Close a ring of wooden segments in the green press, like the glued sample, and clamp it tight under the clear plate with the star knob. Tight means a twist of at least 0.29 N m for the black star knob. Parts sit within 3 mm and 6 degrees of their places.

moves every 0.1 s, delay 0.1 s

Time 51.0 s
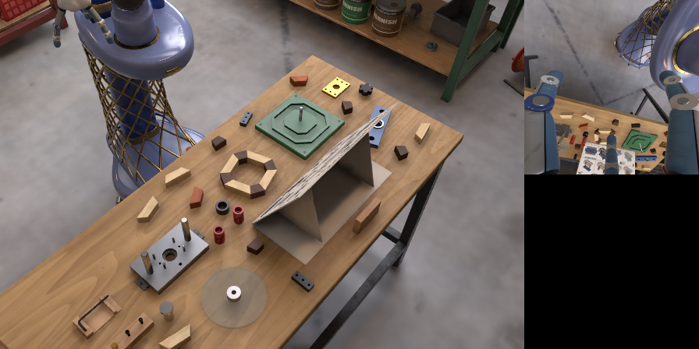C551 R377718557501600500580499560142t500418647i571541647m429541647e383647637

hold
R500497500
R500490500e500491500
R500482500e500482500
R500477500e500478500
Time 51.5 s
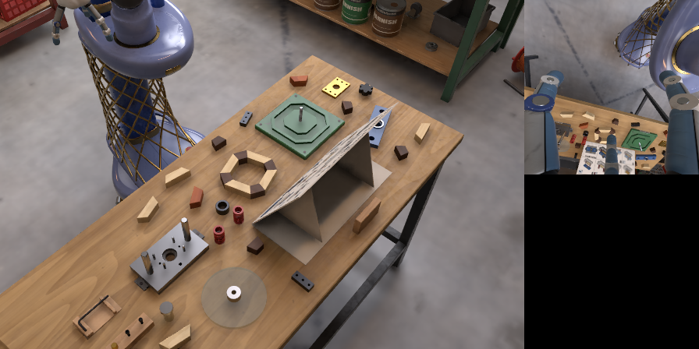C551 R377715557501600500580499560142t500418647i571541647m429541647e383646637

R500477500e500479500
R500480500e500479500
R500487500e500482499
hold
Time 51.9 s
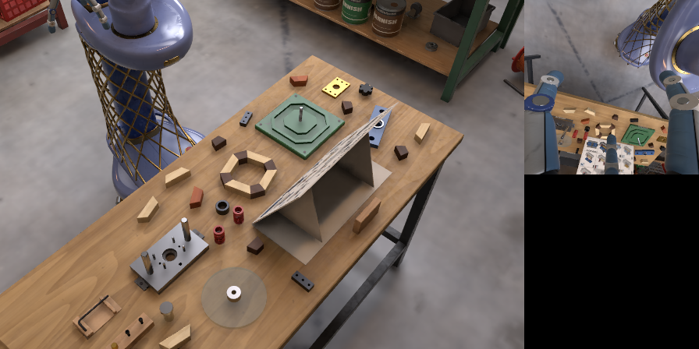C551 R377706557501600500580499560142t500418647i571541647m429541647e383636637

hold
hold
hold
hold
B501500500
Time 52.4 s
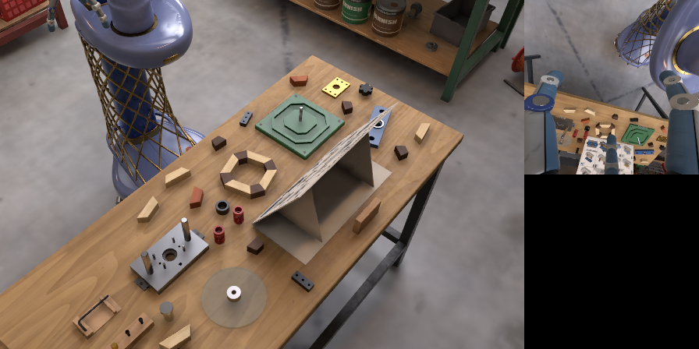C551 R377705557501600500580499560142t500418647i571541647m429541647e383634637

B504500501
B509500503
B514500505
B520500506
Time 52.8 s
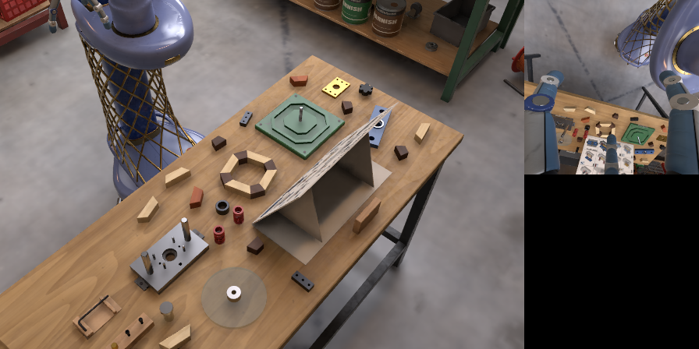C551 R379705554501600500580499561142t500418647i571541647m429541647e384634636

B525501507
B529501509
B533500510
B538500511
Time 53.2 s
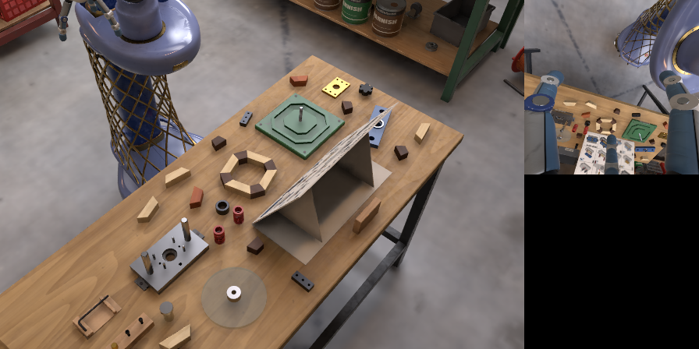C551 R388705546501600500578499563142t500418647i571541647m429541647e391634628

B542501512
B544501513
B546501514
B548501515
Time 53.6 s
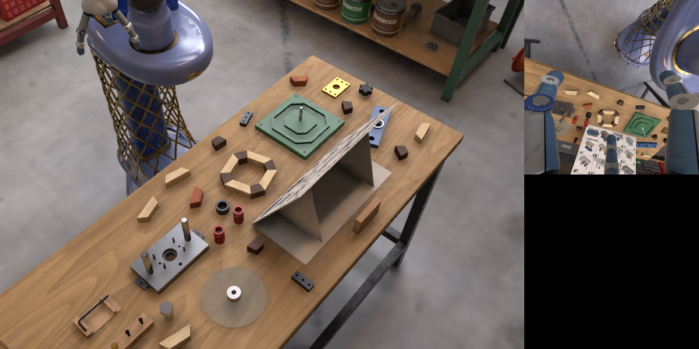C551 R403705531501600500576499565142t500418647i571541647m429541647e402634614

B549501515
B550501515
B550501515
B550501515
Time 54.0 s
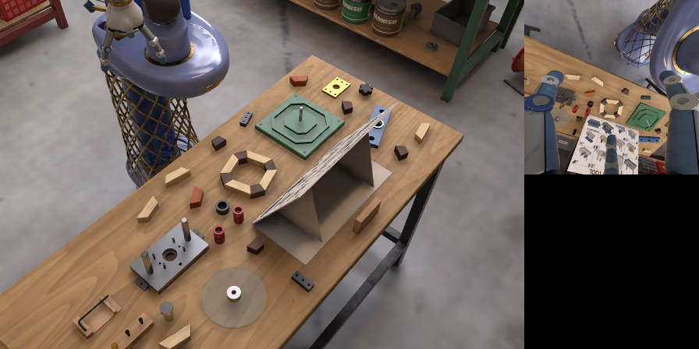C551 R421705516501600500573499569142t500418647i571541647m429541647e416634598

B548501514
B547501513
B544501513
B542501513
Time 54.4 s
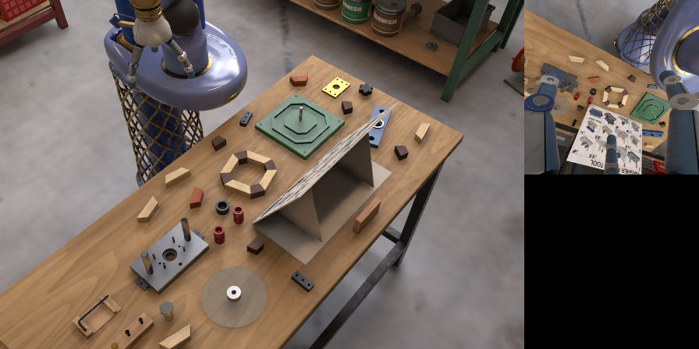C551 R440705501501600500570499572142t500418647i571541647m429541647e432634583

B538501511
B534501510
B530501509
B525500508
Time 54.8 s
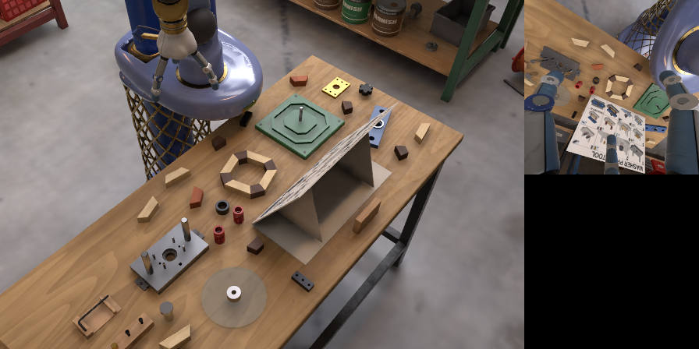C551 R455705491501600500567499574142t500418647i571541647m429541647e444634572

B520500506
B515500504
B510500503
hold
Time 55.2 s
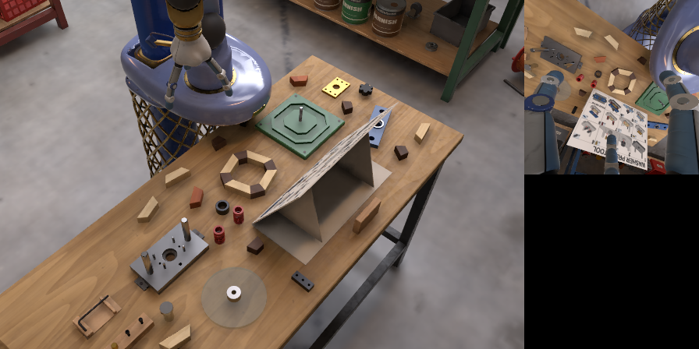C551 R462705485501600500566499575142t500418647i571541647m429541647e451634566

hold
hold
hold
hold
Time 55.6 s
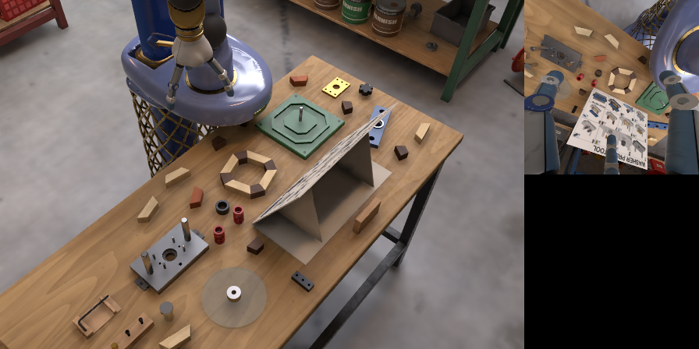C551 R462705485501600500566499575142t500418647i571541647m429541647e452634565

hold
hold
R501501497500501500500
R504503490499505502500
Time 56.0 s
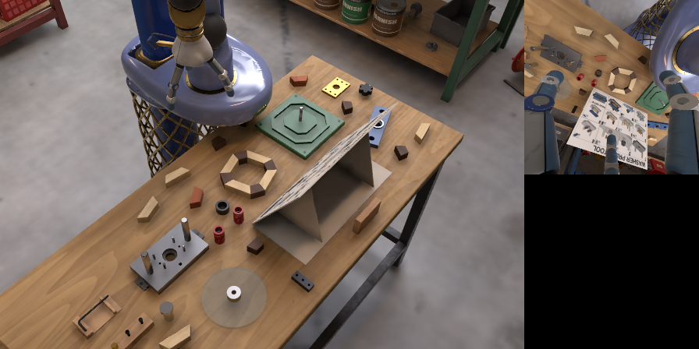C551 R462705485501600500566499575142t500418647i571541647m429541647e452634565

R507506480498511503500
R512511469498517504500
R515518460497522505500
R518527453496525504500
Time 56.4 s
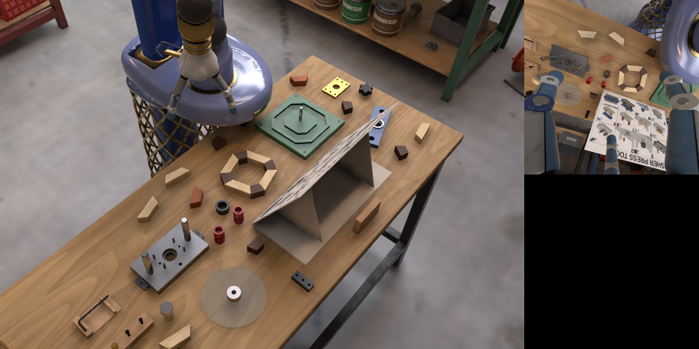C551 R465708477497600499577503564142t500418647i571541647m429541647e457634557

R519537449496528503500e527510446
R520547447496530501500e521516440
R519555448496531499500e515521440
R519559454497530497500e511525443
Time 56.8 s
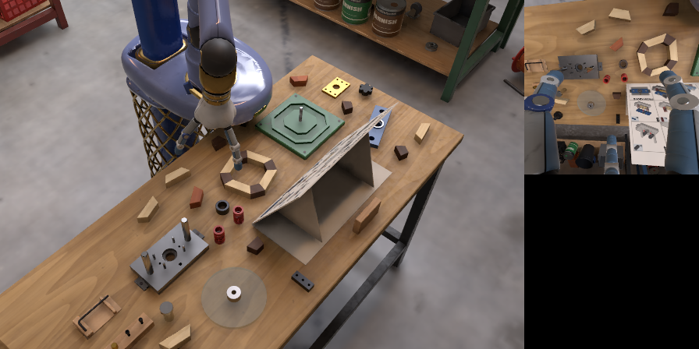C551 R474726452490600498597510522142t500418647i571541647m429541647e469638534

R517559462498528495500e505527448
R514555469498525494500e500527457
R511547477498521494500e496524466
R508536484499517495500e495519476
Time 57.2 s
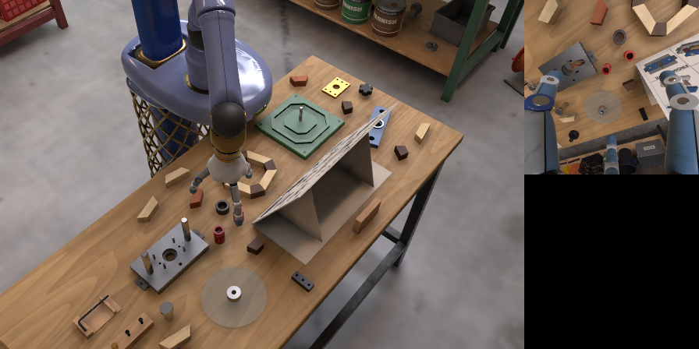C551 R481751437496600500598504482142t500418647i571541647m429541647e472650510

R505521491499510497500e496511486
R502509497499504498500e498504495
hold
hold
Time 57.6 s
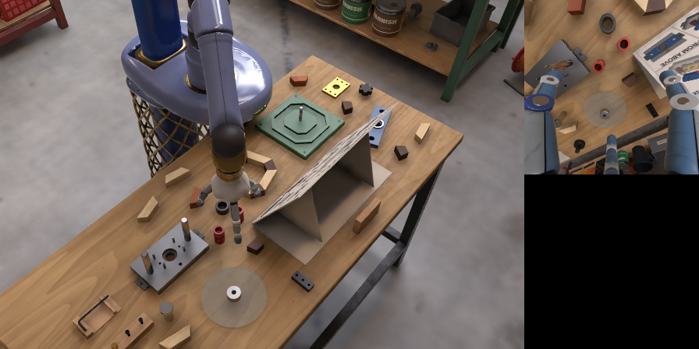C551 R483759433500600500595500469142t500418647i571541647m429541647e471656503

R500500500
Rt500502500i499499500m501499500
R500505495501503500500t500507500i494496500m506496500
R500511488503507499500t500512500i490494500m510494500
R498517481505514498500t500511500i490495500m510495500
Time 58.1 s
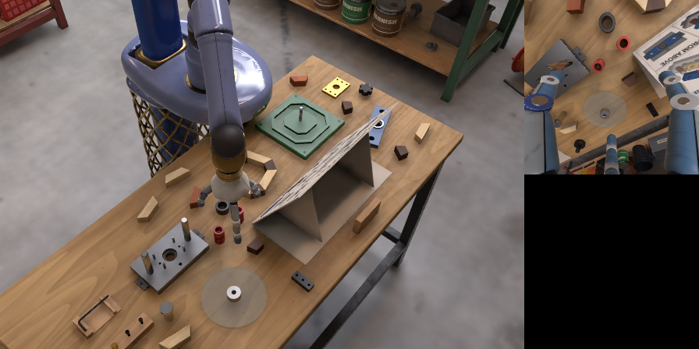C551 R483760433500600501595500468142t500421647i569540647m431540647e471657502

R495521477508520498500t500509500i491495500m509495500
R497525478509524498500t500506500i491495500m509495500
R504528483509523499500t500505500i491495500m509495500
R516528492506516499500t500505500i491495500m509495500
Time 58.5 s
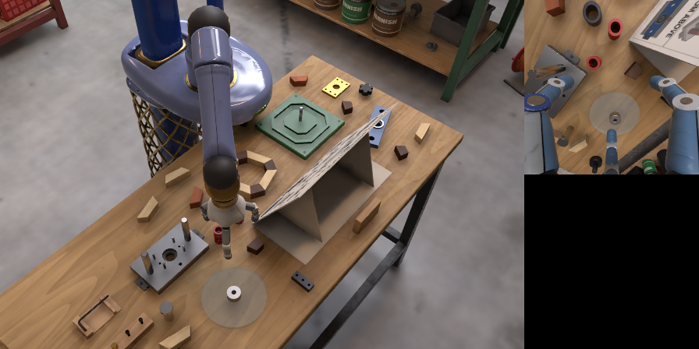C551 R482768424504599512582503443116t500434647i557533647m443533647e471671490

R528526501t500506500i491495500m509495500
R527518505t500507500i491494500m509494500
R519511504t500508500i490494500m510494500
R510506502t500508500i490494500m510494500
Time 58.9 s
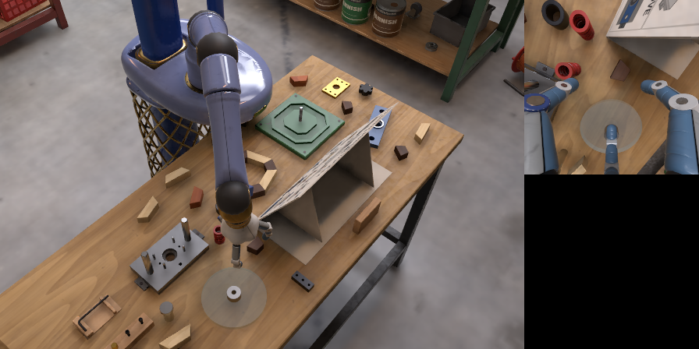C551 R491779423507598517573506432095t500441647i546527647m454527647e476681484

R504503500t500508500i490494500m510494500
R502501500t500508500i490494500m510494500
Rt500508500i495497500m505497500
Rt500511500i495497500m505497500
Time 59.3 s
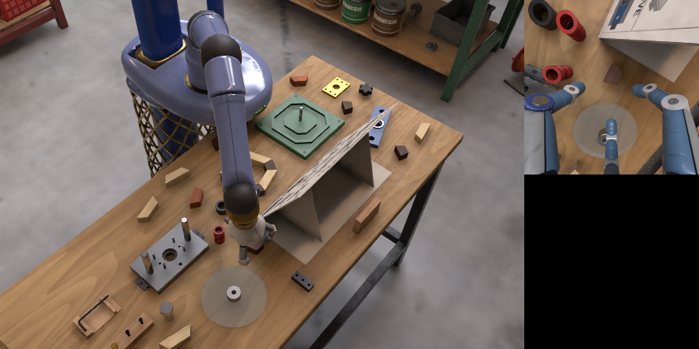C551 R494781423507598516574506433071t500450647i535520647m465520647e477682484

Rt500512500
Rt500506499i491495498m509495498
R500500501i498499500m502499500
R502506505t500504500i499500500m501500500
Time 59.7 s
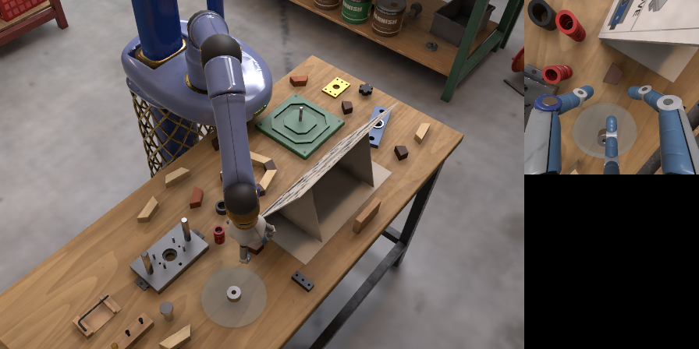C551 R494781423507598516574506433054t500463647i529517647m471517647e477682484

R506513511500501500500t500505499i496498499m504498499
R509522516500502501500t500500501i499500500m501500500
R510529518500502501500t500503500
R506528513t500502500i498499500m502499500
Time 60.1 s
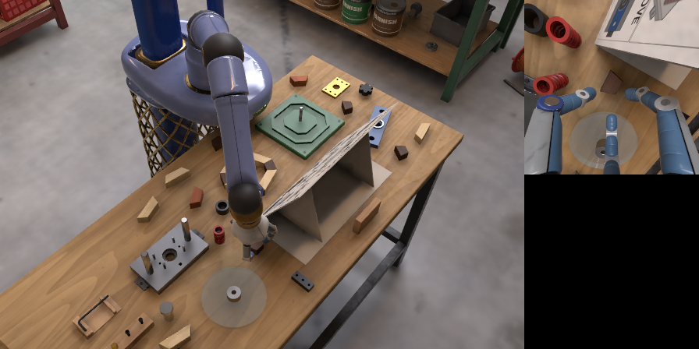C551 R497787428507598516573506431046t500466646i526515646m474515646e479682485

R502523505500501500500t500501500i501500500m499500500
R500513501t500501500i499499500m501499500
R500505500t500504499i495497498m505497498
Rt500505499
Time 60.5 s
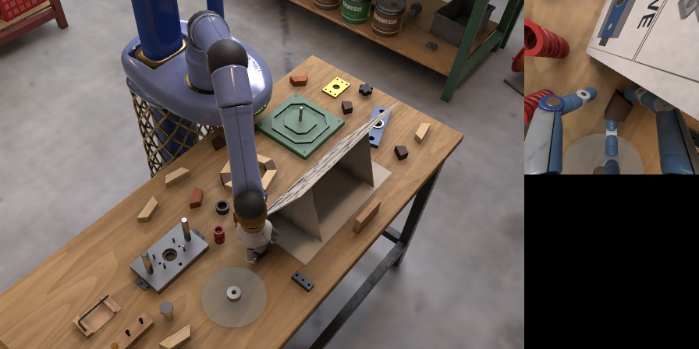C551 R498797431507598516571507430046t500467647i526515646m474515646e480685484

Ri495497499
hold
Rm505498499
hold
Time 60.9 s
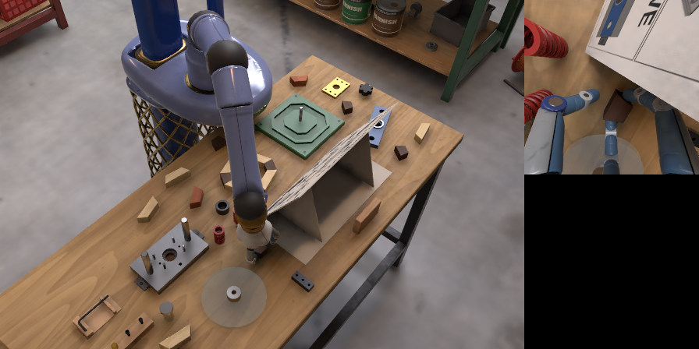C551 R498797431507598516571507430040t500472646i524513646m476513645e480685484

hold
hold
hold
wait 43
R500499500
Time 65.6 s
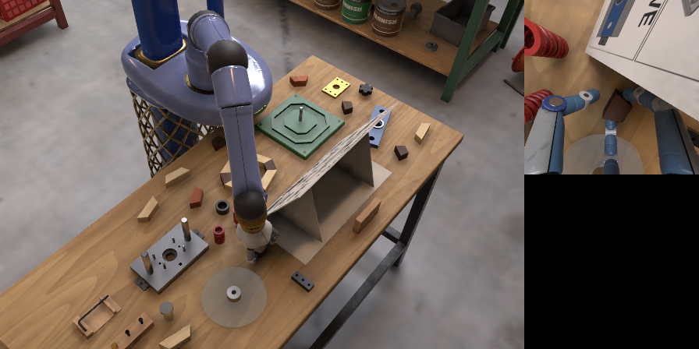C551 R498797431507598516571507430039t500472646i525512646m476512646e480685484

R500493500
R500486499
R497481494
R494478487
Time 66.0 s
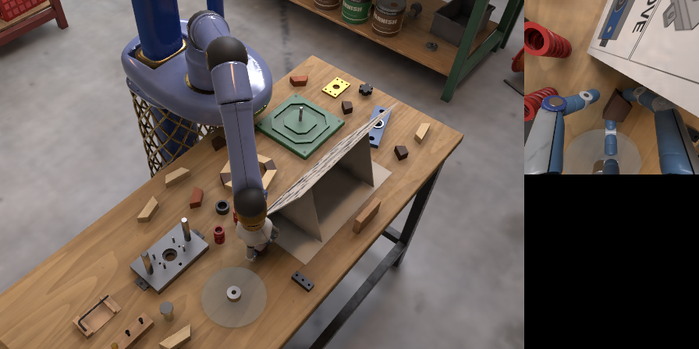C551 R498793431507598516571506430039t500472646i525512646m476512646e480683484

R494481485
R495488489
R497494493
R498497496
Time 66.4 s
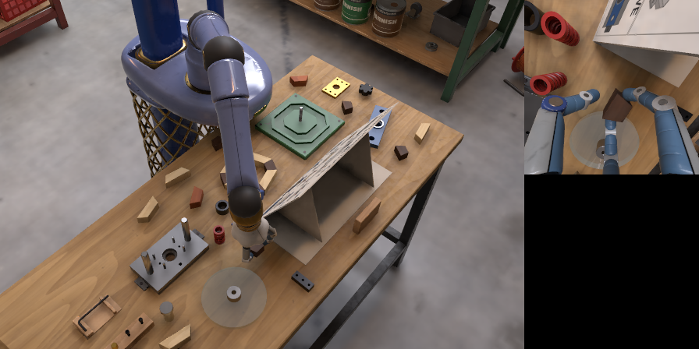C551 R496786425507598516572507430039t500472646i525512646m476512646e478683484

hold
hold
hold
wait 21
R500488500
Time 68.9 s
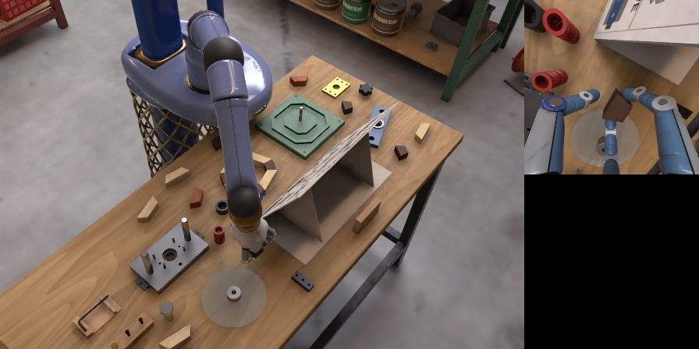C551 R496786425507598516572507430039t500472646i525512646m476512646e478684484

R498476502
R488467512
R479466524500497499500
R488476540498485499500
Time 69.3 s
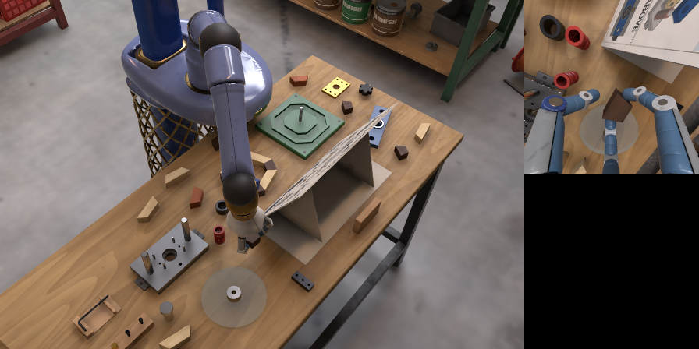C551 R492775428507599516572506431039t500472646i525512646m476512646e477676487

R504489554496472499500
R520497559495463499500
R527501559495459499500
R531502559495458500500
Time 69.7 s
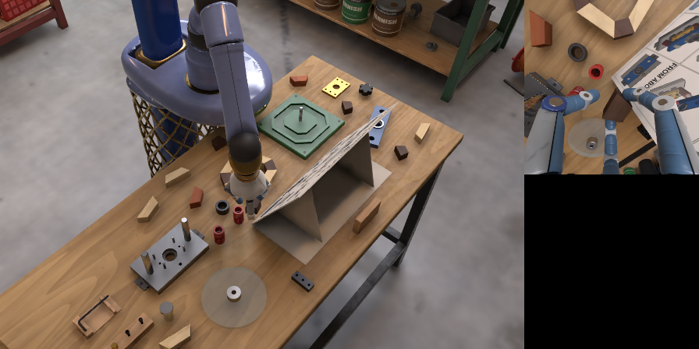C551 R495771450503599510594500467039t500472646i525512646m476512646e475658501

R531502559495458501500
R531502559496458502500
R531502559497458502500
R531502558497458503500
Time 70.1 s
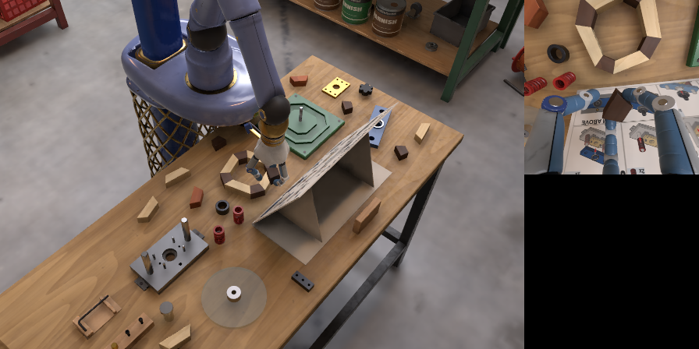C551 R508772476497600502596502529039t500472646i525512646m476512646e479648515

R530502558497458504500
R530502558498459505500
R530503557499459506500
R530503558500459507500
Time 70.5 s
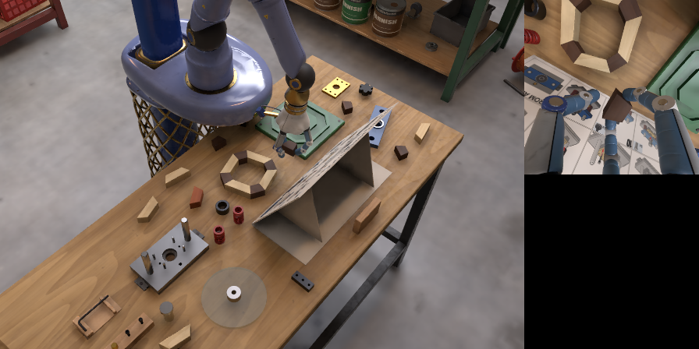C551 R521773501492599494559510580039t500472646i525512646m476512646e486644527

R529505556500460508500
R525513550500465507500
R521522541501472506500
R512525523501484503500
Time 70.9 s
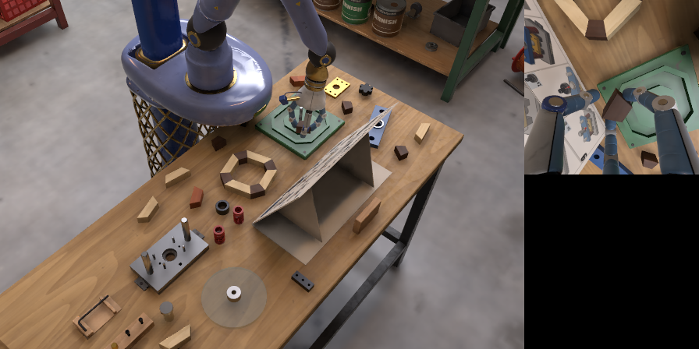C551 R533777524486598486506514599039t500472646i525512646m476512646e497646534

R505521508501494501500
R500512501
R500505500
hold
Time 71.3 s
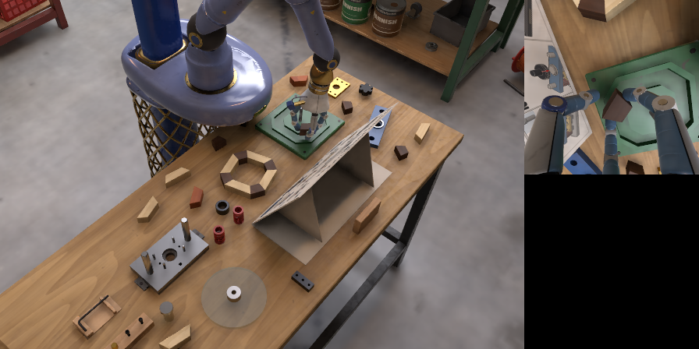C551 R535785527485598486496513599039t500472646i525512646m476512646e506651534

hold
hold
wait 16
R496505500501498500500
R493509500501495500500
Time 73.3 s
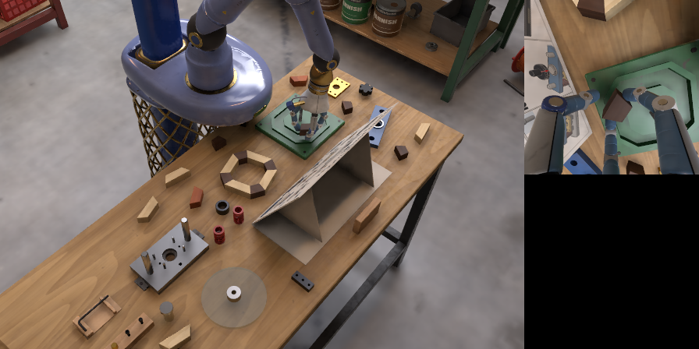C551 R535785527485598486496513599039t500472646i525512646m476512646e507652534

R495507500
R498504500
R499503501499500500500
R499503501
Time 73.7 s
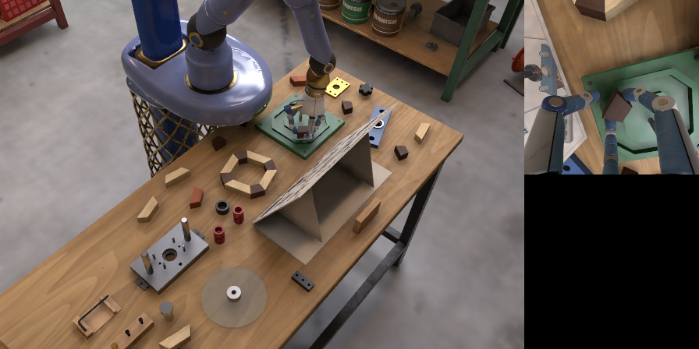C551 R533788527486598486491513599039t500472646i525512646m476512646e508653533

R500504502
R500504502
R500504502
R499504502501500500500
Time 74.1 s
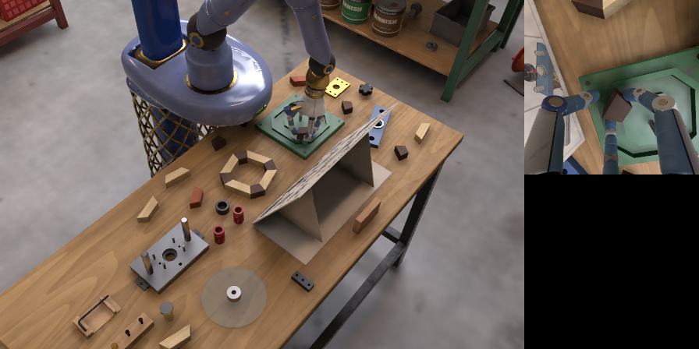C551 R533790528486598485491513599039t500472646i525512646m476512646e510654534

R499504500503500501500
R500504497505500501500
R500504497505500500500
R500503498505500500500
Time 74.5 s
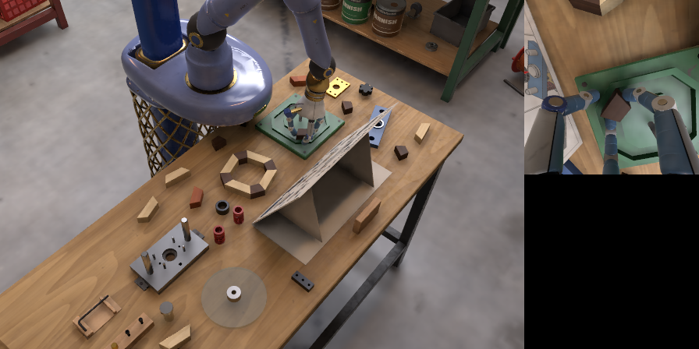C551 R533792528485598489491509599039t500472646i524512646m476512646e510655531

hold
R500501498
hold
Ri495498498
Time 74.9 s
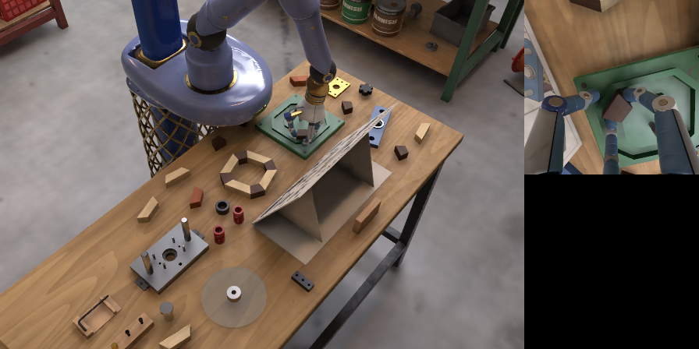C551 R533792528485599494491505599039t500472646i525513646m477512645e509656527

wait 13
Ri496499499m502499500
Rt500499501i499500500m500501501
Rt500498501i502502500m497502501
Rt500498501m497503501
Ri502502500m496503501
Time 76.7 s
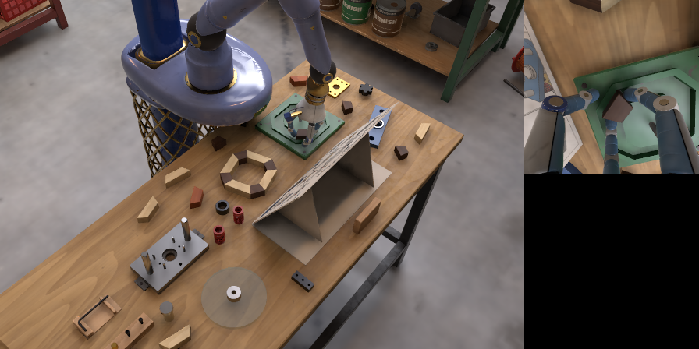C551 R533792528485599494491505599042t500470646i526514646m476513646e509656527

Rt500499500m496503501
Rt500499500m495503501
Rt500495500i504502500m491506501
Rm490506501
Rm490506501
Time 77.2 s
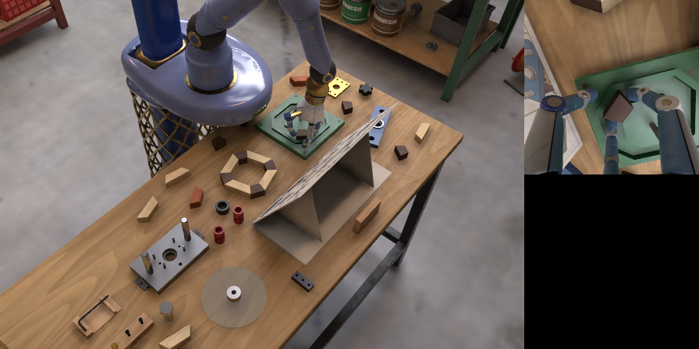C551 R533792528485599494491505599048t500467647i528517646m474515646e509656527

Rm490506502
hold
Rm492505502
Rm492505502
hold
R501501501
R501494501m492505503
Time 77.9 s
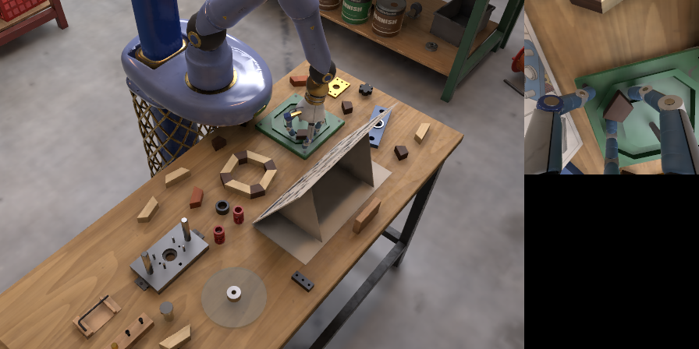C551 R533792528485599494491505599055t500465647i531518646m470518646e509656527

R501485501500501500500
R508474503499508499500m501499500
R519466506498517497500m506496499
R531471510498527496500
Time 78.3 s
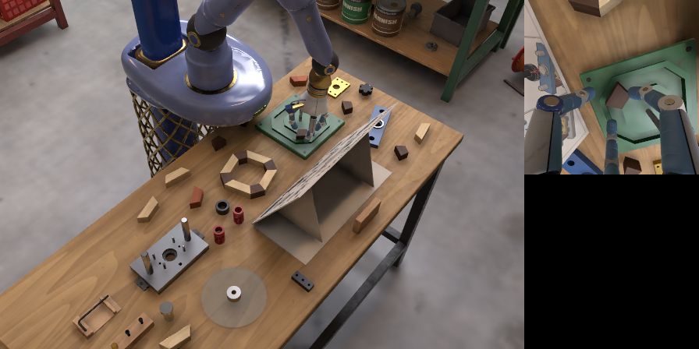C551 R535784529486599494500506600059t500465647i531518646m464521648e505652529

R541484513498535495500m502499499
R546493515498539494500m502499499
R547495515498540494500
R546495515498540494500m502499500
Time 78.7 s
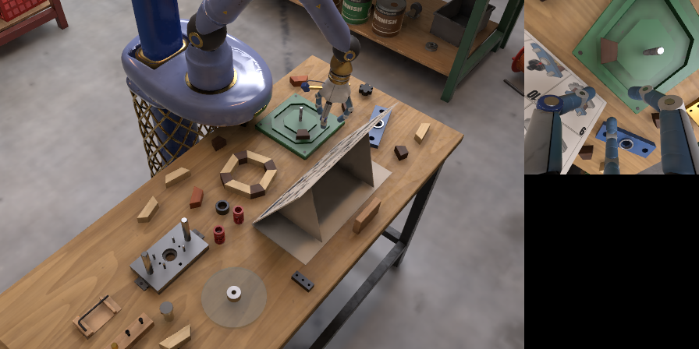C551 R553777535491600497550508586056t500465647i531518646m468519647e506651534

R547496514499540494500
R551497508500538494500
R554498500500535495500t500501500
R555501489500528496500i499500500
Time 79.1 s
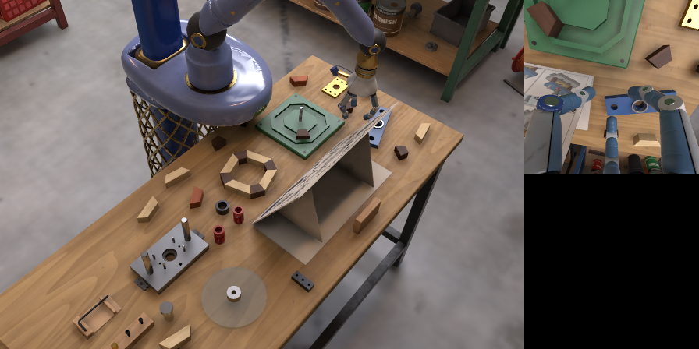C551 R575775539497600499590503543055t500465647i531518646m470518647e516656540

R553503479500518497500
R549505469500510497500
R546507463500504498500
R541509463
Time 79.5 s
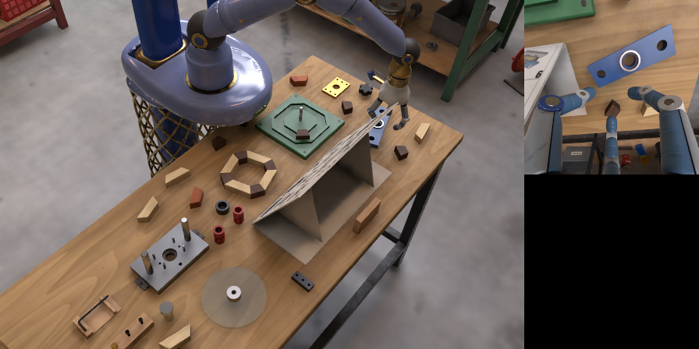C551 R597777529499600500598501519054t500466647i530518646m470518647e527670538

R537512467
R525514477
R511516488
R503512495
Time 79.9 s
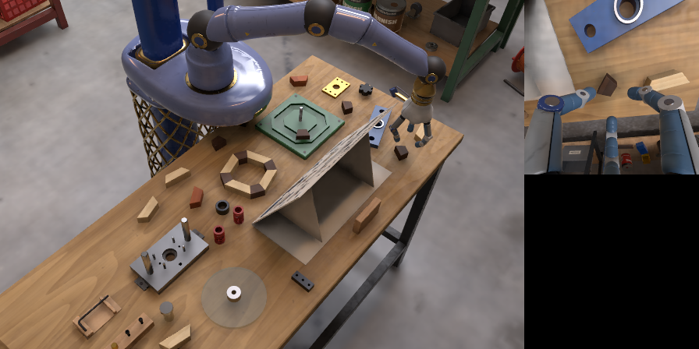C551 R611782518499600501598501519053t500466647i530518646m470518647e536689533

R500506498
R499503499
hold
hold
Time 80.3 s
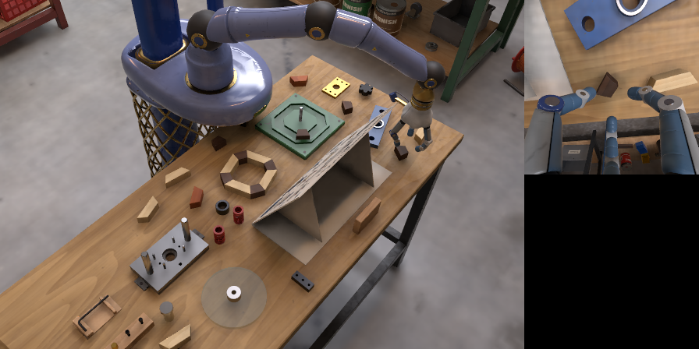C551 R611785517500600500598500520053t500466647i530518646m470518647e537692532

hold
R496510500
R493520501500499500500
R495524501
R498522500
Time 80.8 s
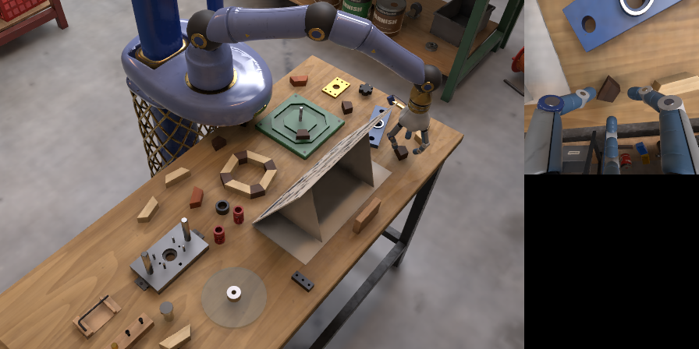C551 R610788517500600500598500520053t500466647i530518646m470518647e537693532

R500513500
hold
hold
Rt500503500i498499500m503498500
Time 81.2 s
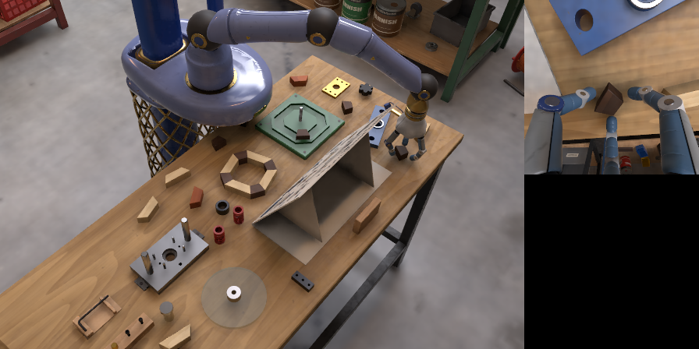C551 R609795517500600500598500521053t500466647i530518646m470518647e538696532

Rt500508500i493496500m507495500
Rt500512500i490494500m511494500
Rt500512500i490494500m511494500
Rt500512500i490494500m511494500
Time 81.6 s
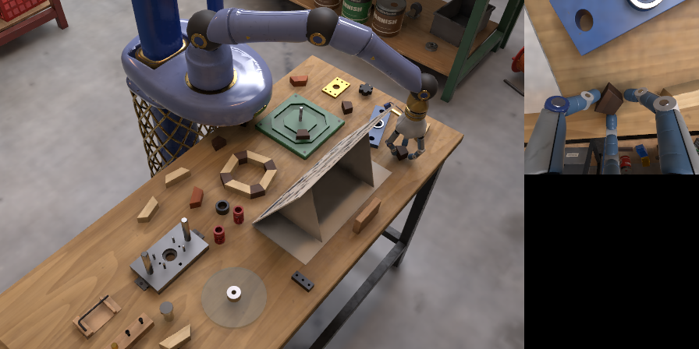C551 R609795517500600500598500521037t500475647i523514646m477513647e538696532

Rt500503500i494496500m502499500
Rt500503498i496498498m505497497
Rt500504497i494497496m507496496
R499499500i495497496m507496496
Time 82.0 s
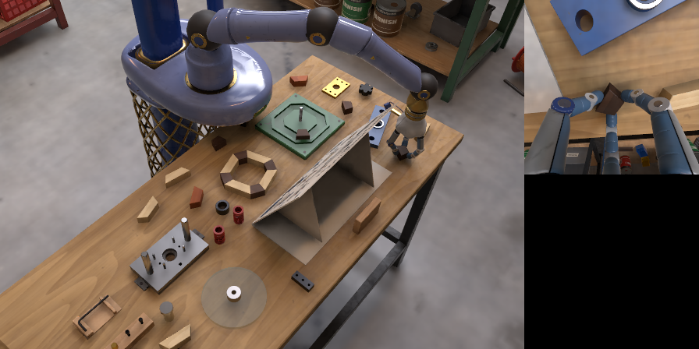C551 R609795517500600500598500521031t500478647i521512647m479512647e538696532

R499489500m506497497
R500477499i495497498
R500464500
R500456500
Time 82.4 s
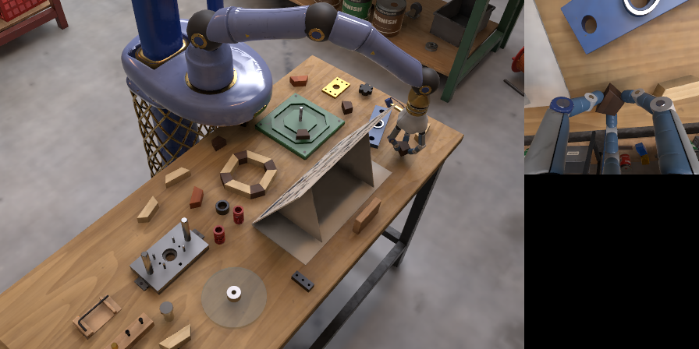C551 R609788517500600500598500521031t500478647i521512646m480512647e537692532

R500462500
R500476500
R500487500
R500494500
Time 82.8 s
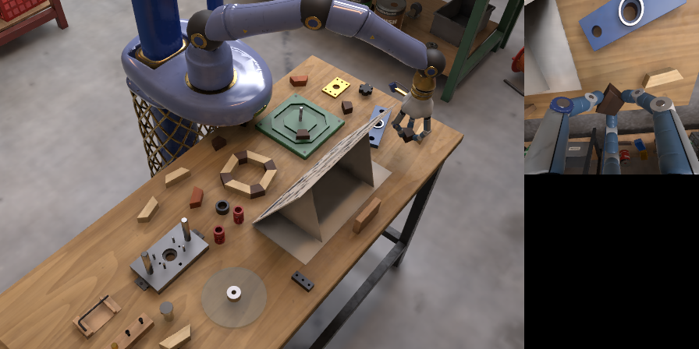C551 R609775517500600500598500521031t500478647i521512646m480512646e534684533

hold
hold
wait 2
B498501500
B493504500
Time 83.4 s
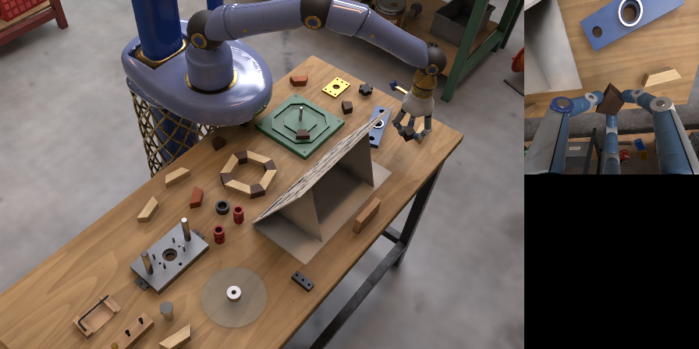C551 R609774517500600500598500521031t500478647i521512646m480512646e534684533

B485508500
B476512501
B469515501
B464518500
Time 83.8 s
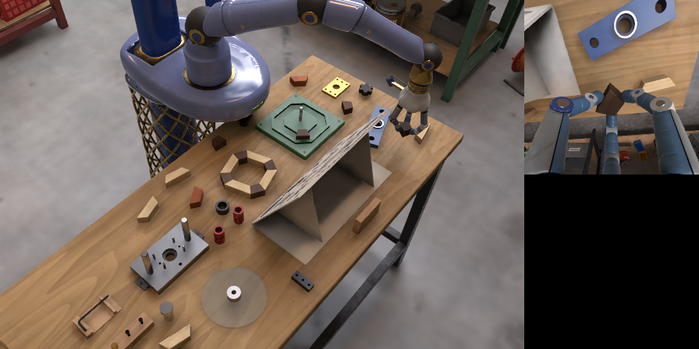C551 R607774524500600500598500521031t500478647i521512646m480512646e531684539

B460520500
B457521501
B456521501
B456521500
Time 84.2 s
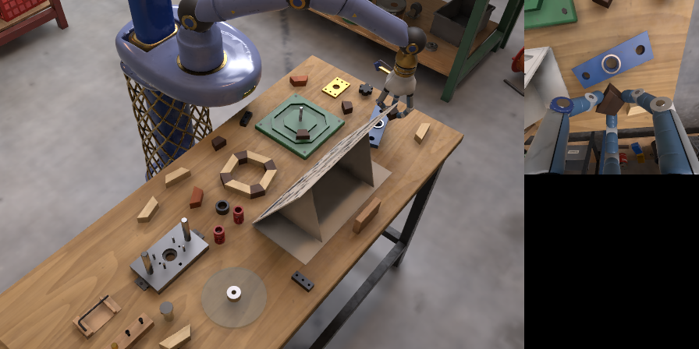C551 R600774542500600500598500521031t500478647i521512646m480512646e524684557

B459520500
Ri494498498m505497498 B463518501
B469515501
B476512500
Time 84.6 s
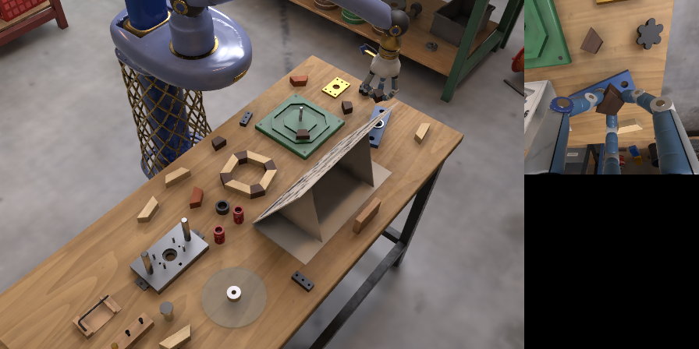C551 R592774560500600500598500521031t500478647i521512646m480512646e517684575

B484508500
B492504500
hold
hold
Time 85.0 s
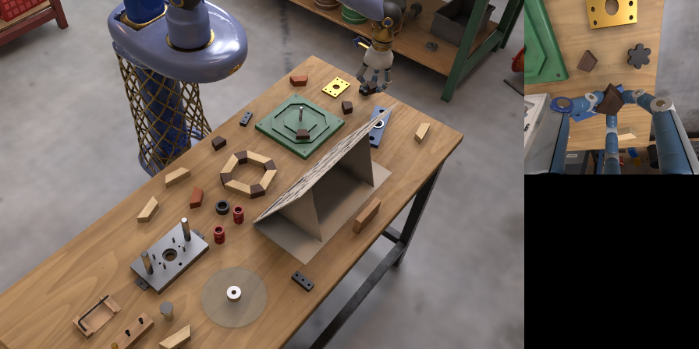C551 R589774568500600500598500521031t500478647i521513646m480512647e513684583

hold
hold
R491500499500507500500
R481500499501516500500
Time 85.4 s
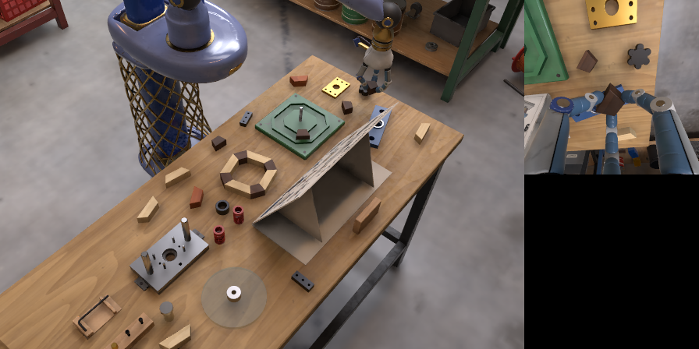C551 R589774568500600500598500521031t500478647i521513646m480512647e513684583

R469499499502527500500
R459500499502535500500
R452500499502540501500
R450501498502542502500
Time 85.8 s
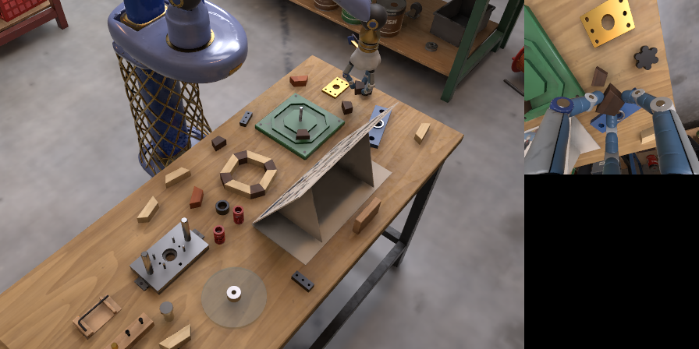C551 R576774568501600502599500484031t500478647i521513646m480512647e507672583

R449502497502543502500
R449504497502543502500
R449505498503544503500
R449506498503543504500
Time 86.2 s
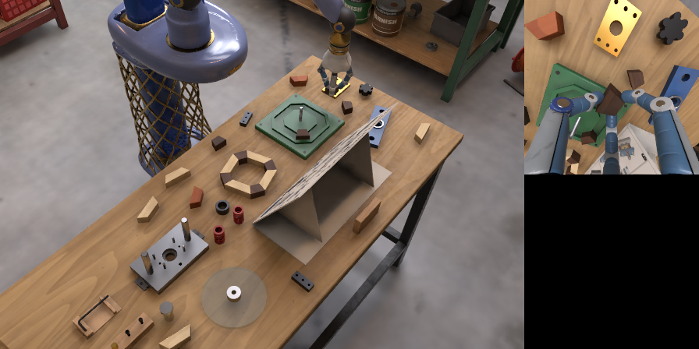C551 R554775567501600504569503428031t500478646i521513646m480512647e497659586

R452508497502540504500
R457510498502536503500
R473514499501523502500
R488515499500510502500
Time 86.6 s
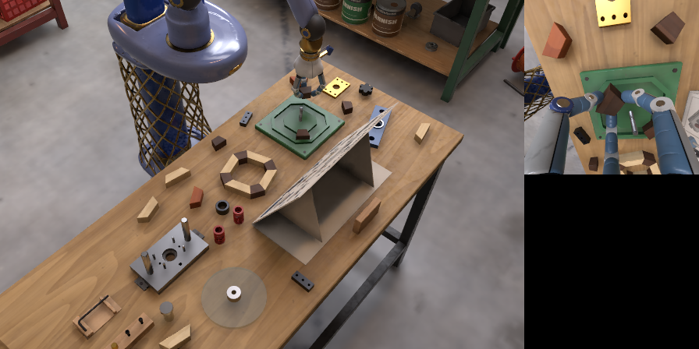C551 R534779566500600508515508401031t500478646i521513646m480512647e490653587

R497511500i494497498m506498498
R499505500
hold
R500501500
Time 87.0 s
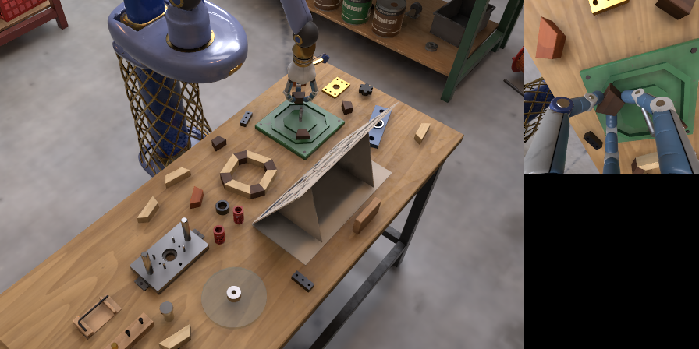C551 R530784566499600508506508400031t500478646i521513646m480512647e492655586

hold
hold
hold
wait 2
R500503497501500499500
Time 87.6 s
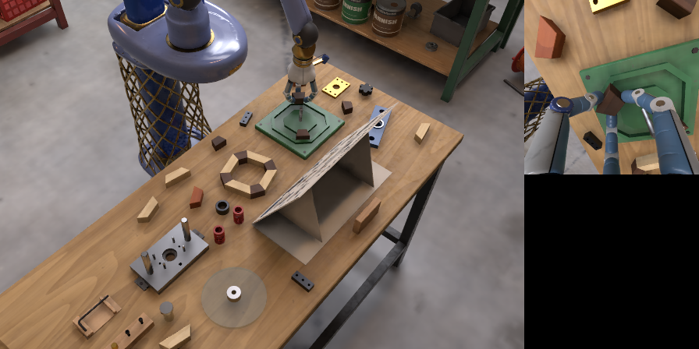C551 R530784566499600508506508401031t500478646i521513646m480512647e492655586

R499506495
R499506496501500499500
R500504499501500499500
R500503500501500500500
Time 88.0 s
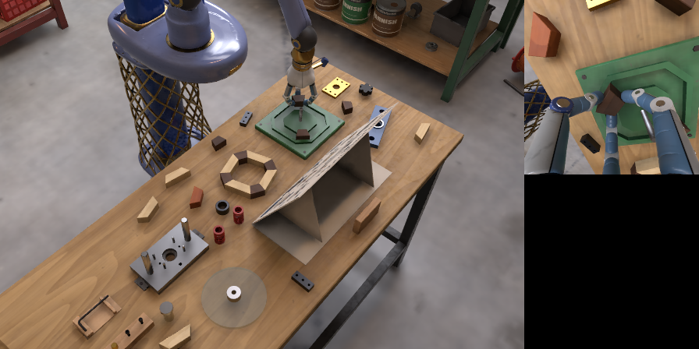C551 R530786564500600509506509401031t500478646i521513646m480512647e493656584

R500504499
R500504499501500500500
R500504498
R499504498500500500500
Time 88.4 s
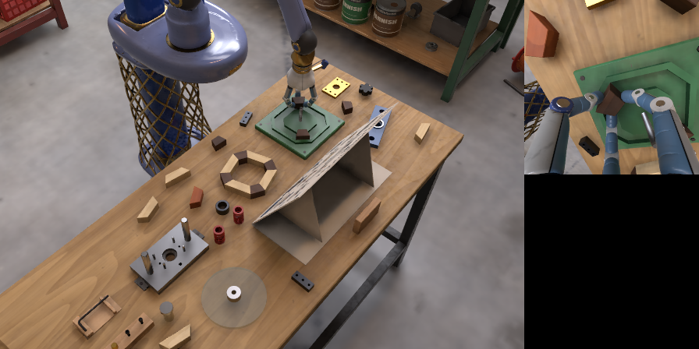C551 R530788564500599511506511401031t500478646i521513646m480512647e493658582

R500504498499500500500
R500504500497500500500
R500503502494500499500
R500503502494500499500
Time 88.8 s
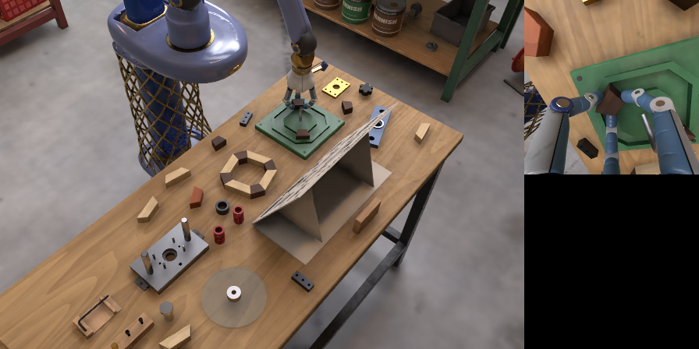C551 R530790564500600508506508400030t500478646i521512646m480512647e494659582

R500502502495500500500
hold
hold
hold
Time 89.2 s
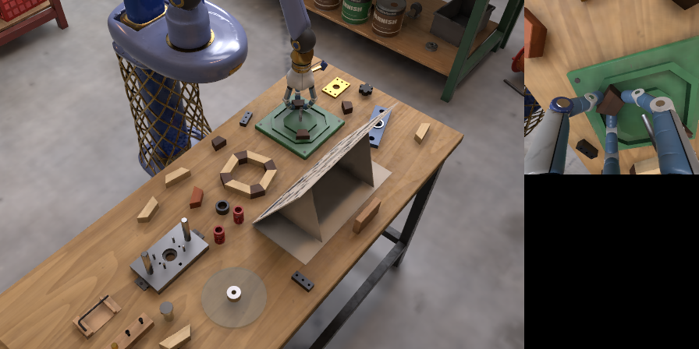C551 R530791564501600502506502400030t500478646i521512646m480512647e496658587

Rt500502499i497499499m503499499
Rt500501500i499500500m501500500
Rt500499500i501500500m499500500
Rt500498500i501501500m499501500
Rt500497500i502501500m498501500
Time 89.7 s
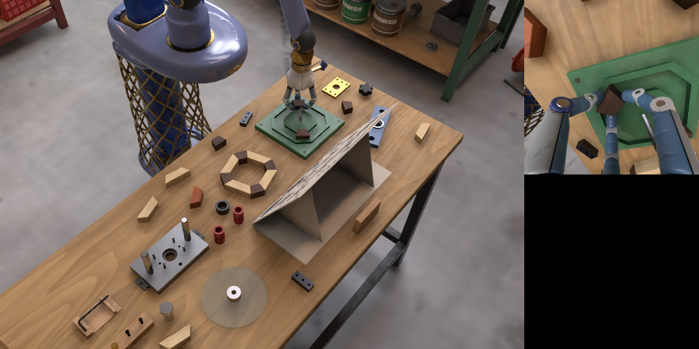C551 R530791564501600502506502400032t500478647i522513647m479512647e496658587

Rt500497500i503502500m497502500
Rt500493500i505503500m495503500
Ri504502500
Ri502501500
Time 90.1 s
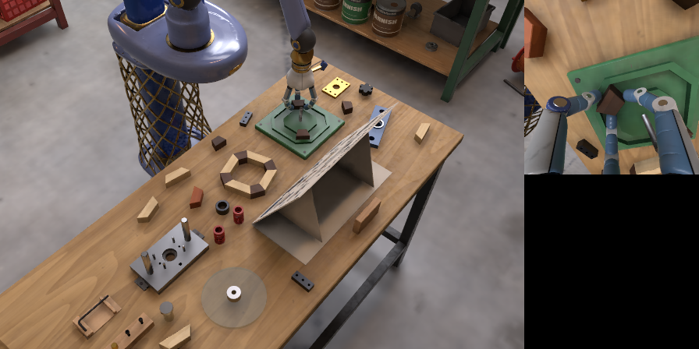C551 R530791564501600502506502400039t500474647i525515647m476514647e496658587

hold
hold
hold
R499490500
R496479498500501500500t500499500i501500500m499500500
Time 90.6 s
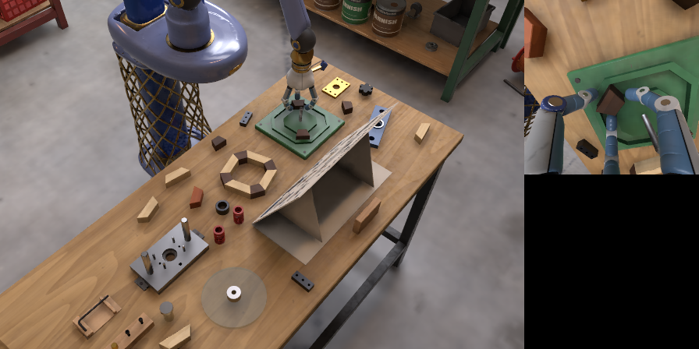C551 R530790564501600502506502400046t500469647i527516647m473516647e496658587

R485471491500503500500
R472469483500504500500t500498500i502501500m498501500
R459476476500506500500t500498500
R450487472500508501500t500498500i502501500
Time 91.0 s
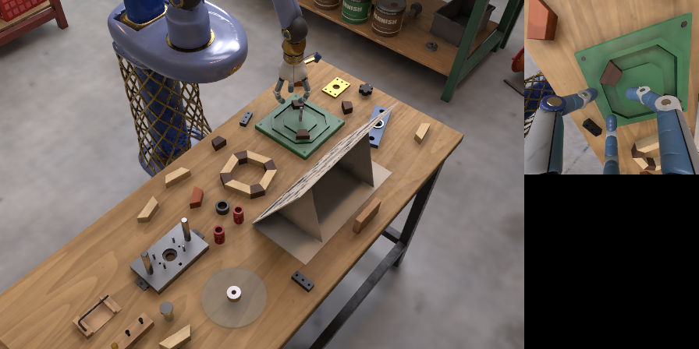C551 R522778559502600502501502400049t500468647i528516647m472516647e487650588

R447494469500509501500t500498500
R447496469500509501500m499501500
R447499469499509501500
R447501469499509502500
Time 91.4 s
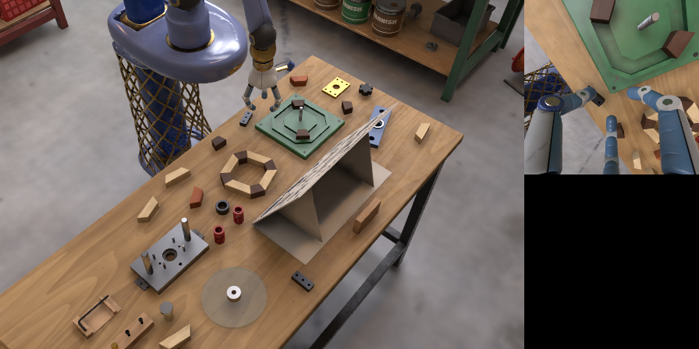C551 R499775546502600501488502401052t500466647i529517647m471517647e475645583

R447504469499509502500
R447506469500509501500
R450509472500508501500
R457512476499507501500
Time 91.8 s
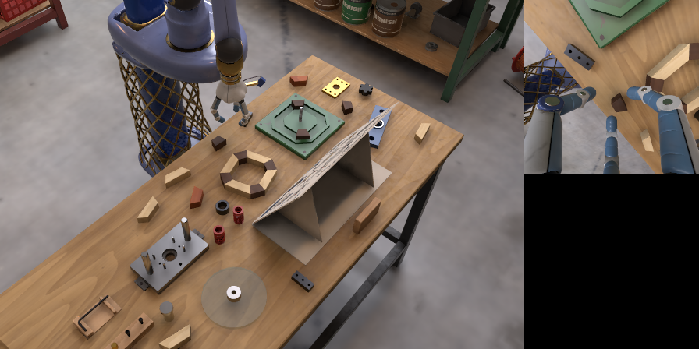C551 R476778532501600501475501403053t500466647i529517647m470517647e467645575

R474514485
R490515494
R498511498499501500500
R499505499
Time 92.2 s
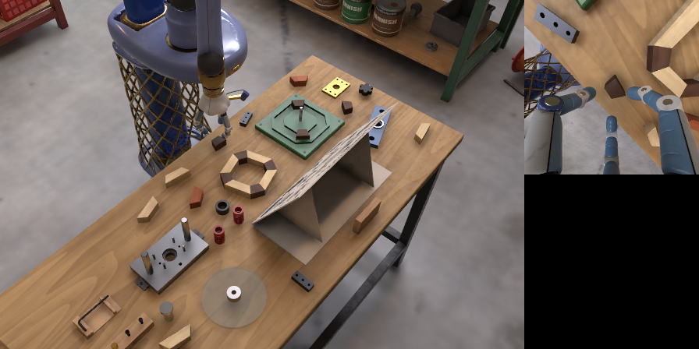C551 R467784527500600500470500405053t500466647i530517647m470517647e463649566

R499501500500500500500
hold
hold
R500500500
R500502500
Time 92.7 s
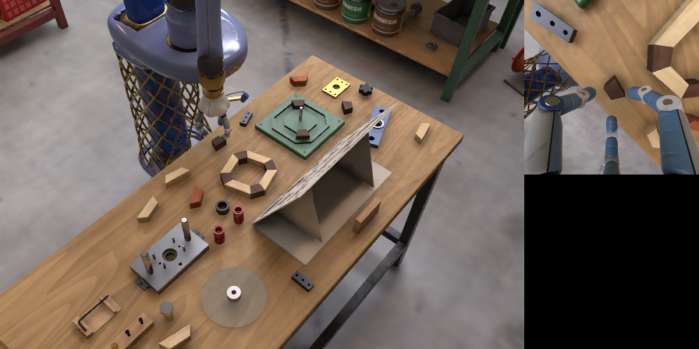C551 R466784527500600500470500405053t500466647i530517647m470517647e463650565

R501511499
R501521498500499500500
R500524498
R500521499
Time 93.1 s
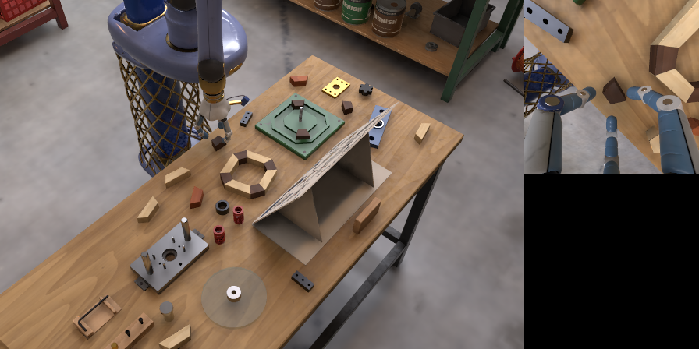C551 R467789526500600500470500404053t500466647i530517647m470517647e464653560

R500512500
R500504500
hold
Rt500503500i497498500m503498500
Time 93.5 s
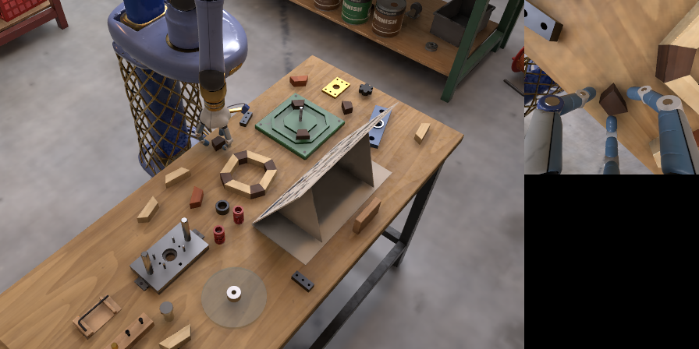C551 R467795526500600500471500404053t500466647i530517647m470517647e464657556

Rt500508500i492496500m508495500
R500500500t500512500i489494500m511493500
Rt500512500i489494500m511493500
Rt500512500i490494500m511494500
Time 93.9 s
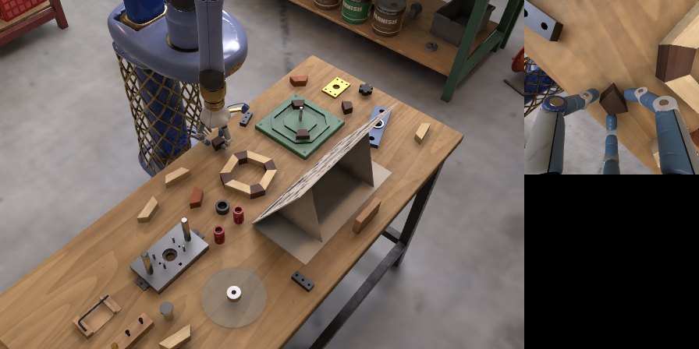C551 R466795526500600500471500404039t500473647i524514647m476514647e464657556

Rt500502499i496498498m505497498
R500498500t500503497i495497496m506496495
R500489500m506496495
R500479500
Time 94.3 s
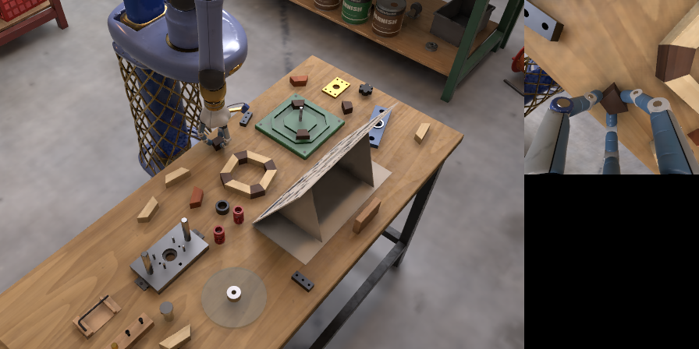C551 R466795526500600500471500404031t500476648i520512648m480512648e464656556

R500476500i496498499m505497498
R500478500
R500486500
R500494500
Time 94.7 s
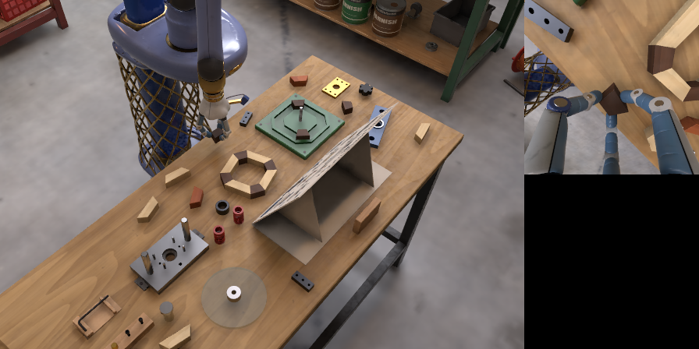C551 R467785526501600500471500404031t500476646i520511646m480512646e463651563

hold
hold
hold
R504490500
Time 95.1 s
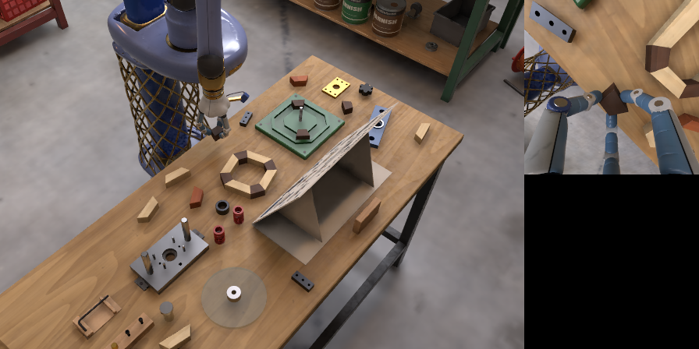C551 R467784526500600500471500404031t500476646i520511647m480512646e463650565

R511482499500498500500
R528484498500494500500
R546490496500490500500
R557494495500488499500
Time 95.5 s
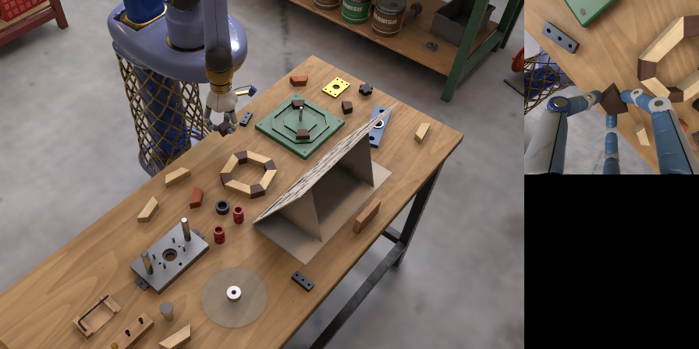C551 R475778525500600500477500403031t500476646i520511647m480512646e465648569

R561495495500487499500
R562495494500487499500
R561496495500487498500
R561497499500486498500
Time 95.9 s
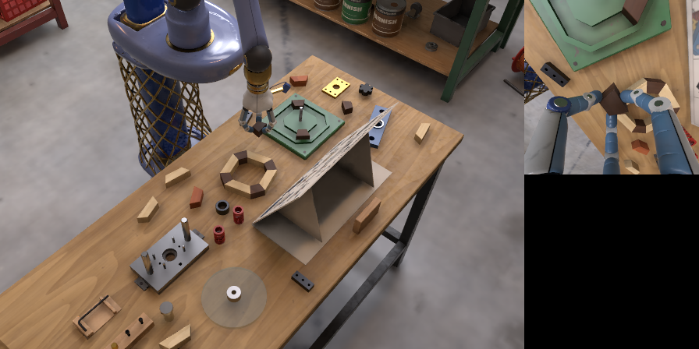C551 R501776523501600500496500400031t500476646i520511647m480512646e476651571

R561497504499484498500i495498498m504496498
R559500515499482498500
R554502525499481498500
R548505536499479497500
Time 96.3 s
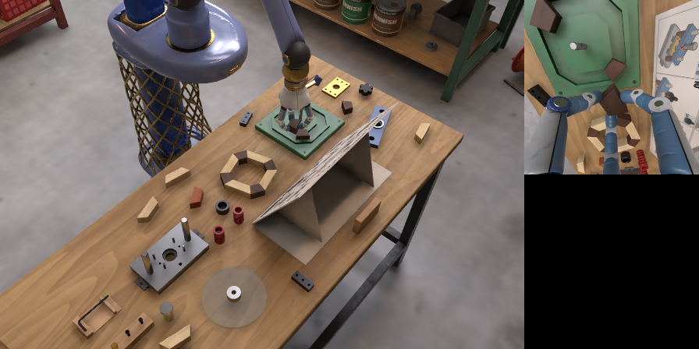C551 R527775527503600501521500402031t500476646i520511646m479511646e485657572

R541507543499478497500
R535511542499480498500
R529515537499483498500
R517518522500490498500
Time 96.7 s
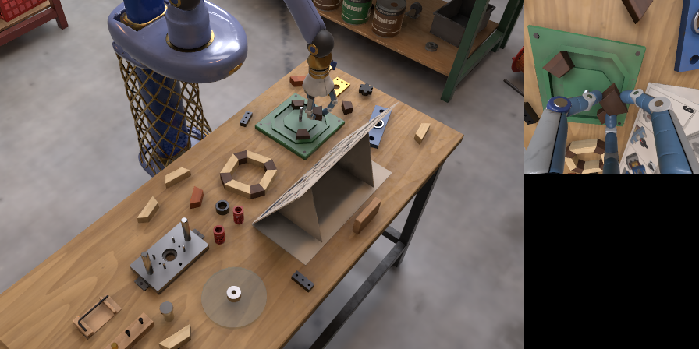C551 R543779543505600500547498412031t500476646i520512646m479511646e493660577

R506517508
R501511501
R500505501500500500500
hold
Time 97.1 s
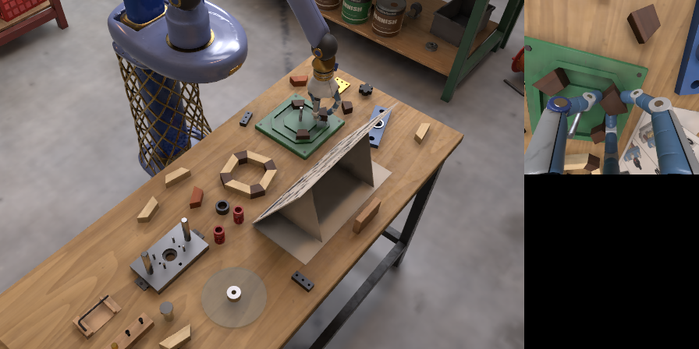C551 R548786549506600501554497416031t500476646i520512646m479511646e497663578

R500500500
R500500499
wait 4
R500502500501498499500
R500504500502497498500
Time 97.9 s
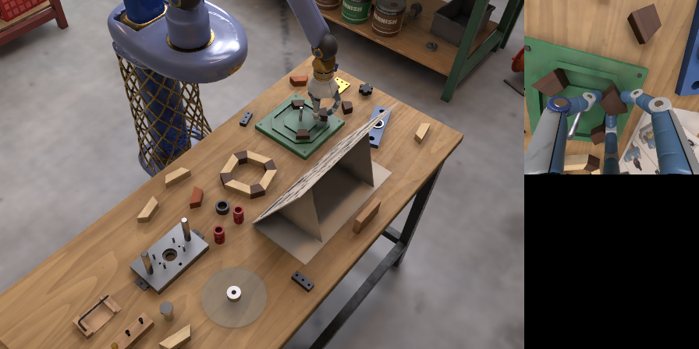C551 R548786549506600500554497416031t500476646i520512646m479511646e497664578

R500504500501497498500
R499504500
R498504500
R498504500
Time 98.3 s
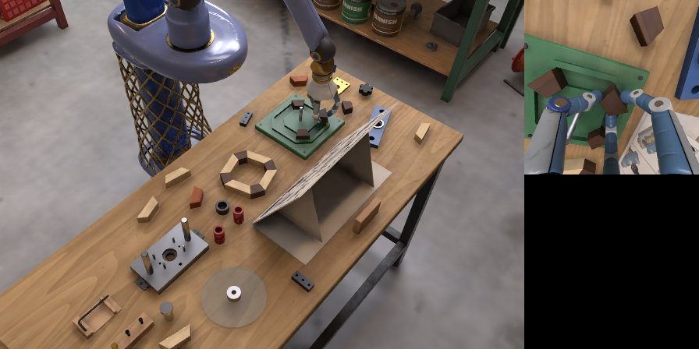C551 R548788549509600502558497418031t500476646i520512646m479511646e497664575

R498504500i496497498m505497498
R498504500500500501500
R500504500500500503500
R502504500500500505500
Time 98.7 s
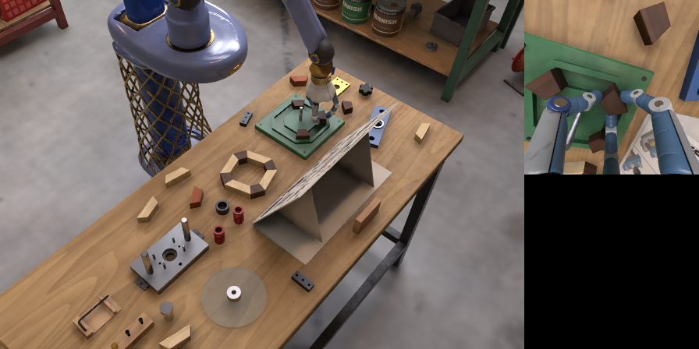C551 R547790549508600502558497418031t500476646i520511646m479511646e497665575

R502503500499500506500
R502502500499500505500
hold
hold
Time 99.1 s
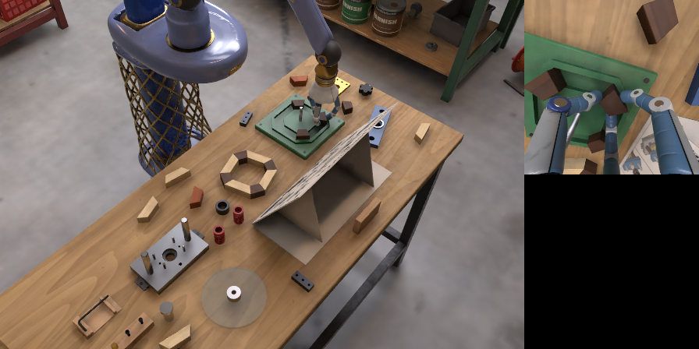C551 R548791549501600502558501418031t500476646i520511646m479511646e501668577

hold
Rt500502499i498499499m503498499
Rt500501500i499500500m500500501
Rt500499500i501501500m499501500
Rt500498500i502501500m498501500
Rt500497500m498501499
Rt500497500i503501500m497501500
Rt500496500i505503500m496503500
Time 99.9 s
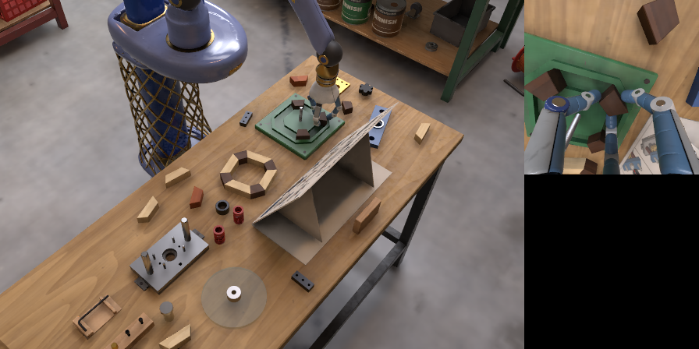C551 R548791549500600502558501418036t500473646i521512646m477513646e501669577

hold
hold
Rt500499500
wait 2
R500491500
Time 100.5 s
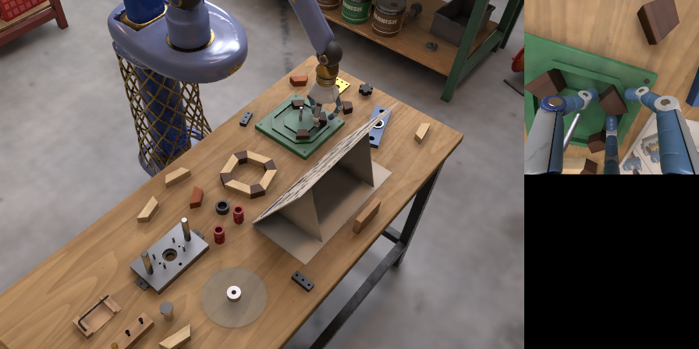C551 R548791549500600502558501418045t500470646i526515646m474515647e501669577

R502480501500498500500t500499500i501501500m499500500
R509472507500488500500
R518470514500478500500t500498500i502501500m498501500
R526480520500469500500
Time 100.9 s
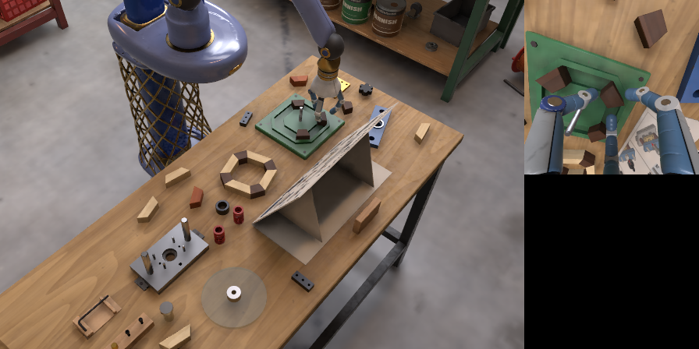C551 R550784550500600501564501423046t500469646i527516646m473515647e499665579

R530493522499463500500t500498500i502501500m498501500
R532500523499460500500m499501500
R532501525500459500500t500498500i502501500m499501500
R530503523500463500500m499501500
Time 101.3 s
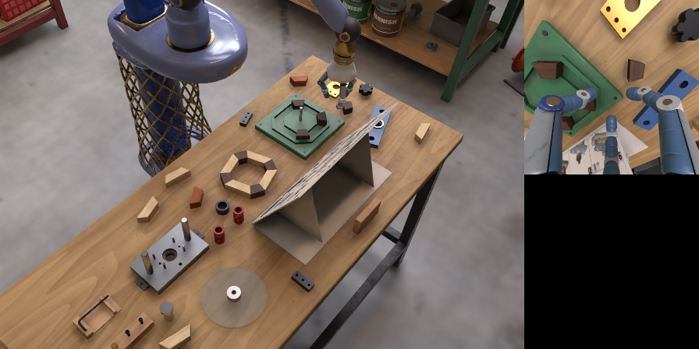C551 R562779559500600500594500466050t500467646i529516646m471516647e501666581

R526506519499468500500
R516510512500480499500
R506513505500492499500
R501510502
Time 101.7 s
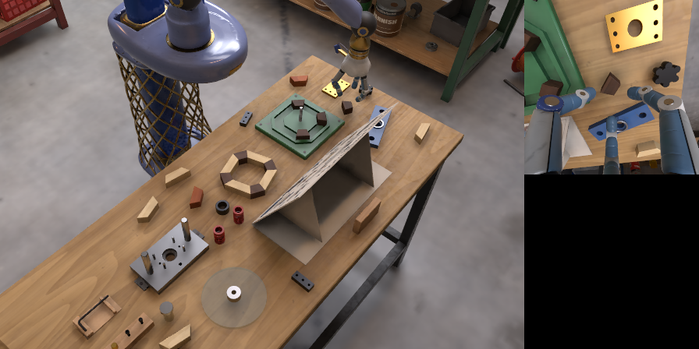C551 R573781567500600500599500511053t500466646i530517646m470517647e507673581

R501505501
R500502500500500500500
hold
hold
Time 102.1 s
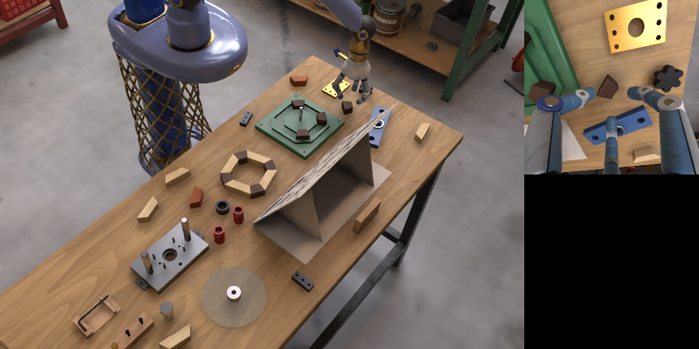C551 R573784568500600500599500513053t500466646i530517646m470517647e508675581

hold
R498510499500501500500
R496521498
R497525499
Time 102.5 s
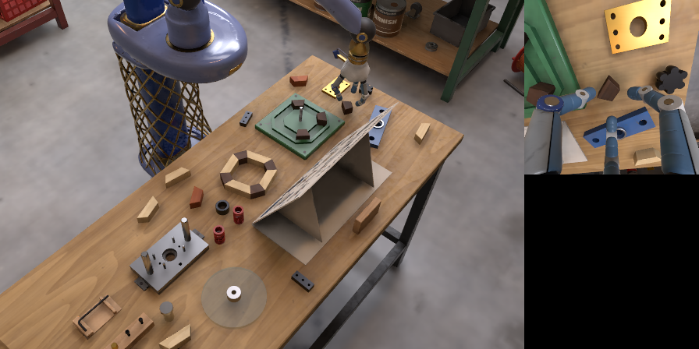C551 R572787567500600500599500512053t500466646i530517646m470517647e508676581

R499522500
R500513500
hold
hold
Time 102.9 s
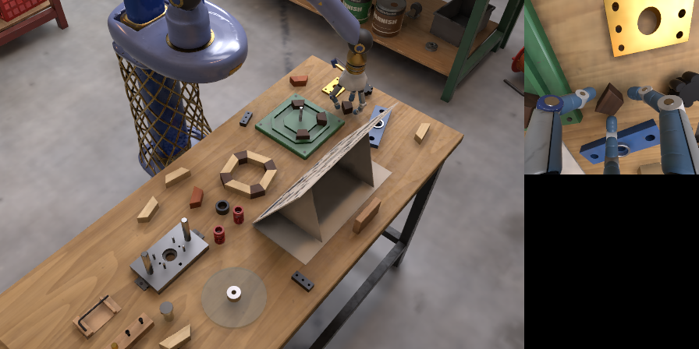C551 R572795567500600500599500512053t500466646i530517646m470517647e511681580

Rt500502500i498499500m503498499
Rt500508500i493496500m508495499
Rt500511500i490494500m511494500
Rt500511500i490494500m510494500
Rt500511500i490494500m510494500
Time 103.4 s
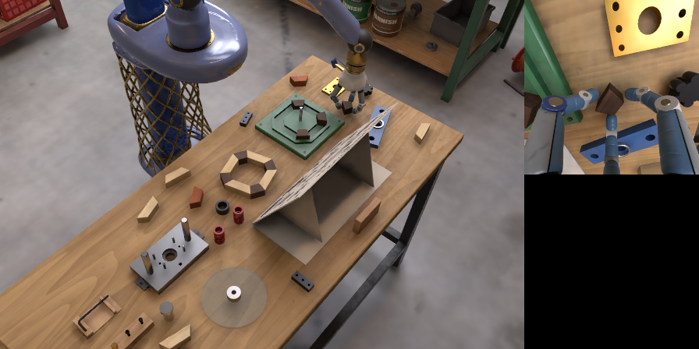C551 R572795567500600500599500512040t500472646i525514646m476514646e511681580

Rt500501500i499500500m501499500
Rt500502498i495498497m505498497
hold
R500498500
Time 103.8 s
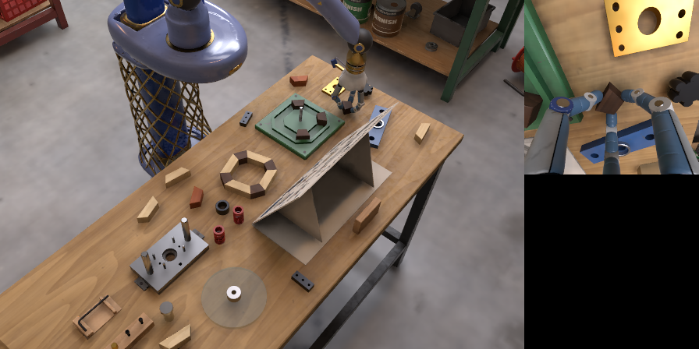C551 R572795567500600500599500512032t500476647i521512647m480512647e511681580

R500488500i496498498m504498498
R499478500
R499476500
R500478500
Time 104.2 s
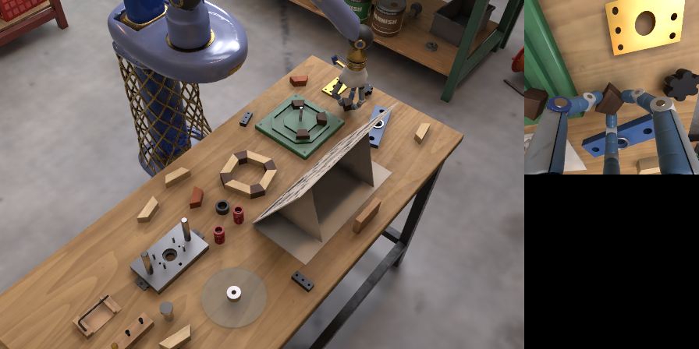C551 R572790567500600500599500512031t500477646i521512646m480511646e509678581

R500486500
R500494500
hold
R500499500
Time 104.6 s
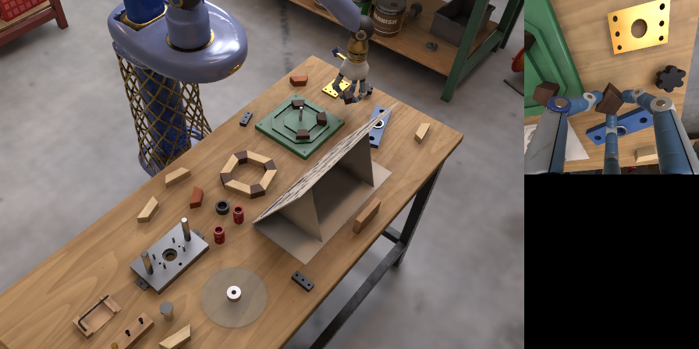C551 R572784567500600500599500512031t500477646i521512646m480511646e507674581

R500499500
hold
R500498500
R496491500500501500500
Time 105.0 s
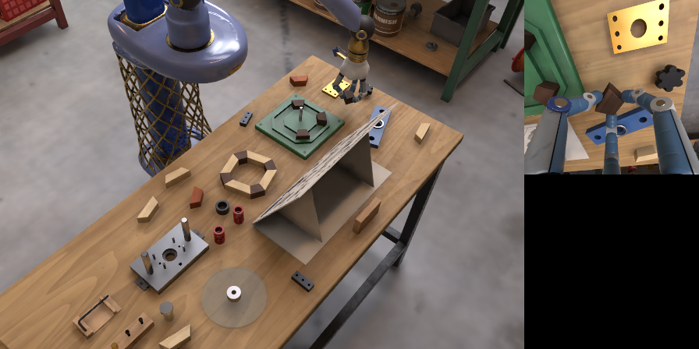C551 R572784567500600500599500512031t500477646i521512646m480511646e507674581

R490483499
R473484498
R455488498500501502500
R444491497
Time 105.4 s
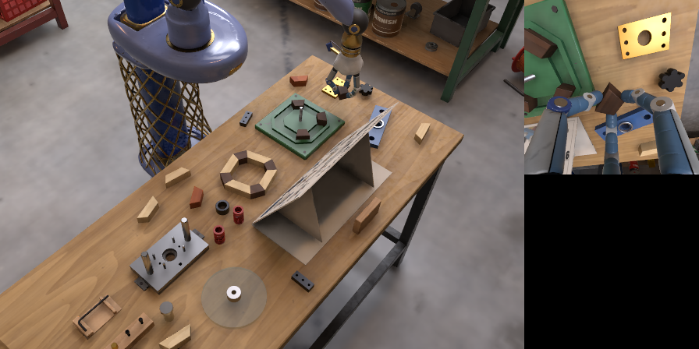C551 R564778567500600500599500511031t500477646i521512646m480511646e502667581

R440492495500501502500
R440495491500501503500
R442498484500502504500
R446502474500502504500
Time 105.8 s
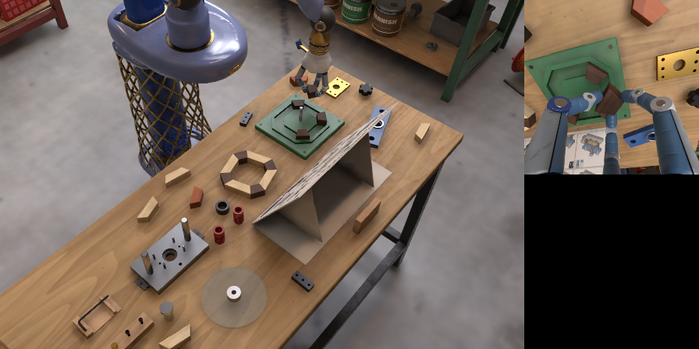C551 R538775564497600499599503510031t500477646i521512646m480511646e489654582

R450507466500502503500
R459513465500501503500
R467518470500501503500
R480520482
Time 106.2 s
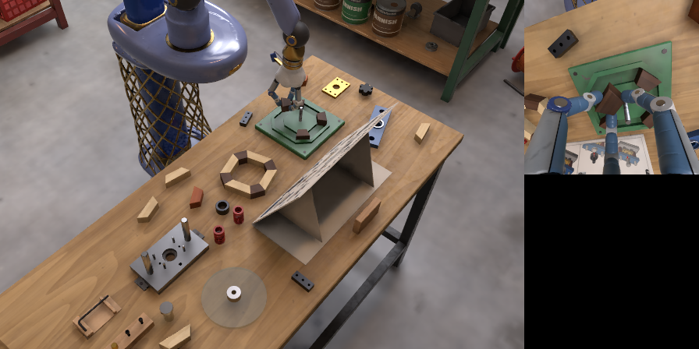C551 R518779550494600499600506507031t500477646i521512646m480511646e481651576

R493517493
R499511499
R500505500
R500501500499500500500
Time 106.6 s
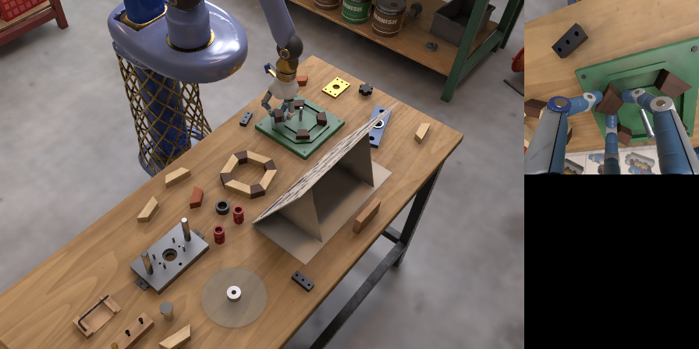C551 R515786547493600499599508507031t500477646i521512646m480511646e482655571

R500500500
hold
hold
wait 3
R500501499501500501500
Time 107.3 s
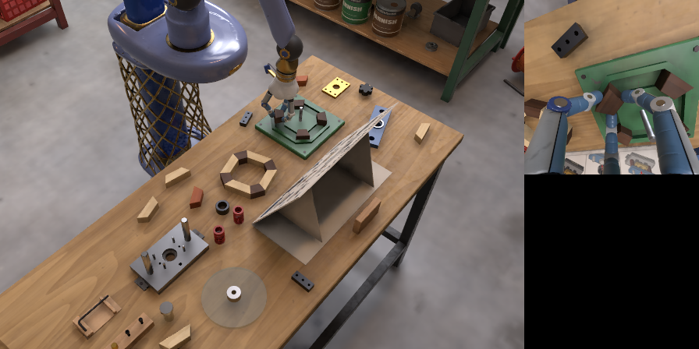C551 R515786547493600498599508507031t500477646i521512646m480511646e483655571

R500502498
R501503498
R500504500
R501504501500500501500
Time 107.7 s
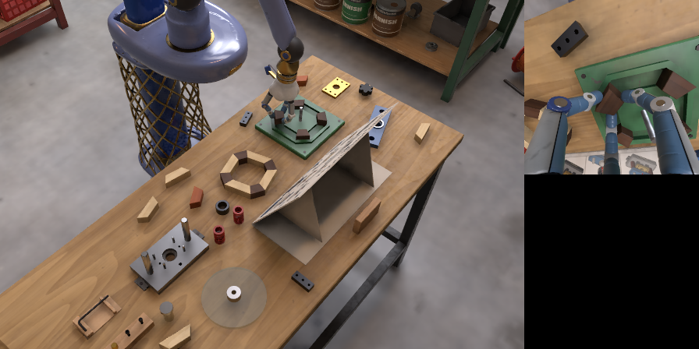C551 R515787546492600499599508507031t500477646i521512646m480511646e483656570

R502504500
R502504500500500500500
R502504500500500499500
R500504500500500496500
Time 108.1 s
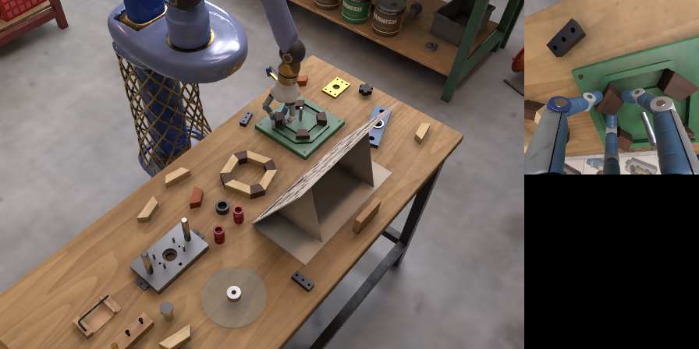C551 R516789546491600499599509507031t500477646i521512646m480511646e485658570

R498503500500500494500
R497503500501500494500
R498502500501500496500
R499501500500500498500
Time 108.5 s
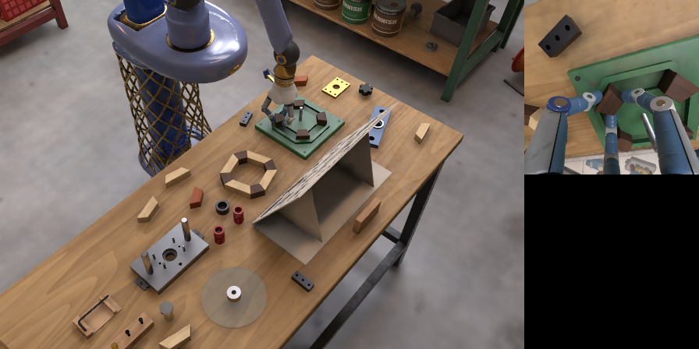C551 R515790546498600500600502507031t500476646i521511646m480511646e483657568

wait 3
Rt500501500i498499500m502500500
Rt500501500i499500500m501500500
Rt500499500i501500500m499500500
Rt500498500i501501500m498501500
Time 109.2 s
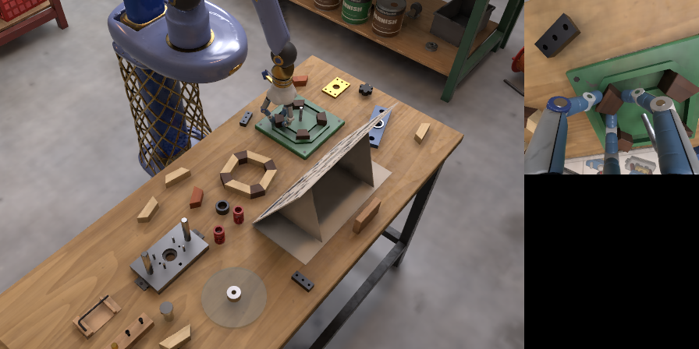C551 R515791546499600500600501507033t500475646i522512646m479511646e482657567

Rt500497500i502501500
Rt500497500i503502500m497502500
Rt500496500m496503500
Ri503502500
Rt500497500m497502500
hold
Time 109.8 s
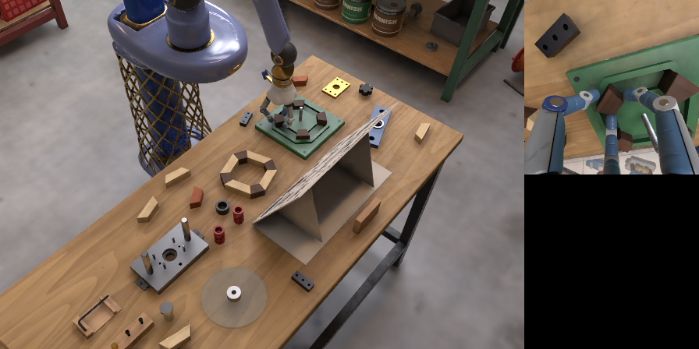C551 R515791546499600500600501507042t500471646i525514646m475514646e482657567

Ri501501500
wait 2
R499490500
R496479497500501500500t500499500i501501500m499501500
R487471489500506500500
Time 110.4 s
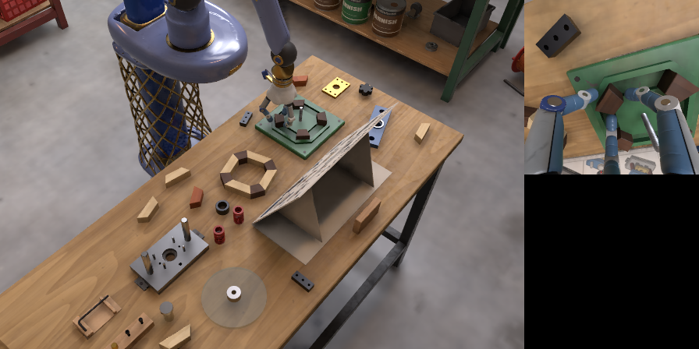C551 R515789546499600500600501507045t500469646i527515646m473515646e481656568

R476470479500512500500t500497500i502502500m498502500
R464479469500516499500m498501500
R457490463500519499500t500497500i503502500m497502500
R455495460500521500500
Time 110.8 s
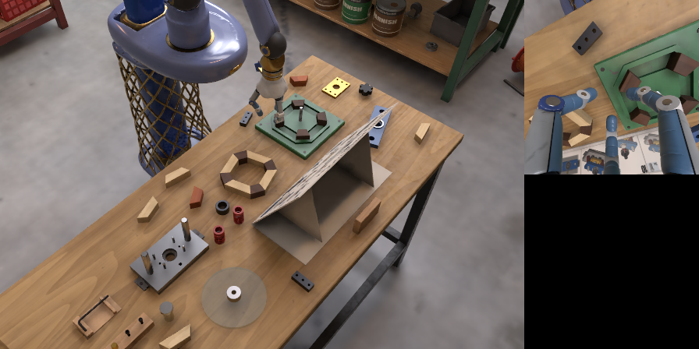C551 R505778538500600499600499491050t500467646i528517646m472517646e470649570

R454495459500521500500t500497500i503501500m497502500
R454496459500521499500i502501500m498501500
R454497459500522499500t500497500i502501500m498501500
R455498460500521500500
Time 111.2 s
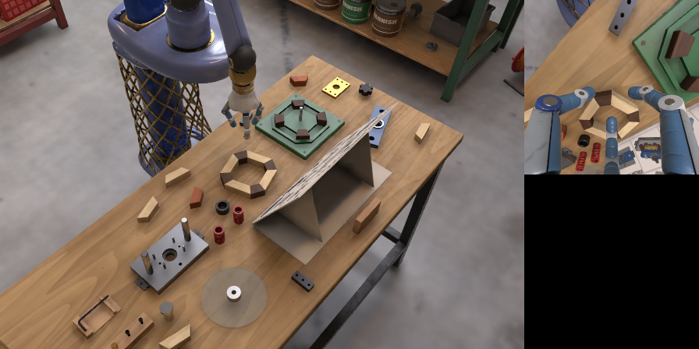C551 R486776520502600499592498460056t500464646i531518646m469518646e460649564

R454499460500521500500t500498500i502501500m498501500
R454500460499521500500
R453501459499521499500
R454501459500521499500
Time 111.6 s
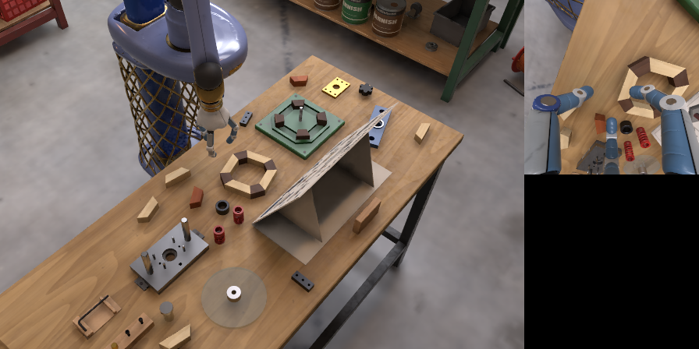C551 R466775502502600499574498433060t500462646i533519646m467519647e452653556

R454502460500521500500
R455503460499521500500
R455504460499521499500
R454504459500521499500
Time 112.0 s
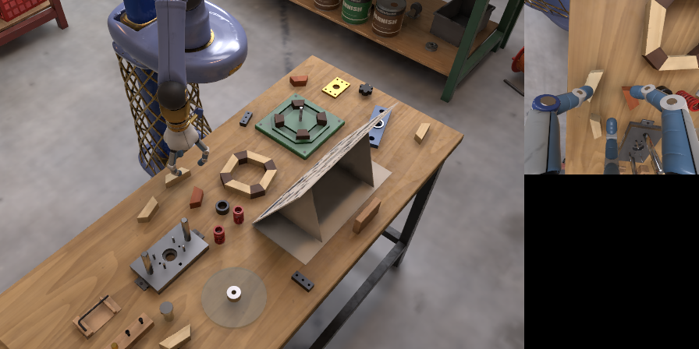C551 R446776485503600499550498413061t500461646i533519646m467519647e445661547

R455505460500521499500
R459507463499519500500
R464509468499517500500
R478512480499511500500
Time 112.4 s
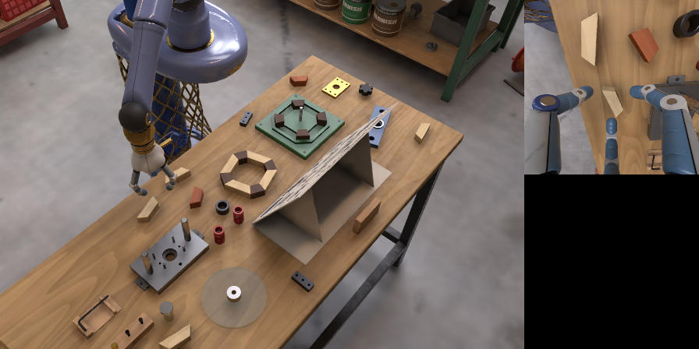C551 R426778467504600499521498402061t500461646i533519646m467519647e436674537

R491515491
R498511498499501500500
R500505500
R500501500
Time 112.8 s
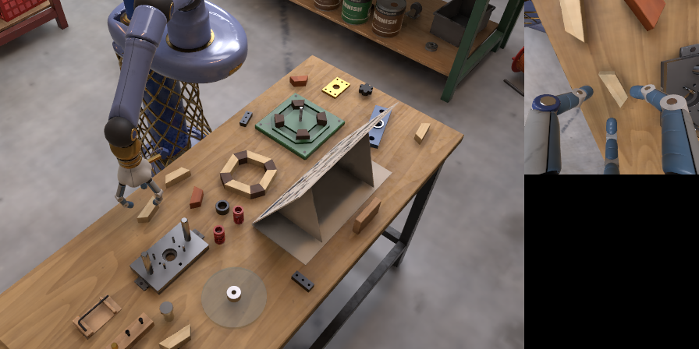C551 R420784462505600499511498401061t500461646i533519646m467519647e433682532

hold
R500500500
hold
R500502500
R502511498
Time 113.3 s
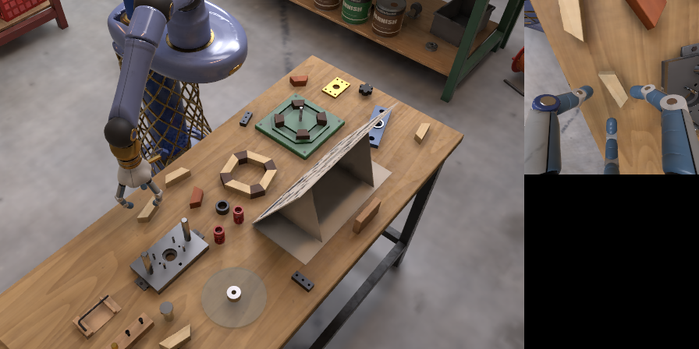C551 R420784462505600498511498401061t500461646i533519646m467519647e433682532

R503521497500501500500
R502525497
R500522499
R500513500
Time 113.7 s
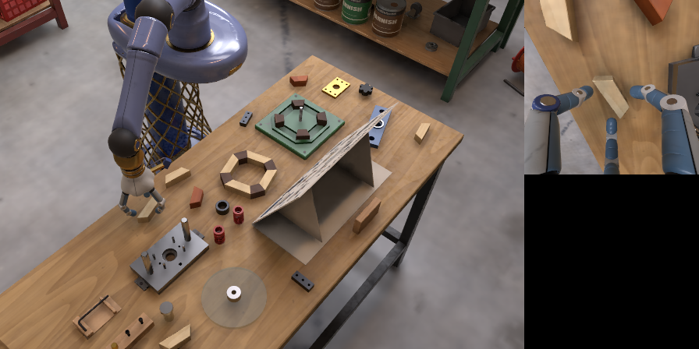C551 R421793461505600499510498400061t500461646i533519646m467519647e433688530

hold
hold
Rt500502500i498499500m502499500
Rt500508500i493496500m507496500
Rt500511500i490494500m510494500
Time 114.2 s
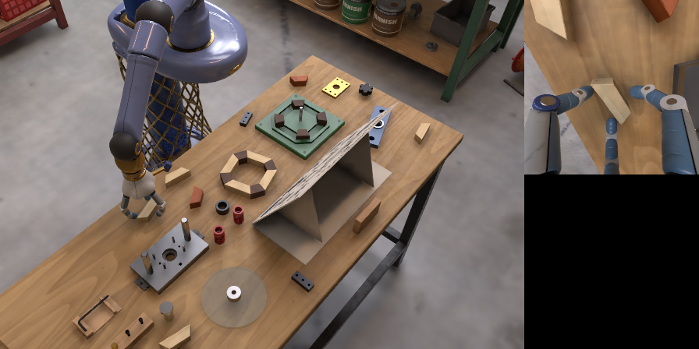C551 R421795461505600498510498400061t500462646i533519646m467519647e433690529

Rt500511500i490494500m510494500
Rt500511500i490494500m510494500
Rt500511500i490494500m510494500
R500498500t500504501i499499500m505497500
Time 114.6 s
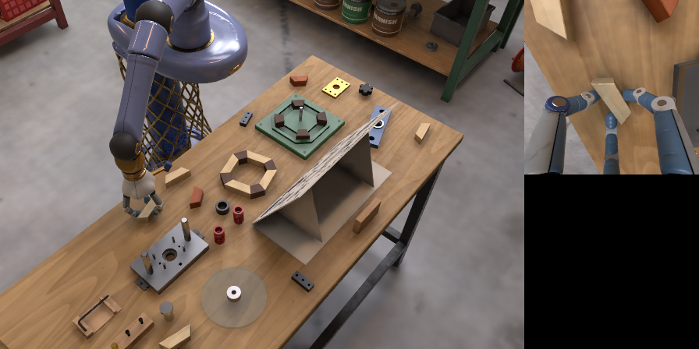C551 R421795461505600498510498400037t500474646i523513647m477513647e433690529

R500489500t500500499i496498498m503500498
R500479500i495497497
R500475501i493496496m501503498
R500478501i495497497
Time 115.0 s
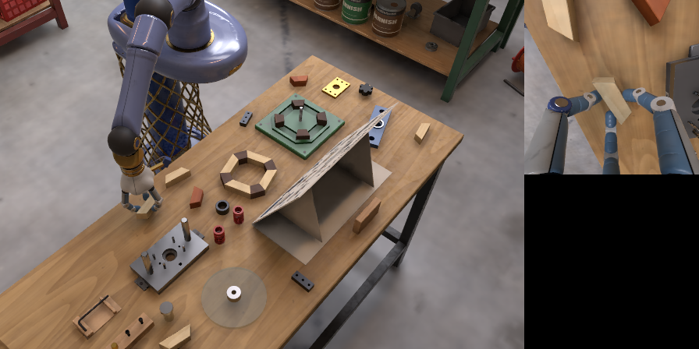C551 R421790461505600498510497401033t500476646i523513647m480510646e433687531

R500486500
R500494500m502503500
R500497499i496497499
hold
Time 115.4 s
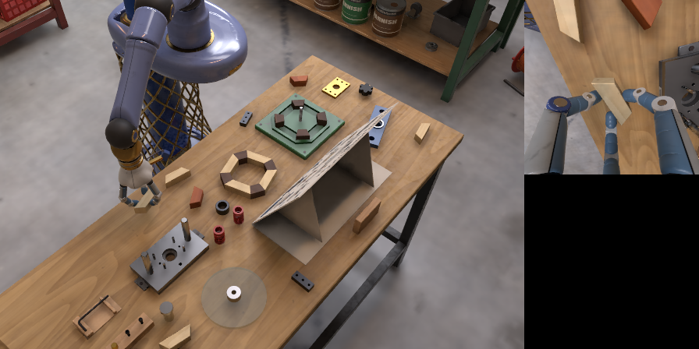C551 R421784461505600498510498401033t500476646i523513646m480511645e434683532

hold
Ri495498499m502499500
R500499501
R503491503500499500500
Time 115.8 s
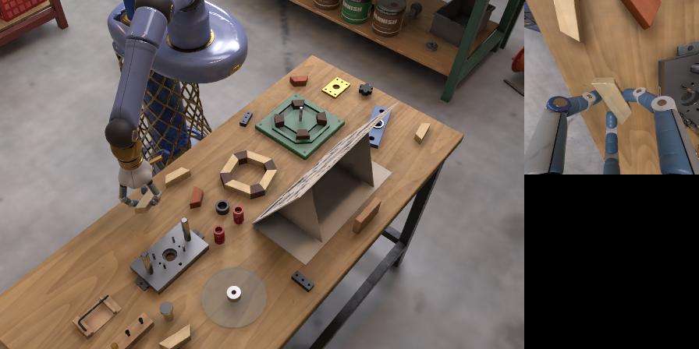C551 R421784461505600498510498400034t500476646i524513647m480511646e434683532

R508483506500497500500m502500499
R522484516500492501500
R537489527499487501500
R546493534499483501500
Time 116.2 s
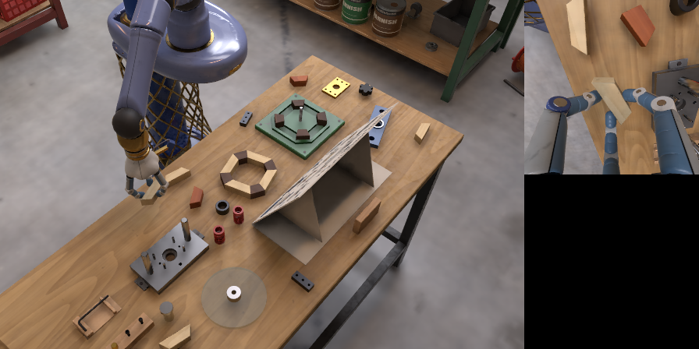C551 R428778466504600498518497402033t500476646i523513647m480510646e436677535

R548494536500482502500
R549496536501482502500i496497498
R551497537501481501500
R550497537501482501500
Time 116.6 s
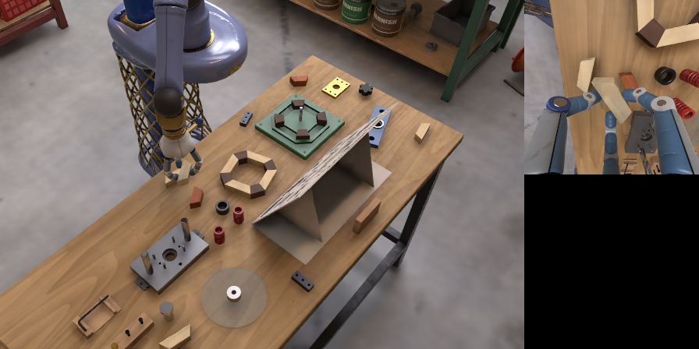C551 R449776481502600497544497410033t500476646i523513647m480510646e446663545

R549498536500482501500m502501500
R550500536500482501500
R550501536501482502500
R550502537501481502500i496498499
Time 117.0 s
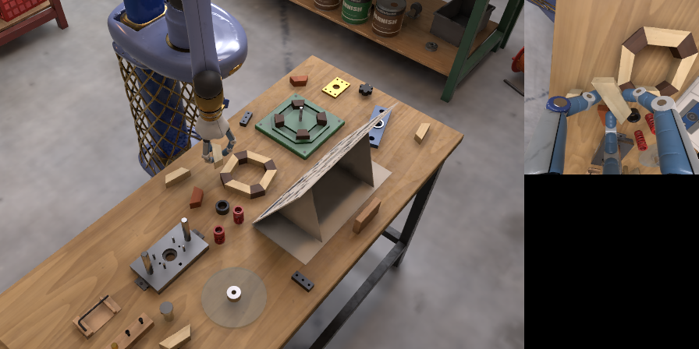C551 R470776497501600497567497426033t500476646i523513646m479511646e455656554

R549502537501481501500
R549504536501482501500
R550505536501482501500t500501499
R549506536501482501500
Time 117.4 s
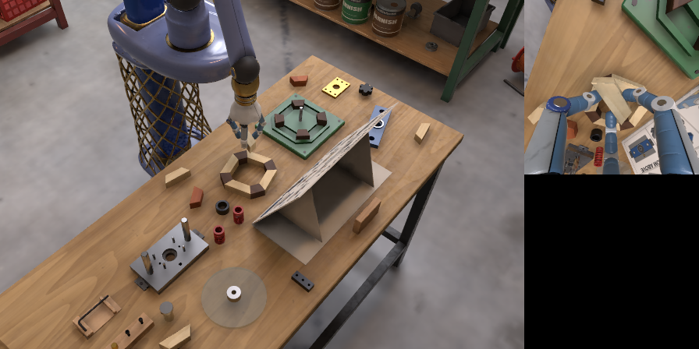C551 R492777513499600498585500447034t500476646i524513647m480511646e465653561

R549506536501482501500
R547506534500483501500t500501500
R542506531500485501500
R530505523501489501500
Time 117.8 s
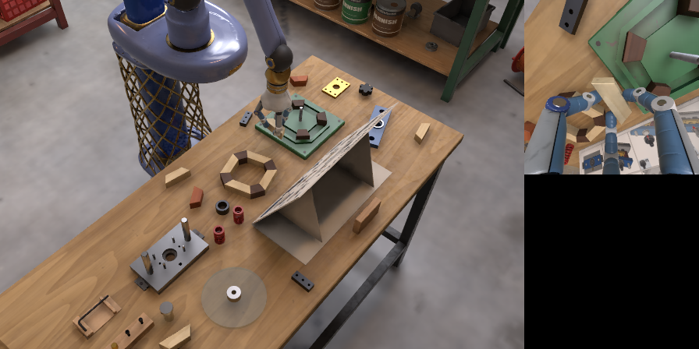C551 R510780527498600498595502468033t500476645i524513647m480511646e476655566

R518503514501493500500
R510501507500496500500
R505500503
hold
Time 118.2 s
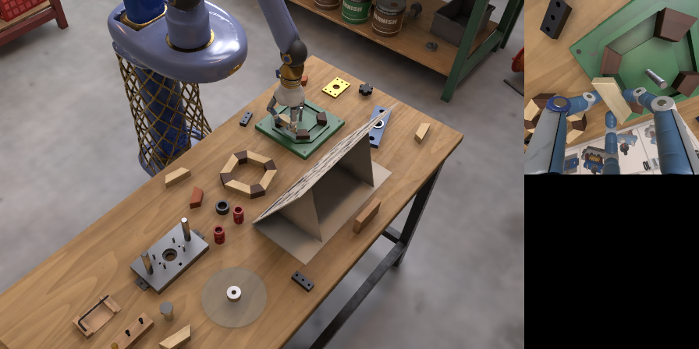C551 R520781534496600498598503480033t500476646i524513647m480511646e481656568

hold
hold
Rm503501499
hold
hold
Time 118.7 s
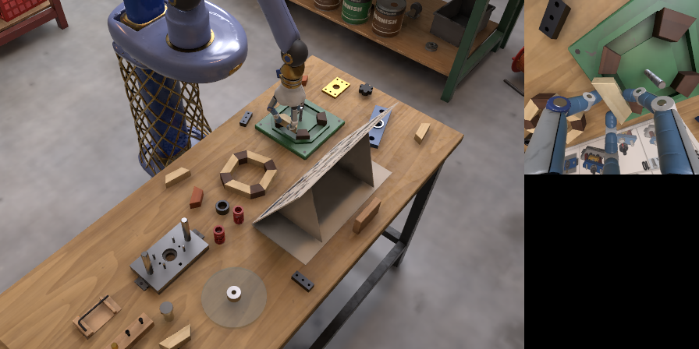C551 R520781534497600498598503480033t500476646i524513647m480511646e482656568

Ri495498498m501500499
hold
hold
R500502501501500499500m502500500
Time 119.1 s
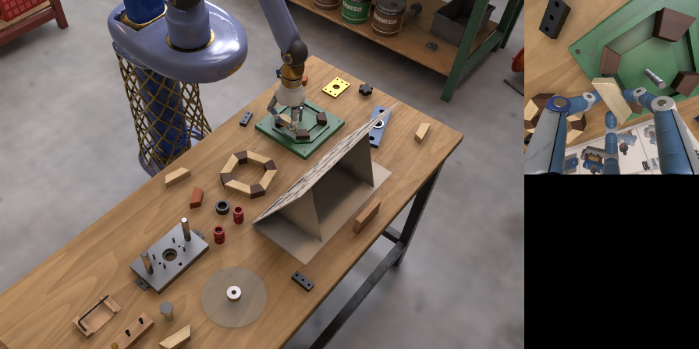C551 R520781534497600498598503480033t500476646i523513647m480511645e482656568

R500504500502500498500
R500508500
R500511500500499500500
R501511501499499501500m503501499
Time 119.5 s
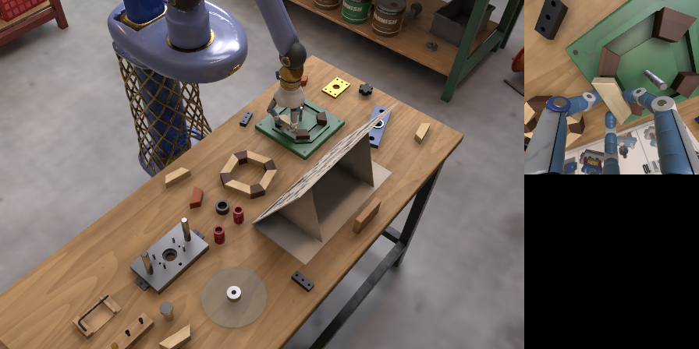C551 R520783534498600500598502480033t500476646i523513646m479510646e481657566

R501509502499500501500
R501506502
R501505502i496497499
R502504501
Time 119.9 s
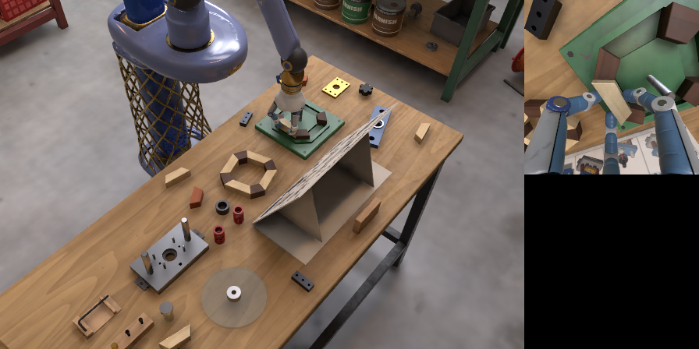C551 R521787535497600498598503481033t500476646i523513646m480511645e484660566

R501504501501500499500
R500505501503500498500
R499505500504500497500
R499505499503500497500
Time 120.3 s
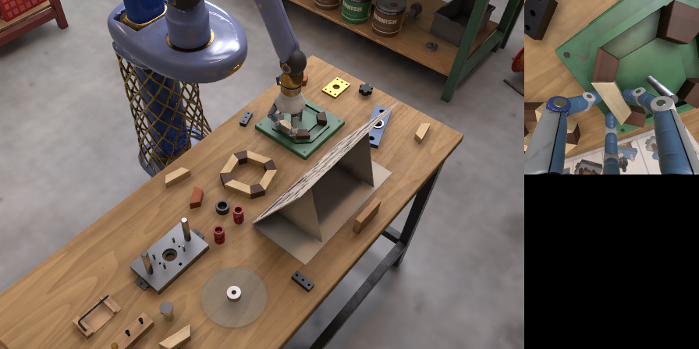C551 R521789535499600501598501481033t500476646i523513647m480511645e483661564

R499503499503500497500
hold
hold
R500500500
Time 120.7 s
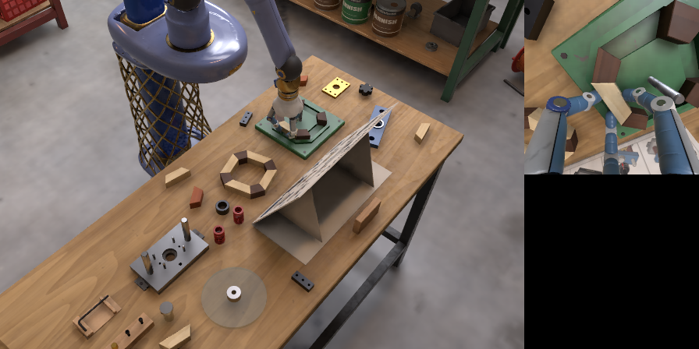C551 R521790535503600505598498481033t500476646i523513647m480511645e481662560

hold
Ri496499499m501500500
Rt500501500i499500500
Rt500499500i501500500m499500500
Rt500498500i501500500m499501500
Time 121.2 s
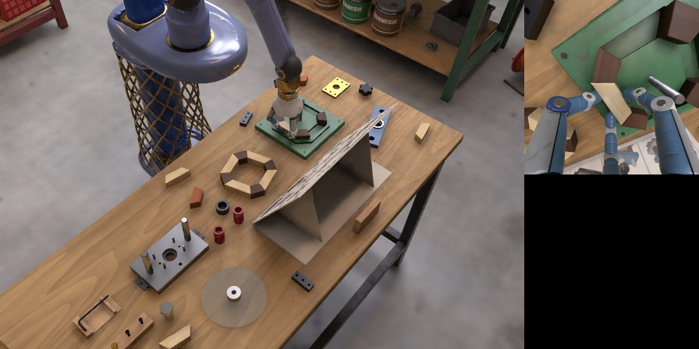C551 R520790535503600505598498481034t500476646i524513647m479510646e481662560

Rt500497500i502501500m498502500
Rt500497500i502501500m497502500
Rt500496500i503502500m497502500
Rt500498500
Rt500498500m498502500
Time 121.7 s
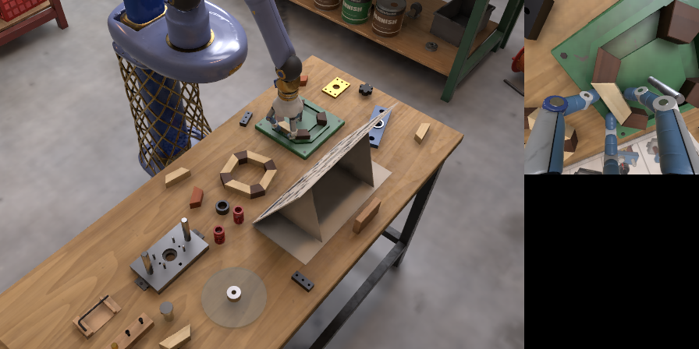C551 R521791535503600505598498481041t500471646i527514647m476512645e481662560

Rm498502501
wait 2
R499489500
R495478498500501500500t500498501i501501500m498501500
R482470491500505501500m498502500
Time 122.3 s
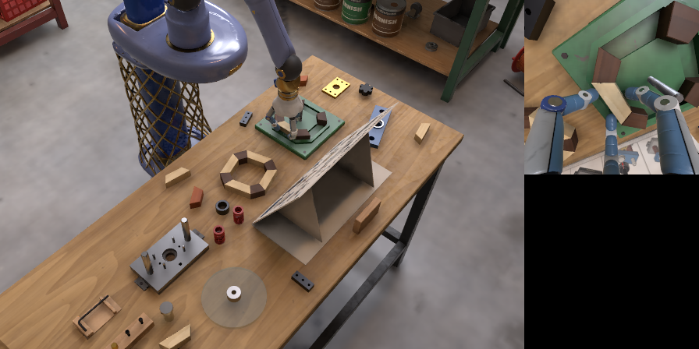C551 R520789535503600505598498481045t500470646i528515647m474514646e480661561

R468469482500509501500t500497500i501501499m497502500
R456478475501512501500t500496500i502502499m497502500
R447489471501513502500t500498500i501501500m498501500
R444494469500514503500t500496500i504502500m496502500
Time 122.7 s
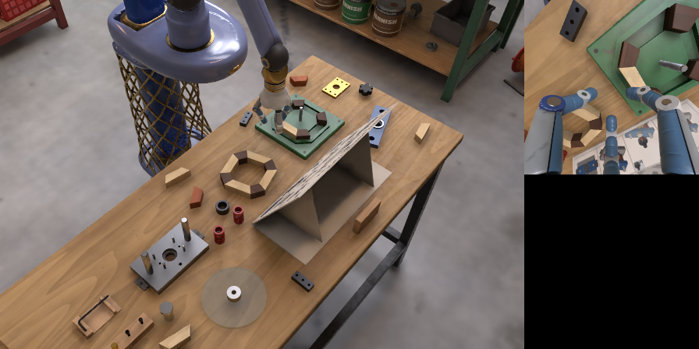C551 R508777528503600505595499469050t500467646i529516647m471516646e469653563

R443495470500515503500i503502500m498502500
R444497470500515502500t500496500i504502500m497502500
R444499469500515502500t500498500i502501500
R444501469500515503500t500498500i502501500m498501500
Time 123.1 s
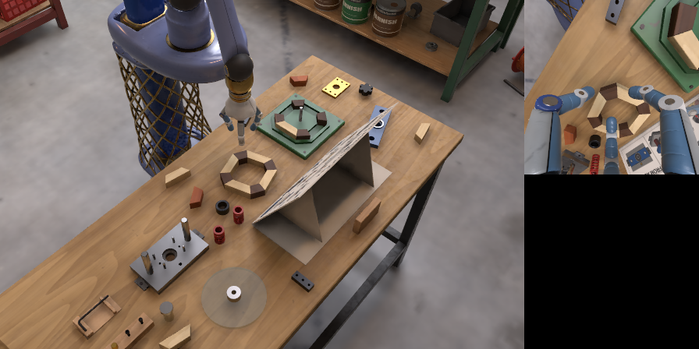C551 R483775514501600505586502449058t500463647i532518647m468518647e459652560

R443503469499514503500
R444505470499514502500
R444506470499515502500
R448507471499514502500
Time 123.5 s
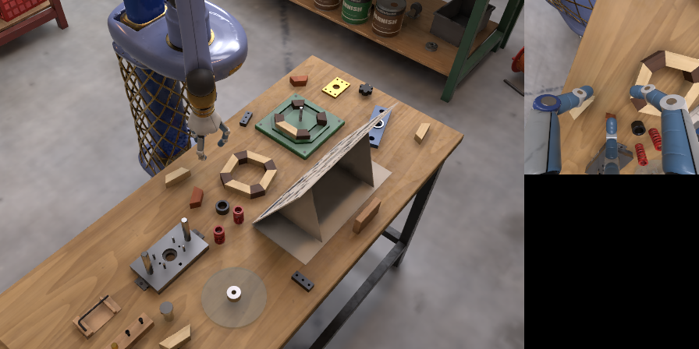C551 R459776501499600505573504431061t500461647i534519647m467519647e450655553

R454509475499512502500
R471513485499507502500
R487516493499503501500
R497512498
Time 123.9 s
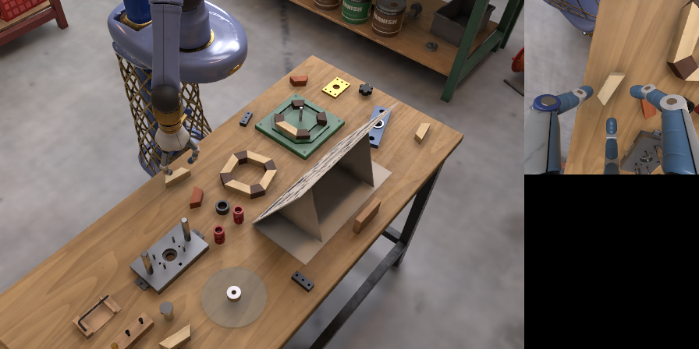C551 R440781491498600505560505420062t500461647i534519647m467519647e443662546

R500505500
hold
R501500500
hold
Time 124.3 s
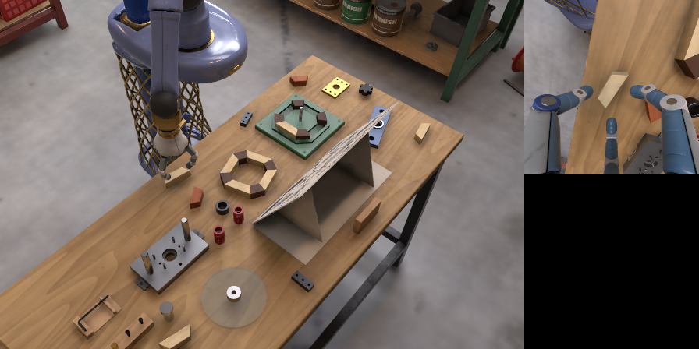C551 R439784490497600504559505420062t500461647i534519647m467519647e443663544

hold
R500511499500501500500
R501523498
R501526499
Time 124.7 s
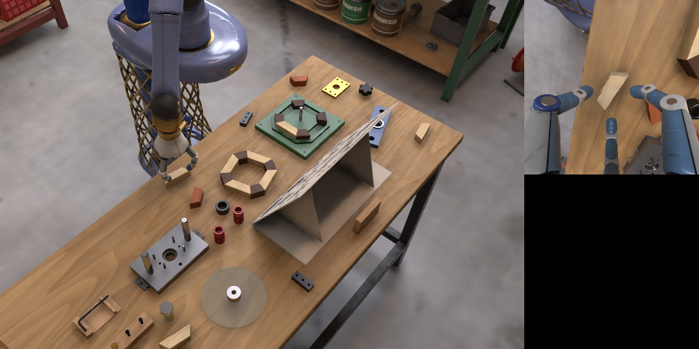C551 R439787490497600504558505419062t500461647i534519647m467519647e443665543

R501522500
R500513501
hold
hold
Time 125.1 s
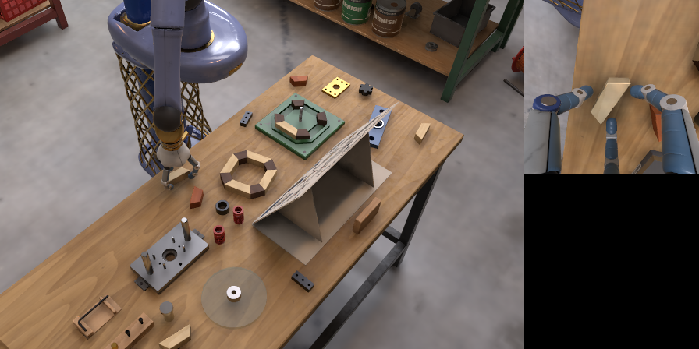C551 R439795489497600504558505419062t500461647i534519647m467519647e443670539

Rt500503500i497499500m502499500
Rt500508500i493496500m507496500
Rt500512500i489494500m510494500
Rt500512500i490494500m510494500
Rt500512500i489494500m510494500
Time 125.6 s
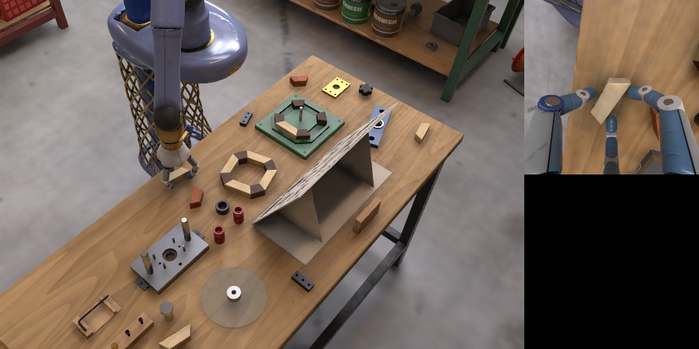C551 R439795490497600504558505419049t500468647i528516647m472516647e443670539

Rt500512500i489494500m511494500
R500498500t500502499i499499499m501499499
R500489500t500503498i499497498m502497498
R500479500i499497497m501497497
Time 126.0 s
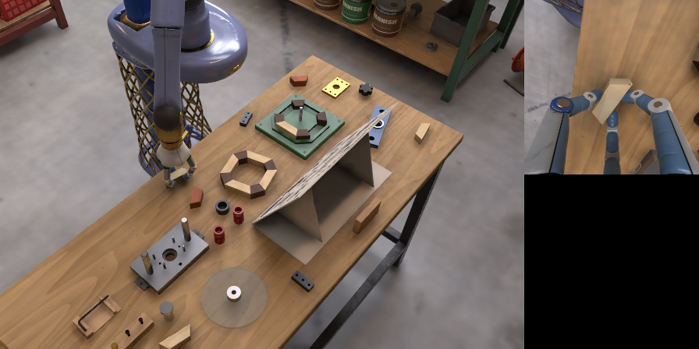C551 R439795490497600504558505419032t500475648i519514648m480514648e443670539

R500475500
R500478500m501498499
R500486499
R500494499
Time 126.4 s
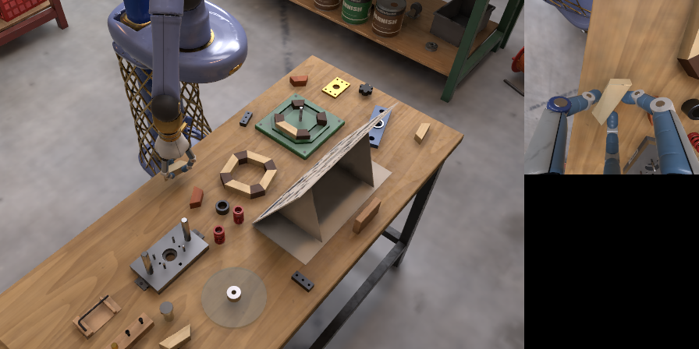C551 R439786490497600504558505419033t500474647i520513646m480513646e443664544

R500498500
R500499500
hold
hold
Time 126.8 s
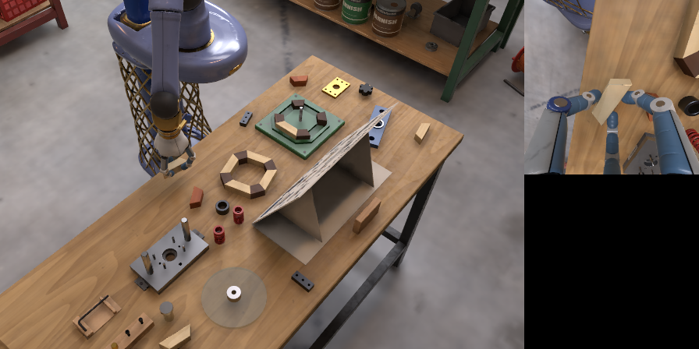C551 R439784489497600504558505419033t500474647i520513646m480513646e443664544

R503491502500499500500
R508483507500496500500
R521484518500489500500
R534491528500481499500
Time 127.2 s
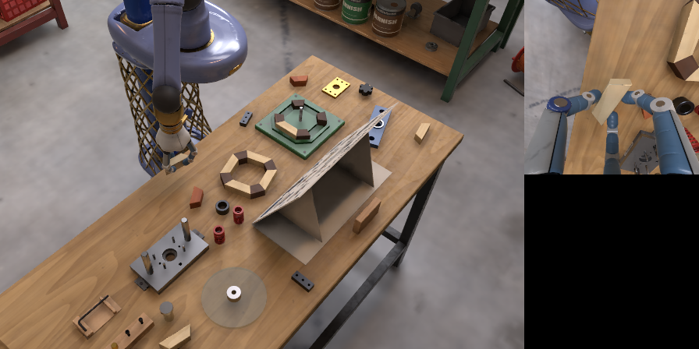C551 R441780491497600504561505421033t500474647i520513646m480513646e444661547

R542495535500477499500
R546497538500475499500
R547498539501475499500
R546498539501475499500
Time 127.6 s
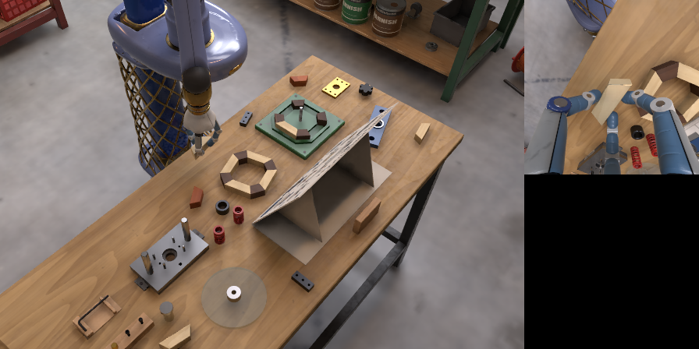C551 R460777507497600502585503448033t500474647i520513646m480513646e449653555

R546497539500475499500
R546497539500475499500
R547497539501475499500
R547498538501475499500
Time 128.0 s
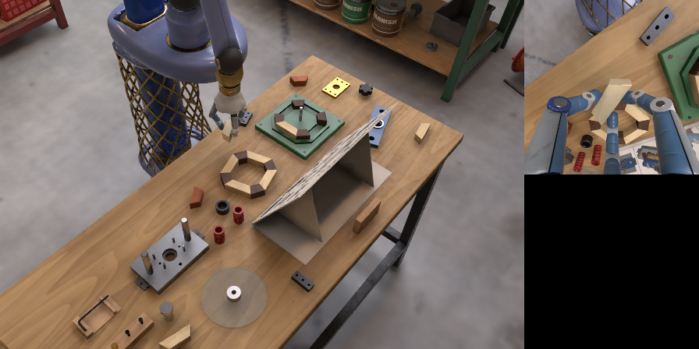C551 R480776524498600500599502484033t500474647i520513646m480513646e456648564

R546498538500475499500
R546497539500475499500
R546497539500475499500
R546498538500475500500
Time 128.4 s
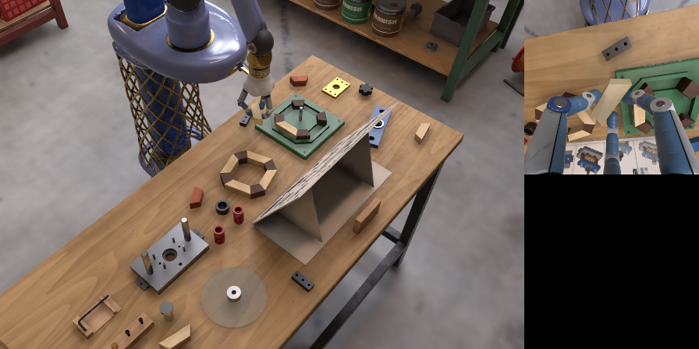C551 R500775541498600499598502521033t500474647i520513646m480513646e464646571

R547498539500475500500
R547498539500475499500
R548499537500475499500
R548501531500476500500
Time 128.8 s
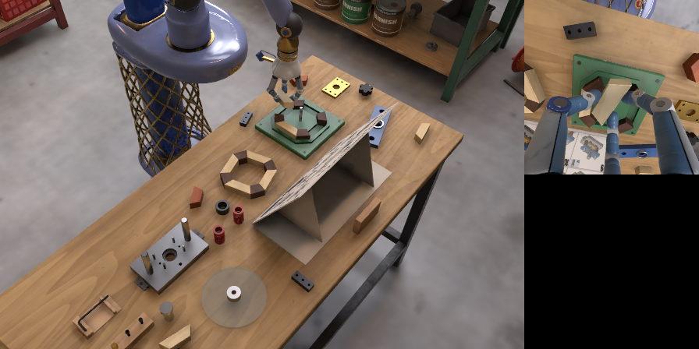C551 R521775558499600498583502556033t500474647i519513646m480513646e473648576

R547508517500481500500
R542515501500488499500
R530515492500494499500
R517511490
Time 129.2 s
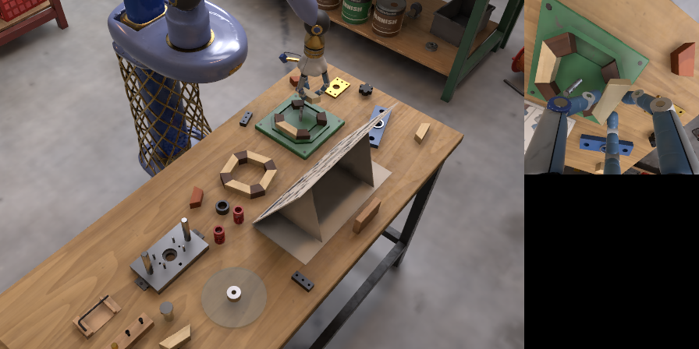C551 R540779563499600498566503575033t500474647i519513646m480513646e485655574

R507505492
R503502496
hold
hold
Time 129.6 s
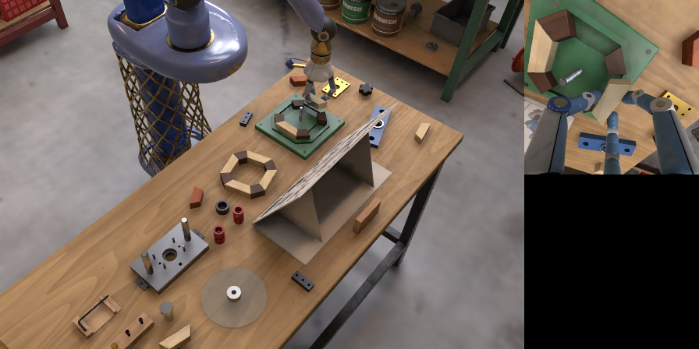C551 R543781561499600498566502575033t500474647i519513646m480513646e489659572

hold
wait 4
R498502499501501499500
R496505499502502499500
R497508499502501499500
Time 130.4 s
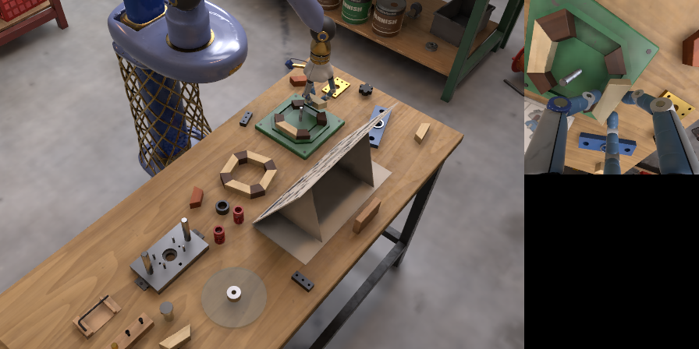C551 R543782561500600498566502575033t500474647i519513646m480513646e488659572

R499511500501500499500
R499511500501500499500
R499509499
R498507498501500499500
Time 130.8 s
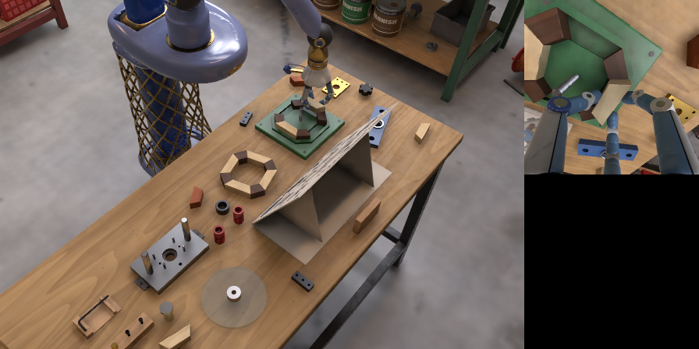C551 R542786560501600500567499574033t500474647i519513646m480513646e489661569

R498505498
R498504498499500500500
R499504499498500501500
R500505500497500503500
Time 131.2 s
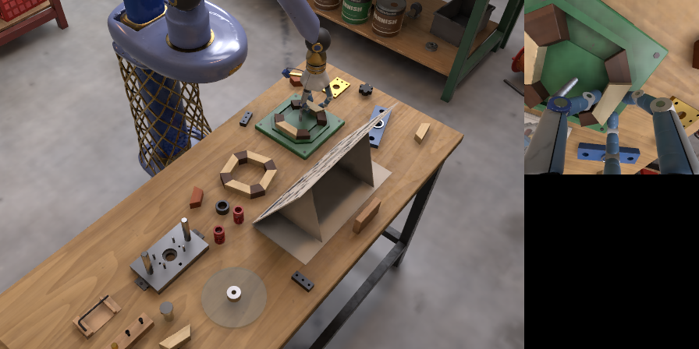C551 R542788560502600501567498574032t500475647i519513646m480514646e490663568

R501504501496500504500
R501504502496500503500
R501503501497500502500
hold
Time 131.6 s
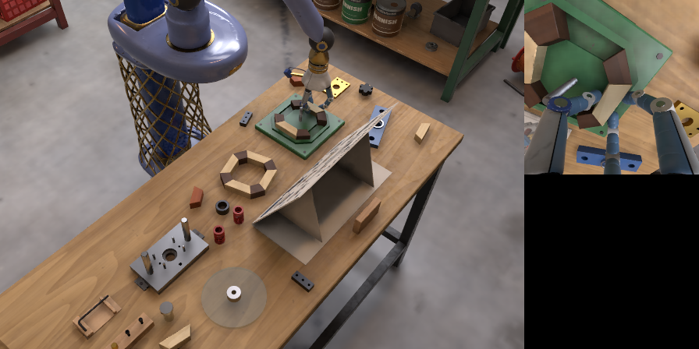C551 R542790560498600495567505574032t500475647i519513646m481514646e494664572

R500500500499500501500
hold
hold
Rt500502499i499498500
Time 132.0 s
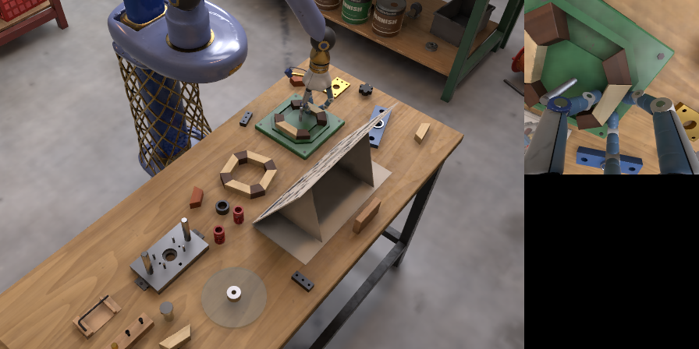C551 R542791560496600494567507574032t500475647i519513646m480514646e495664573

Rt500501500i500499500m500499500
Rt500499500i501500500m499500500
Rt500499500i501501500m499501500
Rt500498500i502501500m498501500
Rt500497500i503501500m497501500
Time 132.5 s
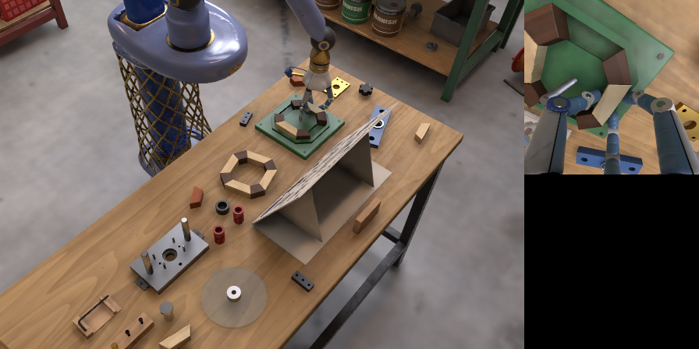C551 R542791560496600494567507574035t500473647i520514646m480515646e495664573

Rt500496500i504502500m496502500
hold
Rt500498500
Ri502500500m498500500
Ri502499501m498499501
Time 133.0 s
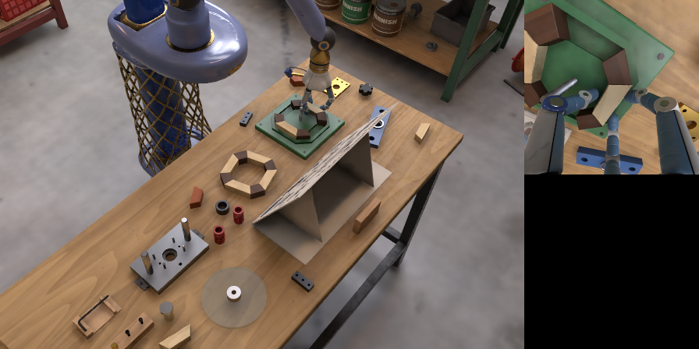C551 R542791560496600494567507574044t500469647i524516646m475517646e495664573

Ri502499501m498499501
Ri502500501
Rt500500499
hold
R500498500i502500500
R501489501500501500500
R505478501500504500500i501500500
R521471504500515499500
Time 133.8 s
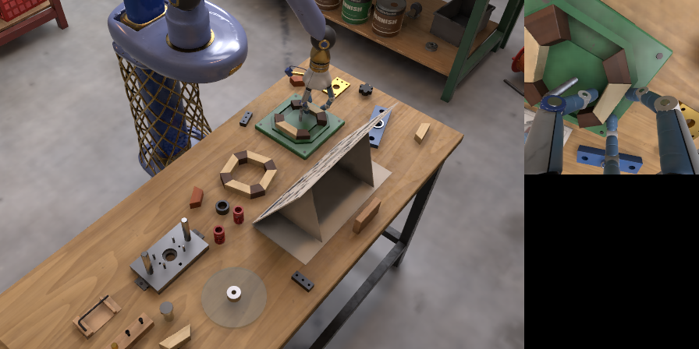C551 R542789560496600494567507574046t500469646i527515647m474516647e494663573

R538470507499527498500
R553479509498537498500
R560490510498543497500
R564495511498546497500
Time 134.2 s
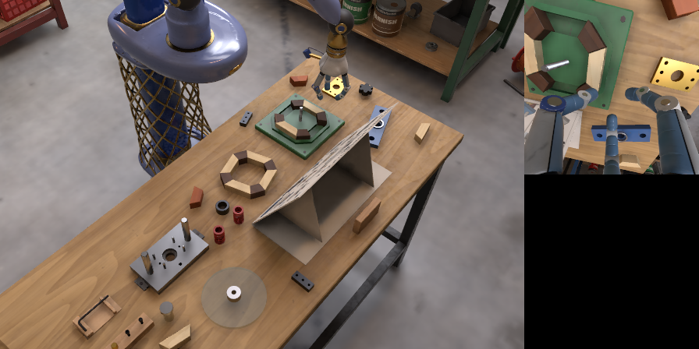C551 R557777563496600494589507545046t500469646i527515647m474516647e498663579

R564495512498546496500
R562496512497544496500
R556497510497540496500
R542498508498530497500
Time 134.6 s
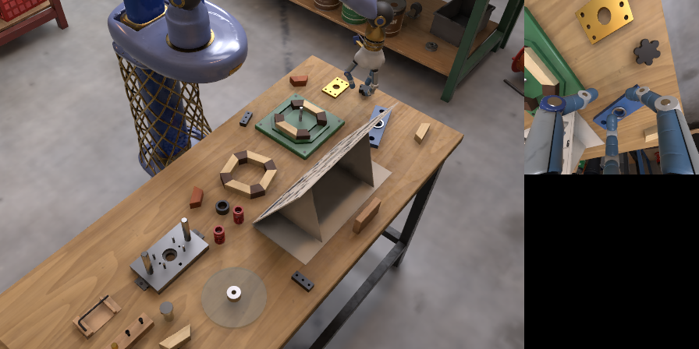C551 R584775568495600495597504478046t500469646i527515647m474516647e514682587

R528499505499520497500
R515499502499511498500
R505500500
hold
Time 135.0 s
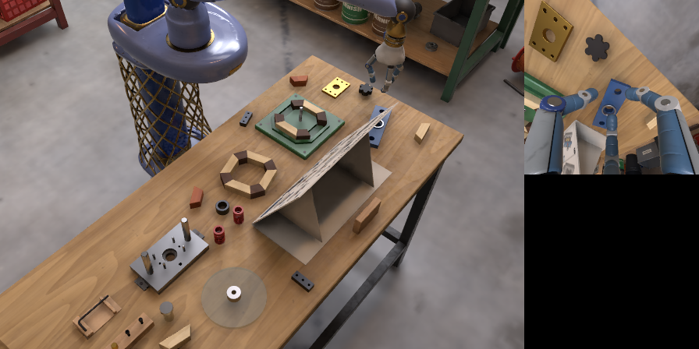C551 R597774571495600495585501447046t500469646i527515647m474516647e521700591

hold
hold
B503500500
B510499500
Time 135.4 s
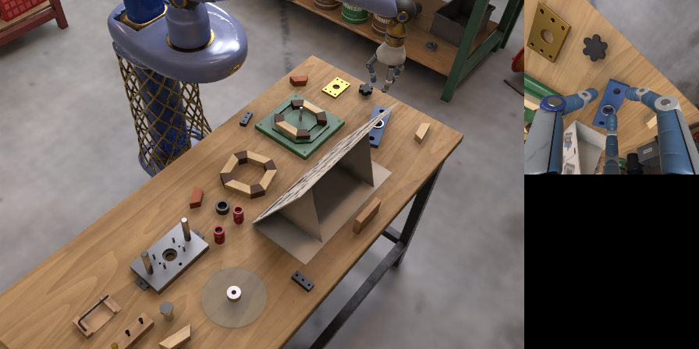C551 R597774571496600494585500447046t500469646i527515647m474516647e521700591

B517499500
B523498501
B529498501
B533498501
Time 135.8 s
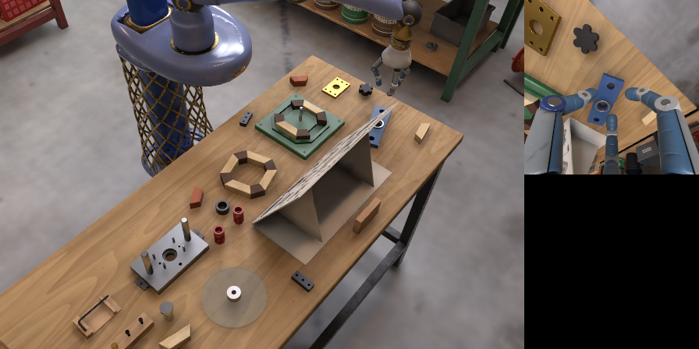C551 R602774566496600494585500447046t500469646i527515647m474516647e526700586

B537497501
B539497501
B540497501
B539497501
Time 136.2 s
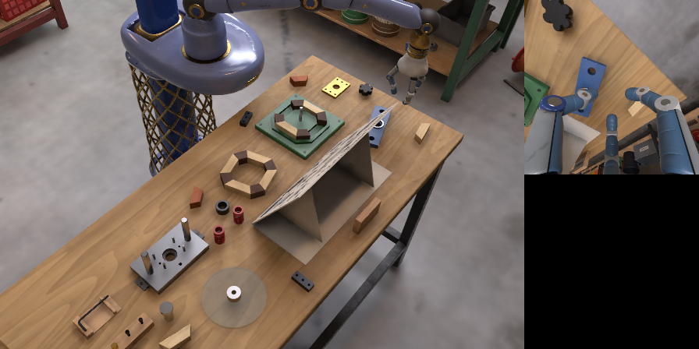C551 R613774555496600494585500447046t500469646i527515647m474516647e537700575

B537497501
B534498501
B530498501
B524498500
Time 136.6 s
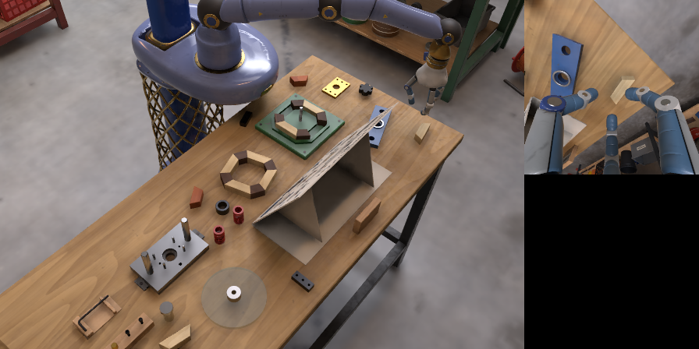C551 R625774544496600494585500448046t500469646i527515647m474516647e548700564

B517498500
B511499500
hold
hold
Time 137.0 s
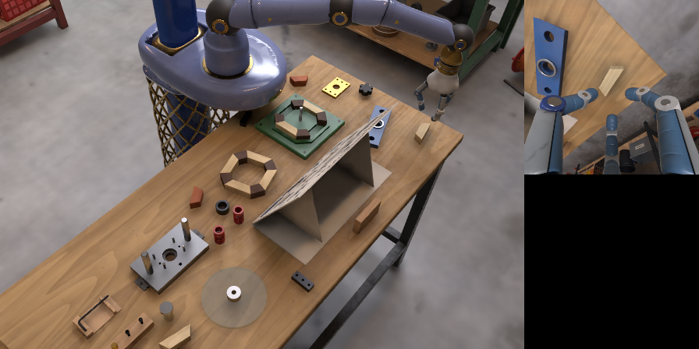C551 R631774539496600494585500448046t500469646i527515647m474516647e554700558

hold
hold
hold
hold
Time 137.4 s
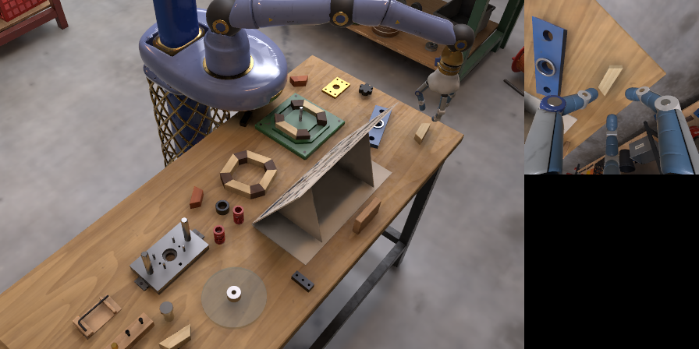C551 R631774539496600494585500448046t500469646i527515647m474516647e554700558

R500510500502500499500t500499500i501501500m498500500
R500520501503500499500t500497500i502502500m497501500
R501522500503500498500t500492500i507504500m493504500
R501518501503500498500
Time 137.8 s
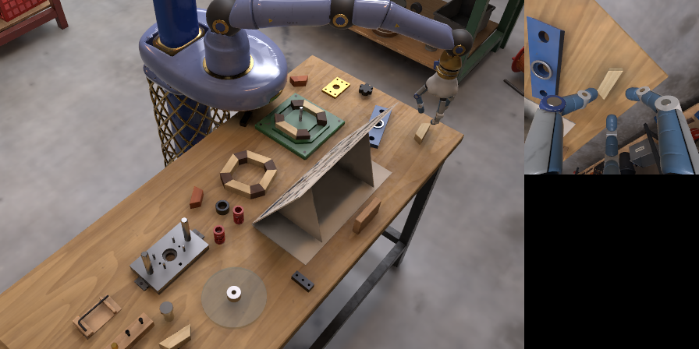C551 R631778539497600496585501448048t500468646i528516647m473516647e554702558

R500512500m495503500
R500505500i502501500
R500501500
hold
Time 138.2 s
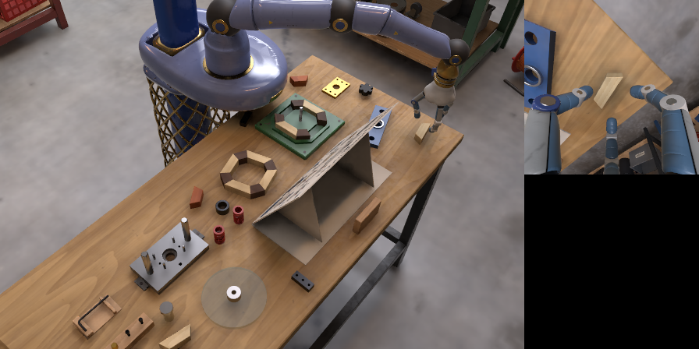C551 R631784539498600499585501447062t500461646i534519647m467520647e554703556

hold
R497505498
R495512496501499500500
R496519496
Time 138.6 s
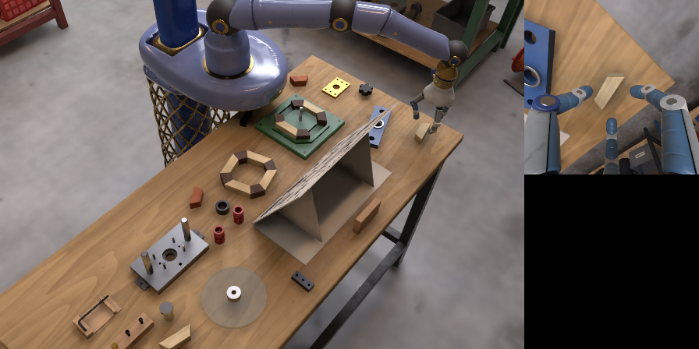C551 R630786539498600499585501448062t500461646i534519647m466520647e554703556

R498522497
R499519499
R499515500
R500508500
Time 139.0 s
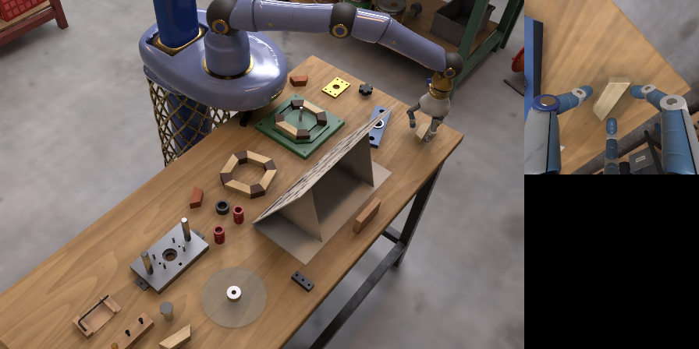C551 R629794538498600500586502448062t500461646i534519647m466520647e555707555

hold
hold
Rt500502500i497498500m503498500
Rt500508500i492496500m508495500
Rt500511500i489494500m511494500
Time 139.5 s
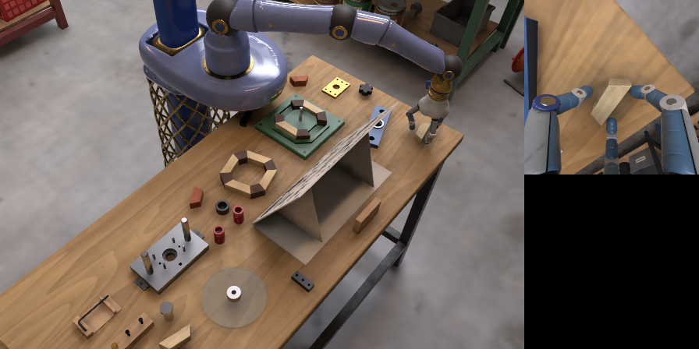C551 R630795538498600500586501448060t500462646i533519647m467519647e555708555

Rt500511500i489494500m511494500
Rt500511500i489494500m511494500
Rt500511501i489493500m511493500
Rt500501500i499499499m502498499
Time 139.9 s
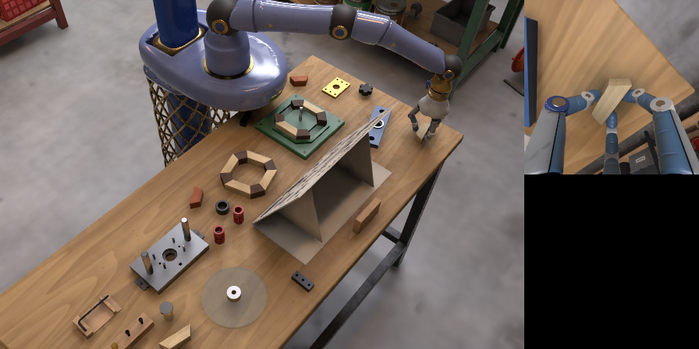C551 R630795538498600500586501448034t500474647i521513647m479513647e555708555

Rt500502498i498497497m502497497
R500499500
R500488500i499498499
R500478500i499498499m501498499
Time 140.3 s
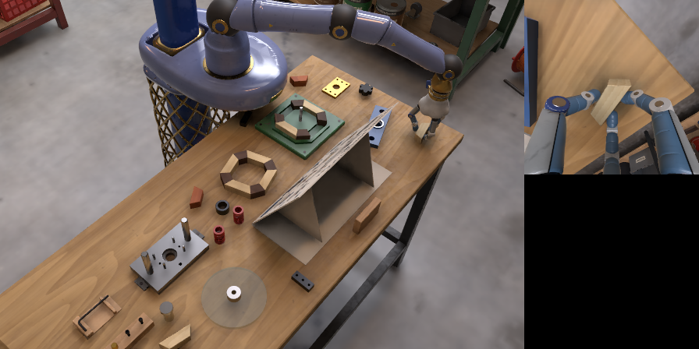C551 R629795538498600500586501448032t500473647i519512646m481512646e555708555

R499475500
R499478500
R500486500
R500494500
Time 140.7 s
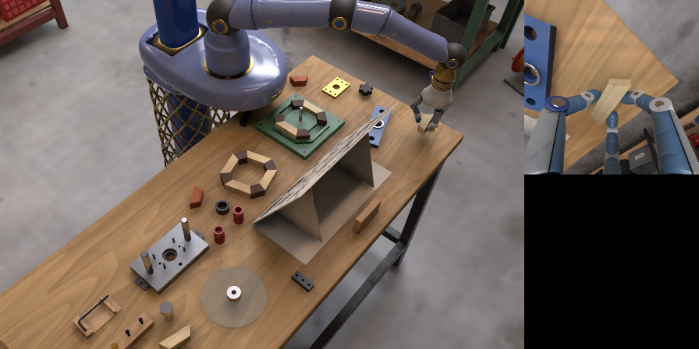C551 R629785538499600500586501448031t500473647i519512645m481512645e554702555

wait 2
R500499500
hold
R499498500
R496490500
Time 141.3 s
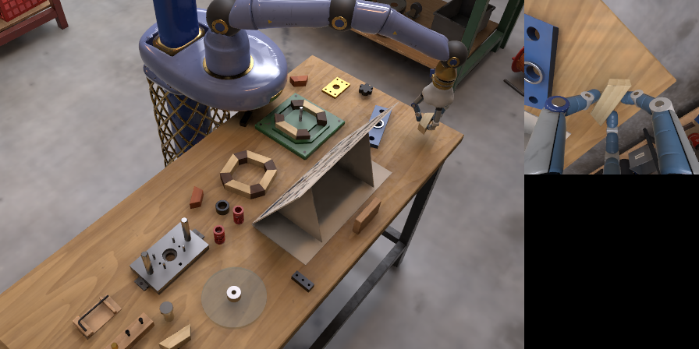C551 R630784538498600500586501448031t500473647i519512645m481512645e554701555

R490482501500501500500
R473483504
R456488506500502500500
R444491508500503500500
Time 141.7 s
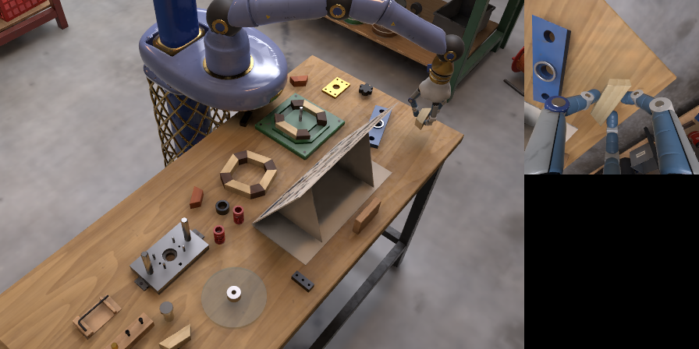C551 R624779539499600500585501448031t500473647i519512645m482512645e550689555

R439493509500503501500
R437494509500503501500
R437495507500504501500
R436497503500504502500
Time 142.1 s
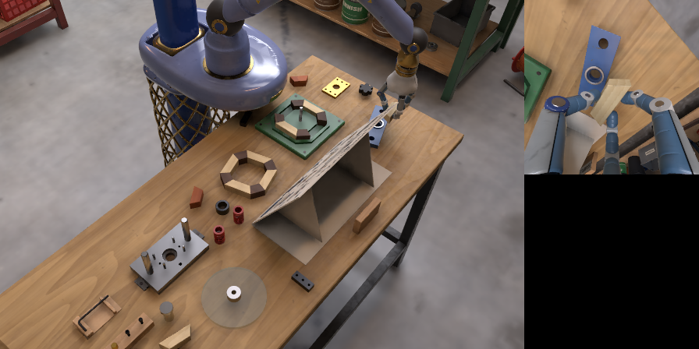C551 R599776542500600499583500444031t500473647i518512645m482512645e536664558

R437500500500504502500
R437502496500504502500
R437503493500504502500
R441505491500504501500
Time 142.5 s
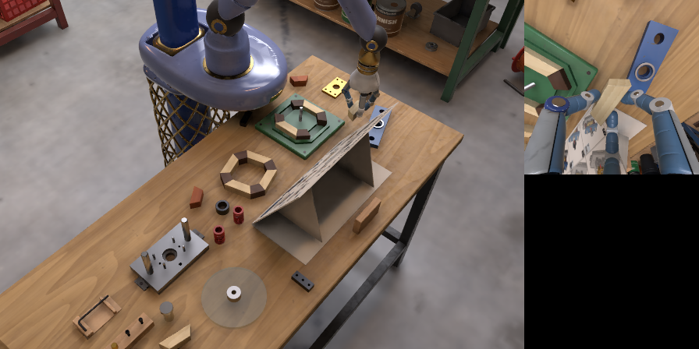C551 R571776542499600498579500439031t500473647i518512645m482512645e522651559

R447506490500504501500
R461504491500503501500
R474503494500502501500
R486502496
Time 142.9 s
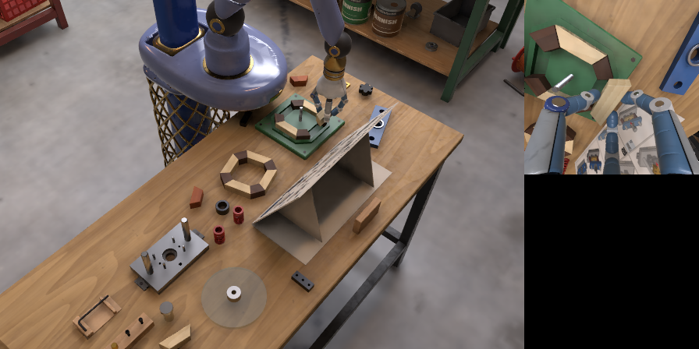C551 R549778538499600498576500435031t500473647i518512645m482512645e513645558

R494501498500501501500
hold
R500500500500500501500
hold
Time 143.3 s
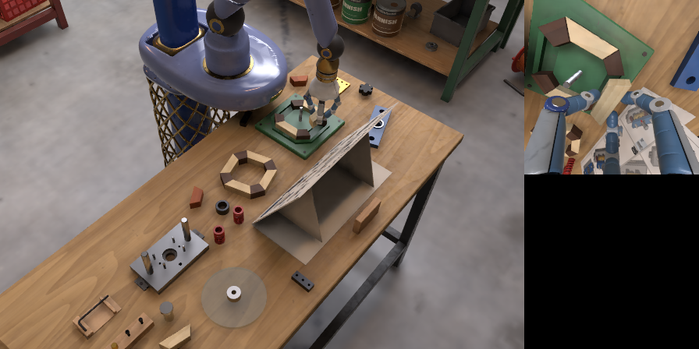C551 R545779537498600498575500434031t500473647i518512645m482512645e511645557

hold
hold
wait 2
R499504498
R498508495501500499500
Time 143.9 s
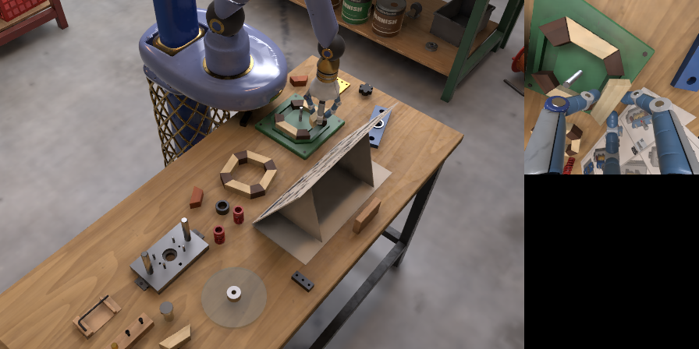C551 R545779537497600498575501434031t500473647i518512645m482512645e512645557

R499510496
R500509499
R500506501
R499504500499500499500
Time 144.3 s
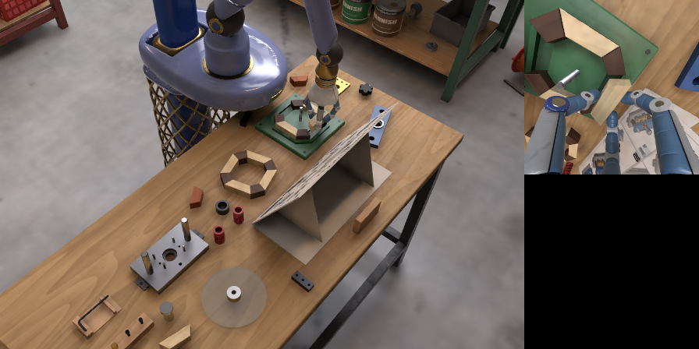C551 R545783536498600499575501434031t500473647i518512645m482512645e514647554

R499506500
R499509501499500499500
R499510501
R499509501499500499500
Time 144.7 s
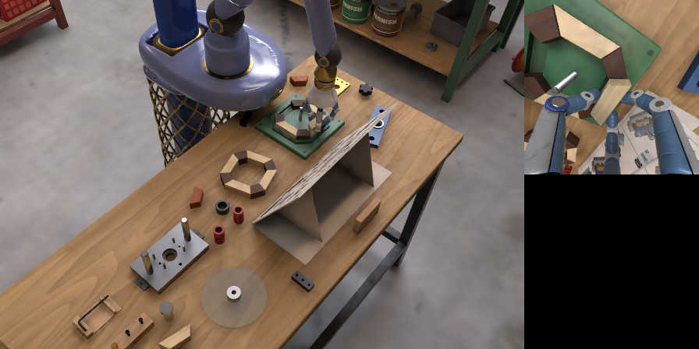C551 R545786536499600497575499434031t500473647i518512645m482512645e516649554

R499507502
R498505502
R498504501501500500500
R499504501
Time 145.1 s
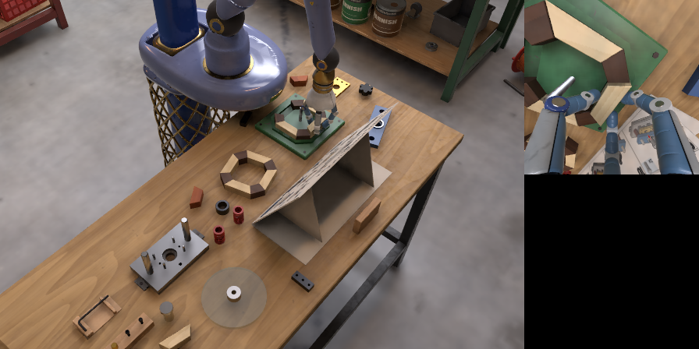C551 R544789537500600497575498434031t500473647i518512645m482512645e519650553

R500505500502500502500
R500506499503500504500
R501505499503499504500
R501503499503499502500
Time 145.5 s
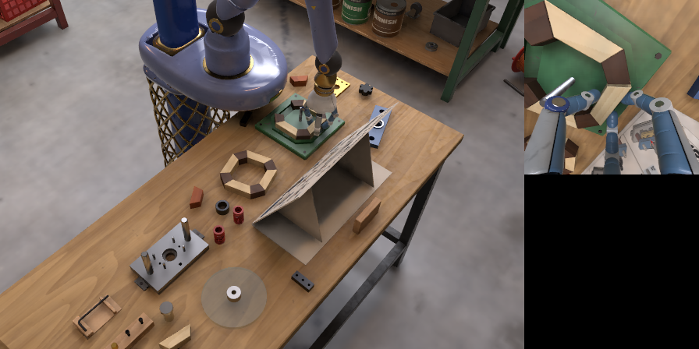C551 R544790537496600500575503433031t500473647i518512645m482512645e520652551

hold
hold
hold
R500499500
hold
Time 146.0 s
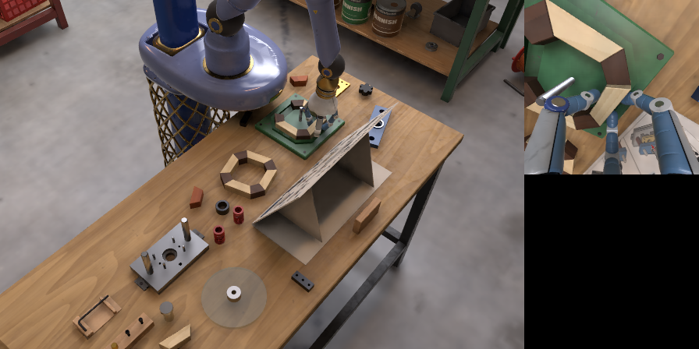C551 R544791536494600503575507434031t500473647i518512645m482512645e521653549

R500499499
hold
hold
hold
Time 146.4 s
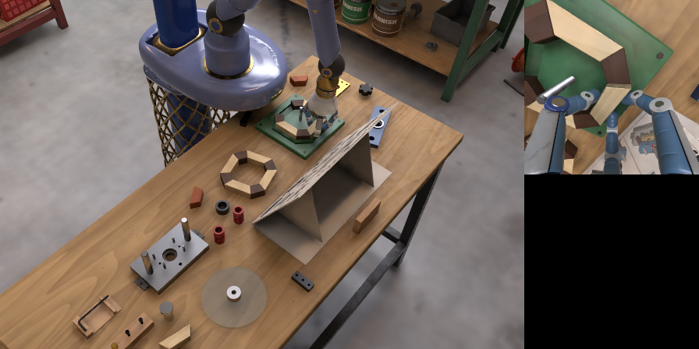C551 R544791536494600503575506434031t500473647i518512645m482512645e520653549

R499501499
R499502500
R500502500
R500502500i501497500
hold
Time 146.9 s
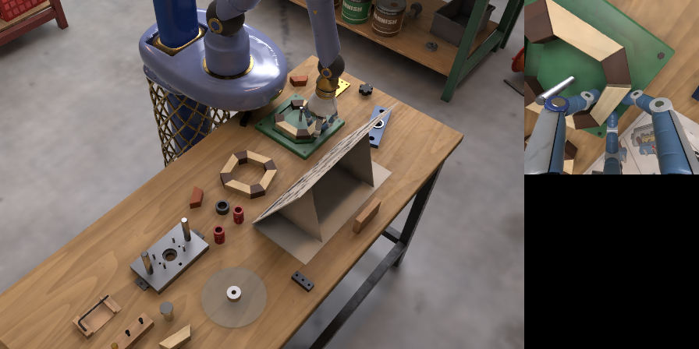C551 R544791536494600503575506434031t500473647i518512645m482512645e521653548

R500502500500500501500
hold
hold
R500496501499500499500
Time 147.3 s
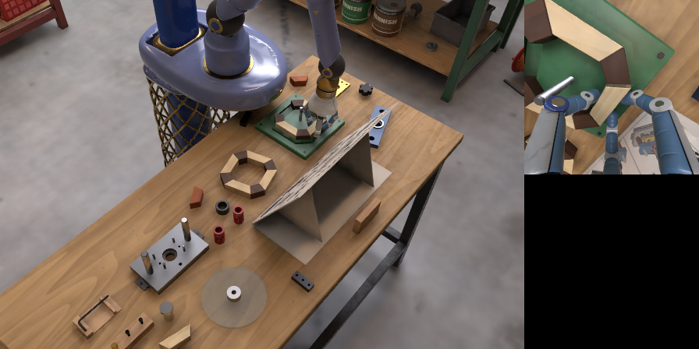C551 R544791536494600503575507434031t500472647i518511645m482511645e521654549

R500490501498500498500
R500485501498500498500i499499500
R500482499498500498500
R500484499
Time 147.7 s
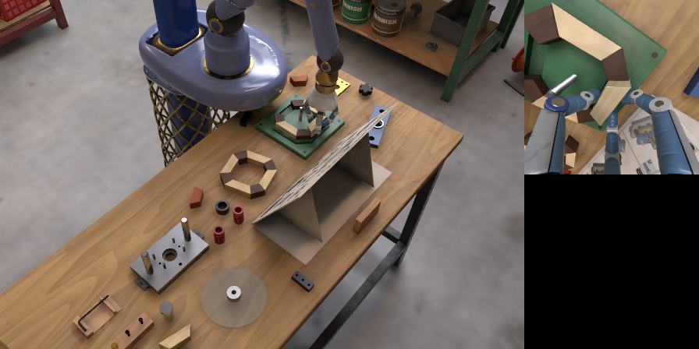C551 R544787536497600500575503434031t500473647i518512645m482512645e518651551

R501488499499500499500
R501493499
R500496500
R500498500
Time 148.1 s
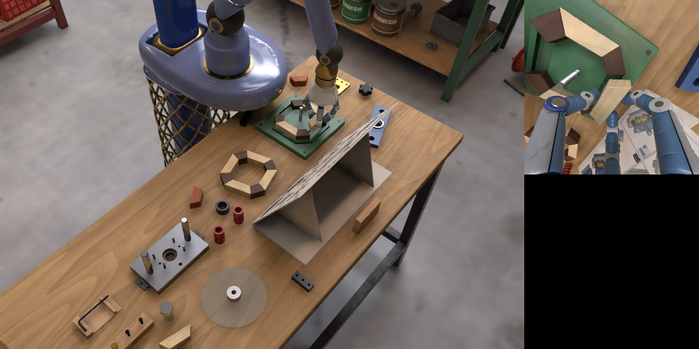C551 R545782536498600499575501434031t500473647i518512645m482512645e514647554

hold
hold
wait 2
R501504500498501503500
R501508501495501505500
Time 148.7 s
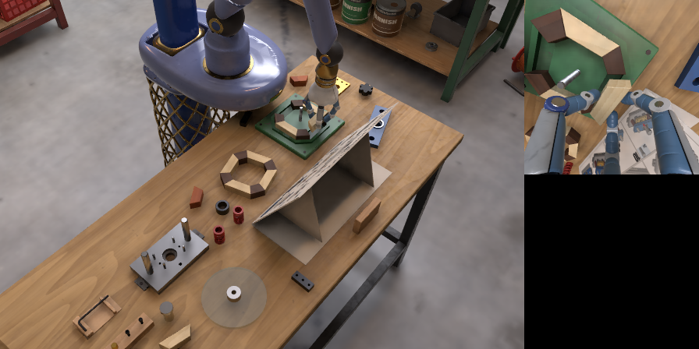C551 R545782536497600499575501434031t500473647i518512645m482512645e513647554

R502511501
R500511501498500500500
R498510500
R498509501499500499500
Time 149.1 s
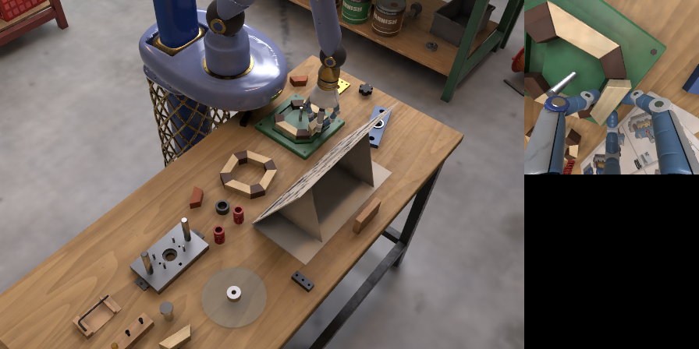C551 R545787536494600494574501433031t500473647i518512645m482512645e520650557

R499507502
R499505502
R498504501
R499504501501500501500
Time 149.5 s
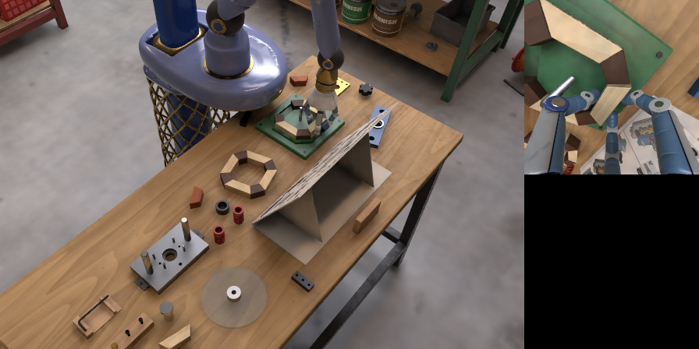C551 R544790537494600493574500433031t500473647i518512645m482512645e522652557

R500504500502500503500
R501503498503499504500
R501501498503499503500
R501500498503500503500
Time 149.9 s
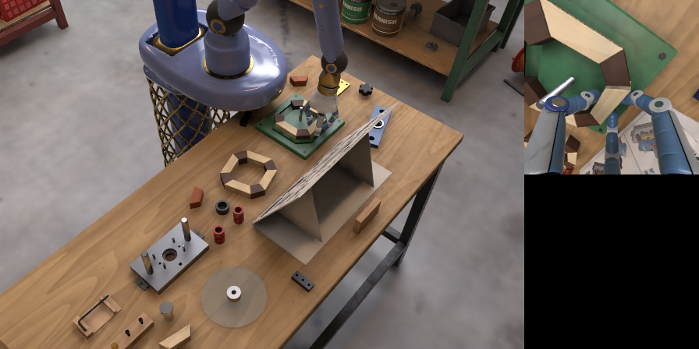C551 R544791537490599497575506434031t500473647i518512645m482512645e524653555

hold
hold
hold
Rt500502500i500499500m501499500
Rt500499500i500499500m500499500
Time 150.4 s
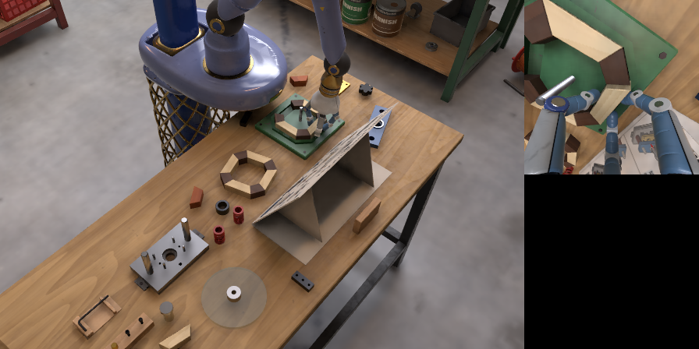C551 R545791536488599499574508434031t500473647i518512645m482512645e524654553

Ri501500500m499501500
Rt500499500i502501500m498501500
Rt500498500i503502500m497502500
Rt500497499i504502500m497502500
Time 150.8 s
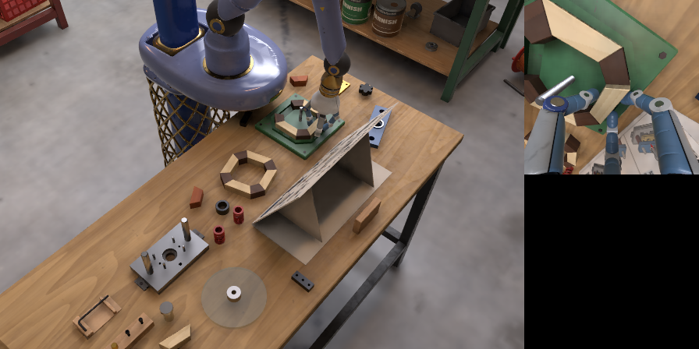C551 R545791536488599499574508434032t500471647i518512645m481512645e524654553

Rt500497500i505503501m497502500
Rt500499500m498501500
Rt500501500i504502501
Ri504502501
Ri504502501
hold
Ri503502501
hold
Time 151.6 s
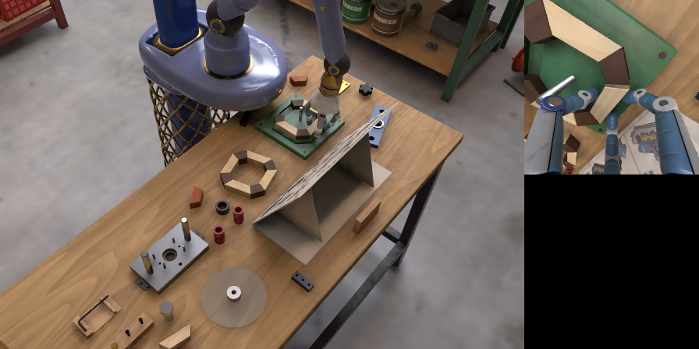C551 R545791536488599499574508434040t500469647i522514645m478514646e524654553

hold
R500500501501500499500i503502502
R500499501502500497500
R499497500502500496500
R499497500502500496500
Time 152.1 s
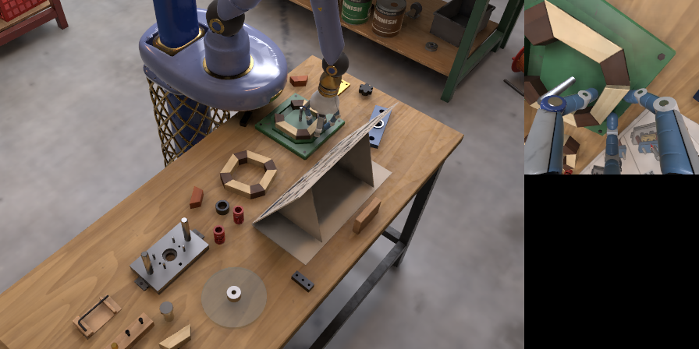C551 R545790537491600501575507434041t500469647i524515646m478514646e523654552

R499497501502500496500i501500500m498501500
R500498500502500497500i501500500m497501501
R500498500501501498500i502500500m496501501
R500499500
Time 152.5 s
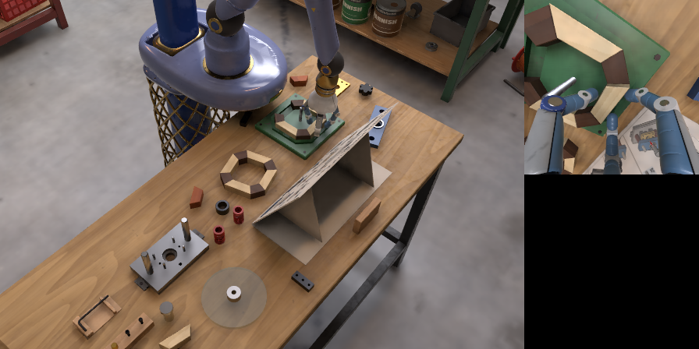C551 R545789537496600503575505434043t500469647i525516647m476515646e519652549

hold
Rt500503500i498498500m502499500
Rt500508500i493495500m507496500
Rt500512500i490494500m510494500
Rt500512500i490494500m510494500
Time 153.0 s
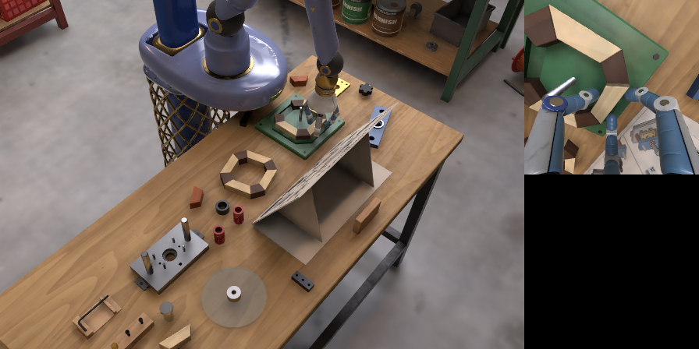C551 R545789537496600503574505433040t500472647i524514647m476514646e518652549

Rt500502499i499499499m501499499
Rt500503497i500497498m500497498
Ri499498498m500498498
R500494500
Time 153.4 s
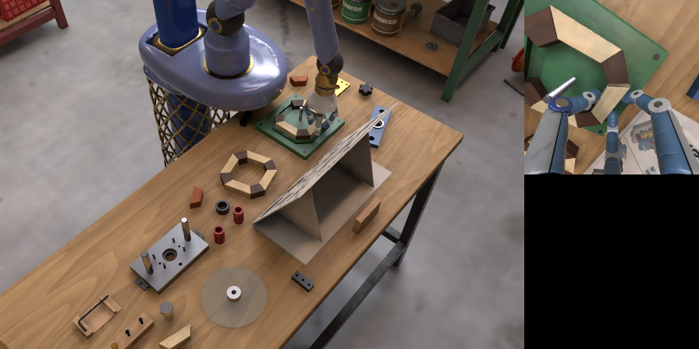C551 R544789537496600503574505433032t500474648i519513647m481513647e518652549

R500487500i499498499
R500484500
R500484500
R500486500
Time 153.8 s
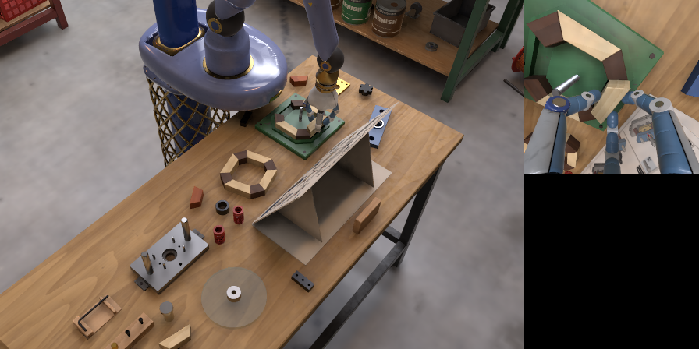C551 R545786537496600503574505433032t500474646i519513646m481513646e515649550

R499489500
R500493500
R500496500
hold
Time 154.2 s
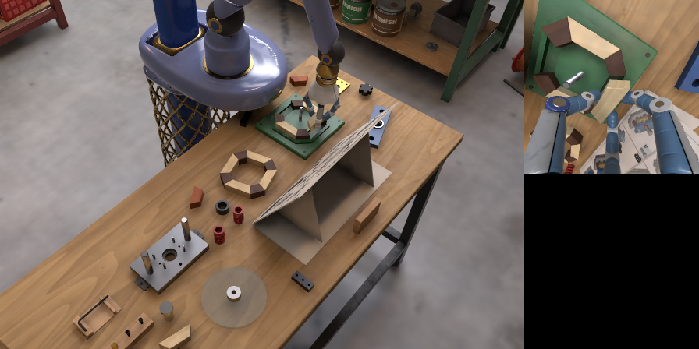C551 R544780537496600503575505434032t500474646i519513646m481513646e512646552

hold
hold
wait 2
R501506501494500503500
R503511501488499505500
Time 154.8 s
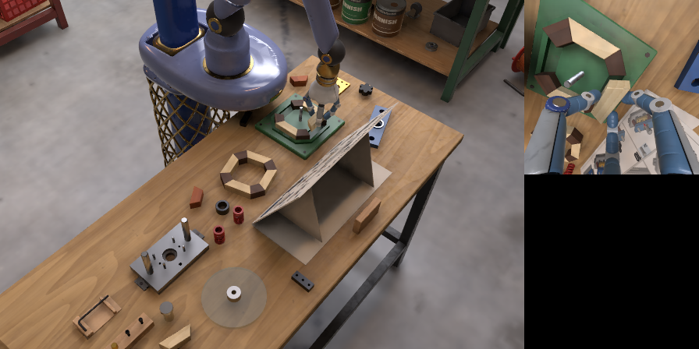C551 R545780537496600503575505434032t500474646i519513646m481513646e511646553

R503512502491499504500
R501512501496500501500
R498511500498500499500
R498509501
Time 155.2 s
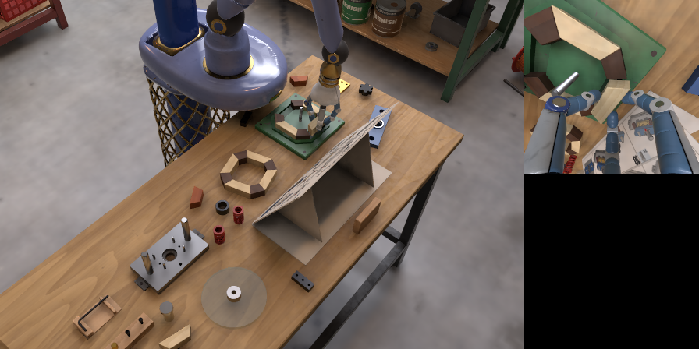C551 R545786537491599492575501433032t500474646i519513646m481513646e520649559

R498507502
R499505501
R499504501
R499504501
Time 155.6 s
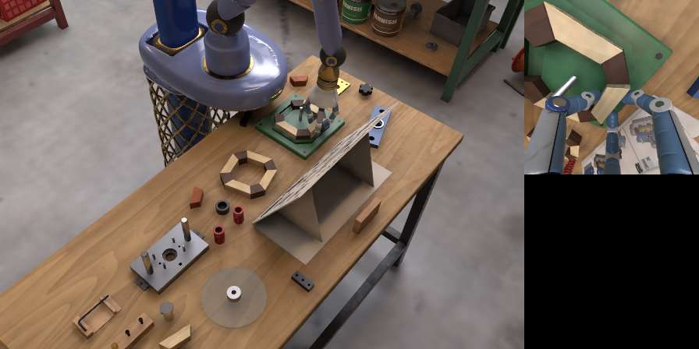C551 R544788537492599491575500434032t500474646i519513646m481513646e522651559

R500504500502500502500
R502504499504500504500
R502503498504500505500
R501502499503500503500
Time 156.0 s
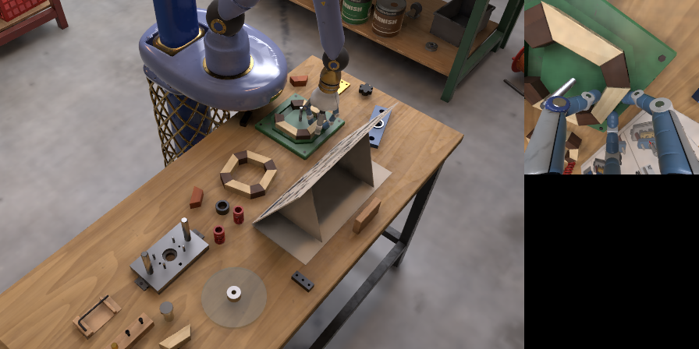C551 R545790537488599495575505434032t500474646i519513646m481513646e524653557

R501500499502500501500
hold
R500500500
hold
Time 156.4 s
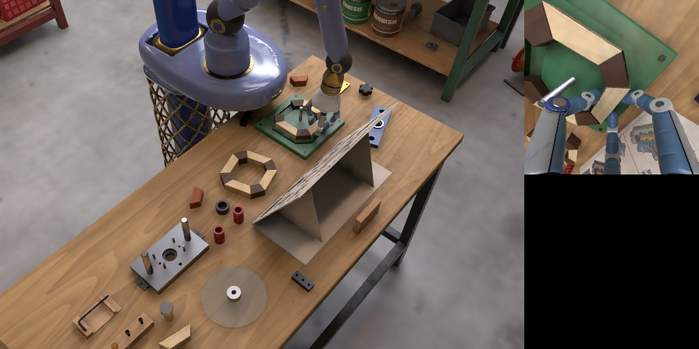C551 R545791537486599497575508434032t500474646i519513646m481513646e524654554

Rt500502499
Rt500501500i500499500m500499500
Rt500499500i501500500m499500500
Rt500499500i501501500m499501500
Rt500498500i502501500m498501500
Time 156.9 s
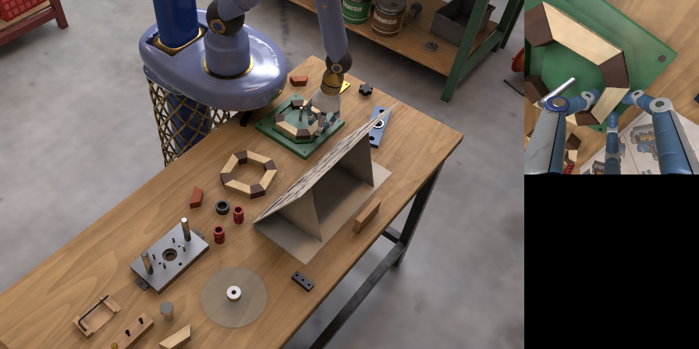C551 R545791537486599497575508434033t500473647i519513646m481513646e524654554

Rt500498500i503502500m497502500
Rt500496500i505503500m496502500
Rt500498500i505503500
Ri505502501
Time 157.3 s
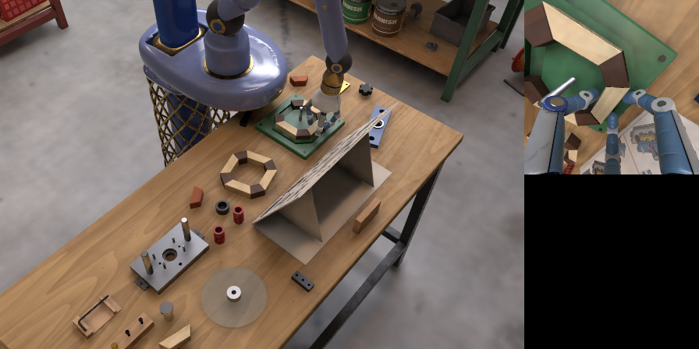C551 R545791537486599497575508434038t500470647i521514645m478515646e524654554

Ri504502501
hold
hold
R500490499500501501500
R498478496499503501500
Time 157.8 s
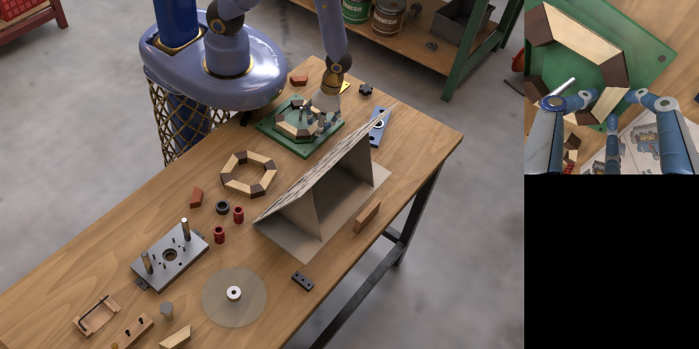C551 R545790537486599497575509434043t500469647i524516646m476516646e524654554

R493469485498513500500i501500500m498500500
R487466473496524499500i501499500
R483474463495532499500
R482485461495535499500
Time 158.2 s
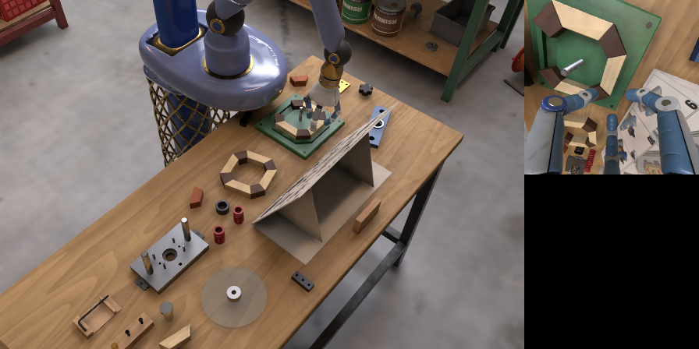C551 R541777529486599496555505417045t500469647i526516646m475516646e515647556

R486493468496528499500m499500501
R491495478497519500500
R495497490498509500500
hold
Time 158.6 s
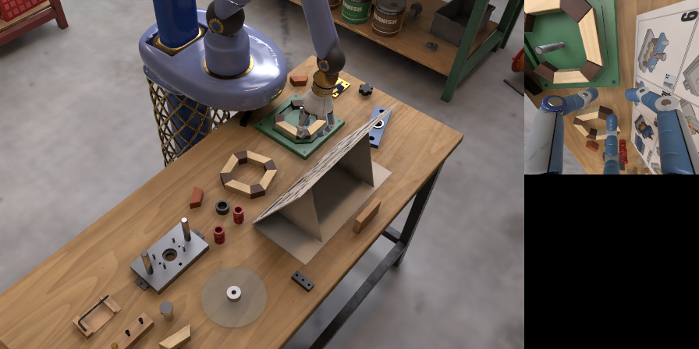C551 R536774517486599497523501403046t500469647i526516646m474516647e512646554

hold
R500500500
hold
B500496500
B500488500
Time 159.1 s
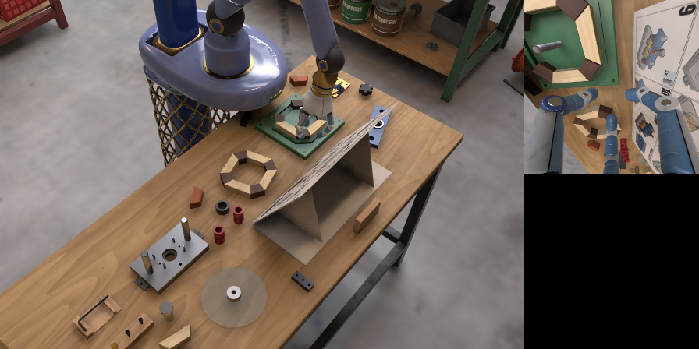C551 R536774517486599497521500402046t500469647i526516646m473516647e512646554

B501480500
B501473500
B500466501
B500459501
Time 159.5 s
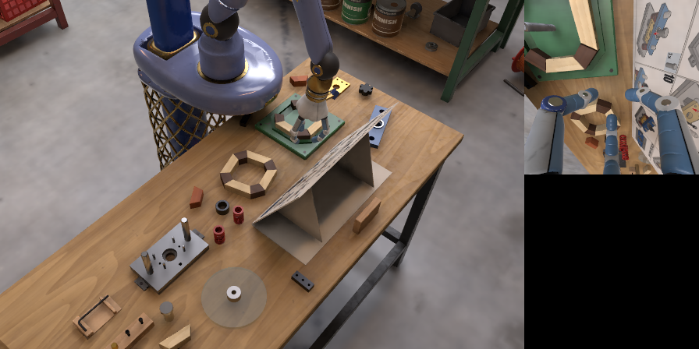C551 R532774512486599496521499402046t500469647i526516646m473516647e507646548

B501452501
B501449501
B501445501
B501442501
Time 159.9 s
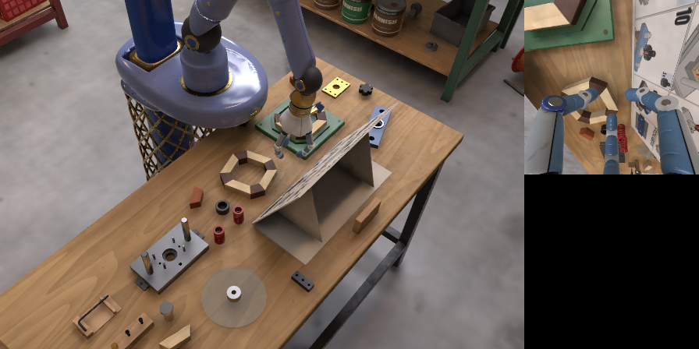C551 R518774495486599496522500402046t500469647i526516646m473516647e494646533

B501440501
B501441500
B501442501
B500445501
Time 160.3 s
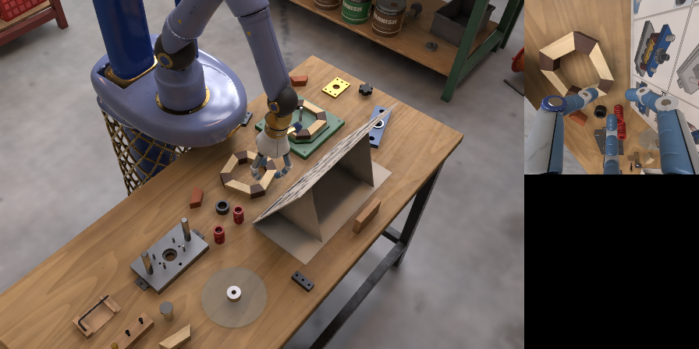C551 R502774476486599496522500402046t500469647i526516646m473516647e478646513

B500449501
B501453501
B501459500
B500465500
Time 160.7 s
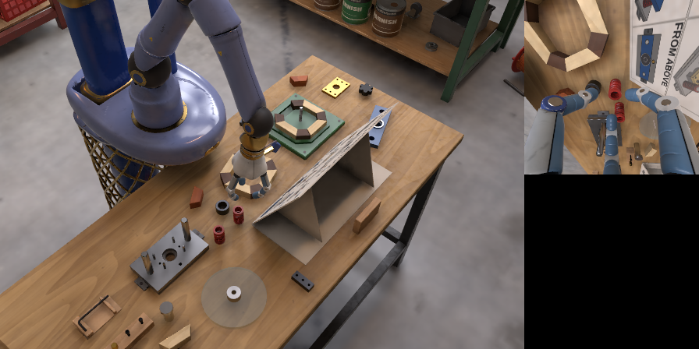C551 R488774459486599496522500402046t500469647i526516646m473516647e464646496

B500472501
B500480501
B500489500
hold
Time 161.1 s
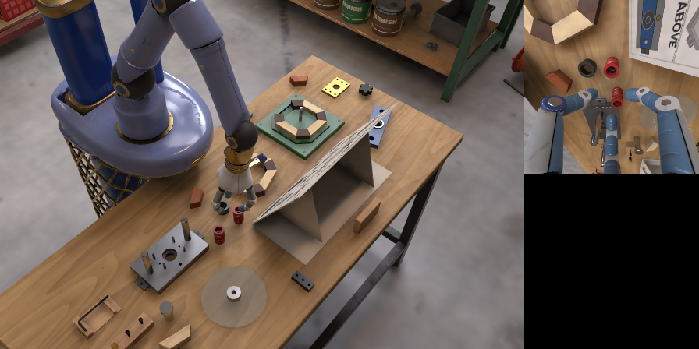C551 R480774449486599497522500402046t500469647i526516646m473516647e456646487

hold
hold
hold
hold
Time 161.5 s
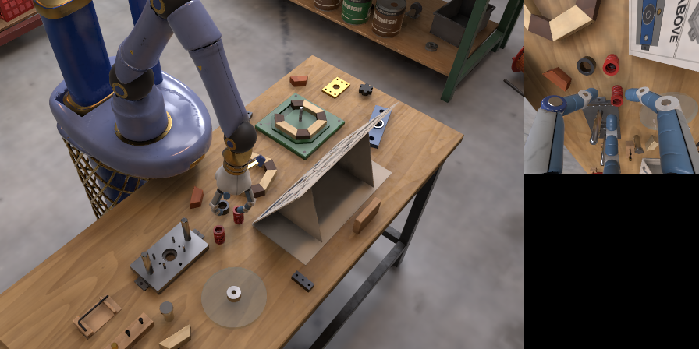C551 R479774449486599496522500402046t500469647i526516646m473516647e455646486

hold
R499500489500502499500t500499500i501500501m499500500
R497500476499505499500t500497500i503501501m498501500
R495500460499508498500m497501500
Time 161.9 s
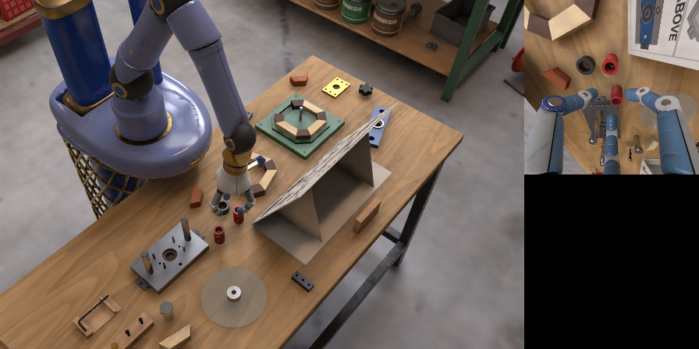C551 R479774447487599496521499402046t500469647i526516646m473516647e455646485

R494500448499510497500
R493500440498511496500t500497500i503502500m497502500
R492500438498512496500t500498500i502501500
R489500437498513496500t500496500i504502500m497502500
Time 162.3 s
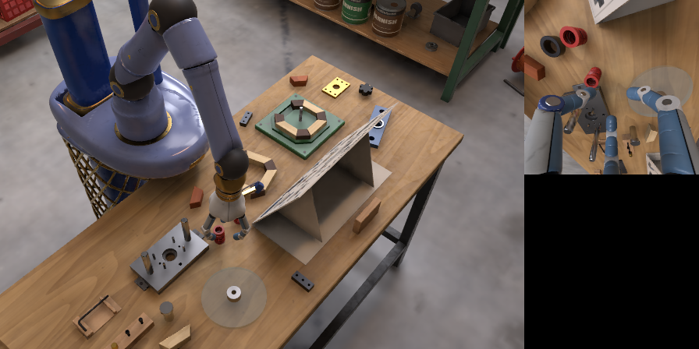C551 R477774426490599497507498400052t500466647i529517647m471517647e456651474

R485501437498513496500t500499500i502501500
R479503440498513496500t500497500i503502500m497501500
R474504442498514495500
R469506445498515495500
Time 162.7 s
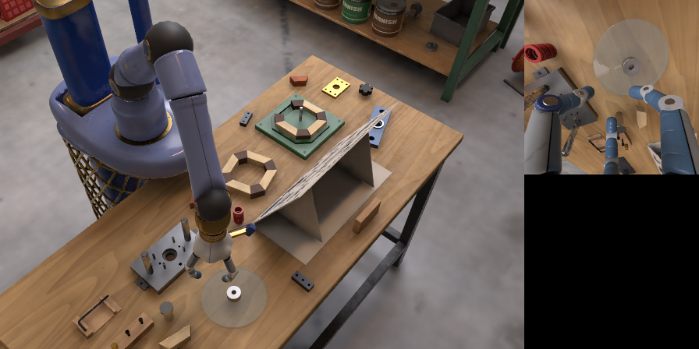C551 R471774399495600497487496401059t500463647i532519647m468519647e453659459

R465507448499515495500
R465509452499514495500
R469511459499512496500
R480515474499508498500
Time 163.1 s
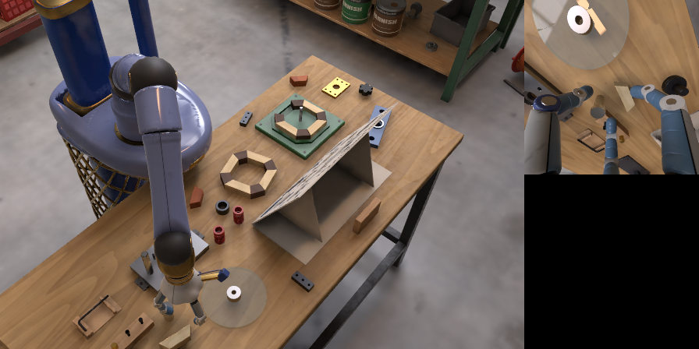C551 R457777376501600497465498406062t500461647i534520647m466519647e445669445

R492517489499503499500
R499511497
R500505499
hold
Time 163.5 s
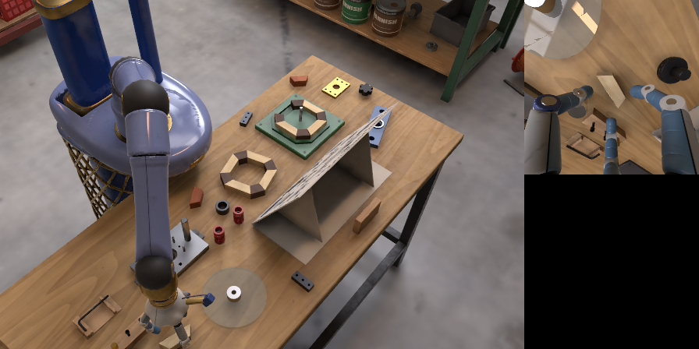C551 R452783369503600497459498409062t500461647i534520647m466519647e442676439

hold
hold
R498512501500501500500t500502499i498498499m503499499
R497524501t500504499i495497498m506497498
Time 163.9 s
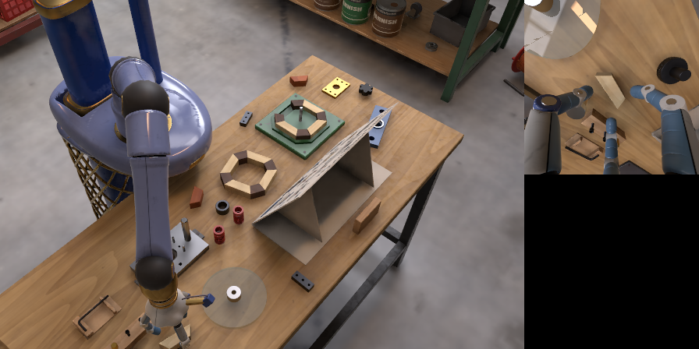C551 R452784369503600496459498409062t500461647i534520647m466519647e442676439

R498527500t500501499i498499499m503499499
R500523500t500503500i496498499m504498499
R500514500t500500501i500500501m499501501
R500505500t500502500i497498500m503498500
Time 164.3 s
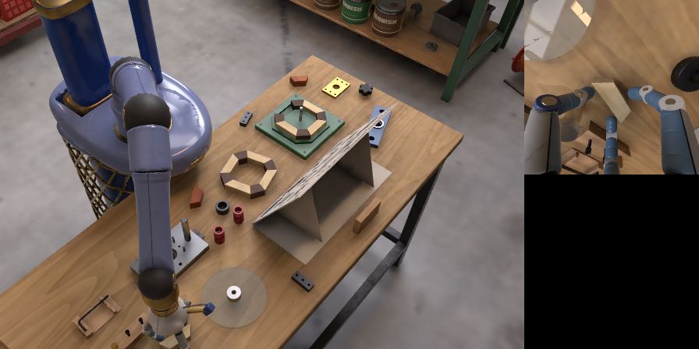C551 R451795369503600497458498409054t500464646i530517646m471517646e443682435

Rt500500501i501501501m498501501
Rt500502500i499499500m502499500
Rt500508500i495497500m506497500
Rt500512500i490494500m510494500
Rt500512500m510494500
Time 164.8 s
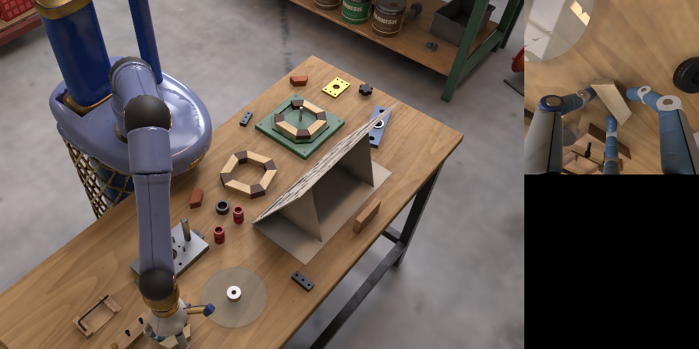C551 R451796369503600496458498409046t500469647i527516646m474515646e443683435

Rt500512500i490494500m510494500
Rt500501499i498499499m502499499
R500498500t500500498i496498498m502500498
R500489500
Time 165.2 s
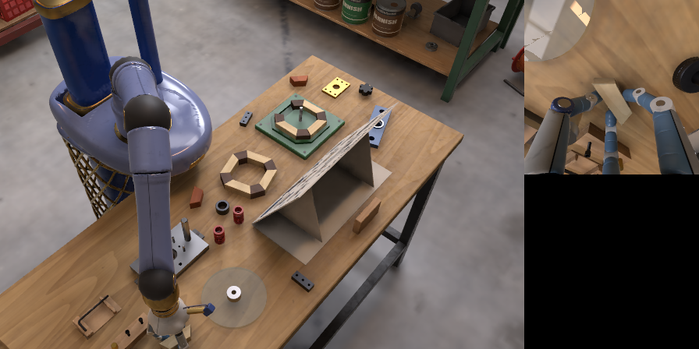C551 R451795369503600496458498409032t500478647i523514648m480510647e443683435

R500478500i495497497m501502499
R500475501i496497498
R500479500
R499487500m502502500
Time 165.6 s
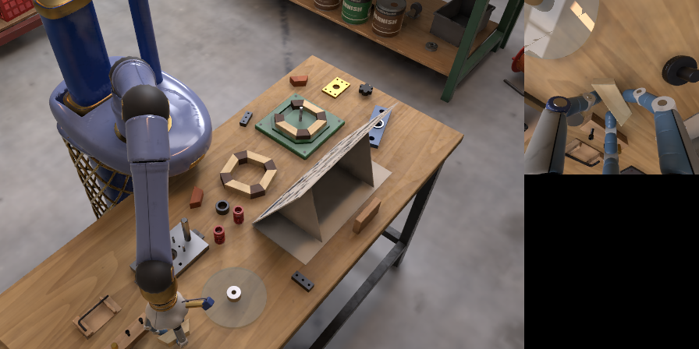C551 R451787369503600496458498409033t500476645i523513646m480510646e442678437

R499494500500500500500
R500498500
hold
R500499500
hold
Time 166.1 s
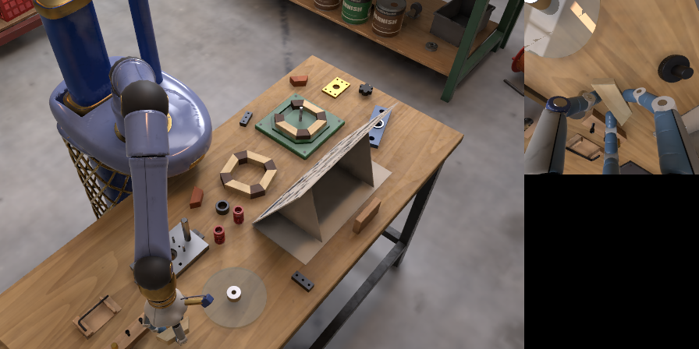C551 R451784369503600496458498409033t500476645i523513646m480511646e442676439

hold
hold
R500489501
R502479505
R507474520
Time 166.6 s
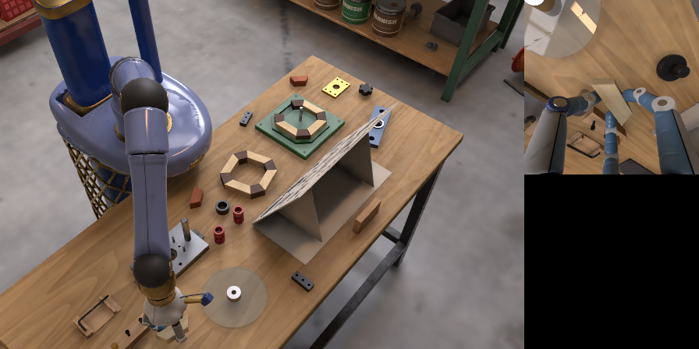C551 R451781369503600496458497409033t500476645i523513646m480511646e442675439

R513476536500499500500
R518483549500498501500
R521492557501498501500
R521496559502498501500
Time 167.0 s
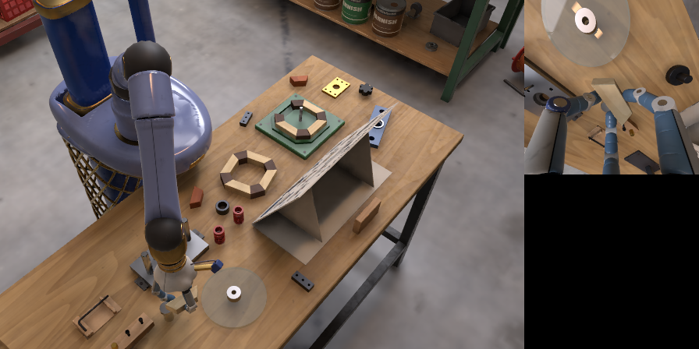C551 R456773383503600495459497409033t500476645i523513646m480511646e444662451

R521497559502498501500
R522497560501498500500
R522497560501498500500
R521497559501498501500
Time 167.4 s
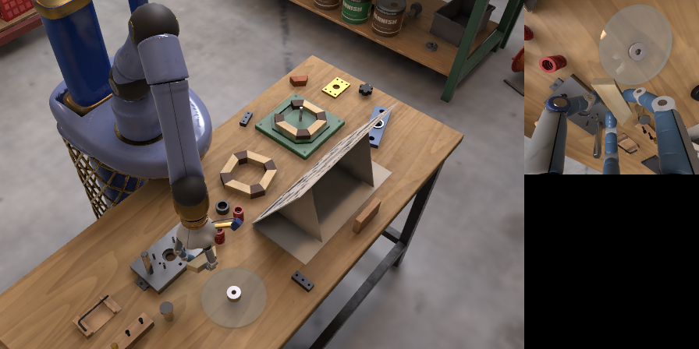C551 R466772412503600496463497407033t500476645i523513646m480511646e447651466

R521498560502497501500
R522498560
R522498559501498500500
R521499558501498501500
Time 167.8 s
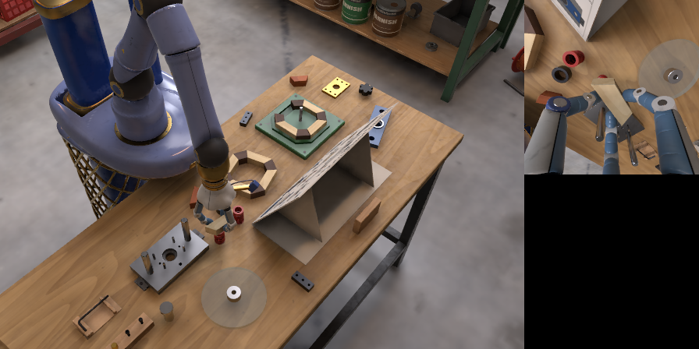C551 R476771438502600496466497406033t500476645i523513646m480511646e448644481

R521499559501498501500
R521499559501497500500
R521500559
R522500558502498501500
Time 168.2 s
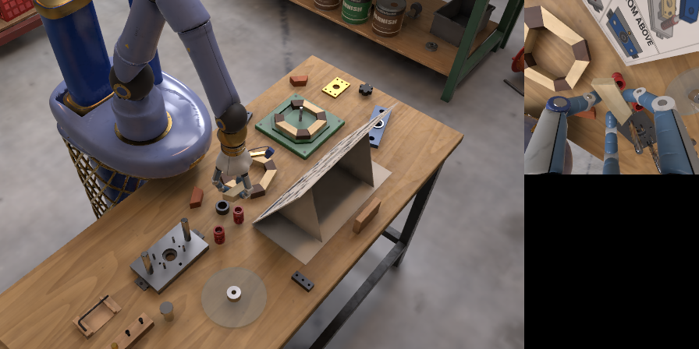C551 R485770464501600497469497405033t500476645i523513646m480511646e449641494

R522500558502498501500
R522501559501498500500
R521501560501497500500
R521501559
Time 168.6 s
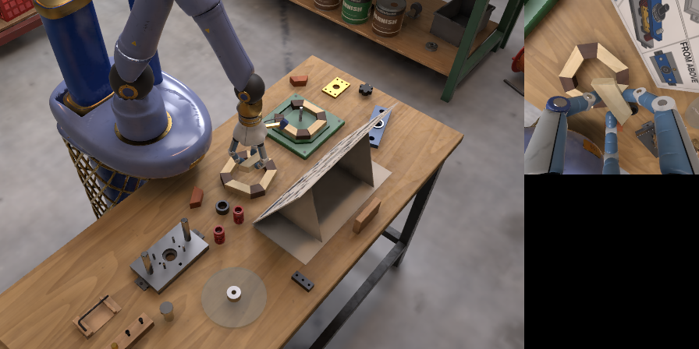C551 R494771489500600497472497404033t500476645i523513646m480511646e451641505

R522502559501498500500
R522503559501498500500
R522503559502498500500
R522502558502498500500
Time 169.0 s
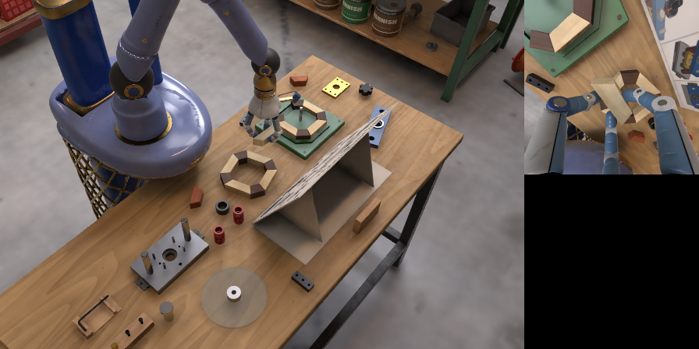C551 R503772515499600498475497403033t500476645i524513646m480511646e455643516

R521502558501497500500
R521503559
R521503558501498500500
R520504555502498500500
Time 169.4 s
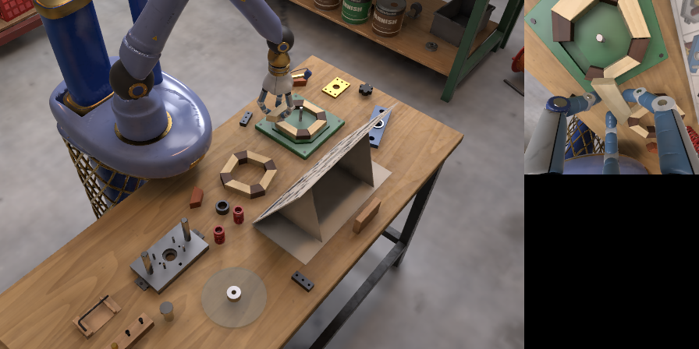C551 R512773541498600498478498402033t500476645i524513646m480511646e460648527

R518506549501498499500
R512510531501499499500
R505514513
R502510502
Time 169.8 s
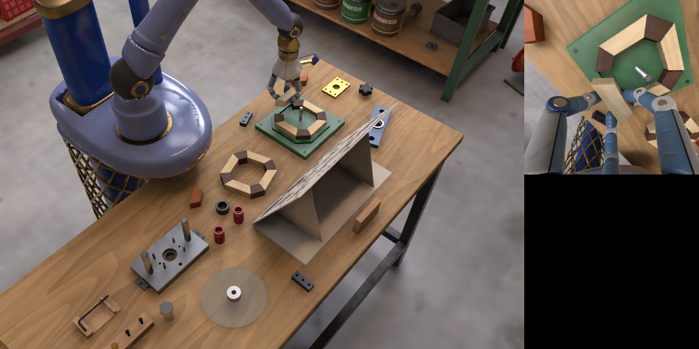C551 R518777558498600499480499402033t500476645i524513646m480511646e466656537

R501505500
hold
hold
hold
hold
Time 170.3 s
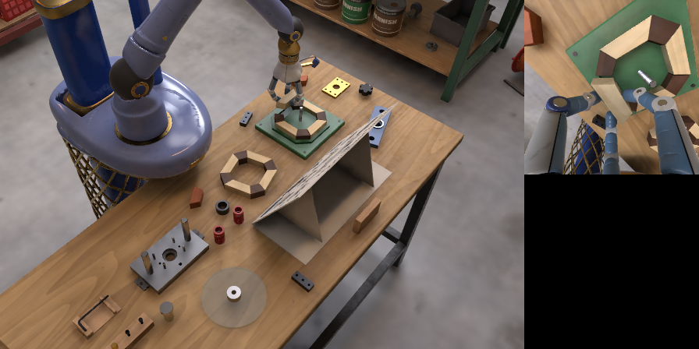C551 R519779558498600500480499402033t500476645i524513646m480511646e467658538

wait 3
R497503500501499501500
R495507501
R496508501
R498508501501500501500
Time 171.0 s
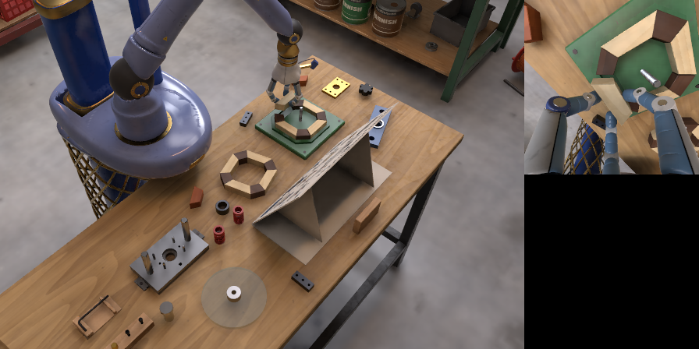C551 R517781559498600501481500402033t500476645i524513646m480511646e468658538

R500506500
R501504499
R500506500501500501500
R500510500
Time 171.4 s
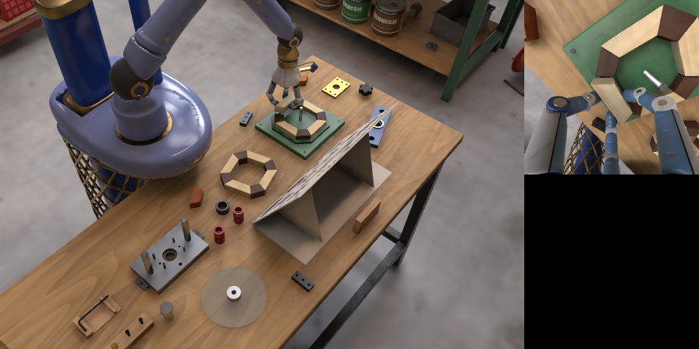C551 R517784559496600502481501402033t500476645i524513646m480511646e470659538

R501511499501500501500
R501509499
R501506498
R501505498
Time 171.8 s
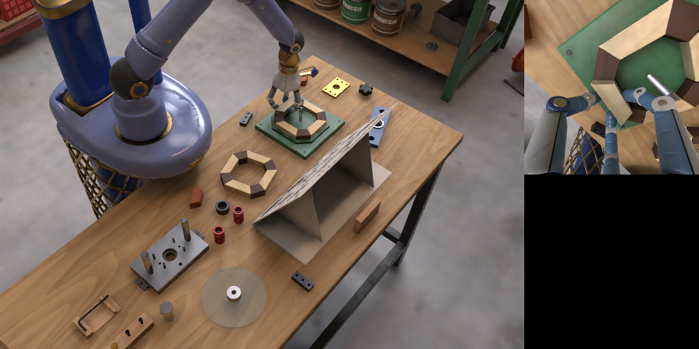C551 R518787559495600503481502402033t500476645i524513646m480511646e472662538

R502505498
R502505498500500499500
R501506499498500498500
R500507500497500498500
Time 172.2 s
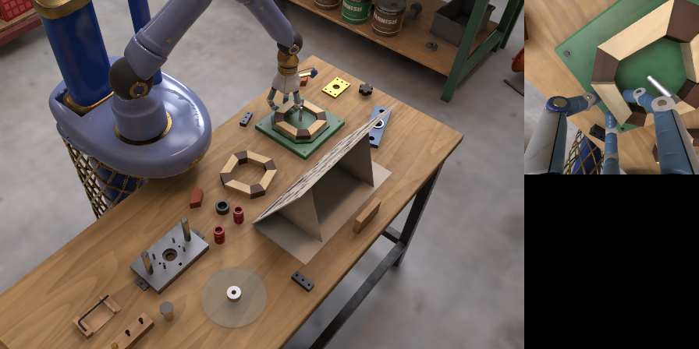C551 R518789558498600501481501402033t500476645i523513646m480511646e473663539

R499506500498500498500
R499503500498500498500
hold
hold
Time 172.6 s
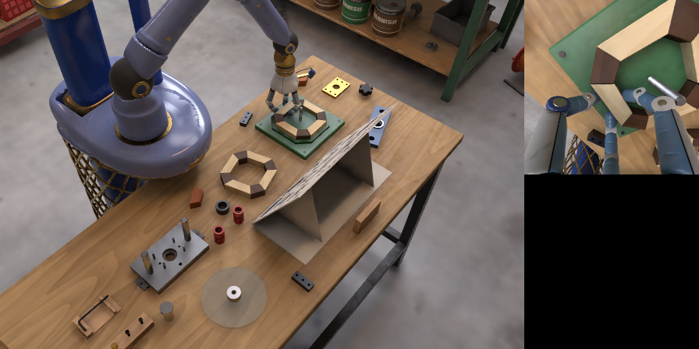C551 R518791559502600497481497402033t500476645i523513646m480511646e471664543

hold
Ri498499499m501501500
Rt500501500i500500501m501500500
Rt500499500i501500500m499501500
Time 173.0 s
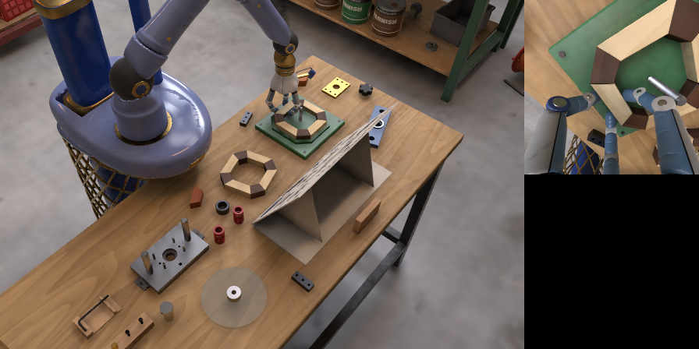C551 R518791559501600497481497402034t500476645i524513646m480511646e471664543

Rt500498500i501501500m498501500
Rt500497500i502501499m497502500
Rt500496500i502502500m497502500
Ri503502500
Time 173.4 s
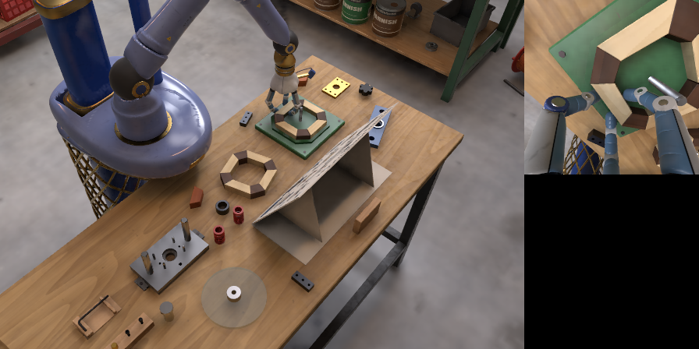C551 R517791559501600497481497402038t500474646i525514646m477512646e471664543

Ri503502500
Ri504502500
hold
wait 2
R501490498i503502500
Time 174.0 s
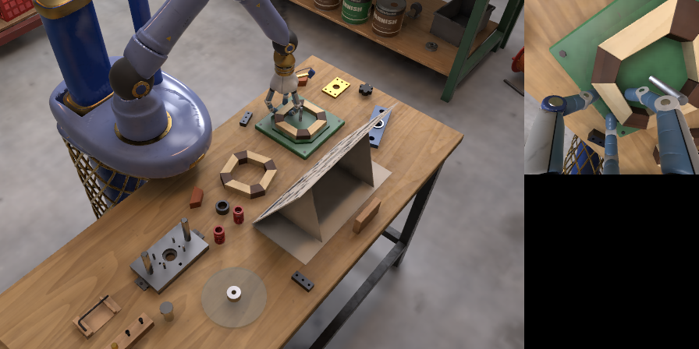C551 R517791559502600497481497402042t500472646i527515646m476513646e470664543

R500479495i504502500m499501500
R495471484500499500500t500499500i502501500m498502500
R490469470500498500500t500497500i499500500m497502500
R486479456500497501500t500497501m497502500
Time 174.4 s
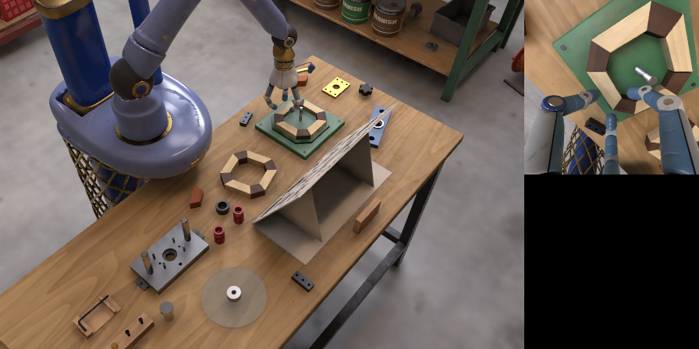C551 R516782554502600497482497402046t500471646i530517646m475514646e467658540

R484490445500497501500t500496501i499500500m497502500
R483496441500497501500
R482497441500497501500t500497500i502501500m497502500
R481498442500496501500t500498500
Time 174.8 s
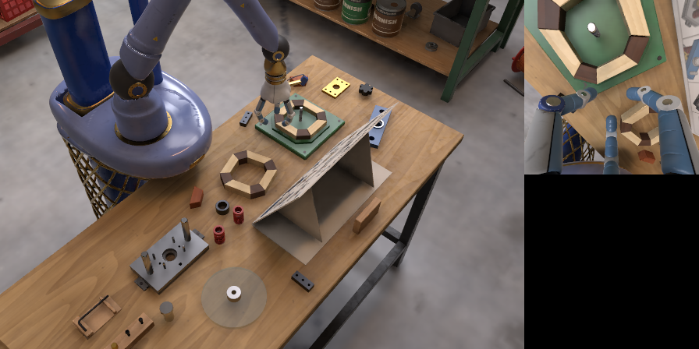C551 R509777530502600498487498401050t500467646i529517646m472516646e462649527

R482498442500496501500t500497500i502501500m498502500
R482498441500497501500t500498500
R483497442500497501500t500498500i502501500m498501500
R482497442500497501500
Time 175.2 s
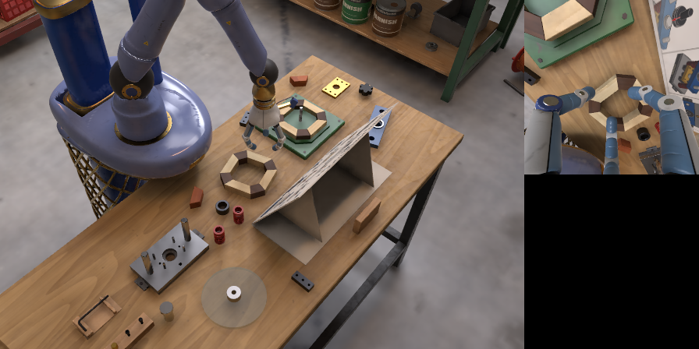C551 R501776505502600499492499400055t500464646i531518646m470518646e458645512

R482498442499497501500t500498500i502501500m498501500
R482498442499497501500
R483497442500496501500t500498500i502501500m498501500
R483497441500496500500
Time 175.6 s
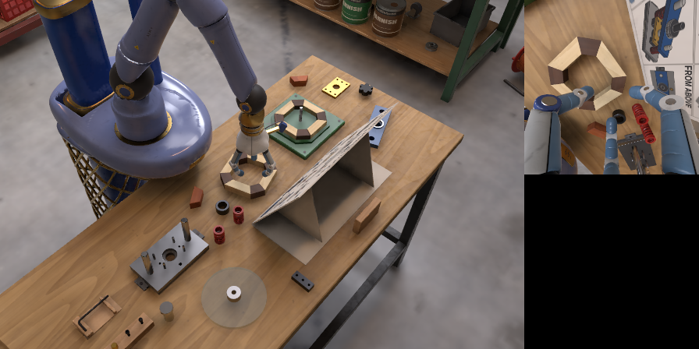C551 R494775479501600499497499400059t500462646i532519646m468519646e455643499

R483498442499497500500t500498500i502501500m498501500
R485499441499497501500
R487500440500497501500
R489501439500497501500t500499500i501501500
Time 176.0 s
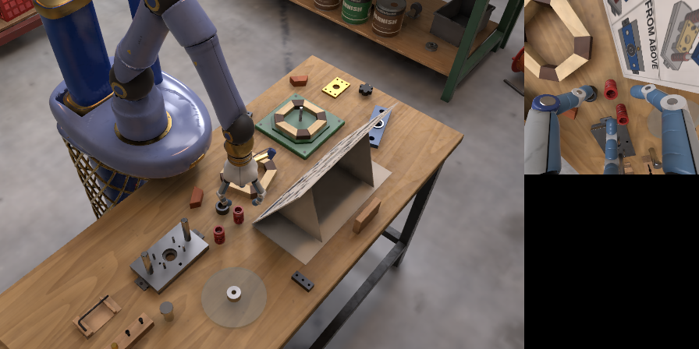C551 R487774454501600500503500400063t500460646i534520646m466520646e452644486

R492502440499497500500
R495503440499497500500e499516465
R498504439499497500500
R500505438500497500500
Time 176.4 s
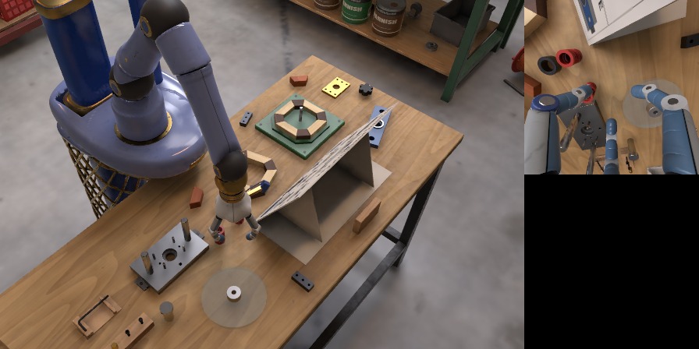C551 R484775427500600500507500400064t500460646i535520646m466520646e452650472

R501505440500497500500
R501506445499498500500
R501507452499498500500
R502511469
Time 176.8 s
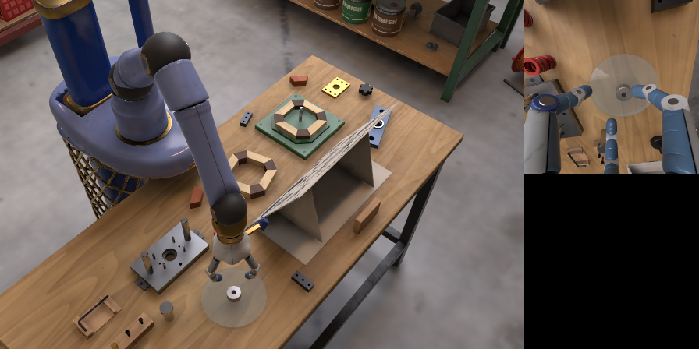C551 R484778402500600501511501401064t500460646i535520646m466520646e453661457

R502514486
R501510496
R500504499
hold
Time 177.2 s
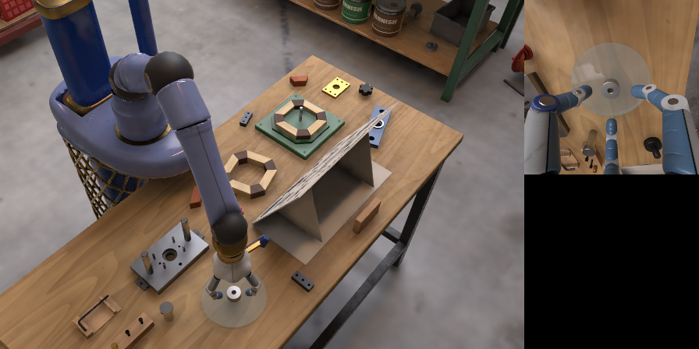C551 R484782396500600501512501401064t500460646i535520646m466520646e454668450

hold
R501500501
hold
R500502500
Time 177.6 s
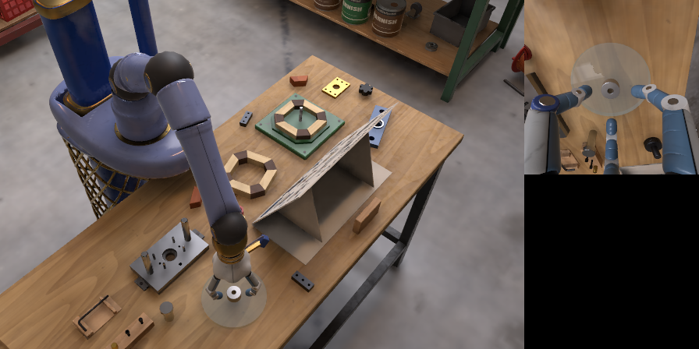C551 R484783396500600500512500401064t500460646i535520646m466520646e454668450

R500511502
R501521503
R501525502
R500523501
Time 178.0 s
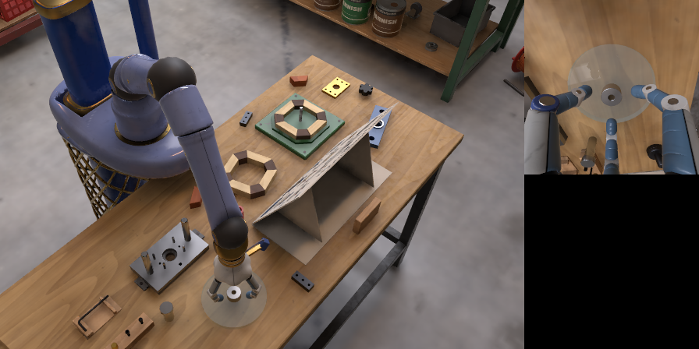C551 R485789397500600500512500401064t500460646i535520646m466520646e455670449

R500513500
R500504500
hold
Rt500503500i498499500m502499500
Rt500508500i493496500m507496500
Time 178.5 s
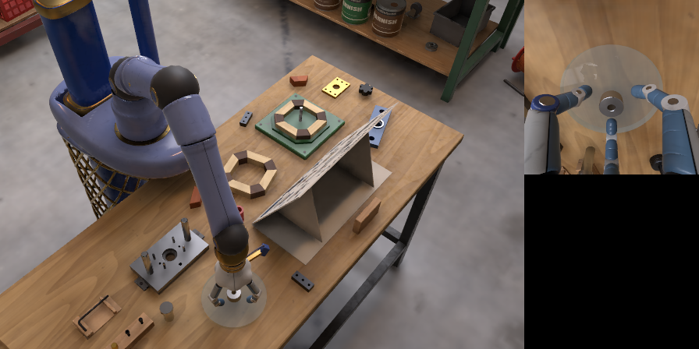C551 R485794397500600500512500401064t500460646i535520646m466520646e457674447

Rt500512500i490494500m510494500
Rt500512500i490494500m510494500
Rt500512500i490494500m510494500
Rt500512500i490494500m510494500
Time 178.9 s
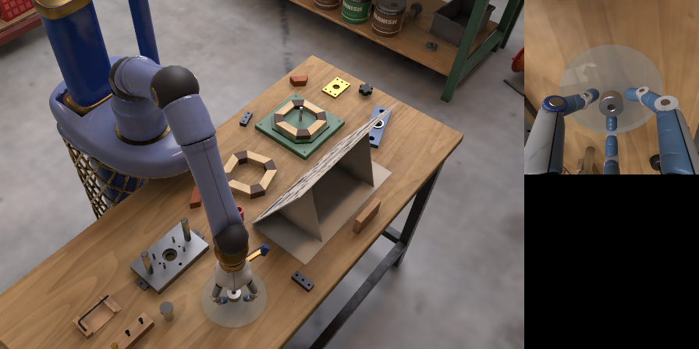C551 R485794397500600500512500401041t500472647i525515647m475514646e456674447

Rt500511500i490494500m510494500
R500500500t500501499i498499499m503498499
Rt500505496i494497496m508495495
Rt500509494i489494493m514492492
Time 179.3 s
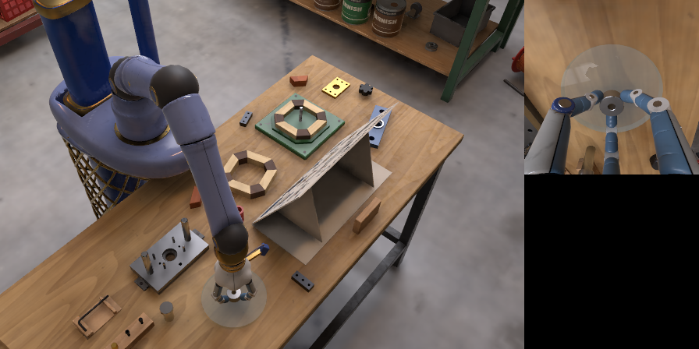C551 R484794397500600500512500401032t500477648i520512647m478513648e456674447

R500498500t500507497i493496496m510495495
R500488500m509495496
R500476500i493496497
R500463500t500508497i490495496m510493495
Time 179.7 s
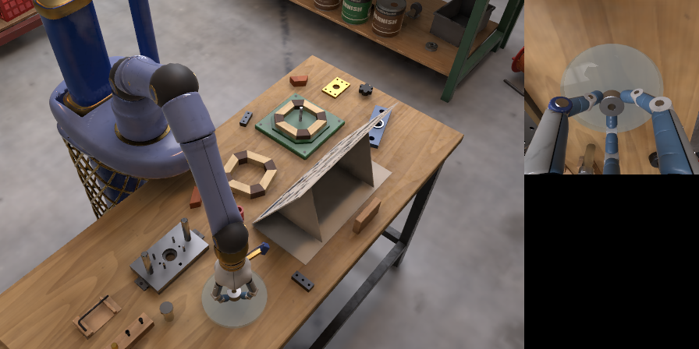C551 R485791397500600500512500401031t500477646i520511646m479513646e456673448

R500455500t500509496i489495495m512492494
R500461500i488494495
R500474500
R500486500t500509496
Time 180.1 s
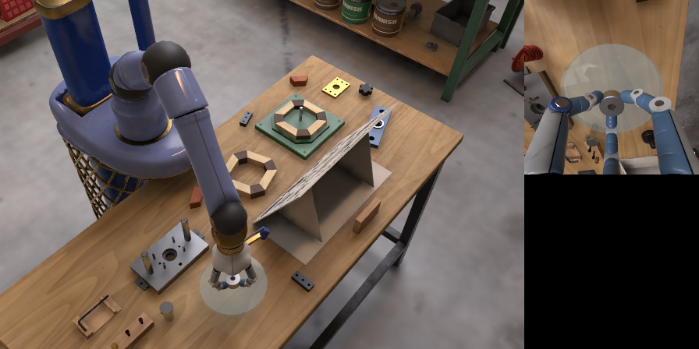C551 R484776397500600500512500401031t500478646i520511646m479512646e453664453

R500493500i489495495
hold
hold
hold
R499489501
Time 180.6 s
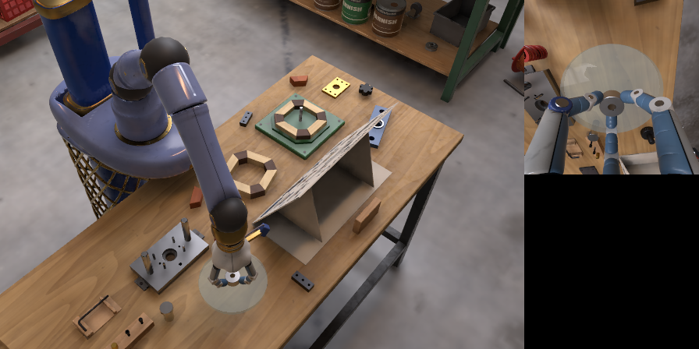C551 R485772397500600500512500401031t500478646i520511646m479512646e452663454

R498477504
R493468514
R488465525500498500500
R483472535500497500500
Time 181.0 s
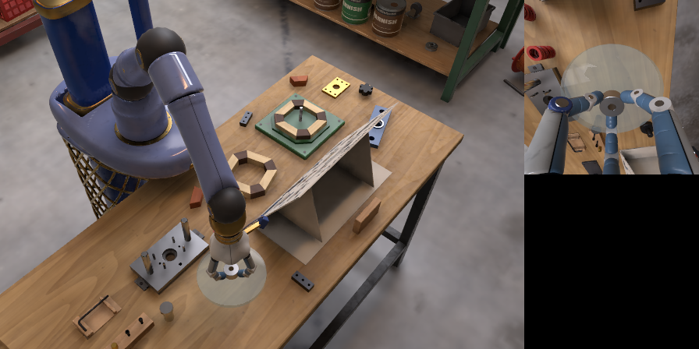C551 R483764399500600500512500401031t500478646i520511646m479512646e450657459

R480482540500497500500
R483490533
R489494523501498501500
R495497511
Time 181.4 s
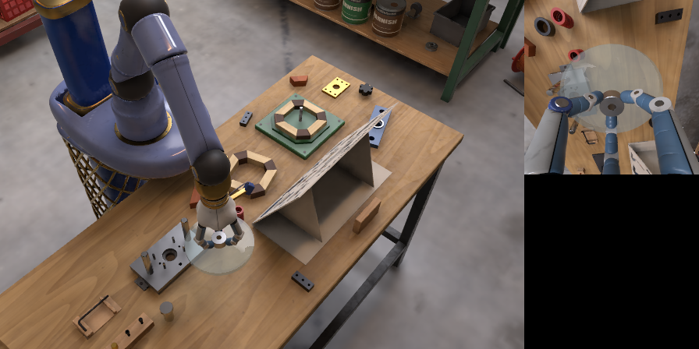C551 R476756414501600499516499401031t500478646i520511646m479512646e442646472

R498499504
hold
hold
hold
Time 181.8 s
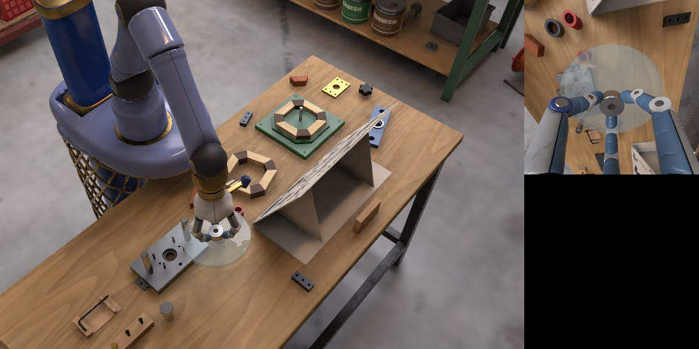C551 R474756417500600500517500401031t500478646i520511646m479512646e441645473

B499502500
B498505500
B497509500
B496513500
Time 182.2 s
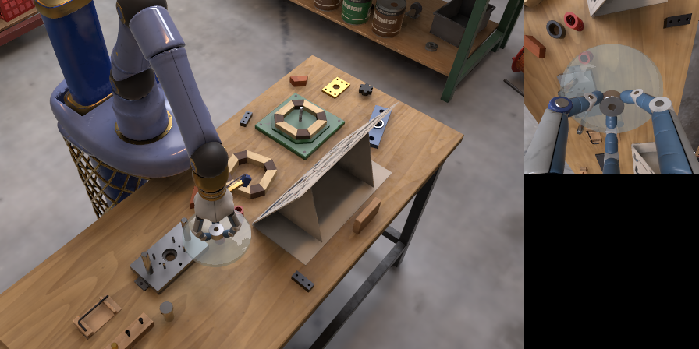C551 R475756418500600500517500401031t500478646i520511646m479512646e441645474

B495516499
B493520499
B492524499
B491527499
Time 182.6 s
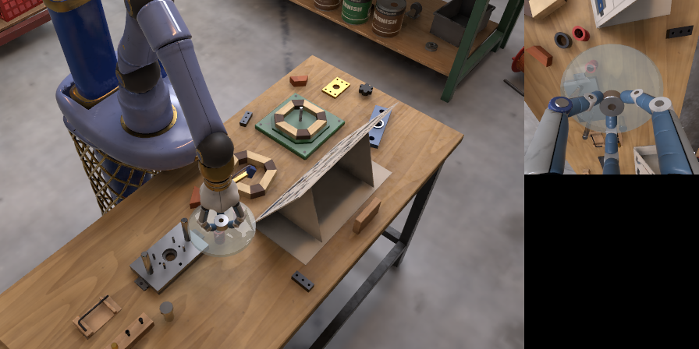C551 R478756426500600500517500401031t500478646i520511646m479512646e444645481

B490529499
B489533499
Rm513492493 B488536499
R501498501 B487538499
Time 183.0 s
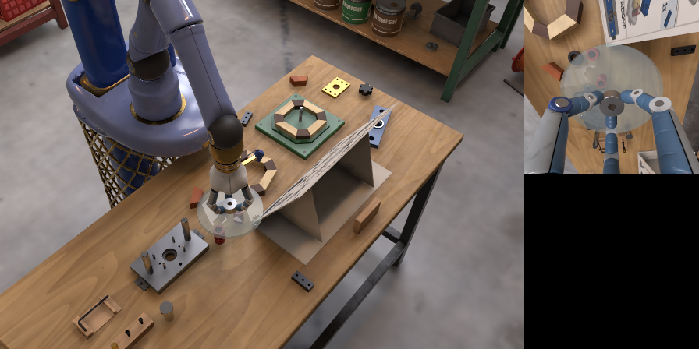C551 R483756439500600500516500401031t500478646i520511646m479512646e449645493

B486540499
B485542499
B485544499
B485546499
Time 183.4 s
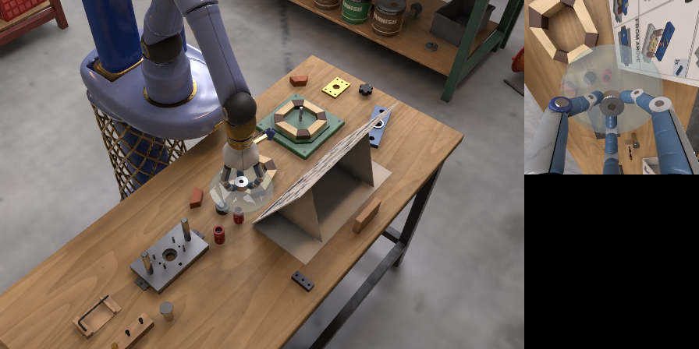C551 R489756456500600500516500401030t500478646i520511646m479512646e455645510

B484547499
B484547499
B483548499
B483548499
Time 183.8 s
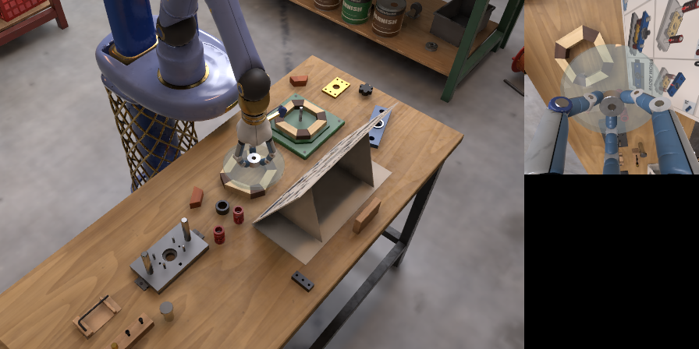C551 R497756476500600500516500401030t500478646i520511646m479512646e463645530

B484549498
B484547498
B484547499
B484546499
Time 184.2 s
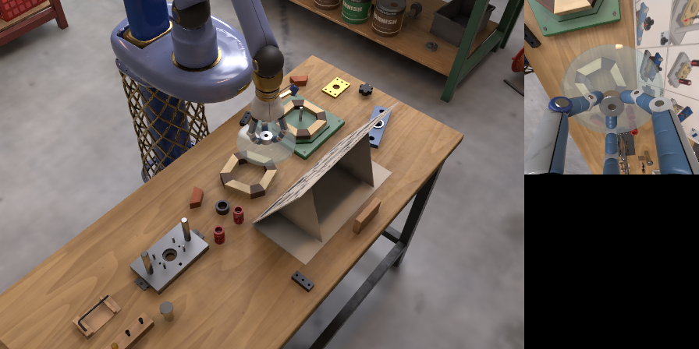C551 R505756496500600500515500401030t500478646i520511646m479512646e471645551

B485545499
B485544499
B486542499
B487539499
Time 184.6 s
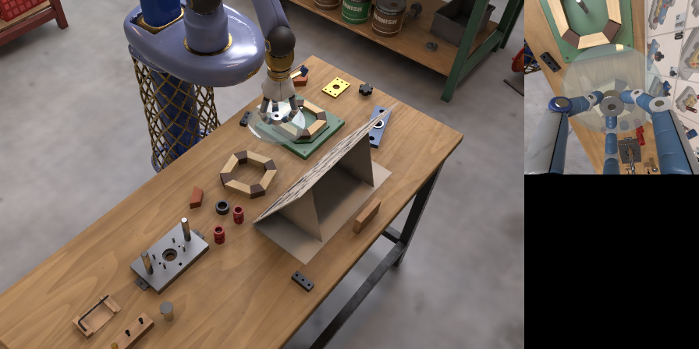C551 R512756515500600500515500401030t500478646i520511646m479512646e479645570

B487537499
B488534499
B490531499
B491529499
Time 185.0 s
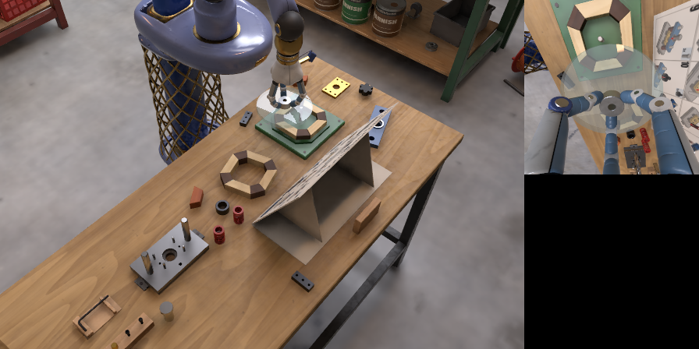C551 R518755530500600500515500401030t500478646i520511646m479512646e485645585

B491526499
B492522499
B494518500
B495514500
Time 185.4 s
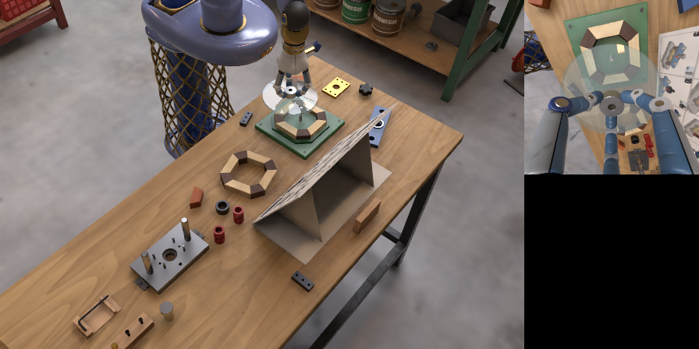C551 R522755540500600500515500401030t500478646i520511646m479512646e490645596

B496511500
B497508500
hold
hold
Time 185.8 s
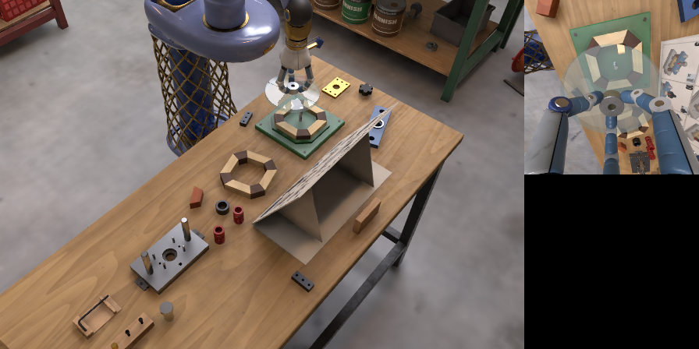C551 R524756545500600500515500401030t500478646i520511646m479512646e492645601

hold
hold
hold
hold
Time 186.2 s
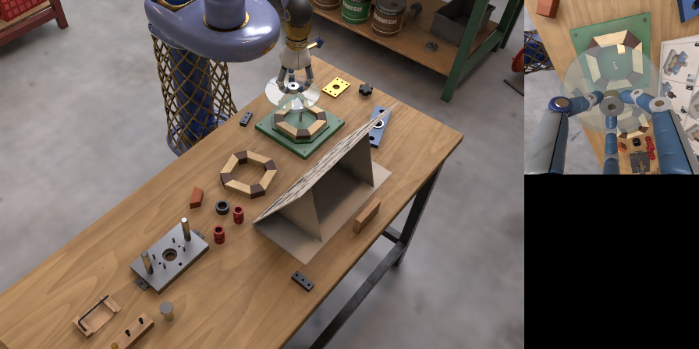C551 R524756545500600500515500401030t500478646i520511646m479512646e492645602

R504506502500499500500
R510515504500498500500
R515524506500496501500
R518527507500496501500
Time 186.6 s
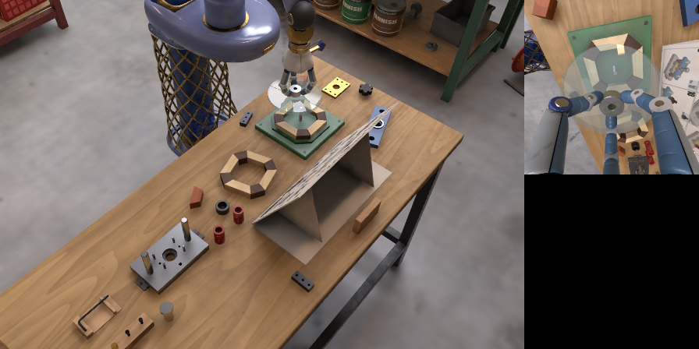C551 R527760545500600500517500401030t500478646i520511646m479512646e494646600

R515523506500497501500
R510515504500497500500
R504507502
R502502501
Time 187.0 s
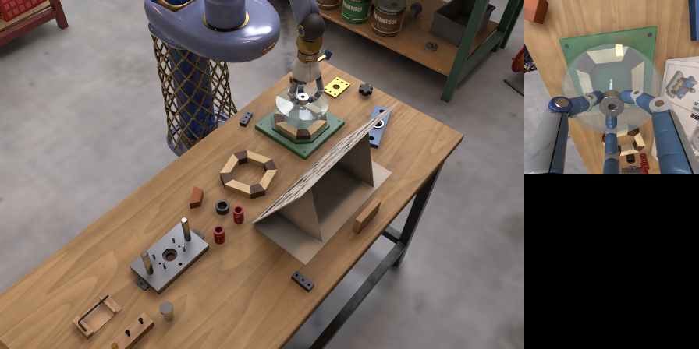C551 R533770548498600500522501402030t500478646i520511646m479512646e500651596

R501500501
hold
hold
hold
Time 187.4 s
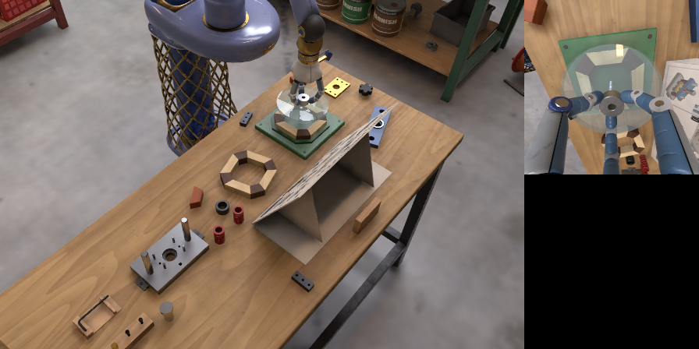C551 R533770548499600500522500402030t500478646i520511646m479512646e500651596

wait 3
R498501499501500499500
R496503498501500498500
R497503499501500498500
R499502501
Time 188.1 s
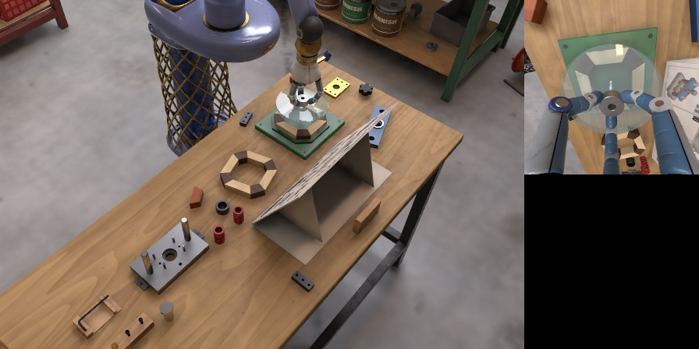C551 R532771547500600501522501402030t500478646i520511646m479512646e500651595

R500503501
R500504500
R500505500
R500505500
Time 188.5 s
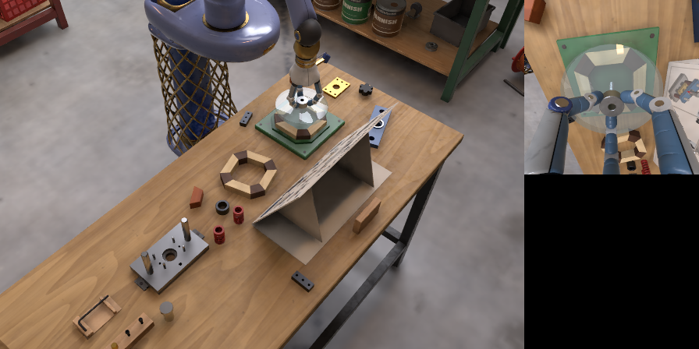C551 R532773548501600502522501402030t500478646i520511646m479512646e500652594

R500503500
hold
Rm513493494
hold
R499499500
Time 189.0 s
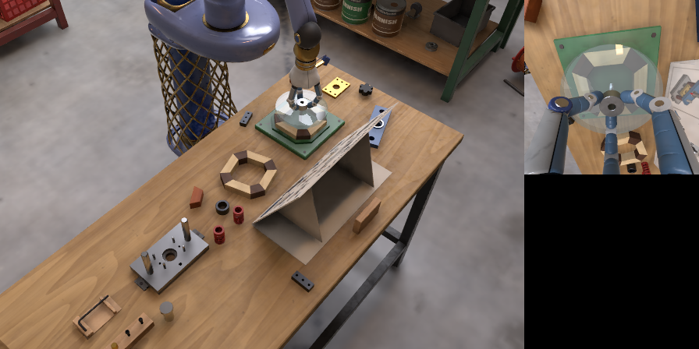C551 R532775547501600501522501402030t500478646i520511646m479512646e500653593

R500503500
R500508500
R500511500
R500512500
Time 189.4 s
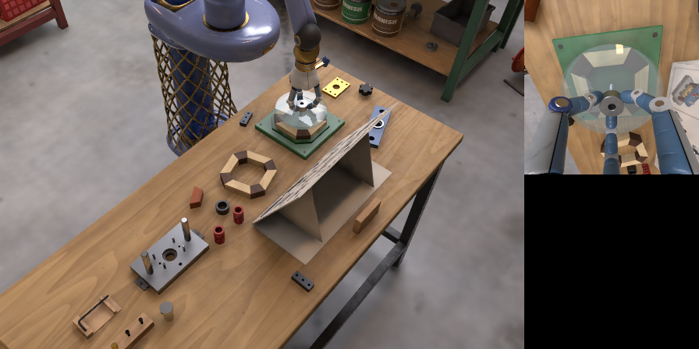C551 R532777547501600502522501402031t500478646i520512646m479512646e501654592

R500511501
R500509500
R500505500
R500503500
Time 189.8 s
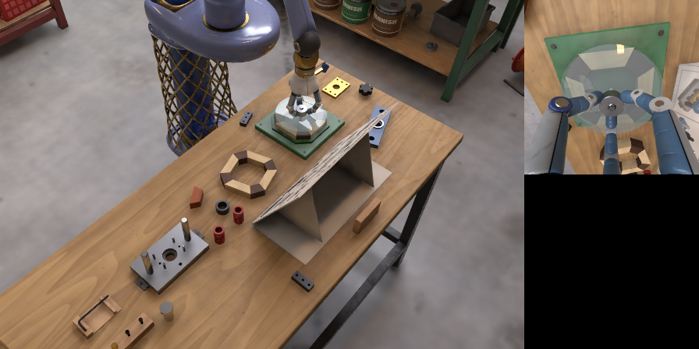C551 R532782547501600501522501402030t500478646i520512646m479512646e503657590

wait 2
R500500500t500507498i492496497m510495496
Rt500502499i497499499m504498499
Rt500499500i501500500m499500500
Rt500499500i501501500m499501500
Rt500498500i502501500m499501500
Rt500498500i502501500m498501500
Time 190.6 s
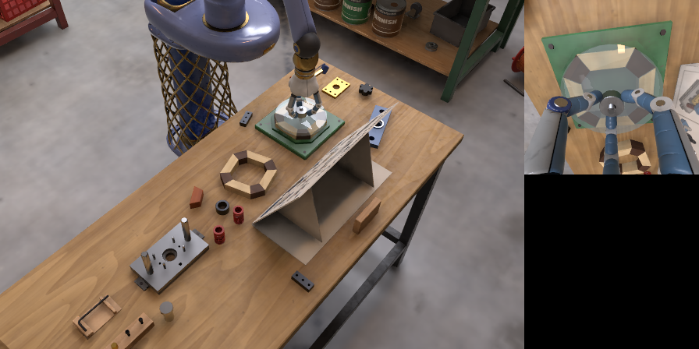C551 R532783547501600501522501402035t500476646i522513646m477513646e503657589

Rt500493500i505503500m495503500
Rt500493500i505503500m494503500
Ri505503500m497502500
R500500500
hold
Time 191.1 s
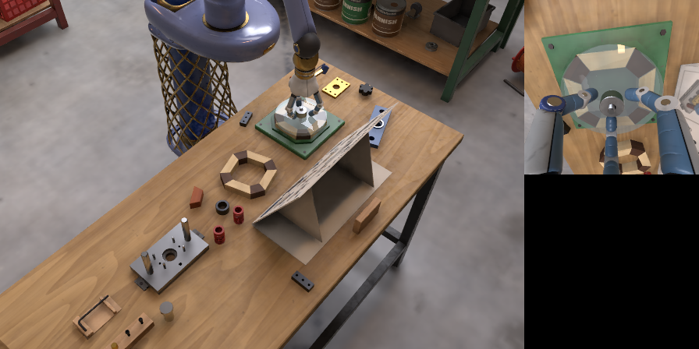C551 R532783547501600501522501402047t500469646i527516646m472516646e503657589

hold
R502491502500497500500t500499500m499501500
R507483505500493500500t500496500i503502500m497502500
R518485513500482500500
R529491519500470500500
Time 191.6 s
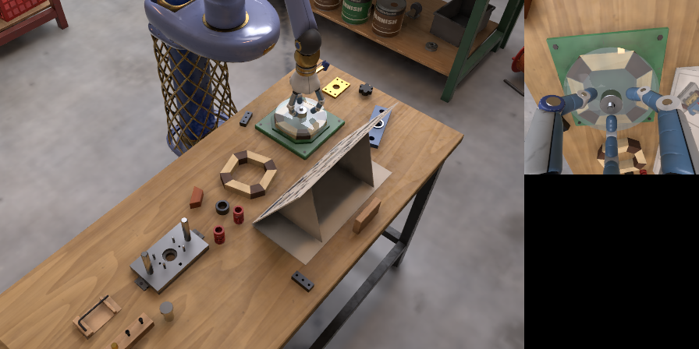C551 R533779548501600501526501404050t500467646i528516646m471516646e502655591

R536494524500463500500t500496500i504502500m496502500
R538494526500461500500m497502500
R539495527499460500500t500495500i505503500m495503500
R539497527500460500500t500497500i502502500m497502500
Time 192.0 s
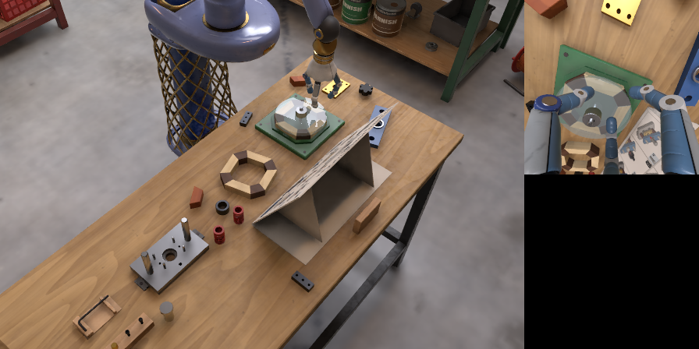C551 R546776557501600501565501424058t500463646i532518646m468518646e505655594

R539498526500460500500t500496500i504502500m496502500
R539499526500459499500
R539502527500460499500t500497500i503501500
R539503527500460500500m499501500
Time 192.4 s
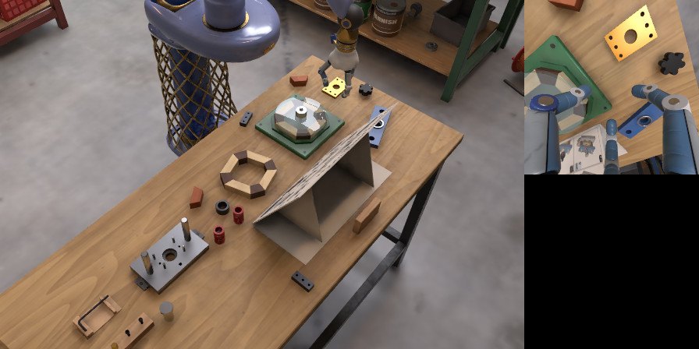C551 R565775570500600500599500483068t500458646i536521646m464521646e511657596

R539505527500460500500
R538506526500460500500
R535509524499463500500
R530511521500469499500
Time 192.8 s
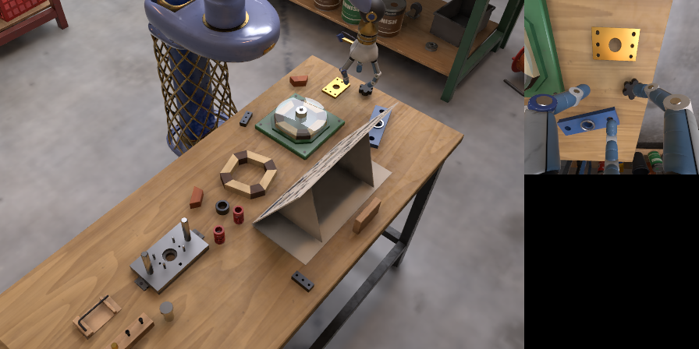C551 R582777581499600500590500543071t500457646i538521646m463522646e520664596

R519514513500481499500
R507514505500492499500
R501510501
R500505500
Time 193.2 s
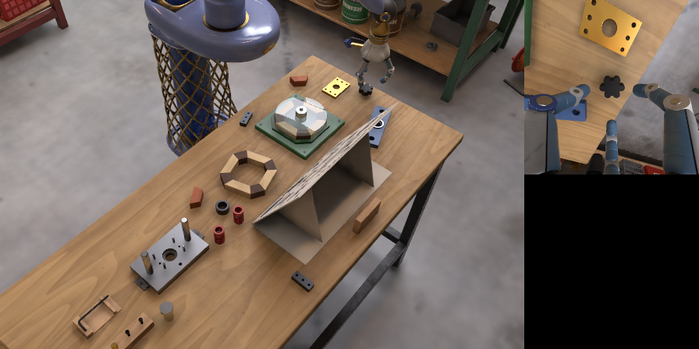C551 R590783587500600500573500569071t500456646i538521646m463522646e526671595

hold
R499500500500500500500
hold
hold
R498511501
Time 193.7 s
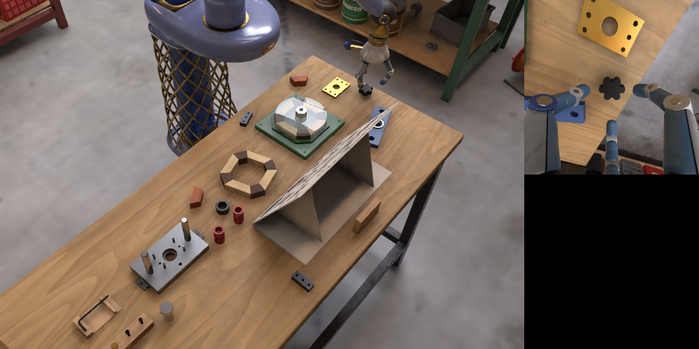C551 R590784587500600500572500569071t500456646i538521646m463522646e526672595

R497522502500501500500
R498526502
R499522501
R499513500
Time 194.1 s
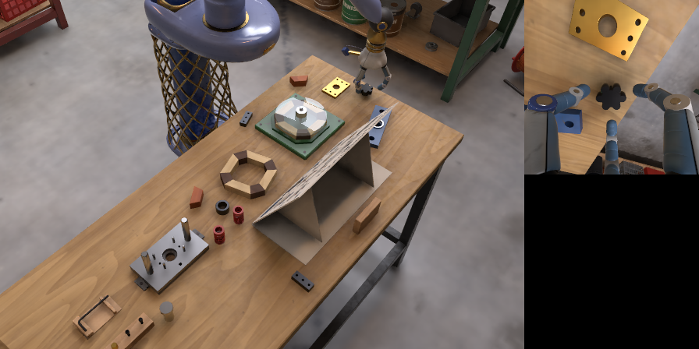C551 R589792588500600500573500568071t500456646i538521646m463522646e529676595

hold
R500500500
Rt500502500i498499500m502499500
Rt500508500i493496500m507496500
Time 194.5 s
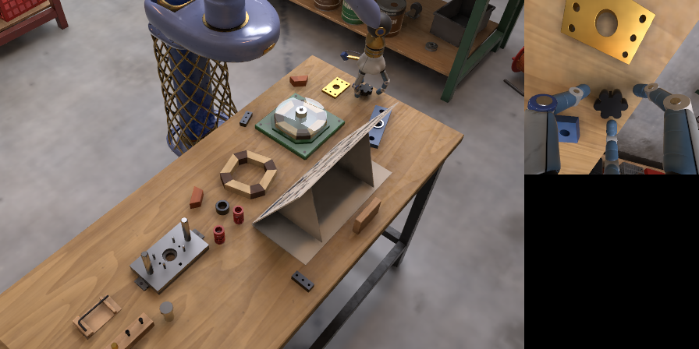C551 R589795588500600500573500568071t500457646i538521646m463522646e530678594

Rt500511500i490494500m510494500
Rt500511500i490494500m510494500
Rt500511500i490494500m510494500
Rt500511500i490495500m510494500
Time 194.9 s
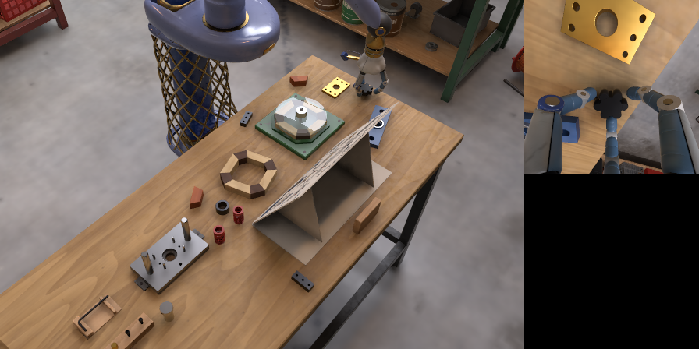C551 R589795588500600500573500568048t500468646i528516646m472516646e530678594

Rt500511500i490495500m510494500
Rt500511500i490494500m510494500
Rt500502499i497498498m503498498
Rt500505497i493496496m507495496
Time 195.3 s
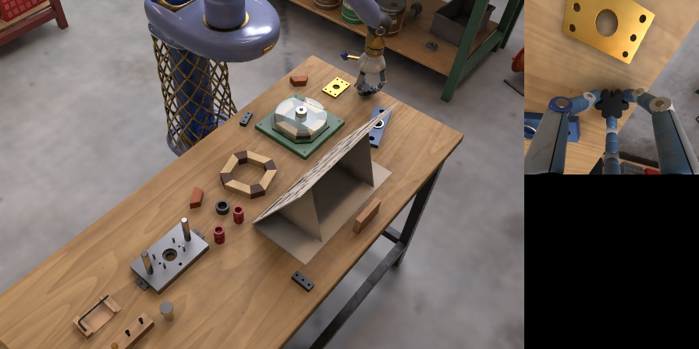C551 R589795588500600500573500568035t500475648i522513648m478513648e530677594

R500501500t500508495i489493493m512493493
Ri489494495m511493494
R500498500
R500488500i490495496
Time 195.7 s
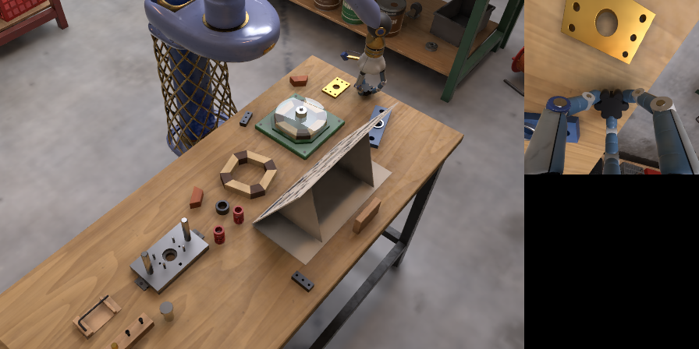C551 R589795588500600500573500568034t500475646i522512646m479512646e530678594

R500478500m510494496
R500475500
R500478499
R500486500
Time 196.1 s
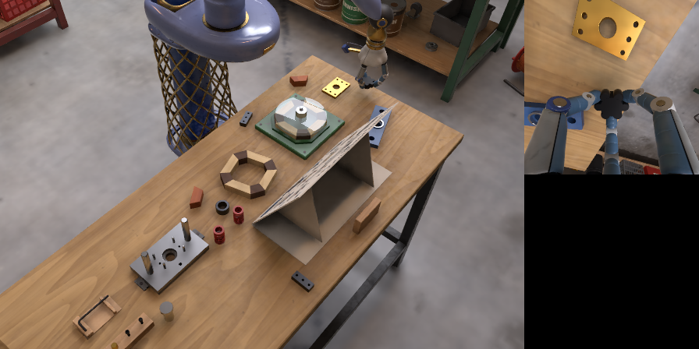C551 R589788588500600500573500568034t500475646i522513646m478512646e527673595

R500493500
hold
hold
Ri491493496
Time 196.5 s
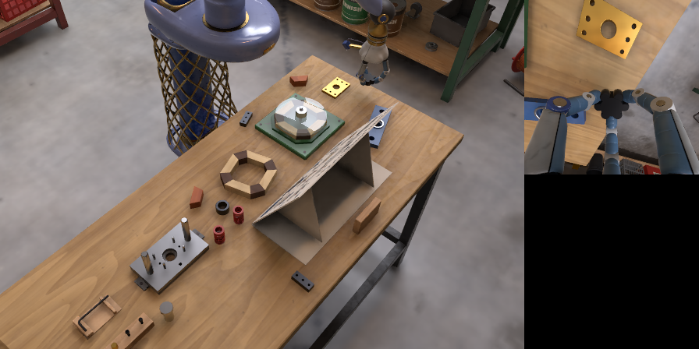C551 R589784588500600500573500568034t500475646i521513646m478512646e526671596

hold
R499498500
R499489500
R496478497500498500500
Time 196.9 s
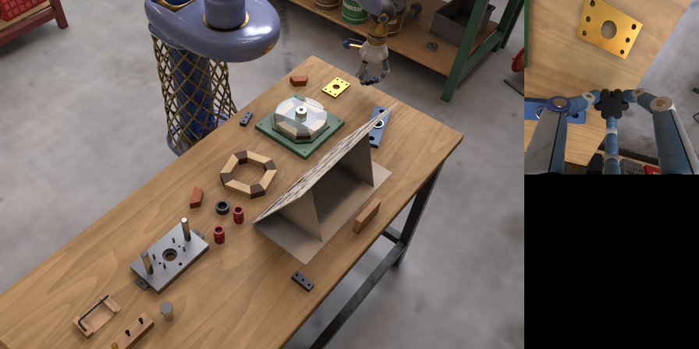C551 R589784588500600500573500568034t500475646i522512646m478512646e526671596

R483470488500491500500
R468469478500484500500
R456478470500478501500
R449488465500474501500
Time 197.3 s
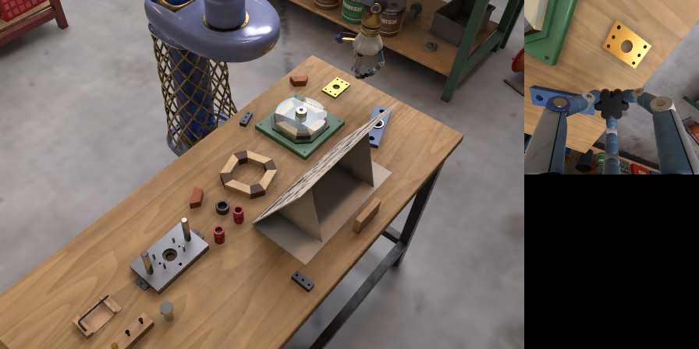C551 R580771581501600499560500580034t500475646i522512646m479512646e516663594

R447495462501472501500
R446497462501472501500e458492479
R446500462500472501500e458495481
R447502463500472501500
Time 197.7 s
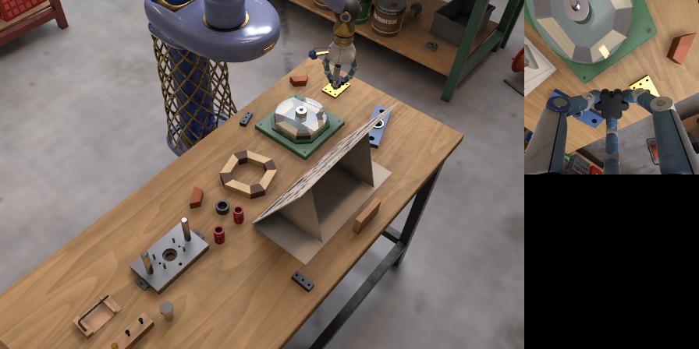C551 R557769565501600500523500597034t500475646i522512646m479512646e498656587

R450503465500473501500
R455504469500476501500
R466504477500483501500
R478503485500489501500
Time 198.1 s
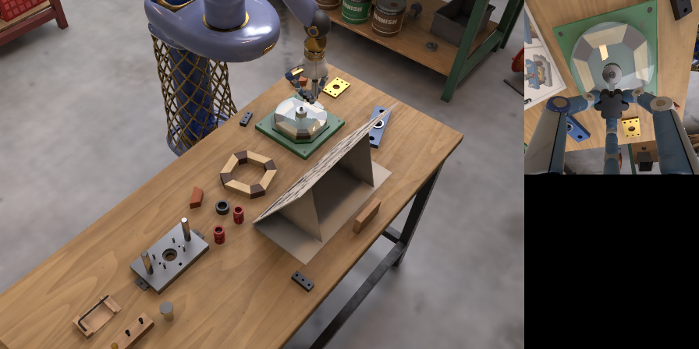C551 R536771551500600500485500599034t500475646i522512646m479512646e482656580

R489501492500494501500
R496500497
R499500499
hold
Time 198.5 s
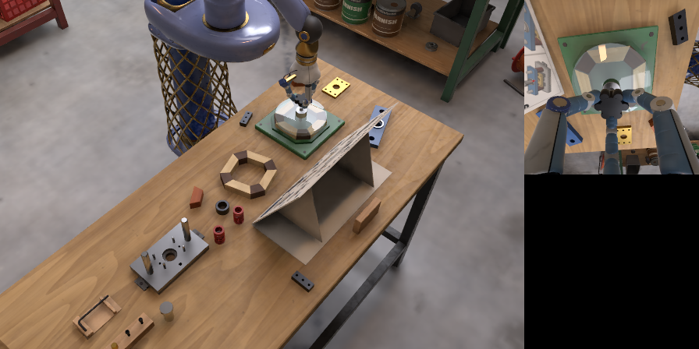C551 R532771547500600500478500598034t500475646i522512646m479512646e478657579

hold
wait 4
R499502500i491494496m509493496
R498504500
R498505500
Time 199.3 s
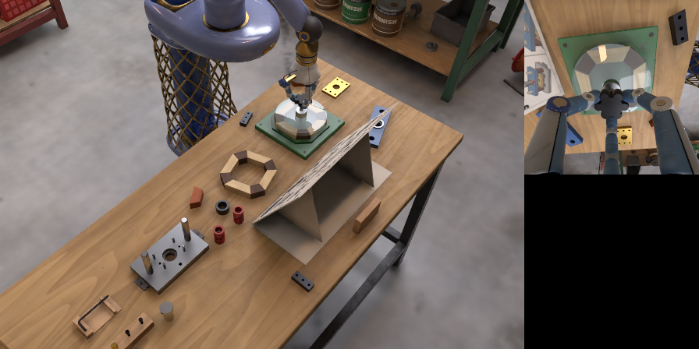C551 R532771547500600500478500598034t500475646i522512646m479512646e478657579

R499504500500499500500
R500503500
R500503500
R500504500
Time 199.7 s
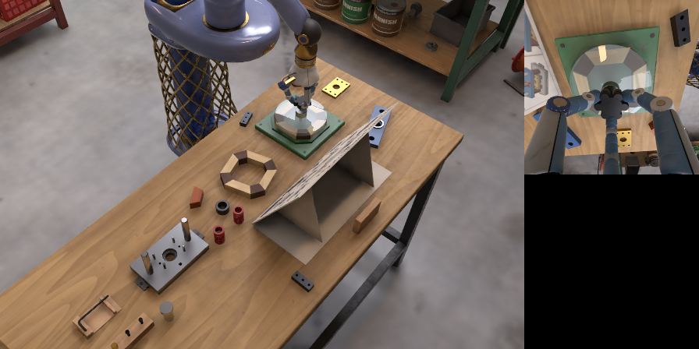C551 R531773547500600500477500597034t500475646i522512646m479512646e478658578

R500503501
R500502501
hold
hold
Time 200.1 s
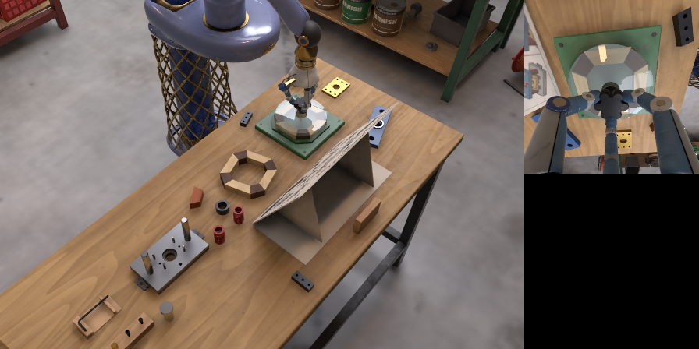C551 R531775547500600500477500597034t500475646i522512646m478512646e478658577

R500500500500511500500
R499500500500524500500
R499500500500538500500
R499500500500548500500
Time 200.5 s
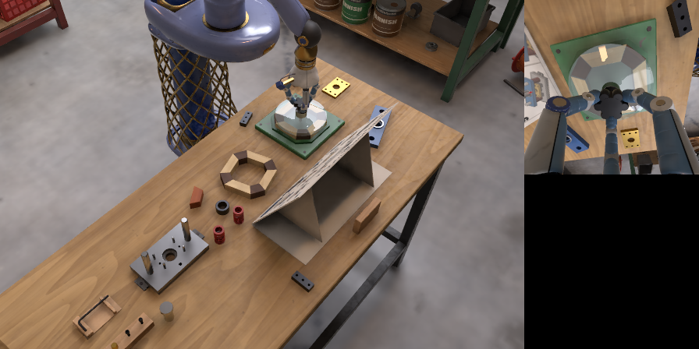C551 R531775547500600500494500600034t500475646i522512646m478512646e480658578

R499500501500553500500
R499500501500553500500
R499500501500553500500
R499499501500553500500
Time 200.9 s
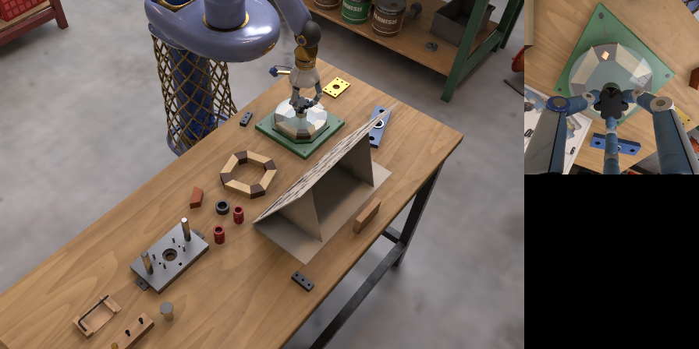C551 R532775547500600500564500577034t500475646i521512646m478512646e485655582

R499499501500553500500
R499500501500554500500
R499500501500553500500
R499499501500553500500
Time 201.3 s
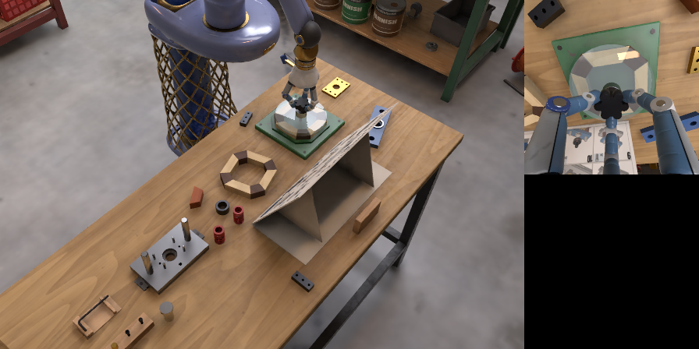C551 R532775547500600500600500507034t500475646i521512646m478512646e491653587

R499499501500553500500
R500500501500551500500
R500499501499543500500
R500499501499530500500
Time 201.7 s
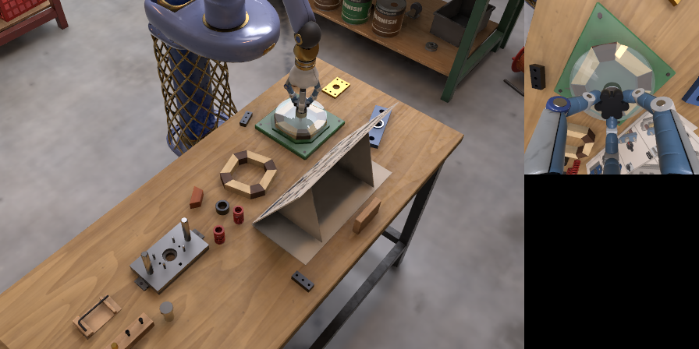C551 R532775547500600500576500434034t500475646i521512646m479513646e497653591

R499500501500516500500
hold
R500499501500501500500
hold
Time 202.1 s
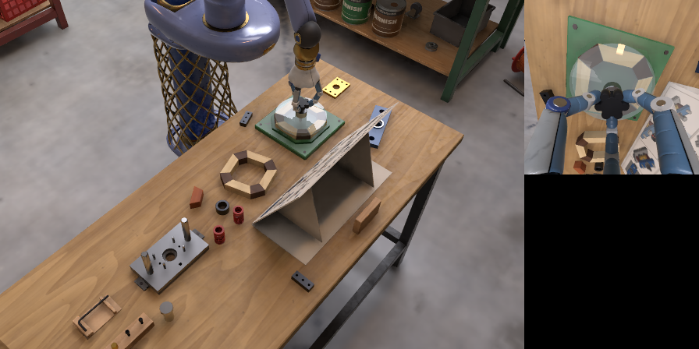C551 R532775547500600499554499416034t500475646i522512646m479513646e499653592

hold
R500498500t500506498i494495497m507494497
R501497500t500502499i498498499m502498499
R502497502t500499500i501500500m499500500
R503498505
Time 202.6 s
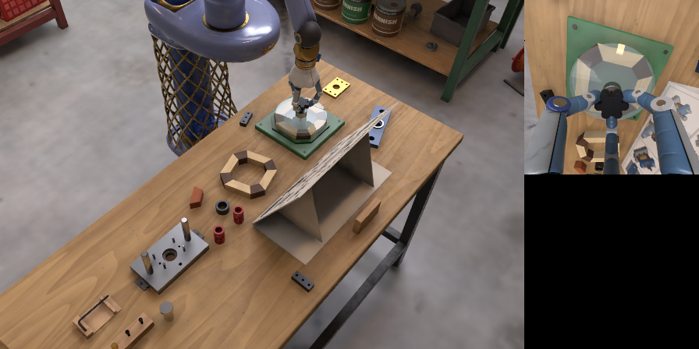C551 R532775547500600499554500416034t500475646i522512646m478513647e499653592

R504498508i501500500m500501500
R505498509m502499499
R505499509t500497500i503501500m502499499
R505500509m505498497
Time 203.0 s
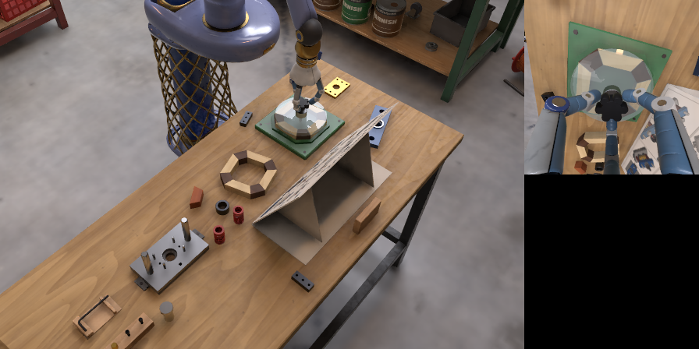C551 R533774549500600499554499416042t500474646i523513646m470517649e500652594

R505500510t500491500i507505500m503499497
R506500511t500496500i503502500m509495496
R506500511t500492500i507504500m508495496
R505500511t500489500i510506500m507496496
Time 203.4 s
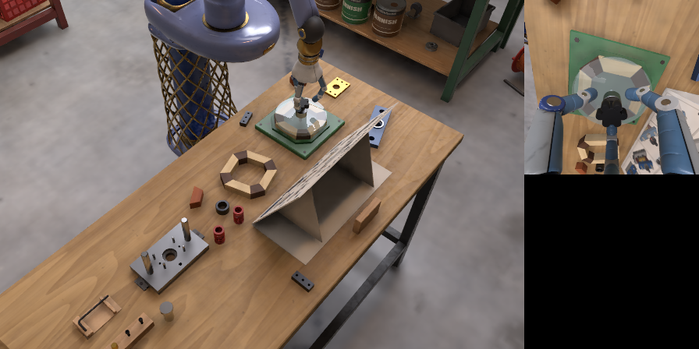C551 R534774552500600499553499415059t500467646i528516646m459524648e500651595

R502499514t500484500i514508500m505497497
R499499517t500482500i516509500m503498497
R496499521t500482500i517510500m501497499
R495498524t500482500i517510500m499497500
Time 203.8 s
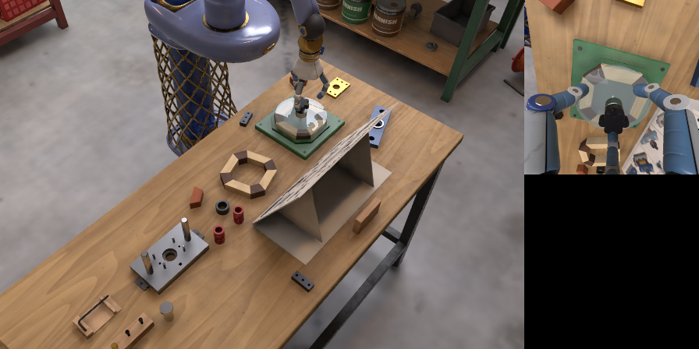C551 R535775556500600499554499416088t500452646i540523647m448533645e500650597

R501498525t500486500i513508500m500497502
R509499522
R516501516m504499503
R521501510m507499503
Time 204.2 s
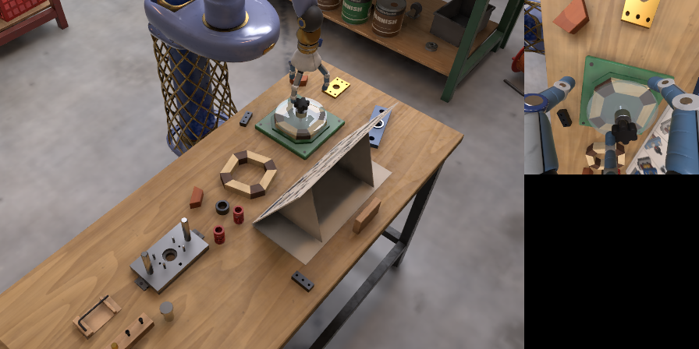C551 R535774566500600499553499415119t500433647i557533647m438532645e500648602

R523500501m507500503
R521500493
R516501485m503504501
R509501480m501506500
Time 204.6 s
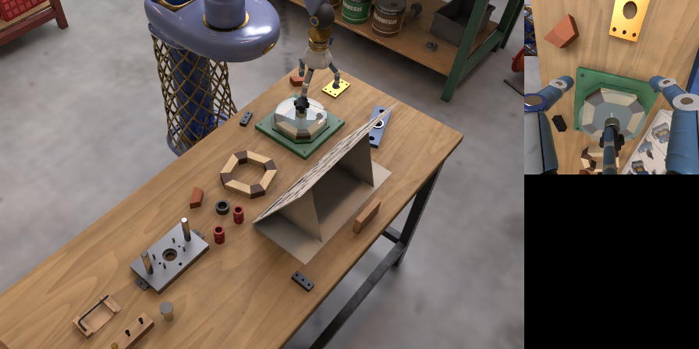C551 R543774567500600499553500415116t500432647i558534647m443527648e505650603

R501500478m498508499
R493500479m496509498
R485500484m494508498
R479501490m492505498
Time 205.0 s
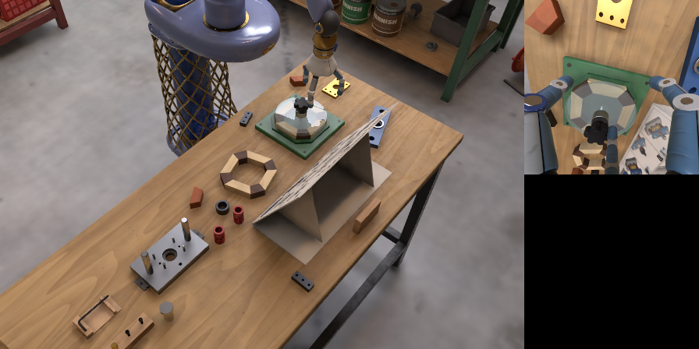C551 R545775559500600500554500416114t500432647i558534647m449533648e505652598

R478500499m492504498
R479500507m492503498
R484500515m493498499
R490500520m495495499
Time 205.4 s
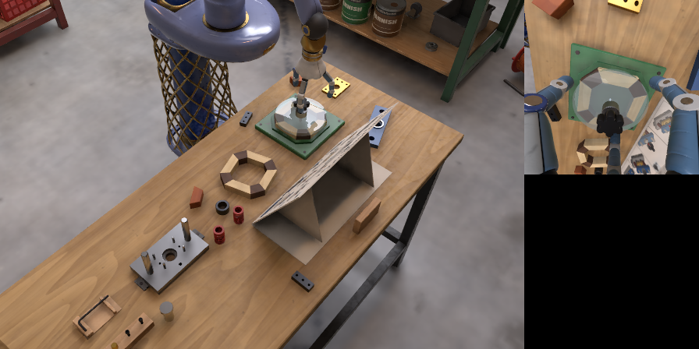C551 R536775557500600499554499416121t500432647i558534647m443542646e501650598

R499500521m498492500
R507499520m502493501
R515500516m505492502
R520500511m510493503
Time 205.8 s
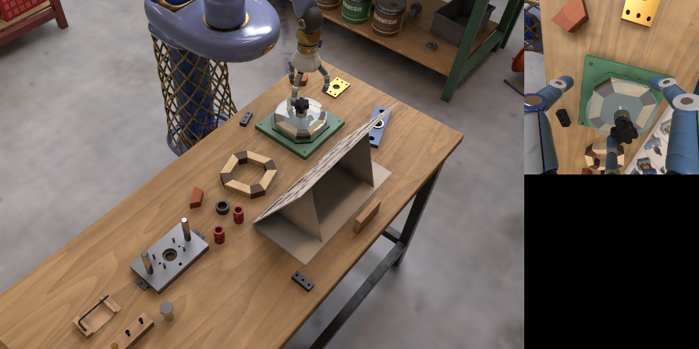C551 R535775566500600499554499416126t500432647i558534647m432538644e500648602

R523500501m512494503
R523500493m513498503
R518500485m510502502
R511501479m506505501
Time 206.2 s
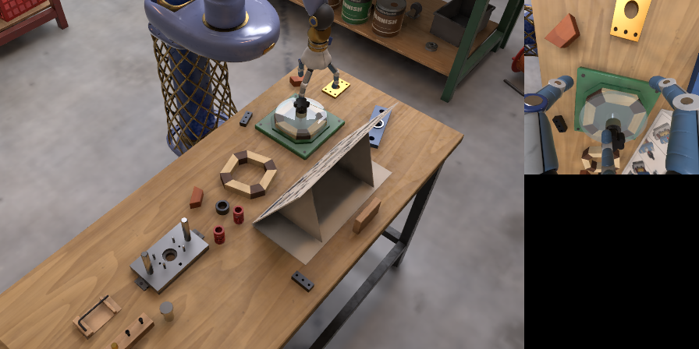C551 R543775567500600499553500415118t500432647i558534647m440524646e505650603

R502501477m501508501
R494501478m497510500
R486500482m494511499
R480500489m491509498
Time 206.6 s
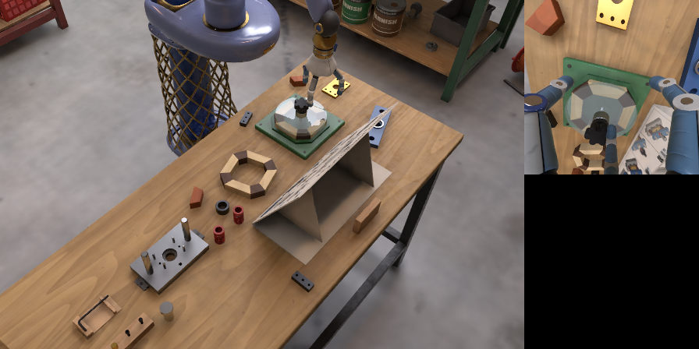C551 R545775559500600499554500416112t500432647i558534647m452530648e506652598

R478500498m490506498
R479500505m490504498
R483500513m492500499
R489500518m494497499
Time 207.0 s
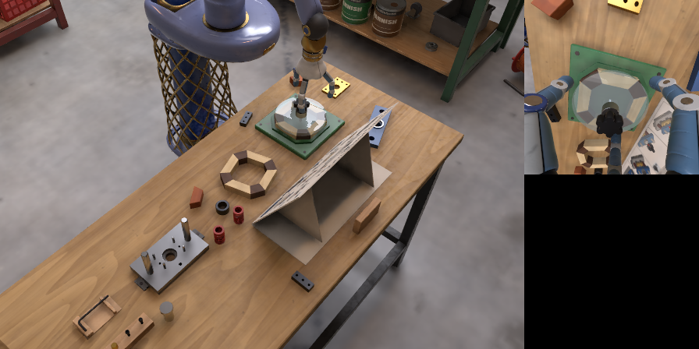C551 R536775557500600499554499416121t500432647i558534647m444542646e501651597

R498500521m497494500
R506499521m501492501
R514499517m505490503
R520500511m510490503
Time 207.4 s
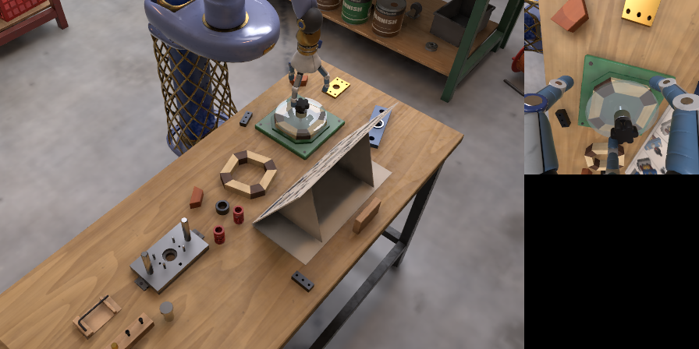C551 R534775565500600499554499416128t500432647i558534647m431541643e500648602

R524500502m514492504
R524500494m515494503
R519500485m511499502
R512501480m507503501
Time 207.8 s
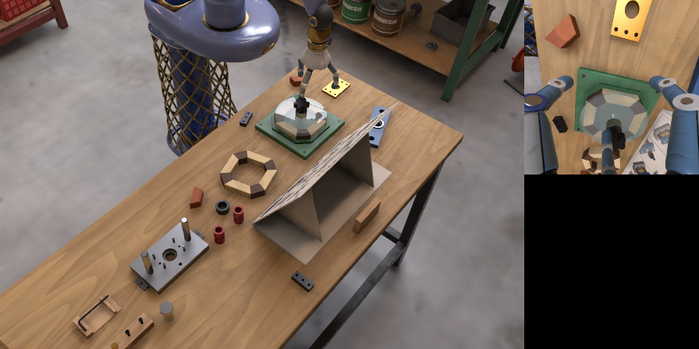C551 R543775568500600499553500415118t500432647i558534647m439525646e505650603

R503501478m502507501
R495501478m498509500
R487500481m494511500
R480500487m490511499
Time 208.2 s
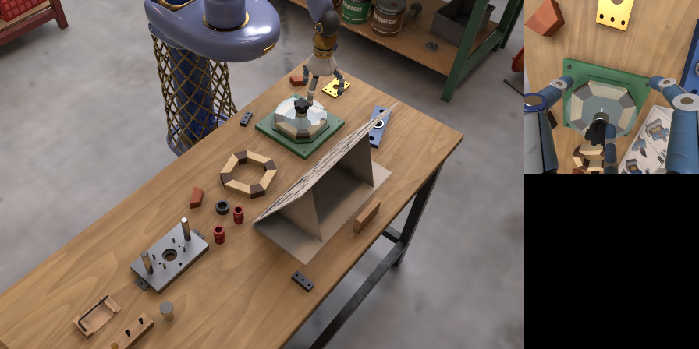C551 R545775560500600499554500416110t500432647i558534647m453527648e506653598

R477500496m487508498
R478500505m488506498
R483500513m491502498
R488500518m494498499
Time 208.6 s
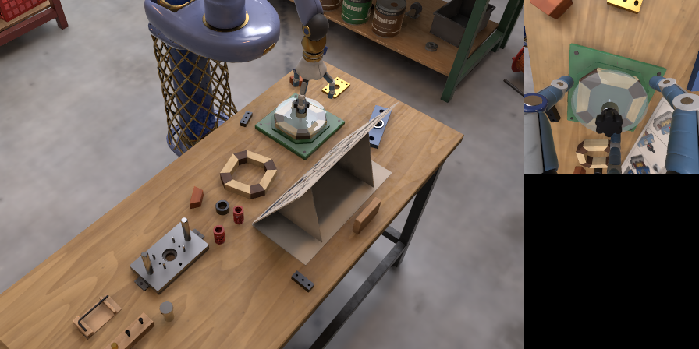C551 R536776557500600499554499416120t500432647i558534647m444542647e502651597

R497500521m497495499
R505500521m500492501
R513499517m505491502
R519499512m509489503
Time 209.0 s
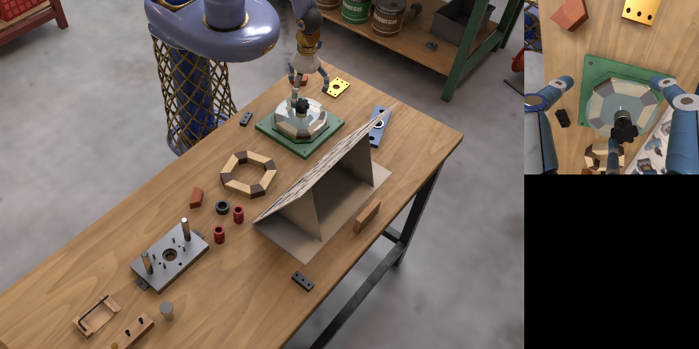C551 R534776565500600499554499416128t500432647i558534647m431542643e501648601

R519500505m513492503
R516499500t500495500i505502500m512498504
R510496499t500493500i507504500m505504503
R504492499m502507503
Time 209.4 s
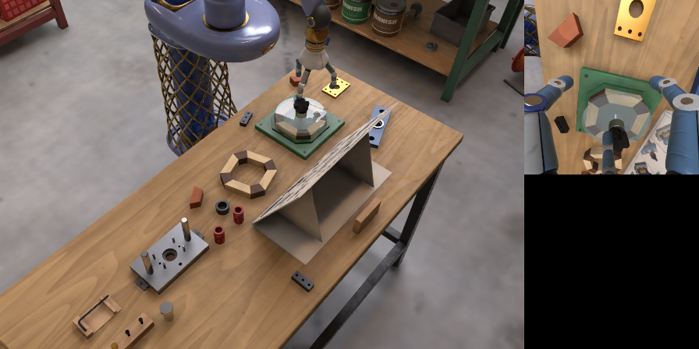C551 R541776569500600499553500415122t500431647i559534647m436528646e504649603

Rm500509501
R501497498t500499500m497508500
Rm496509499
Rm495510498
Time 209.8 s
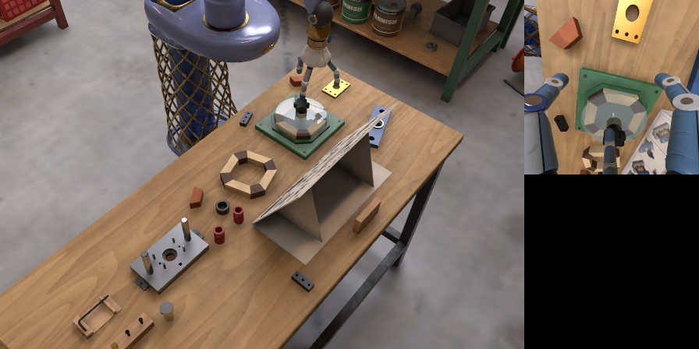C551 R541774569500600500553500415129t500425646i565538647m439530649e503648604

Rm494512497
Rm493513496
Rm492513496
Rm491513495
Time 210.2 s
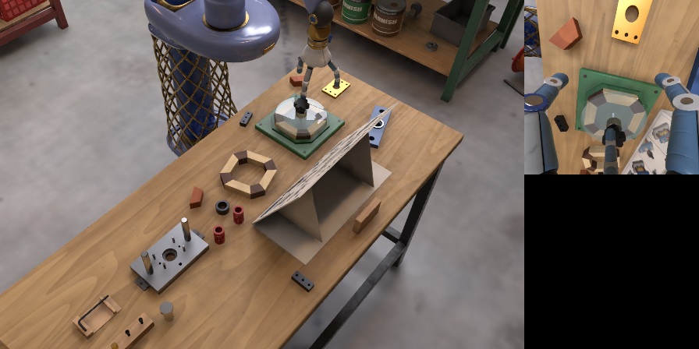C551 R542774569500600500553500415130t500425646i565538647m440533649e503648604

R500499496m490514494
R498495492m489514494
R496491486t500505500i498499500m493509496
R490492474t500510500i493496500m499502498
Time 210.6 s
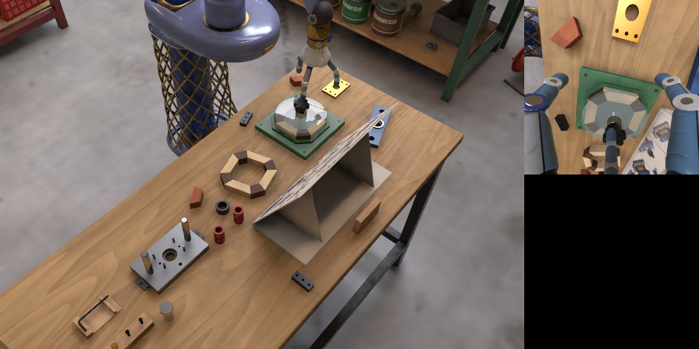C551 R541772568500600500553500415128t500425646i565538647m443532649e503648604

R485495463t500513500i490494500m502500498
R483499462t500510500i490494500m508493500e490506480
R483500465t500507500i490494500m509493500
R487500473t500505500i490494500m510494500
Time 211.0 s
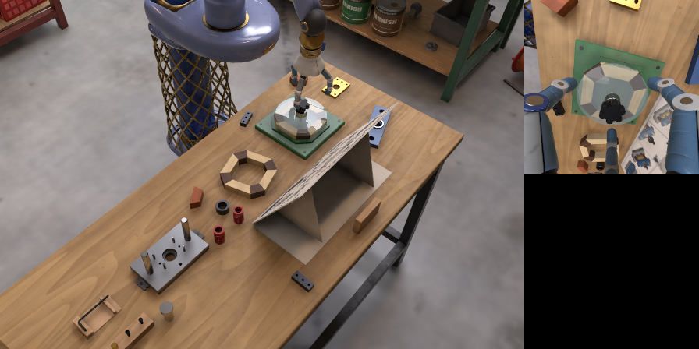C551 R535771553500600500554500416110t500438647i555532647m445532647e499649598

R492501484t500504500i490494500m510494500
R497500493t500505500i490494500m510494500
Rt500506500i490494500m510494500
R500500500t500508500i490494500m510494500
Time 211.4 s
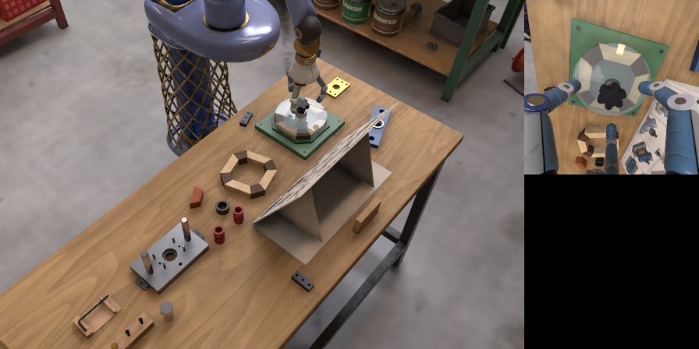C551 R532771547500600500554500416089t500444647i543525647m456525647e497651594

Rt500508500i496497500m505497500
Rt500508500i496497500m505498500
Rt500511500i497498500m503498500
Rt500502500i495497499m505497499
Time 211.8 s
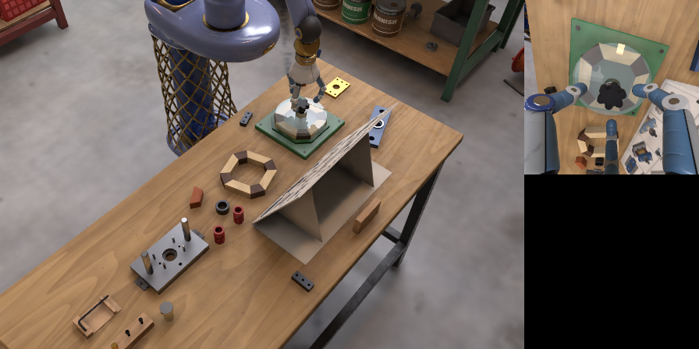C551 R532771547500600499554499416071t500453647i536521647m464521647e497651594

Rt500505499i490495498m510494498
Rt500503500i499500500m501500500
R500502500500496500500t500504500i498499500m502499500
R500506500500490500500i504502501m496503501
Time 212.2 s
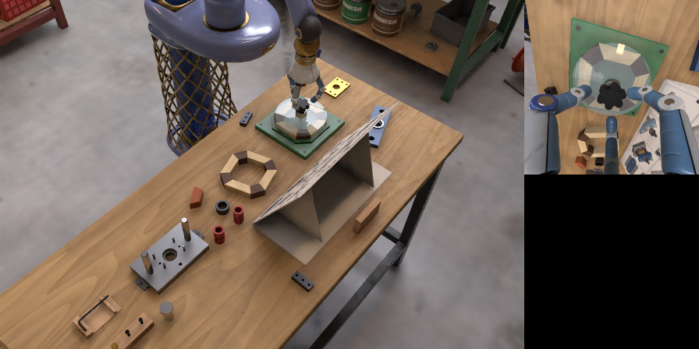C551 R532771547500600499554499416058t500460646i530518646m470518646e497651594

R500508500500486500500
R500509500501484500500
R500508500500487500500t500505500i495497500m505497500
R500506500t500511500i489494500m510494500
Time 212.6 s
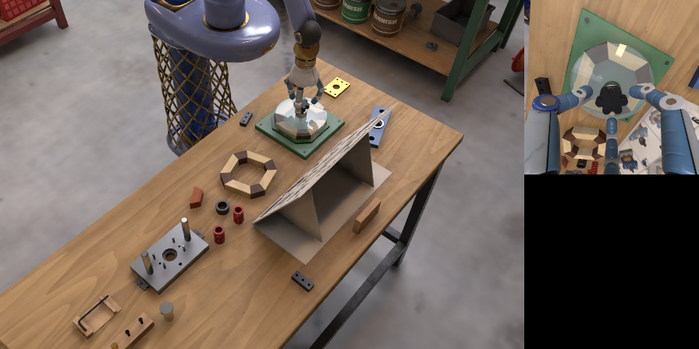C551 R532775547500600500571500429061t500461646i533519647m467520647e497652591

R500503501500504500500t500512500m510494500
R500501500500514500500t500512500i489494500m510494500
R500500500500525500500t500512500i491495500m510494500
R500500500500537500500t500501499i496499498m503498498
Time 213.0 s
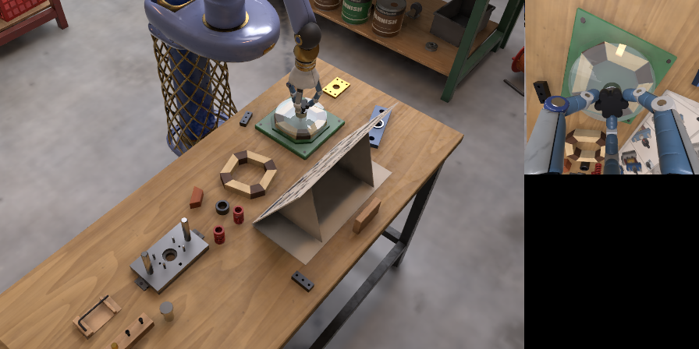C551 R532776547500600500562500422038t500473647i524513647m477514647e498653591

R500500500500543500500t500503497i492496496m506496496
R500501499500544500500t500506496i489494494m510494494
R500500500499545500500m509494495
R500499500499545500500i490496496
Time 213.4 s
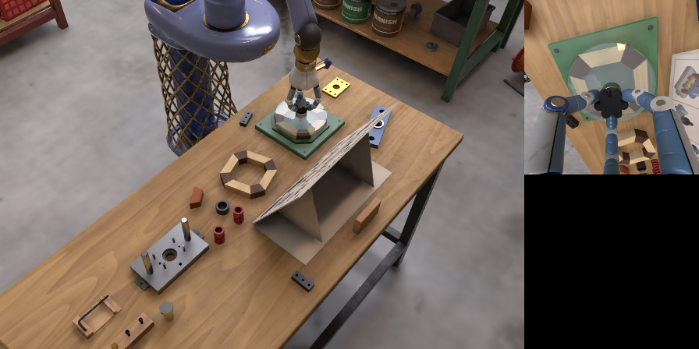C551 R532776547500600500512500401036t500473646i522512646m478513646e503654594

R500499500500540500500t500504498i493499497m504497498
R500499500500531500500m504496498
R500499500499520500500i491499497m504495498
Rt500506498i489498496m505493497
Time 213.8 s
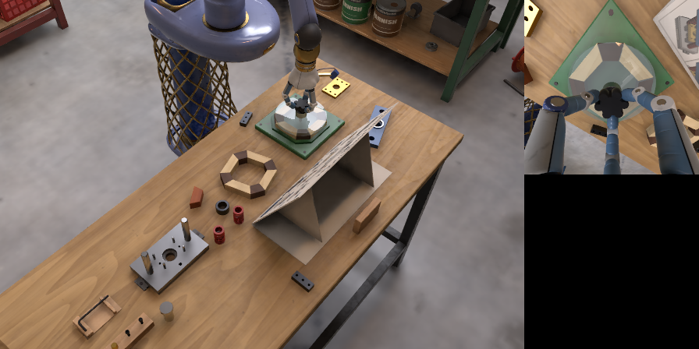C551 R532776547500600500452500412036t500473646i524511646m479515646e507654597

Rt500507498i488498496m506491497
hold
Rt500506498i487499496m505491497
R501499500500511500500
R500499500500529499500
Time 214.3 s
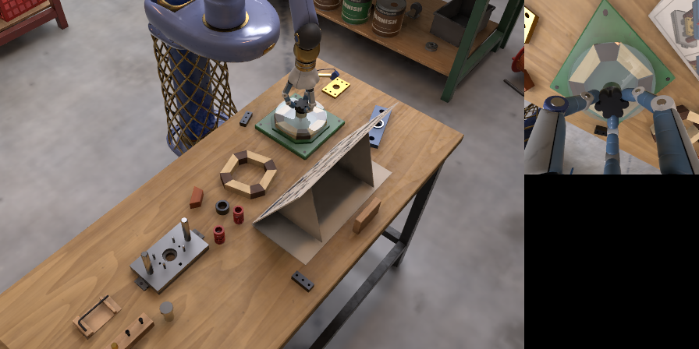C551 R532776547500600500449500414036t500473646i524511646m480514646e507654597

R500499500500531499500
R501499499500517500500i487500496m504490497
R501499499i485502496m503488497
hold
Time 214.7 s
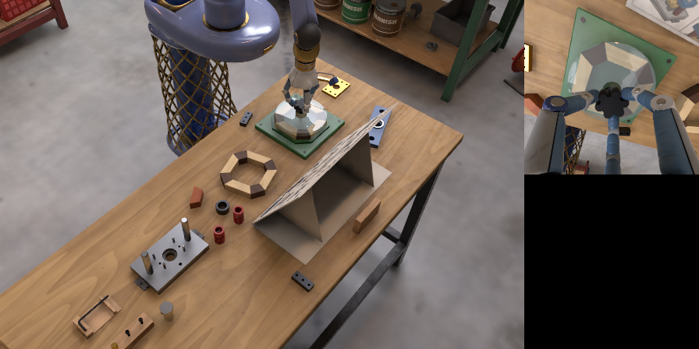C551 R532776547500600500424500435037t500473646i524510646m480515646e510655599

R501499499499502500500
hold
Ri485503496m503487497
Rt500504499i493500498m502495499
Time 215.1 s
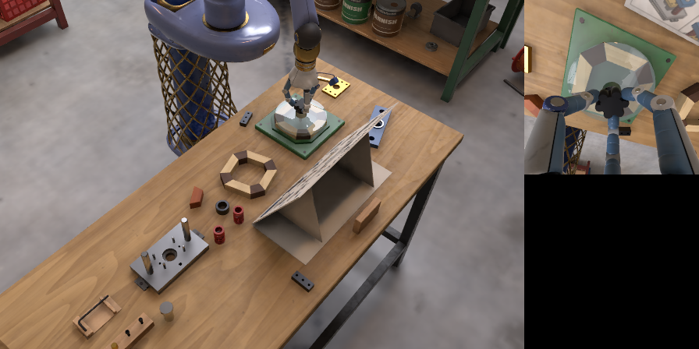C551 R532776547500600499424500435037t500473646i524510646m480515646e510654599

Rt500499500i500499500m501500500
Ri501500500m499500500
Rt500498500i501501500m498500500
Rt500499500i502502500m498500500
Rt500498500i503503500m498500500
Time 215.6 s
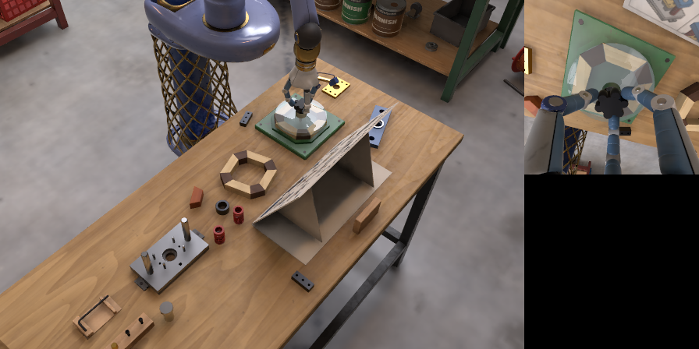C551 R532776547500600499423500436041t500470646i526510647m478517646e510654599

Rt500491500i508507500m490503500
Rt500488500i508507500m486504500
Rt500492500i506506500m490502500
Rt500498500i502504500
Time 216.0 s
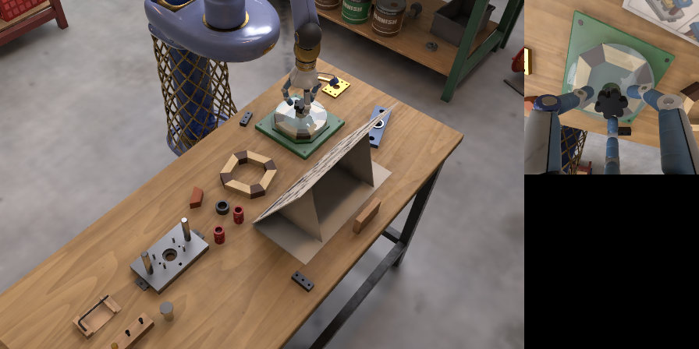C551 R532776547500600499423500436060t500460646i533516647m468520647e510654599

hold
Rt500502500
R499494500t500496500i505503500m496502500
R499485500
R496473504t500495500i505503500m496502500
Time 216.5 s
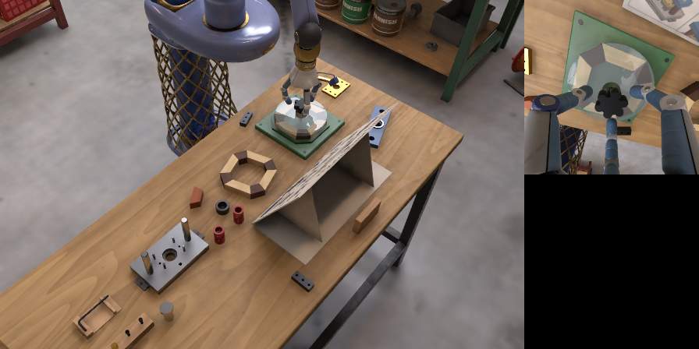C551 R532776547500600499423500436063t500460646i534519647m466520647e510654600

R491461508t500492500i508505500m492504500
R483458515t500496500i504503500m496502500
R474465522t500492500i507504500m492505500
R473476523t500497500i503501500m497502500
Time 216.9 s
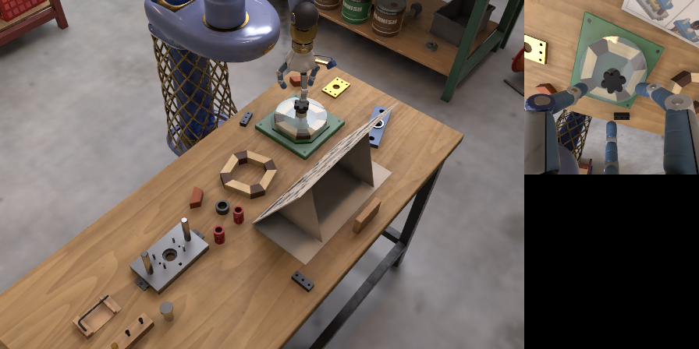C551 R529763550500600499423500436078t500453646i541523647m460523647e501646608

R480484517t500492500i507504500m493504500
R488491510t500489500i510506500m490506500
R494496504t500485500i513508500m487508500
hold
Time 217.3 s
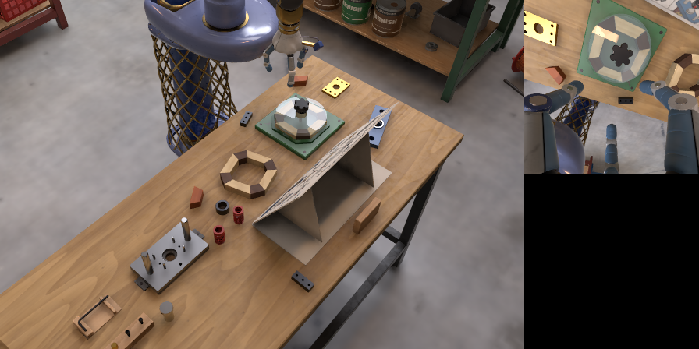C551 R519753558501600499423500436095t500444647i548528647m452528647e491639616

hold
R500500501
hold
hold
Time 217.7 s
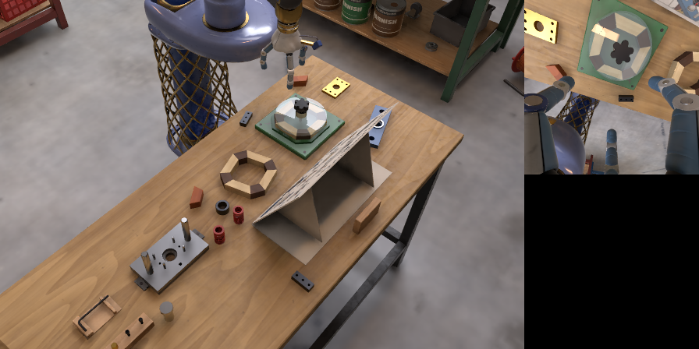C551 R518752559500600499423500436117t500433647i558533647m442534647e491639616

hold
hold
hold
hold
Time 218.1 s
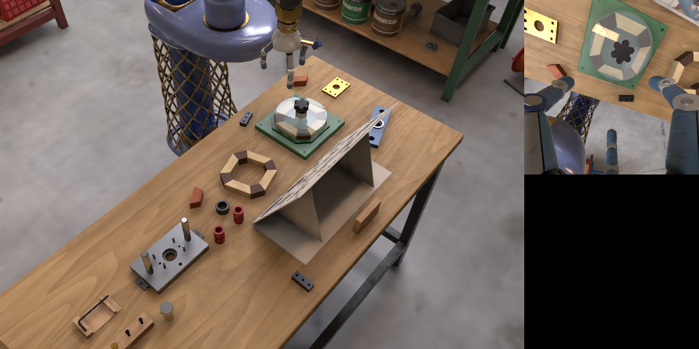C551 R518752559500600499423500436118t500433647i558533647m442534647e491639616

hold
hold
hold
hold
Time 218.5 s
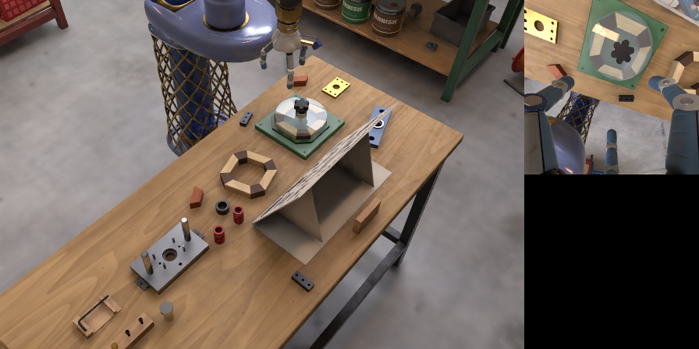C551 R518752559500600499423500436118t500433647i558533647m442534647e491639616

done
